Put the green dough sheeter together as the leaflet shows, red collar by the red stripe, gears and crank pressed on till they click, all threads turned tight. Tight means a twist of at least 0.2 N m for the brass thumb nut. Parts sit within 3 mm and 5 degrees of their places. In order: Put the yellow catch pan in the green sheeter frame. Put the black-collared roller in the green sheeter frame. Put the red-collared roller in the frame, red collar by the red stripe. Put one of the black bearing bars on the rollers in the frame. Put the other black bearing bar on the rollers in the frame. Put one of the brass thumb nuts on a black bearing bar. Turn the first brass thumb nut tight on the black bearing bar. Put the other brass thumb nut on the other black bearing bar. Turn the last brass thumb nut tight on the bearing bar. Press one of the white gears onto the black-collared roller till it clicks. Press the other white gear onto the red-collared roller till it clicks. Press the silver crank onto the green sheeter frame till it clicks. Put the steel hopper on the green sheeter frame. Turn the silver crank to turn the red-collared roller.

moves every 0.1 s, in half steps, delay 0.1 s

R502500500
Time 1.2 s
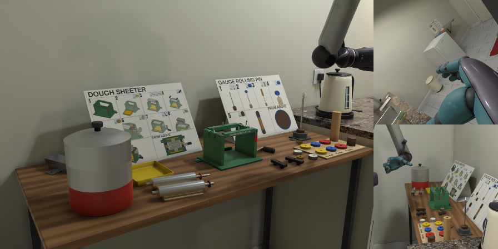C514 R666516542564512576577495436096t515488623i521606624m504606625r487607622l472604602e626433494

hold
Ri501500500r500489501l500498501
Ri502500500m501500500r500458494l502476507
Rm502500500r502437467l506446496
Rm502500500r503451448l507440468
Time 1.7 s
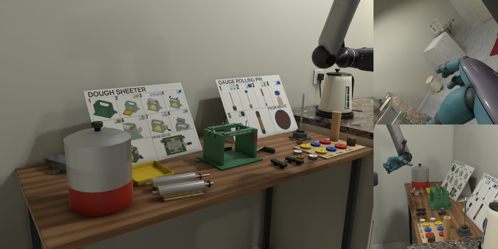C514 R666516542564512576577495436096t515488623i523605624m505606625r488560612l475574609e626433494

Ri501500500l505464455
Rl501490466
Rl500501485
Rt500501500i500499500m500499500r500501495
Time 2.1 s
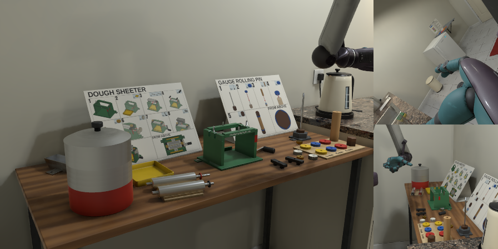C514 R666516542564512576577495436096t515488623i524605624m506606625r490539570l478538562e626433494

R478508495502504514500t500512501i500485501m500488500l500501497
R440522490505510536500i500485501
R404534487506516556500t500514501i500488500m500488500
R386542485506520566500t500512500i500489500m500488500
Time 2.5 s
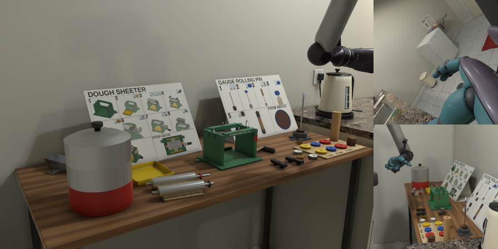C514 R658519540565520573574508433076t515501624i524590625m506594625r490540566l478539559e627431492

R382544485506520570500t500513500i500488500m500488500
R382544485508520572500t500513500i500488500m500488500
R382544485508520572500t500511500i500488500m500488500
R382544485508520572500t500510500i500488500m500488500
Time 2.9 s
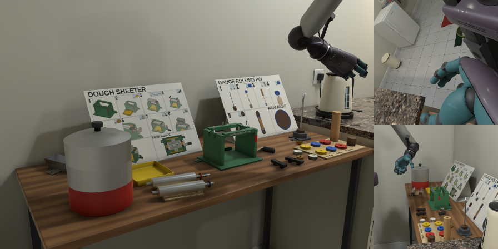C514 R638528538560542568556538426045t515517625i524575626m506578625r490540566l478539559e630429489

R384546485508520572500t500509500i500490500m500488500
R384546483508520574500t500509500m500495500
R386546483508520574500t500503500i500497500m500494500
R386546483508520574500t500504500
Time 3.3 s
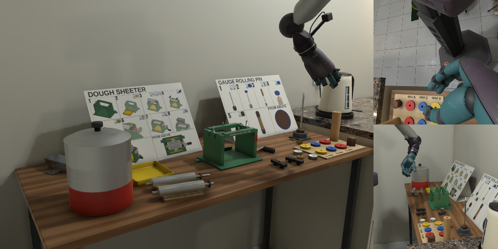C514 R618536535546561564527559424025t515526625i524565626m506567626r490540566l478539559e633427487

R386546483506520572500t500504499i500497499m500497499
R386546483506520572500t501512497i499494498m500495498r500500498l501500498
R386548483506520572500t500501500i500501500m501500500r499500500l501500500
R388548483506522572500m500501501r500500501
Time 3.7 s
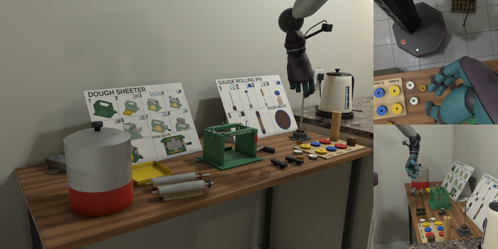C514 R596546531523575562488566426015t515533624i523562625m507563625r490540565l479539559e635427487

R386548483504522566500r500500501l500500501
R386548485500522560500
R382550485493522552500
R380552485487522544500
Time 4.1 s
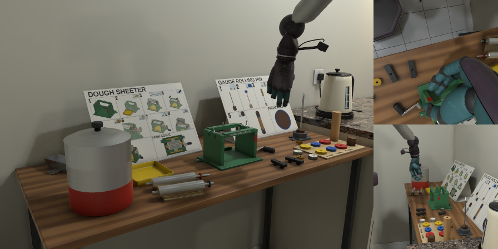C514 R578553529508579561461558429020t515530624i524564625m506564625r490540566l479539559e632429491

R376552485479520533500
R374554485473520525500
R372554487467520521500
R374554487466520517500
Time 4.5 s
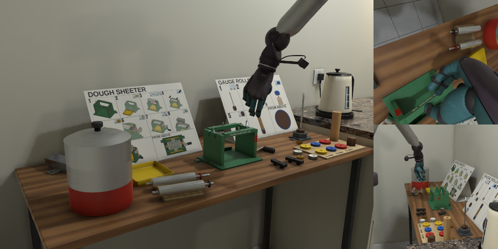C514 R554563526501588547443539427020t515529624i524564625m506564625r490540566l479539559e623438503

R374554487464520517500
R374554487464520515500
R374554487464520515500
R374554487466520515500
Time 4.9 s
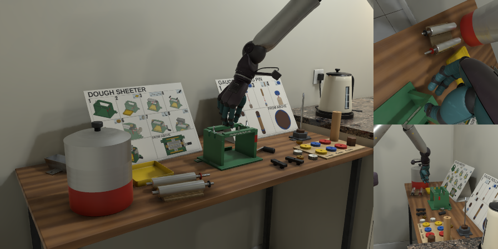C514 R533573523497596528433519429020t515529624i524564625m506564625r490540566l479539559e613453514

R374554487466520515500
R374556487466520517500
R374556485464520517500
R374556485464520515500
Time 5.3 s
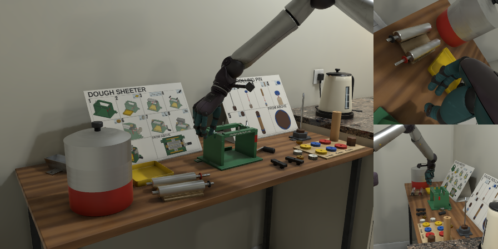C514 R514580520492599511425502434020t515529624i524564625m506564625r490540566l479539559e603473522

R376556487464520515500
R376558487466520515500
R398564487472518513500
R430572488482512510500
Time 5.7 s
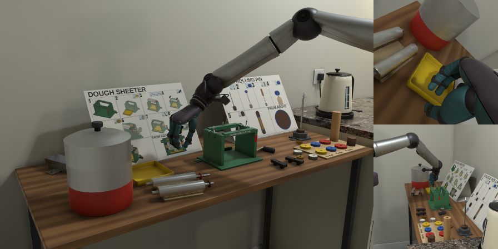C514 R493590517485599493419484444020t515529624i524564625m506564625r490540566l479539559e594497521

R462562491490508506500
hold
R496516498
R500504500500500502500
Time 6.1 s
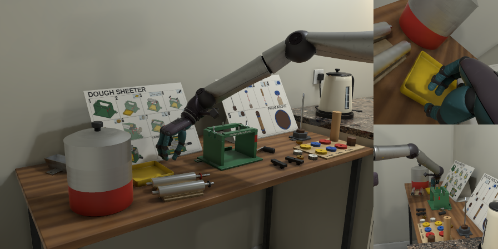C514 R488598516483598489417479448020t515529624i524564625m506564625r490540566l479539559e591508519

hold
R502500498
R500502498
R492516496
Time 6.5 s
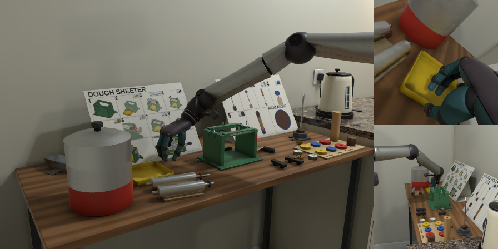C514 R488598516482598489418479447020t515529624i524564625m506564625r490540566l479539559e591509518

R484530496
R484544494
R488548494
R494540496
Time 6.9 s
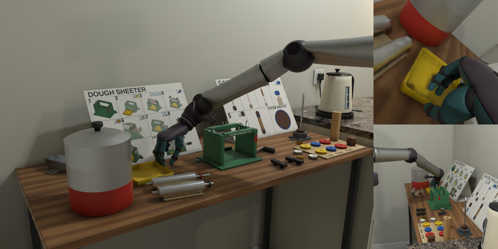C514 R485604516482598489418479447020t515529624i524564625m506564625r490540566l479539559e589517514

R498526498
hold
R502504498
hold
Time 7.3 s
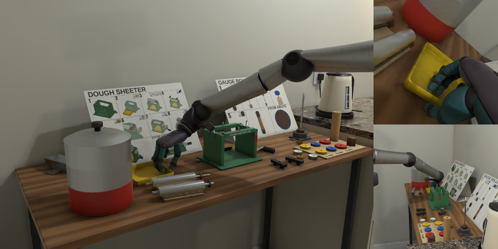C514 R484608516482598489418479447020t515529624i524564625m506564625r490540566l479539559e588522512

Rt500506500i500495500m500495500
hold
Ri500495500m500494500
Rt500505500i500495500m500494500
Rt500504500i500495500m500494500
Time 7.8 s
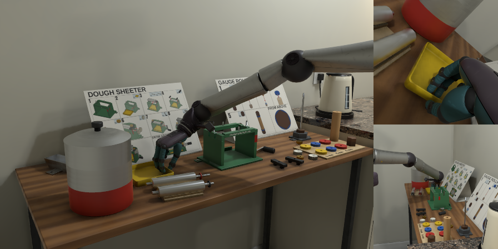C514 R484608515482598489418479447007t515536624i524558625m506557626r490540566l479539559e588522512

Rt500504500i500495500m500494500
Rt500505500i500495500m500495500
Rt500503499i500499500m500498499
Rt501509496i499497498m500496497r500500498l500500499
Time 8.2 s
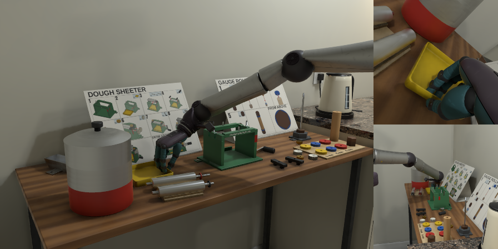C514 R484608515482598489418479447000t515538625i524554626m506553627r490540566l479539559e588522512

Rt501515494i498495497m499493495r500500497l501500497
Rt501515494i498494497r500500497
Rm499492496r500500497l501501497
Ri499494498r500500497
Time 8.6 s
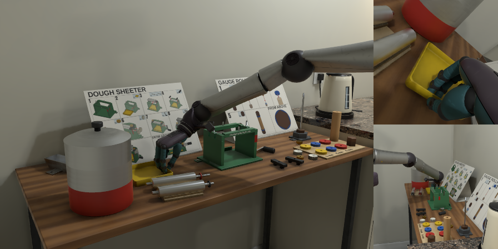C514 R484608515482598489418479447000t515540624i523553625m506553625r490540563l479539557e588522512

Rt502514495r500500497l500500498
Rr500500497l500500498
hold
Rr500501497l500501498
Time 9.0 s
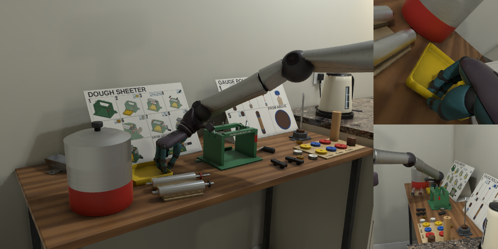C514 R484608515482598489418479447000t515540624i523554625m506553625r490540559l479540554e588522512

hold
hold
R506494498r500501499l500501499
hold
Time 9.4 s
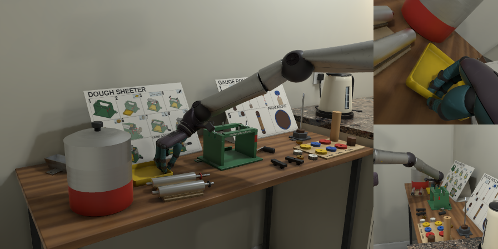C514 R485608515482598489418479447000t515540624i523554625m506553625r490541557l478541552e588522512

hold
Rt501514495r499501499l500500499
hold
hold
R502478498
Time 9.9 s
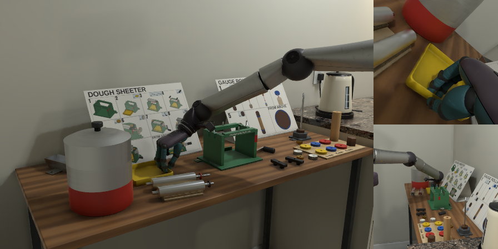C514 R485608515482598489418479447000t515540624i523554625m506553625r490542556l478542551e588521513

R502456498
R502440500
R504440500
R504456498
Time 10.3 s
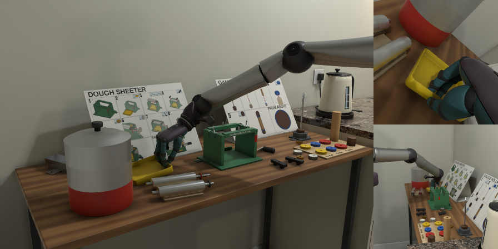C514 R485600515482598489418479447000t515540624i523554625m506553625r490542556l478542551e589513515

hold
hold
hold
hold
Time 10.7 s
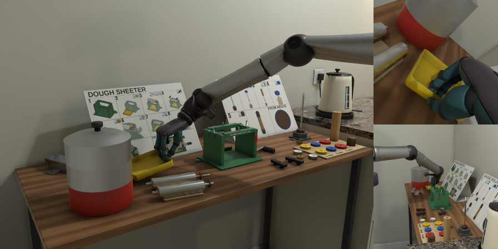C514 R485597515482598489418479447000t515540624i523554625m506553625r490542556l478542551e589510516

R513478480500508502500
R525458461500518504500
R538442443500526504500
R550430429502532504500
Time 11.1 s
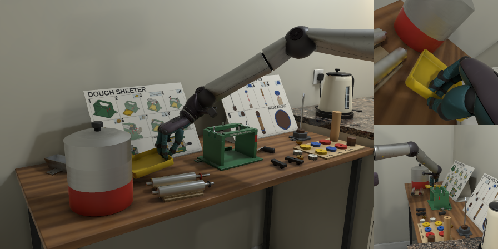C514 R487592511480598490414478454000t515540624i523554625m506553626r490542556l478542551e593499520

R558424420502538504500
R570424416502542504500
R582430418502542504500
R596444429502542504500e571462548
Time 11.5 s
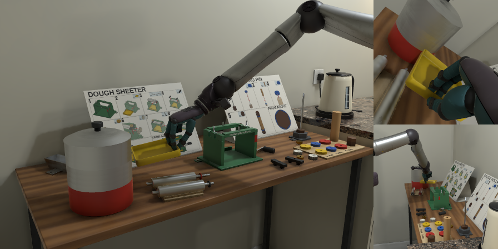C514 R497580498476597496406476475000t515540624i523554625m506553626r490542556l478542551e603482525

R606456439502542506500e571490554
R619472451502544506500e569510556
R629482457502544506500e557518546
R635490464502544506500e547522537
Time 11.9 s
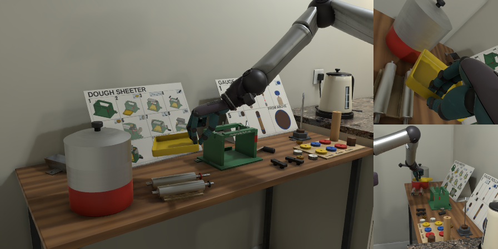C514 R519575489473596505404473502000t515540624i523554625m506553626r490542556l478542551e614481534

R637494468502544506500e533526529
R639498470502544506500e518528518
R641500470502544506500e502532510
R641500470502544506500e484536500
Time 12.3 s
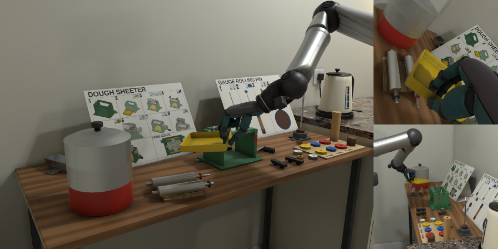C514 R539574484471595511407469522000t515540624i523554625m506553626r490542556l478542551e619486539

R639500470502544506500e470546495
R633504474502544504500e456558487
R627508479502544504500e449572481
R610516495502544504500e453578481
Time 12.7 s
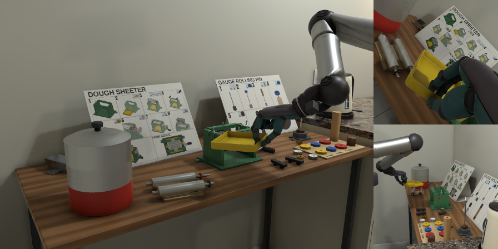C514 R561574480472594519417466545000t515540624i524554625m506553626r490542556l478542551e614494538

R592526512502544504500e464584483
R561542542504546504500e484578496
R532558565504546504500
R508572584504544506500t500513495i498492497r500501500
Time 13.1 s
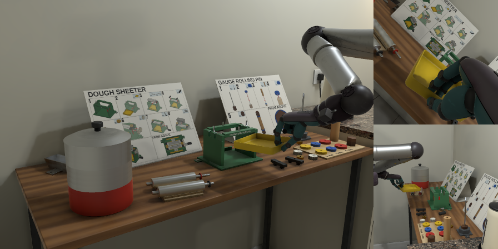C514 R573580486475593526432464564000t515540624i524554625m506553626r490542556l478542551e611507537

R491576592502538506500
R484574580502528504500e526534515
R482564560e522530511
R489544534e512522504
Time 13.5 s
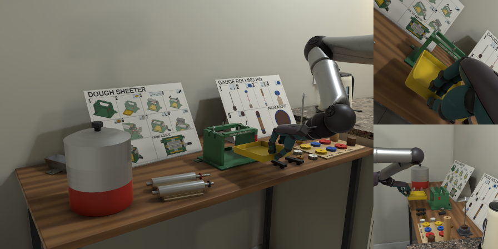C514 R570593500478592531446462575000t515540624i523554625m506553626r490543556l478542551e615513539

R496524516e506508504
hold
hold
hold
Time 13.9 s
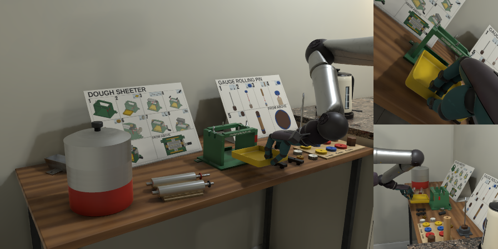C514 R570595502478592532446462575000t515540624i523554625m506553626r490543556l478542551e616514540

hold
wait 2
R500498498
hold
hold
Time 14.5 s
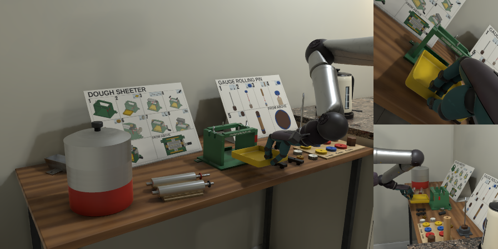C514 R569595501478592532446462575000t515540624i523554625m506553626r490543556l478542551e616514540

hold
R492508516504502502500
R481516533508502502500
R469520551508502502500
R462518561506500502500
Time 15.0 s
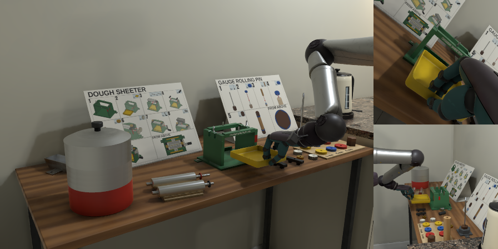C514 R567597505478591534447459574000t515540624i523554625m506553626r490543556l478542551e615514539

R458516569e520484511
R456516573
R456516573
R456516571
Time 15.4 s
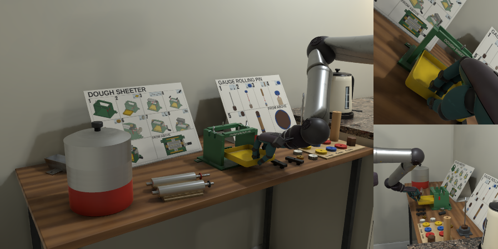C514 R560600516477591536447458574000t515540624i523554625m506553626r490543556l478542551e618510541

R460518565
R464520557
R471520551e506506506
R475518545e506508502
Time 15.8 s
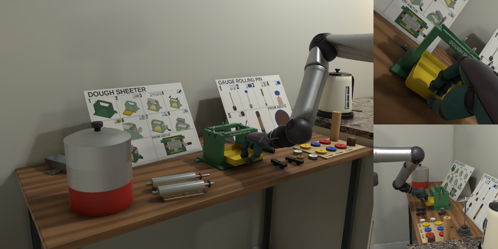C514 R553604527477591536447458574000t515540624i523554625m506553626r490543556l478542551e620509542

R479514537e506510502
R483508530t500509497i499494498m500493497
R490504518t500503499i500498499m500498499
Rt500499500i500501500m500501500
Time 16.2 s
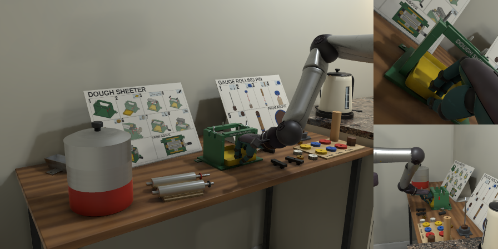C514 R549606533477591535447458574000t514539624i523554625m506553626r490543556l478542551e621510543

Rt500498500i500504500m500504500
Rt500496500i500505500m500505500
Rt501494500i500506500m500507500r500499502l500499504
Rt501494500r500498506l500499503
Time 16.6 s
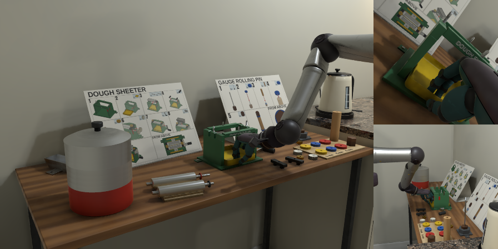C514 R549606533477591535447458574008t514536624i523558625m506558626r490543556l478542551e621510543

Rt501494500r500499504l501498505
Rl500500503
Rt501496501r500500502l500501503
Rl500500502
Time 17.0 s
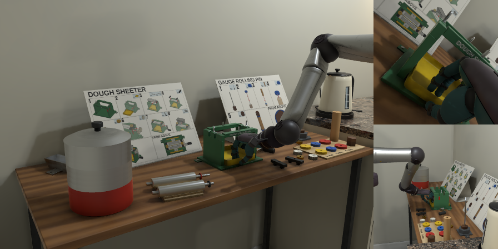C514 R549606534477591536447458574015t515532623i523562625m506562626r490541561l478540556e621510543

Rr500500502l501500502
Rr500500502
Rt501496502r500500502l501500501
Rr500500502l500499501
R504494496506500504500
R506478490518500512500r500499501l500499501
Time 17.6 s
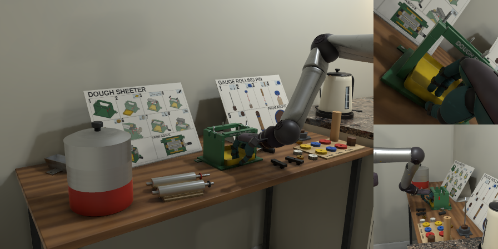C514 R549606534477590536447457573016t515531625i523562625m506562626r490541565l478539559e621510543

R515462472527500521500t501483500i501512500m501512499r500499501
R525450447531500525500t500487499i501513500m501513499
R514452426523502527500t499493499e461536475
R480462411509504530500i500504500m500504500e455548469
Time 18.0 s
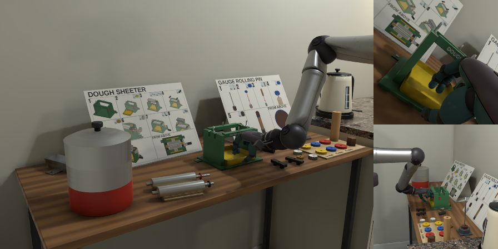C514 R551600529468582548452442567040t516518625i524573625m507573625r490540566l478539560e616513540

R444470408495506534500e449554461
R422478408487506538500e447560455
R412480408485506538500e445558448
R407480403483506538500e442556440
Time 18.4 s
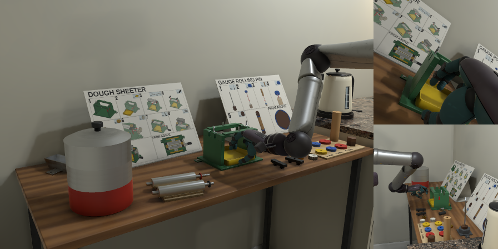C514 R541595515454575548466436569042t515518624i524575625m507575625r490540566l478539560e608522533

R403478403479506525500e440542436
R401476405474508507500e444526440
R400474411468508483500e446508442
R398474413463508461500e446492442
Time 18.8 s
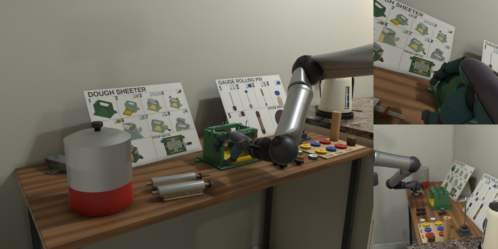C514 R524591499448575541477442578042t515518624i524575625m506575625r490540566l478539560e598528523

R398474415459506449500e442486434
R400474417458504443500
R406476419458504443500
R408480421459504445500
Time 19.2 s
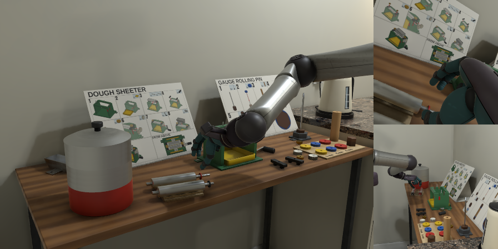C514 R508589485474594524468468589042t515518624i524575625m506575625r490540566l478539560e588525511

R426500434465504455500
R453530457477502471500
R480542481
R496532496
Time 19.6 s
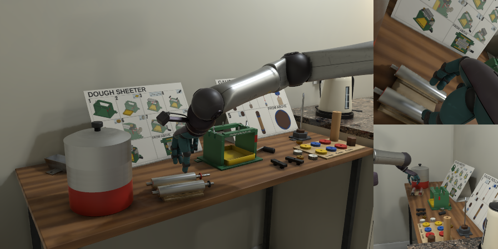C514 R497591473498600506465494594042t515518624i524575625m506575625r490540566l478539560e581525497

hold
hold
hold
hold
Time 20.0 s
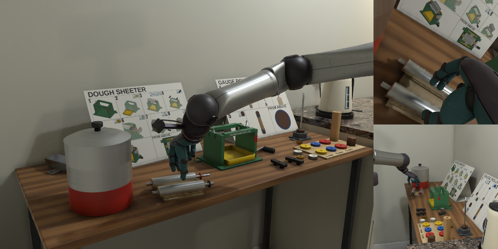C514 R497593473498600506465494594042t515518624i524575625m506575625r490540566l478539560e581525497

hold
hold
R502498502
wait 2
R504518500498502500500
R506540498e502528490
R508558496
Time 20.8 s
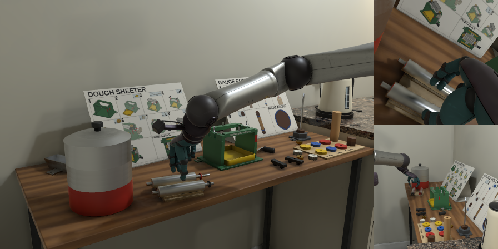C514 R497596473498600505466495594042t515518624i524575625m506575625r490540566l478539560e581527496

R504560498
R504550500
R502534502
hold
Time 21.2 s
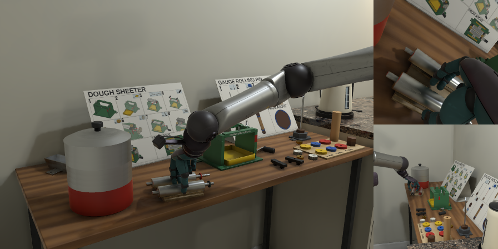C514 R498605473499600505466495594042t515518624i524575625m506575625r490540566l478539560e581532494

R502506500
hold
Rt500506500i500495500m500496500
hold
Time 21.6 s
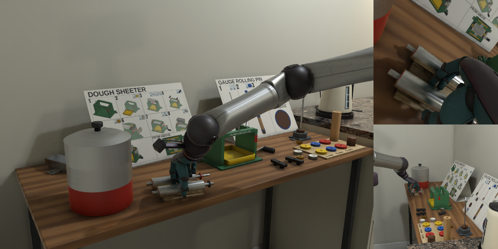C514 R498606473498600505466495594040t515519624i524574626m506574625r490540566l478539560e581532494

Rt500506500i500494500m500495500
Rt500505500i500494500m500495500
R502498502t500504500i500494500m500496500
Rt500499500i500499500m500495500
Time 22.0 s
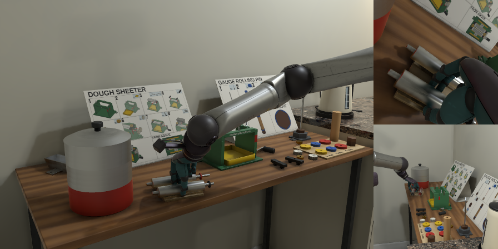C514 R498606473498600505466495594029t515525625i524567626m506569625r490540566l478539560e581532494

Rt500507498i499496499m500498499
Rt502521494i498490497m499493497r500500498l501501498
Rt503533488i498484495m499488495r500500497
Rt504534487i498483494m499486494r500500497l501501497
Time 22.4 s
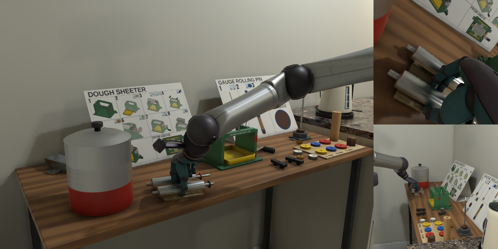C514 R498606473498600505466495594025t515527624i524566626m506567625r490540564l479540558e581532494

Ri498482494m500485494r500500497
Rr500500497l500500498
Rr500500497l500500498
Rt503533487r500500497l500500498
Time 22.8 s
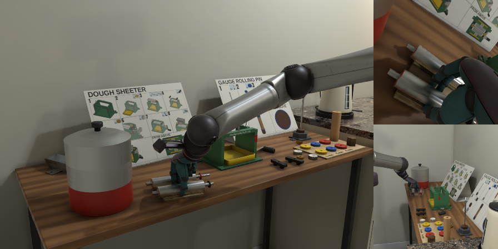C514 R498606473499600505466495594025t515527624i525566625m507567625r490540561l479540555e581532494

hold
Rr500501497l500501498
hold
R502484500
R502460500r500501499l500501498
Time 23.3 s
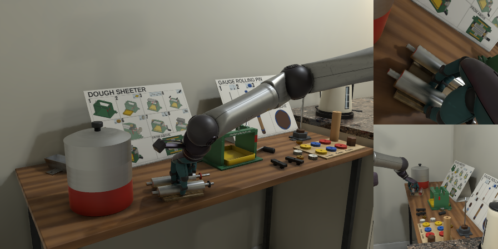C514 R498606473499600505466495594025t515527624i525566625m507567625r490541557l478541553e581532494

R502428502502500502500
R502400500504498504500e499460522
R504380502506496506500t504533487r499501499
R504368502508494506500
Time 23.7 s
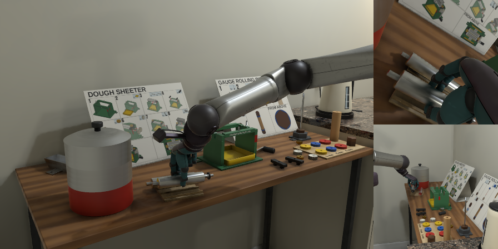C514 R497594473497600506466493594024t515527624i525566625m507567625r490542556l478542551e581526498

R510370510510494508500
R517382522510494508500
R527404539510494508500
R536428559510494508500e532468565
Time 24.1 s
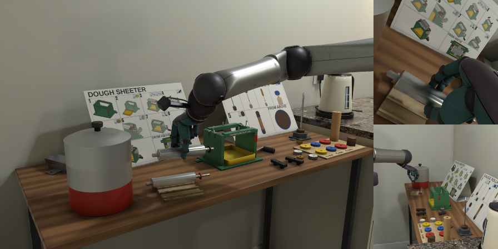C514 R499572476491599512463486592024t515527624i525566625m507567625r489542556l478542551e583515505

R546452579510494508500
R555472596510494508500
R561484610510494508500t505533487m498485494r500501500
R567492616512494508500e581488596
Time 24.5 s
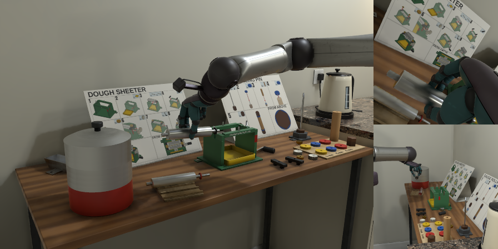C514 R506567489487598516460480590024t515527624i525566625m507567625r489542556l478542551e592512519

R569496620512494508500e591490595
R571498618510494508500e598492589
R569498618510494508500e604490583
R569498618510494508500e608490575
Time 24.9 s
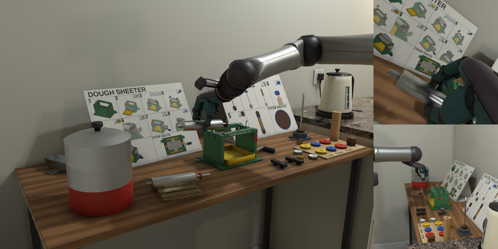C514 R518566511480595522458471586024t515527624i524566625m506567625r490543556l478542551e608510535

R569498618510494508500e610488567
R569498616510494508500e610484561
R567498614510494508500e611486551
R563496610510494508500e607488541
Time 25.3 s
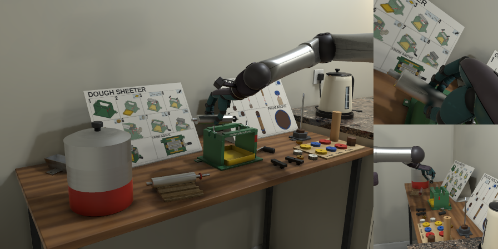C514 R527566529475593526457465583024t515527624i524566625m506566625r490543556l478542551e626508545

R563500608510494508500e609486535
R565504612510494508500e613492529
R557518594508494506500
R540536563506498504500
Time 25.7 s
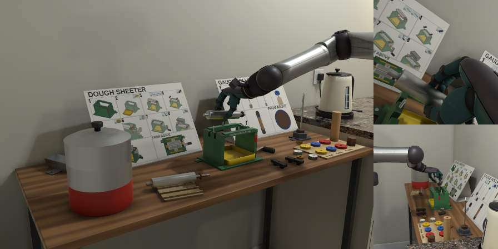C514 R537567548470591530456459580024t515527624i524566625m506566625r490543556l478542551e645507550

R519540527
hold
hold
R504500498
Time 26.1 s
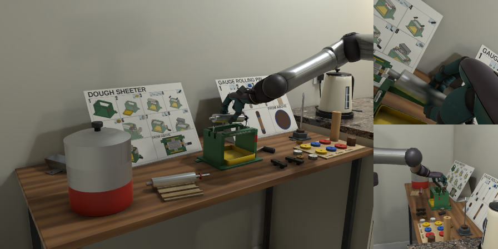C514 R540573554469590532456457579024t515527624i524566625m506566625r490543556l478542551e647509551

hold
hold
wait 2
R500496496
R500496494
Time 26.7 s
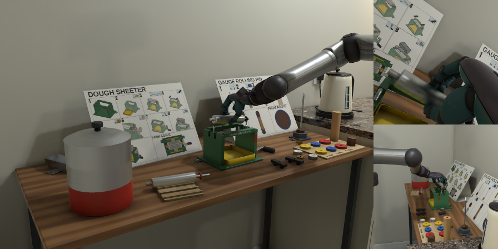C514 R541573554469590532456457579024t515527624i524566625m506566625r490543556l478542551e647509551

hold
hold
hold
R502504496502500500500
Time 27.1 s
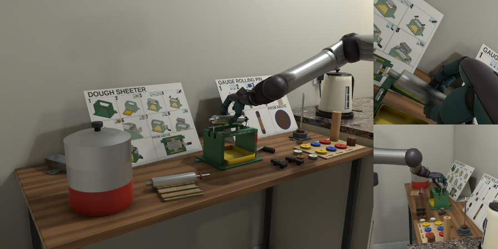C514 R540573553469590532456457579024t515527624i524566625m506566625r490543556l478542551e647509551

R504514494
R504522494
R504524496e496522498
R502522498
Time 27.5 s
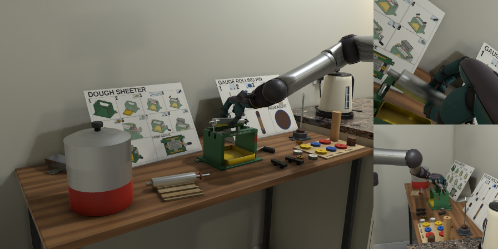C514 R541577553469589532456456578024t515527624i524566625m506566625r490543556l478542551e646511551

R502522498
R502516498
R502512498t503526491i497486496m500489496
R502506498t501509498i499495499m500496499
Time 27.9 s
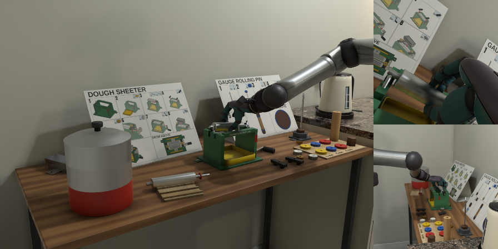C514 R540580553469589533456456578025t515527624i524566625m506566625r490543556l478542551e646514550

Rt500499500i500501500m500501500
Rt500497500i501503500m500503500
Rt500496500i501505500m500505501
Rt500495500i500506500m500508501r500498503l501498502
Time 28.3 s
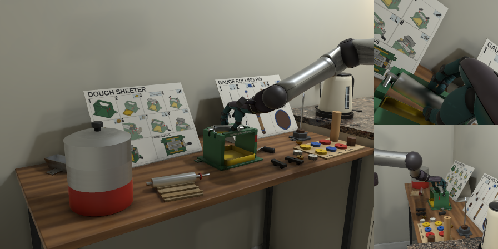C514 R541580553469589533456456578032t515522625i525569626m506569624r490543556l478542551e645514550

Rt500497500m500508501r500497504l501497504
Rt500499500m500507501r500498506l500499504
Rm500501500l500499503
Rt500501500i499501500m500497500
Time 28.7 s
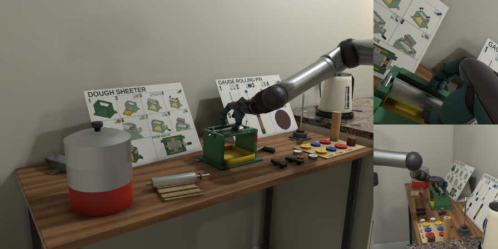C514 R540581553469589532456456578040t515520625i524572625m506577625r490540562l478540555e646514550

Rr500500502l501500502
Rm500497500r500500502l501500502
Rr500500502
Ri500501500r500500502l500500502
Rm501498500
R504484496i500502500m501497500
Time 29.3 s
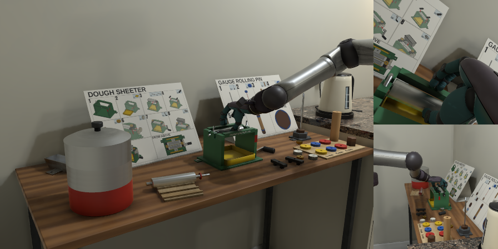C514 R540581553469589533456456578038t515521625i524572625m506574626r490540566l478539559e645514550

R508458492
R503436478500502506500t500498500i499504500m500500499e504472502
R487426456502502514500i500502500m500503500e492488500
R466436431503502524500
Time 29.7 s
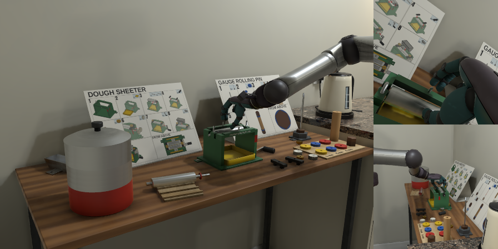C514 R540571549465588533459454579041t515519625i523576625m507574625r490540566l478539559e646511551

R445452406503502534500
R433470394503504538500i500499500e415550476
R429484390503504540500e403560465
R427494390503504536500e395562455
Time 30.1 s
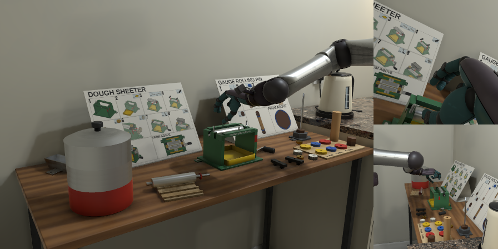C514 R528566532448578535471445578041t515519625i524575625m507575625r490540566l478539559e634517547

R425498390501504530500e393556447
R423500388497504520500e388544437
R421498388492504506500e390532431
R419496388486504490500e390522423
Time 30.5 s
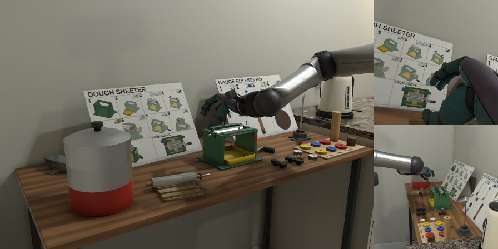C514 R514566514442574535478445580041t515519625i524575625m507575625r490540566l478539559e615525538

R417496390481504475500
R419498394477504463500
R423504404475504457500
R432520416473504451500
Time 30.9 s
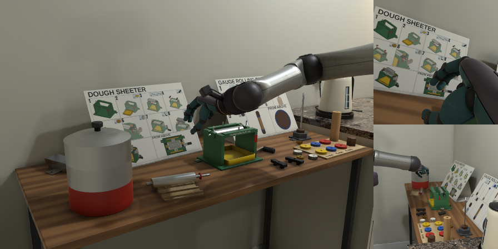C514 R502566499456586527472458586041t515519625i524575625m507575625r490540566l478539559e598525523

R444546430469504445500e427506406
R457574451467502445500
R475602473469502447500
R488612490475502459500
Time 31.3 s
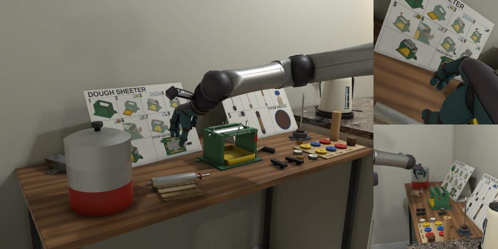C514 R495580488490599510464487592041t515519625i524575625m507575625r490540566l478539559e587527509

R496604500485502474500
R500578502
R502544502
hold
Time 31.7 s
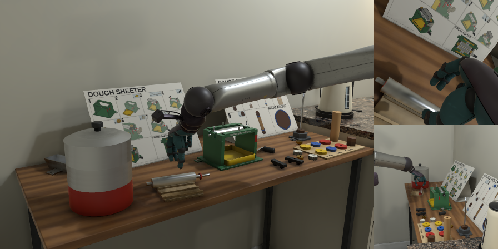C514 R495593488498600505464494593041t515519625i524575625m507575625r490540566l478539559e585531504

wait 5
R502498502
hold
hold
R498518504e496514488
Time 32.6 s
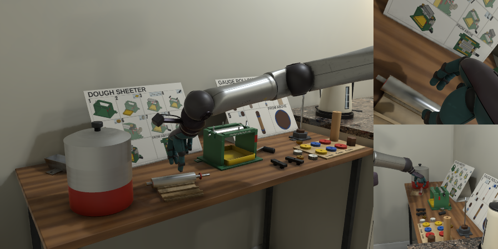C514 R495593488498600505464494593041t515519625i524575625m507575625r490540566l478539559e586531504

R494540506500502500500e499524480
R494558506
R498562504
R500550502
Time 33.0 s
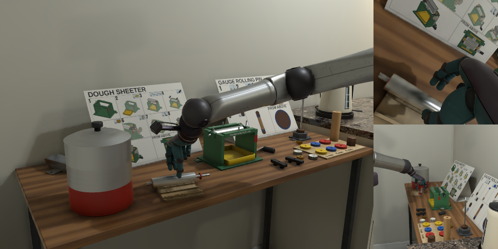C514 R494602489498600505465494593041t515519625i524575625m507575625r490540566l478539559e585535501

R502534500
R502518502
hold
hold
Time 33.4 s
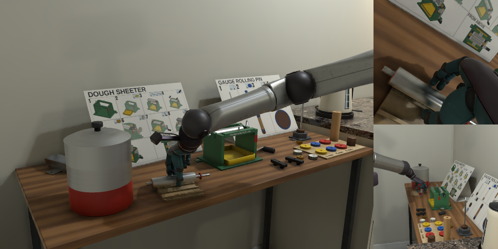C514 R494606489498600505465494593041t515519625i524575625m507575625r490540566l478539559e585537499

R502498500t500505500i500495500m499495500
hold
Rt500505500i500495500m500495500
Rt500499500i500495500m500495500
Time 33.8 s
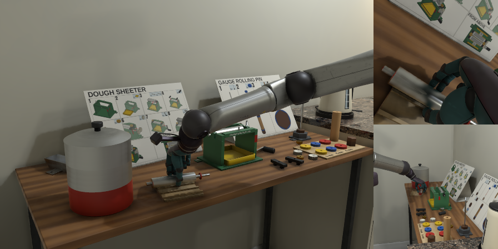C514 R494606489498600505465494593032t515523625i524570625m506570625r490540566l478539559e585537499

Rt500499500i500495500m500495500
Ri500495500m500495500
Ri500495500m500497500
Rt501508498i500497499m500497498
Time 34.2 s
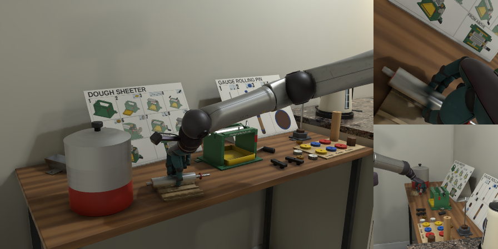C514 R493606489498600506465494593029t515521625i524565626m506565626r490540566l478539559e585537499

Rt502522494i499492497m500492496r500500498l501500498
Rt503533489i498486495m499486494r500500497
Rt503533488i498484494m499485493r500500497l501501497
Rt503533488i497483494m499484493r500500497
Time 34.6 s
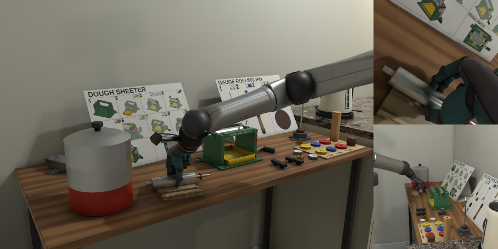C514 R494606489498600505465494593025t515525624i524565625m506565625r490540563l479540556e585537499

Rr500500497l501500498
Rr500500497l500500498
Rl500500498
Rr500501497l500500498
hold
R502484502r500501498l500501498
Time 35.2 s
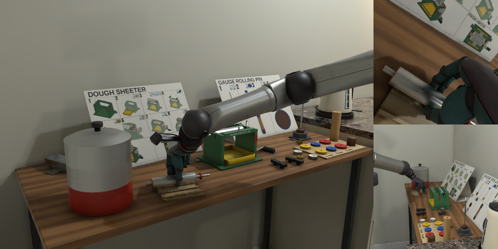C514 R494606489498600505465494593025t515525624i523565625m506565625r490541558l479540553e585537499

R502460502
R502428502498500500500
R502400500498498500500r500501499l500501499e499462524
R504380500498496500500
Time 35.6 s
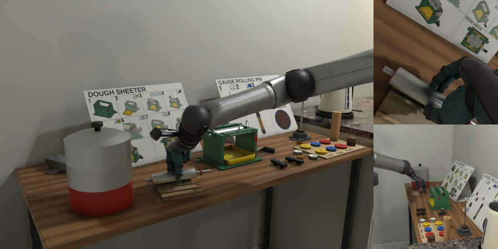C514 R494599489498600505465495593025t515525624i523565625m506565625r490541557l478541552e585533502

R504368502498494502500
R510372508496492502500
R522384519496492502500e519456549
R535404535496492502500
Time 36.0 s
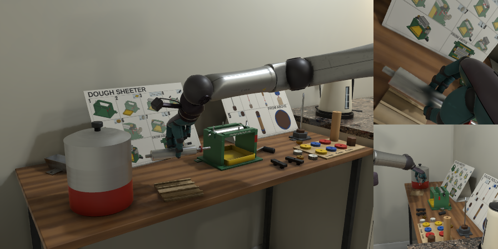C514 R494579490497600503461496592025t515525624i523565625m506565625r490542556l478542551e587525509

R549426551496492502500
R562450568496492504500
R576470582496492502500
R586486592496492502500e594512593
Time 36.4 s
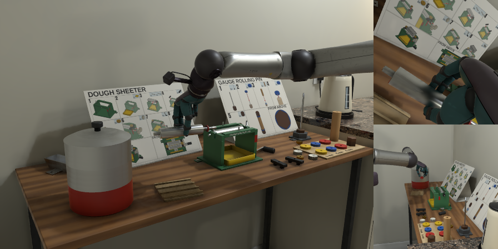C514 R502567499495600501457497590025t515525624i523565625m506565625r490542556l478542551e596522523

R591492599496492502500e604518589
R593496601496494502500
R595496603498494502500
R593496601498492502500e622512567
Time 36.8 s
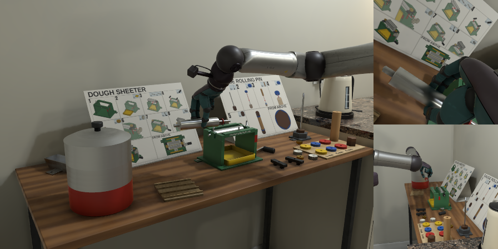C514 R518566517494600499453498588025t515525624i523565625m506565625r490542556l478542551e615524537

R593496599496492502500e624514557
R589496596496492502500e623514547
R588496592496494502500e619512537
R588500592498494502500
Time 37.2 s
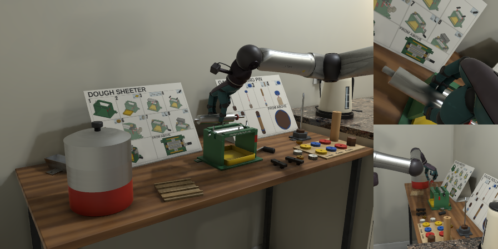C514 R531566532493600497450499586025t515525624i523565625m506565625r490542556l478542551e635527546

R590504592496494502500
R576516580498494502500
R551534551498496502500e572526502
R525540523
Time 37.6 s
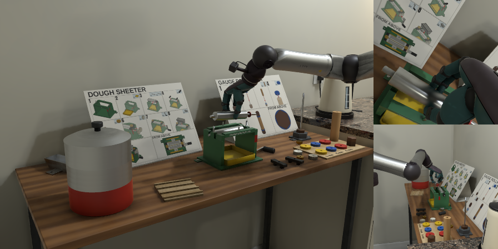C514 R545568546492600495447500585025t515525624i523565625m506565625r490542556l478542551e653529549

hold
R504510500
hold
hold
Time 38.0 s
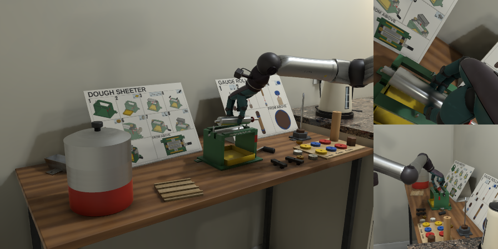C514 R546573548491599494446500584025t515525624i523565625m506565625r490542556l478542551e655531548

hold
hold
Rt502532488r499501499
R502496496
hold
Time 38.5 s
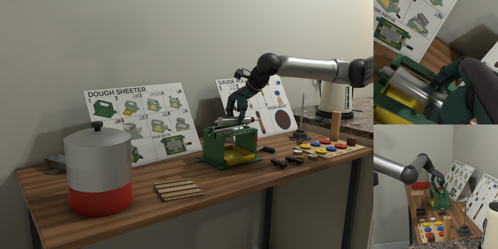C514 R547573548491599494446500584025t514525624i523564625m506565625r490543556l478542551e655531548

hold
R504504494498500504500
R504512494498498508500
R504520494
R502520496
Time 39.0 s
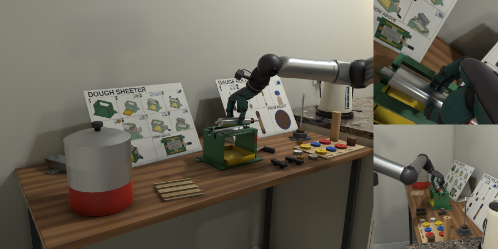C514 R547575548489599493446500584025t514525624i523564625m506565625r489543556l478542551e656533548

R502516496498500502500
R502512498t502525492i499487496m500488495
Rt501509498i500496499m500496499
Rt500499500i500501500m500501500
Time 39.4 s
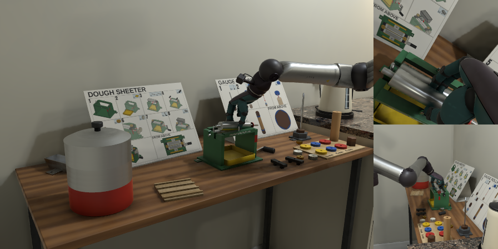C514 R547578547488599492446500584025t514525624i523564625m506565625r489543556l478542551e657534547

Rt500497500i499503500m500503500
Rt500495500i499504500m500504500
Rt500494501i500506500m500506500r500498504l501498504
Rt501494501i501505500r500499504l500499503
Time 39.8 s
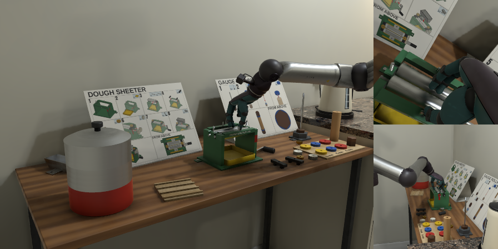C514 R547578547488599492446500584031t514523624i522569625m506569625r489543556l478542551e657534547

Rr500498507l501498506
Rl500500503
Rt501496500r500500503l500500503
Rr500500502l500500502
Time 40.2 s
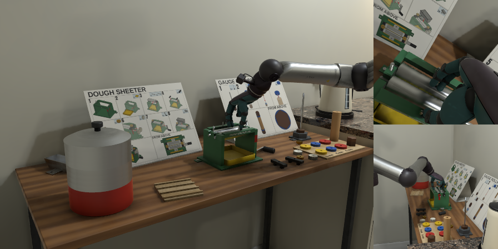C514 R547578548488599492446500584038t514520624i523573625m506573625r490541564l478540558e657534547

Rt502496501r500500502
hold
Rr500500501l501500501
hold
R502492496e502502500
R502476496t502497500e498496502
R504458498e498486504
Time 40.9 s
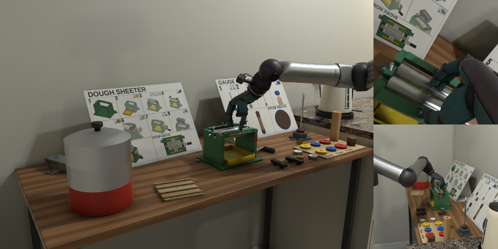C514 R547577547488599492446500584040t515518625i523573625m506573625r490540566l479539559e657534548

R504444500e500474508
R504450500t500502500e496478506
Rt499503500e498486504
R502484498
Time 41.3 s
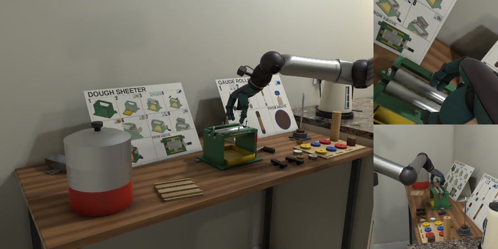C514 R547569548488599492446500584039t516519625i523573625m506573625r490540566l479539559e657531549

hold
hold
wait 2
Rt499497500i499505501m500496498
Rt499487501i497516502m499483487
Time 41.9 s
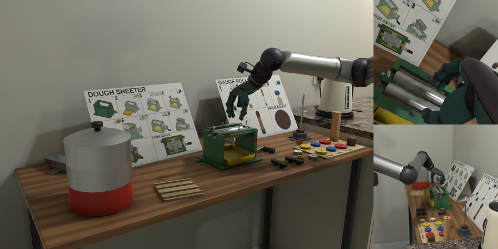C514 R547569548488599492446500584039t515520625i523574626m506572625r490540566l479539559e657531549

Rt499476500i495525500m499475471
Rt500473498i494525497m500477457
Rt501480497i495516496m501488469
Ri497507498m501499484
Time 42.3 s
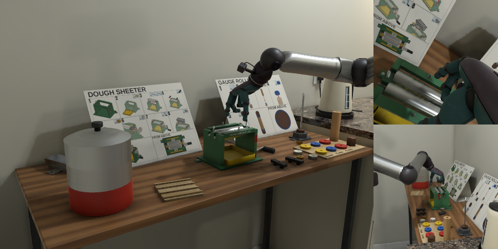C514 R547569548488599492446500584064t515494624i517602625m505544586r490540566l479539559e657531549

Rm501500493
Rt500499500
hold
Rm500500499
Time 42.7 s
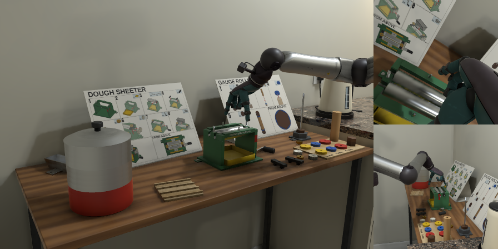C514 R547569548488599492446500584073t515487623i515606624m506544575r490540566l479539559e657531549

R506500496504498500500t500511502i500495502
R524508491520484503500t500512502i500489502
R544516485538470503500t500514501i500489501
R563522480552458505500t500510500i500488500e592506495
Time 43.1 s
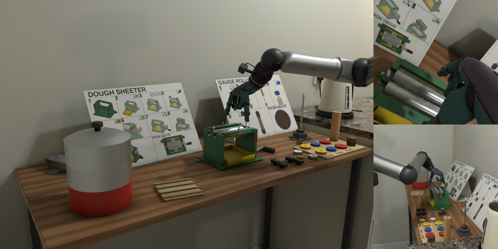C514 R549570547488599498442495581057t515498625i516597626m506544574r490540566l479539559e661530549

R569526474556454506500t500509499i500490499e602510489
R569528472556454506500t500510500i500489500e607512483
R567528474554454505500t500512500i500488500e607508477
R571528474558452506500t500511500i500488500
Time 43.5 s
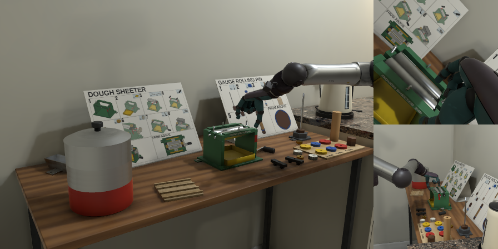C514 R561575545481594528423468555034t515513625i516581625m506544574r490540566l479539559e678532546

R575530474560450506500t500509500i500489500e613478471
R575532474558448504500t500507500i500495500e603448477
R575532474554448501500t500502500i500496500e584422484
R577534476548444493500i499500500e558382496
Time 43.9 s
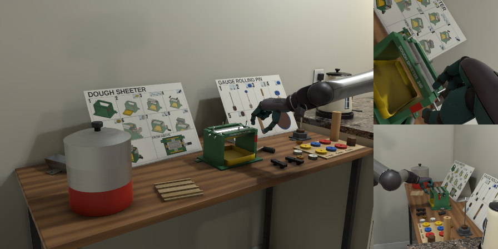C514 R571578542469582549414454522020t515522625i516571625m506544574r490540566l479539559e695526542

R583536476544442483500t500506499i500492499m500500499e530358503
R587538478541440473500t500501500i500499500m499500500e512346502
R589540478537438467500t501508498i501493498m500500499r500500499l500500499e500356496
R587536480535440465500t500499500i500503500m500500501r500500501l500499500e494370492
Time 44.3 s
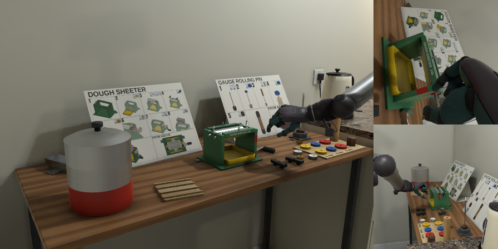C514 R584584539458571556410462481016t515525624i516567625m506544574r490540566l479539559e699503542

R585536482533442465500r500500501e482382492
R582536484531442465500i499504501e456386495
R576538486531446467500e426392504
R554546493525456475500e412430516
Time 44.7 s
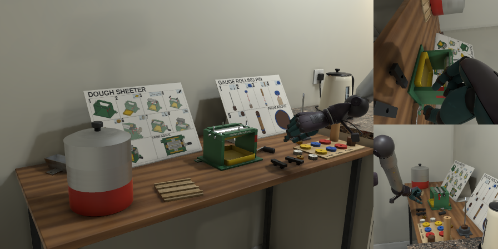C514 R598590535453569555417486446017t515525624i515569625m506544575r490540566l478539559e694484541

R528552503516470482500e413472524
R508542506e439500520
hold
hold
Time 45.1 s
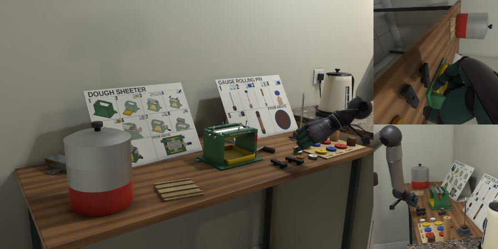C514 R604598536451569553426500432017t515524624i515569625m506544575r490540566l478539559e683481544

hold
hold
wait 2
R498500500
R496500500
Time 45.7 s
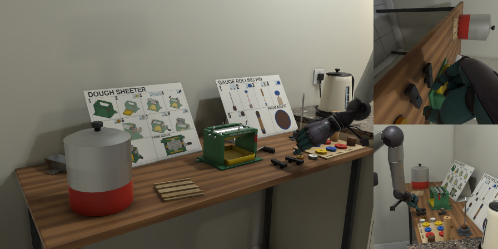C514 R604598536451569553427500432017t515524624i515569625m506544575r490540566l478539559e682481545

hold
hold
hold
R496516502e478508509
R492532506e460518517
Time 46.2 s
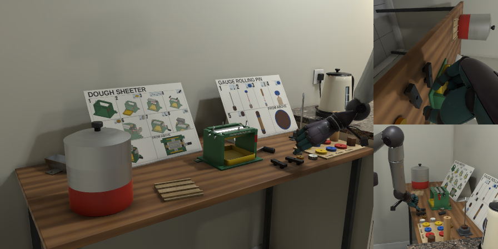C514 R603599536451569553427500432017t515524624i515569625m506544575r490540566l478539559e681481545

R490544510
R488544512
R492536510
R494524506
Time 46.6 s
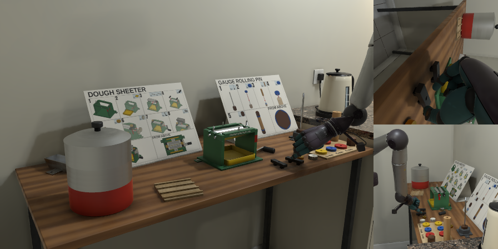C514 R601605538451569553427500432017t515524624i515569625m506544575r490540566l478539559e676487548

R496514502
hold
hold
Rt500505500i500496500
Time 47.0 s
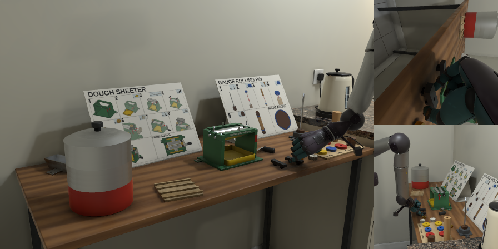C514 R601608539451569553427500432017t515524624i515569625m506544575r490540566l478539559e675489548

hold
Ri500495500
Rt500504500i500495500
Ri500495500
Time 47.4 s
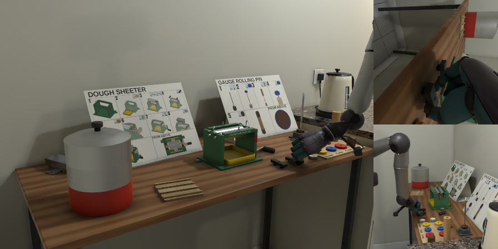C514 R601608539451569553427500432010t515529624i515565625m506544575r490540566l478539559e675489548

Rt500503500i501495500
Rt499504500i500497500
Rt500504499i500496499m500500499r500500499
Rt501510497i501490496m500500497r500500497l501501498
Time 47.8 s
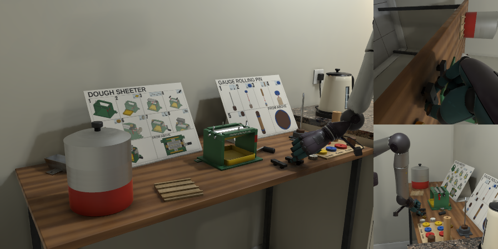C514 R601608538451569553427500432006t515531625i515562626m506544575r490540566l478539559e675489548

Rt502516495i503484494
Rt502516494i503484494m500500497r500500497l501501497
Rt502517494i503484494m500500497r500500497
Rm500500497r500500497l500500498
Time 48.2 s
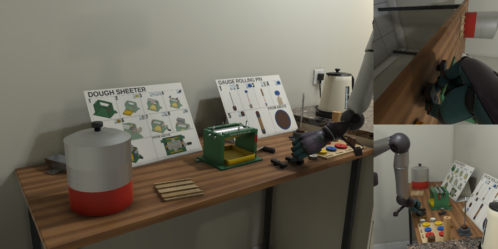C514 R601608539451569553427500432004t515533624i516560625m506544571r490540562l479540556e675489548

Rt502516495m500500497r500500497l500500498
Rm500500497l500500498
Rm500500497r500501497l500501498
hold
R502484498m500500497r500501498l500501498
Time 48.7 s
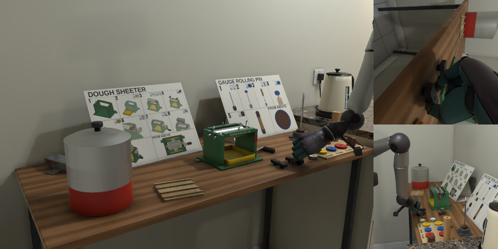C514 R601608539451569553427500432005t515533624i516560625m506544566r490541558l478541553e675489548

R502460498
R500426498m500501497r500501498
R500396498500502500500e477382463
R498374498500504500500
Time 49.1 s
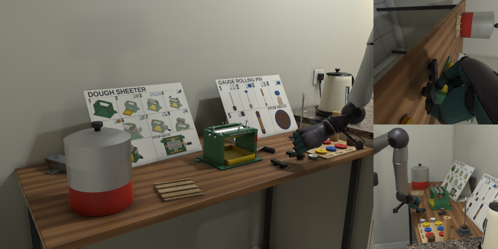C514 R601595539451569553426500432005t515533624i516560625m506545563r490542556l478541551e674478545

R494366496500506500500
R484374496500508500500
R472388495
R450410497500506500500
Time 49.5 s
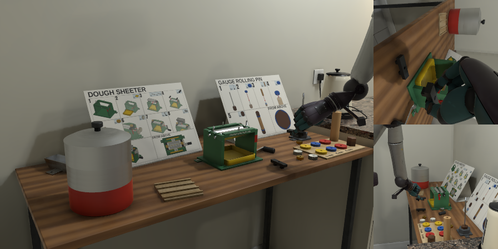C514 R599577538453569555424500435005t515533624i516560625m506545563r490542556l478541551e671455534

R426432498500506500500e459446461
R402456497500508500500e440472482
R382476497e420494498
R368488496502506500500e402506503
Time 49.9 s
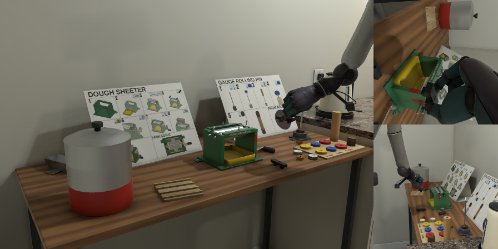C514 R585568538456570556421500438005t515533624i516560625m506545563r490542556l478541551e662449529

R360496494502506500500t503516495r500501499l500501499
R360498494500508500500
R360498494500508502500
R364498496500506502500
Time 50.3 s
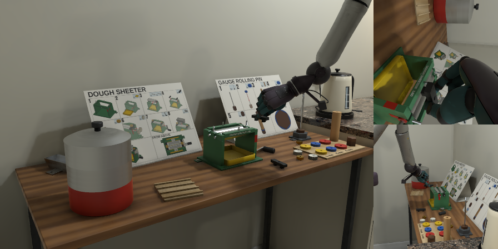C514 R561568538458570558419501441005t516533624i516560625m506545563r490543555l478542550e643450529

R370498496500506502500
R370498498502506500500e405522475
R362498496502506500500
R374508495500506500500
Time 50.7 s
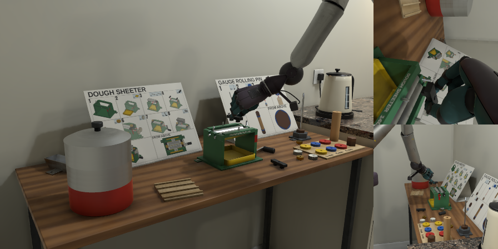C514 R539568538460570560417501444005t516533624i516560625m506545563r490543555l478542550e627454525

R408526495
R450534497
R480524499
hold
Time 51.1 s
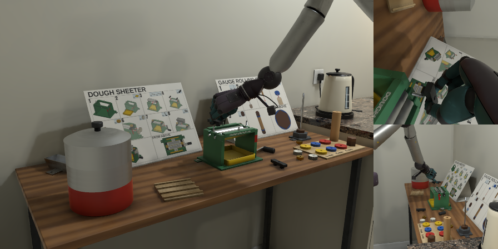C514 R526572538461570560416501446005t516533624i516560625m506545563r490543555l478542550e616460523

hold
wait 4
R504498500
hold
hold
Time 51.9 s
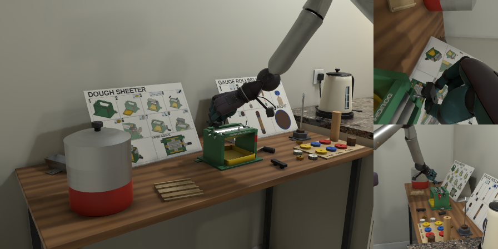C514 R526573538461570560416500446005t516533624i516560625m506545563r490543555l478542550e616460523

hold
R502504502502502504500
R502510504504504506500
R502516502
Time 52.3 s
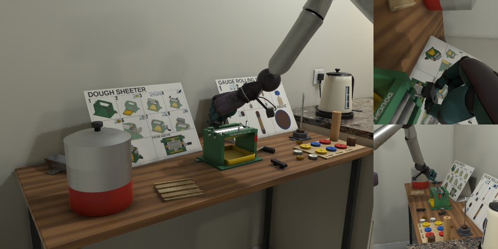C514 R526574538461569561416500446005t516533624i516560625m506545563r490543555l478542550e616461524

R502516500
R502512500
hold
hold
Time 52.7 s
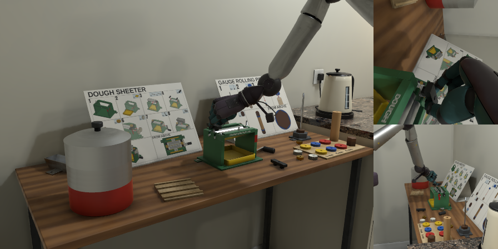C514 R526576539460568562415499447005t516533624i516560625m506545563r490543555l478542550e614463524

hold
R502512498500498500500
R502524500500496500500
R502526500
R502518500t502513496i501488496
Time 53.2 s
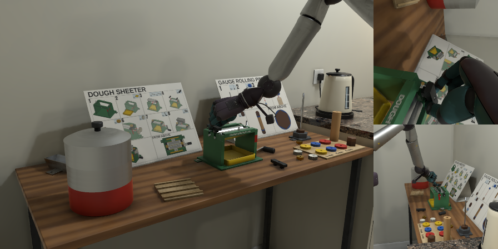C514 R526578539460568562416499446005t516533624i516560625m506545563r490543555l478542550e614465525

Rt500504499i500496499
Rt500499500i500501500
R502500498t500497500i501503500
Rt500495500i500505500
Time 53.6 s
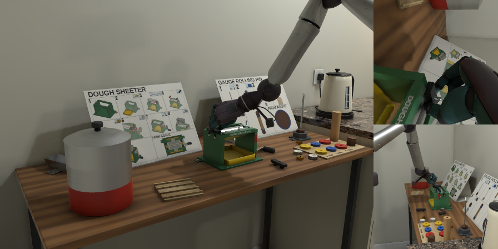C514 R526580539459568561416499446007t516531624i516562625m507545563r490543555l478542550e613466526

Rt499494500i499505500m500499505r500499504l501498503
Rt499494500m500499506l501497504
Rm500500506r500498507l500499504
Rt499497500m500498504r500499503l500499503
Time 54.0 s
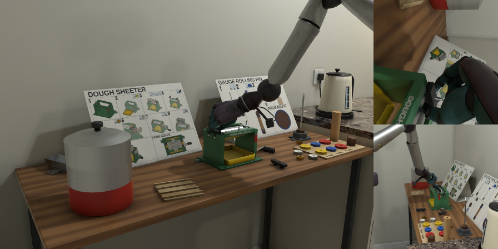C514 R526580539459568561416499446016t516525624i515567625m507544568r490542559l478540554e613466526

Rm500498504r500500502
Rm500499503r500500502l500500502
Rt499500501m500500502l501500502
Rm500501502r500500502
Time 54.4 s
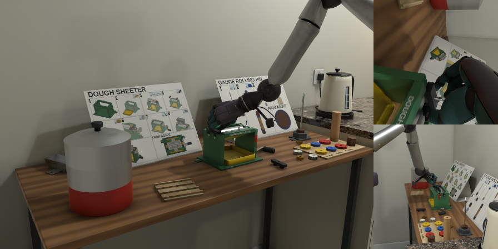C514 R526580539459568561416499446017t515524624i515568625m507542572r490541564l478539557e613466526

Rr500500502l500500502
Rt500501500l500500502
R502484500
R502458500t500502500r500500501
R520448487t500500499i500502500e528456491
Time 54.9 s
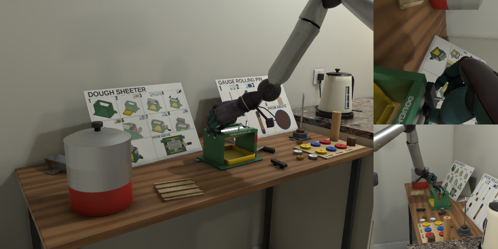C514 R526579539460568561416499446016t515524625i515568625m507543574r490541565l479539559e614464525

R551462467496502500500t500499500e532456491
R581488450494504500500t500499500
R602508439492504500500
R612520433490506500500
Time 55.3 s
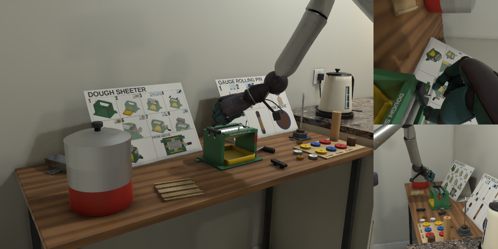C514 R535574533460569560416498447017t515524625i515570625m507543574r490541566l479539559e619458524

R618526435490506500500
R624530443490506500500e527506523
R631536452488506498500e535516533
R635540466486506492500e545520539
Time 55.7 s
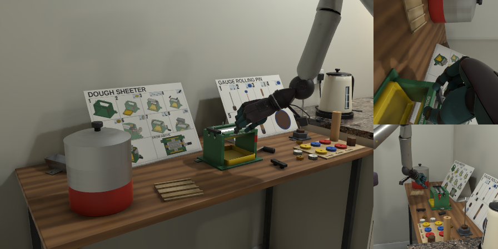C514 R554578523462572558414495449017t515524625i515570625m507543574r490541566l479539559e623458527

R633542480482506486500
R624544503480508481500
R611548533479508479500
R587556548480506481500
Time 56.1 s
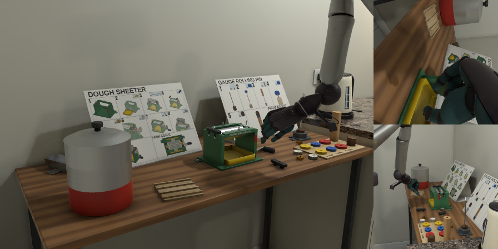C514 R576586520470580551412497453017t515524625i515570625m507543574r490541566l479539559e633460533

R555564550486504488500
R529558535492502492500e527548537
R512538518e511536524
Re506516510
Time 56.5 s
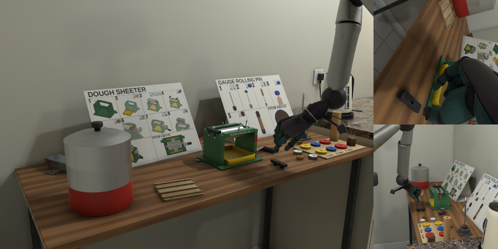C514 R585596528477586546411500455017t515524625i515570625m507543574r490541566l479539559e639467539

hold
hold
hold
R498516502500498500500
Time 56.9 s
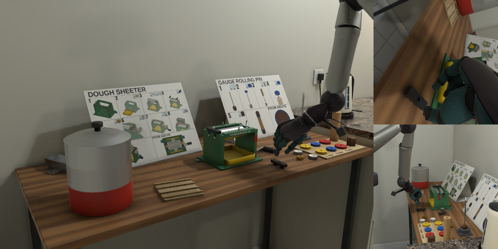C514 R586597528478586545410500455017t515524625i515570625m507543574r490541566l479539559e639467539

R496534506498496500500
R494548510498494500500
R496550512
R496540508
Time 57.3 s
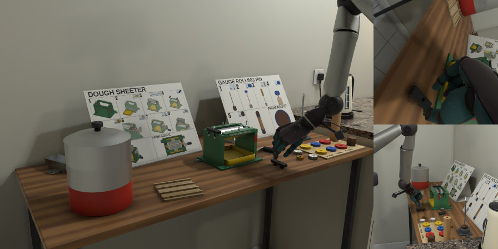C514 R585603529477587544412500453017t515524625i515570625m507543574r490541566l479539559e639474542

R498528506500498500500
hold
hold
hold
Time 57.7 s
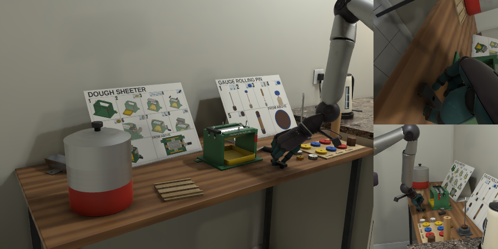C514 R584608531476587544412500452017t515524625i515570625m507543574r490541566l479539559e638477544

Rt501506500i500495500
hold
Rt500506500i500495500
Rt500505500i500495500
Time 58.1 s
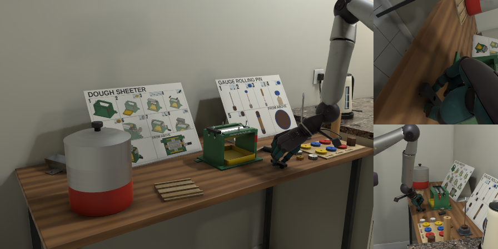C514 R584608531476587544412500452009t515530625i515565626m507543574r490541566l479539559e638478544

Ri500495500
Rt500505500i501494500
Rt500504499i501496499
Rt501510496i502490496m500500498r500500498l500500498
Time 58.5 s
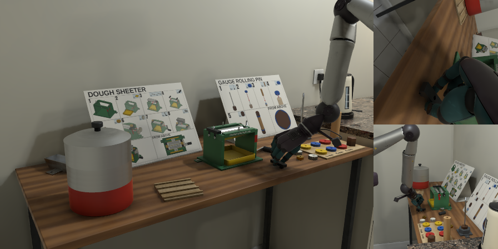C514 R584608531476587544412500452005t515532625i516562626m507543574r490541566l479539559e638477544

Rt501517494i502484494m500500497r500500497l501500497
Rt501517494i502484494m500500497
Ri502484494m500500497r500500497l501501497
Rt502517494m500500497r500500497
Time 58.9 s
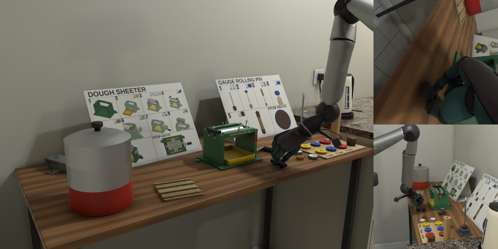C514 R584608531476587544412500452004t515533624i515561625m507543570r490541562l479540556e638477544

Rm500500497l500500498
Rm500500497r500500497l500500498
hold
Rm500500497r500501497l500501498
hold
R502488498
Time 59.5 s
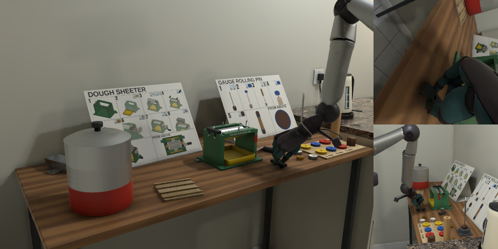C514 R584608531476587544412500452004t515534624i515561625m507544565r491541558l479541552e638477544

R502466496m500501498r499501498l500501499
R498442488500496500500
R493422470500488500500e519428471
R487410454500480500500
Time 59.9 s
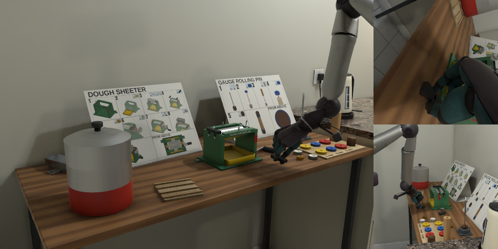C514 R584600529475587543413500450004t515534624i515561625m507545563r490542556l478542551e639470541

R484404442500474500500
R484402438500472500500
R484400434500470500500
R484400434500470500500
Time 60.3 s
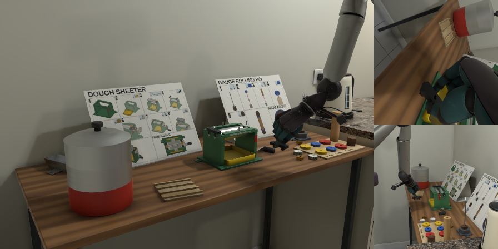C514 R580584519469587539422500438004t515534624i515561625m507545563r490542556l478542551e644455533

R482400433500470500500e557432452
R485420446500476500500e555452463
R493450468e539474479
Re518490492
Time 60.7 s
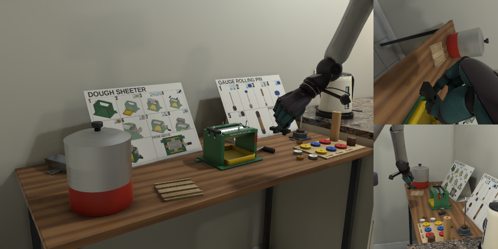C514 R577570509464587534432500427004t515534624i515561625m507545563r490542556l478542551e652445526

hold
hold
hold
hold
hold
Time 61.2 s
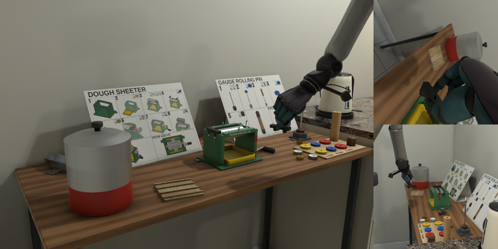C514 R577569509463587534432500427004t515534624i515561625m507545563r490542556l478542551e653445525

R500500498
hold
hold
R500500498
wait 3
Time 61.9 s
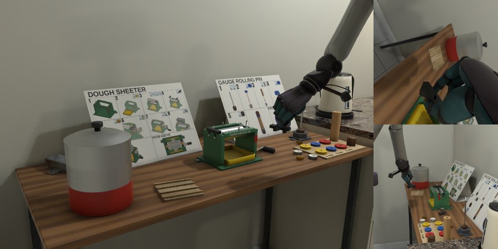C514 R577570509463587534432500427004t515534624i515561625m507545563r490542556l478542551e652445525

B502500497
B507500488
B514499474
B522498460
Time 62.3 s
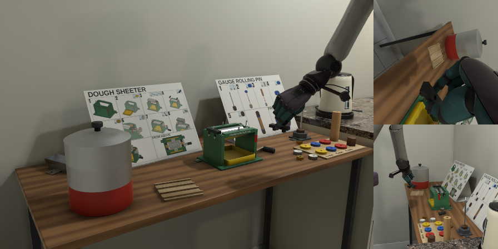C514 R576569513465587536429500430004t515534624i515561625m507545563r490542556l478542551e651445527

B528497449
B533496440
B537496433
B540496429
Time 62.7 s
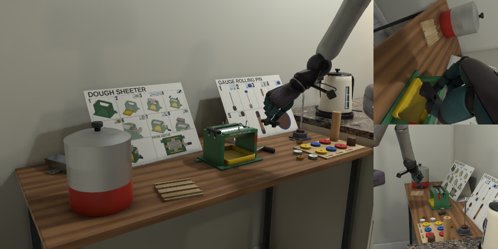C514 R572569536473587542416500446004t515534624i515561625m507545563r490542556l478542551e649445533

B541495427
B540495427
B538495431
B534496437
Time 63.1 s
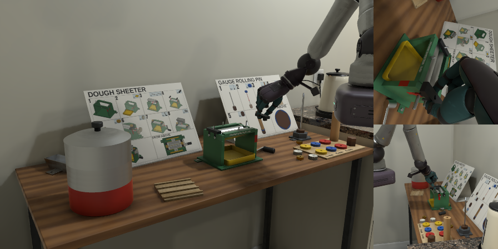C514 R573570558481587546407500463004t515534624i515561625m507545563r490542556l478542551e648445541

B529497446
B524498456
B518498468
B510499482
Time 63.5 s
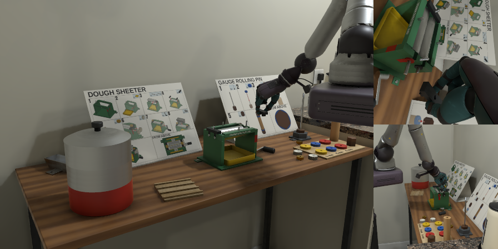C514 R576570574488587548403500476004t515534624i515561625m507545563r490542556l478542551e648445546

hold
hold
hold
hold
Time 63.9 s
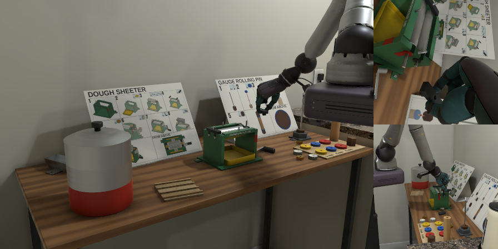C514 R577569574488587549403500477004t515534624i515561625m507545563r490542556l478542551e648445546

hold
hold
hold
R467496471500482500500
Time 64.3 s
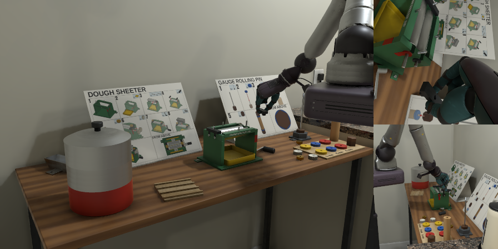C514 R577570574488587549403500477004t515534624i515561625m507545563r490542556l478542551e648445546

R433492444500464500500
R408490423500450500500
R404492421500448500500e491534538
R426510438500460500500e481538543
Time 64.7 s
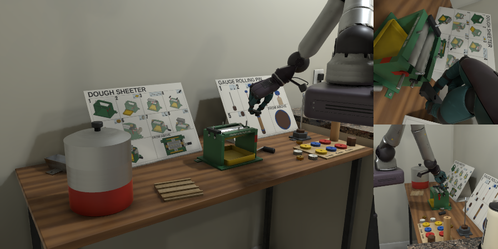C514 R564568564478587544411500455004t515534624i515561625m507545563r490542556l478542551e646448550

R453528459500474500500e469536545
R479528477e471524531
R492518490e484514518
R498506496e494506506
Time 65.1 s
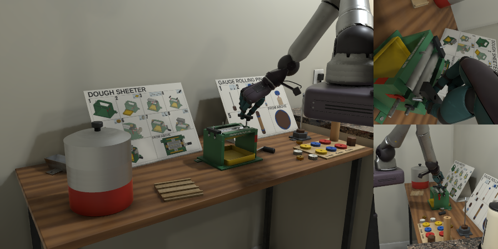C514 R557572559473587542416500445004t515534624i515561625m507545563r490542556l478542551e642452556

Re498502504
Rt503516495r500501500
hold
hold
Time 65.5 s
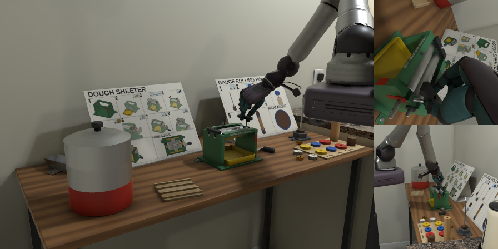C514 R557573559473587542417500445004t516533624i515561625m507545563r490543556l478542551e642453556

R508506500500502504500
R516512504500502508500
R516516504
R510518502
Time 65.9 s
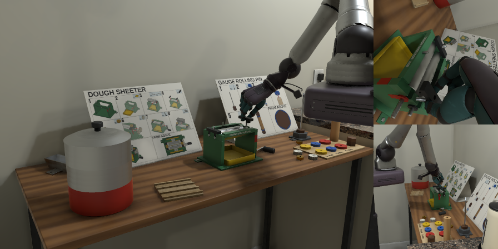C514 R559574560470586542416497446004t516533624i515561625m507545563r490543556l478542551e644455557

R504514500
hold
hold
hold
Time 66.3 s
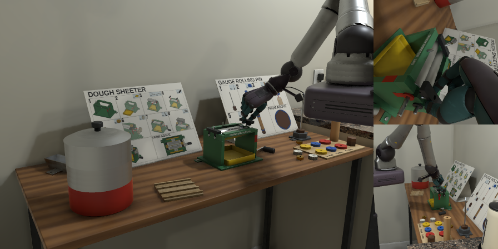C514 R559576560470586542416497446004t516533624i515561625m507545563r490543556l478542551e644456559

hold
R502512498500498500500
R502524498500494500500
R500526498
R500518498t500512496i502488496
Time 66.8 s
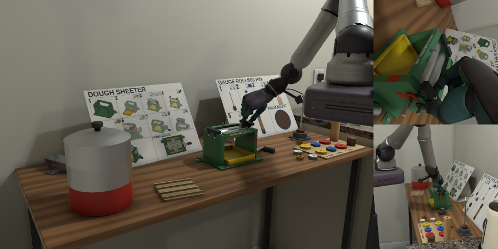C514 R559579560469586541417497444004t516533624i515561625m507545563r490543556l478542551e644459561

Rt500504499i501496499
Rt500499500i500501500
Rt501497500i500503500
R502500500t500495500i499505500
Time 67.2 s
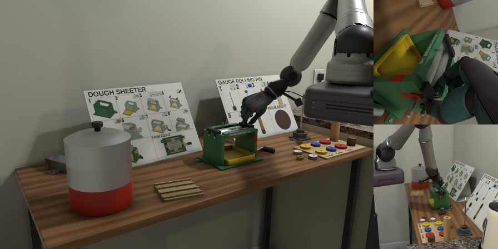C514 R559580560469586541418497443008t516531624i516563625m507545563r490543556l478542551e643460562

Rt500494500i500506500m500501503r500499502l500499501
Rt499496500i500503500m500499504r500498506l501498505
Ri500501500m499498508r500498506l500499504
Rm499499508r500500502l500499502
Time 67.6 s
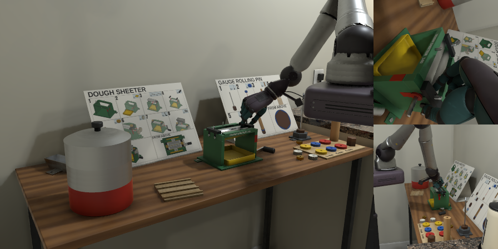C514 R559580560469586541418497443015t515526624i515568625m507543568r490541561l479540555e643460562

Rr500500502l500500502
Rm500500502r500500502
Rm500500502
Rr500500502l500500502
Rr500500502
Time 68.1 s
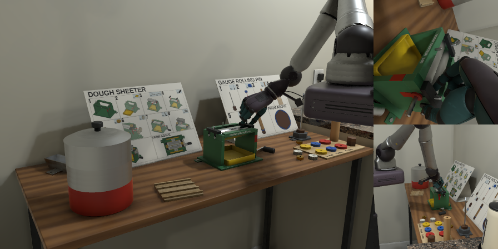C514 R559580560469586541418497443015t515526624i515568625m506543574r490541565l478540559e643460562

hold
R500490498r500500501
R500474498l501499501
R502460498e523474473
R502452496e523468467
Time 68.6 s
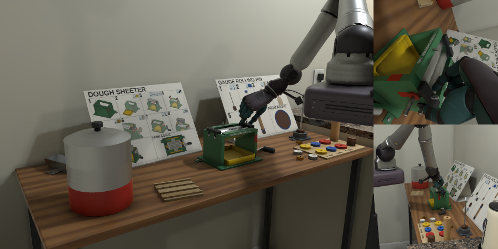C514 R559577560469586541418497443015t515526624i515568625m506543574r490541566l479539559e645458560

R502458496e517470470
Re509480480
hold
hold
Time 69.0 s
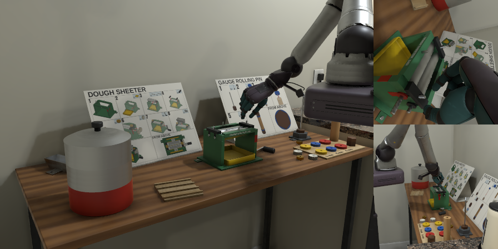C514 R559572560469586541418497444015t515526624i515568625m506543574r490541566l479539560e647454556

hold
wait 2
Rt499496501i500506501m500500504
Rt499485502i500515502m499504520
Rt500472501i503527501m498525542
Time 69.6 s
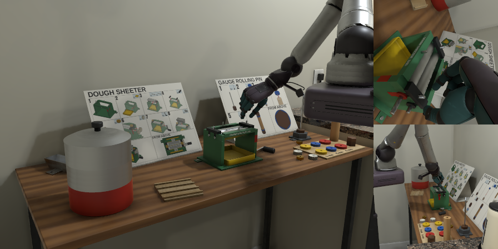C514 R559572560469586541418497443024t515520626i515575627m506543582r490541566l479539560e647454556

Rt500469498i506529498m499549544
Rt501477496i505519497m499556526
Rt500489497i505510497m502534506
Rm502518500
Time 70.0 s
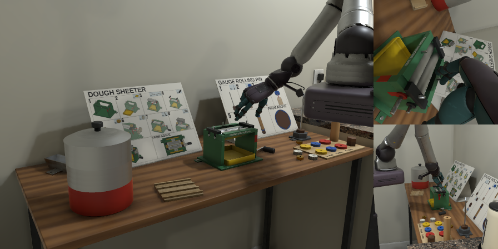C514 R559572560469586541418497443096t515489623i522605624m505601625r490541566l479539560e647454556

hold
hold
hold
R502490498502498500500t500502501i501498501m500499500
R516454496508494500500t500517502i501483502m500488500
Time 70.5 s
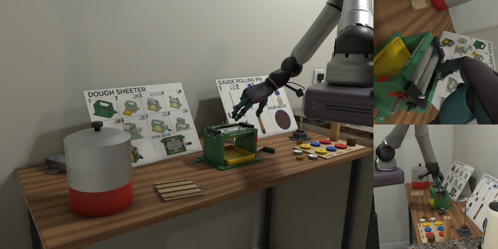C514 R559572560469586541418497443096t515488623i523606624m506606626r490541566l479539560e647454555

R532412493514490498500t500516501
R544384485518488498500t500512500m500489500
R553376481518486496500t500509499i500491499m500489499
R561386478518486496500t500514500i500490500m500489500
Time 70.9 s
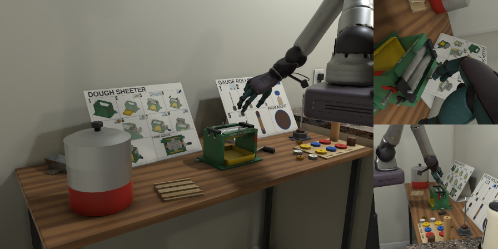C514 R564558559467582546421502439071t515505624i524589626m506593626r490541566l479539560e641433533

R573404478518486496500t500514500i500489500m500488500
R597432473516486496500i500490500m500488500
R617458471514484496500t500502500i500495500m500493500
R633478468506484492500t500502500i500496500m500495500
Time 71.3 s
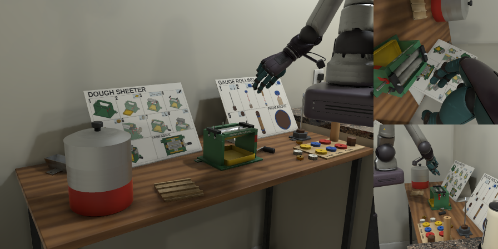C514 R577542555465578551426510433042t515519624i524575626m506577625r490541566l479539560e631422505

R637494470496484486500m500499500
R631514474485484478500t501508499i499494499m500496499r500500498l500501498
R617534479473484473500t500503499i499498499m500497499r500499500l500501500
R586560486469484471500t500499500i500501500m500499500r500500501l500500501
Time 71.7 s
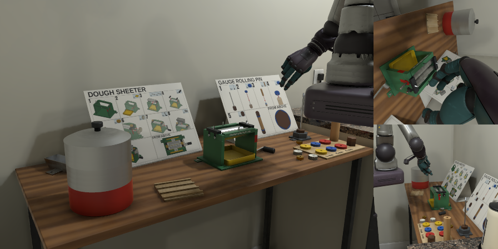C514 R601543550467584544435514425032t515524624i523570625m506573625r490540565l479540558e630421501

R556584494469486471500
R528608501469486471500
R510626506469486471500i500501500e525566673
R500636506469486469500t500499500e477582689
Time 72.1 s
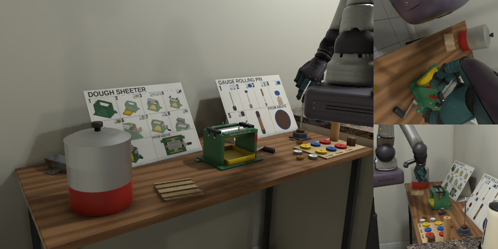C514 R608556548477593528442510419036t515521624i524572625m506573625r490540566l479539560e641428523

R496642504469484469500e429594688
R496644502469484469500e395610675
R496644502471486469500e374624655
R498630502479488475500e381620621
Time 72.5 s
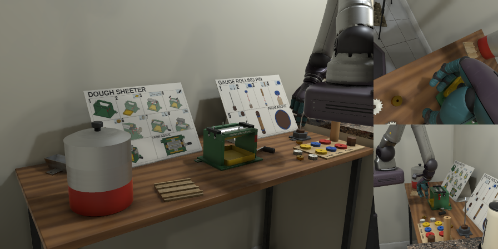C514 R608580549491599509451503413038t515521624i524573625m506573625r490540566l479539560e627445553

R500608500486492486500e404604585
R502570498
hold
hold
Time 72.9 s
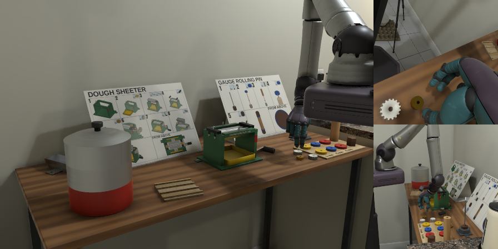C514 R609598549499600500455500411038t515521624i524573625m506573625r490540566l479539560e615459564

R500502498
hold
hold
R500518498500500498500e484516510
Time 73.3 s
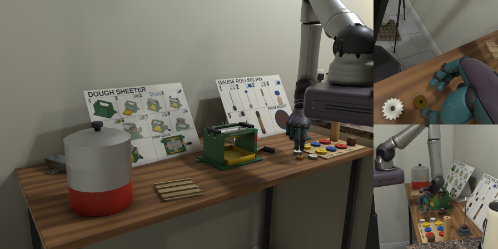C514 R608598549499600500455500411038t515521624i524573625m506573625r490540566l479539560e615459564

R500536496e473536519
R502552496e465552527
R502554498e465554525
R502544498e475544519
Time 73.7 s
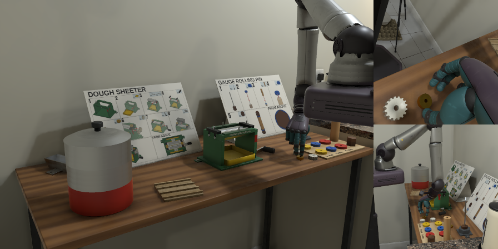C514 R609605549500600500455500411038t515521624i524573625m506573625r490540566l479539560e610466568

R502530498
hold
hold
hold
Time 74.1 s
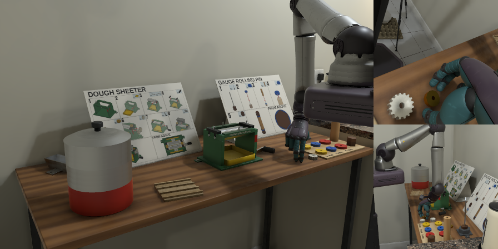C514 R609609549500600500455500411038t515521624i524573625m506573625r490540566l479539560e609470569

Rt500505500i500495500m500495500
hold
Ri500495500m500495500
Rt500504500i500495500m500495500
Rt500504500i500495500m500495500
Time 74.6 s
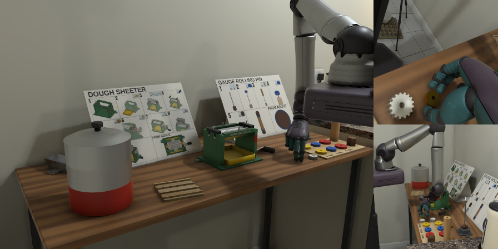C514 R609609549500600500455500411028t515525624i524568625m506568625r490540566l479539560e609470569

Rt500504500i500495500m500495500
Rt500505500i500495500m500495500
Rt500501500i500499500m500499500
Rt501509498i499496499m500497499r500500499l500500499
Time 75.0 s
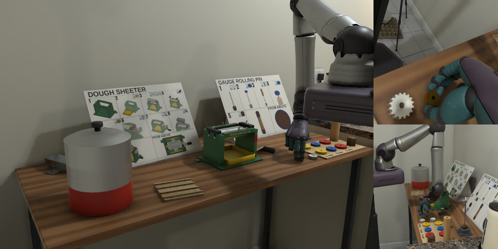C514 R609609549500600500455500411022t515526625i524563626m506563626r490540566l479539560e609470569

Rt502517495i499493498m500494497r500500497l501500497
Rt502523492i498490496m500491495
Rt502521493r500500497l501500497
Rt502521493i498488496m499489496r500500497l501500497
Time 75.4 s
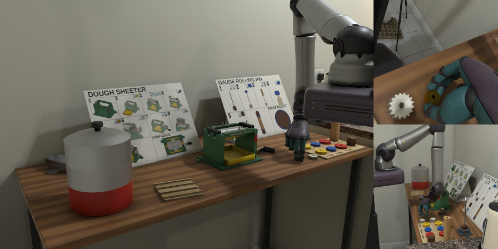C514 R609609549500600500455500411019t515529624i524563625m507562625r490540563l479539557e609470569

Rr500500497
Rr500500497l500500498
hold
Rt501521493r500501497l500500498
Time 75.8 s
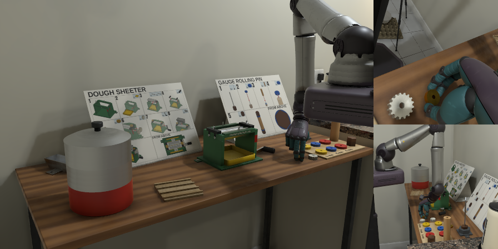C514 R609609549500600500455500411019t516529624i524563625m506562625r490540559l479539554e609470569

hold
hold
R502500498r499501498l500501499
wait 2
R502474498502500500500t500521493r500502499l500501499
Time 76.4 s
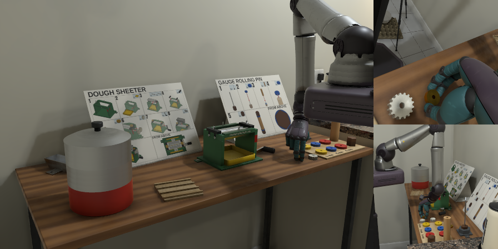C514 R609609549500600500455500411018t516529624i524563625m506562625r490542556l478540552e609470569

R502446498504498500500
R502408496514488504500
R502384494522478511500
R500368492530472515500e521358393
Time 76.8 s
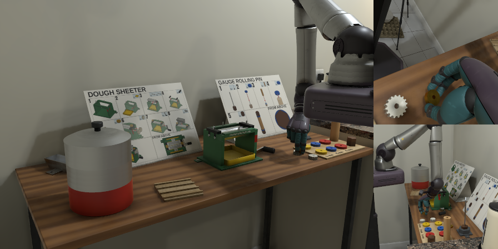C514 R609596549498600506459505409018t514529624i524563625m506562625r490543556l478541551e608457561

R498368490534468515500e525360373
R488378488534466515500
R472394487534466515500
R450416487534466515500
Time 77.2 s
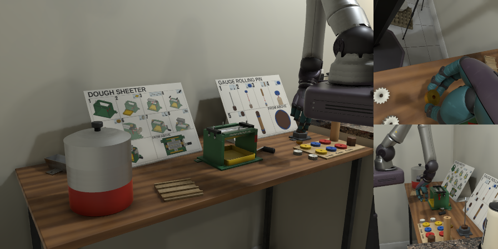C514 R606574548484595526478522405018t514529624i524563625m506562625r490543556l478541551e612435540

R430438484536466515500
R408462484536466515500
R390478481534466515500
R376490481526466511500
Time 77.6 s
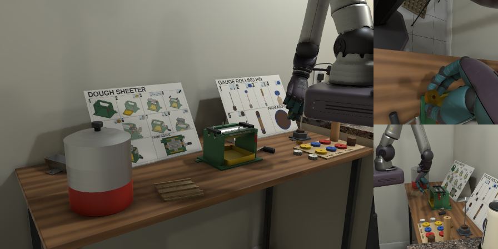C514 R592567546472588539492538408018t514529624i524563625m506562625r490543556l478541551e612427525

R368496480518464504500
R364498482508464496500
R360498484498464488500
R360498486487466476500
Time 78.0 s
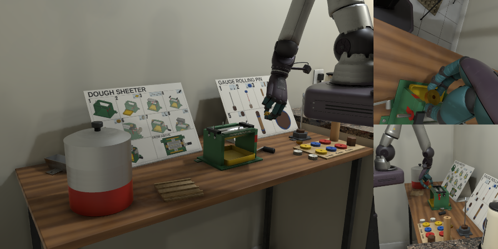C514 R566567543465586536514543411018t514529624i524563625m506562625r490543556l478541551e602428522

R360498486479468467500e374542497
R368498488475468461500e358556488
R372498491473470459500e349572476
R366498490469468457500e335596467
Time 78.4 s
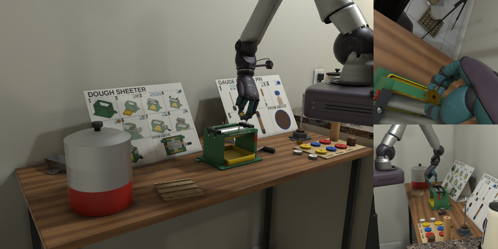C514 R544567541480597517538524410018t514529624i524563625m506562625r490543556l478541551e579436521

R360500488467468455500e329624461
R384516489473472461500e355626466
R422534490481480473500e393610473
R464532495e438572486
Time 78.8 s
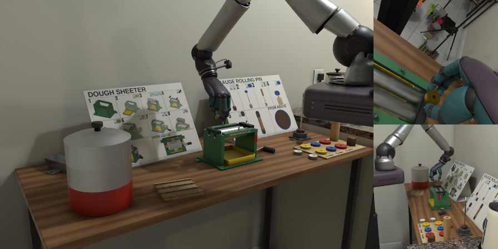C514 R527570538500600501553501415018t514529624i524563625m506562625r490543556l478541551e555455515

R488520500
hold
hold
hold
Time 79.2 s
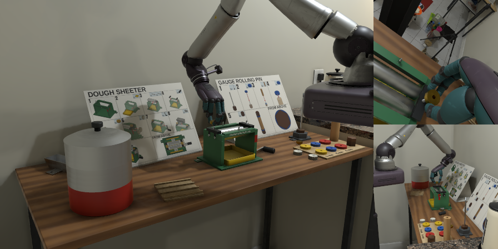C514 R526572538501600500554500416018t514529624i524563625m506562625r490543556l478541551e551460514

hold
R504498500
hold
R506500502
R506504506e492508494
R506510506e488514492
R504514504e484518488
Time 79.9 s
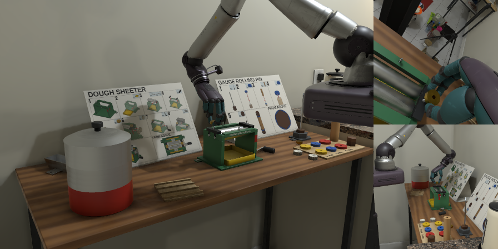C514 R526573539501600500554500416018t514529624i524563625m506562625r490543556l478541551e551460514

Re488514492
Rt502520494m500489495l500501500
hold
hold
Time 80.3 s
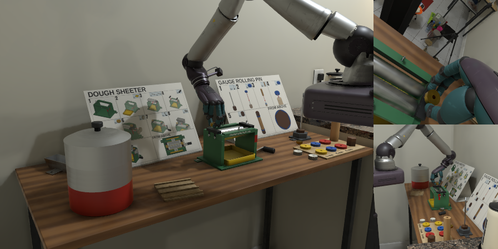C514 R526574539501600500554500416019t514529624i524562625m506562625r490543556l478542551e549462513

hold
hold
R504500502
hold
R504498502
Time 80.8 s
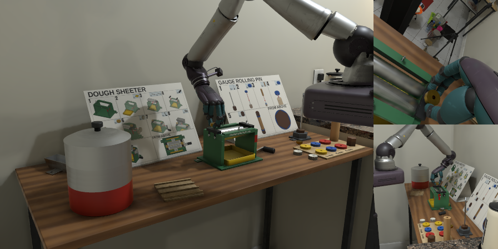C514 R526574539500600500554500416019t514529624i524562625m506562625r490543556l478542551e549462513

R504498502
hold
hold
R504504502
R504508502
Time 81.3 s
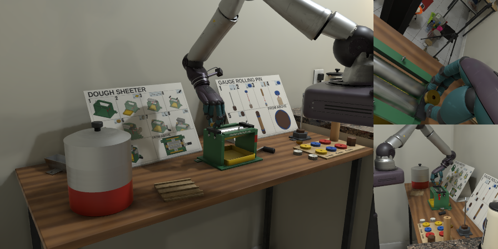C514 R526574539500600500554500416019t514529624i524562625m506562625r490543556l478542551e549462513

hold
R504504502500508502500
R504500502500544502500
R504500502500586502500
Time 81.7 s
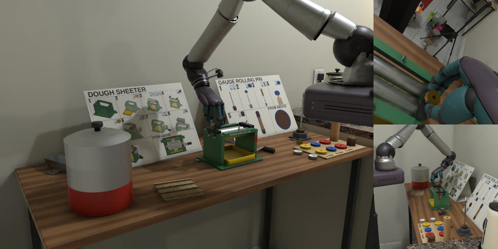C514 R526575539500600500548500413019t514529624i524562625m506562625r490543556l478542551e549462514

R504500502500620500500
R502500502500634500500
R502500502500640500500
R502500502500642500500
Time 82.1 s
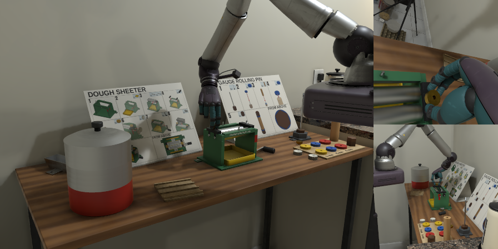C514 R526576539500600500470500404018t514529624i524562625m506562625r490543556l478542551e555457517

R502500504500642500500
R502498504500642502500
R502498504500640502500
R502498504500640502500
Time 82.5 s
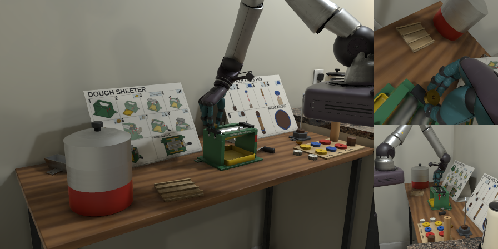C514 R526575539500600500415500447019t515528624i524562625m506561625r490543556l478542551e561448515

R502500504500636500500e521464449
R504500504500632500500e494480412
R504500504500628500500
R504498504502626500500e472506359
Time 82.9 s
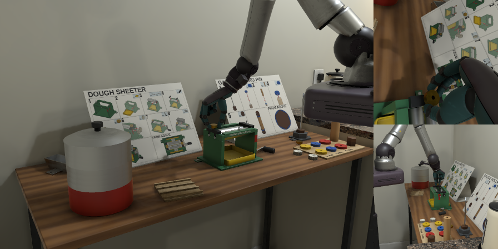C514 R526576539500600499405500530018t516528625i524562625m506560625r490543556l478542551e563443504

R506498504502630500500
R506500504502634500500
R504498502502610502500
R502498502502568502500
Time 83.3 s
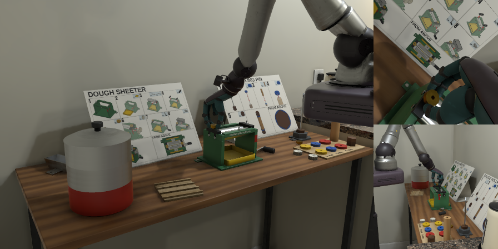C514 R526576540500600499446501584018t516528625i524562625m506560624r490543556l478542551e558447478

R502498502t499523493m500492497
hold
hold
hold
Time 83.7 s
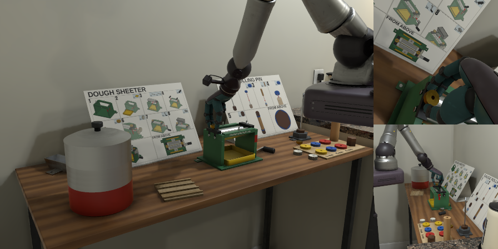C514 R526575540500600500453500588019t516528625i524562625m506560625r490543556l478542551e558450472

R502492502t499516496i498493498m500494498
R504488502t500505499i500498499m500498499
R504486502t500499500i500501500m500501500
R502488502502490500500t500497500i500503500m500503500
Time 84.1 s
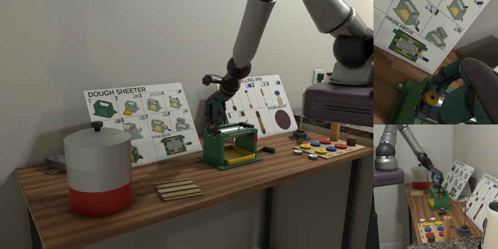C514 R527575540500600500453500588021t516526625i524564625m506561625r490543556l478542551e558449472

R500492502500452500500t500495500i500505500m500506500
R498498500500408500500t499495500i500507500m500508500r500499502l500500503e520456635
R500498500500382500500t499498500i500505500r500498506l501498505
R498496496498374502500t499501500r500499504l501497506
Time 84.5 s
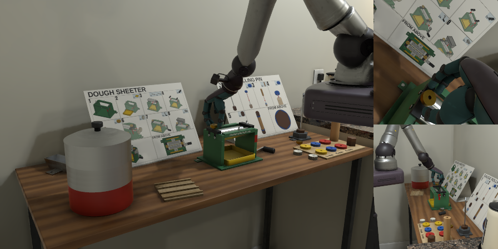C514 R527574541501600501423501563034t515521625i524570625m506569625r490542558l478541554e561444488

R498494492498374502500r500498506l500499503e536482649
R500494494498376504500r500499505l500500502e527498625
R502496494498374502500r500498503l500500502
R504500496498368500500r500500502
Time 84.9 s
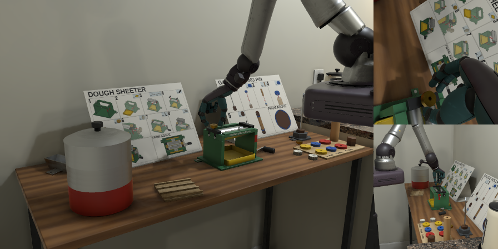C514 R525574539500600502401500489033t515523625i524571625m506570625r490540565l478540558e566442509

R506500496498360500500e478540557
R510500498498356498500l501500501
R512500498498354496500
R512500500498354496500
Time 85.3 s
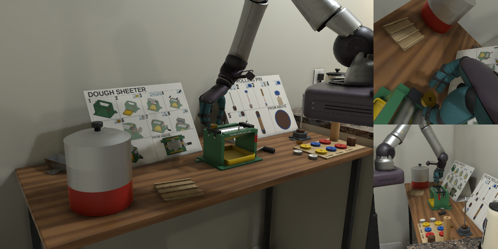C514 R525574539499600501432500427033t515523625i524571625m506570625r490540566l479540559e562448517

R510500500498352496500
R508500502498352498500
R506500502498352498500
R506500502500354498500
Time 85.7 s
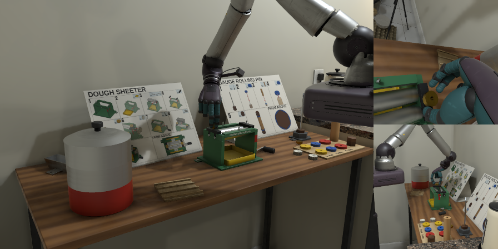C514 R526574539499600501509501400033t515523625i524571625m506570625r490540566l479540559e554457517

R504500500500354498500e446546431
R504498502500354498500e439550386
R504498500500352496500e440556348
R502498500502352496500e453560323
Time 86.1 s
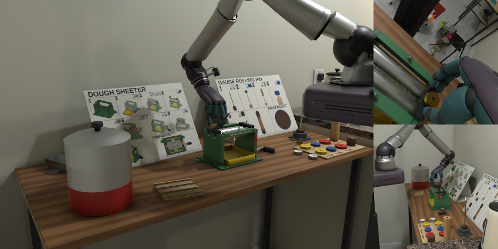C514 R527574539499600500585501448033t515523625i524571625m506570625r490540566l479540559e545464502

R502498500502352498500e471560309
R502496502502352498500e493560302
R502494502502352498500e513564300
R502494502502352498500e533566307
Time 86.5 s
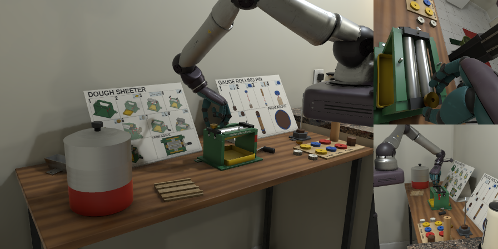C514 R527575540499600499598502518033t515523625i524571625m506570625r490540566l479540559e543473471

R500494500502352498500e549566319
R500494500502352498500t500500499e560556342
R500492502504352498500e561508390
R500492504506352500500
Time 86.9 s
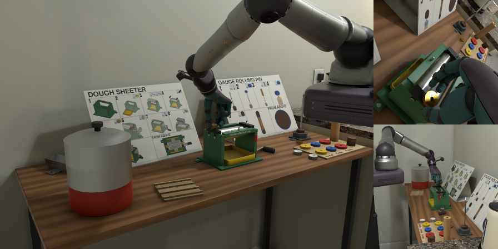C514 R527574539499600498552502585033t515523624i524571625m506570625r490540566l479540559e551481446

R502494504506366500500t500504500i500495500m500495500
R504500500504408500500
R504502500504452500500t500499500i500494500m500495500
R502504498i500494500m500495500
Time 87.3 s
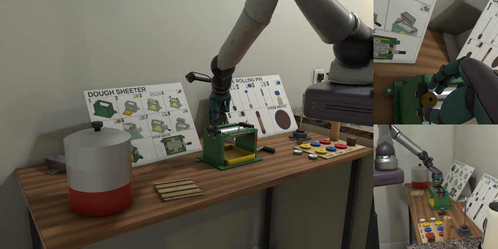C514 R527574540500600499496501600027t515524624i524566626m506565625r490540566l479540559e556466449

R502502500502508500500i500494500m500495500
R502500500500554500500i499494500m500495500
R504498500500598500500m500495500
R504498498500628500500i500500499m500495500
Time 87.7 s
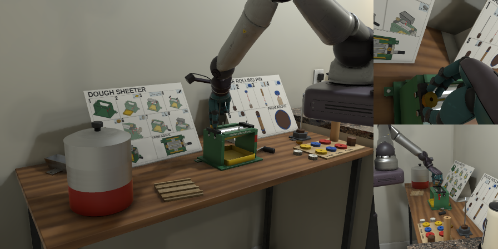C514 R527575540500600500518500598023t515522624i524560626m506559626r490540566l479540559e554476444

R502498496500640500500t500503500i500497499m500499499
R504498498500644500500t501512498i499493498m500495497r500500499l500500499
R504498498500646498500t502519496i498489497m499490495r500500497l500500497
R504498498500646498500t503522494i498488496m499487494
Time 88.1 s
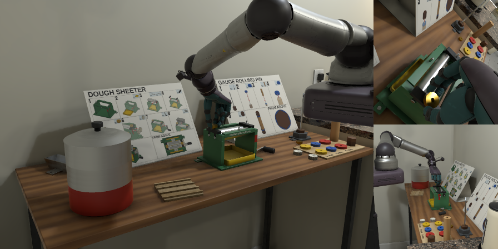C514 R527575540499600501584500554020t514525624i524558625m507560626r490540565l479540558e546492449

R504498498498646500500r500500497l501500498
R502498498498646500500t503522493i497487495m499487494r500500497l501501498
R502498500498646500500l501501498
R500498500498646502500r500500497l500500498e477472623
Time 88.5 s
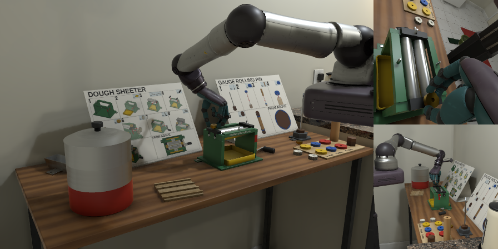C514 R527575539500600502597500474018t514526624i524558625m506559626r490540561l479540555e537494469

R500498502498646502500l500500498e491442626
R500496502498646502500r500501497l500500498e501432614
R500496502498646502500
R500496504498646504500l500501498
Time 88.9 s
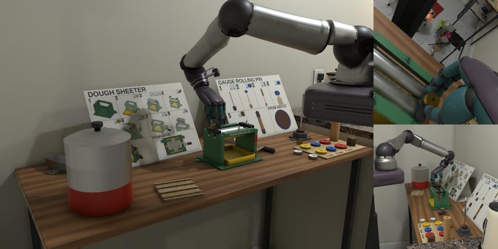C514 R527575538501600501537500407018t514526624i524558625m506560626r490541558l479541552e536486487

R500496504500646504500r499501498
R500498506500646504500
R500496506500648502500e516454500
R502496506500648502500r500502499
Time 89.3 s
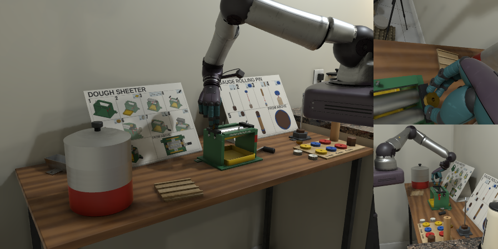C514 R526575538501600500466500406018t514526624i524558626m506560626r490542556l478541551e538478491

R502496508502648502500
R504496508502648502500e525448449
R506496508502648502500e528452427
R506498508502648500500e534454409
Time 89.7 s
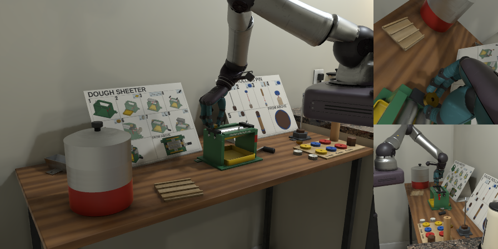C514 R525575539500600500404500473018t516526624i524558626m506559626r490543556l478541551e542470484

R508498506502648500500e543456397
R510496506502646500500e551458389
R510496504502646500500e557458396
R510498504502646500500e560448422
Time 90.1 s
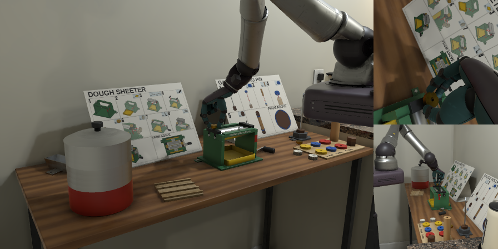C514 R525575539500600500410500544018t516526624i524558626m506559626r490543556l478541551e549463467

R510496502502632500500e555444459
R510496500502590500500t500522494i497486495m500489495e538458485
hold
hold
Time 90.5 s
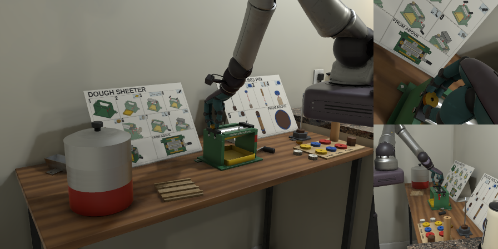C514 R526575540499600500450500587018t516526624i524559626m507559626r490543556l478541551e556456462

hold
hold
R506496500t499519494i497486495m499489495
R506494500t499509498i499494498m500495498
R506492500t500499500i500501500m500501500
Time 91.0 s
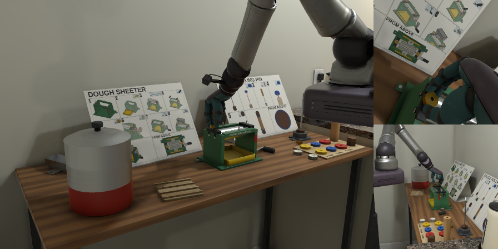C514 R526575540500600500452500588019t516526624i524560626m507560626r490543556l478541551e557456462

R506492500500492500500t500497500i500502500m500502500
R504494500500456500500t500495499i499504499m500503499
R502496500500412500500t500492500i500511499m500511499r500499502l500499502
R500500500500378498500t500498501i499511499m500510499r500498506l500498505
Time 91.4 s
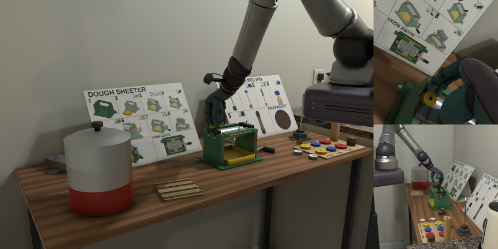C514 R526574540500600500442500581027t516522624i524564626m507563626r490543556l478541551e555458461

R500498500500362500500t499502500i500506499m499505499r500499504l500499504e440552568
R504498498500356500500t499504500i499500500r500497504
R506498498498354500500i500498500r500498504l501500502e447544607
R506498496498352500500
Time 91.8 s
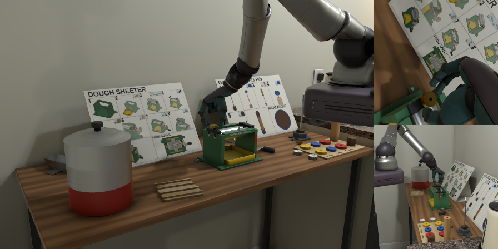C514 R525574540501600501402501518034t515522624i523572625m506571625r490540562l478540555e546466474

R506498498496352500500l500500502e461548599
R508498498496352500500r500500502l500500502
R510498500496354500500e472554567
R510498500496354500500r500501501e477554549
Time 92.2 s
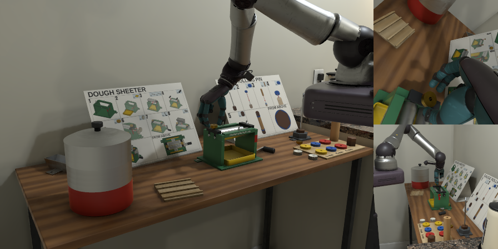C514 R526574539500600502428501431033t515523624i524571625m506571625r490539565l478540558e540473488

R508498500498354500500r500501501l501500501e479554529
R508500500498352500500
R506500502498352498500l500499501
R506498502498354498500
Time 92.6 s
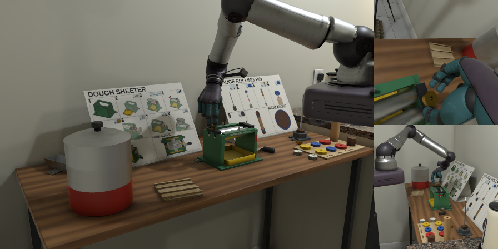C514 R526574539499600501493501400033t515523624i524571625m506571625r490540566l479540559e537481490

R504498502498354498500
R504498502500356498500e496532438
R504498500500356498500
R504498500500354498500
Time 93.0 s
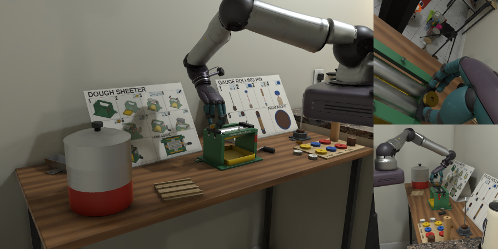C514 R527574539499600501576501435033t515523624i524571625m506571625r490540566l478539560e537486482

R502498502500354498500
R502498502500354498500
R502498502502354498500
R502496502502354498500e550496371
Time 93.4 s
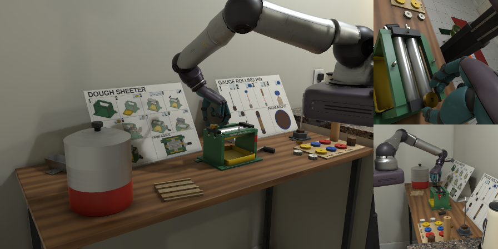C514 R527574539499600500600501502033t515523624i524571625m506571625r490540566l478539560e541485464

R502498502502354498500e558506370
R502496502502354498500e563502380
R502496502502354500500
R502496502502354500500
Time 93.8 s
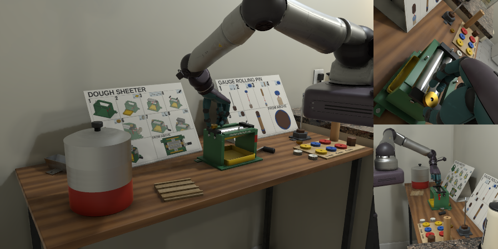C514 R526574540500600499557501582033t515523624i524571625m506571625r490540566l478539560e550483446

R504498502502360500500t500504500i500496500m500496500
R504500500504396502500t500505500
R504502498504440502500t500501500i500495500m500496500
R504504498504476502500t500499500i500495500m500496500
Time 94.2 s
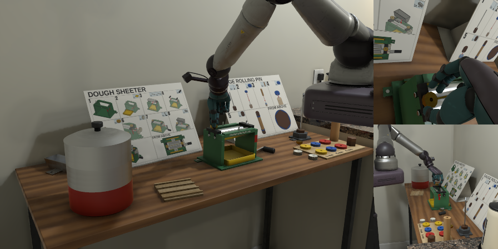C514 R526574540501600499499501600028t515525625i524567625m506567625r490540566l478539560e556466450

R504504500502498502500i500495500m500496500e498514490
R504502502500534502500i500495500m500496500
R504500500500572500500i500495500m500496500
R504498498500606500500i500495500m500496500
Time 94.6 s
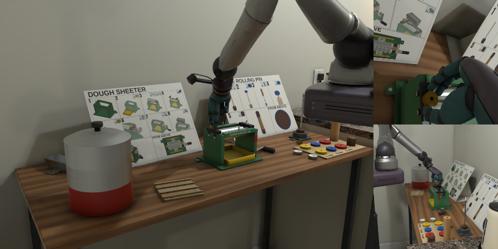C514 R527575540500600500504500600024t515523625i524562625m506562625r490540566l478539560e555474445

R502498498502626500500i500501500m500495500
R504498498502638500500t500502500i500499500m501500500
R506498498500644500500t501511498i499494498m500496498r500500499l501500499
R504498498498646500500t501519495i498490497m500492496r500500497l501500497
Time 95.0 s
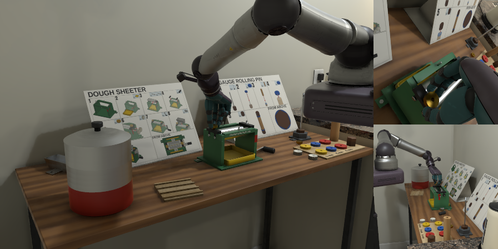C514 R526575540499600501568500573023t515524625i524561626m507562626r490540566l478539560e547492446

R504498498498646500500t502524493i497488495m499488494
R504498498498644500500t502522493r500500497l501500497
R504496498498644500500m499487494r500500497l501501497e456494631
R502496498498644500500r500500497
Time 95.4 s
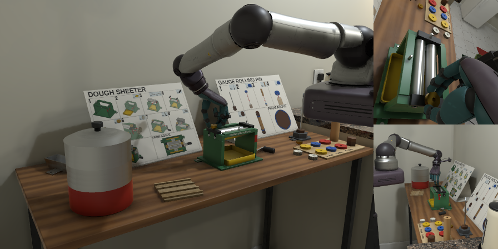C514 R527575540499600502600501499018t515527624i523559625m506561625r490540563l479539556e538495465

R502496498496646502500r500500497l500500498e481458628
R500496498498646502500r500500497l500500498e493442620
R500496498498646502500
R500496500498646502500
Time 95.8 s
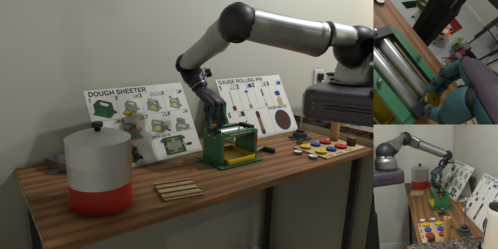C514 R527575539501600501558501419018t515527624i523559625m506561625r490540559l479540553e536488484

R498496500498646502500r500501498l500501499
R498496502500646504500
R498496504500646504500
R500496504500646502500r499501499l500501499e516452494
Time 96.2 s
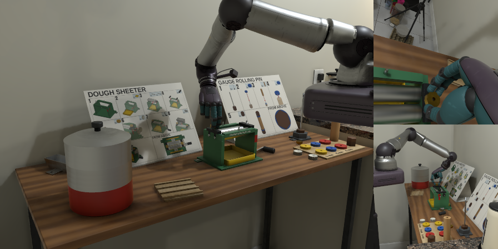C514 R527575538501600500489501401019t516527624i523560625m506561625r491541557l479541552e538480491

R500496506500646502500
R500496506502648502500
R502496506502648502500t500520494r500502499e526448437
R504496506502648502500
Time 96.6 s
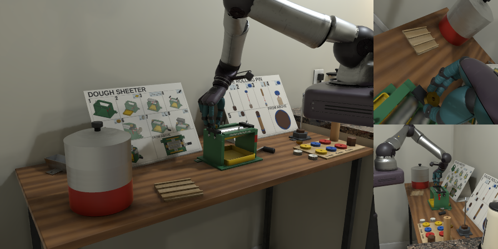C514 R526575538500600500419500441019t517527624i523560625m506561625r490542556l478541551e541472486

R504496506502646500500e535456401
R506496506502646500500t498521493m499489495
R508496506502646500500e553458385
R510496506502646500500e561454400
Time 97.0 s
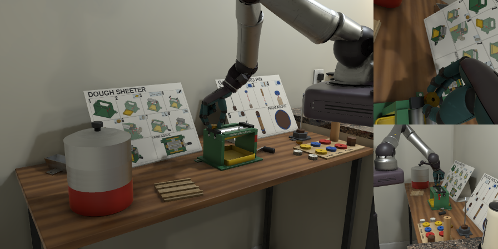C514 R525575539500600499405500530019t516526624i523559625m506560625r490543556l478542551e547465470

R510496506502644500500
R510494504502622500500
R510494502502578500500
hold
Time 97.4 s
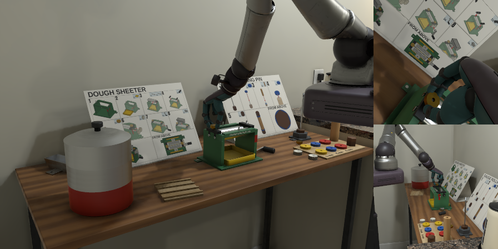C514 R525575539499600499444500583019t516526624i523559625m506560625r490543556l478542551e556457462

R510496502502512498500
hold
hold
R508494502t498517495i499491497m500491496
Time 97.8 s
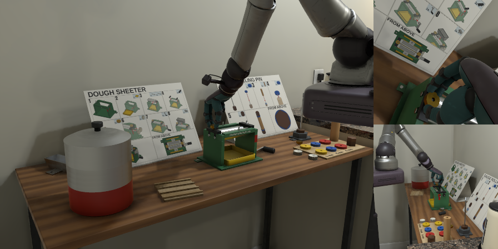C514 R525575539499600500452500588019t516526624i523559625m506561625r490543556l478542551e556456462

R508492502t499507499i500497499m500496499
R508490502t500499500i500501500m500501500
R508490502500492498500t500497500i499503500m500503500
R506492502500454498500t500495499i499504499m500504499
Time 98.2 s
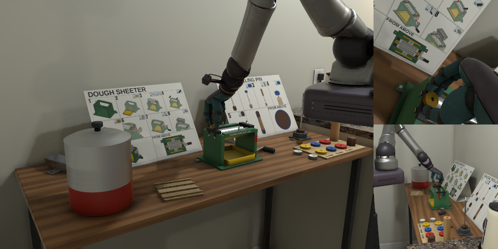C514 R526574540500600500452500588024t516524624i524562626m506562626r490543556l478542551e557455463

R502496500500412500500t500495500i500509500m500509500r500499502l501498502e466550495
R502500498500378500500t500499500i500508500m500507500r500498506l500498505
R502500496500362500500t499502501r500499504l501498505e438562556
R504498496500356500500i500501500r500497504l500500502
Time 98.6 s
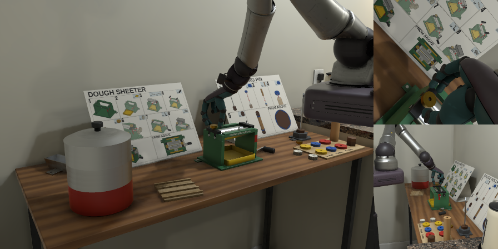C514 R526574540501600501407501538034t515522624i523571625m506571626r490541561l479539556e550463465

R506498496498354502500r500498504l500500502e445548607
R506498498498354502500t500501500l500500502
R508498496498352500500
R508498498498352500500r500501502l501500502e470550583
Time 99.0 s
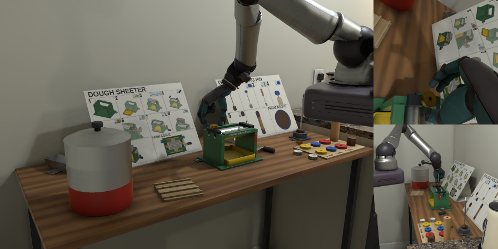C514 R525574539500600502406501466033t515523625i523571625m506571626r490539564l478539558e542470482

R508498498496352500500e474550567
R508498498496354498500e477554547
R508498500496354498500l500500501e479552529
R508500500498354498500e482552512
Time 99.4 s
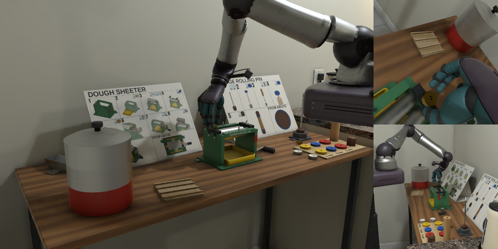C514 R526574539500600501462501407033t515523625i523571625m506571626r490540566l479539559e538478490

R506500500498354498500e490530506
R506500500498354498500
R504498502498354498500
R504498502498354498500
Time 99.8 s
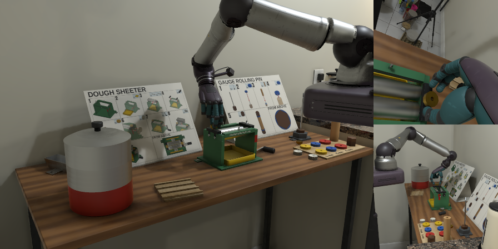C514 R527574539500600501543501410033t515523625i523571625m506571626r490540566l479539560e537483488

R502498500500354498500
R502498500500354498500e509514406
R502498502500354498500
R502498502500354498500
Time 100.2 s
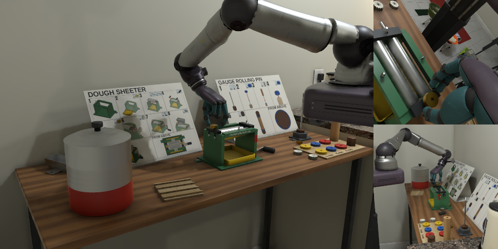C514 R527574539499600500596501471033t515523625i523571625m506571626r490540566l479539560e538484475

R502498502500354498500e539494375
R502498500500354498500e548510363
R502498500502354498500e558516360
R502496500502354500500e565504374
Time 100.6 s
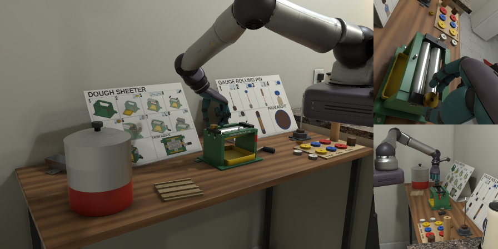C514 R526574540500600499580501560033t515523625i523571625m506571626r490540566l479539560e545484454

R502496502502354500500
R504494502502354500500
R504498502504358500500t500506500i500495500m500495500
R504500500504396500500m500494500
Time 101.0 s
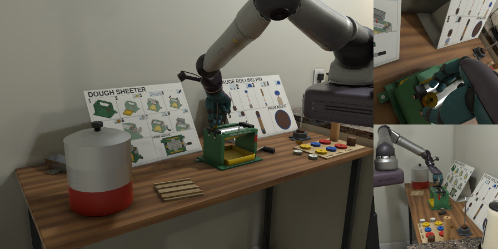C514 R526574540500600498519502598031t515524625i524569625m506570626r490540566l479539560e554474446

R504504498504440502500t500501500i500495500m500494500
R504506498i500495500m500494500
R506506500502496502500i500495500m500494500e498510492
R504502500502534500500i500495500m500494499
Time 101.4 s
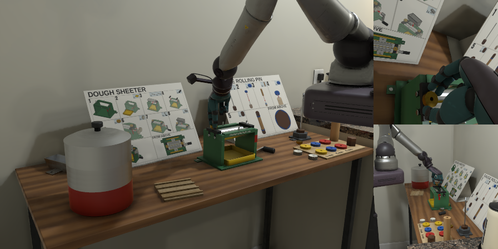C514 R526575540500600500494500600023t516524625i524563625m506562626r490540566l479539560e556466450

R504500500500572500500i500495500m500499499
R502500498500606500500t500509498i500498499m500498499
R502498498500626502500t502518496i499495498m500495498r500500498l500500498
R504498498502638500500t503525492i498491496m500489495r500500497l501500497
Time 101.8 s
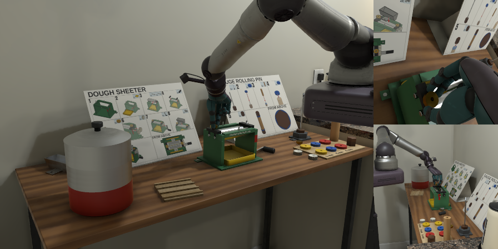C514 R526575540500600500543500590020t514526624i524561625m506561625r490540565l479539559e552485442

R506498500500644500500i498490496m499488494r500500497
R504498500500646500500t504523493r500500497l501501497
R504498500498646500500t504522493r500500497
R504498500498646500500m500489495r500500497l500500498
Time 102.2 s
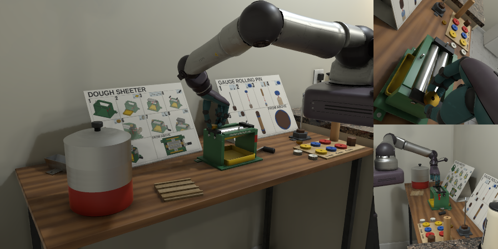C514 R527575539499600501596500530018t514527624i524561625m505560625r490540561l479540555e542495455

R504496500498646500500i498489496r500500497l500500498e456492631
R504496502498646500500
R504496502498646500500r500501497l500501498e480456630
R502496502498646502500e493440622
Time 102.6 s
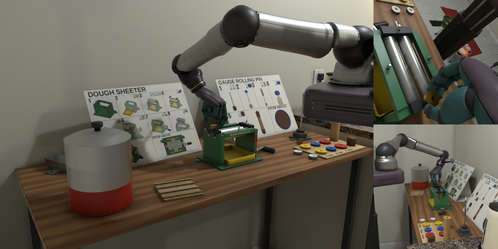C514 R527575539500600502586501449018t514527624i524560625m505560625r491540558l479540553e536493475

R502496502498646502500
R502496502498646502500t505523493r499501499l500501499
R502496502498646502500
R502496504500648502500
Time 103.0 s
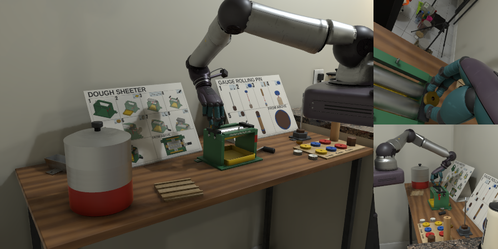C514 R526575539501600501521501402018t515527624i524560625m505560625r490541556l478542551e536484489

R502496504500648504500r500502499e514454514
R502496504500648504500
R504496504500648502500
R504496504500648502500e521450457
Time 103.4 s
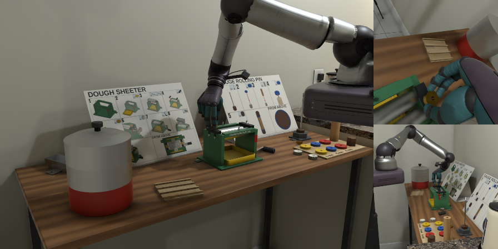C514 R526575539501600500433500426018t516528624i524561625m505560625r490543556l478542551e539477490

R504496504500648502500
R504496504502646502500
R506496504502646500500e537452405
R506496504502648500500
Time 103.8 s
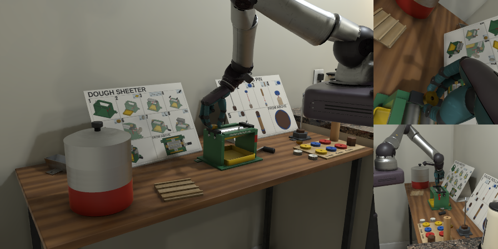C514 R526575539500600500401500489018t517527624i524561625m505559625r490543556l478542551e543469479

R506496504502648502500e553458387
R508496502502648502500
R508496502502644502500t501523492m500491496
R508496500502622500500
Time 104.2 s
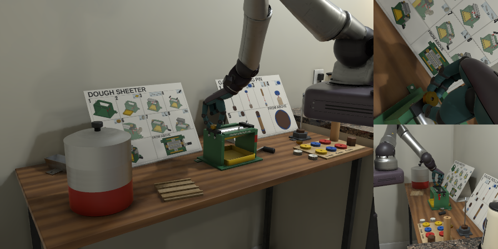C514 R526575540500600500425500566018t516527625i524560625m505559625r490543556l478542551e552461463

R506496500502580500500
R506496500
hold
hold
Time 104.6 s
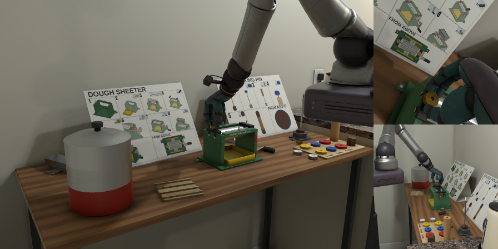C514 R526575540500600500451500587018t515527624i524560625m506559625r490543556l478542551e556456462

Rt503517495i498492497m500493497
Rt502513497i499494498m500495498
R506494500t501505499i499498499m500498499
R504492500t499499500i500501500m500501500
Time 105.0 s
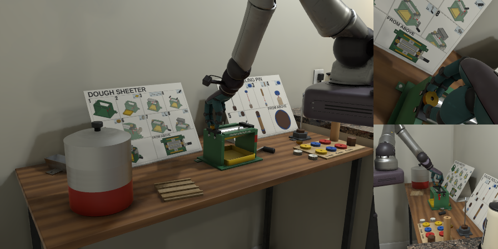C514 R526575540500600500452500588020t516526624i524561625m506560625r490543556l478542551e556456462

R504490500t500497500i500502500m500503500
R504490500500496500500t500496500i500504500m500504500
R504492500500460500500t500495500i500508500m500509500r500499502l500500502e490518492
R502496500500418500500t500499500r500498506l500499503e468546495
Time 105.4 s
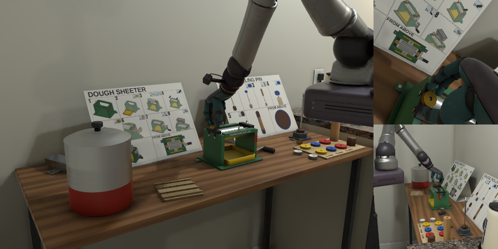C514 R526574540500600501447499585029t515522624i524566625m506566625r490543556l478542552e557455462

R502498500500382500500i500504500r500499504
R502498498498366500500r500497504l501498505e440556560
R504498498498358500500r500498504
R506498498498354500500m501500500l500500503e447546607
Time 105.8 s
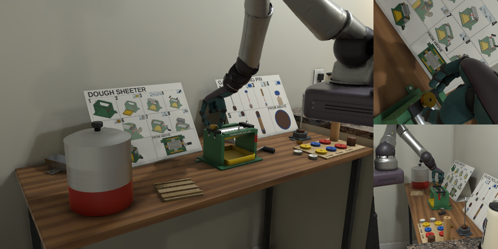C514 R525574540501600501404501530033t516522624i524570625m506571626r490539563l479539557e548464469

R508498498498354500500t499501500r500500502l500500502
R508498498498354500500r500500502e463546599
R508498498498354500500e468552583
R508500498496354500500r500501501e472554567
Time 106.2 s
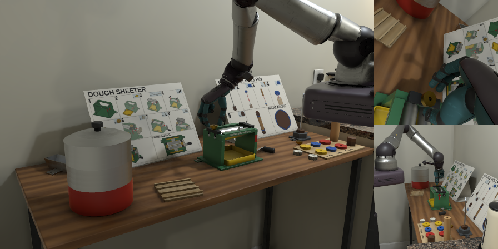C514 R526574539500600502420502440033t515523624i524570625m507571626r490539566l479539559e541471484

R506500500496354500500e477554551
R506500500496354500500
R506498502498354500500
R506498500498354498500
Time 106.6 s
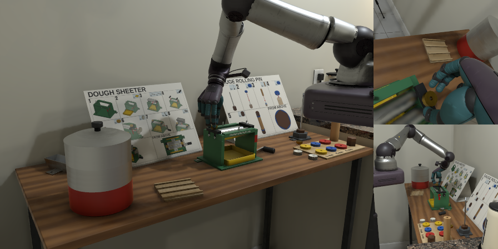C514 R526574539500600501480501402032t515523624i524570625m507571626r490540566l479539559e538479491

R506498500498356498500e492522490
R504498500498356498500
R502500502500354500500
R502500502500354500500
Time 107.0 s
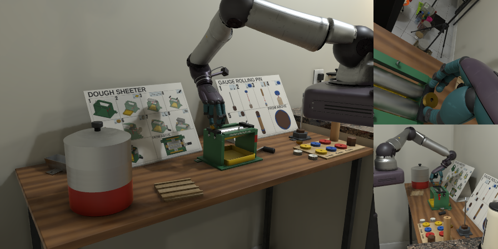C514 R527574539499600500567501426032t515523624i524570625m507571626r490540566l479539559e537483487

R500500502500354498500e507518406
R502498502500354498500
R500498502500354498500
R502498502500354500500e537496377
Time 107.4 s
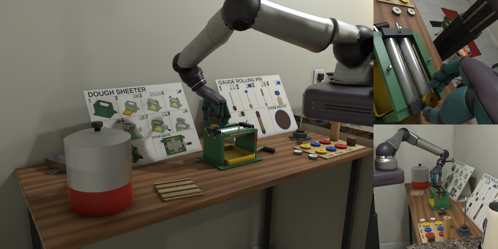C514 R527574539500600500599500490032t515523624i524570625m507571626r490540566l479539559e539484471

R500498500502354500500e548508363
R500498500502354500500e558514360
R500498500504352500500e563506376
R502496502504352500500
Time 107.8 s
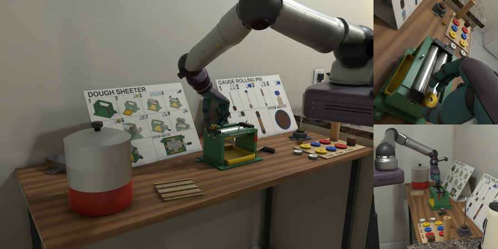C514 R527574539500600499574501567032t515523624i524570625m507571626r490540566l479539559e547484450

R502496502504354500500e560444442
R502496502502360500500t500503500i500498500m500497500
R502500500504392500500t500505500i500496500m500494500
R502506500504436502500t500505500i500496500
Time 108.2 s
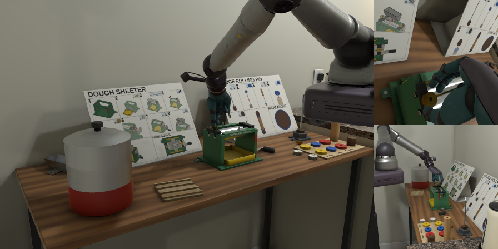C514 R526574540501600499500501600027t515525625i524568625m507566626r490540566l479539559e555471447

Rt500500499i500496500m500494500
R504506500t500500499i500496500m500494500
R504504502502530502500i500496500m500494500
R504502502500576502500t500499500i500496500m500499499
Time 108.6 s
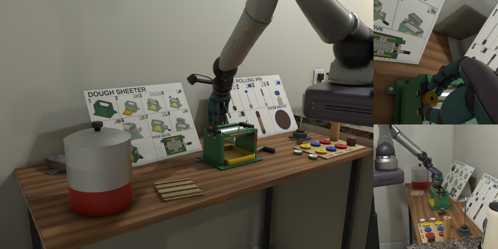C514 R527575540500600500502500600023t515524624i524563625m507560626r490540566l479539559e555469448

R502500500500612500500i500495500
R502498498502634500500i500495500
R504498498502642500500t500505499i499499499m499497499
R506498498500646500500t501514498i498495498m499492498r500500498l500500498
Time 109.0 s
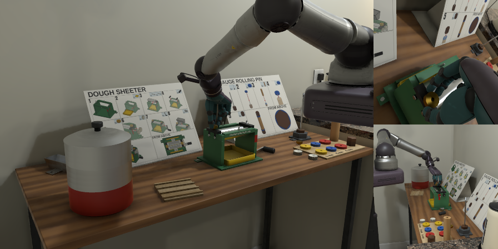C514 R526576540499600500561500579022t515524624i524560625m507562625r490540566l479539559e550490444

R506498498500646500500t502521495i498492497m499489496r500500497
R504498498498646500500t503522493i498490496m500489495r500500497l501501497
R504496498498646500500t502523493i498489496m500487495r500500497
R502496498498646500500r500500497l501501498
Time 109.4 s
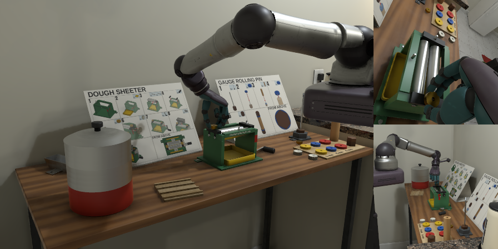C514 R527576539499600501600501507019t515526624i523559625m507560625r490540562l479540556e540495461

R502496500498646500500r500500497l500500498
R502498500498646500500t503522493r500500497l500500498e480456632
R500498500498646502500e493438624
R500496502498646502500r500501497l500501498
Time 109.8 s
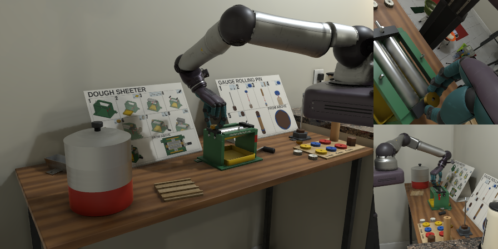C514 R527576539500600501573501431019t514526624i523559625m507560626r490540559l479540554e536490480

R500496502498648502500
R500496502498648502500
R500496504500648502500m498486493r499501499l500501499
R500496504500648502500
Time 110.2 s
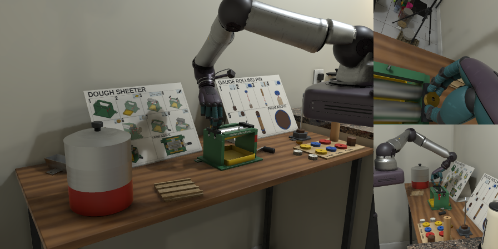C514 R526576538501600500498500400019t514527624i523560625m506561626r490541557l478542552e537483491

R502496504500648502500e516452492
R502496506500648502500r500502499
R502496506502648502500
R504496506502648502500e526448437
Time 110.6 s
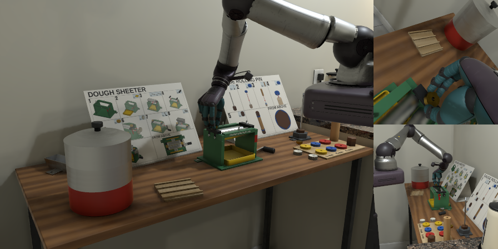C514 R526576539501600500425500434018t515527624i523560625m505560625r490543556l478542551e540475488

R504496506502648502500
R506496506502646500500e537456403
R506496506500646500500
R508496504500646500500e553460387
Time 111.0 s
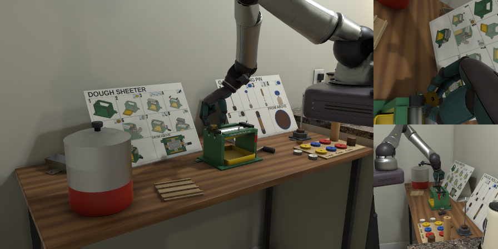C514 R525576539501600500401501513018t517526624i523560625m505559625r490543556l478542551e545467474

R508496504502646500500t499522493
R508496504502644500500
R508496502502616500500
R508496500502572500500
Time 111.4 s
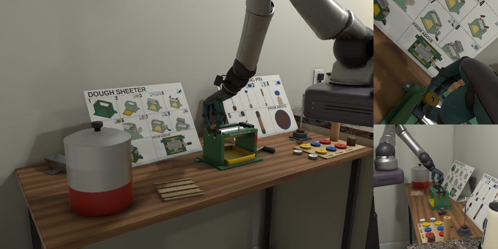C514 R526576540500600499440501580018t516526624i523560625m505559625r490543556l478542551e554458463

R508496500
Rt498519495i499491497m501490496
Rt498521494i499490497m500489495
Rt498522493i498489496m500488494
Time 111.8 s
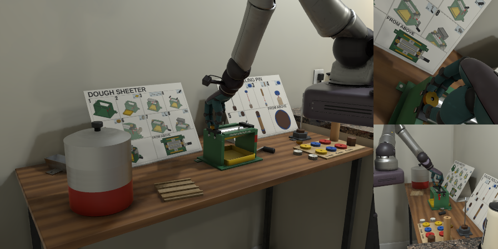C514 R526575540500600500452500588018t516527624i524560625m506560626r490543556l478542551e556456462

Rt498515496i498492498m500491496
R506494502t500504499i499497499m500497499
R506492502t500498500i500501500m500501500
R506490502t500496500i500503500m500503500
R504488500500488500500t500495499i500506499m500506499
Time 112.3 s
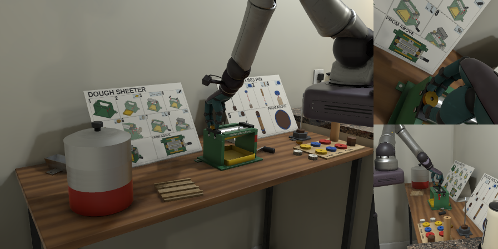C514 R526575540500600500452500588023t516524624i524563626m506562626r490543556l478542551e557455463

R502492500500448500500t499495500i500509499m500510499r500499502l500499501
R500496500500404500500t499499500m500507499r500498506l501497504e462550501
R502500500500374500500t499502500i500503500m500503500r500498504l501498506
R502498498500360500500r500499506l500500504e438556566
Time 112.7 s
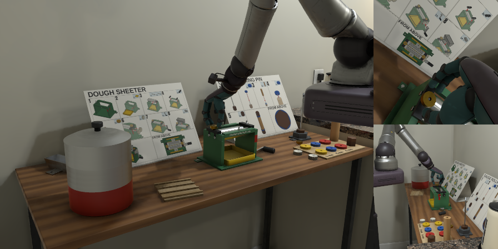C514 R526574540500600500427500568035t515521624i524571625m506571625r490541560l478540554e552460464

R504498496500356500500r500499505l500500503
R506498496498354502500e449546607
R506498496498354502500r500500502
R508498498496354500500r500500501l500500501
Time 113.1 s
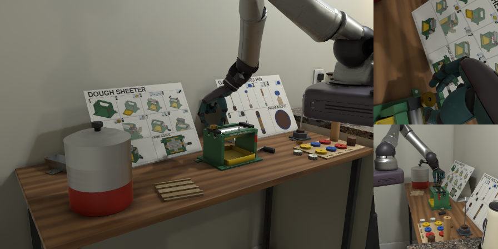C514 R525574539501600501400501493033t515523624i524571625m506570625r490540565l478540558e544468479

R508498498498354500500e470550581
R508498500498354500500e472554561
R508498500498354500500l501499501e475558541
R508498500496354498500e479554527
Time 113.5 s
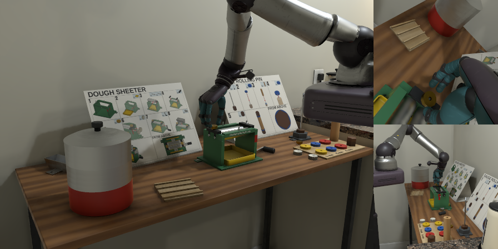C514 R526574539500600502446501416033t515523624i524571625m506570625r490540566l478540559e539476489

R508500500498354498500
R506500502498364498500t500503500i500496500m500495500
R504506502498404498500
R504510500t500503500i500496500m500495500
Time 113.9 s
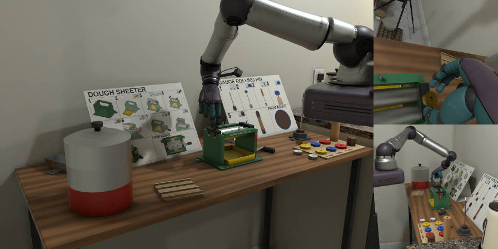C514 R526574539499600501513501401029t515525624i524569625m506568625r490540566l479539560e537482490

R504510500t500503500i500496500m500495500
R504506500500504500500i500496500m500495500
R502502500500540500500t500498501i500496501m500500499
R502500500500578500500i500496500m500501499
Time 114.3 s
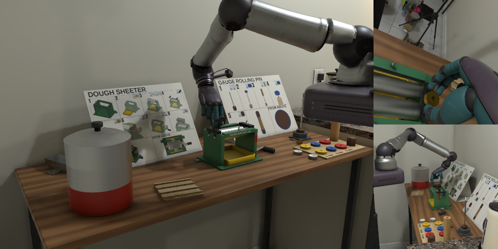C514 R527575539500600500524500403023t515526624i524564625m506564626r490540566l479539560e537483490

R502500502500606500500i500494500e508474512
R502498502500616502500t500503499i499498499m500499500
R500498502500618502500t501513497i498495498m500495499r500500499l500500499
R498498502500620502500t502520495i498491497m499491497r500500497l500500497e515462480
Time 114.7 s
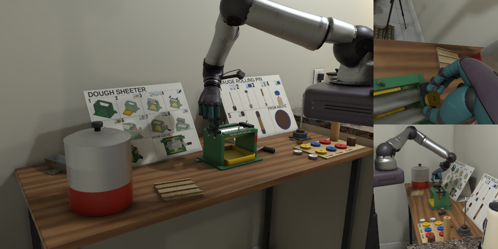C514 R527576539501600500467501405022t515526624i524561626m506565625r490540566l479539560e538478491

R500498502500620502500t502522493i498488496m499489496l501500497
R500496504500620502500t501521493r500500497
R500496504502620502500t500521493i497487496m500489496r500500497l501501497e522460445
R500496504502612502500
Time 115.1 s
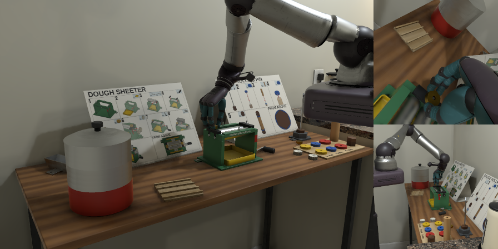C514 R526576539500600500415500448018t517529624i524561625m506563625r490540562l479539556e541471485

R502496506502578500500r500500497l500500498
Rt500522493r500500497l500500498
hold
R504498506502504500500
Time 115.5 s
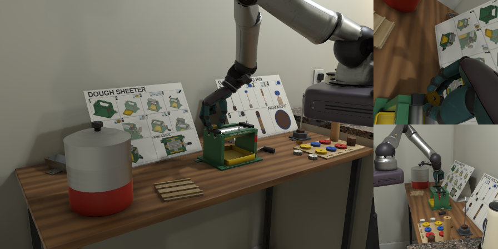C514 R526576539500600500401500488018t516529624i524560626m506563625r490540558l479540553e543468480

Ri498488495r500501498l500501499
hold
Rt500520493
R502498506t500510497i499494498m500495498r499500500
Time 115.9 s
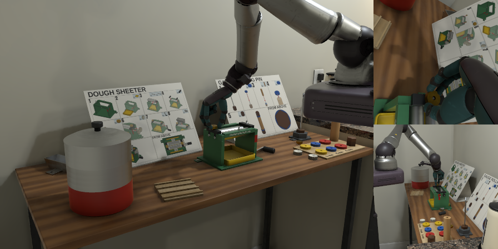C514 R526576539500600500401500489019t516528624i525561626m506564626r490541557l479541552e544468479

Rt500499500i499500500m500501500r500499501l500499501
R502500506t500498500i499502500m500502500
Rt500496500i499504500m500504500
Rt499494500i500509500m500507500r500500502l500500502
Ri499509499m500505500r500500503l501500504
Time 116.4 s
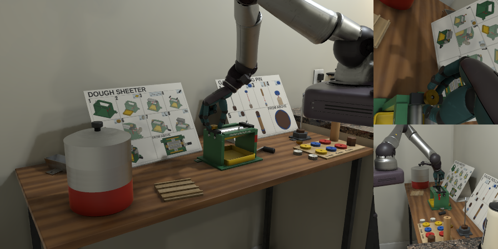C514 R526576540500600500401500489029t516524624i524567626m506569626r491540558l478540553e543468480

Rt499499500i499505499m500502500r500499503l501499503
Rt499506500i500494500m500494500r500501506l500499505
Ri500496500m500494500
Rt500505500i500495500m500494500
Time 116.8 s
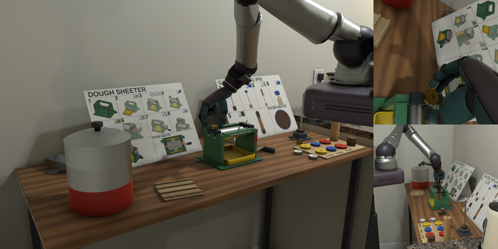C514 R526576539500600500401500488025t515527624i524567625m506566626r491540565l478539559e543468480

Rt500504500i500495500m500494500
Rt500499500m500494500
Rt500501500i500499500m500498499
Rt501512497i499496498m500495497r500500499l501501499
Rt502523493i498491497m499491495r500500497l501500497
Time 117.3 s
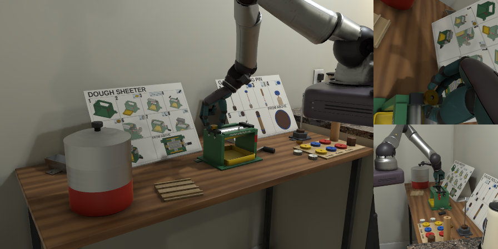C514 R526576539500600501401500488022t515527625i524565626m506563626r491541566l478539560e543468480

Rt503528490i498488496m499487494l501500497
Rr499500497l501500497
Ri498486496m500487495r499500497l501500497
hold
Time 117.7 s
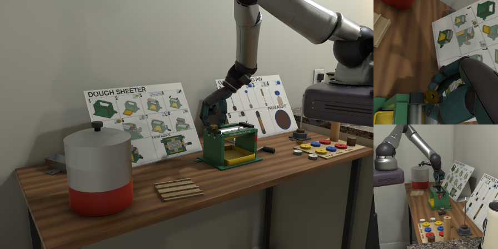C514 R526576540500600501401500488018t514530624i524564625m506562625r490541562l479539556e543468480

Rr500501497l500500498
hold
R504500498500506500500r500501497l500501498
R504500500500528500500e507496476
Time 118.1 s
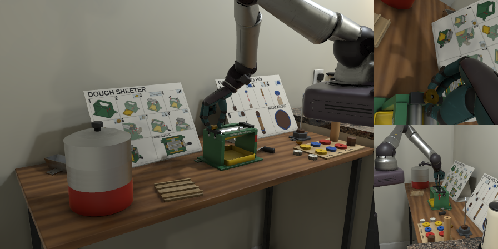C514 R526576540500600501401500489018t514530624i524564625m506561625r490541559l479539553e543468479

R502498500500554500500
R502498500500572502500r500501498l500501499
R502498500500580502500e526480437
R504498502500582502500t507526490r500501499l500501499
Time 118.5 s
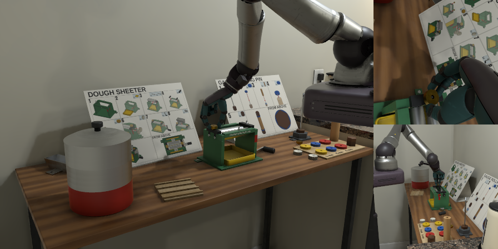C514 R526576539500600500402500518018t512530624i524563625m506561625r490542556l478541552e546466472

R504498502500584500500
R504498502500584500500e536474445
R502498502502584500500t509527490i498489496
R502498502502584500500
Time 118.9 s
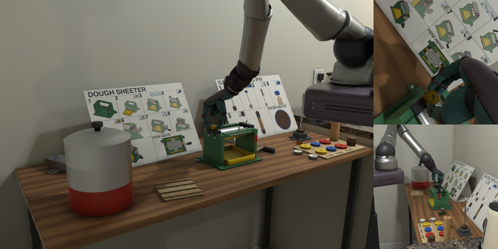C514 R526576539500600500420500560017t510530624i524562625m506561625r490542556l478541551e552462463

R502498502502578500500
R504498502500556500500t512526490
R504498502500532500500
Rt515527490i497489496
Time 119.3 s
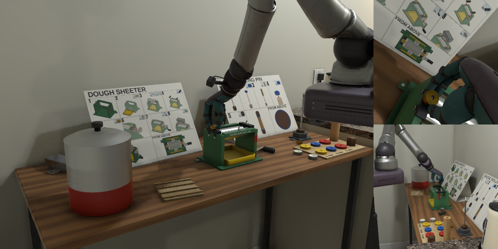C514 R526576539500600500449500586017t509530623i524562625m507561625r490542556l478541551e556457462

R502498502
hold
Rt514526491
R502496502t508513497i499494498m499494498
R502494502t500499500i501500500m500501500
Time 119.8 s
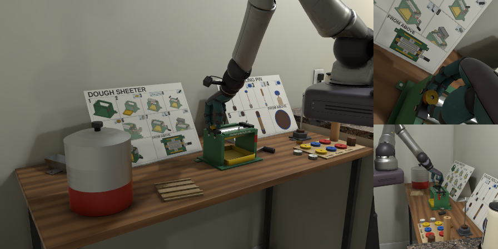C514 R526576540500600500451500587017t509530624i524563625m507561625r490542556l478541551e556456463

R502490502t500498500i500502500m500503500
R502486500t500497500i500504500m500505500
R500486500500472500500t502494500i499508500m500509500r500499502l500499501
R502490500500430500500t505495500i500505500m500507500r500499504l500499503e480528495
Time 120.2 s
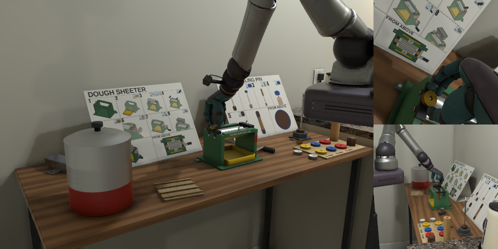C514 R526574540500600500451500587025t509526624i524566625m506565625r490542556l478541551e557455463

R502496500500392500500t505498500r500497505l501497504
R504498498500372500500r500499506l501499505
R504498496500366500500e446546579
R506498498498364500500t501501500m500499500r500500504l500500504
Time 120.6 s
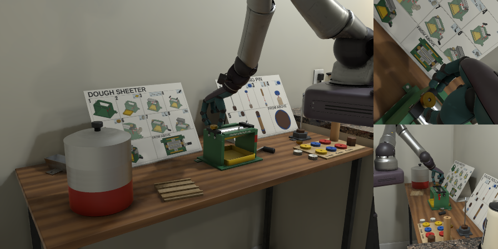C514 R526574540501600501407500537033t514523624i524570625m506571625r490540563l479539557e550462469

R508504498498390502500t501504500i500496500m500495500l500500503e458538585
R508512498498432502500
R508514498t500504500i500496500m500495500
Rt500503500i500496500m500495500
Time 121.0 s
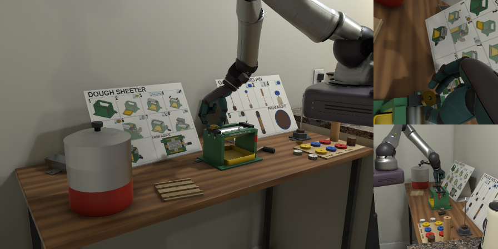C514 R526575539500600501400500491025t515526624i524566625m506566625r490540566l479539560e544467479

Rt500503500i500496500m500495500
Rt500498500i500498500m500499500
Rt501509498i499496499m500496498r500501499l500500499
Rt502519494i498492497m499491495r500500497l501500497
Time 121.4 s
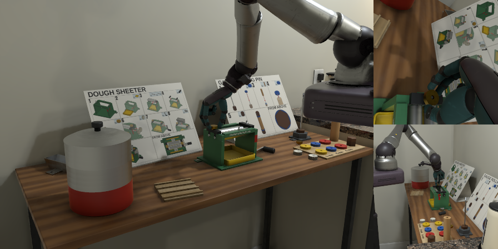C514 R526576539500600501401500489021t515527624i524564625m506563625r490540565l479539559e544468480

Rt503526491i498488496m499487494
Rt502524492i498488496r500500497l501501497
R502500502500516500500i498487496r500500497
R502500502500542500500r500500497l500500498
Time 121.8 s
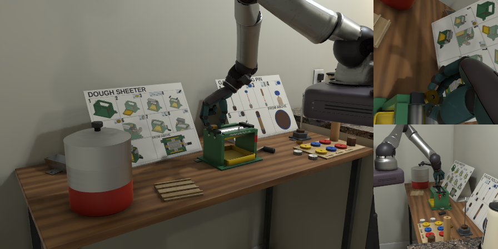C514 R526576539500600500400500490018t515530624i524563625m506562625r490540561l479540556e544467480

R502498502500564500500r500500497l500500498e519484451
R502498502500576500500
R504500504500582500500t506524491i498489496r500501498l500501498
R504498504500584500500
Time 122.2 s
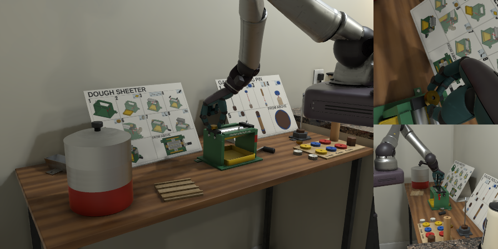C514 R526576540500600500406500535016t510530623i524562625m506560624r491541558l479540553e547464472

R504500502500584500500t510524491r499501498l500501498e532478439
R504498500502582500500
R504498500502582500500
R500498496502582502500t512522492i497486495m500495498r500502499l500501499
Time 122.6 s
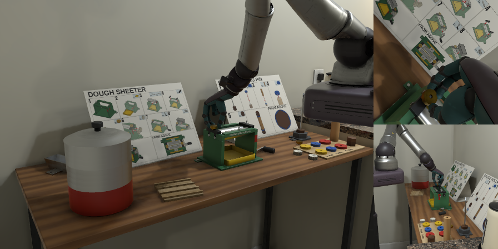C514 R527576540500600500433500574011t509533622i525563625m505555622r490541557l478541551e552460464

R498498496500566502500
R496498494500540500500t514521493i497485495m500499501
R494496494500518500500t509522493i497486496m500495499
Rm500494498
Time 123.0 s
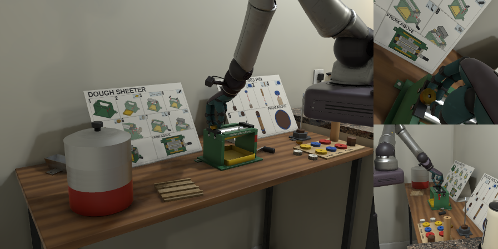C514 R528576540500600500452500588005t507537621i524563625m506553622r490543556l478542551e555457463

Rt510522492i497484495m500493497
hold
Rt511519493i498484495
Rt510510497i499490497m500501500r500499502l501499502
R492498494t509495502i499501499m500511502r500498506l501497504
Rt508486503i500508500m500517503r500497506l500499505
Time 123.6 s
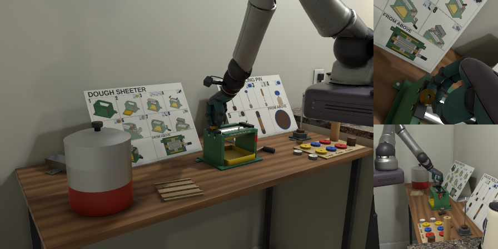C514 R528576541501600501453500588005t506538621i525562626m506553623r490542557l479541552e556456463

Rt509485503i500508500m500517503r500499507l500499504
Rt511487502i500507500m500509501
Rt506493500i499502500r500500502l500500502
Rt501499500r500500501l500500502
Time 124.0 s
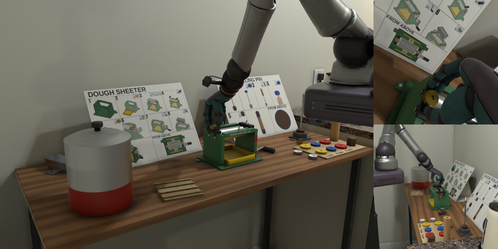C514 R526576539500600500452500588034t516522625i524571625m506571625r490540565l478540557e556456463

Rt498502500i500499500r500500501
hold
Rl501500501
hold
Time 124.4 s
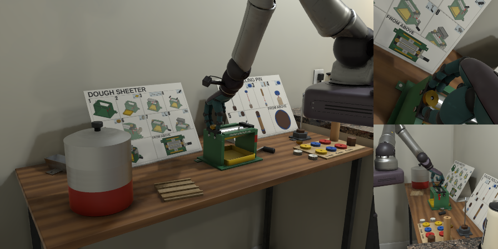C514 R526576540500600500452500588033t515523625i524570625m506571625r490540566l478539560e556456463

Rl500499501
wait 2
R504482500
R504456502t500499500i500501500m500501500
R526444515500494500500t500498500i500503500m500502500
R559454534500484500500
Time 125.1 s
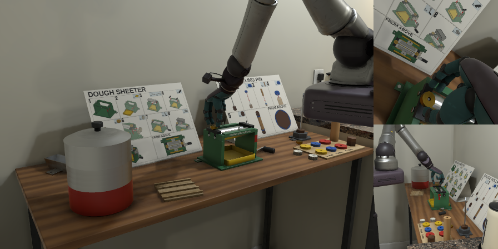C514 R527571540500600500451500587035t515522625i524572625m506572625r490540566l478539560e560450465

R591472552500476500500e495494524
R606486563500472500500e471518533
R612494567500470500500e456530555
R616498567500470500500e452534583
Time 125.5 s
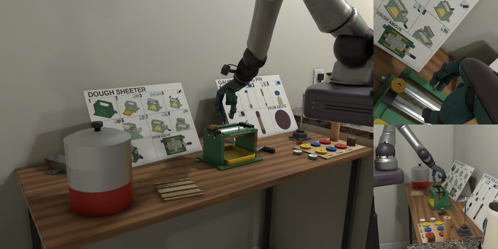C514 R542567550501600501439500579037t515521625i524573625m506573625r490540566l478539560e557451471

R618500569500470502500e449536609
R620500569500468502500e456536635
R622498569498468500500e468536655
R622498571498468500500e485536670
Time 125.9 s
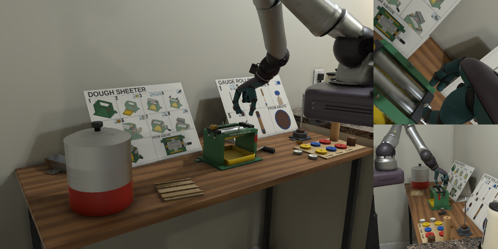C514 R562567561500600501426500567038t515521625i524573625m506573625r490540566l478539560e550457491

R622498571498468500500e503538678
R624500571500468502500e521540681
R624500571500468502500e537542675
R624498571500468502500e552544665
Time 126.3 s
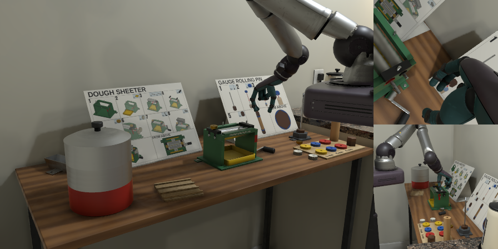C514 R584567575500600501413500550038t515521625i524573625m506573625r490540566l478539560e551463521

R624498571500468500500
R624500569500468500500
R622500569500468500500
R620502569500468500500e587546618
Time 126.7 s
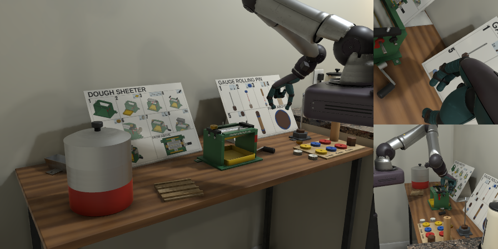C514 R604567587500600501405500533038t515521625i524573625m506573625r490540566l478539560e563470545

R610508563498468500500e585550602
R600518557500470500500e580552588
R583538546500470500500
R565564538500468500500
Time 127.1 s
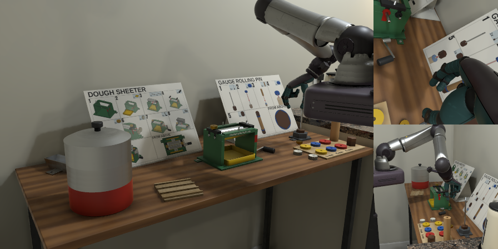C514 R619570596500600500402500517038t515521625i524573625m506573625r490540566l478539560e577478561

R545594525500466500500
R524616513500466500500
R510618504502474500500
R502608498502484500500e513580520
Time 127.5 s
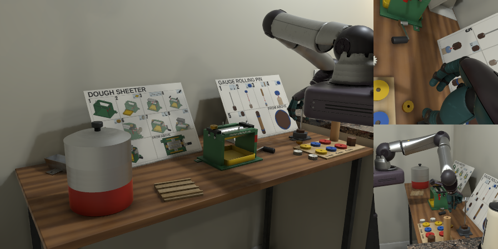C514 R624587599500600500400500499038t515521625i524573625m506573625r490540566l478539560e585492569

R500578496502492500500e508560512
R500544496e504536506
R500518498e502512502
hold
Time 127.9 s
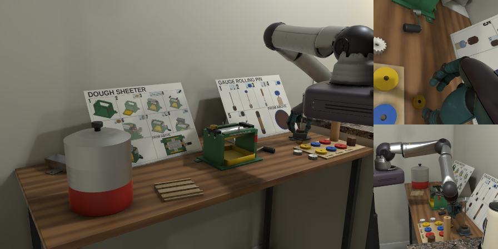C514 R624597599500600500400500495038t515521625i524573625m506573625r490540566l478539560e586500571

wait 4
R500498496
R498498494
hold
hold
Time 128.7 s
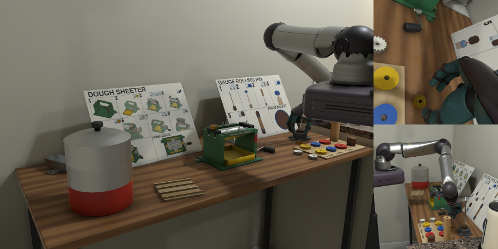C514 R624598599500600500400500495038t515521625i524573625m506573625r490540566l478539560e586499571

R500498498
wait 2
R502516498
R502536496
R502552496
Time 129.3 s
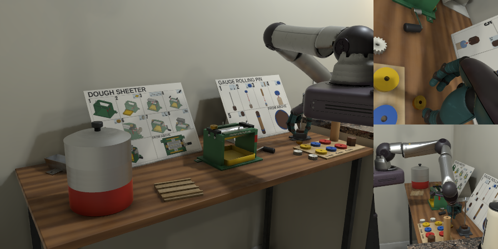C514 R624599599500600500400500495038t515521625i524573625m506573625r490540566l478539560e586501571

R502554496
R500544496
R502530496
R500516498
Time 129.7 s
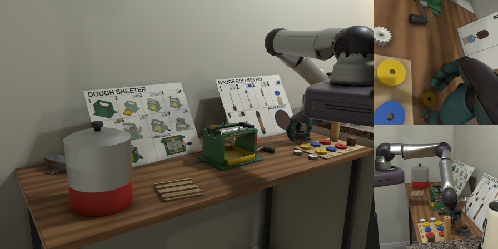C514 R624607599500600500400500495038t515521625i524573625m506573625r490540566l478539560e588506572

hold
hold
Rt500506500i500495500m500495500
hold
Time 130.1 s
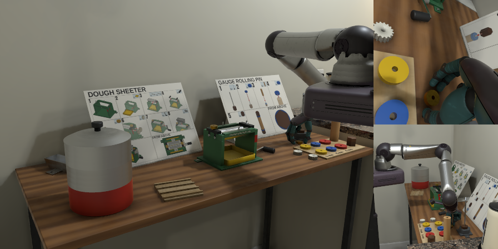C514 R624609599500600500400500495037t515521625i524573625m506573625r490540566l478539560e588506572

Rt500506500i500494500m500495500
Rt500505500i500494500m500495500
Rt500505500i500494500m500495500
Rt500506500i500494500m500495500
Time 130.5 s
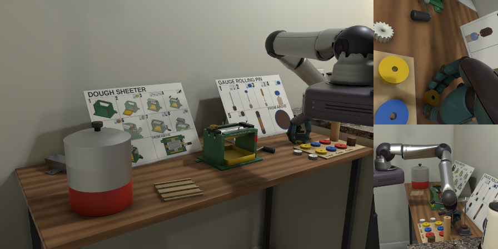C514 R624609599500600500400500495024t515527625i524565626m506566625r490540566l478539560e588506572

Rt500501500i500499500m500495500
Rt500504499i499497499m500499499
Rt501512497i499494498m500496498r500500499l501501499
Rt502520494i499490497m500493497r500500497l501500497
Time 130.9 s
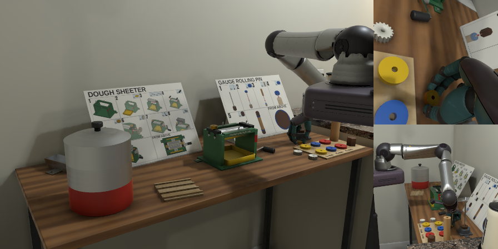C514 R624609599500600500400500495021t515527625i524563626m506563625r490540566l478539560e588506572

Rt502525492i498488496m500490496l501500497
Rt502523492r500500497l501500497
Rr500500497l501500497
Rr500500497
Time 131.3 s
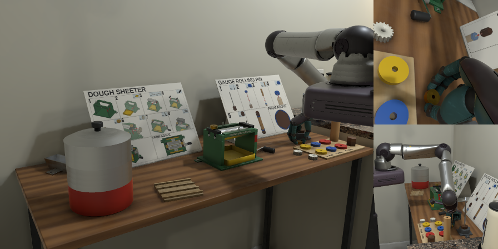C514 R624609599500600500400500495018t515530624i524563626m506563625r490540562l479539556e588506572

Ri498487496r500500497l500500498
hold
Rr500501497l500501498
R500486496
R496462494502496500500
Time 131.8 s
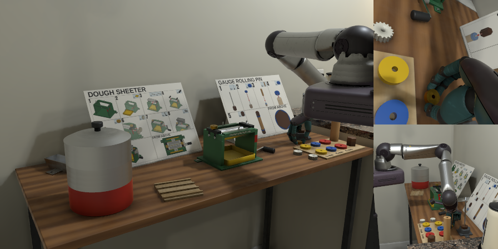C514 R624609599500600500400500495018t515530624i524563626m507563625r491540558l479540553e588506572

R482442484512486498500r499501499l500501499
R457438467528472497500
R435444452540458497500e409450448
R423450444546450497500r500501499l500501499e404454437
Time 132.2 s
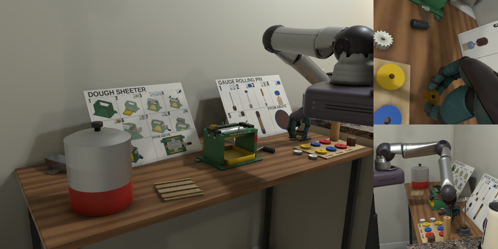C514 R620600596500600510401502485018t515530624i525563626m507563625r490541557l479541552e579498567

R422454442548446497500
R424456442550446497500
R422456440550444495500
R420456440550442495500
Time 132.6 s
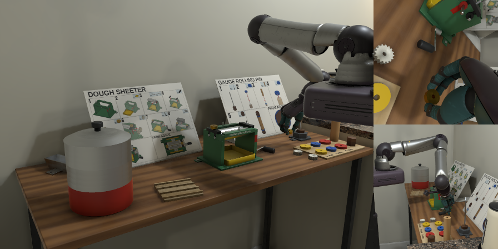C514 R607593588495593536410512458018t515530624i525563626m507563625r490542556l478542551e564490555

R418454442542442495500
R419454444530442493500e427466398
R419452448510442486500
R417452450491440480500
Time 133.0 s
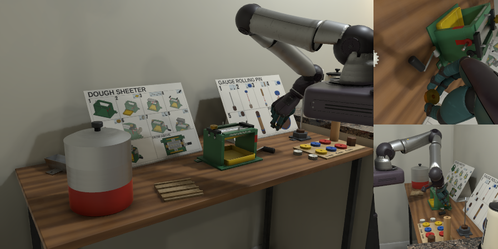C514 R592585579483583553429527435018t515530624i525563626m507563625r490542556l478542551e551484539

R417450454475442473500
R417448456467442469500e455478391
R417450458463444467500e463492403
R417450458461446465500
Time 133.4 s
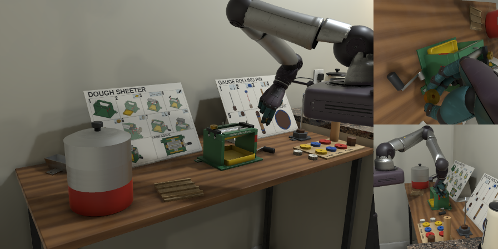C514 R578577571481592535459525412018t515530624i525563626m507563625r490542556l478542551e543480520

R417452458461446465500
R419452458461446465500e487492448
R429470464467452471500e497488472
R449498475477466479500
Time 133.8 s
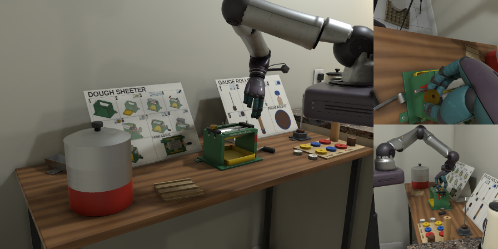C514 R564569562493599509492509401018t515530624i525563626m507563625r490542556l478542551e541478510

R470518485486480488500
hold
hold
R500502498t503522493r500501500
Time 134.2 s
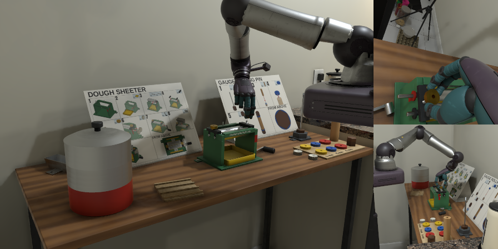C514 R559571560500600501505501400018t515530624i525563626m507563625r490542556l478542551e540480510

hold
hold
hold
hold
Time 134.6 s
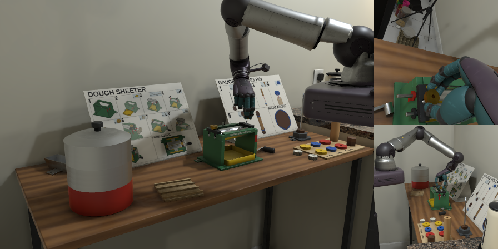C514 R559571559500600501505501400018t516530624i525563626m507562625r490543556l478542551e540480510

R504498502
R506500502
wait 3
R500504502
R500508504
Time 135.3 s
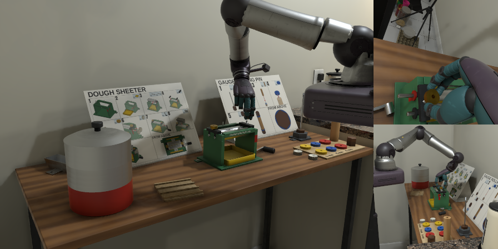C514 R559571560500600501505501400018t516530624i525563626m507562625r490543556l478542551e540480511

R500514504
R500516502
R502512500
hold
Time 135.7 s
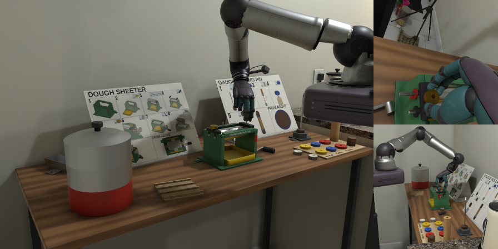C514 R559574560500600501505501400018t516530624i525563626m507562625r490543556l478542551e540482511

hold
hold
R502504498
R504508498
R504508498
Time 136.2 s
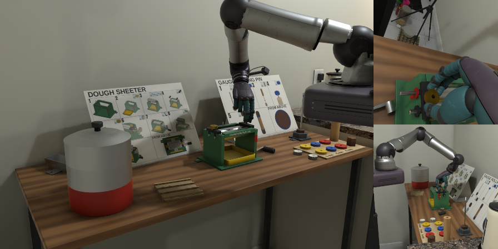C514 R559575560500600501505501400018t515529625i524563626m507562625r490543556l478542551e540482511

R504504498498506500500
R502502498500546500500
R502502498500590500500
R502502500500624502500
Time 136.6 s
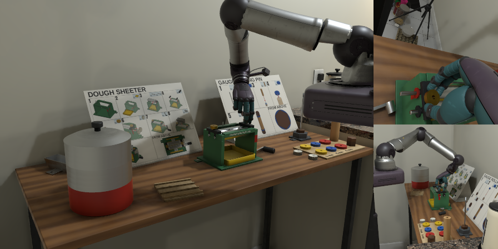C514 R559575560500600501484501401018t515529625i524562626m507562625r490543556l478542551e540481514

R502502500500640502500e517470522
R500500500500646502500
R500502500498648502500
R500502500500648502500e509458470
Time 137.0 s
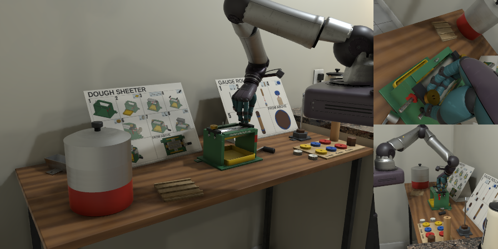C514 R559575560500600501424501435018t515529625i524562625m507562625r490543556l478542551e543475516

R500500500500648502500
R500500500500646500500e504456426
R500500500500646502500
R502500500500646502500t504524492i498490497e507456384
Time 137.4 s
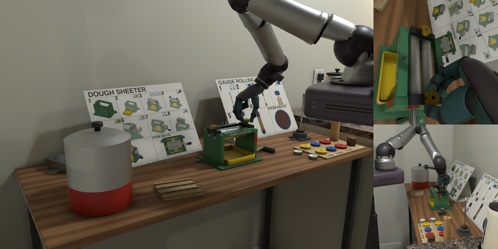C514 R559575560501600500401501512018t515528625i524561625m507561625r490543556l478542551e544467506

R502500500500648502500
R502500502500648500500
R502500500502648500500
R504500500502648500500
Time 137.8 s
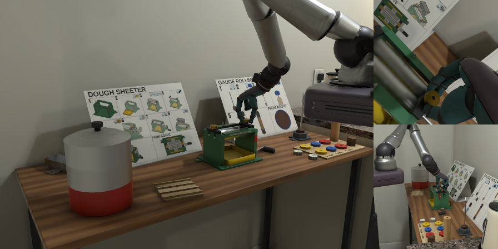C514 R559576561500600499442501582018t515527625i524560625m507560624r490543556l478542551e548459487

R504500500502648502500
R502500500502648502500
R502500498500648500500t505526492m499494497e504494504
R502500498500648500500
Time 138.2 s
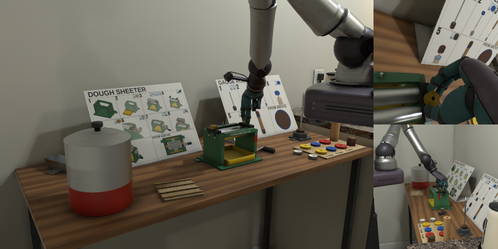C514 R559575561499600501522500598018t515526625i524560625m506560624r490543556l478542551e552454480

R502500498500648500500
R502500498500648500500
R502500498498648500500e468542577
R502500498498648500500
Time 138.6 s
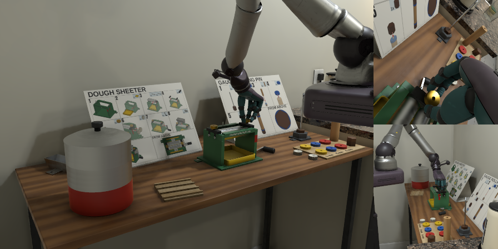C514 R559575560500600501587500549018t514528625i524561625m506561625r490543556l478542551e548459488

R502500498498646500500
R502500498498646500500
R502500500498646502500
R502500500498646502500
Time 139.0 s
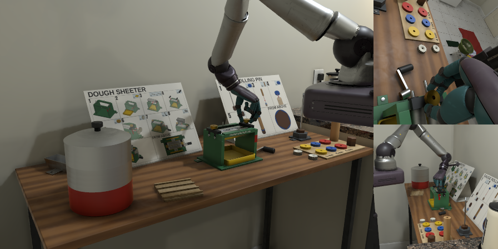C514 R559575560500600501595500468018t515529625i524562626m506562625r490543556l478542551e545465504

R502500500498640502500
R502500500498602502500
hold
Ri497488496m500491497
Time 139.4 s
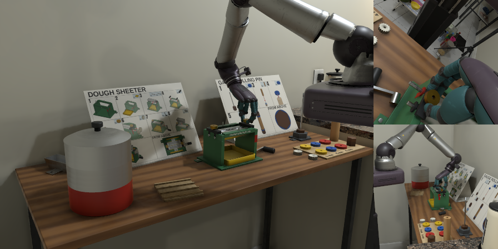C514 R559575560500600501550501413018t515529625i524562626m506562625r490543556l478542551e547467515

hold
R504500500498502500500
hold
hold
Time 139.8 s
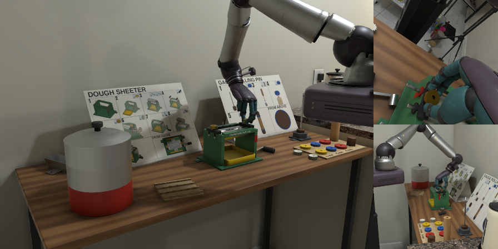C514 R559575560500600500547500412018t516529625i523562626m506562625r490543556l478542551e547467516

hold
R504494498t502512497i499494498m500496498
R504490498t500501500i500500501m500499500
R504488498t500498500i500502500m500502500
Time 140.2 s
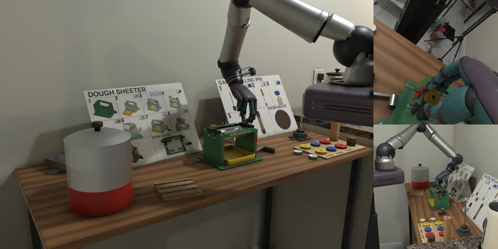C514 R559575560500600500547500412020t516528625i524563626m506562625r490543556l478542551e548467516

R504490498500494500500t500496500i500504500m500504500
R504492500500454500500t500494499i500508499m500508500r500499502l500499501
R504498500500410500500r500498504l501497503
R502498500500376500500t500499499i500503499r500499503l500499504
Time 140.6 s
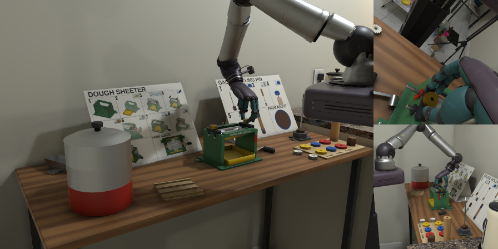C514 R560574560500600500565500424033t515522625i524570626m506569625r490541558l478540552e547466513

R500498500500360500500r500499506l500499503
R500498502500356500500r500499505l500501504
R500498502500354500500m501500500r500499505
R500498502502354500500t499501500l500500503
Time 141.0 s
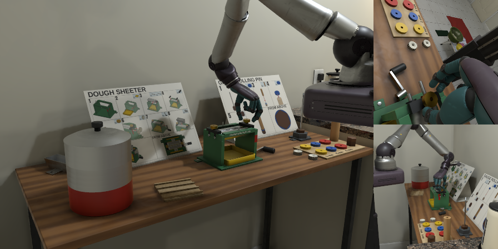C514 R560574560499600500600500493033t516522624i524570625m506570626r490540565l478540557e547461497

R500498502502352500500
R500498502502352500500
R500498500502354498500
R500500500502354498500l501499501
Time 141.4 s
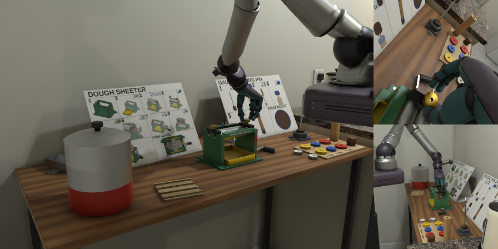C514 R559574561500600500572500570032t515523624i524570625m507570626r490540566l478540559e552454484

R498500498502354500500
R498500498500354500500
R500500496500354500500e482522502
R502498494500354500500
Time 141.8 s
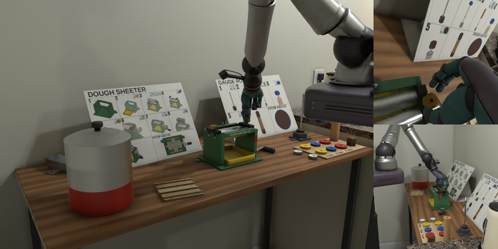C514 R559574561501600501486500599033t515522624i524570625m507570626r490540566l479539560e553453481

R502498492500354502500e458550565
R502498494498354502500e459552599
R502500494498354502500
R504500494498354502500e478550629
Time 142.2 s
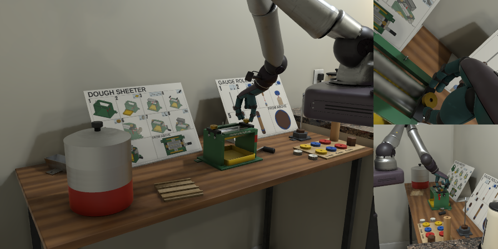C514 R558574561502600501417501556033t515523624i524570625m507570626r490540566l479539560e547461493

R504498496498354504500
R506498496498354502500e493550608
R508498498496354502500
R508498498496354500500e492552566
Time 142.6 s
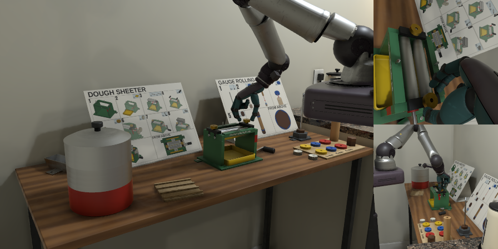C514 R558574560501600502401501486033t515523624i524570625m507570626r490540566l479539560e545468511

R508498500496354500500e491552548
R506498500498354500500e487550526
R506498500498354500500
R506498500498356500500
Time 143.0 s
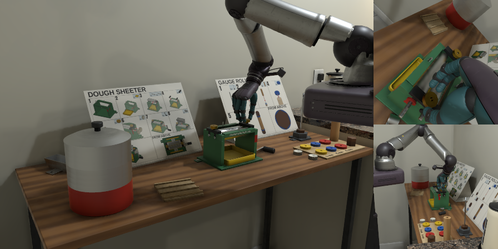C514 R559574560500600501453501412033t515523624i524570625m507570626r490540566l479539560e543476516

R504498500498364500500t500504500i500496500m500494499e479536473
R504502500498402500500m500494499
R502504500498446500500t500504500i500496500m500495500
Rt500499500i500496500m500496500
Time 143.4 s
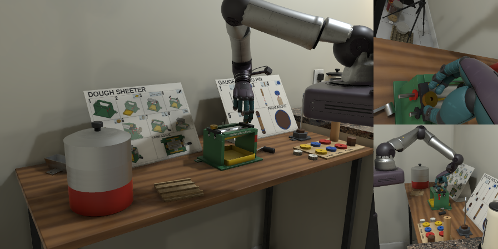C514 R559574560500600500502501400025t515525624i524566625m507565625r490540566l479539560e540480512

R502504500500502500500i500496500m500496500
R502502500500544500500i500496500m500495500
R502500500500590500500i500496500m500501500
R502500502500624500500i500496500
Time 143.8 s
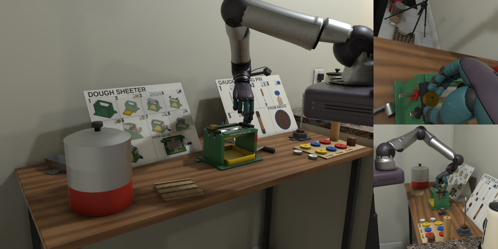C514 R559575559500600501484501401023t515524624i524562625m507562625r490540566l479539560e541480514

R502498502500640500500t501505499i500499499m499497499e519468521
R500498502500644502500t501512498i499496499m499492498r500501498l500501498
R500498502500644502500t502520495i498492497m499489496r500500497l500500497
R502498502500644502500t502522493i498490496m500489495r500500497l501500497e511458470
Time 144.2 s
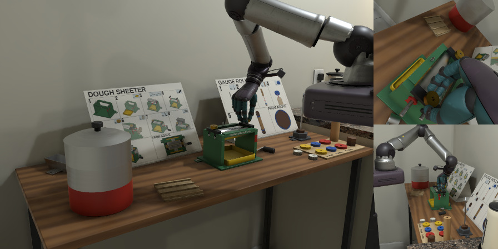C514 R559575560500600500412501453019t515527624i523561625m506561625r490540564l479539557e544474516

R502498502500644502500r500500497l501500498
R502496502500646502500t502522493i498489496m500488495r500500497l501501498e504456426
R502496502500646500500r500500497l500500498
R504496502500646500500i498490497r500500497l500500498
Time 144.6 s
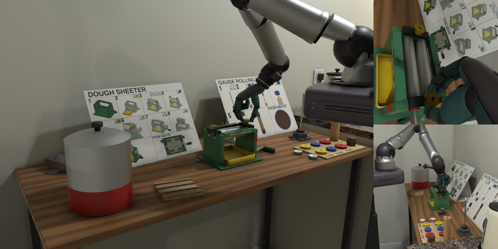C514 R558575560500600500403500524019t515527624i523560624m507560625r491540561l479540555e545466506

R504498500502644500500e514454370
R506496500502644500500t502523493r500501498l500501498
R506496500502644500500
R506498500502646500500
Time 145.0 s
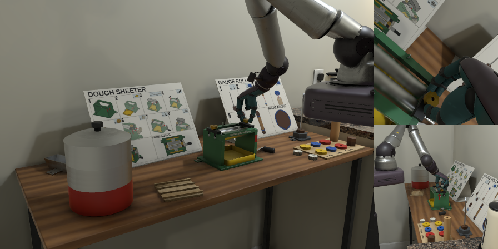C514 R559575561500600500461500592019t515526624i523560625m507560625r491541558l479541552e549458487

R504498500502646500500r499501498l500501499
R504498498500646500500
R504498496500644500500e508492502
R502496496498644498500i499491497m499490496r500502499l500501499
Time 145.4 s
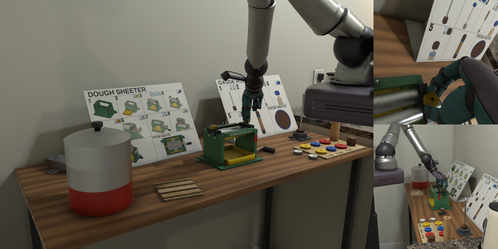C514 R559575561499600500533500594019t515526624i523560625m507559625r490541556l478541551e553453481

R502496496498644498500
R502496496498644498500
R500498496498644498500
R500498498498644500500
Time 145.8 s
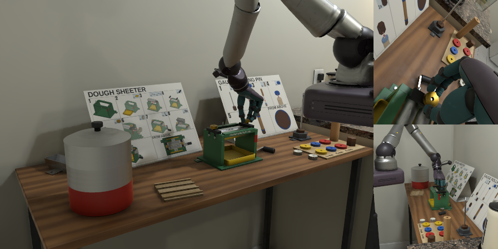C514 R560575560499600501592500539019t515527624i524560625m507560626r490543556l478542551e549458488

R500498498498644500500
R500498498498644500500
R500498500498644500500
R500498500498644502500
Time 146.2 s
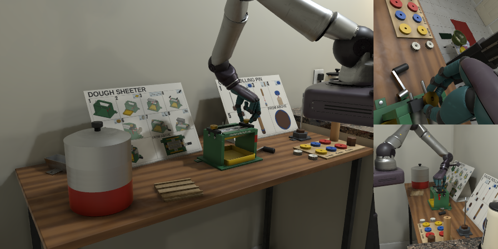C514 R559575560500600501585500448019t515527624i524560625m507560626r490543556l478542551e545465503

R500496500498636502500
R500496502498598502500
hold
Ri498491497m498488495
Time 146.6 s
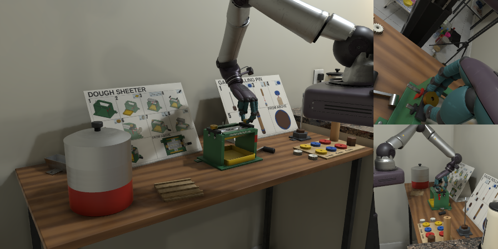C514 R559575560500600500549500413019t515527624i524560625m507560626r490543556l478542551e547467515

Rt501516496i498494498m499491496
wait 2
R502496500t500508498i500496499m500495498
R502494500t500500499i501500500m499500500
R502492500t500498500i500502500m499502500
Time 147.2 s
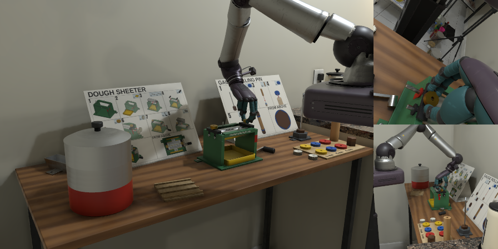C514 R559575560500600500547500412020t515527624i524561626m507561626r490543556l478542551e547467516

R504492500500494500500t500496500i499504500m499504500
R504494500500454500500t500493500i500508499m500510499r500499502l500499501
R504498500500410500500t500497500i500508500m500508499r500496503l501497503
R502498500500376500500t500501500i500505500m501504499r500499505l501498506
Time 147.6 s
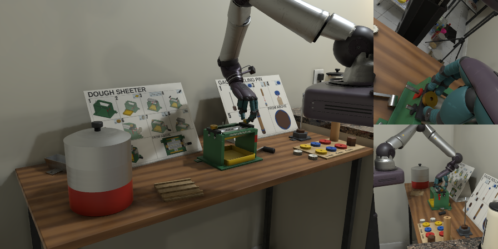C514 R559574560500600500558500419032t515521624i524568625m506569626r490542557l478542551e547466512

R502498500500362500500r500499503l501498505
R502498502500356500500r500500506l500500502
R502498502500354498500l500500502
R502498502502352498500r500500504l500500502
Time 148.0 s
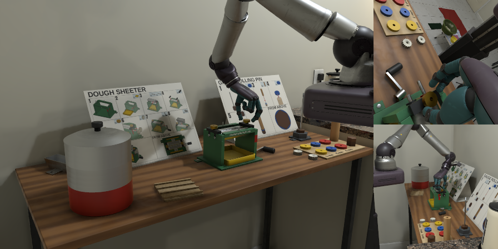C514 R560574560499600500600501493033t515523624i524571625m506571625r490540564l479539557e547461497

R500498502502352498500
R500498502502354500500l500500502
R500500500500354500500
R500500500500354500500
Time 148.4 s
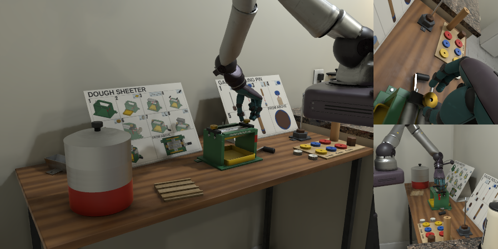C514 R559574561500600500579500562033t515523624i524571625m506571625r490540566l478539559e552454484

R500500498502354500500
R500498498502354500500
R500500494502354500500e482522502
R502500494500354500500e465540531
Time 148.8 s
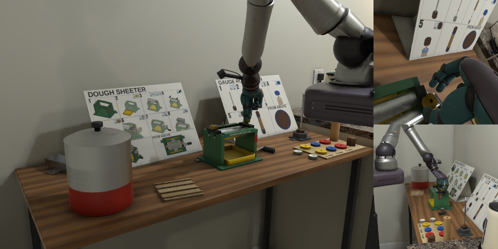C514 R559574561500600500497500600033t516522624i524571625m506571625r490540566l478539560e553453481

R502500492500354500500
R504500492498354502500e461552601
R504500494498354502500e471550623
R506498494498354502500
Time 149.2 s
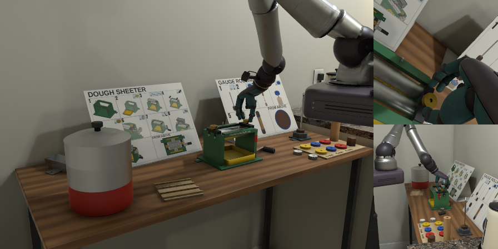C514 R558574561501600501431500572033t515523624i524571625m506571625r490540566l478539560e547461493

R506498496498354502500e489548624
R506498496498354502500
R508498498496354502500e492552588
R508498498496354502500e492552568
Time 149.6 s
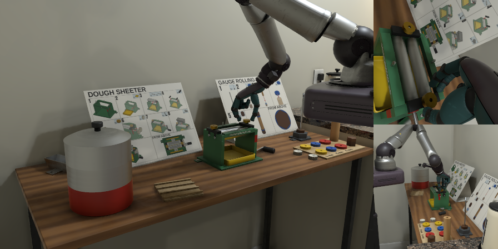C514 R558574560501600502400501496033t515523624i524571625m506571625r490540566l478539560e545468511

R508498498496356500500e489550544
R508500498498356500500e487548526
R508500500498354500500e484544508
R506498500498354500500e480540489
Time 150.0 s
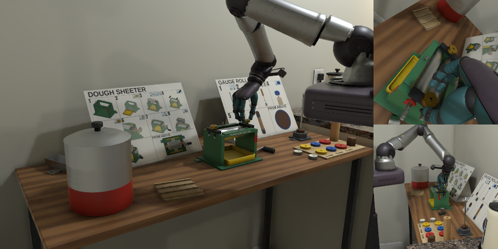C514 R559574560500600501435501424033t515523624i524571625m506571625r490540566l478539560e543476516

R504498502498362500500t500505500i500495500m500496500
R504502500498402498500
R502508500498446498500t500504500i500495500m500496500
Rt500499500i500495500m500496500
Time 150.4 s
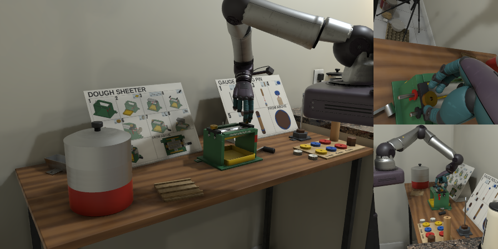C514 R559574560500600500500500400026t515526624i524567625m506567625r490540566l478539560e541480513

R502504500500502500500i500495500m500496500
R502502500500546500500i500495500m500495500
R502500500500590500500i500499500m500495500
R502500502500624502500m500495500e517476528
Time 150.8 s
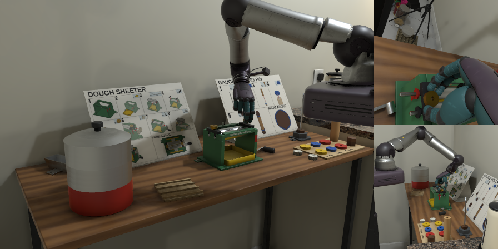C514 R559575560501600500484500401023t515524624i524562626m507562626r490540566l478539560e541479515

R502498502500638502500t500507499i499497499m500498499
R502498502500644502500t501515497i498492498m499495497r500500498l501500498
R502498502500646502500t502523493i498488496m499491495r500500497
R502498502500646502500t503523493i498488496m499489495l501500497e511456470
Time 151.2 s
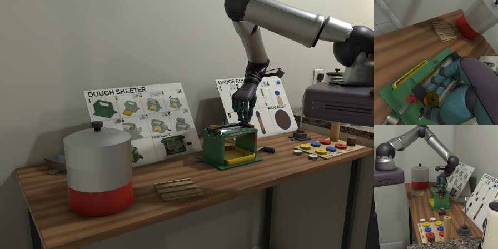C514 R559575560500600500418500443019t515527624i524561626m506561625r490540564l479539558e544473516

R502498502500646500500t503523493i498487496r500500497
R502498502500646500500r500500497l501500498e504456426
R504498502500644500500r500500497l500500498
R504498502502644500500r500500497l500500498e507456386
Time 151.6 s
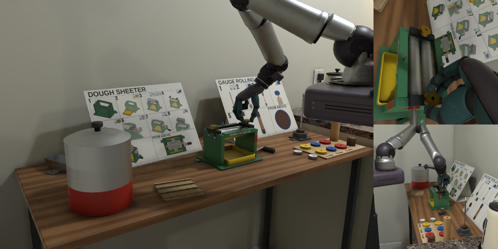C514 R558575560500600500401500513019t515527624i524560626m506560625r490540561l479539556e545466506

R506498502502644500500
R506498500502646500500r500501497l500501498e522458367
R506498500502646500500
R506496500502646500500
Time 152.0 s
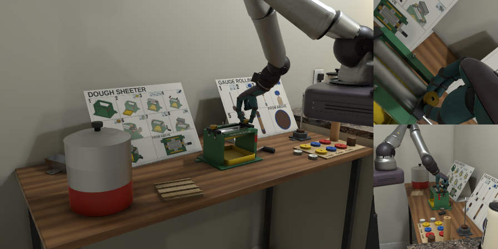C514 R559575561500600500443500582019t515527624i524560626m506560625r491541558l479540553e549458487

R506498500502646500500t502524492m500491496r499501499l500501498
R504498500500646500500
R504498498500646500500e504494500
R504498496500644498500r500502499
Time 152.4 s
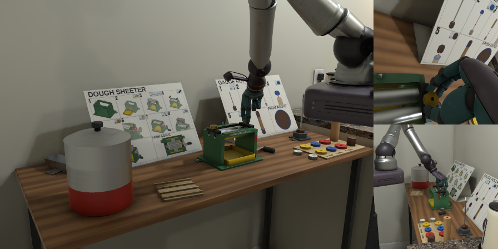C514 R559575561499600500523500597019t515526624i524559626m506560625r490542557l478541551e553454481

R502498496498644498500
R502498496498644498500
R502498498498644500500
R502498498498644500500e472544587
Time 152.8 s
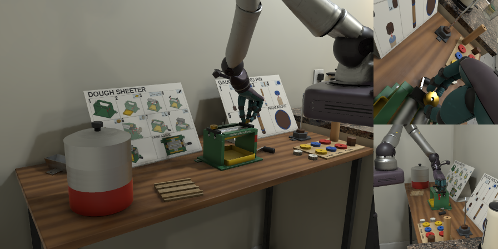C514 R560575560499600501588500548019t515527624i524560626m506560625r490543556l478541551e548459488

R500498498498644500500
R500498498496644500500
R500498500496644500500
R500498500498644502500
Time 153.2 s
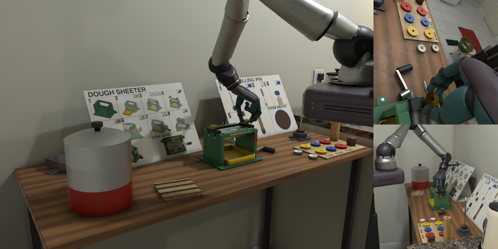C514 R560575560500600501594501467019t515527624i524560626m506560625r490543556l478541551e545465504

R500496500498636502500
R500496502498598502500
hold
hold
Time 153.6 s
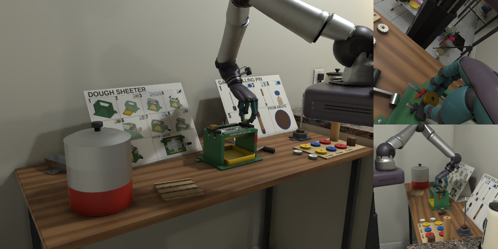C514 R559575560500600500551500414019t514527624i524560626m506561625r490543556l478541551e547467515

hold
hold
R502498500500500500500
Rt504523493i497487495
R502496500t502512497i499493498m500495498
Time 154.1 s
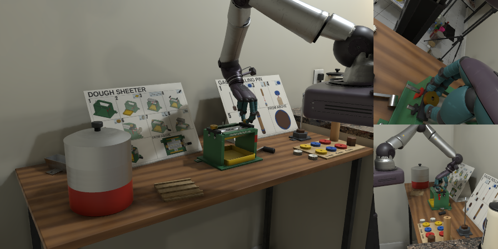C514 R559575560500600500547500412019t514527624i524560626m506561625r490543556l478541551e547467516

R502494500t499500500i501500500m500499500
R502492500t499498500i500502500m500502500
R502490500t500496500i499504500m500504500
R504492500500476500500t500494499i499510499m500508499r500499502l500499501
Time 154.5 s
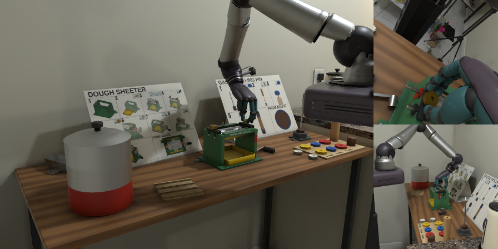C514 R559575560500600500547500412023t514525624i525563626m506563626r490543556l478541551e548467516

R504496500500432500500t501496500i499510499r500496503l500498505
R504498500500390500500t501500500i500505499r500499505
R502498500500366500500r500499503
R502498500500358500500t500502500i500499500r500500502l501500502
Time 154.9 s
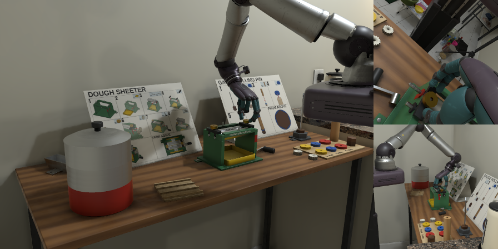C514 R559574560500600500578500437035t515521624i524572625m506570625r490541560l478539555e546465507

R502498502500354500500r500501504l501500502
R502498502500354498500r500501504
R500498502502354498500i500499500l500500502
R500498502502354498500r500499502l500500502
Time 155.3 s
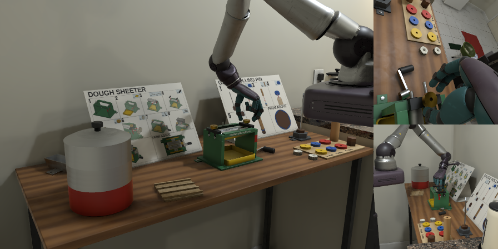C514 R560574560500600500599500514033t515523624i524571625m506571625r490541564l479539557e548459491

R500500500502354500500
R500500500500352500500
R500500500500352500500
R500498498502354500500
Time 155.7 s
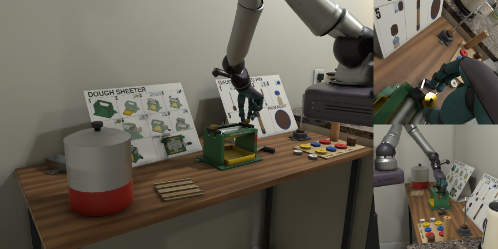C514 R559574561500600500556500583033t515523624i524570625m506571625r490540566l478539559e553453482

R500498496502354500500
R500500494500354500500e476528517
R502500494500354500500t500501500
R502500492498354502500
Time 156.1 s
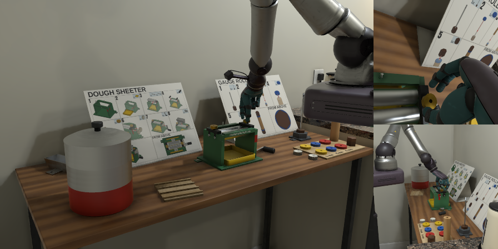C514 R558574561501600501465500594033t515522624i524570625m506571625r490540566l478539559e551455483

R504500492498354502500e467548615
R504500494498354502500e475548627
R506498494498354502500
R506498496498356502500e491548614
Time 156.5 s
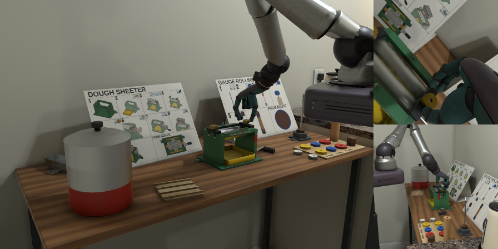C514 R558574561501600501412501547033t515523624i524570625m506571625r490540566l478539559e546463502

R508498498498356502500
R508498498496356502500e492554576
R508498498496354502500e490552556
R508498498496354500500e489550536
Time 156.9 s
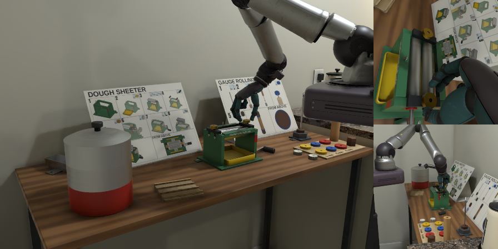C514 R558574560500600501406501466033t515523624i524570625m506571625r490540566l478539559e545470514

R508500500498354500500e486546518
R508500500498354500500e482542500
R506500500498354500500e479538479
R504502500498380500500t500504500i500496500m500496500
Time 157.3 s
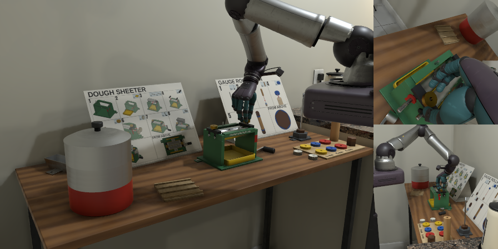C514 R559574560500600501462501407032t515523624i524570625m506571625r490540566l478539559e542477515

R502506500498424498500
R502508500t500504500i500496500m500496500
Rt500499500i500496500m500496500
R502504500500522500500i500496500m500496500
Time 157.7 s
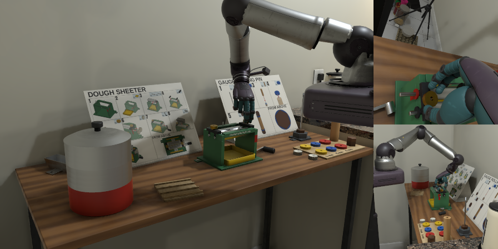C514 R559575560500600500505500400025t515526624i524566625m506566625r490540566l478539559e541480513

R502500500500570500500i500496500m500496500
R502498500500612500500i500496500m500496500
R502498502500634502500i500501500m500496500e519470527
R502498502500642502500t500505499i499499499m500499499
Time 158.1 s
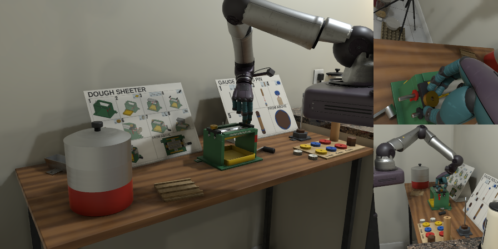C514 R559575559501600500465500406023t515524624i524561625m507562625r490540566l478539559e543477517

R502498504500644502500t501514497i499495498m499495497r500500498l501500498
R502498502500646502500t502522494i498490497m499491496r500500497e513458480
R502498502500646500500t503523493i498489497m499490496l501500497
R502498502500646500500m500490496r500500497
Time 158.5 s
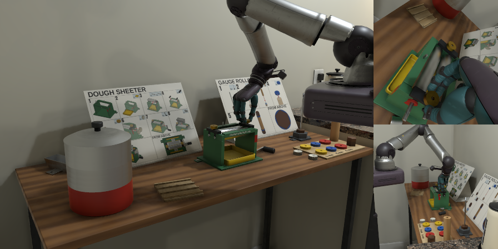C514 R559576560500600500407500462020t514527624i524562625m506561625r490540564l479539557e545470515

R502498500500644500500i498489496m500490496r500500497l500500498e504454416
R504498500502644500500r500500497l500500498
R504498500502644500500r500500497l500501498e507458376
R504496500502646500500
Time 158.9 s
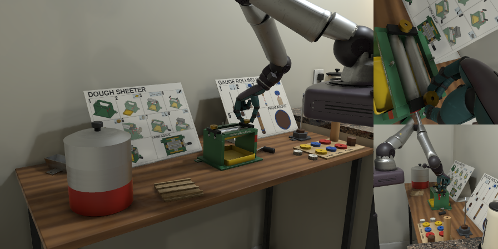C514 R558576561500600500410500543019t514527624i523561625m506560624r490540560l479539555e546462500

R504496500502646500500t504523493m500492497r500501497l500501498
R504498500502646500500
R504498500502646500500
R504498498502646500500i499490497r499501499l500501499
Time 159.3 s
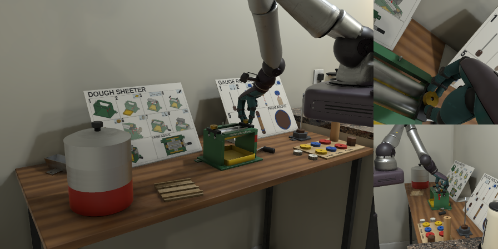C514 R559576561500600500471500596019t514526624i523561625m507560625r491541557l479541552e551455483

R502498498500646500500e509492480
R502498496500646500500
R500498498498644500500t504524493r500501499
R500498498498644498500
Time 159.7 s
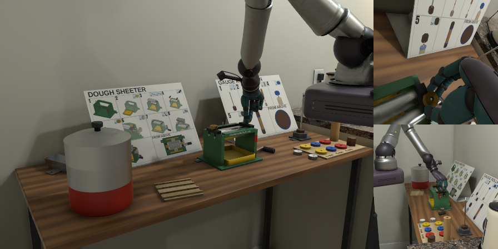C514 R560576561499600501561500579019t513526624i524560625m507560625r490542556l478542551e551455481

R500498498498644498500e468540565
R500498498498644500500
R500498498498644500500t506523492
R500498500498644500500
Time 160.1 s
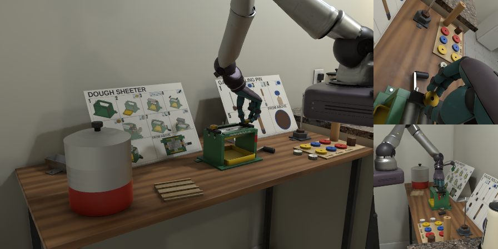C514 R560576560499600501598500519019t513527624i524560625m507560625r490543556l478542551e546462493

R500498500498644500500
R500496502498644502500
R502496502498644502500
R502496502498620502500
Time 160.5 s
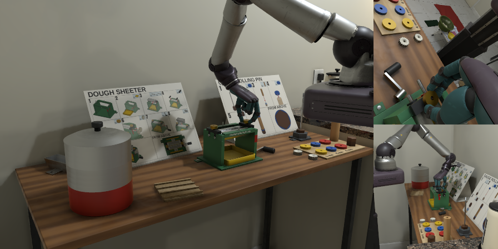C514 R559576559500600501580501440019t515527624i524561625m507560625r490543556l478542551e545467509

R502496504498576500500
hold
Rt505522493i497488496m499491496r500501500
R504498502500502502500
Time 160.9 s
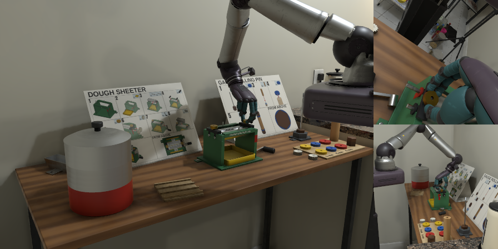C514 R559576560501600500547500412019t515527624i524561625m507560625r490543556l478542551e547468515

hold
hold
R504494502t503517496i499491497m500493497
Rt501506499i500497499m500498499
R504490502t500499500i500501500m500501500
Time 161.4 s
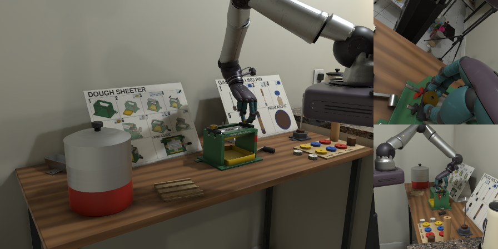C514 R559575560500600500547500412020t515526624i524562625m506561625r490543556l478542551e547468515

R504488502500492500500t500497500i499503500m500503500
R504490500500454500500t500495500i499505500m500504500
R504494500500410500500t500495500i500508500m500508500r500498503l500499501
R502498500500376500500t500499500i500506500m500507500r500499503l501498505
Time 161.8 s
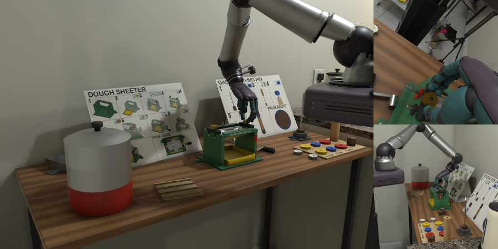C514 R559574560500600500558500419028t515523624i523566626m506565625r490543556l478542551e547466512

R502498500500362500500i500503500m500504500r500498507l500499504
R500498500500356498500t500502500r500500504
R500498502500356498500r500500503l500500502
R500498502502354498500r500500502
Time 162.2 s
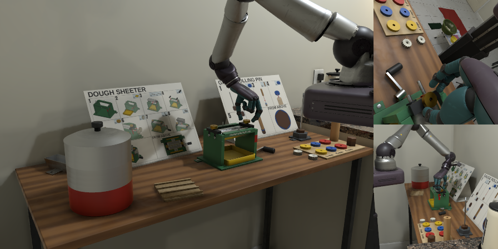C514 R559574560499600500598501482033t515523624i523571626m506571626r490541562l478540556e546462496

R502498502502354500500l500500502
R502500500500354500500r500500502
R500500500500354498500r500500502l500500502
R500500500502354498500r500499501
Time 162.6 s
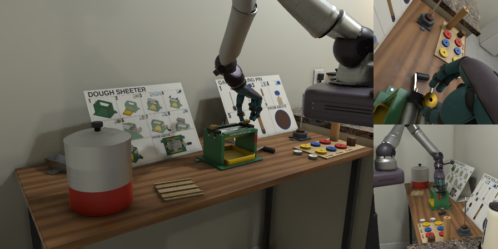C514 R559574561500600500579501561033t515523624i523571626m506571626r490541565l478540558e551455484

R498498500502354500500r500499501
R500498498500354500500l501499500
R500500496500354500500l501499500e488510512
R500500494500356502500
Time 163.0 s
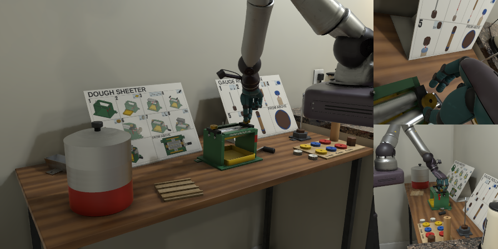C514 R559574561501600500508500600033t515523624i523571626m506571626r490540566l478539559e554452481

R502500492500356502500e464540569
R502500492500356502500e465544599
R504500494498354502500e471546619
R504498494498356502500
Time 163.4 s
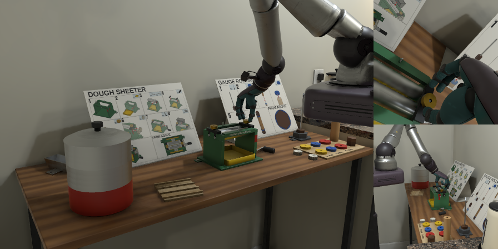C514 R558574561501600501432500573033t515523624i523571626m506571626r490540566l479539559e548459494

R506498496498356502500e489546622
R508498496498356502500
R508500496496354502500e492550588
R508500498496354500500e492552568
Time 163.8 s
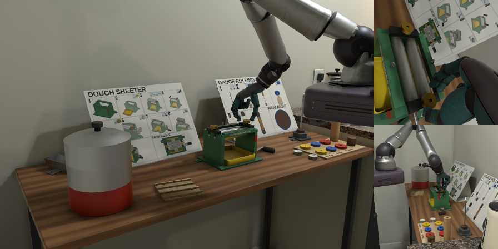C514 R558574560501600502400501499033t515523624i523571626m506571626r490540566l479539559e546466511

R508498498496356500500e489550546
R508498500498356500500e487546528
R508498500498356500500e484544510
R506500500498356500500e480542493
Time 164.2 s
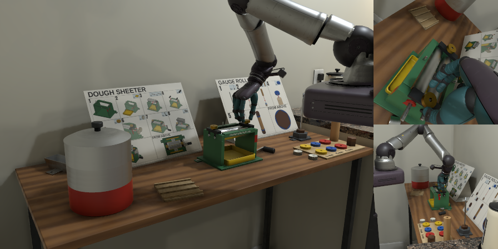C514 R558574560500600501433501426033t515523624i523571626m506571626r490540566l479539559e544473517

R504500500498362500500t500505500i500494500m500495500
R504504500498402500500
R502510500498446498500t500504500i500494500m500494500
R502510500t500499500i500494500m500494500
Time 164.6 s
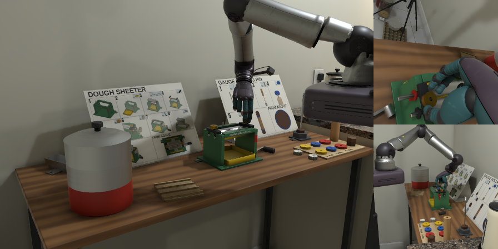C514 R559574560500600500497500400025t515526624i523565626m506566626r490540566l479539559e542478514

R502508500500500500500i500494500m500494500
R502502500500542500500i500499500m500494500
R502500502500584500500t500506499i500497499m500498499
R502500502500616500500t501515497i499493498m500495497r500500498l500500498
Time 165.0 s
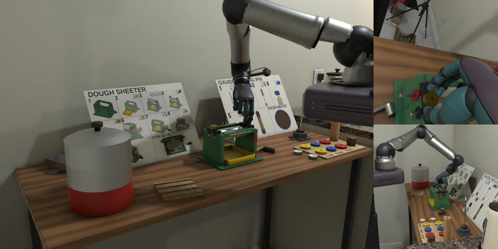C514 R559575559500600500489500401023t515524625i524562626m506561626r490540566l479539559e542478516

R502500502500628502500t503523493i498489496m500492495r500500497e518472518
R502498502500632502500t504523493i498488496m500490495r500500497l501500497
R502498502500634502500t504523493i498487496m499489495r500500497
R502498502500634502500r500500497l501501498e511460476
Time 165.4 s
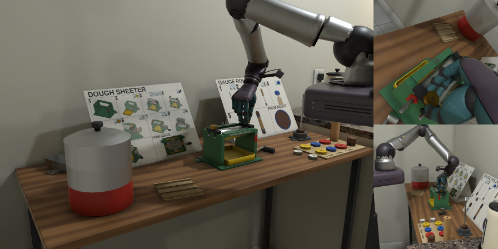C514 R559576560500600500426500432018t514527624i524561626m506561625r490540563l479539557e545472518

R502498502500634502500r500500497l500501498
R502498502500634500500r500500497l500500498
R502498502500634500500t505524493r500500497l500500498e502458424
R504498500500634500500
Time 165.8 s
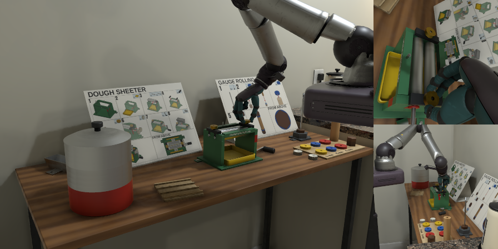C514 R558576560500600500400500503018t514527624i524560626m505560625r491540559l479540554e547465510

R504498500502634500500m500491496r500501498l500501498
R504498500502634500500e511462378
R504498500502634500500
R504498500502634500500t504524492i497488495r499501499l500501499
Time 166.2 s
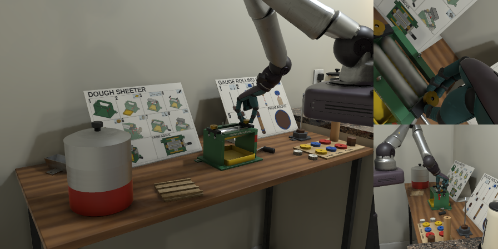C514 R559576561500600500431500572018t515527624i524560626m505560625r491541557l479541552e548458492

R504498500502632500500
R504498498500632500500
R502498498500634500500r500502499
R502498498500634500500e500504482
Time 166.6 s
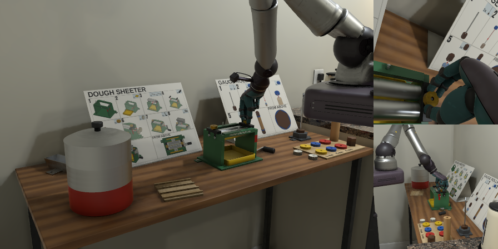C514 R559576561499600500510500600018t515527625i524560625m505559625r490542556l478542551e552454481

R502498498500634498500
R502498498500634498500
R502498498498634498500
R502498498498632500500
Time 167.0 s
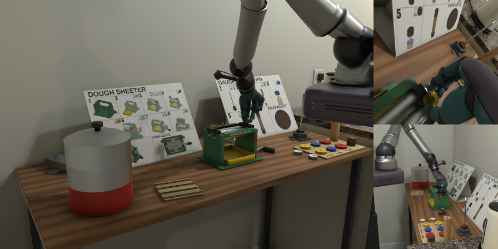C514 R559576560499600501570500571018t515527624i524560625m505560625r490543556l478542551e549458483

R500498498498624500500
R500498498498590498500
hold
hold
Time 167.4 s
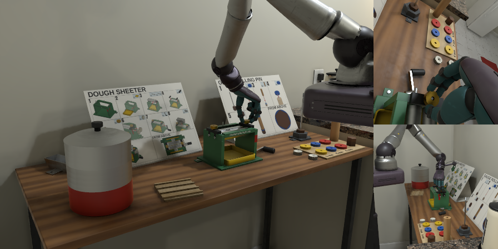C514 R559576560500600501599500513018t512528624i524560625m505561625r490543556l478542551e545463491

hold
R502498500t508523492m500489495
hold
Rt504512497i499493498m500494498
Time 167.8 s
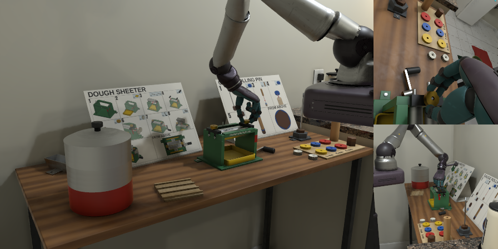C514 R559576560500600500599500510018t512528624i524560625m506561625r490543556l478542551e545463491

R502500500t499500500i500499500m499500500
Rt499498500i500502500m500502500
Rt500496500i499504500m500504500
Rt501494500i500509500m500509500r500499502l500499501
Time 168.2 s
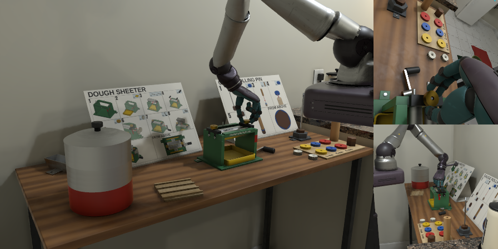C514 R559576560500600500599500510025t512524624i524564626m506564626r490543556l478541551e545463491

Rt502495500i499509499r500497503l501497503
R502500502t503507500i500499499m501495499r500498510l501498509
Rt502507500i500499500m501495500
Rt501506500i500501500m500495500
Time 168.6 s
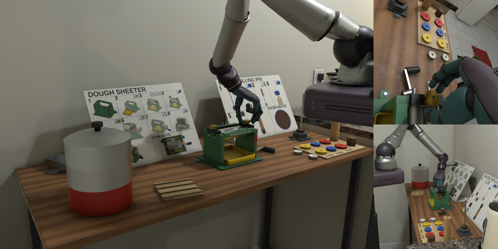C514 R559576560500600500599500511025t514526624i524567625m506564625r490540565l479539559e545464491

Rt501500500m500495500l500500501
hold
Rt501502499i500499500m500499499
Rt501511497i499495499m500497498r500500499l500500499
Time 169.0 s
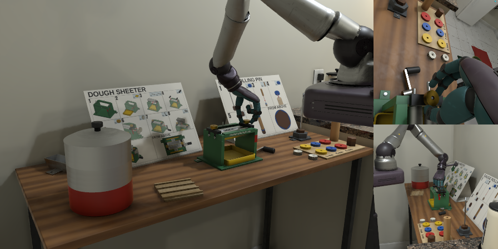C514 R559576560500600500599500511025t515526624i524570625m506563625r490541566l479539560e545464491

Rt502520494i499491498m499493496r500500497l501500497
Rt503524492i499490497m499489495
Rt503524492i499492498m499488495r500500497l501500497
Rt503524492m500487494r500500497l501500497
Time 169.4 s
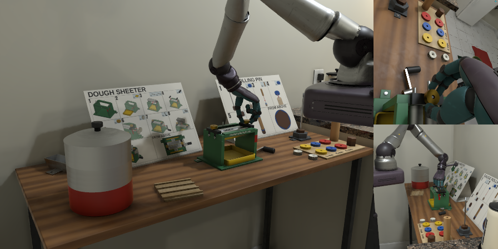C514 R559576560500600500599500511019t514530623i523564624m506562625r490540563l479539557e545464491

Rr500500497
Rr500500497l500500498
Rr500500497l500500498
hold
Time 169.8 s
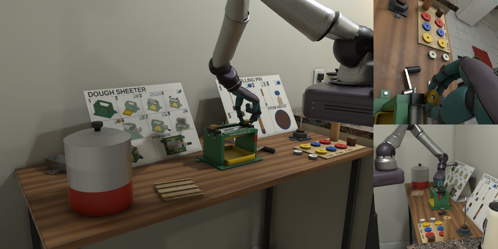C514 R559576560500600500599500511019t514529624i523564624m507562625r490540559l479539553e545464491

Rr500501498l500501498
R504498502500516500500
R504498502500540500500
R504500502500564500500r499501499l500501499
R506500502500576500500
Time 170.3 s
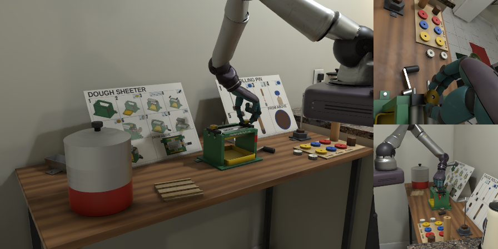C514 R559576560500600500600500499019t513529624i523564624m507562625r490541557l479540552e544465495

R506498500500582502500
R506498500500584502500t508524492r500501499l500501500
R504498500500584500500
R504498500498584500500t512524492i499493498r500501499
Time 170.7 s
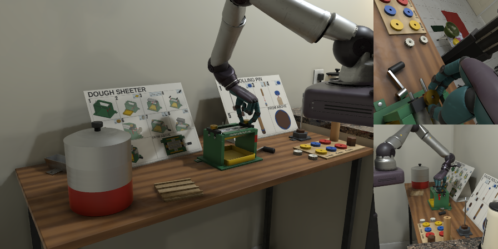C514 R559576560500600501589500455017t508530623i523563624m507562625r490542556l478541551e544468504

R504498500498584500500
R506498502500584500500
R508498504500572500500t514522492i498492498m499492497
hold
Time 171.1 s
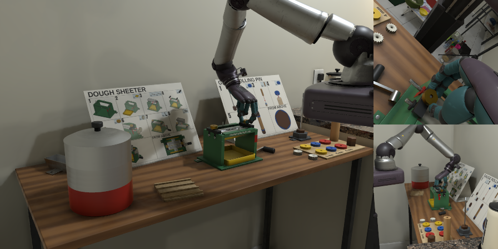C514 R558576559500600500559500420015t508532623i524564624m506559623r490543556l478542551e545469513

Rt515522492i498491497
R512498504500510500500
Rt516521492i498490496m500496498
hold
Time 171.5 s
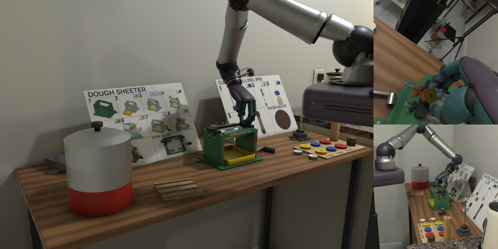C514 R558576559500600500548500412012t509534623i523564624m506556623r490543556l478542551e546469515

Rt513516495i499492498m500497499
R514494504t505505499i500497500m500499500
R514492504t500499500i500501500m500501500
R512488504t500497500i500503500m500503500
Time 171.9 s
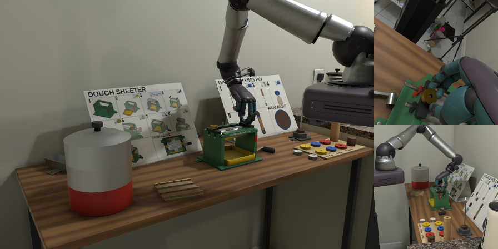C514 R558576559500600500547500412014t507532623i523565625m506558624r490543556l478542551e546469515

R510484504500494500500t502496500i500505500m500504500
R508486502500456500500t506493501i500507501m500510501r500498504l500498504
R506492502500414500500t508493501i500503500m501511500r500499504l500499503
R502496500500382500500t507495501i501500501m501509501r500498507l501498505
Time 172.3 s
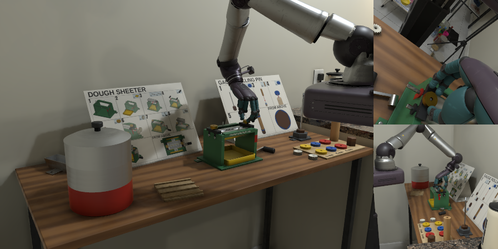C514 R560574560500600500564500423030t512524624i523571625m506568624r490541559l478540554e546467511

R502498500500368500500t503498501m500503501l501500503
R502498502500362500500t501500501m500499501r500500503l500500503
R502500502500368500500t500506500i500494500m500495500r500500503l500500503
R502506500500404498500i500494500m500495500
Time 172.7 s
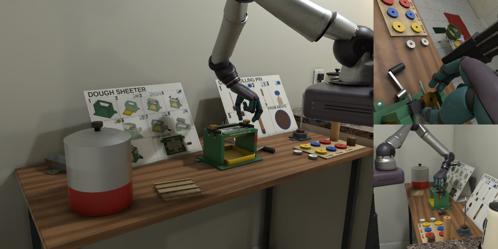C514 R559574560499600500599501487030t515524625i524568626m506570625r490540564l478540558e546463497

R502514500t500506500i500494500m500495500l501499502
Rt500499500i500494500m500495500
R502508500502494500500t500499500i500494500m500495500
Ri499499500m500495500
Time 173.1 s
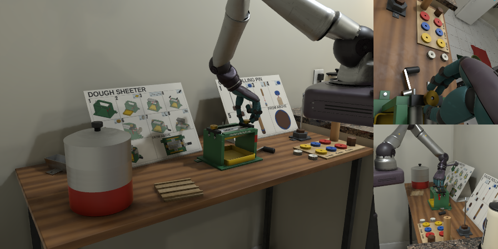C514 R559576560500600500599500510022t515525625i524562626m506563625r490540566l479539560e545463492

Ri499500499m500495500
R502500500t500508499i499494498m500498499
Rt501518495i499488496m500493496r500500498l500500498
Rt502526491i498484495m499489494r500500497l501500497
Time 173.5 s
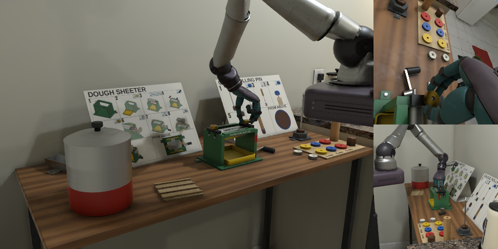C514 R559576560500600501599500511019t515527624i524561626m506562625r490540565l479539559e545463492

R502500500500504500500t502524492i497486495r500500497
R502500500500526500500t502518494i497488496m499492496r500500497l501501497
R502500500500552500500t502518495r500500497
R502500498500572502500m500492497r500500497l500500498
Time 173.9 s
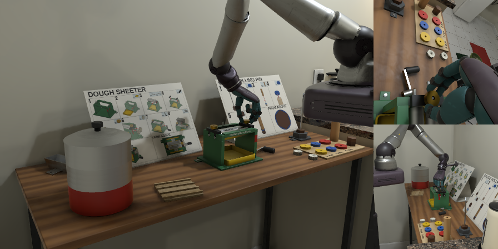C514 R559576560500600501600500498018t513528624i525560626m506562625r490540561l479540555e545464494

R502498498498580502500t504519494i497488496m500491496r500500497l500500498
R502498496498582502500t507522493i497487495m500489495l500500498
R502500496498582500500t510525492i496486495m500487494r500501497l500501498
R500500496498582500500t511526491i496486495m499486494l500501498
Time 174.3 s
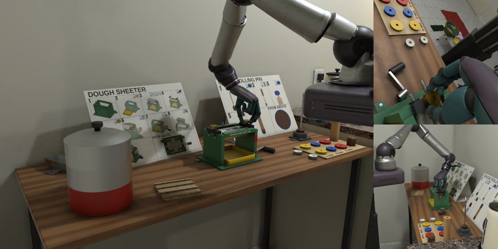C514 R559576560500600501589500454018t509528624i525559625m506562625r490540558l479540553e544467504

R500498496498584502500t513526491
R502498500500584502500i496483493m499489495r500501499l500501499
R502498500500580502500
R502498500500556500500t514526491m500490496r499502499
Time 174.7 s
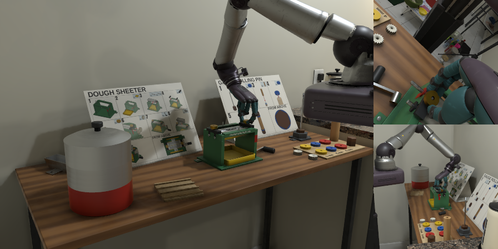C514 R559576559500600500559500419016t509529623i524561626m505559624r490541557l478541551e545468513

R504498502500532500500
Rt516526491i497482493m500492497
hold
hold
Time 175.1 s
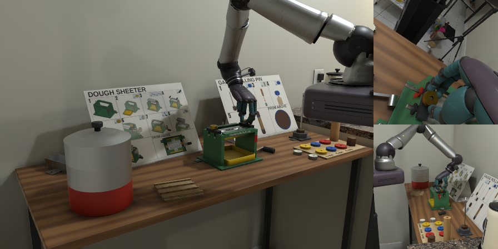C514 R559576559500600500547500412015t509530623i524561626m506558624r490543556l478541551e546469515

Rt518526490i496481492
Rt510513497i498490497m500496499
Rt499500500i499500500m500499500
Rt500498500i500502500m500502500
Rt501496500i500504500m500504500
Rt504492500i500511499m500509500r500499502l500499502
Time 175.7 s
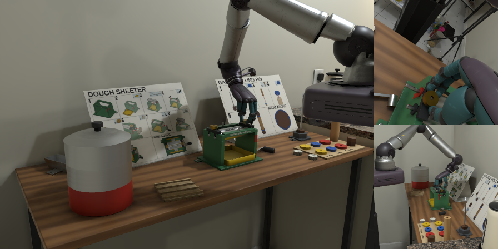C514 R559576560500600500547500412021t507527623i525563626m506561625r490543556l478541551e546469515

R504500502t506492501i499509499m500510500r501497503l501497503
Rt505498500i499505499r500498506l501498505
Rt503502501i499500500m501502501r500499504l500499503
Rt502503500i500499500l500500502
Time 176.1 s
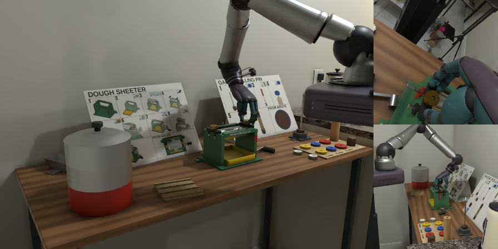C514 R559576560500600500547500412035t513522624i524571625m506571625r490540562l479539556e546469515

Rr500500502l500500502
Rr500500502
Rr500500502l501500502
Rr500500502l501500502
Rr500500502
R502496500
R502482500r500500501
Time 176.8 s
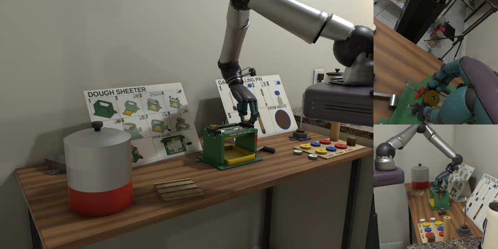C514 R559576560500600500547500412032t515524624i524571625m507570626r490540565l479539559e546469515

R504466500
R504454500
R504452500
R502466500
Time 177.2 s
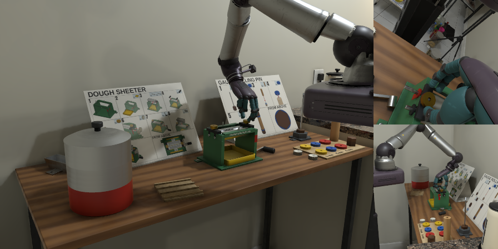C514 R559571560500600500547500412032t515524624i524571625m507570626r490540566l479539559e548465514

R502480500
hold
hold
hold
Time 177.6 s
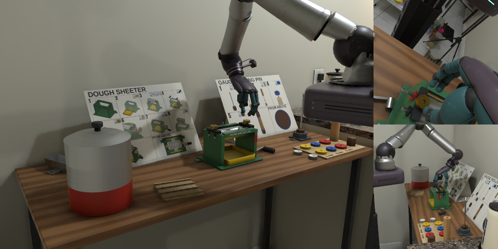C514 R559567560500600500547500412032t515524624i524571625m507570626r490540566l479539559e549463513

hold
Rt500496501i499505501m499496497
Rt500485502i497516502m498483486
Rt500474501i496524501m499476469
Rt501471498i495527497m501480461
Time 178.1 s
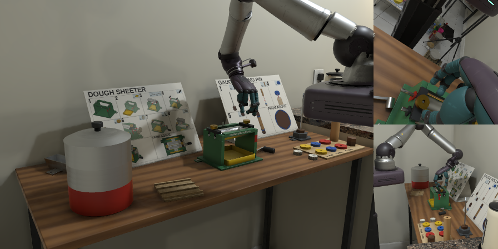C514 R559567560500600500547500412046t514509626i521587627m505552609r490540566l479539559e549463513

Rt501479497i494518496m501493470
Rm501500483
Rt500496499m500500492
Rm500499496
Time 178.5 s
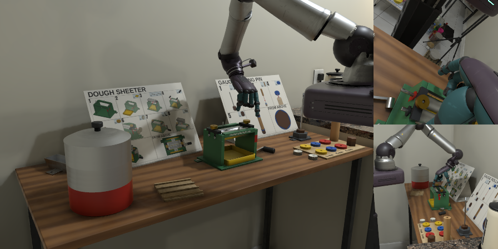C514 R559567560500600500547500412072t515488623i515605624m506545577r490540566l479539559e549463513

Rm500499498
hold
R510504498506496502500t500508502i500485502
R536516497526488505500t500512502i500482502
R560528496546478509500t500512501i500485501
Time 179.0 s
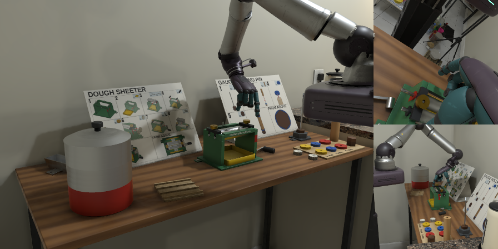C514 R560568560500600502548502412063t515492624i515596625m506544575r490540566l479539559e549462511

R578534494560472512500t500510500i500488500
R584536494566470512500t500509499i500489500
R590540494570468510500t500510500i500495500
R592540497568468510500t500511500i500495500
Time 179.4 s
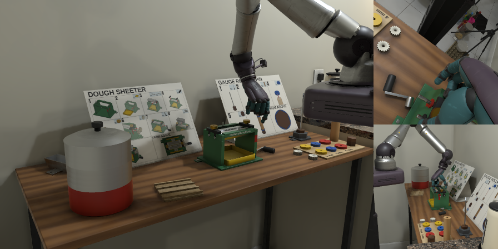C514 R571574560490594533559532426040t515506624i515579626m506544575r490540566l479539559e551456497

R596540499556466504500t499500500i500498500
R598536503536466493500t500506500i501490499m500500498r500500499l500500499
R600536507507464478500t500503500i500499500m500500499r500501500l500501500
R596536509483464466500r500500501
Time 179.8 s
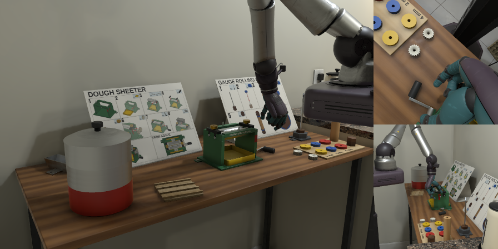C514 R586580561480581556570551451030t515513625i516573625m506544573r490540565l479539559e552454500

R592538511465464457500t500502500i499500500m500500501r500500501l500500501
R588538512459466453500t500503500i500501500
R586538512457466453500i500501500
R580544512459470457500
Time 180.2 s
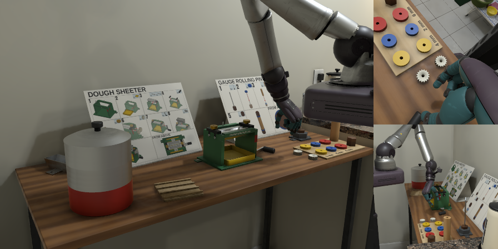C514 R603588562494594534591520462027t515517625i515575625m506544574r490540566l478539560e545468508

R560556510469478467500
R538562509481488479500
R520546505492494490500
hold
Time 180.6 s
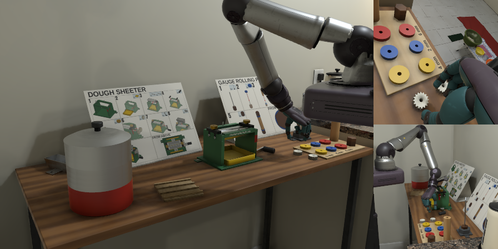C514 R610596563505598520595501470027t515518625i515576625m506544574r490540566l478539560e540483514

hold
hold
hold
R502518502
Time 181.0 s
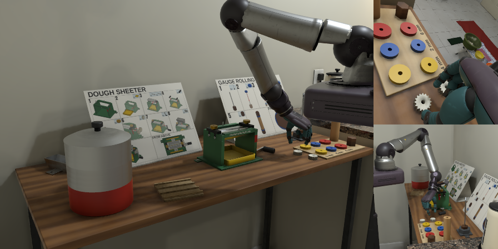C514 R611598563506598520596500471027t515518625i515576625m506544574r490540566l478539560e540484514

R504536504
R506550506
R504550506
R504542504
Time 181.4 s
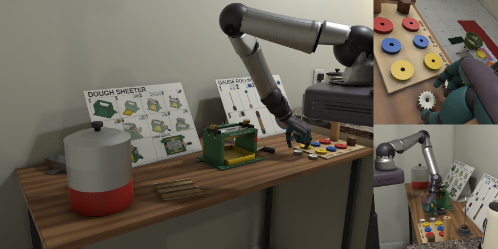C514 R611605564506598520596500471027t515518625i515576625m506544574r490540566l478539560e539490518

R504528504
R502516502
hold
hold
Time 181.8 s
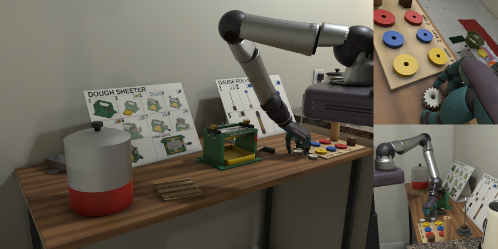C514 R611609565506598520596500471027t515518625i515576625m506544574r490540566l478539560e539493519

Rt500505500i500495500
hold
Rt500505500i500495500
Rt500506500i500495500
Rt500506500i500495500
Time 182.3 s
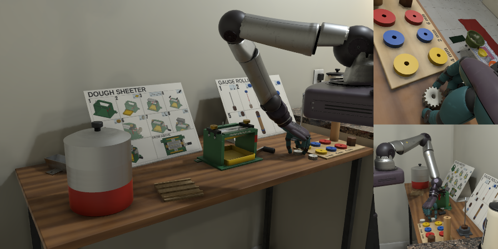C514 R611609565506598520596501471021t515521625i515571626m506544574r490540566l478539560e539493519

Rt500506500i500495500
Rt500507499i500494500
Ri500495498
Rt501517495i502486495m500500497r500500497l500500498
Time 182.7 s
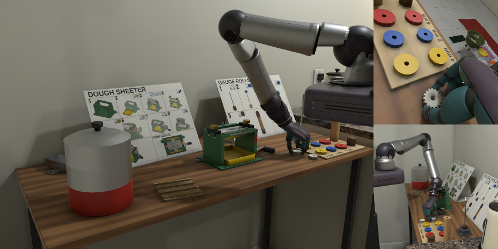C514 R611609565506598520596501471016t516524625i515567626m506544574r490540566l478539560e539493519

Rt501525492i503477492l501500497
Ri503479493m500500497r500500497
Rt501520494i503481494m500500497r500500497l501501497
Rt500512497i502488497m500500497r500500497
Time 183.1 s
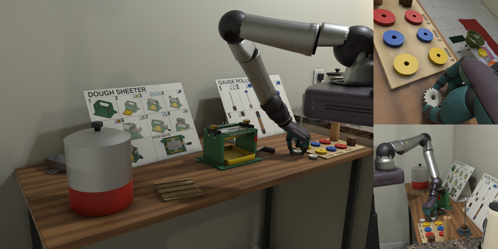C514 R611609565506598520596501471014t516526624i515566625m506544571r490540563l479539557e539493519

Rt500511497m500500497r500500497l500500498
Ri502488497m500500497r500500497l500500498
Rt500512497m500500497l500500498
Rm500500497r500501497l500501498
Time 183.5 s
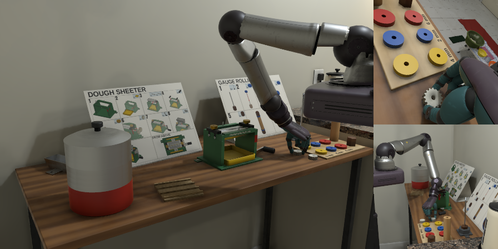C514 R612609565506598520596500471015t516526624i515566625m506544567r490540559l479540554e539493519

R502486500500500502500
R500464500498498504500m500501498l500501498
R492450504498492518500m500501498r499501499
R480452505495486536500
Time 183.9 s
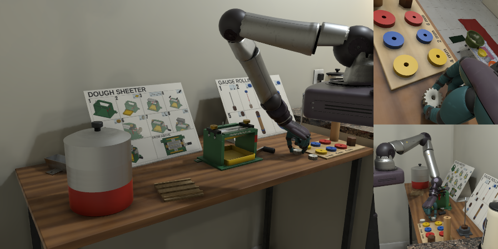C514 R611604565503598519596503472015t515526624i515566625m506545563r490541557l478541551e541487520

R468464509493478552500
R464472513492474560500r500502499l500501500
R460476517492474562500t501513497i502487496
R459476519492474562500t501516496i502484495e713386618
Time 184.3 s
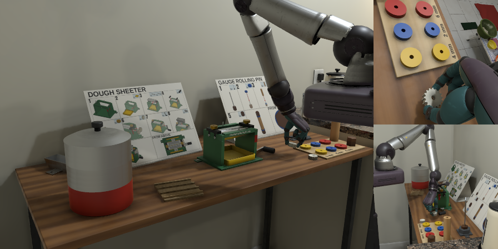C514 R603600566470595513593532483015t515526624i515566625m506545563r490543556l478542551e563462539

R457476519492474562500t501519495i503482494e723416600
R458476517492472564500t501521494i503480493e728444584
R458478517492472564500t502525492i504477491e726470568
R455478519494472568500t502526492i504476491e721498556
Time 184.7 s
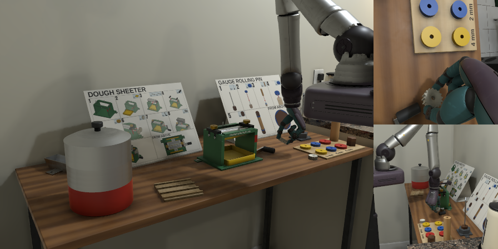C514 R596596568442581503581558493015t515526624i515566625m506545563r490543556l478542551e599451554

R451480521492472570500e707522546
R447480521492470572500e685544539
R445480519492470574500e661564534
R446482517492470574500e633578534
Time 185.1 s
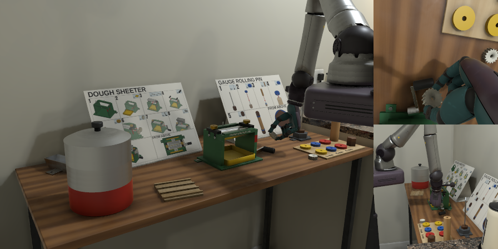C514 R587592571416553488554584501014t515526624i515565625m506545563r490543556l478542551e630456561

R444484516490470572500e607590535
R442484512490472568500e579596534
R442488506490474562500
R438490492493482546500
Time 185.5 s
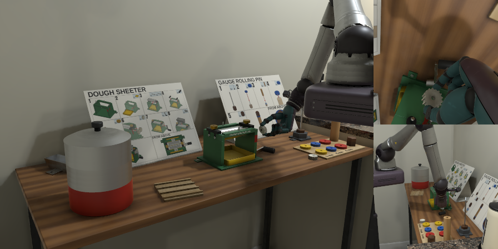C514 R577588573406517471517599502014t515526624i515565625m506545563r490543556l478542551e645470567

R439494478495490528500
R453496475498496514500t502521494i503481494
Rt501513497i501489497
R490500490t501512497
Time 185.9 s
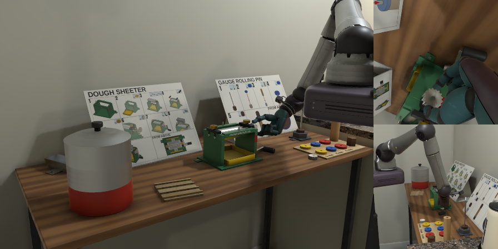C514 R568586571406500465500600500015t515526624i515566625m506545563r490543556l478542551e646477569

hold
hold
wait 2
R498498496
hold
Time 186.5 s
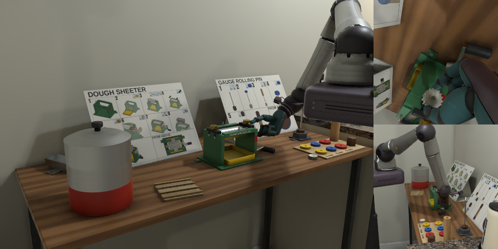C514 R567586570406500465500600500015t515526624i515566625m506545563r490543556l478542551e646477569

R498498496
hold
hold
R494500496
R490500494500500502500
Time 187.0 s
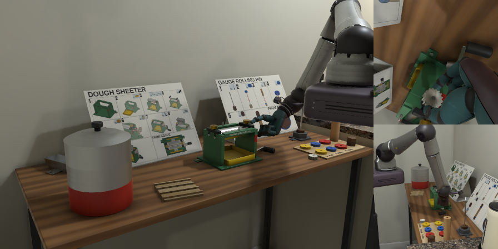C514 R567586570406500465500600500015t515526624i515566625m506545563r490543556l478542551e646477569

R484500490
R486500488
R490500490
hold
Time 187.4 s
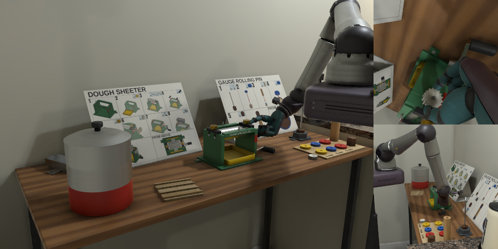C514 R565586569406499465499600500015t515526624i515566625m506545563r490543556l478542551e645478570

hold
hold
hold
hold
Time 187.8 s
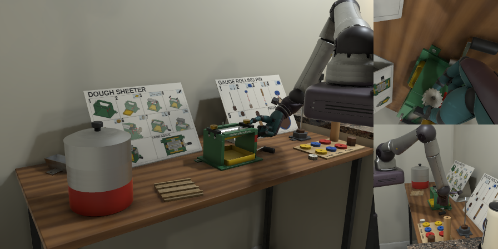C514 R564587568406499465499600500015t515526624i515566625m506545563r490543556l478542551e645478570

R496498496
R494498494
R490498492
R488500490
R486500490
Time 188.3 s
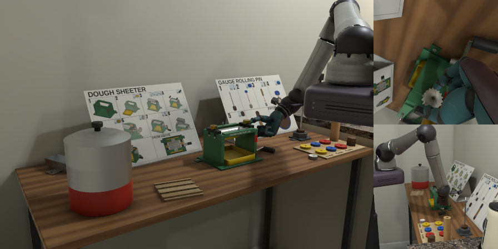C514 R563586568406499465499600500015t515526624i515566625m506545563r490543556l478542551e645478570

R488500490
R490498492
R494498494t501515496i502486496
R504498500t501518495i503484495
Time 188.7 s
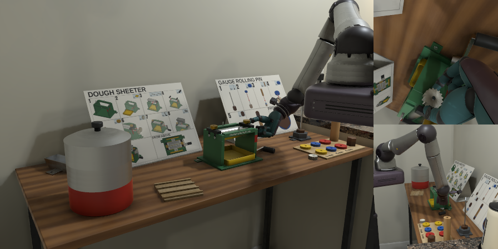C514 R562587567406499465499600500015t515525624i515566625m506545563r490543556l478542551e645478570

R514498506t501520494i503482494
R516500508t502523493i504479493
Rt501515496i502486496
Rt501517496i502484495
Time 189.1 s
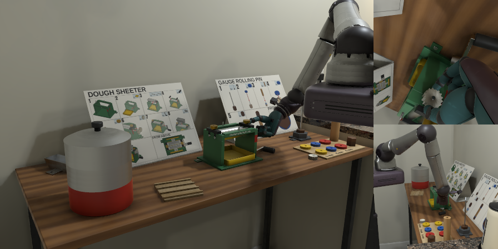C514 R563586567407499464499600499015t515526624i516566625m506545563r490543556l478542551e645478570

Rt502520495i502481494
Rt502522494i503479493
Rt503525492i504476492
R508500502t503526491i504475491
R502500500
R500500498t501513497i502487497
Rt500499500i500501500
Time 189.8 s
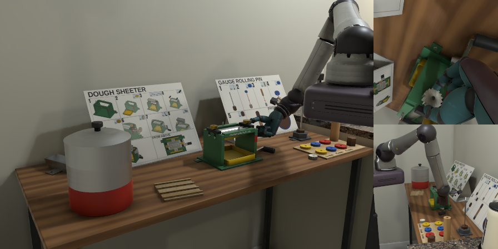C514 R563586567407499465499600500014t515526624i515566625m506545563r490543556l478542551e645478570

Rt500498500i500502500
Rt500496500i500504500
Rt500495500i500506500m500499503r500499502l500499501
Rm500499507r500496504l501498505
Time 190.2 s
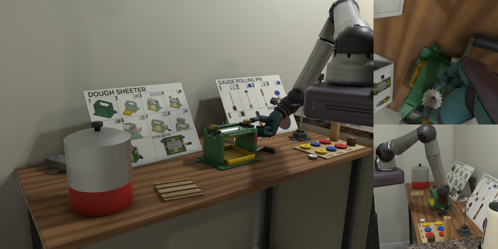C514 R563587567406499465499600500020t515522625i515569626m506545563r490543556l478542551e645478570

Rt500499500i500502500m500498507r500499505l500499503
Rm500500506r500499503l501499505
Rm500500505r500500502l501499504
Rm500500502r500500502
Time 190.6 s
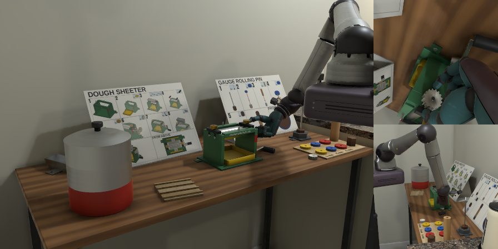C514 R563587567406499465499600500023t515520625i515573626m507543572r490541561l479540557e645478570

Rm500500502r500500502l500500502
Rr500500502
Rr500500502l500500501
Rr500500502
R504498500r500500502
R524498513
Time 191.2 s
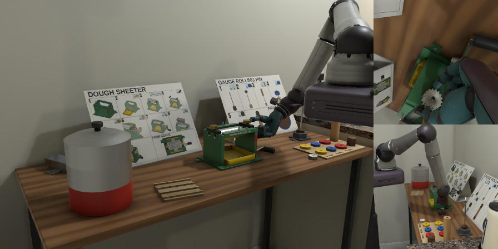C514 R563587567406499465499600500023t515520625i515573626m507543574r490540565l478539559e645478570

R545498525500502498500t500498500i500503500
R561498522500512488500
R564498508499522474500i500502500
R560498488499534460500
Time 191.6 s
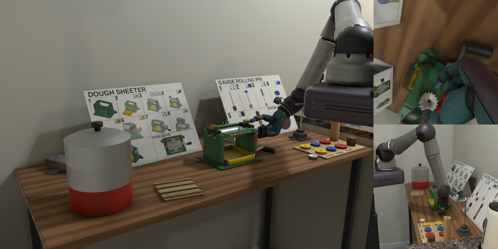C514 R570587571405502468503600499026t515519625i515576626m507543574r490540566l478539559e647474568

R555498473499540450500
R551498467499544446500
R549498465500546444500
R549498465500546444500
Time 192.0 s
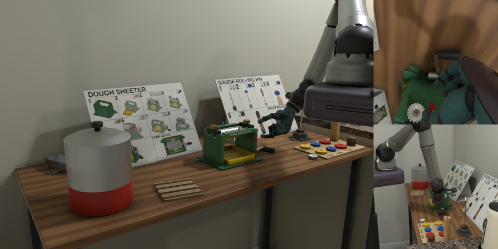C514 R580588568406532493533594494026t515518625i515576626m507543574r490540566l478539559e645461561

R549498463500546442500
R549498463500548442500
R549500463500548440500
R547500465500550440500
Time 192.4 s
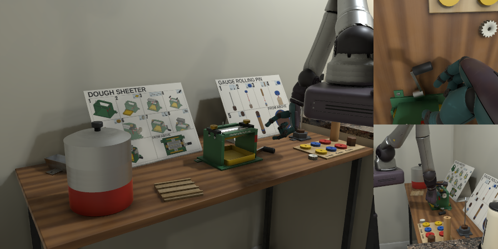C514 R587589564420558514556581483026t515518625i515576626m507543574r490540566l478539559e638451556

R545502467500548440500
R543502467500548442500
R543504469498548442500
R545504467498550440500
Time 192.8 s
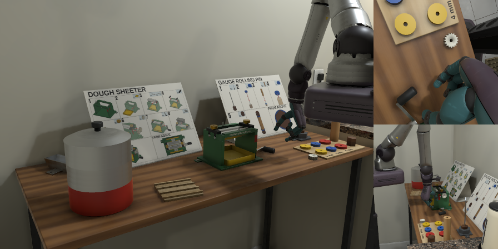C514 R596590559450580532572559465026t515518625i515576626m507543574r490540566l478539559e620447555

R545506469498552438500
R541506469500550440500
R539508471500548442500
R539508473500546444500
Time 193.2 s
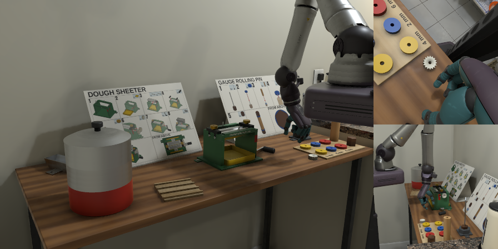C514 R605591555491591540575533443026t515518625i515576626m507543574r490540566l478539559e607453558

R539508475498546444500
R539510475497544446500
R539516479499542450500
R536532485499532460500
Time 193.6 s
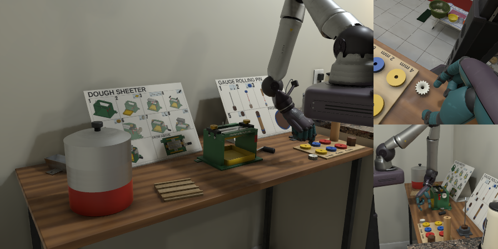C514 R614593550534587536562508422026t515518625i515576626m507543574r490540566l478539559e599464564

R532546495501522472500
R520540499500512484500
hold
R504508498
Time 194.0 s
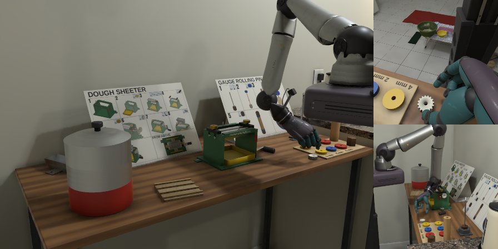C514 R618599550548582532555500416026t515518625i515576626m507543574r490540566l478539559e595474568

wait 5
R502500500
hold
hold
R506516504
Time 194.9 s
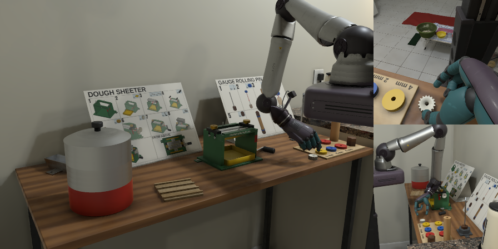C514 R619599550548582532555500416026t515518625i515576626m507543574r490540566l478539559e595474568

R510532506
R514544508
R514546508500502502500
R512538504
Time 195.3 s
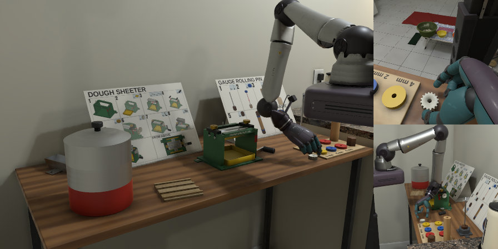C514 R620605551548582532554500416026t515518625i515576626m507543574r490540566l478539559e594480570

R510528502
R506514500
R502506500
hold
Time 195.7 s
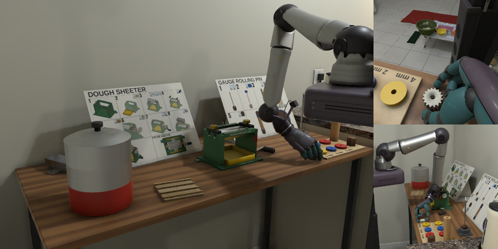C514 R621609551548582531554501416026t515519625i515576626m507543574r490540566l478539559e594483571

Rt500506500i500494500
hold
Rt500506500i500494500
Rt500505500i500494500
Rt499505500i500493500
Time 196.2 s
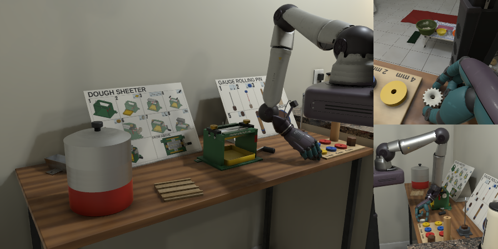C514 R621609551548582531554501416017t516525625i515570626m507543574r490540566l478539559e594483571

Rt499505500i500493500
Rt500506498i501492498
Rt501516495i502483494m500500498r500500498l501500498
Rt502525491i504475490m500500497r500500497
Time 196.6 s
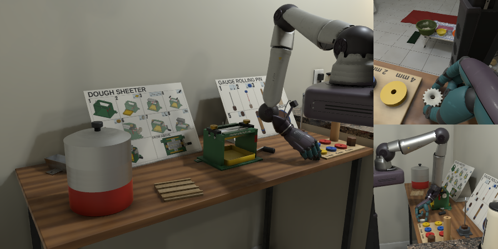C514 R621609551548582531554500416014t516526624i515568626m507543574r490540565l479539559e594483571

Rt502526491i504475491m500500497r500500497l501500497
Rt502526491m500500497r500500497
Rt501518495i502483495m500500497r500500497l500500498
Rt500511497i500489497m500500497r500500497l500500498
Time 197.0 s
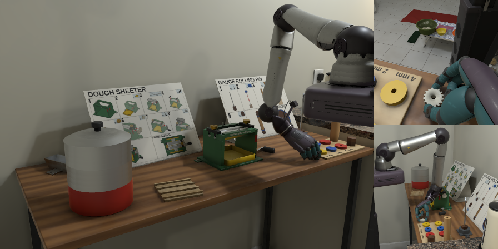C514 R621609552548582531554501416013t516527624i516567625m507543569r490540561l479540556e594483571

Rm500500497r500500497l500500498
Rm500500497l500501498
Rt501512497m500500497r500501497l500501498
R500496500
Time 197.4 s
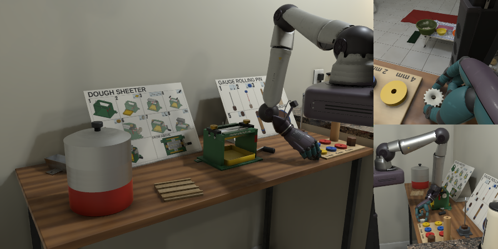C514 R621609551548582531554501416014t516527624i515567625m507543565r490541558l479541553e594483571

R500476500500498502500m500501498l500501498
R496456500500494508500r499501499
R486448504501486522500
R474456509503476538500
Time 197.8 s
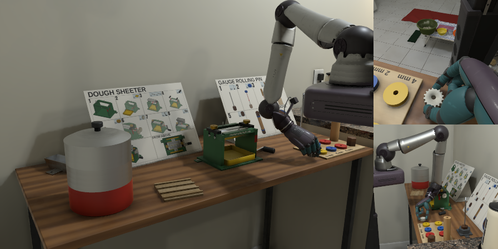C514 R620604552543584533556503417014t516527624i515567625m507544564r490542556l478541551e597476569

R466466515505470550500m500501499r500502499
R462472517504466556500
R460474517504464560500
R460476517504462560500
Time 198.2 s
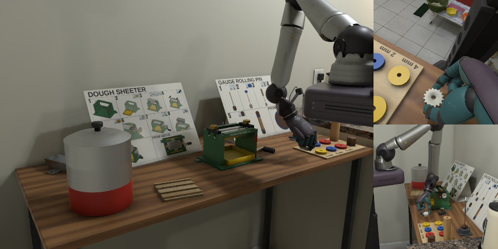C514 R612599556504591540567527431015t516527624i515567625m507545563r490543556l478541551e605461564

R458478517506462562500
R455478519506460564500t500515496i502486496
R455478519506460564500t501517495i503483495
R455478519504460564500t501520494i503481494e603474483
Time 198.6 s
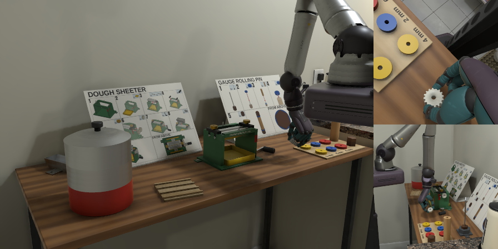C514 R603595559468586541567551446015t515527624i515567625m507545563r490543556l478541551e614451558

R455480519504460564500t502522493i504479493
R455482519504460564500t502524492i504476492
R455482523506462564500t503525491i504475491
R455482527506462564500
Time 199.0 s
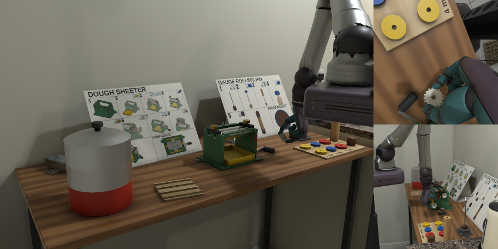C514 R594592562432566531555574461014t515528624i516567625m507545563r490543556l478541551e639453557

R453484527506462564500
R453484527506462562500
R451486527506464562500
R451488523506466558500
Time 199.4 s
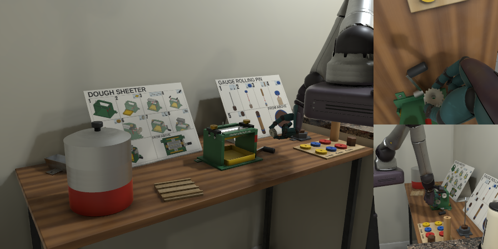C514 R584588566406533512529592474013t516528624i516567625m507545563r490543556l478541551e657462557

R448490509505474546500
R448494495503482532500
R460496489502490518500t502521494i502478493
Rt501514497i501486496
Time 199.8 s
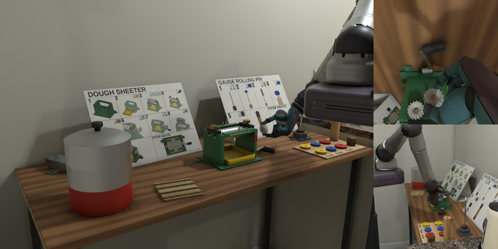C514 R577586565401516503515596478014t516528624i516567625m507545563r490543556l478541551e663472559

Rt501511497i501489497
hold
Rt501512497
hold
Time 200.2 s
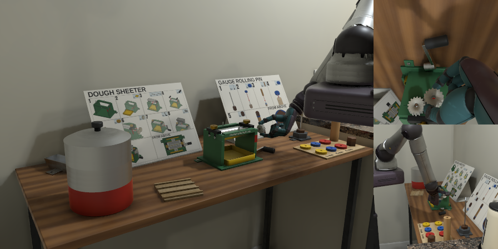C514 R576586565401514502514597478015t516527624i515568625m507545563r490543556l478541551e664473559

R496500498502498498500
R490500496502494496500
R484498494504494496500
R482498492
R484498490
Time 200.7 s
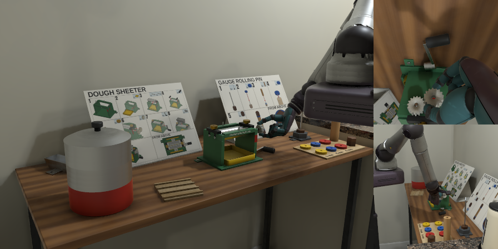C514 R573586564401516500516597480015t516527624i515568625m507545563r490543556l478541551e662473560

R490500492500498500500
hold
hold
hold
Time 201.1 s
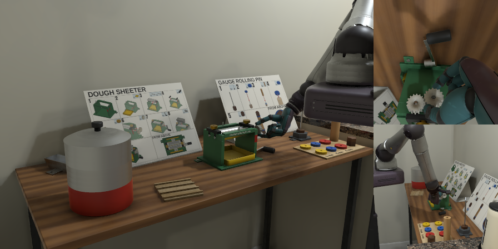C514 R572586564401516499516597480015t516527624i515567625m507545563r490543556l478541551e661473561

R492498492
R482498488
R474498481
R473498481
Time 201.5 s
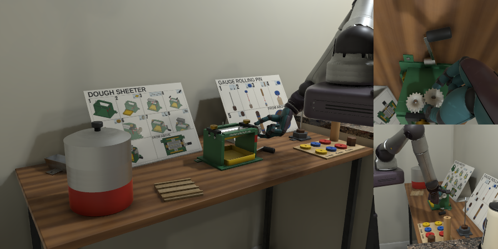C514 R570586562401516499516597480015t516527624i515567625m507545563r490543556l478541551e661474561

R476500483
R482500486
R486500488
R486498490
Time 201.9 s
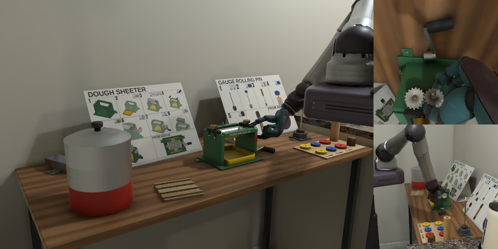C514 R567586560401516499516597480015t516527624i515567625m507545563r490543556l478541551e661476562

R490498492
R494498494t501513497i501487497
R506498502t501515496i502485496
R516498508t500518495i502482495
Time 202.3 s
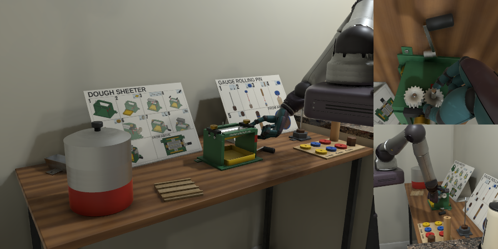C514 R566586560401516499516597480014t517527624i515568625m507545563r490543556l478541551e661477562

R516500508t501520494i503479494
R512500506t500512497i502486496
Rt502514496i503484495
Rt502517495i503481494
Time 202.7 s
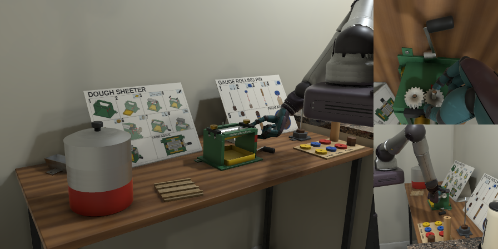C514 R567586560401516498516597480014t515528624i515568625m507545563r490543556l478541551e661476562

Rt502520494i503479493
Rt502522493i504476492
R506500502t503525492i505474491
R502500498
R500500498t501513497i501487497
Rt499500500i497500500
Rt499498500i498503500
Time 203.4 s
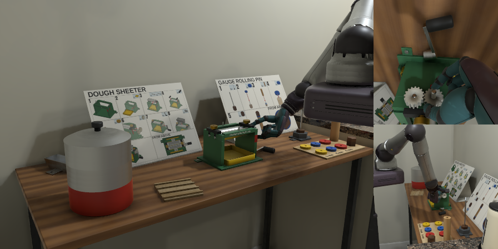C514 R567586560401516499516597480014t516527624i516568626m507545563r490543556l478541551e661476562

Rt500496500i500504500
R500498498t500495499i500505499m500499503r500499502l500499501
Rt500495500i500503500m500499506r500496504l501497503
Rt500497500i500501500r500499505l501498505
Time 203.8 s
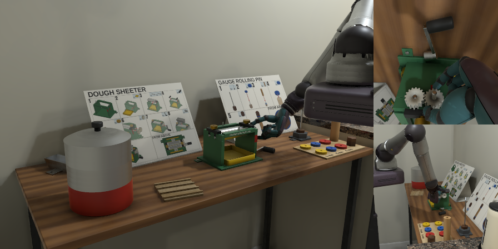C514 R567586560401516499516597480022t515522624i515573625m507545564r490542557l478541552e661476562

Rm500500506r500499503
Rm500500505r500501504l500500502
R500500498m500499505r500501503l500500502
Rm499500502r500500503
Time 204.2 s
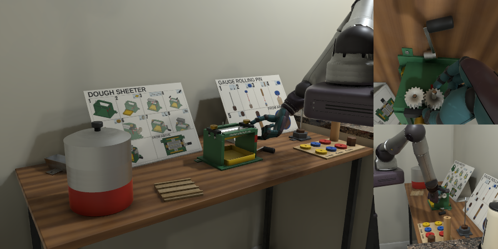C514 R567586560401516499516597480023t515520624i515573626m507544572r490541562l478539556e661476562

Rm499500501l501500502
Rm500500501
Rr500499501l500500502
R504500500r500499501
R524498513
R545498525498504500500t500501500i500498500r500500501
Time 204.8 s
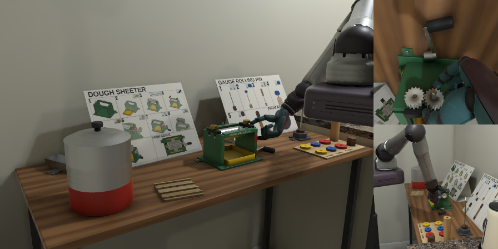C514 R567586560401516499516597480023t515520624i515573626m506543574r490540565l478539560e661475562

R551500527486514500500t500505499i501494499m500500499r500501500l501500499
R545504521472524497500t500501500i500498500m499500500r500500501l501500500
R534506511462534497500
R526506503454540497500m500500501
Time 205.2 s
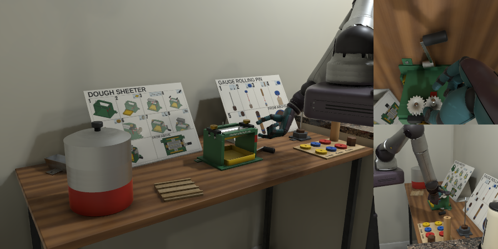C514 R575586565402517506515594470019t515523624i515570625m506543574r490540566l479539559e659471561

R520506497452544497500i500501500
R516506496450544495500
R516506496446548495500
R516506496444550494500
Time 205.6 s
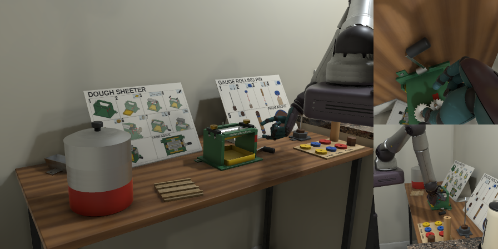C514 R579588566406524524506581442021t515522624i515572626m506543574r490540566l479539560e656469561

R516506496442552496500
R516506496444550496500t500501500
R516506498444550496500
R516504498444550496500
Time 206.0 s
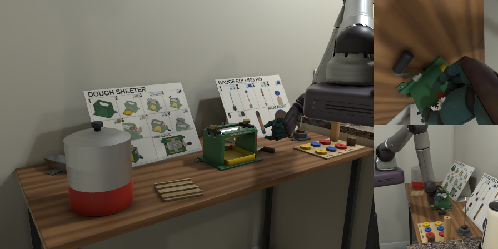C514 R582590566418539542484555418020t515522624i515572626m506543575r490540566l479539560e652467562

R514504500444550494500
R516504500444550494500
R514504500444548496500e486496504
R514506500446548497500
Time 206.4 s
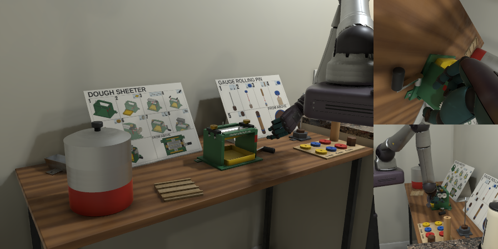C514 R585591567431554548463531412020t515522624i515572626m506543575r490540566l479539560e648466563

R512506502452544497500
R510510502456540497500
R504526506464532497500
R498542508472526497500
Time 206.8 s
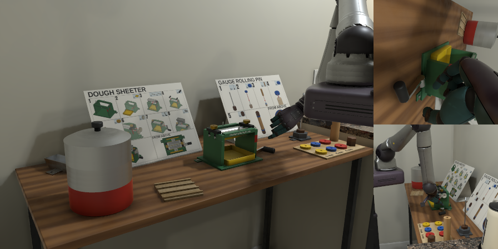C514 R587593567444569546442508419020t515522624i515572626m506543575r490540566l479539560e646467564

R496538508482516498500
hold
hold
hold
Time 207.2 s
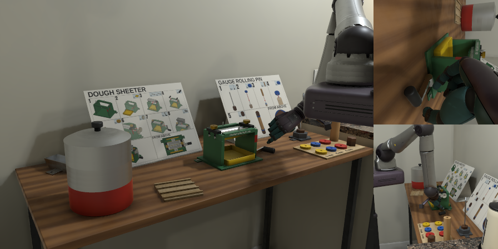C514 R587599569449574544435501424020t515523624i515572626m506543575r490540566l479539560e645472567

hold
R496516502
R492532508
R488544510500500502500
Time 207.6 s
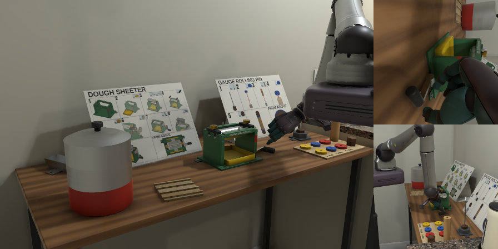C514 R586601569449574544435501424020t515523624i515572626m506543575r490540566l479539560e645474568

R488546512500498502500
R490538508
R494526506
R496514502500500500500
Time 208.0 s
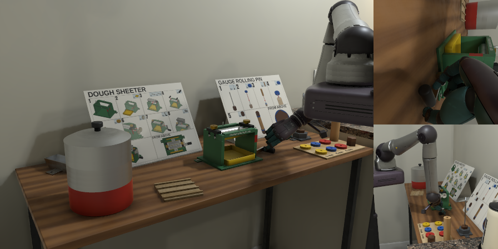C514 R585608571448574543436500423020t515523624i515572626m506543575r490540566l479539560e645481571

hold
hold
Rt500505500i500495500
hold
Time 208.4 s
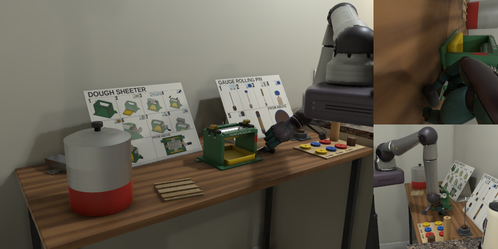C514 R584609571448574543436500423018t515524624i515571626m506543574r490540566l479539560e644482571

Ri500494500
Rt500504500i500494500
Rt500504500i500494500
Rt500504500i500494500
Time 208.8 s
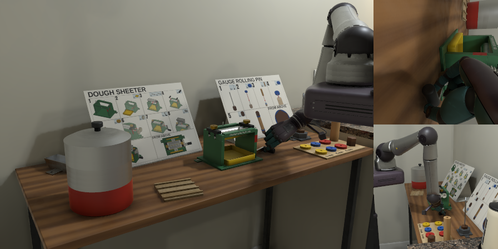C514 R584609571448574543436500423009t515529624i515563626m506543575r490540566l479539560e644482571

Rt500501500i500497499
Rt500507498i501491497m500500498r500500498l500500499
Rt501514496i502486495m500500497r500500497l500500497
Rt502518494i503483494m500500497r500500497
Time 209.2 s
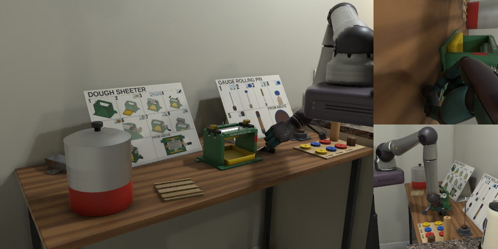C514 R584609571448574543436500423008t515529624i515561625m506543573r490540565l479539558e644482571

Rm500500497r500500497l501500497
Ri503483494m500500497r500500497
Rm500500497r500500497l501501498
Rm500500497r500500497l500500498
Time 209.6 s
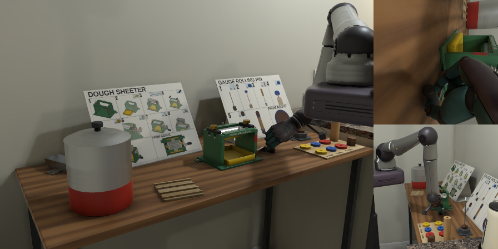C514 R584609571448574543436500423007t515530624i516562625m507544568r491540559l479539554e644482571

hold
Rm500500497r500501497l500500498
hold
R510498502500492500500m500500497l500501498
R526498511500476500500r499501499
R542498515500462500500
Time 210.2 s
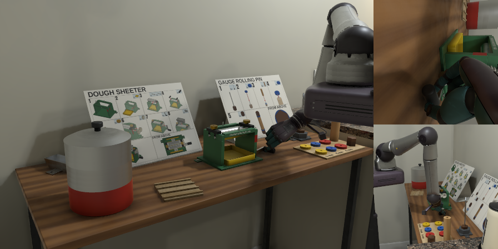C514 R585608571447574542438500422007t515530624i516562625m507544565r491541557l479540552e643481572

R552498513500450500500m500501498r500501499l500501499
R558498508500444498500
R560498504500440498500
R554500501500442498500r499501499l500501500
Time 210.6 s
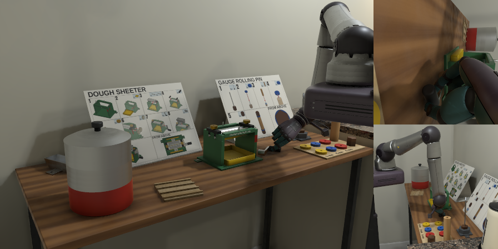C514 R593608573438574526462500408008t515530624i516562625m507545562r490542556l478541551e635481573

R546502501500450500500
R534502501500462500500t501508498i501491498
Rt499500500i500499500r501499500l500499500
Rt500498500i500502500
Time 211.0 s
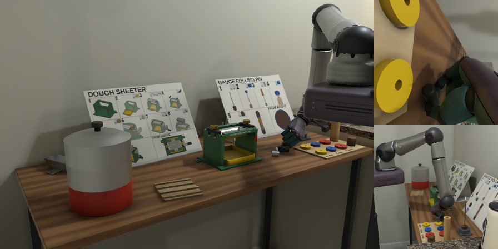C514 R600609573433574508488500401009t515530624i515562626m507545562r490543556l478542551e631483575

Rt500496500i500504500
Rt500493500i500508499m500500502r500499502l501500501
Rm500499507r500499504l501499505
Rt500497500m500499509r499499507
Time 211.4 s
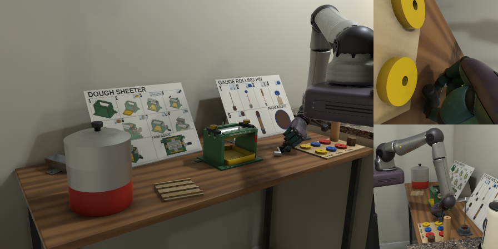C514 R601609573433574507490500400018t515524624i515569625m507545564r491541557l478541552e630483575

Rm500499507l500499503
Rm500500505r500500504l500500502
Rr500500502l500500502
Rr500500502
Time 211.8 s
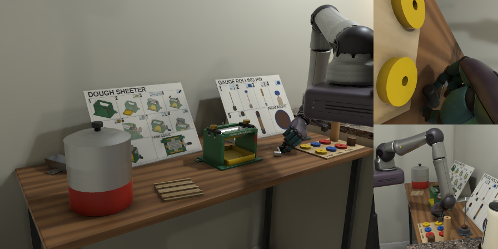C514 R601609573433574507490500400020t515522624i515571625m507543573r490540564l478540556e630483575

Rr500500502l500500502
hold
hold
R506480496l501500501
R514460496
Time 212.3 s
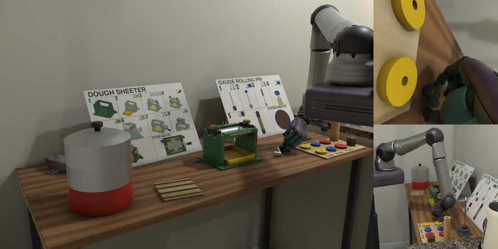C514 R601608573433574507490500400020t515522624i515571625m507544574r490540566l478540559e630483575

R520446495
R520446495
R514460494e510464486
hold
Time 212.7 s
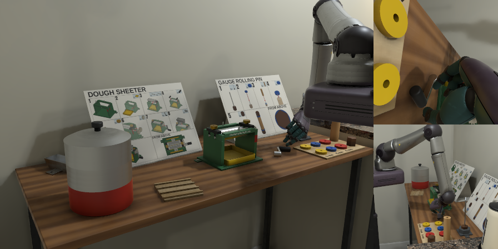C514 R604599572433574507490500401020t515523624i515571625m507544574r490540566l479540559e631475572

hold
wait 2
Rt500499500i500501501m499500501
Rt500492502i501509502m499501510
Rt500480502i501521502m498514535
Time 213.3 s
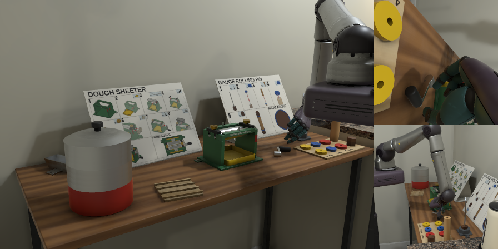C514 R604599572433574507490500400024t515520625i516575626m506543577r490540566l479540559e632474572

Rt500472500i504525500m498537547
Rt500475497i506520498m499557536
R500498498i507513497m502543515
Ri504507498m502526501
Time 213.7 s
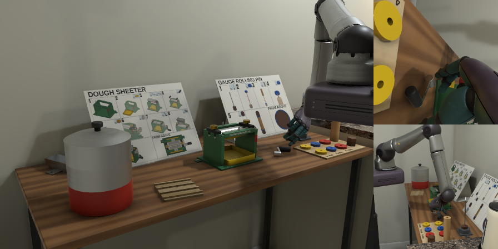C514 R604599572433574507490500400089t515492624i521601626m504590626r490540566l479540559e632475572

Rm502511499
hold
Rm500502500
R498498496500500496500t500510501i500495501m500493500
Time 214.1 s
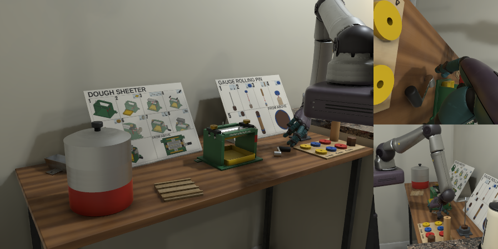C514 R604599572433574507490500400096t515488623i523606624m507606625r490540566l479540559e632474572

R483486480501496480500t500516501i500488501m500488500
R465476461499492460500i500487500m500488500
R447466447498490444500t500512500i500489500m500488500
R442464440498490436500t500514500i500488500m500488500
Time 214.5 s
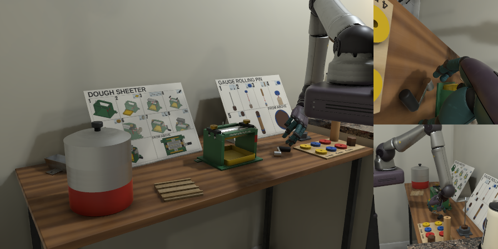C514 R600596568447585504494501400071t515505624i523591625m506592625r490540566l479540559e620467569

R444466442498490436500t500514500i500487500m500488500
R449476447498492442500t500512500i500489500m500488500
R463504461497494458500t500503500i500489500m500488500e375498459
R477530475499496474500t500502500i500495500m500495500
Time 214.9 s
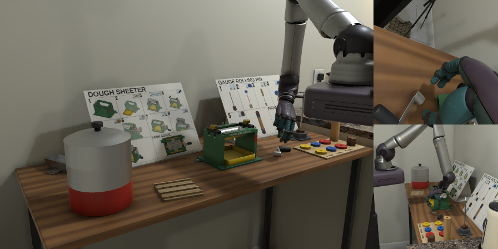C514 R592593559478597501499501400041t515520624i523575625m506576625r490540566l479540559e596459559

R490532490t500502500i500496500m500496500
R496520496t500499500i500499500m500499500
Rt501504499i500496499m500497499r500500499
Rt500501500i500499500m500499500r499500500
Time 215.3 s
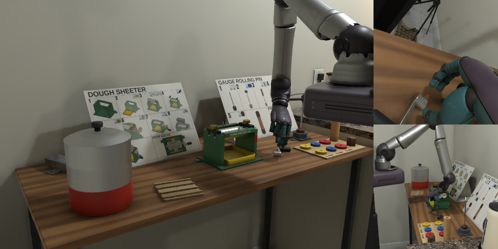C514 R591597558483599501500501400036t515520624i523571625m506572625r490540566l479540559e590462559

Rt500507499i500497500m500497500r500500499l500500499
Rt501512498i500495499m500495499r500500497l500500497
R500510498t500499500i500501500m500501500r500500501l500499500
R498526498498502498500l500500501
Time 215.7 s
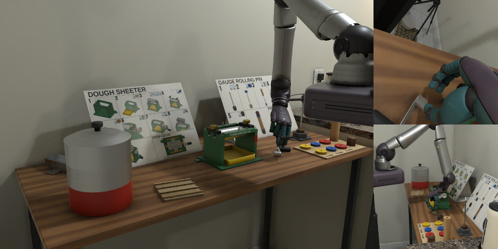C514 R591598558483599501500500400028t515527623i523569625m506570625r490540565l479539558e589463560

R498544498m500503501r500500502l500500502e470544511
R496552498498502496500e462554511
R496548498
R498536500
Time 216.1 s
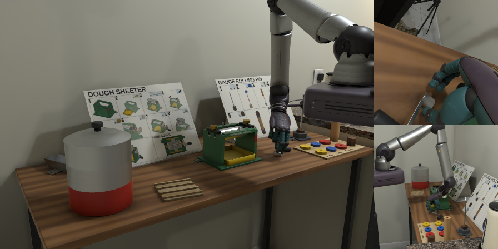C514 R590606558485599499499499400034t515522624i523571625m506572625r490540566l478539560e585470562

R500522500
hold
hold
hold
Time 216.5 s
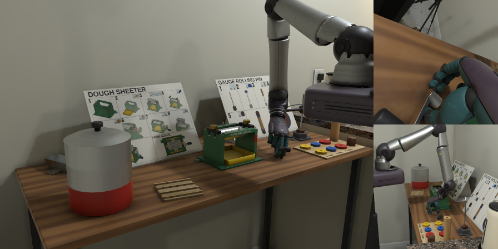C514 R590608558485599500499499400034t515522624i523571625m506572625r490540566l478539560e584473563

R502500498t500504500i500496500m500495500
hold
Rt500504500i500495500m500495500
Rt500504500i500495500m500495500
Ri500495500m500495500
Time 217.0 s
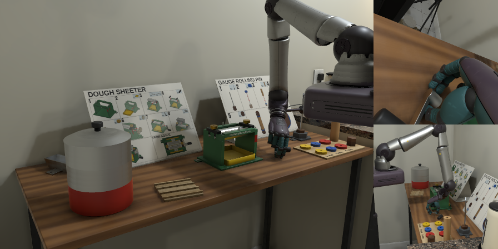C514 R590608558485599500499499400025t515526624i523567625m506566625r490540566l478539560e584473563

Rt500503500i500495500m500495500
Rt500504500i500495500m500495500
Ri500498499m500498499
Rt501514496i499493498m499494497r500501498l501500498
Rt503525491i498488495m499489494r500500497
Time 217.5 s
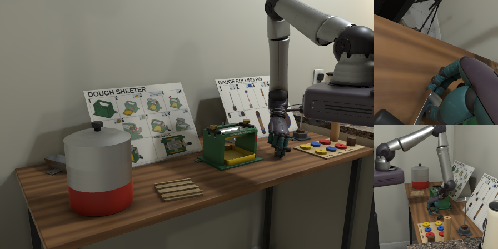C514 R590608558485599500499499400019t515528625i524563626m506562626r490540566l478539559e584473563

Rt503527489i498487495m499487494r500500497l501500497
Rt502524492r500500497
Rt501518494i499489497m500490496r500500497l501500498
Rr500500497l500500498
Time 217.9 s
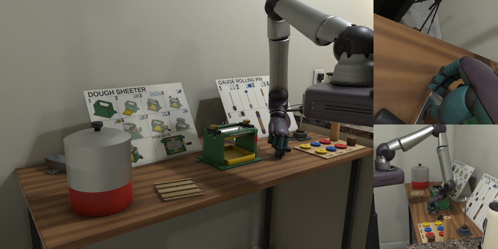C514 R590608558485599500499499400016t515530624i524562625m506561625r490540562l479539556e584473563

Ri499490497r500500497l500500498
Rr500500497l500500498
R500496498502500500500
R500476500504498500500r500501498l500501498
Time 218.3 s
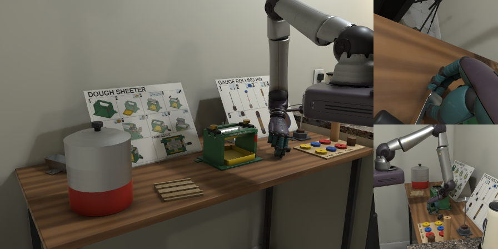C514 R590608558485599500499499400016t515530624i524562625m506561625r490540559l479539553e584473563

R498454500508494500500
R494444504518484504500
R488448508530474507500r499501499l500501499
R484454512542464511500t502522492i498489496m499490496
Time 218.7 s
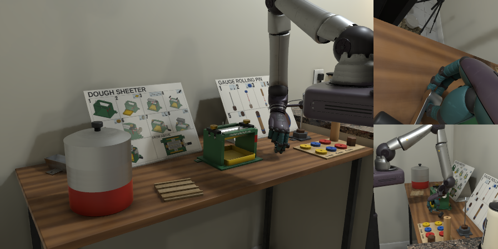C514 R589602558484599505504506400016t515530624i524562625m506561625r490541557l479540552e584464557

R482458514548458511500t503525491i498488496m499488495r500501499l500501499
R482460516552454513500t503527489i497486495m499487494r500502499
R482460516552454513500
R482460518552454513500
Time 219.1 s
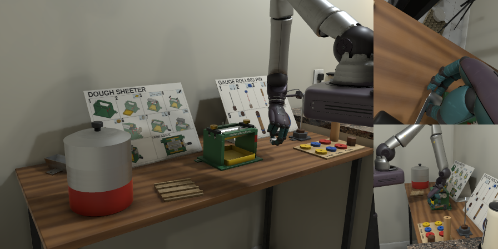C514 R585594562471591529528537411016t515531624i523562625m506560625r490543556l478542551e585451548

R482462518552454511500
R482464518552456511500
R480468513548460511500
R472474501538468509500
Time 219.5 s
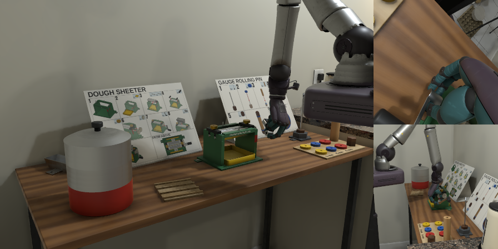C514 R582589566457580543543559432016t515531624i523562625m506560625r490543556l478542551e593444544

R464480491526478507500
R470488487
R482494492506494502500
hold
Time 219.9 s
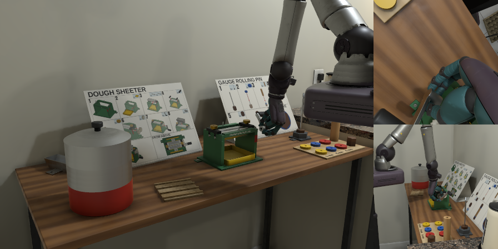C514 R576585565449572548548570447016t515531624i523562625m506561625r490543556l478542551e596442543

hold
hold
R496498494504508496500
R488500490506514492500t502526490m500487495
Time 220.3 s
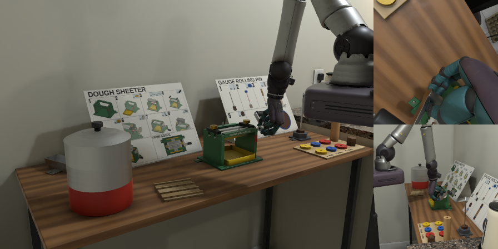C514 R576585565449571548548570447016t515531624i523562625m506561625r490543556l478542551e595442543

R482500488506514492500
R482500488
hold
R496498496
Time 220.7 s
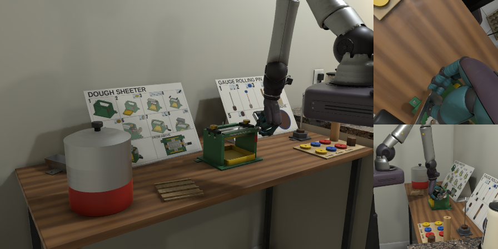C514 R573586563455572553548570446016t515531624i523562625m507561625r490543556l478542551e587442538

hold
R500498498
hold
hold
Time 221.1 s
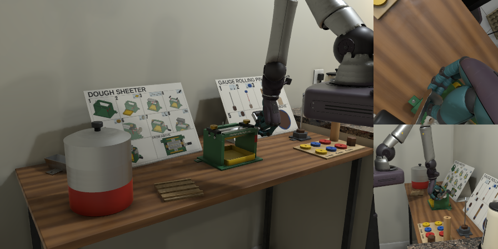C514 R573585563455572553547570446016t515531624i523562625m507561625r490543556l478542551e586442537

R496498494
R490498490
R486498488
R486498490
R486498490
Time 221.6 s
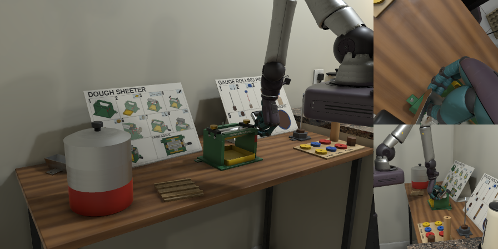C514 R571585562455572553548570446016t515531624i523562625m507561626r490543556l478542551e584442536

R488498490
R492498492502496496500
R492498494504490492500
R492498494506486490500
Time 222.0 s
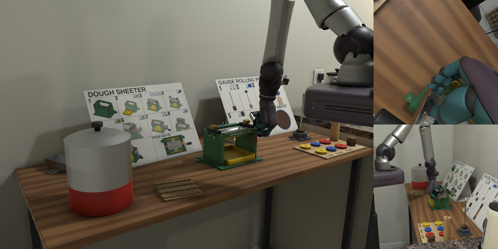C514 R569586561456572553549569447016t516531624i523562625m507561626r490543556l478542551e580442533

R492498494508486490500
R494498494506490492500t499525490m499486493
R496498494502494496500
R498498496498500502500
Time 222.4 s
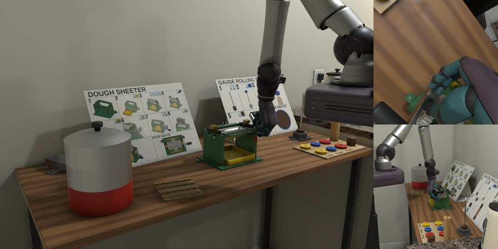C514 R569585561456573553556568453016t518531624i523563626m508561625r490543556l478542551e575443528

R500498498496506508500
R504498498494510510500
R506498500494512512500t497525490i498484494m498487494
R512498504
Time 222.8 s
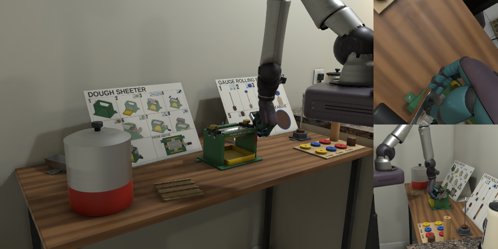C514 R569586561456572553551569449016t517531624i523563626m508561625r490543556l478542551e580442533

R518498506
R516498506
hold
hold
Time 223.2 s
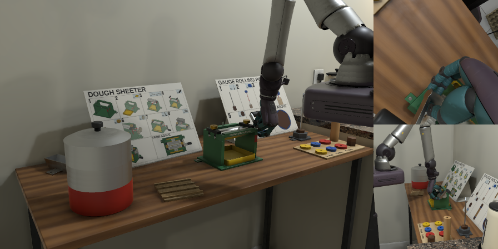C514 R570586562455572553548570446016t514531624i523562625m507561625r490543556l478542551e584442536

hold
R506498500
R500498498t501520493i499489496m499489495
Rt500507498i500496499m500496498
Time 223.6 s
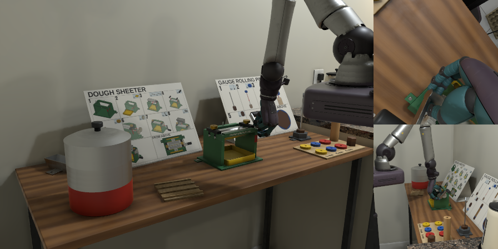C514 R570586561455572553548570446016t514531624i524562625m507561625r490543556l478542551e584442536

Rt500499500i500501500m500501500
R502498500500500500500t499497500i499503500m500503500
Rt499495500i499505500m500505500
Rt500493500i500507500m500509500r500498503l500498504
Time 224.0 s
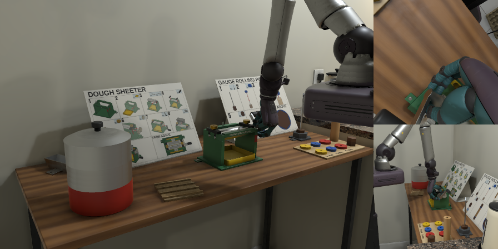C514 R570585562455572553548570446023t514527624i523566625m507565626r490543556l478542551e584442536

Rt501496501i501504500m500506500r500497504l500499503
Rm499503500r500500505l501498506
Rr500499503l501499504
Rr500500502l500500503
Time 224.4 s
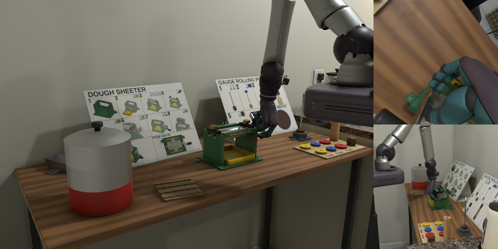C514 R570585562455572553548570446032t514523625i524570625m506571626r490541562l479539557e583442535

Rm500499500r500500502l500500502
Rr500500502
Rr500500502
Rr500500502l501500501
Rr500500502
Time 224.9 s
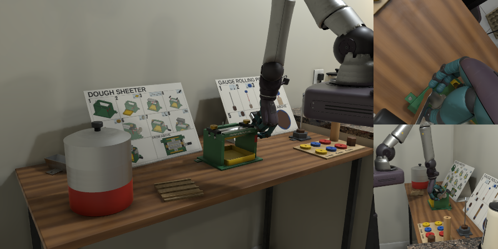C514 R570585562455572553548570446032t514523625i524570625m506570626r490541564l478539559e583442535

R508488490
R521470477
R529446469502496498500t501505499i500498500m500498499
R529426467506490494500t501514497i499494499m500494498r500500499l500500499
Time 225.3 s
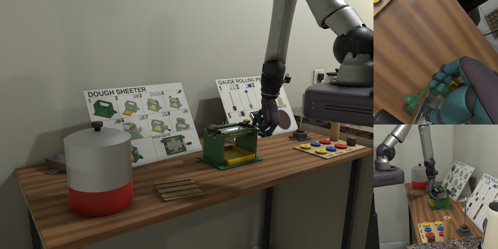C514 R573580558455572553549570447028t515526624i524569625m506568625r490541566l479539559e585438531

R521416475512484490500t501505499i499498499m500498499r500499500l500499500e498442364
R508414482516478488500t501512497i499494498m500494498r500500498l500500498e496450352
R502416492518476486500t500500501i500499500m500499500r500500501l500500501
R492424490518474486500t501508498i500495500m500496499r500500498l500501498
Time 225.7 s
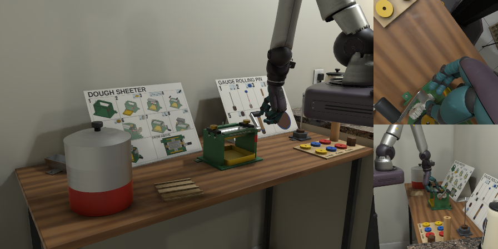C514 R575567555453571553558570458013t516536622i523564624m506563623r490540565l479539558e585429508

R478438481520472485500t499492502i501502502m500502502r500500502l500500501
R467450475520472485500
R447464463522470483500
R427478448524466483500i500501500
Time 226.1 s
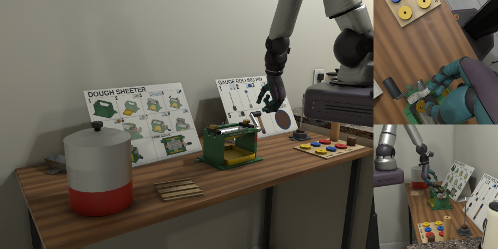C514 R570558552451569553570568476021t515529624i524565626m506565625r490540566l478539559e584428486

R412490436527462481500m500501500e456556335
R402498429529460481500e459580317
R396500425529458479500e471602303
R392498421529456479500e491622302
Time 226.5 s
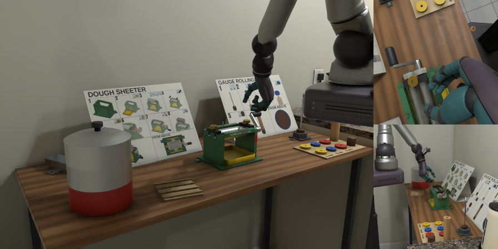C514 R551557539447567552581559506023t515528624i524566626m506566625r490540566l478539559e577440457

R406498429524462483500e509616334
R439500452516474488500e513578394
hold
hold
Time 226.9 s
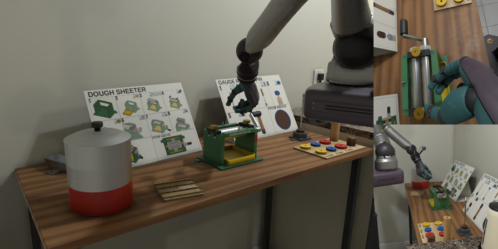C514 R541557531444566551582552523023t515528624i524566626m506566625r490540566l478539559e578454436

hold
hold
hold
B503503500
B508509500
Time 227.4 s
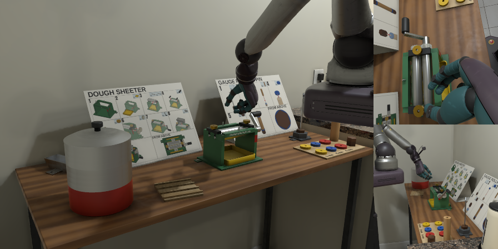C514 R541557531444566550582552523023t515528624i524566626m506566625r490540566l478539559e577455436

B515517500
B522524500
B528530499
B532535499
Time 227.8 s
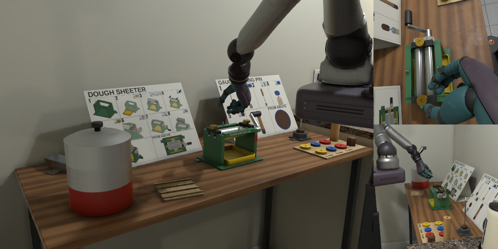C514 R531557529444566550582552523023t515528624i524566626m506566625r490540566l478539559e564455434

B536540499
B540544500
B543547500
B545549499
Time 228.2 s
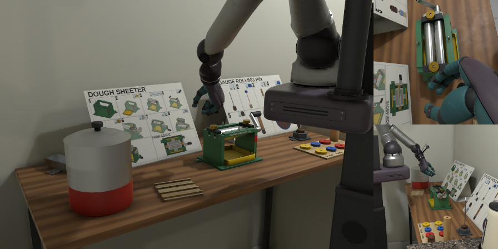C514 R506557525444566550582552523023t515528624i524566626m506566625r490540566l478539559e539455429

B546549499
B546549499
B545549499
B543547499
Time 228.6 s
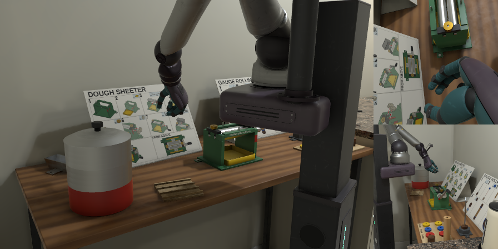C514 R477557521444566551582552523023t515528624i524566626m506566625r490540566l478539559e510455425

B540544500
B536539500
B532534499
B527529499
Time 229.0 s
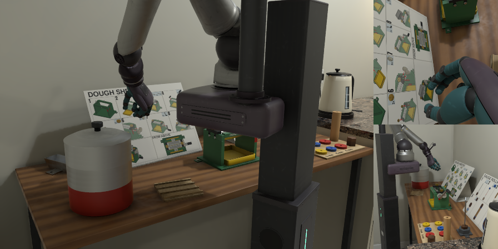C514 R452557517445566551582552523023t515528624i524566626m506566625r490540566l478539559e486455421

B521523500
B514516500
B508509500
hold
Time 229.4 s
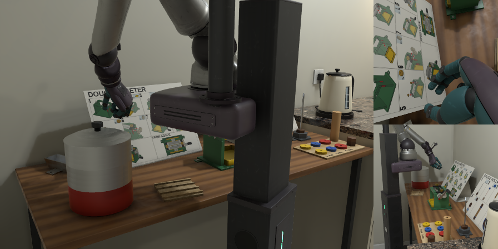C514 R440557515445566551583552523023t515528624i524566626m506566625r490540566l478539559e476454420

hold
hold
hold
hold
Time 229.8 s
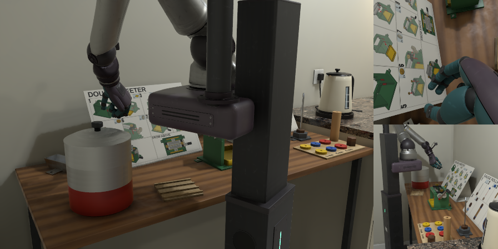C514 R440557515444566551582552523023t515528624i524566626m506566625r490540566l478539559e476455420

hold
hold
R454498503506490488500
R406498503511478478500
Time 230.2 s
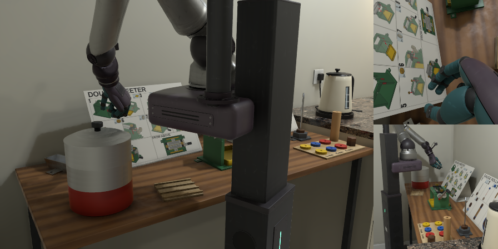C514 R440557515445566551583552523023t515528624i524566626m506566625r490540566l478539559e475456419

R372498505515472470500
R368498504515470468500
R372498507513470464500
R374496507511470460500
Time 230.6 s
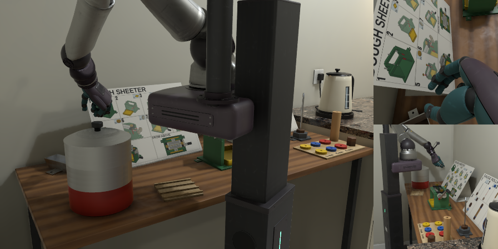C514 R419557515448571548585535539023t515528624i524566626m506566625r490540566l478539559e466468417

R376496505507470452500
R382500505504472444500
R396514505500472438500
R412530506500472434500
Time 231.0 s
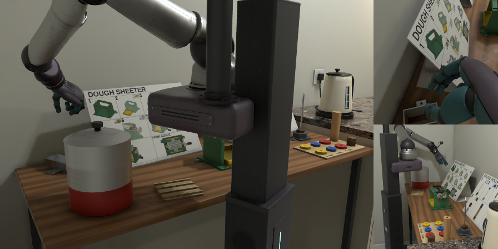C514 R399558516463582543583509554023t515528624i524566626m506566625r490540566l478539559e454477425

R436550504498472434500
R456566503498474436500
R474584501498474436500
R484598500500474436500
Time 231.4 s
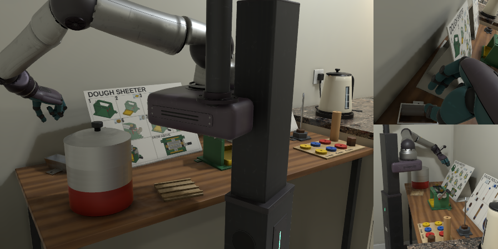C514 R389567516491592539572479567023t515528624i524566626m506566625r490540566l478539559e443491434

R492606500500476438500
R494608500500478444500
R498600500499484460500
R502590500499490476500
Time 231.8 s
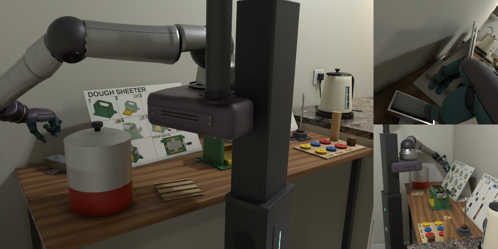C514 R388584516518590539551457575023t515528624i524566626m506566625r490540566l478539559e438509442

R504560500
R504532500498498498500
hold
R502500500
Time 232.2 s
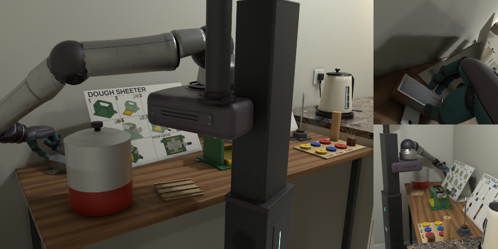C514 R388594516523589539545454577023t515528624i524566626m506566625r490540566l478539559e437515445

hold
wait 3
R504496502
hold
hold
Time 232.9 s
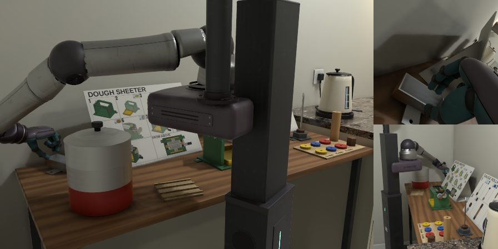C514 R388594516523589539545455577023t515528624i524566626m506566625r490540566l478539559e437515445

hold
R508514506
R510532510
R514544514500498500500
R512546514
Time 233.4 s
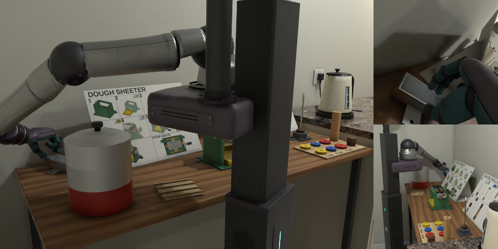C514 R389597517523589539545455577023t515528624i524566626m506566625r490540566l478539559e437518446

R512538510
R508526508
R506514504
hold
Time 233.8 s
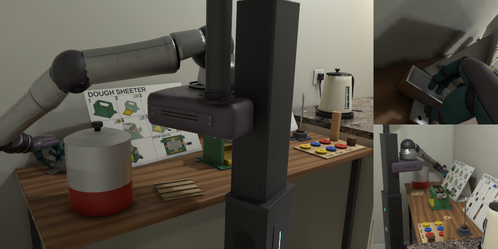C514 R390603519523589539545455577023t515528624i524566626m506566625r490540566l478539559e437521448

hold
Rt500505500i500494500m500495500
hold
Rt500505500i500494500m500495500
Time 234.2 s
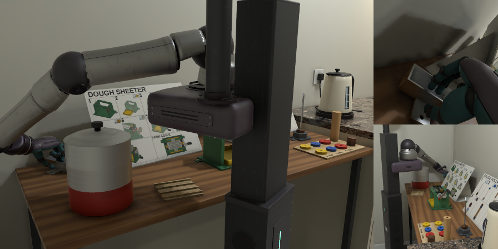C514 R390603519523589539545455577018t515531624i524563626m506563625r490540566l478539559e437521448

Rt500504500i500494500m500495500
Rt500504500i500494500m500495500
Rt500504500i500493500m500495500
Rt500505500i500494499m500495500
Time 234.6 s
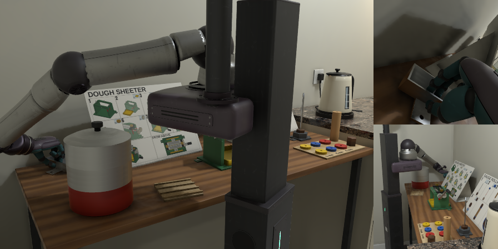C514 R390603519523589539545455577005t515536624i524555626m506557625r490540566l478539559e437521448

Rt500505500i500497499m500495500
Rt500501500i499497499m500499500
Rt501508497i498493498m500497498r500500499l501500499
Rt502516493i497489496m499493495r500500497l501500497
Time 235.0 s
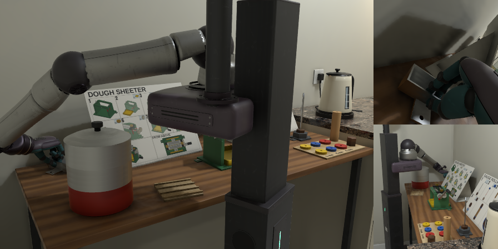C514 R390603519523589539545455577000t515538625i524553626m506553626r490540566l479539559e437521448

Rt502521491i496487495m499491495
Rr500500497l501500497
Rr500500497
Rr500500497l500500498
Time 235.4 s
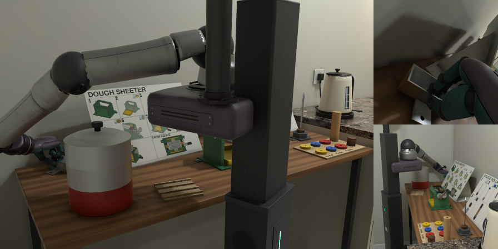C514 R390603519523589539545455577000t514539624i523551626m506552625r490540562l480539555e437521448

R504484500r500500497l500500498
R504460500
R504450500r500501497l500501498
R504462500
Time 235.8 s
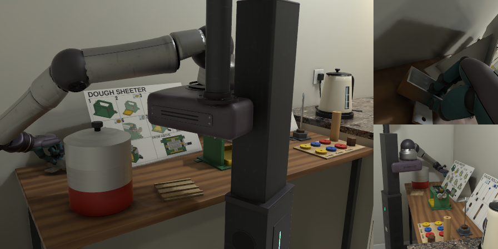C514 R390598519523589539545455577000t514539624i523551626m506553625r490541558l479540553e437518446

hold
R502492500r499501498l500501499
hold
R502496500502500500500
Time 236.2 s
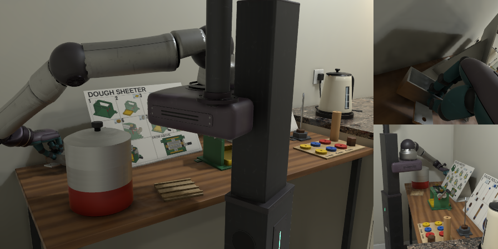C514 R390597519523589539545455577000t514539624i523551626m506553625r490542557l478541552e437516445

Ri498488495r500502499l500501499
R506490498502498500500
R518456488502488500500
R535414477502478500500
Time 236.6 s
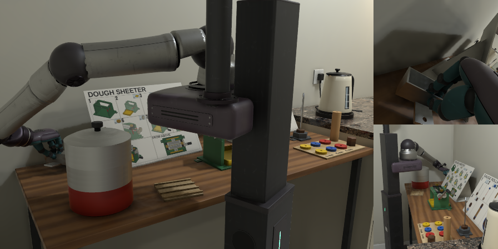C514 R391595519522589540543454578000t514539624i524551626m506553625r490543556l478542551e438515443

R547382467504468502500
R555370463504466502500
R557368464504464502500
R557366466506464500500
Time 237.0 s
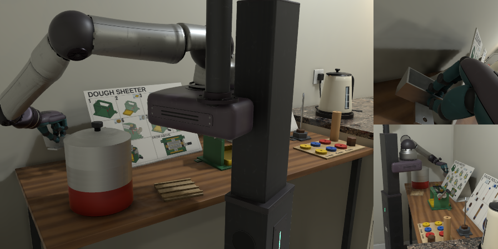C514 R398575513513588545529453584000t514539624i524550626m506553625r490543556l478542551e448495424

R557366464506464500500
R557366464506464500500
R557368464506466502500
R553376467504468502500
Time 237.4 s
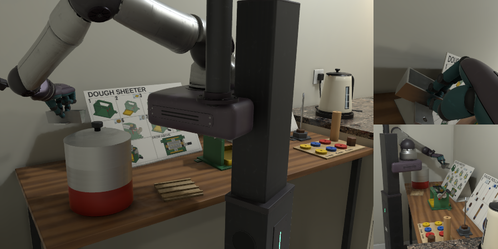C514 R406553508502587549511451586000t514539624i524550626m506553625r490543556l478542551e466478411

R539412477504478500500t504520492i497490496m499490495
R522452489502488500500
hold
hold
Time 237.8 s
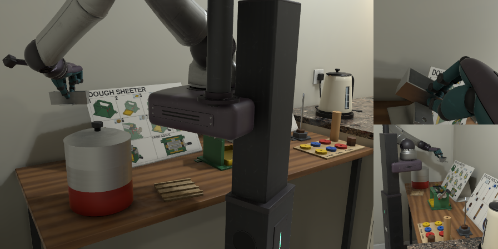C514 R411542505497586550502450586000t514539624i525551626m505553625r490543556l478542551e477470407

hold
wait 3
R504500502
Ri496489496
hold
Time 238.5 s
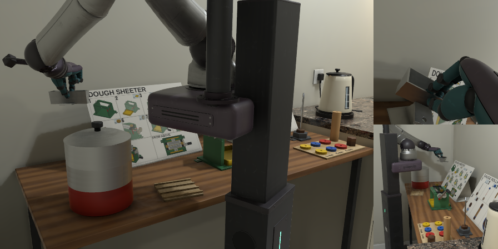C514 R411542505497586551502449586000t514539624i525551626m505553625r490543556l478542551e477470407

hold
hold
B499498500
B496494500
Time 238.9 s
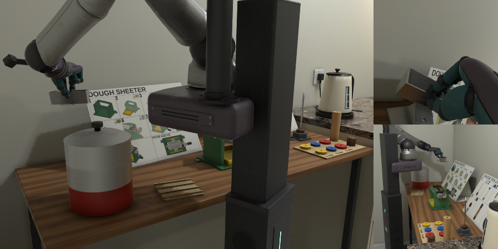C514 R411542505497586551502449586000t514539624i524550626m505553625r490543556l478542551e477470407

B491488500
B485482500
B481476501
B477471501
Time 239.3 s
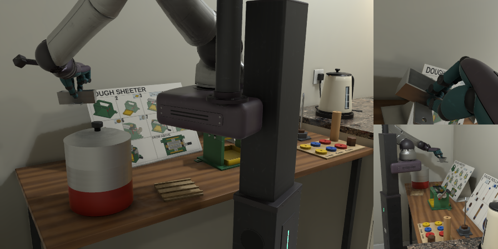C514 R422542507497586551502449586000t514539624i524550626m505553625r490543556l478542551e486470410

B473465501
B469460501
B466456501
R504498500 B463453501
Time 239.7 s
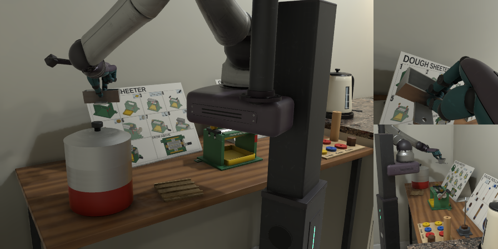C514 R441542512497586551502449586000t514539624i524550626m505553625r490543556l478542551e507470415

B461450501
B459448501
B458446501
B457445502
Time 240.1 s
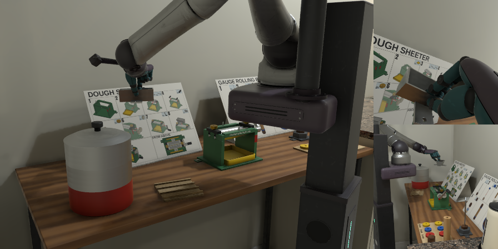C514 R469542518497586551502449586000t514539624i524550626m505553625r490543556l478542551e536470421

B457445502
B457445501
B458446501
B459448501
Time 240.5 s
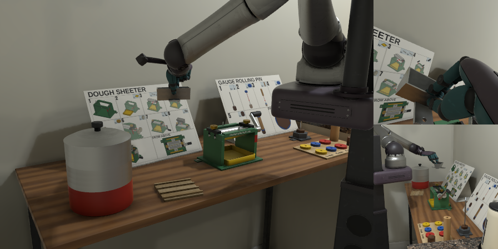C514 R499542525496586551501449586000t514539624i524550626m505553625r490543556l478542551e566470429

B461450501
B464453501
B467457501
Rt505521491i496489495m500491495 B470462501
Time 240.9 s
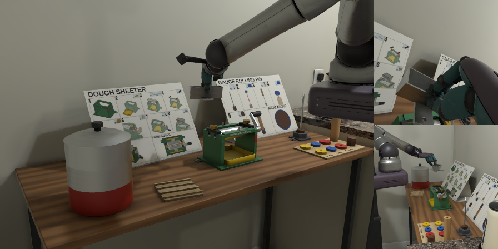C514 R524542532496586551501449586000t514539624i524550626m505553625r490543556l478542551e591470435

B473466501
B478471501
B482477501
B487483500
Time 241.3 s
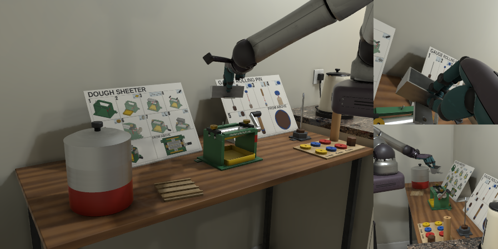C514 R540542535496586551501449586000t515540624i524551626m506553625r490543556l478542551e608470439

B491489500
hold
hold
hold
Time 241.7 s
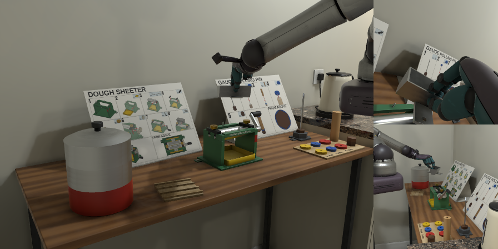C514 R543542536496586551501449586000t515540624i524551626m506553625r490543556l478542551e611470440

hold
hold
hold
hold
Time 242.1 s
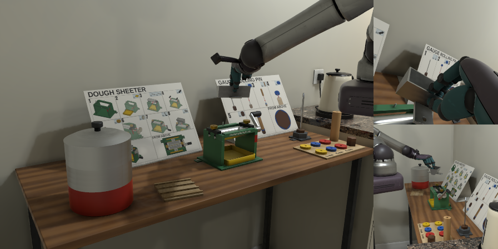C514 R543542536496586551501449586000t515540624i524551626m506553625r490543556l478542551e611470440

hold
R513512530504478502500
R523526555506456502500
R527550553506446502500
R521568531506444502500
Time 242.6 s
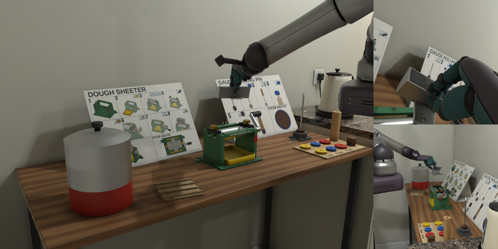C514 R545546543486585551486447584000t515540624i524551626m506553625r490543556l478542551e612476437

R514588510506446502500
R510596502506448504500
R508590502504462502500
R508574504502476502500
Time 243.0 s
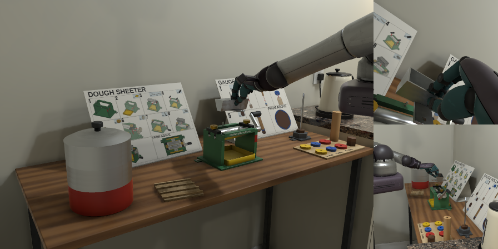C514 R546559544472583548465444576000t515540624i524551626m506553625r490543556l478542551e616505428

R504546504
hold
R502508500
hold
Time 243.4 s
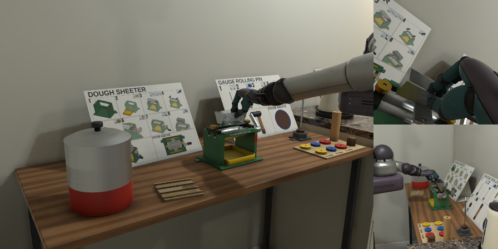C514 R546567544468583546460444573000t515540624i524551626m506553625r490543556l478542551e617515428

Rt504520492
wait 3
R500498500
hold
hold
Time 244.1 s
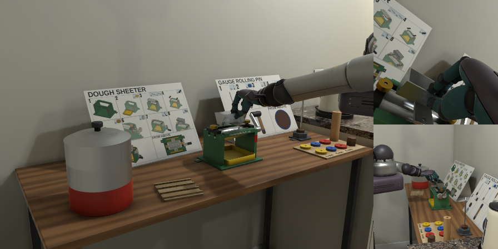C514 R546567544468583546460444573000t515540624i523551626m506553625r490543556l478542551e617515428

hold
R502504502504504502500
R502510502508506502500
R502516502508506502500
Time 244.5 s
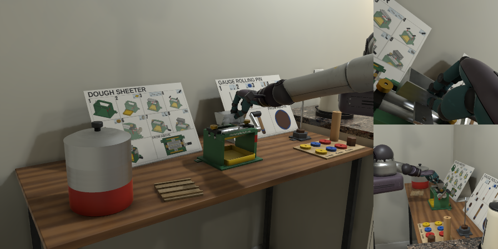C514 R546568544468582548462442572000t515540624i523551626m506553625r490543556l478542551e618516428

R502516502
R502512502
hold
hold
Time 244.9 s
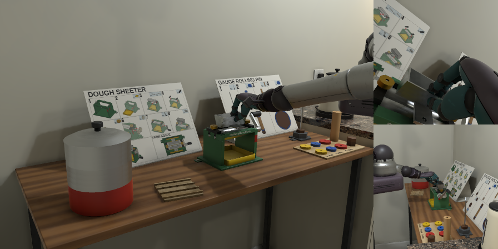C514 R546570544469580551463441572000t515540624i523551626m506553625r490543556l478542551e618519428

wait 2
R502504500
R502510500
R502512500
R502510502t502515494i498491496m500493496
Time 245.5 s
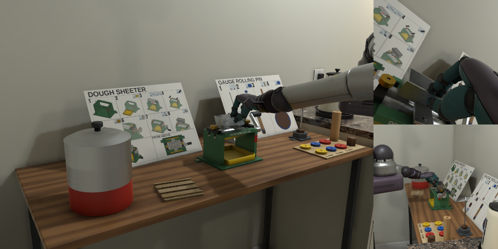C514 R546571544469580551463441572000t514540624i523551626m506553625r490543556l478542551e619521428

R502506502t501505499i499497499m500497499
Rt500499500i500501500m500501500
Rt500497500i500503500m500503500
Rt500495500i501507501m500505500
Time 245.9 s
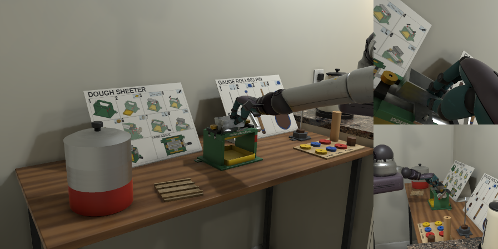C514 R546572544469580551463441572001t514538624i524553626m506554626r490543556l478542551e619522428

Rt501490500i499511499m500509500r500498504l500498504
Rt501494500i499509499m500507500r500499503l500499503
Rr500498506l501498506
Ri500501500r500499504l501500503
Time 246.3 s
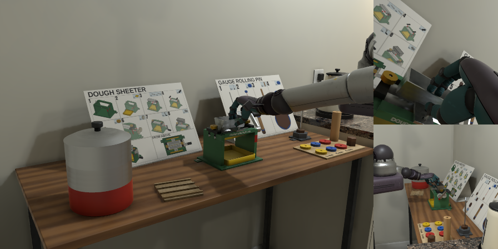C514 R546573544469580551463441572018t515530624i523563625m506563625r490542559l478540554e619522428

Rr500500504l500500503
Rr500500502l500500502
Rr500500502
Rr500500502
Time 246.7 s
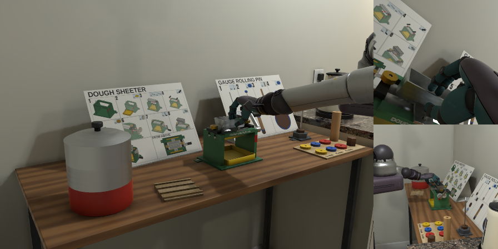C514 R546573544469580551463441572018t515530624i523563625m506563625r490541564l478540558e619522428

Rr500500502l501500501
Rr500499501
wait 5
Re496488498
hold
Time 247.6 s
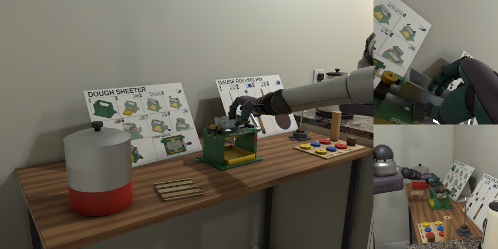C514 R546573544469580551463441572018t515530624i523563625m506563625r490540566l479540559e619521428

hold
hold
Re492486502
hold
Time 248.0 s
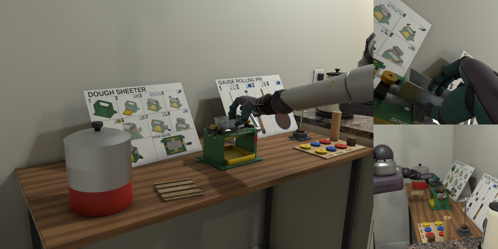C514 R546573544469580551463441572018t515530624i523563625m506563625r490540566l479540559e618520428

R504486496
R510462486
R516434482496502502500t500494500i501507500m500507500
R522414489488506504500
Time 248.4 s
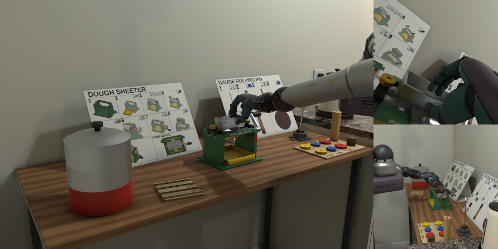C514 R547568542469581550464441572021t515529624i523565625m506565625r490540566l479540559e619513427

R526402505478510507500i500505500
R525398521466514509500
R525396531460516511500
R527402537458518513500
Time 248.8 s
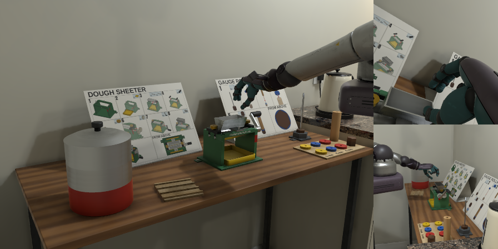C514 R550551543468586539471452583031t515524624i523569625m506570625r490540566l479540559e616485431

R529408539458518513500e509270616
R533418545458518513500e528284639
R539428551456518513500e546300661
R546438559456518513500e563320682
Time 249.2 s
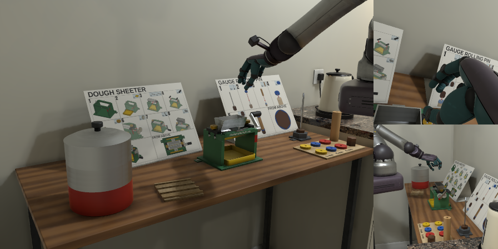C514 R555537549464591520484473595031t515524624i523569625m506570625r490540566l479540559e619448452

R556456572454518515500e573346696
R568476586450520515500e576374712
R566492584456518513500
R550500565466514511500
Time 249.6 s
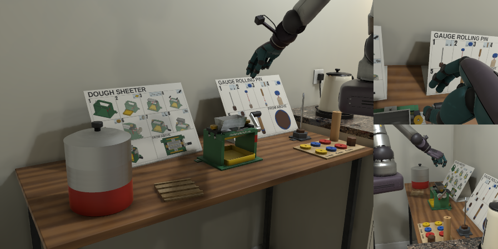C514 R565532562459591499496499600031t515524624i523569625m506570625r490540566l479540559e630425486

R535502541478510507500
R525504527484508506500
R521504525486506506500
R521506525486506506500
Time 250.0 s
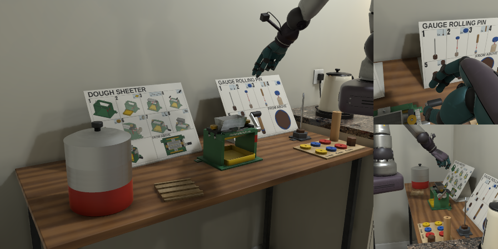C514 R569533567455589491501511599031t515524624i523569625m506570625r490540566l479540559e637421500

R519504527486506506500
R521504525486506504500
R521504525486506504500
R521508525486506504500
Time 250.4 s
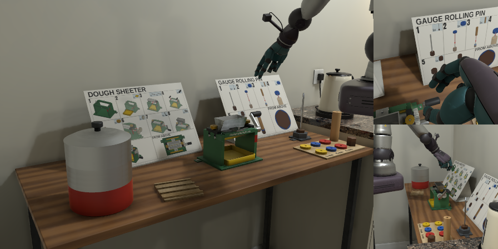C514 R572534571452586485504519598031t515524624i523569625m506570625r490540566l479540559e640421508

R519516523484506506500
R517526520484506506500
R517530520482508506500
R517532520482508506500e497508554
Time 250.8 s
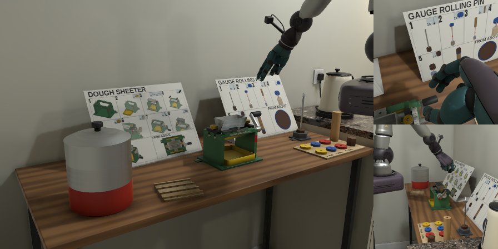C514 R575538574449584479506528596031t515524624i523569625m506570625r490540566l479540559e641421516

R517532520482508506500e500508556
R517544520478508507500e502514576
R519560523472512509500e507522602
R521574525466514511500e517534626
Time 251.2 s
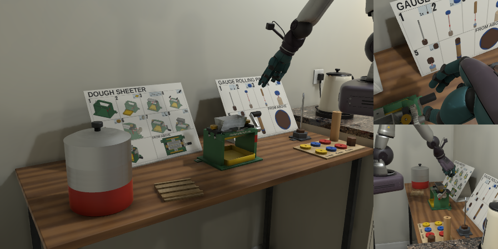C514 R577545577445579471510540591031t515524624i523569625m506570625r490540566l479540559e640423528

R525592529460516513500
R527610533454520517500
R517612524456520515500
R502600510464516513500
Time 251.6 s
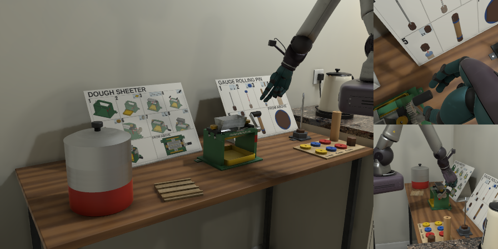C514 R580563582435563459515565575031t515524624i523569625m506570625r490540566l479540559e647434556

R486574494478510507500
R480550485
R476530481
R478522483t500502500i500498500m500497500
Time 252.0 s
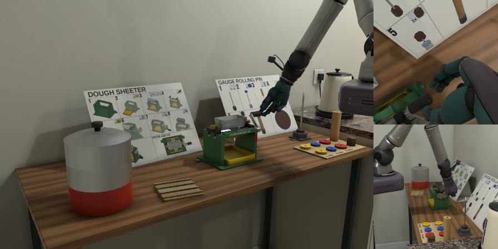C514 R577571581432559456516570570031t515524624i523569625m506570625r490540566l479540559e648444568

R482516486t500504500i500495500m500495500
Rt500504500m500495500
Rt500504500i500495500m500495500
Rt500503500i500495500m500495500
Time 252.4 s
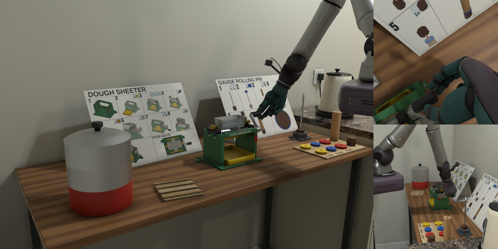C514 R575573579432559456516570570020t515528624i524564626m506563626r490540566l479540559e647446570

Rt500499500i500495500m500495500
Rt500502499i500499499m500499499
Rt500508498i499498499m500498498r500500499l500500499
Rt501514496i499496498m500496497r500500497l500500497
Rt501514496i499494498m500494497
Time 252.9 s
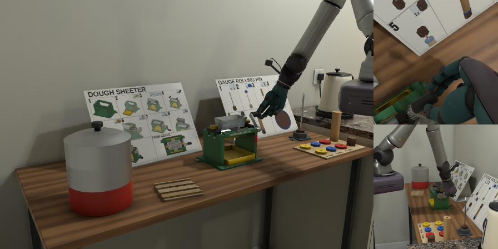C514 R575573579432559456516570570018t515530624i523563625m506563625r490540564l479540558e647446570

Rt501513497i499493498r500500497l501500498
Rt501512497r500500497l501501498
Rl500501498
Rr500500497l500500498
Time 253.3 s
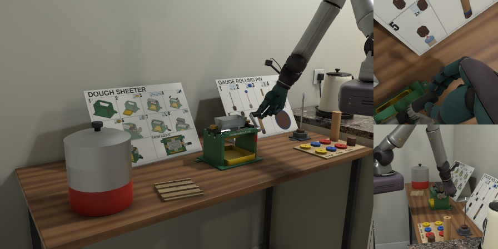C514 R575573579432559456516570570017t515530624i524563625m507562625r490540561l479540555e647446570

Rl500500498
Rr500501497l500501498
hold
hold
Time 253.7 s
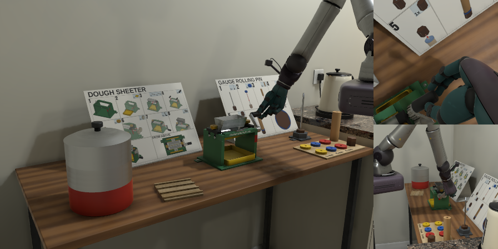C514 R575573579432559456516570570017t515530624i524563625m507562625r490541557l478542551e647446570

Rr500501499l500501498
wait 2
R496516508m499494498r499501499
R490532518
R485548522
R487554520
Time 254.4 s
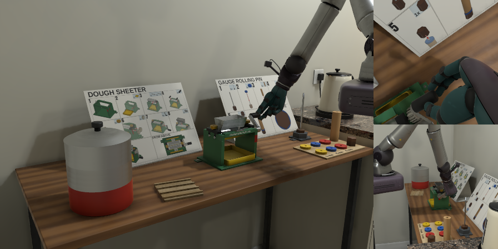C514 R573578582432559456516570569017t518531624i524563625m505561625r490542556l478542550e646451574

R492558510
R498560504t495511497i499491497m501496499r500501500
R502560494
R508560486t491510497m501498499
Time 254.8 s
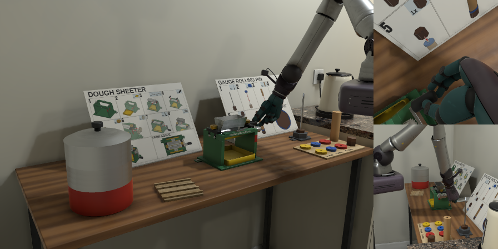C514 R573588583432559456516570569015t521532623i524563625m506560625r490543556l478542550e646461582

R513558478
R517554470
R521548463t494508497i499493498m500495498
R523540457t496507498i499497500m500493498
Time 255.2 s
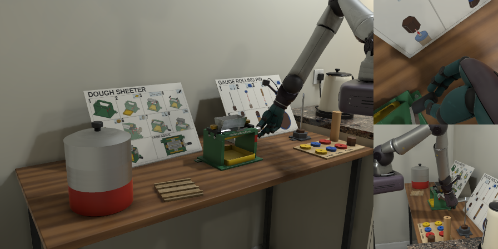C514 R575596580432559456516570569011t516534623i523558624m506562625r490543556l478542550e652472588

R525530455t497503499i500501501m500495499l500500501
R525522455t497500500i500503501m500498500r500499501l501499502
R521516457t501503500m500499500r500499503l501499503
R517512462l501499503
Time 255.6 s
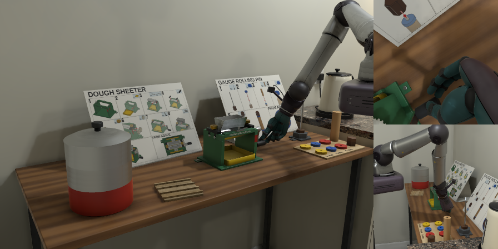C514 R579600574432559456516570570012t514532623i523558624m506559624r490542557l478542552e659479590

R511510470r500499502l500499502
Rl501499501
Rt496502499i501503500m500503500r500500502l500500501
Rt495497500i501508501m500508501r500499504l500500503
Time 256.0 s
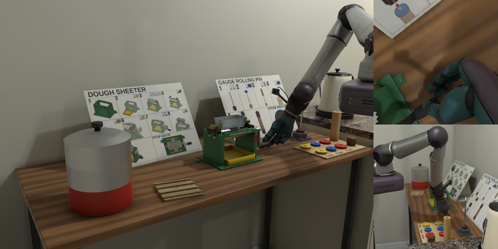C514 R581601570432558456516570569013t521531624i523559624m506559624r490541560l479540554e662482591

Rt494493500i501510501m500510501r500499505l500500503
Rt494493501m500508501r500499505l500500503
Rt494494500i500504500r500500502
Rt494497500r500500501
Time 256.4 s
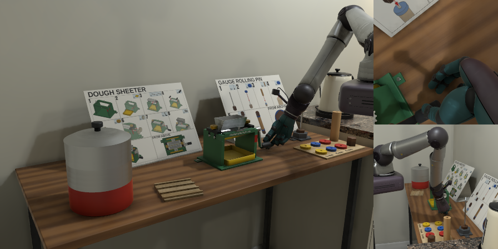C514 R581602570432559456516570569030t518524625i524569625m506569625r490540566l478540558e662482591

Rt494498500l500499501
hold
Rt495501500
Rt496502499
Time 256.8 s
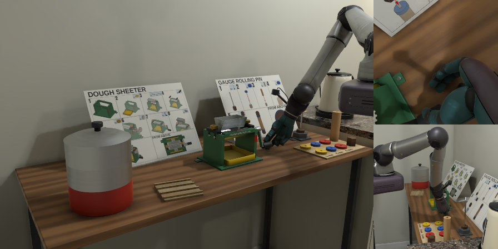C514 R581602570432559456516570569034t515521625i524570625m506570625r490540566l478539559e662482591

Rl501500501
Rt496503499
Rt496504499
hold
R510494502t496505500
R526480513
R532474517t497505499
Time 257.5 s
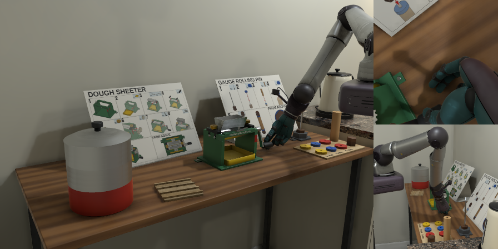C514 R583600571432559456516570569031t512524624i524570625m506570625r490540566l479539560e662481591

Rt499504499
R512490506t502499500
R504496500t503498501
Rt503497501
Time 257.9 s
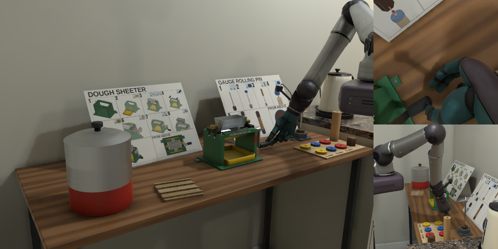C514 R585598572432559456516570570030t513525624i524570625m506570625r490540566l479539560e665477589

hold
R504496498t501494500i500505500m500506500
R516476502t500482500i500517500m500517500
R528452507t500472500i500528500m500528500
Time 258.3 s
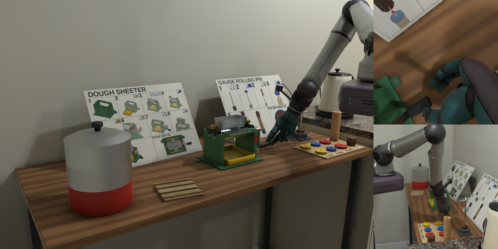C514 R586597572432559456516570570055t515512625i524582626m506582626r490540566l479539560e665476588

R532422505t500473499i500526500m500529500
R528402499t500481497
R520390493t500491498i500508498m500508499
R516386490i500503499
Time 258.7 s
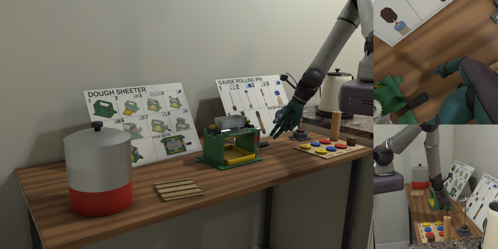C514 R590583573432559457516570570096t515489623i524604625m506606626r490540566l479539560e667458579

R516384488
R516390488
R512420490
hold
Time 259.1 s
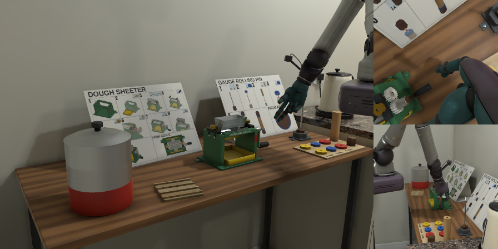C514 R593565571432559457516570570096t515487623i524605625m506606625r490540566l479539560e664438560

R502484498
hold
hold
hold
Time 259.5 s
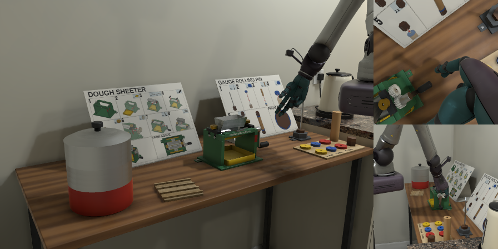C514 R593563571432559456516570570096t515487623i524605625m506606625r490540566l479539560e663436558

hold
hold
hold
hold
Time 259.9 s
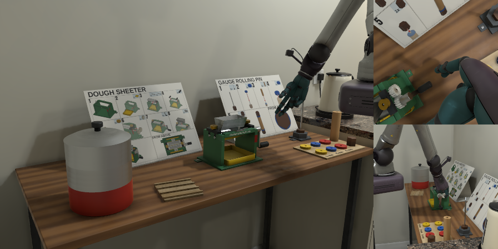C514 R593563571432559456516570570096t515487623i524605625m506606625r490540566l479539560e663436558

hold
hold
hold
hold
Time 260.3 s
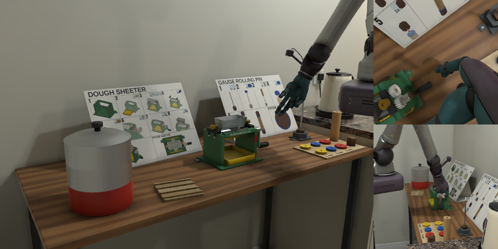C514 R593563571432559456516570570096t515487623i524605625m506606625r490540566l479539560e663436558

done
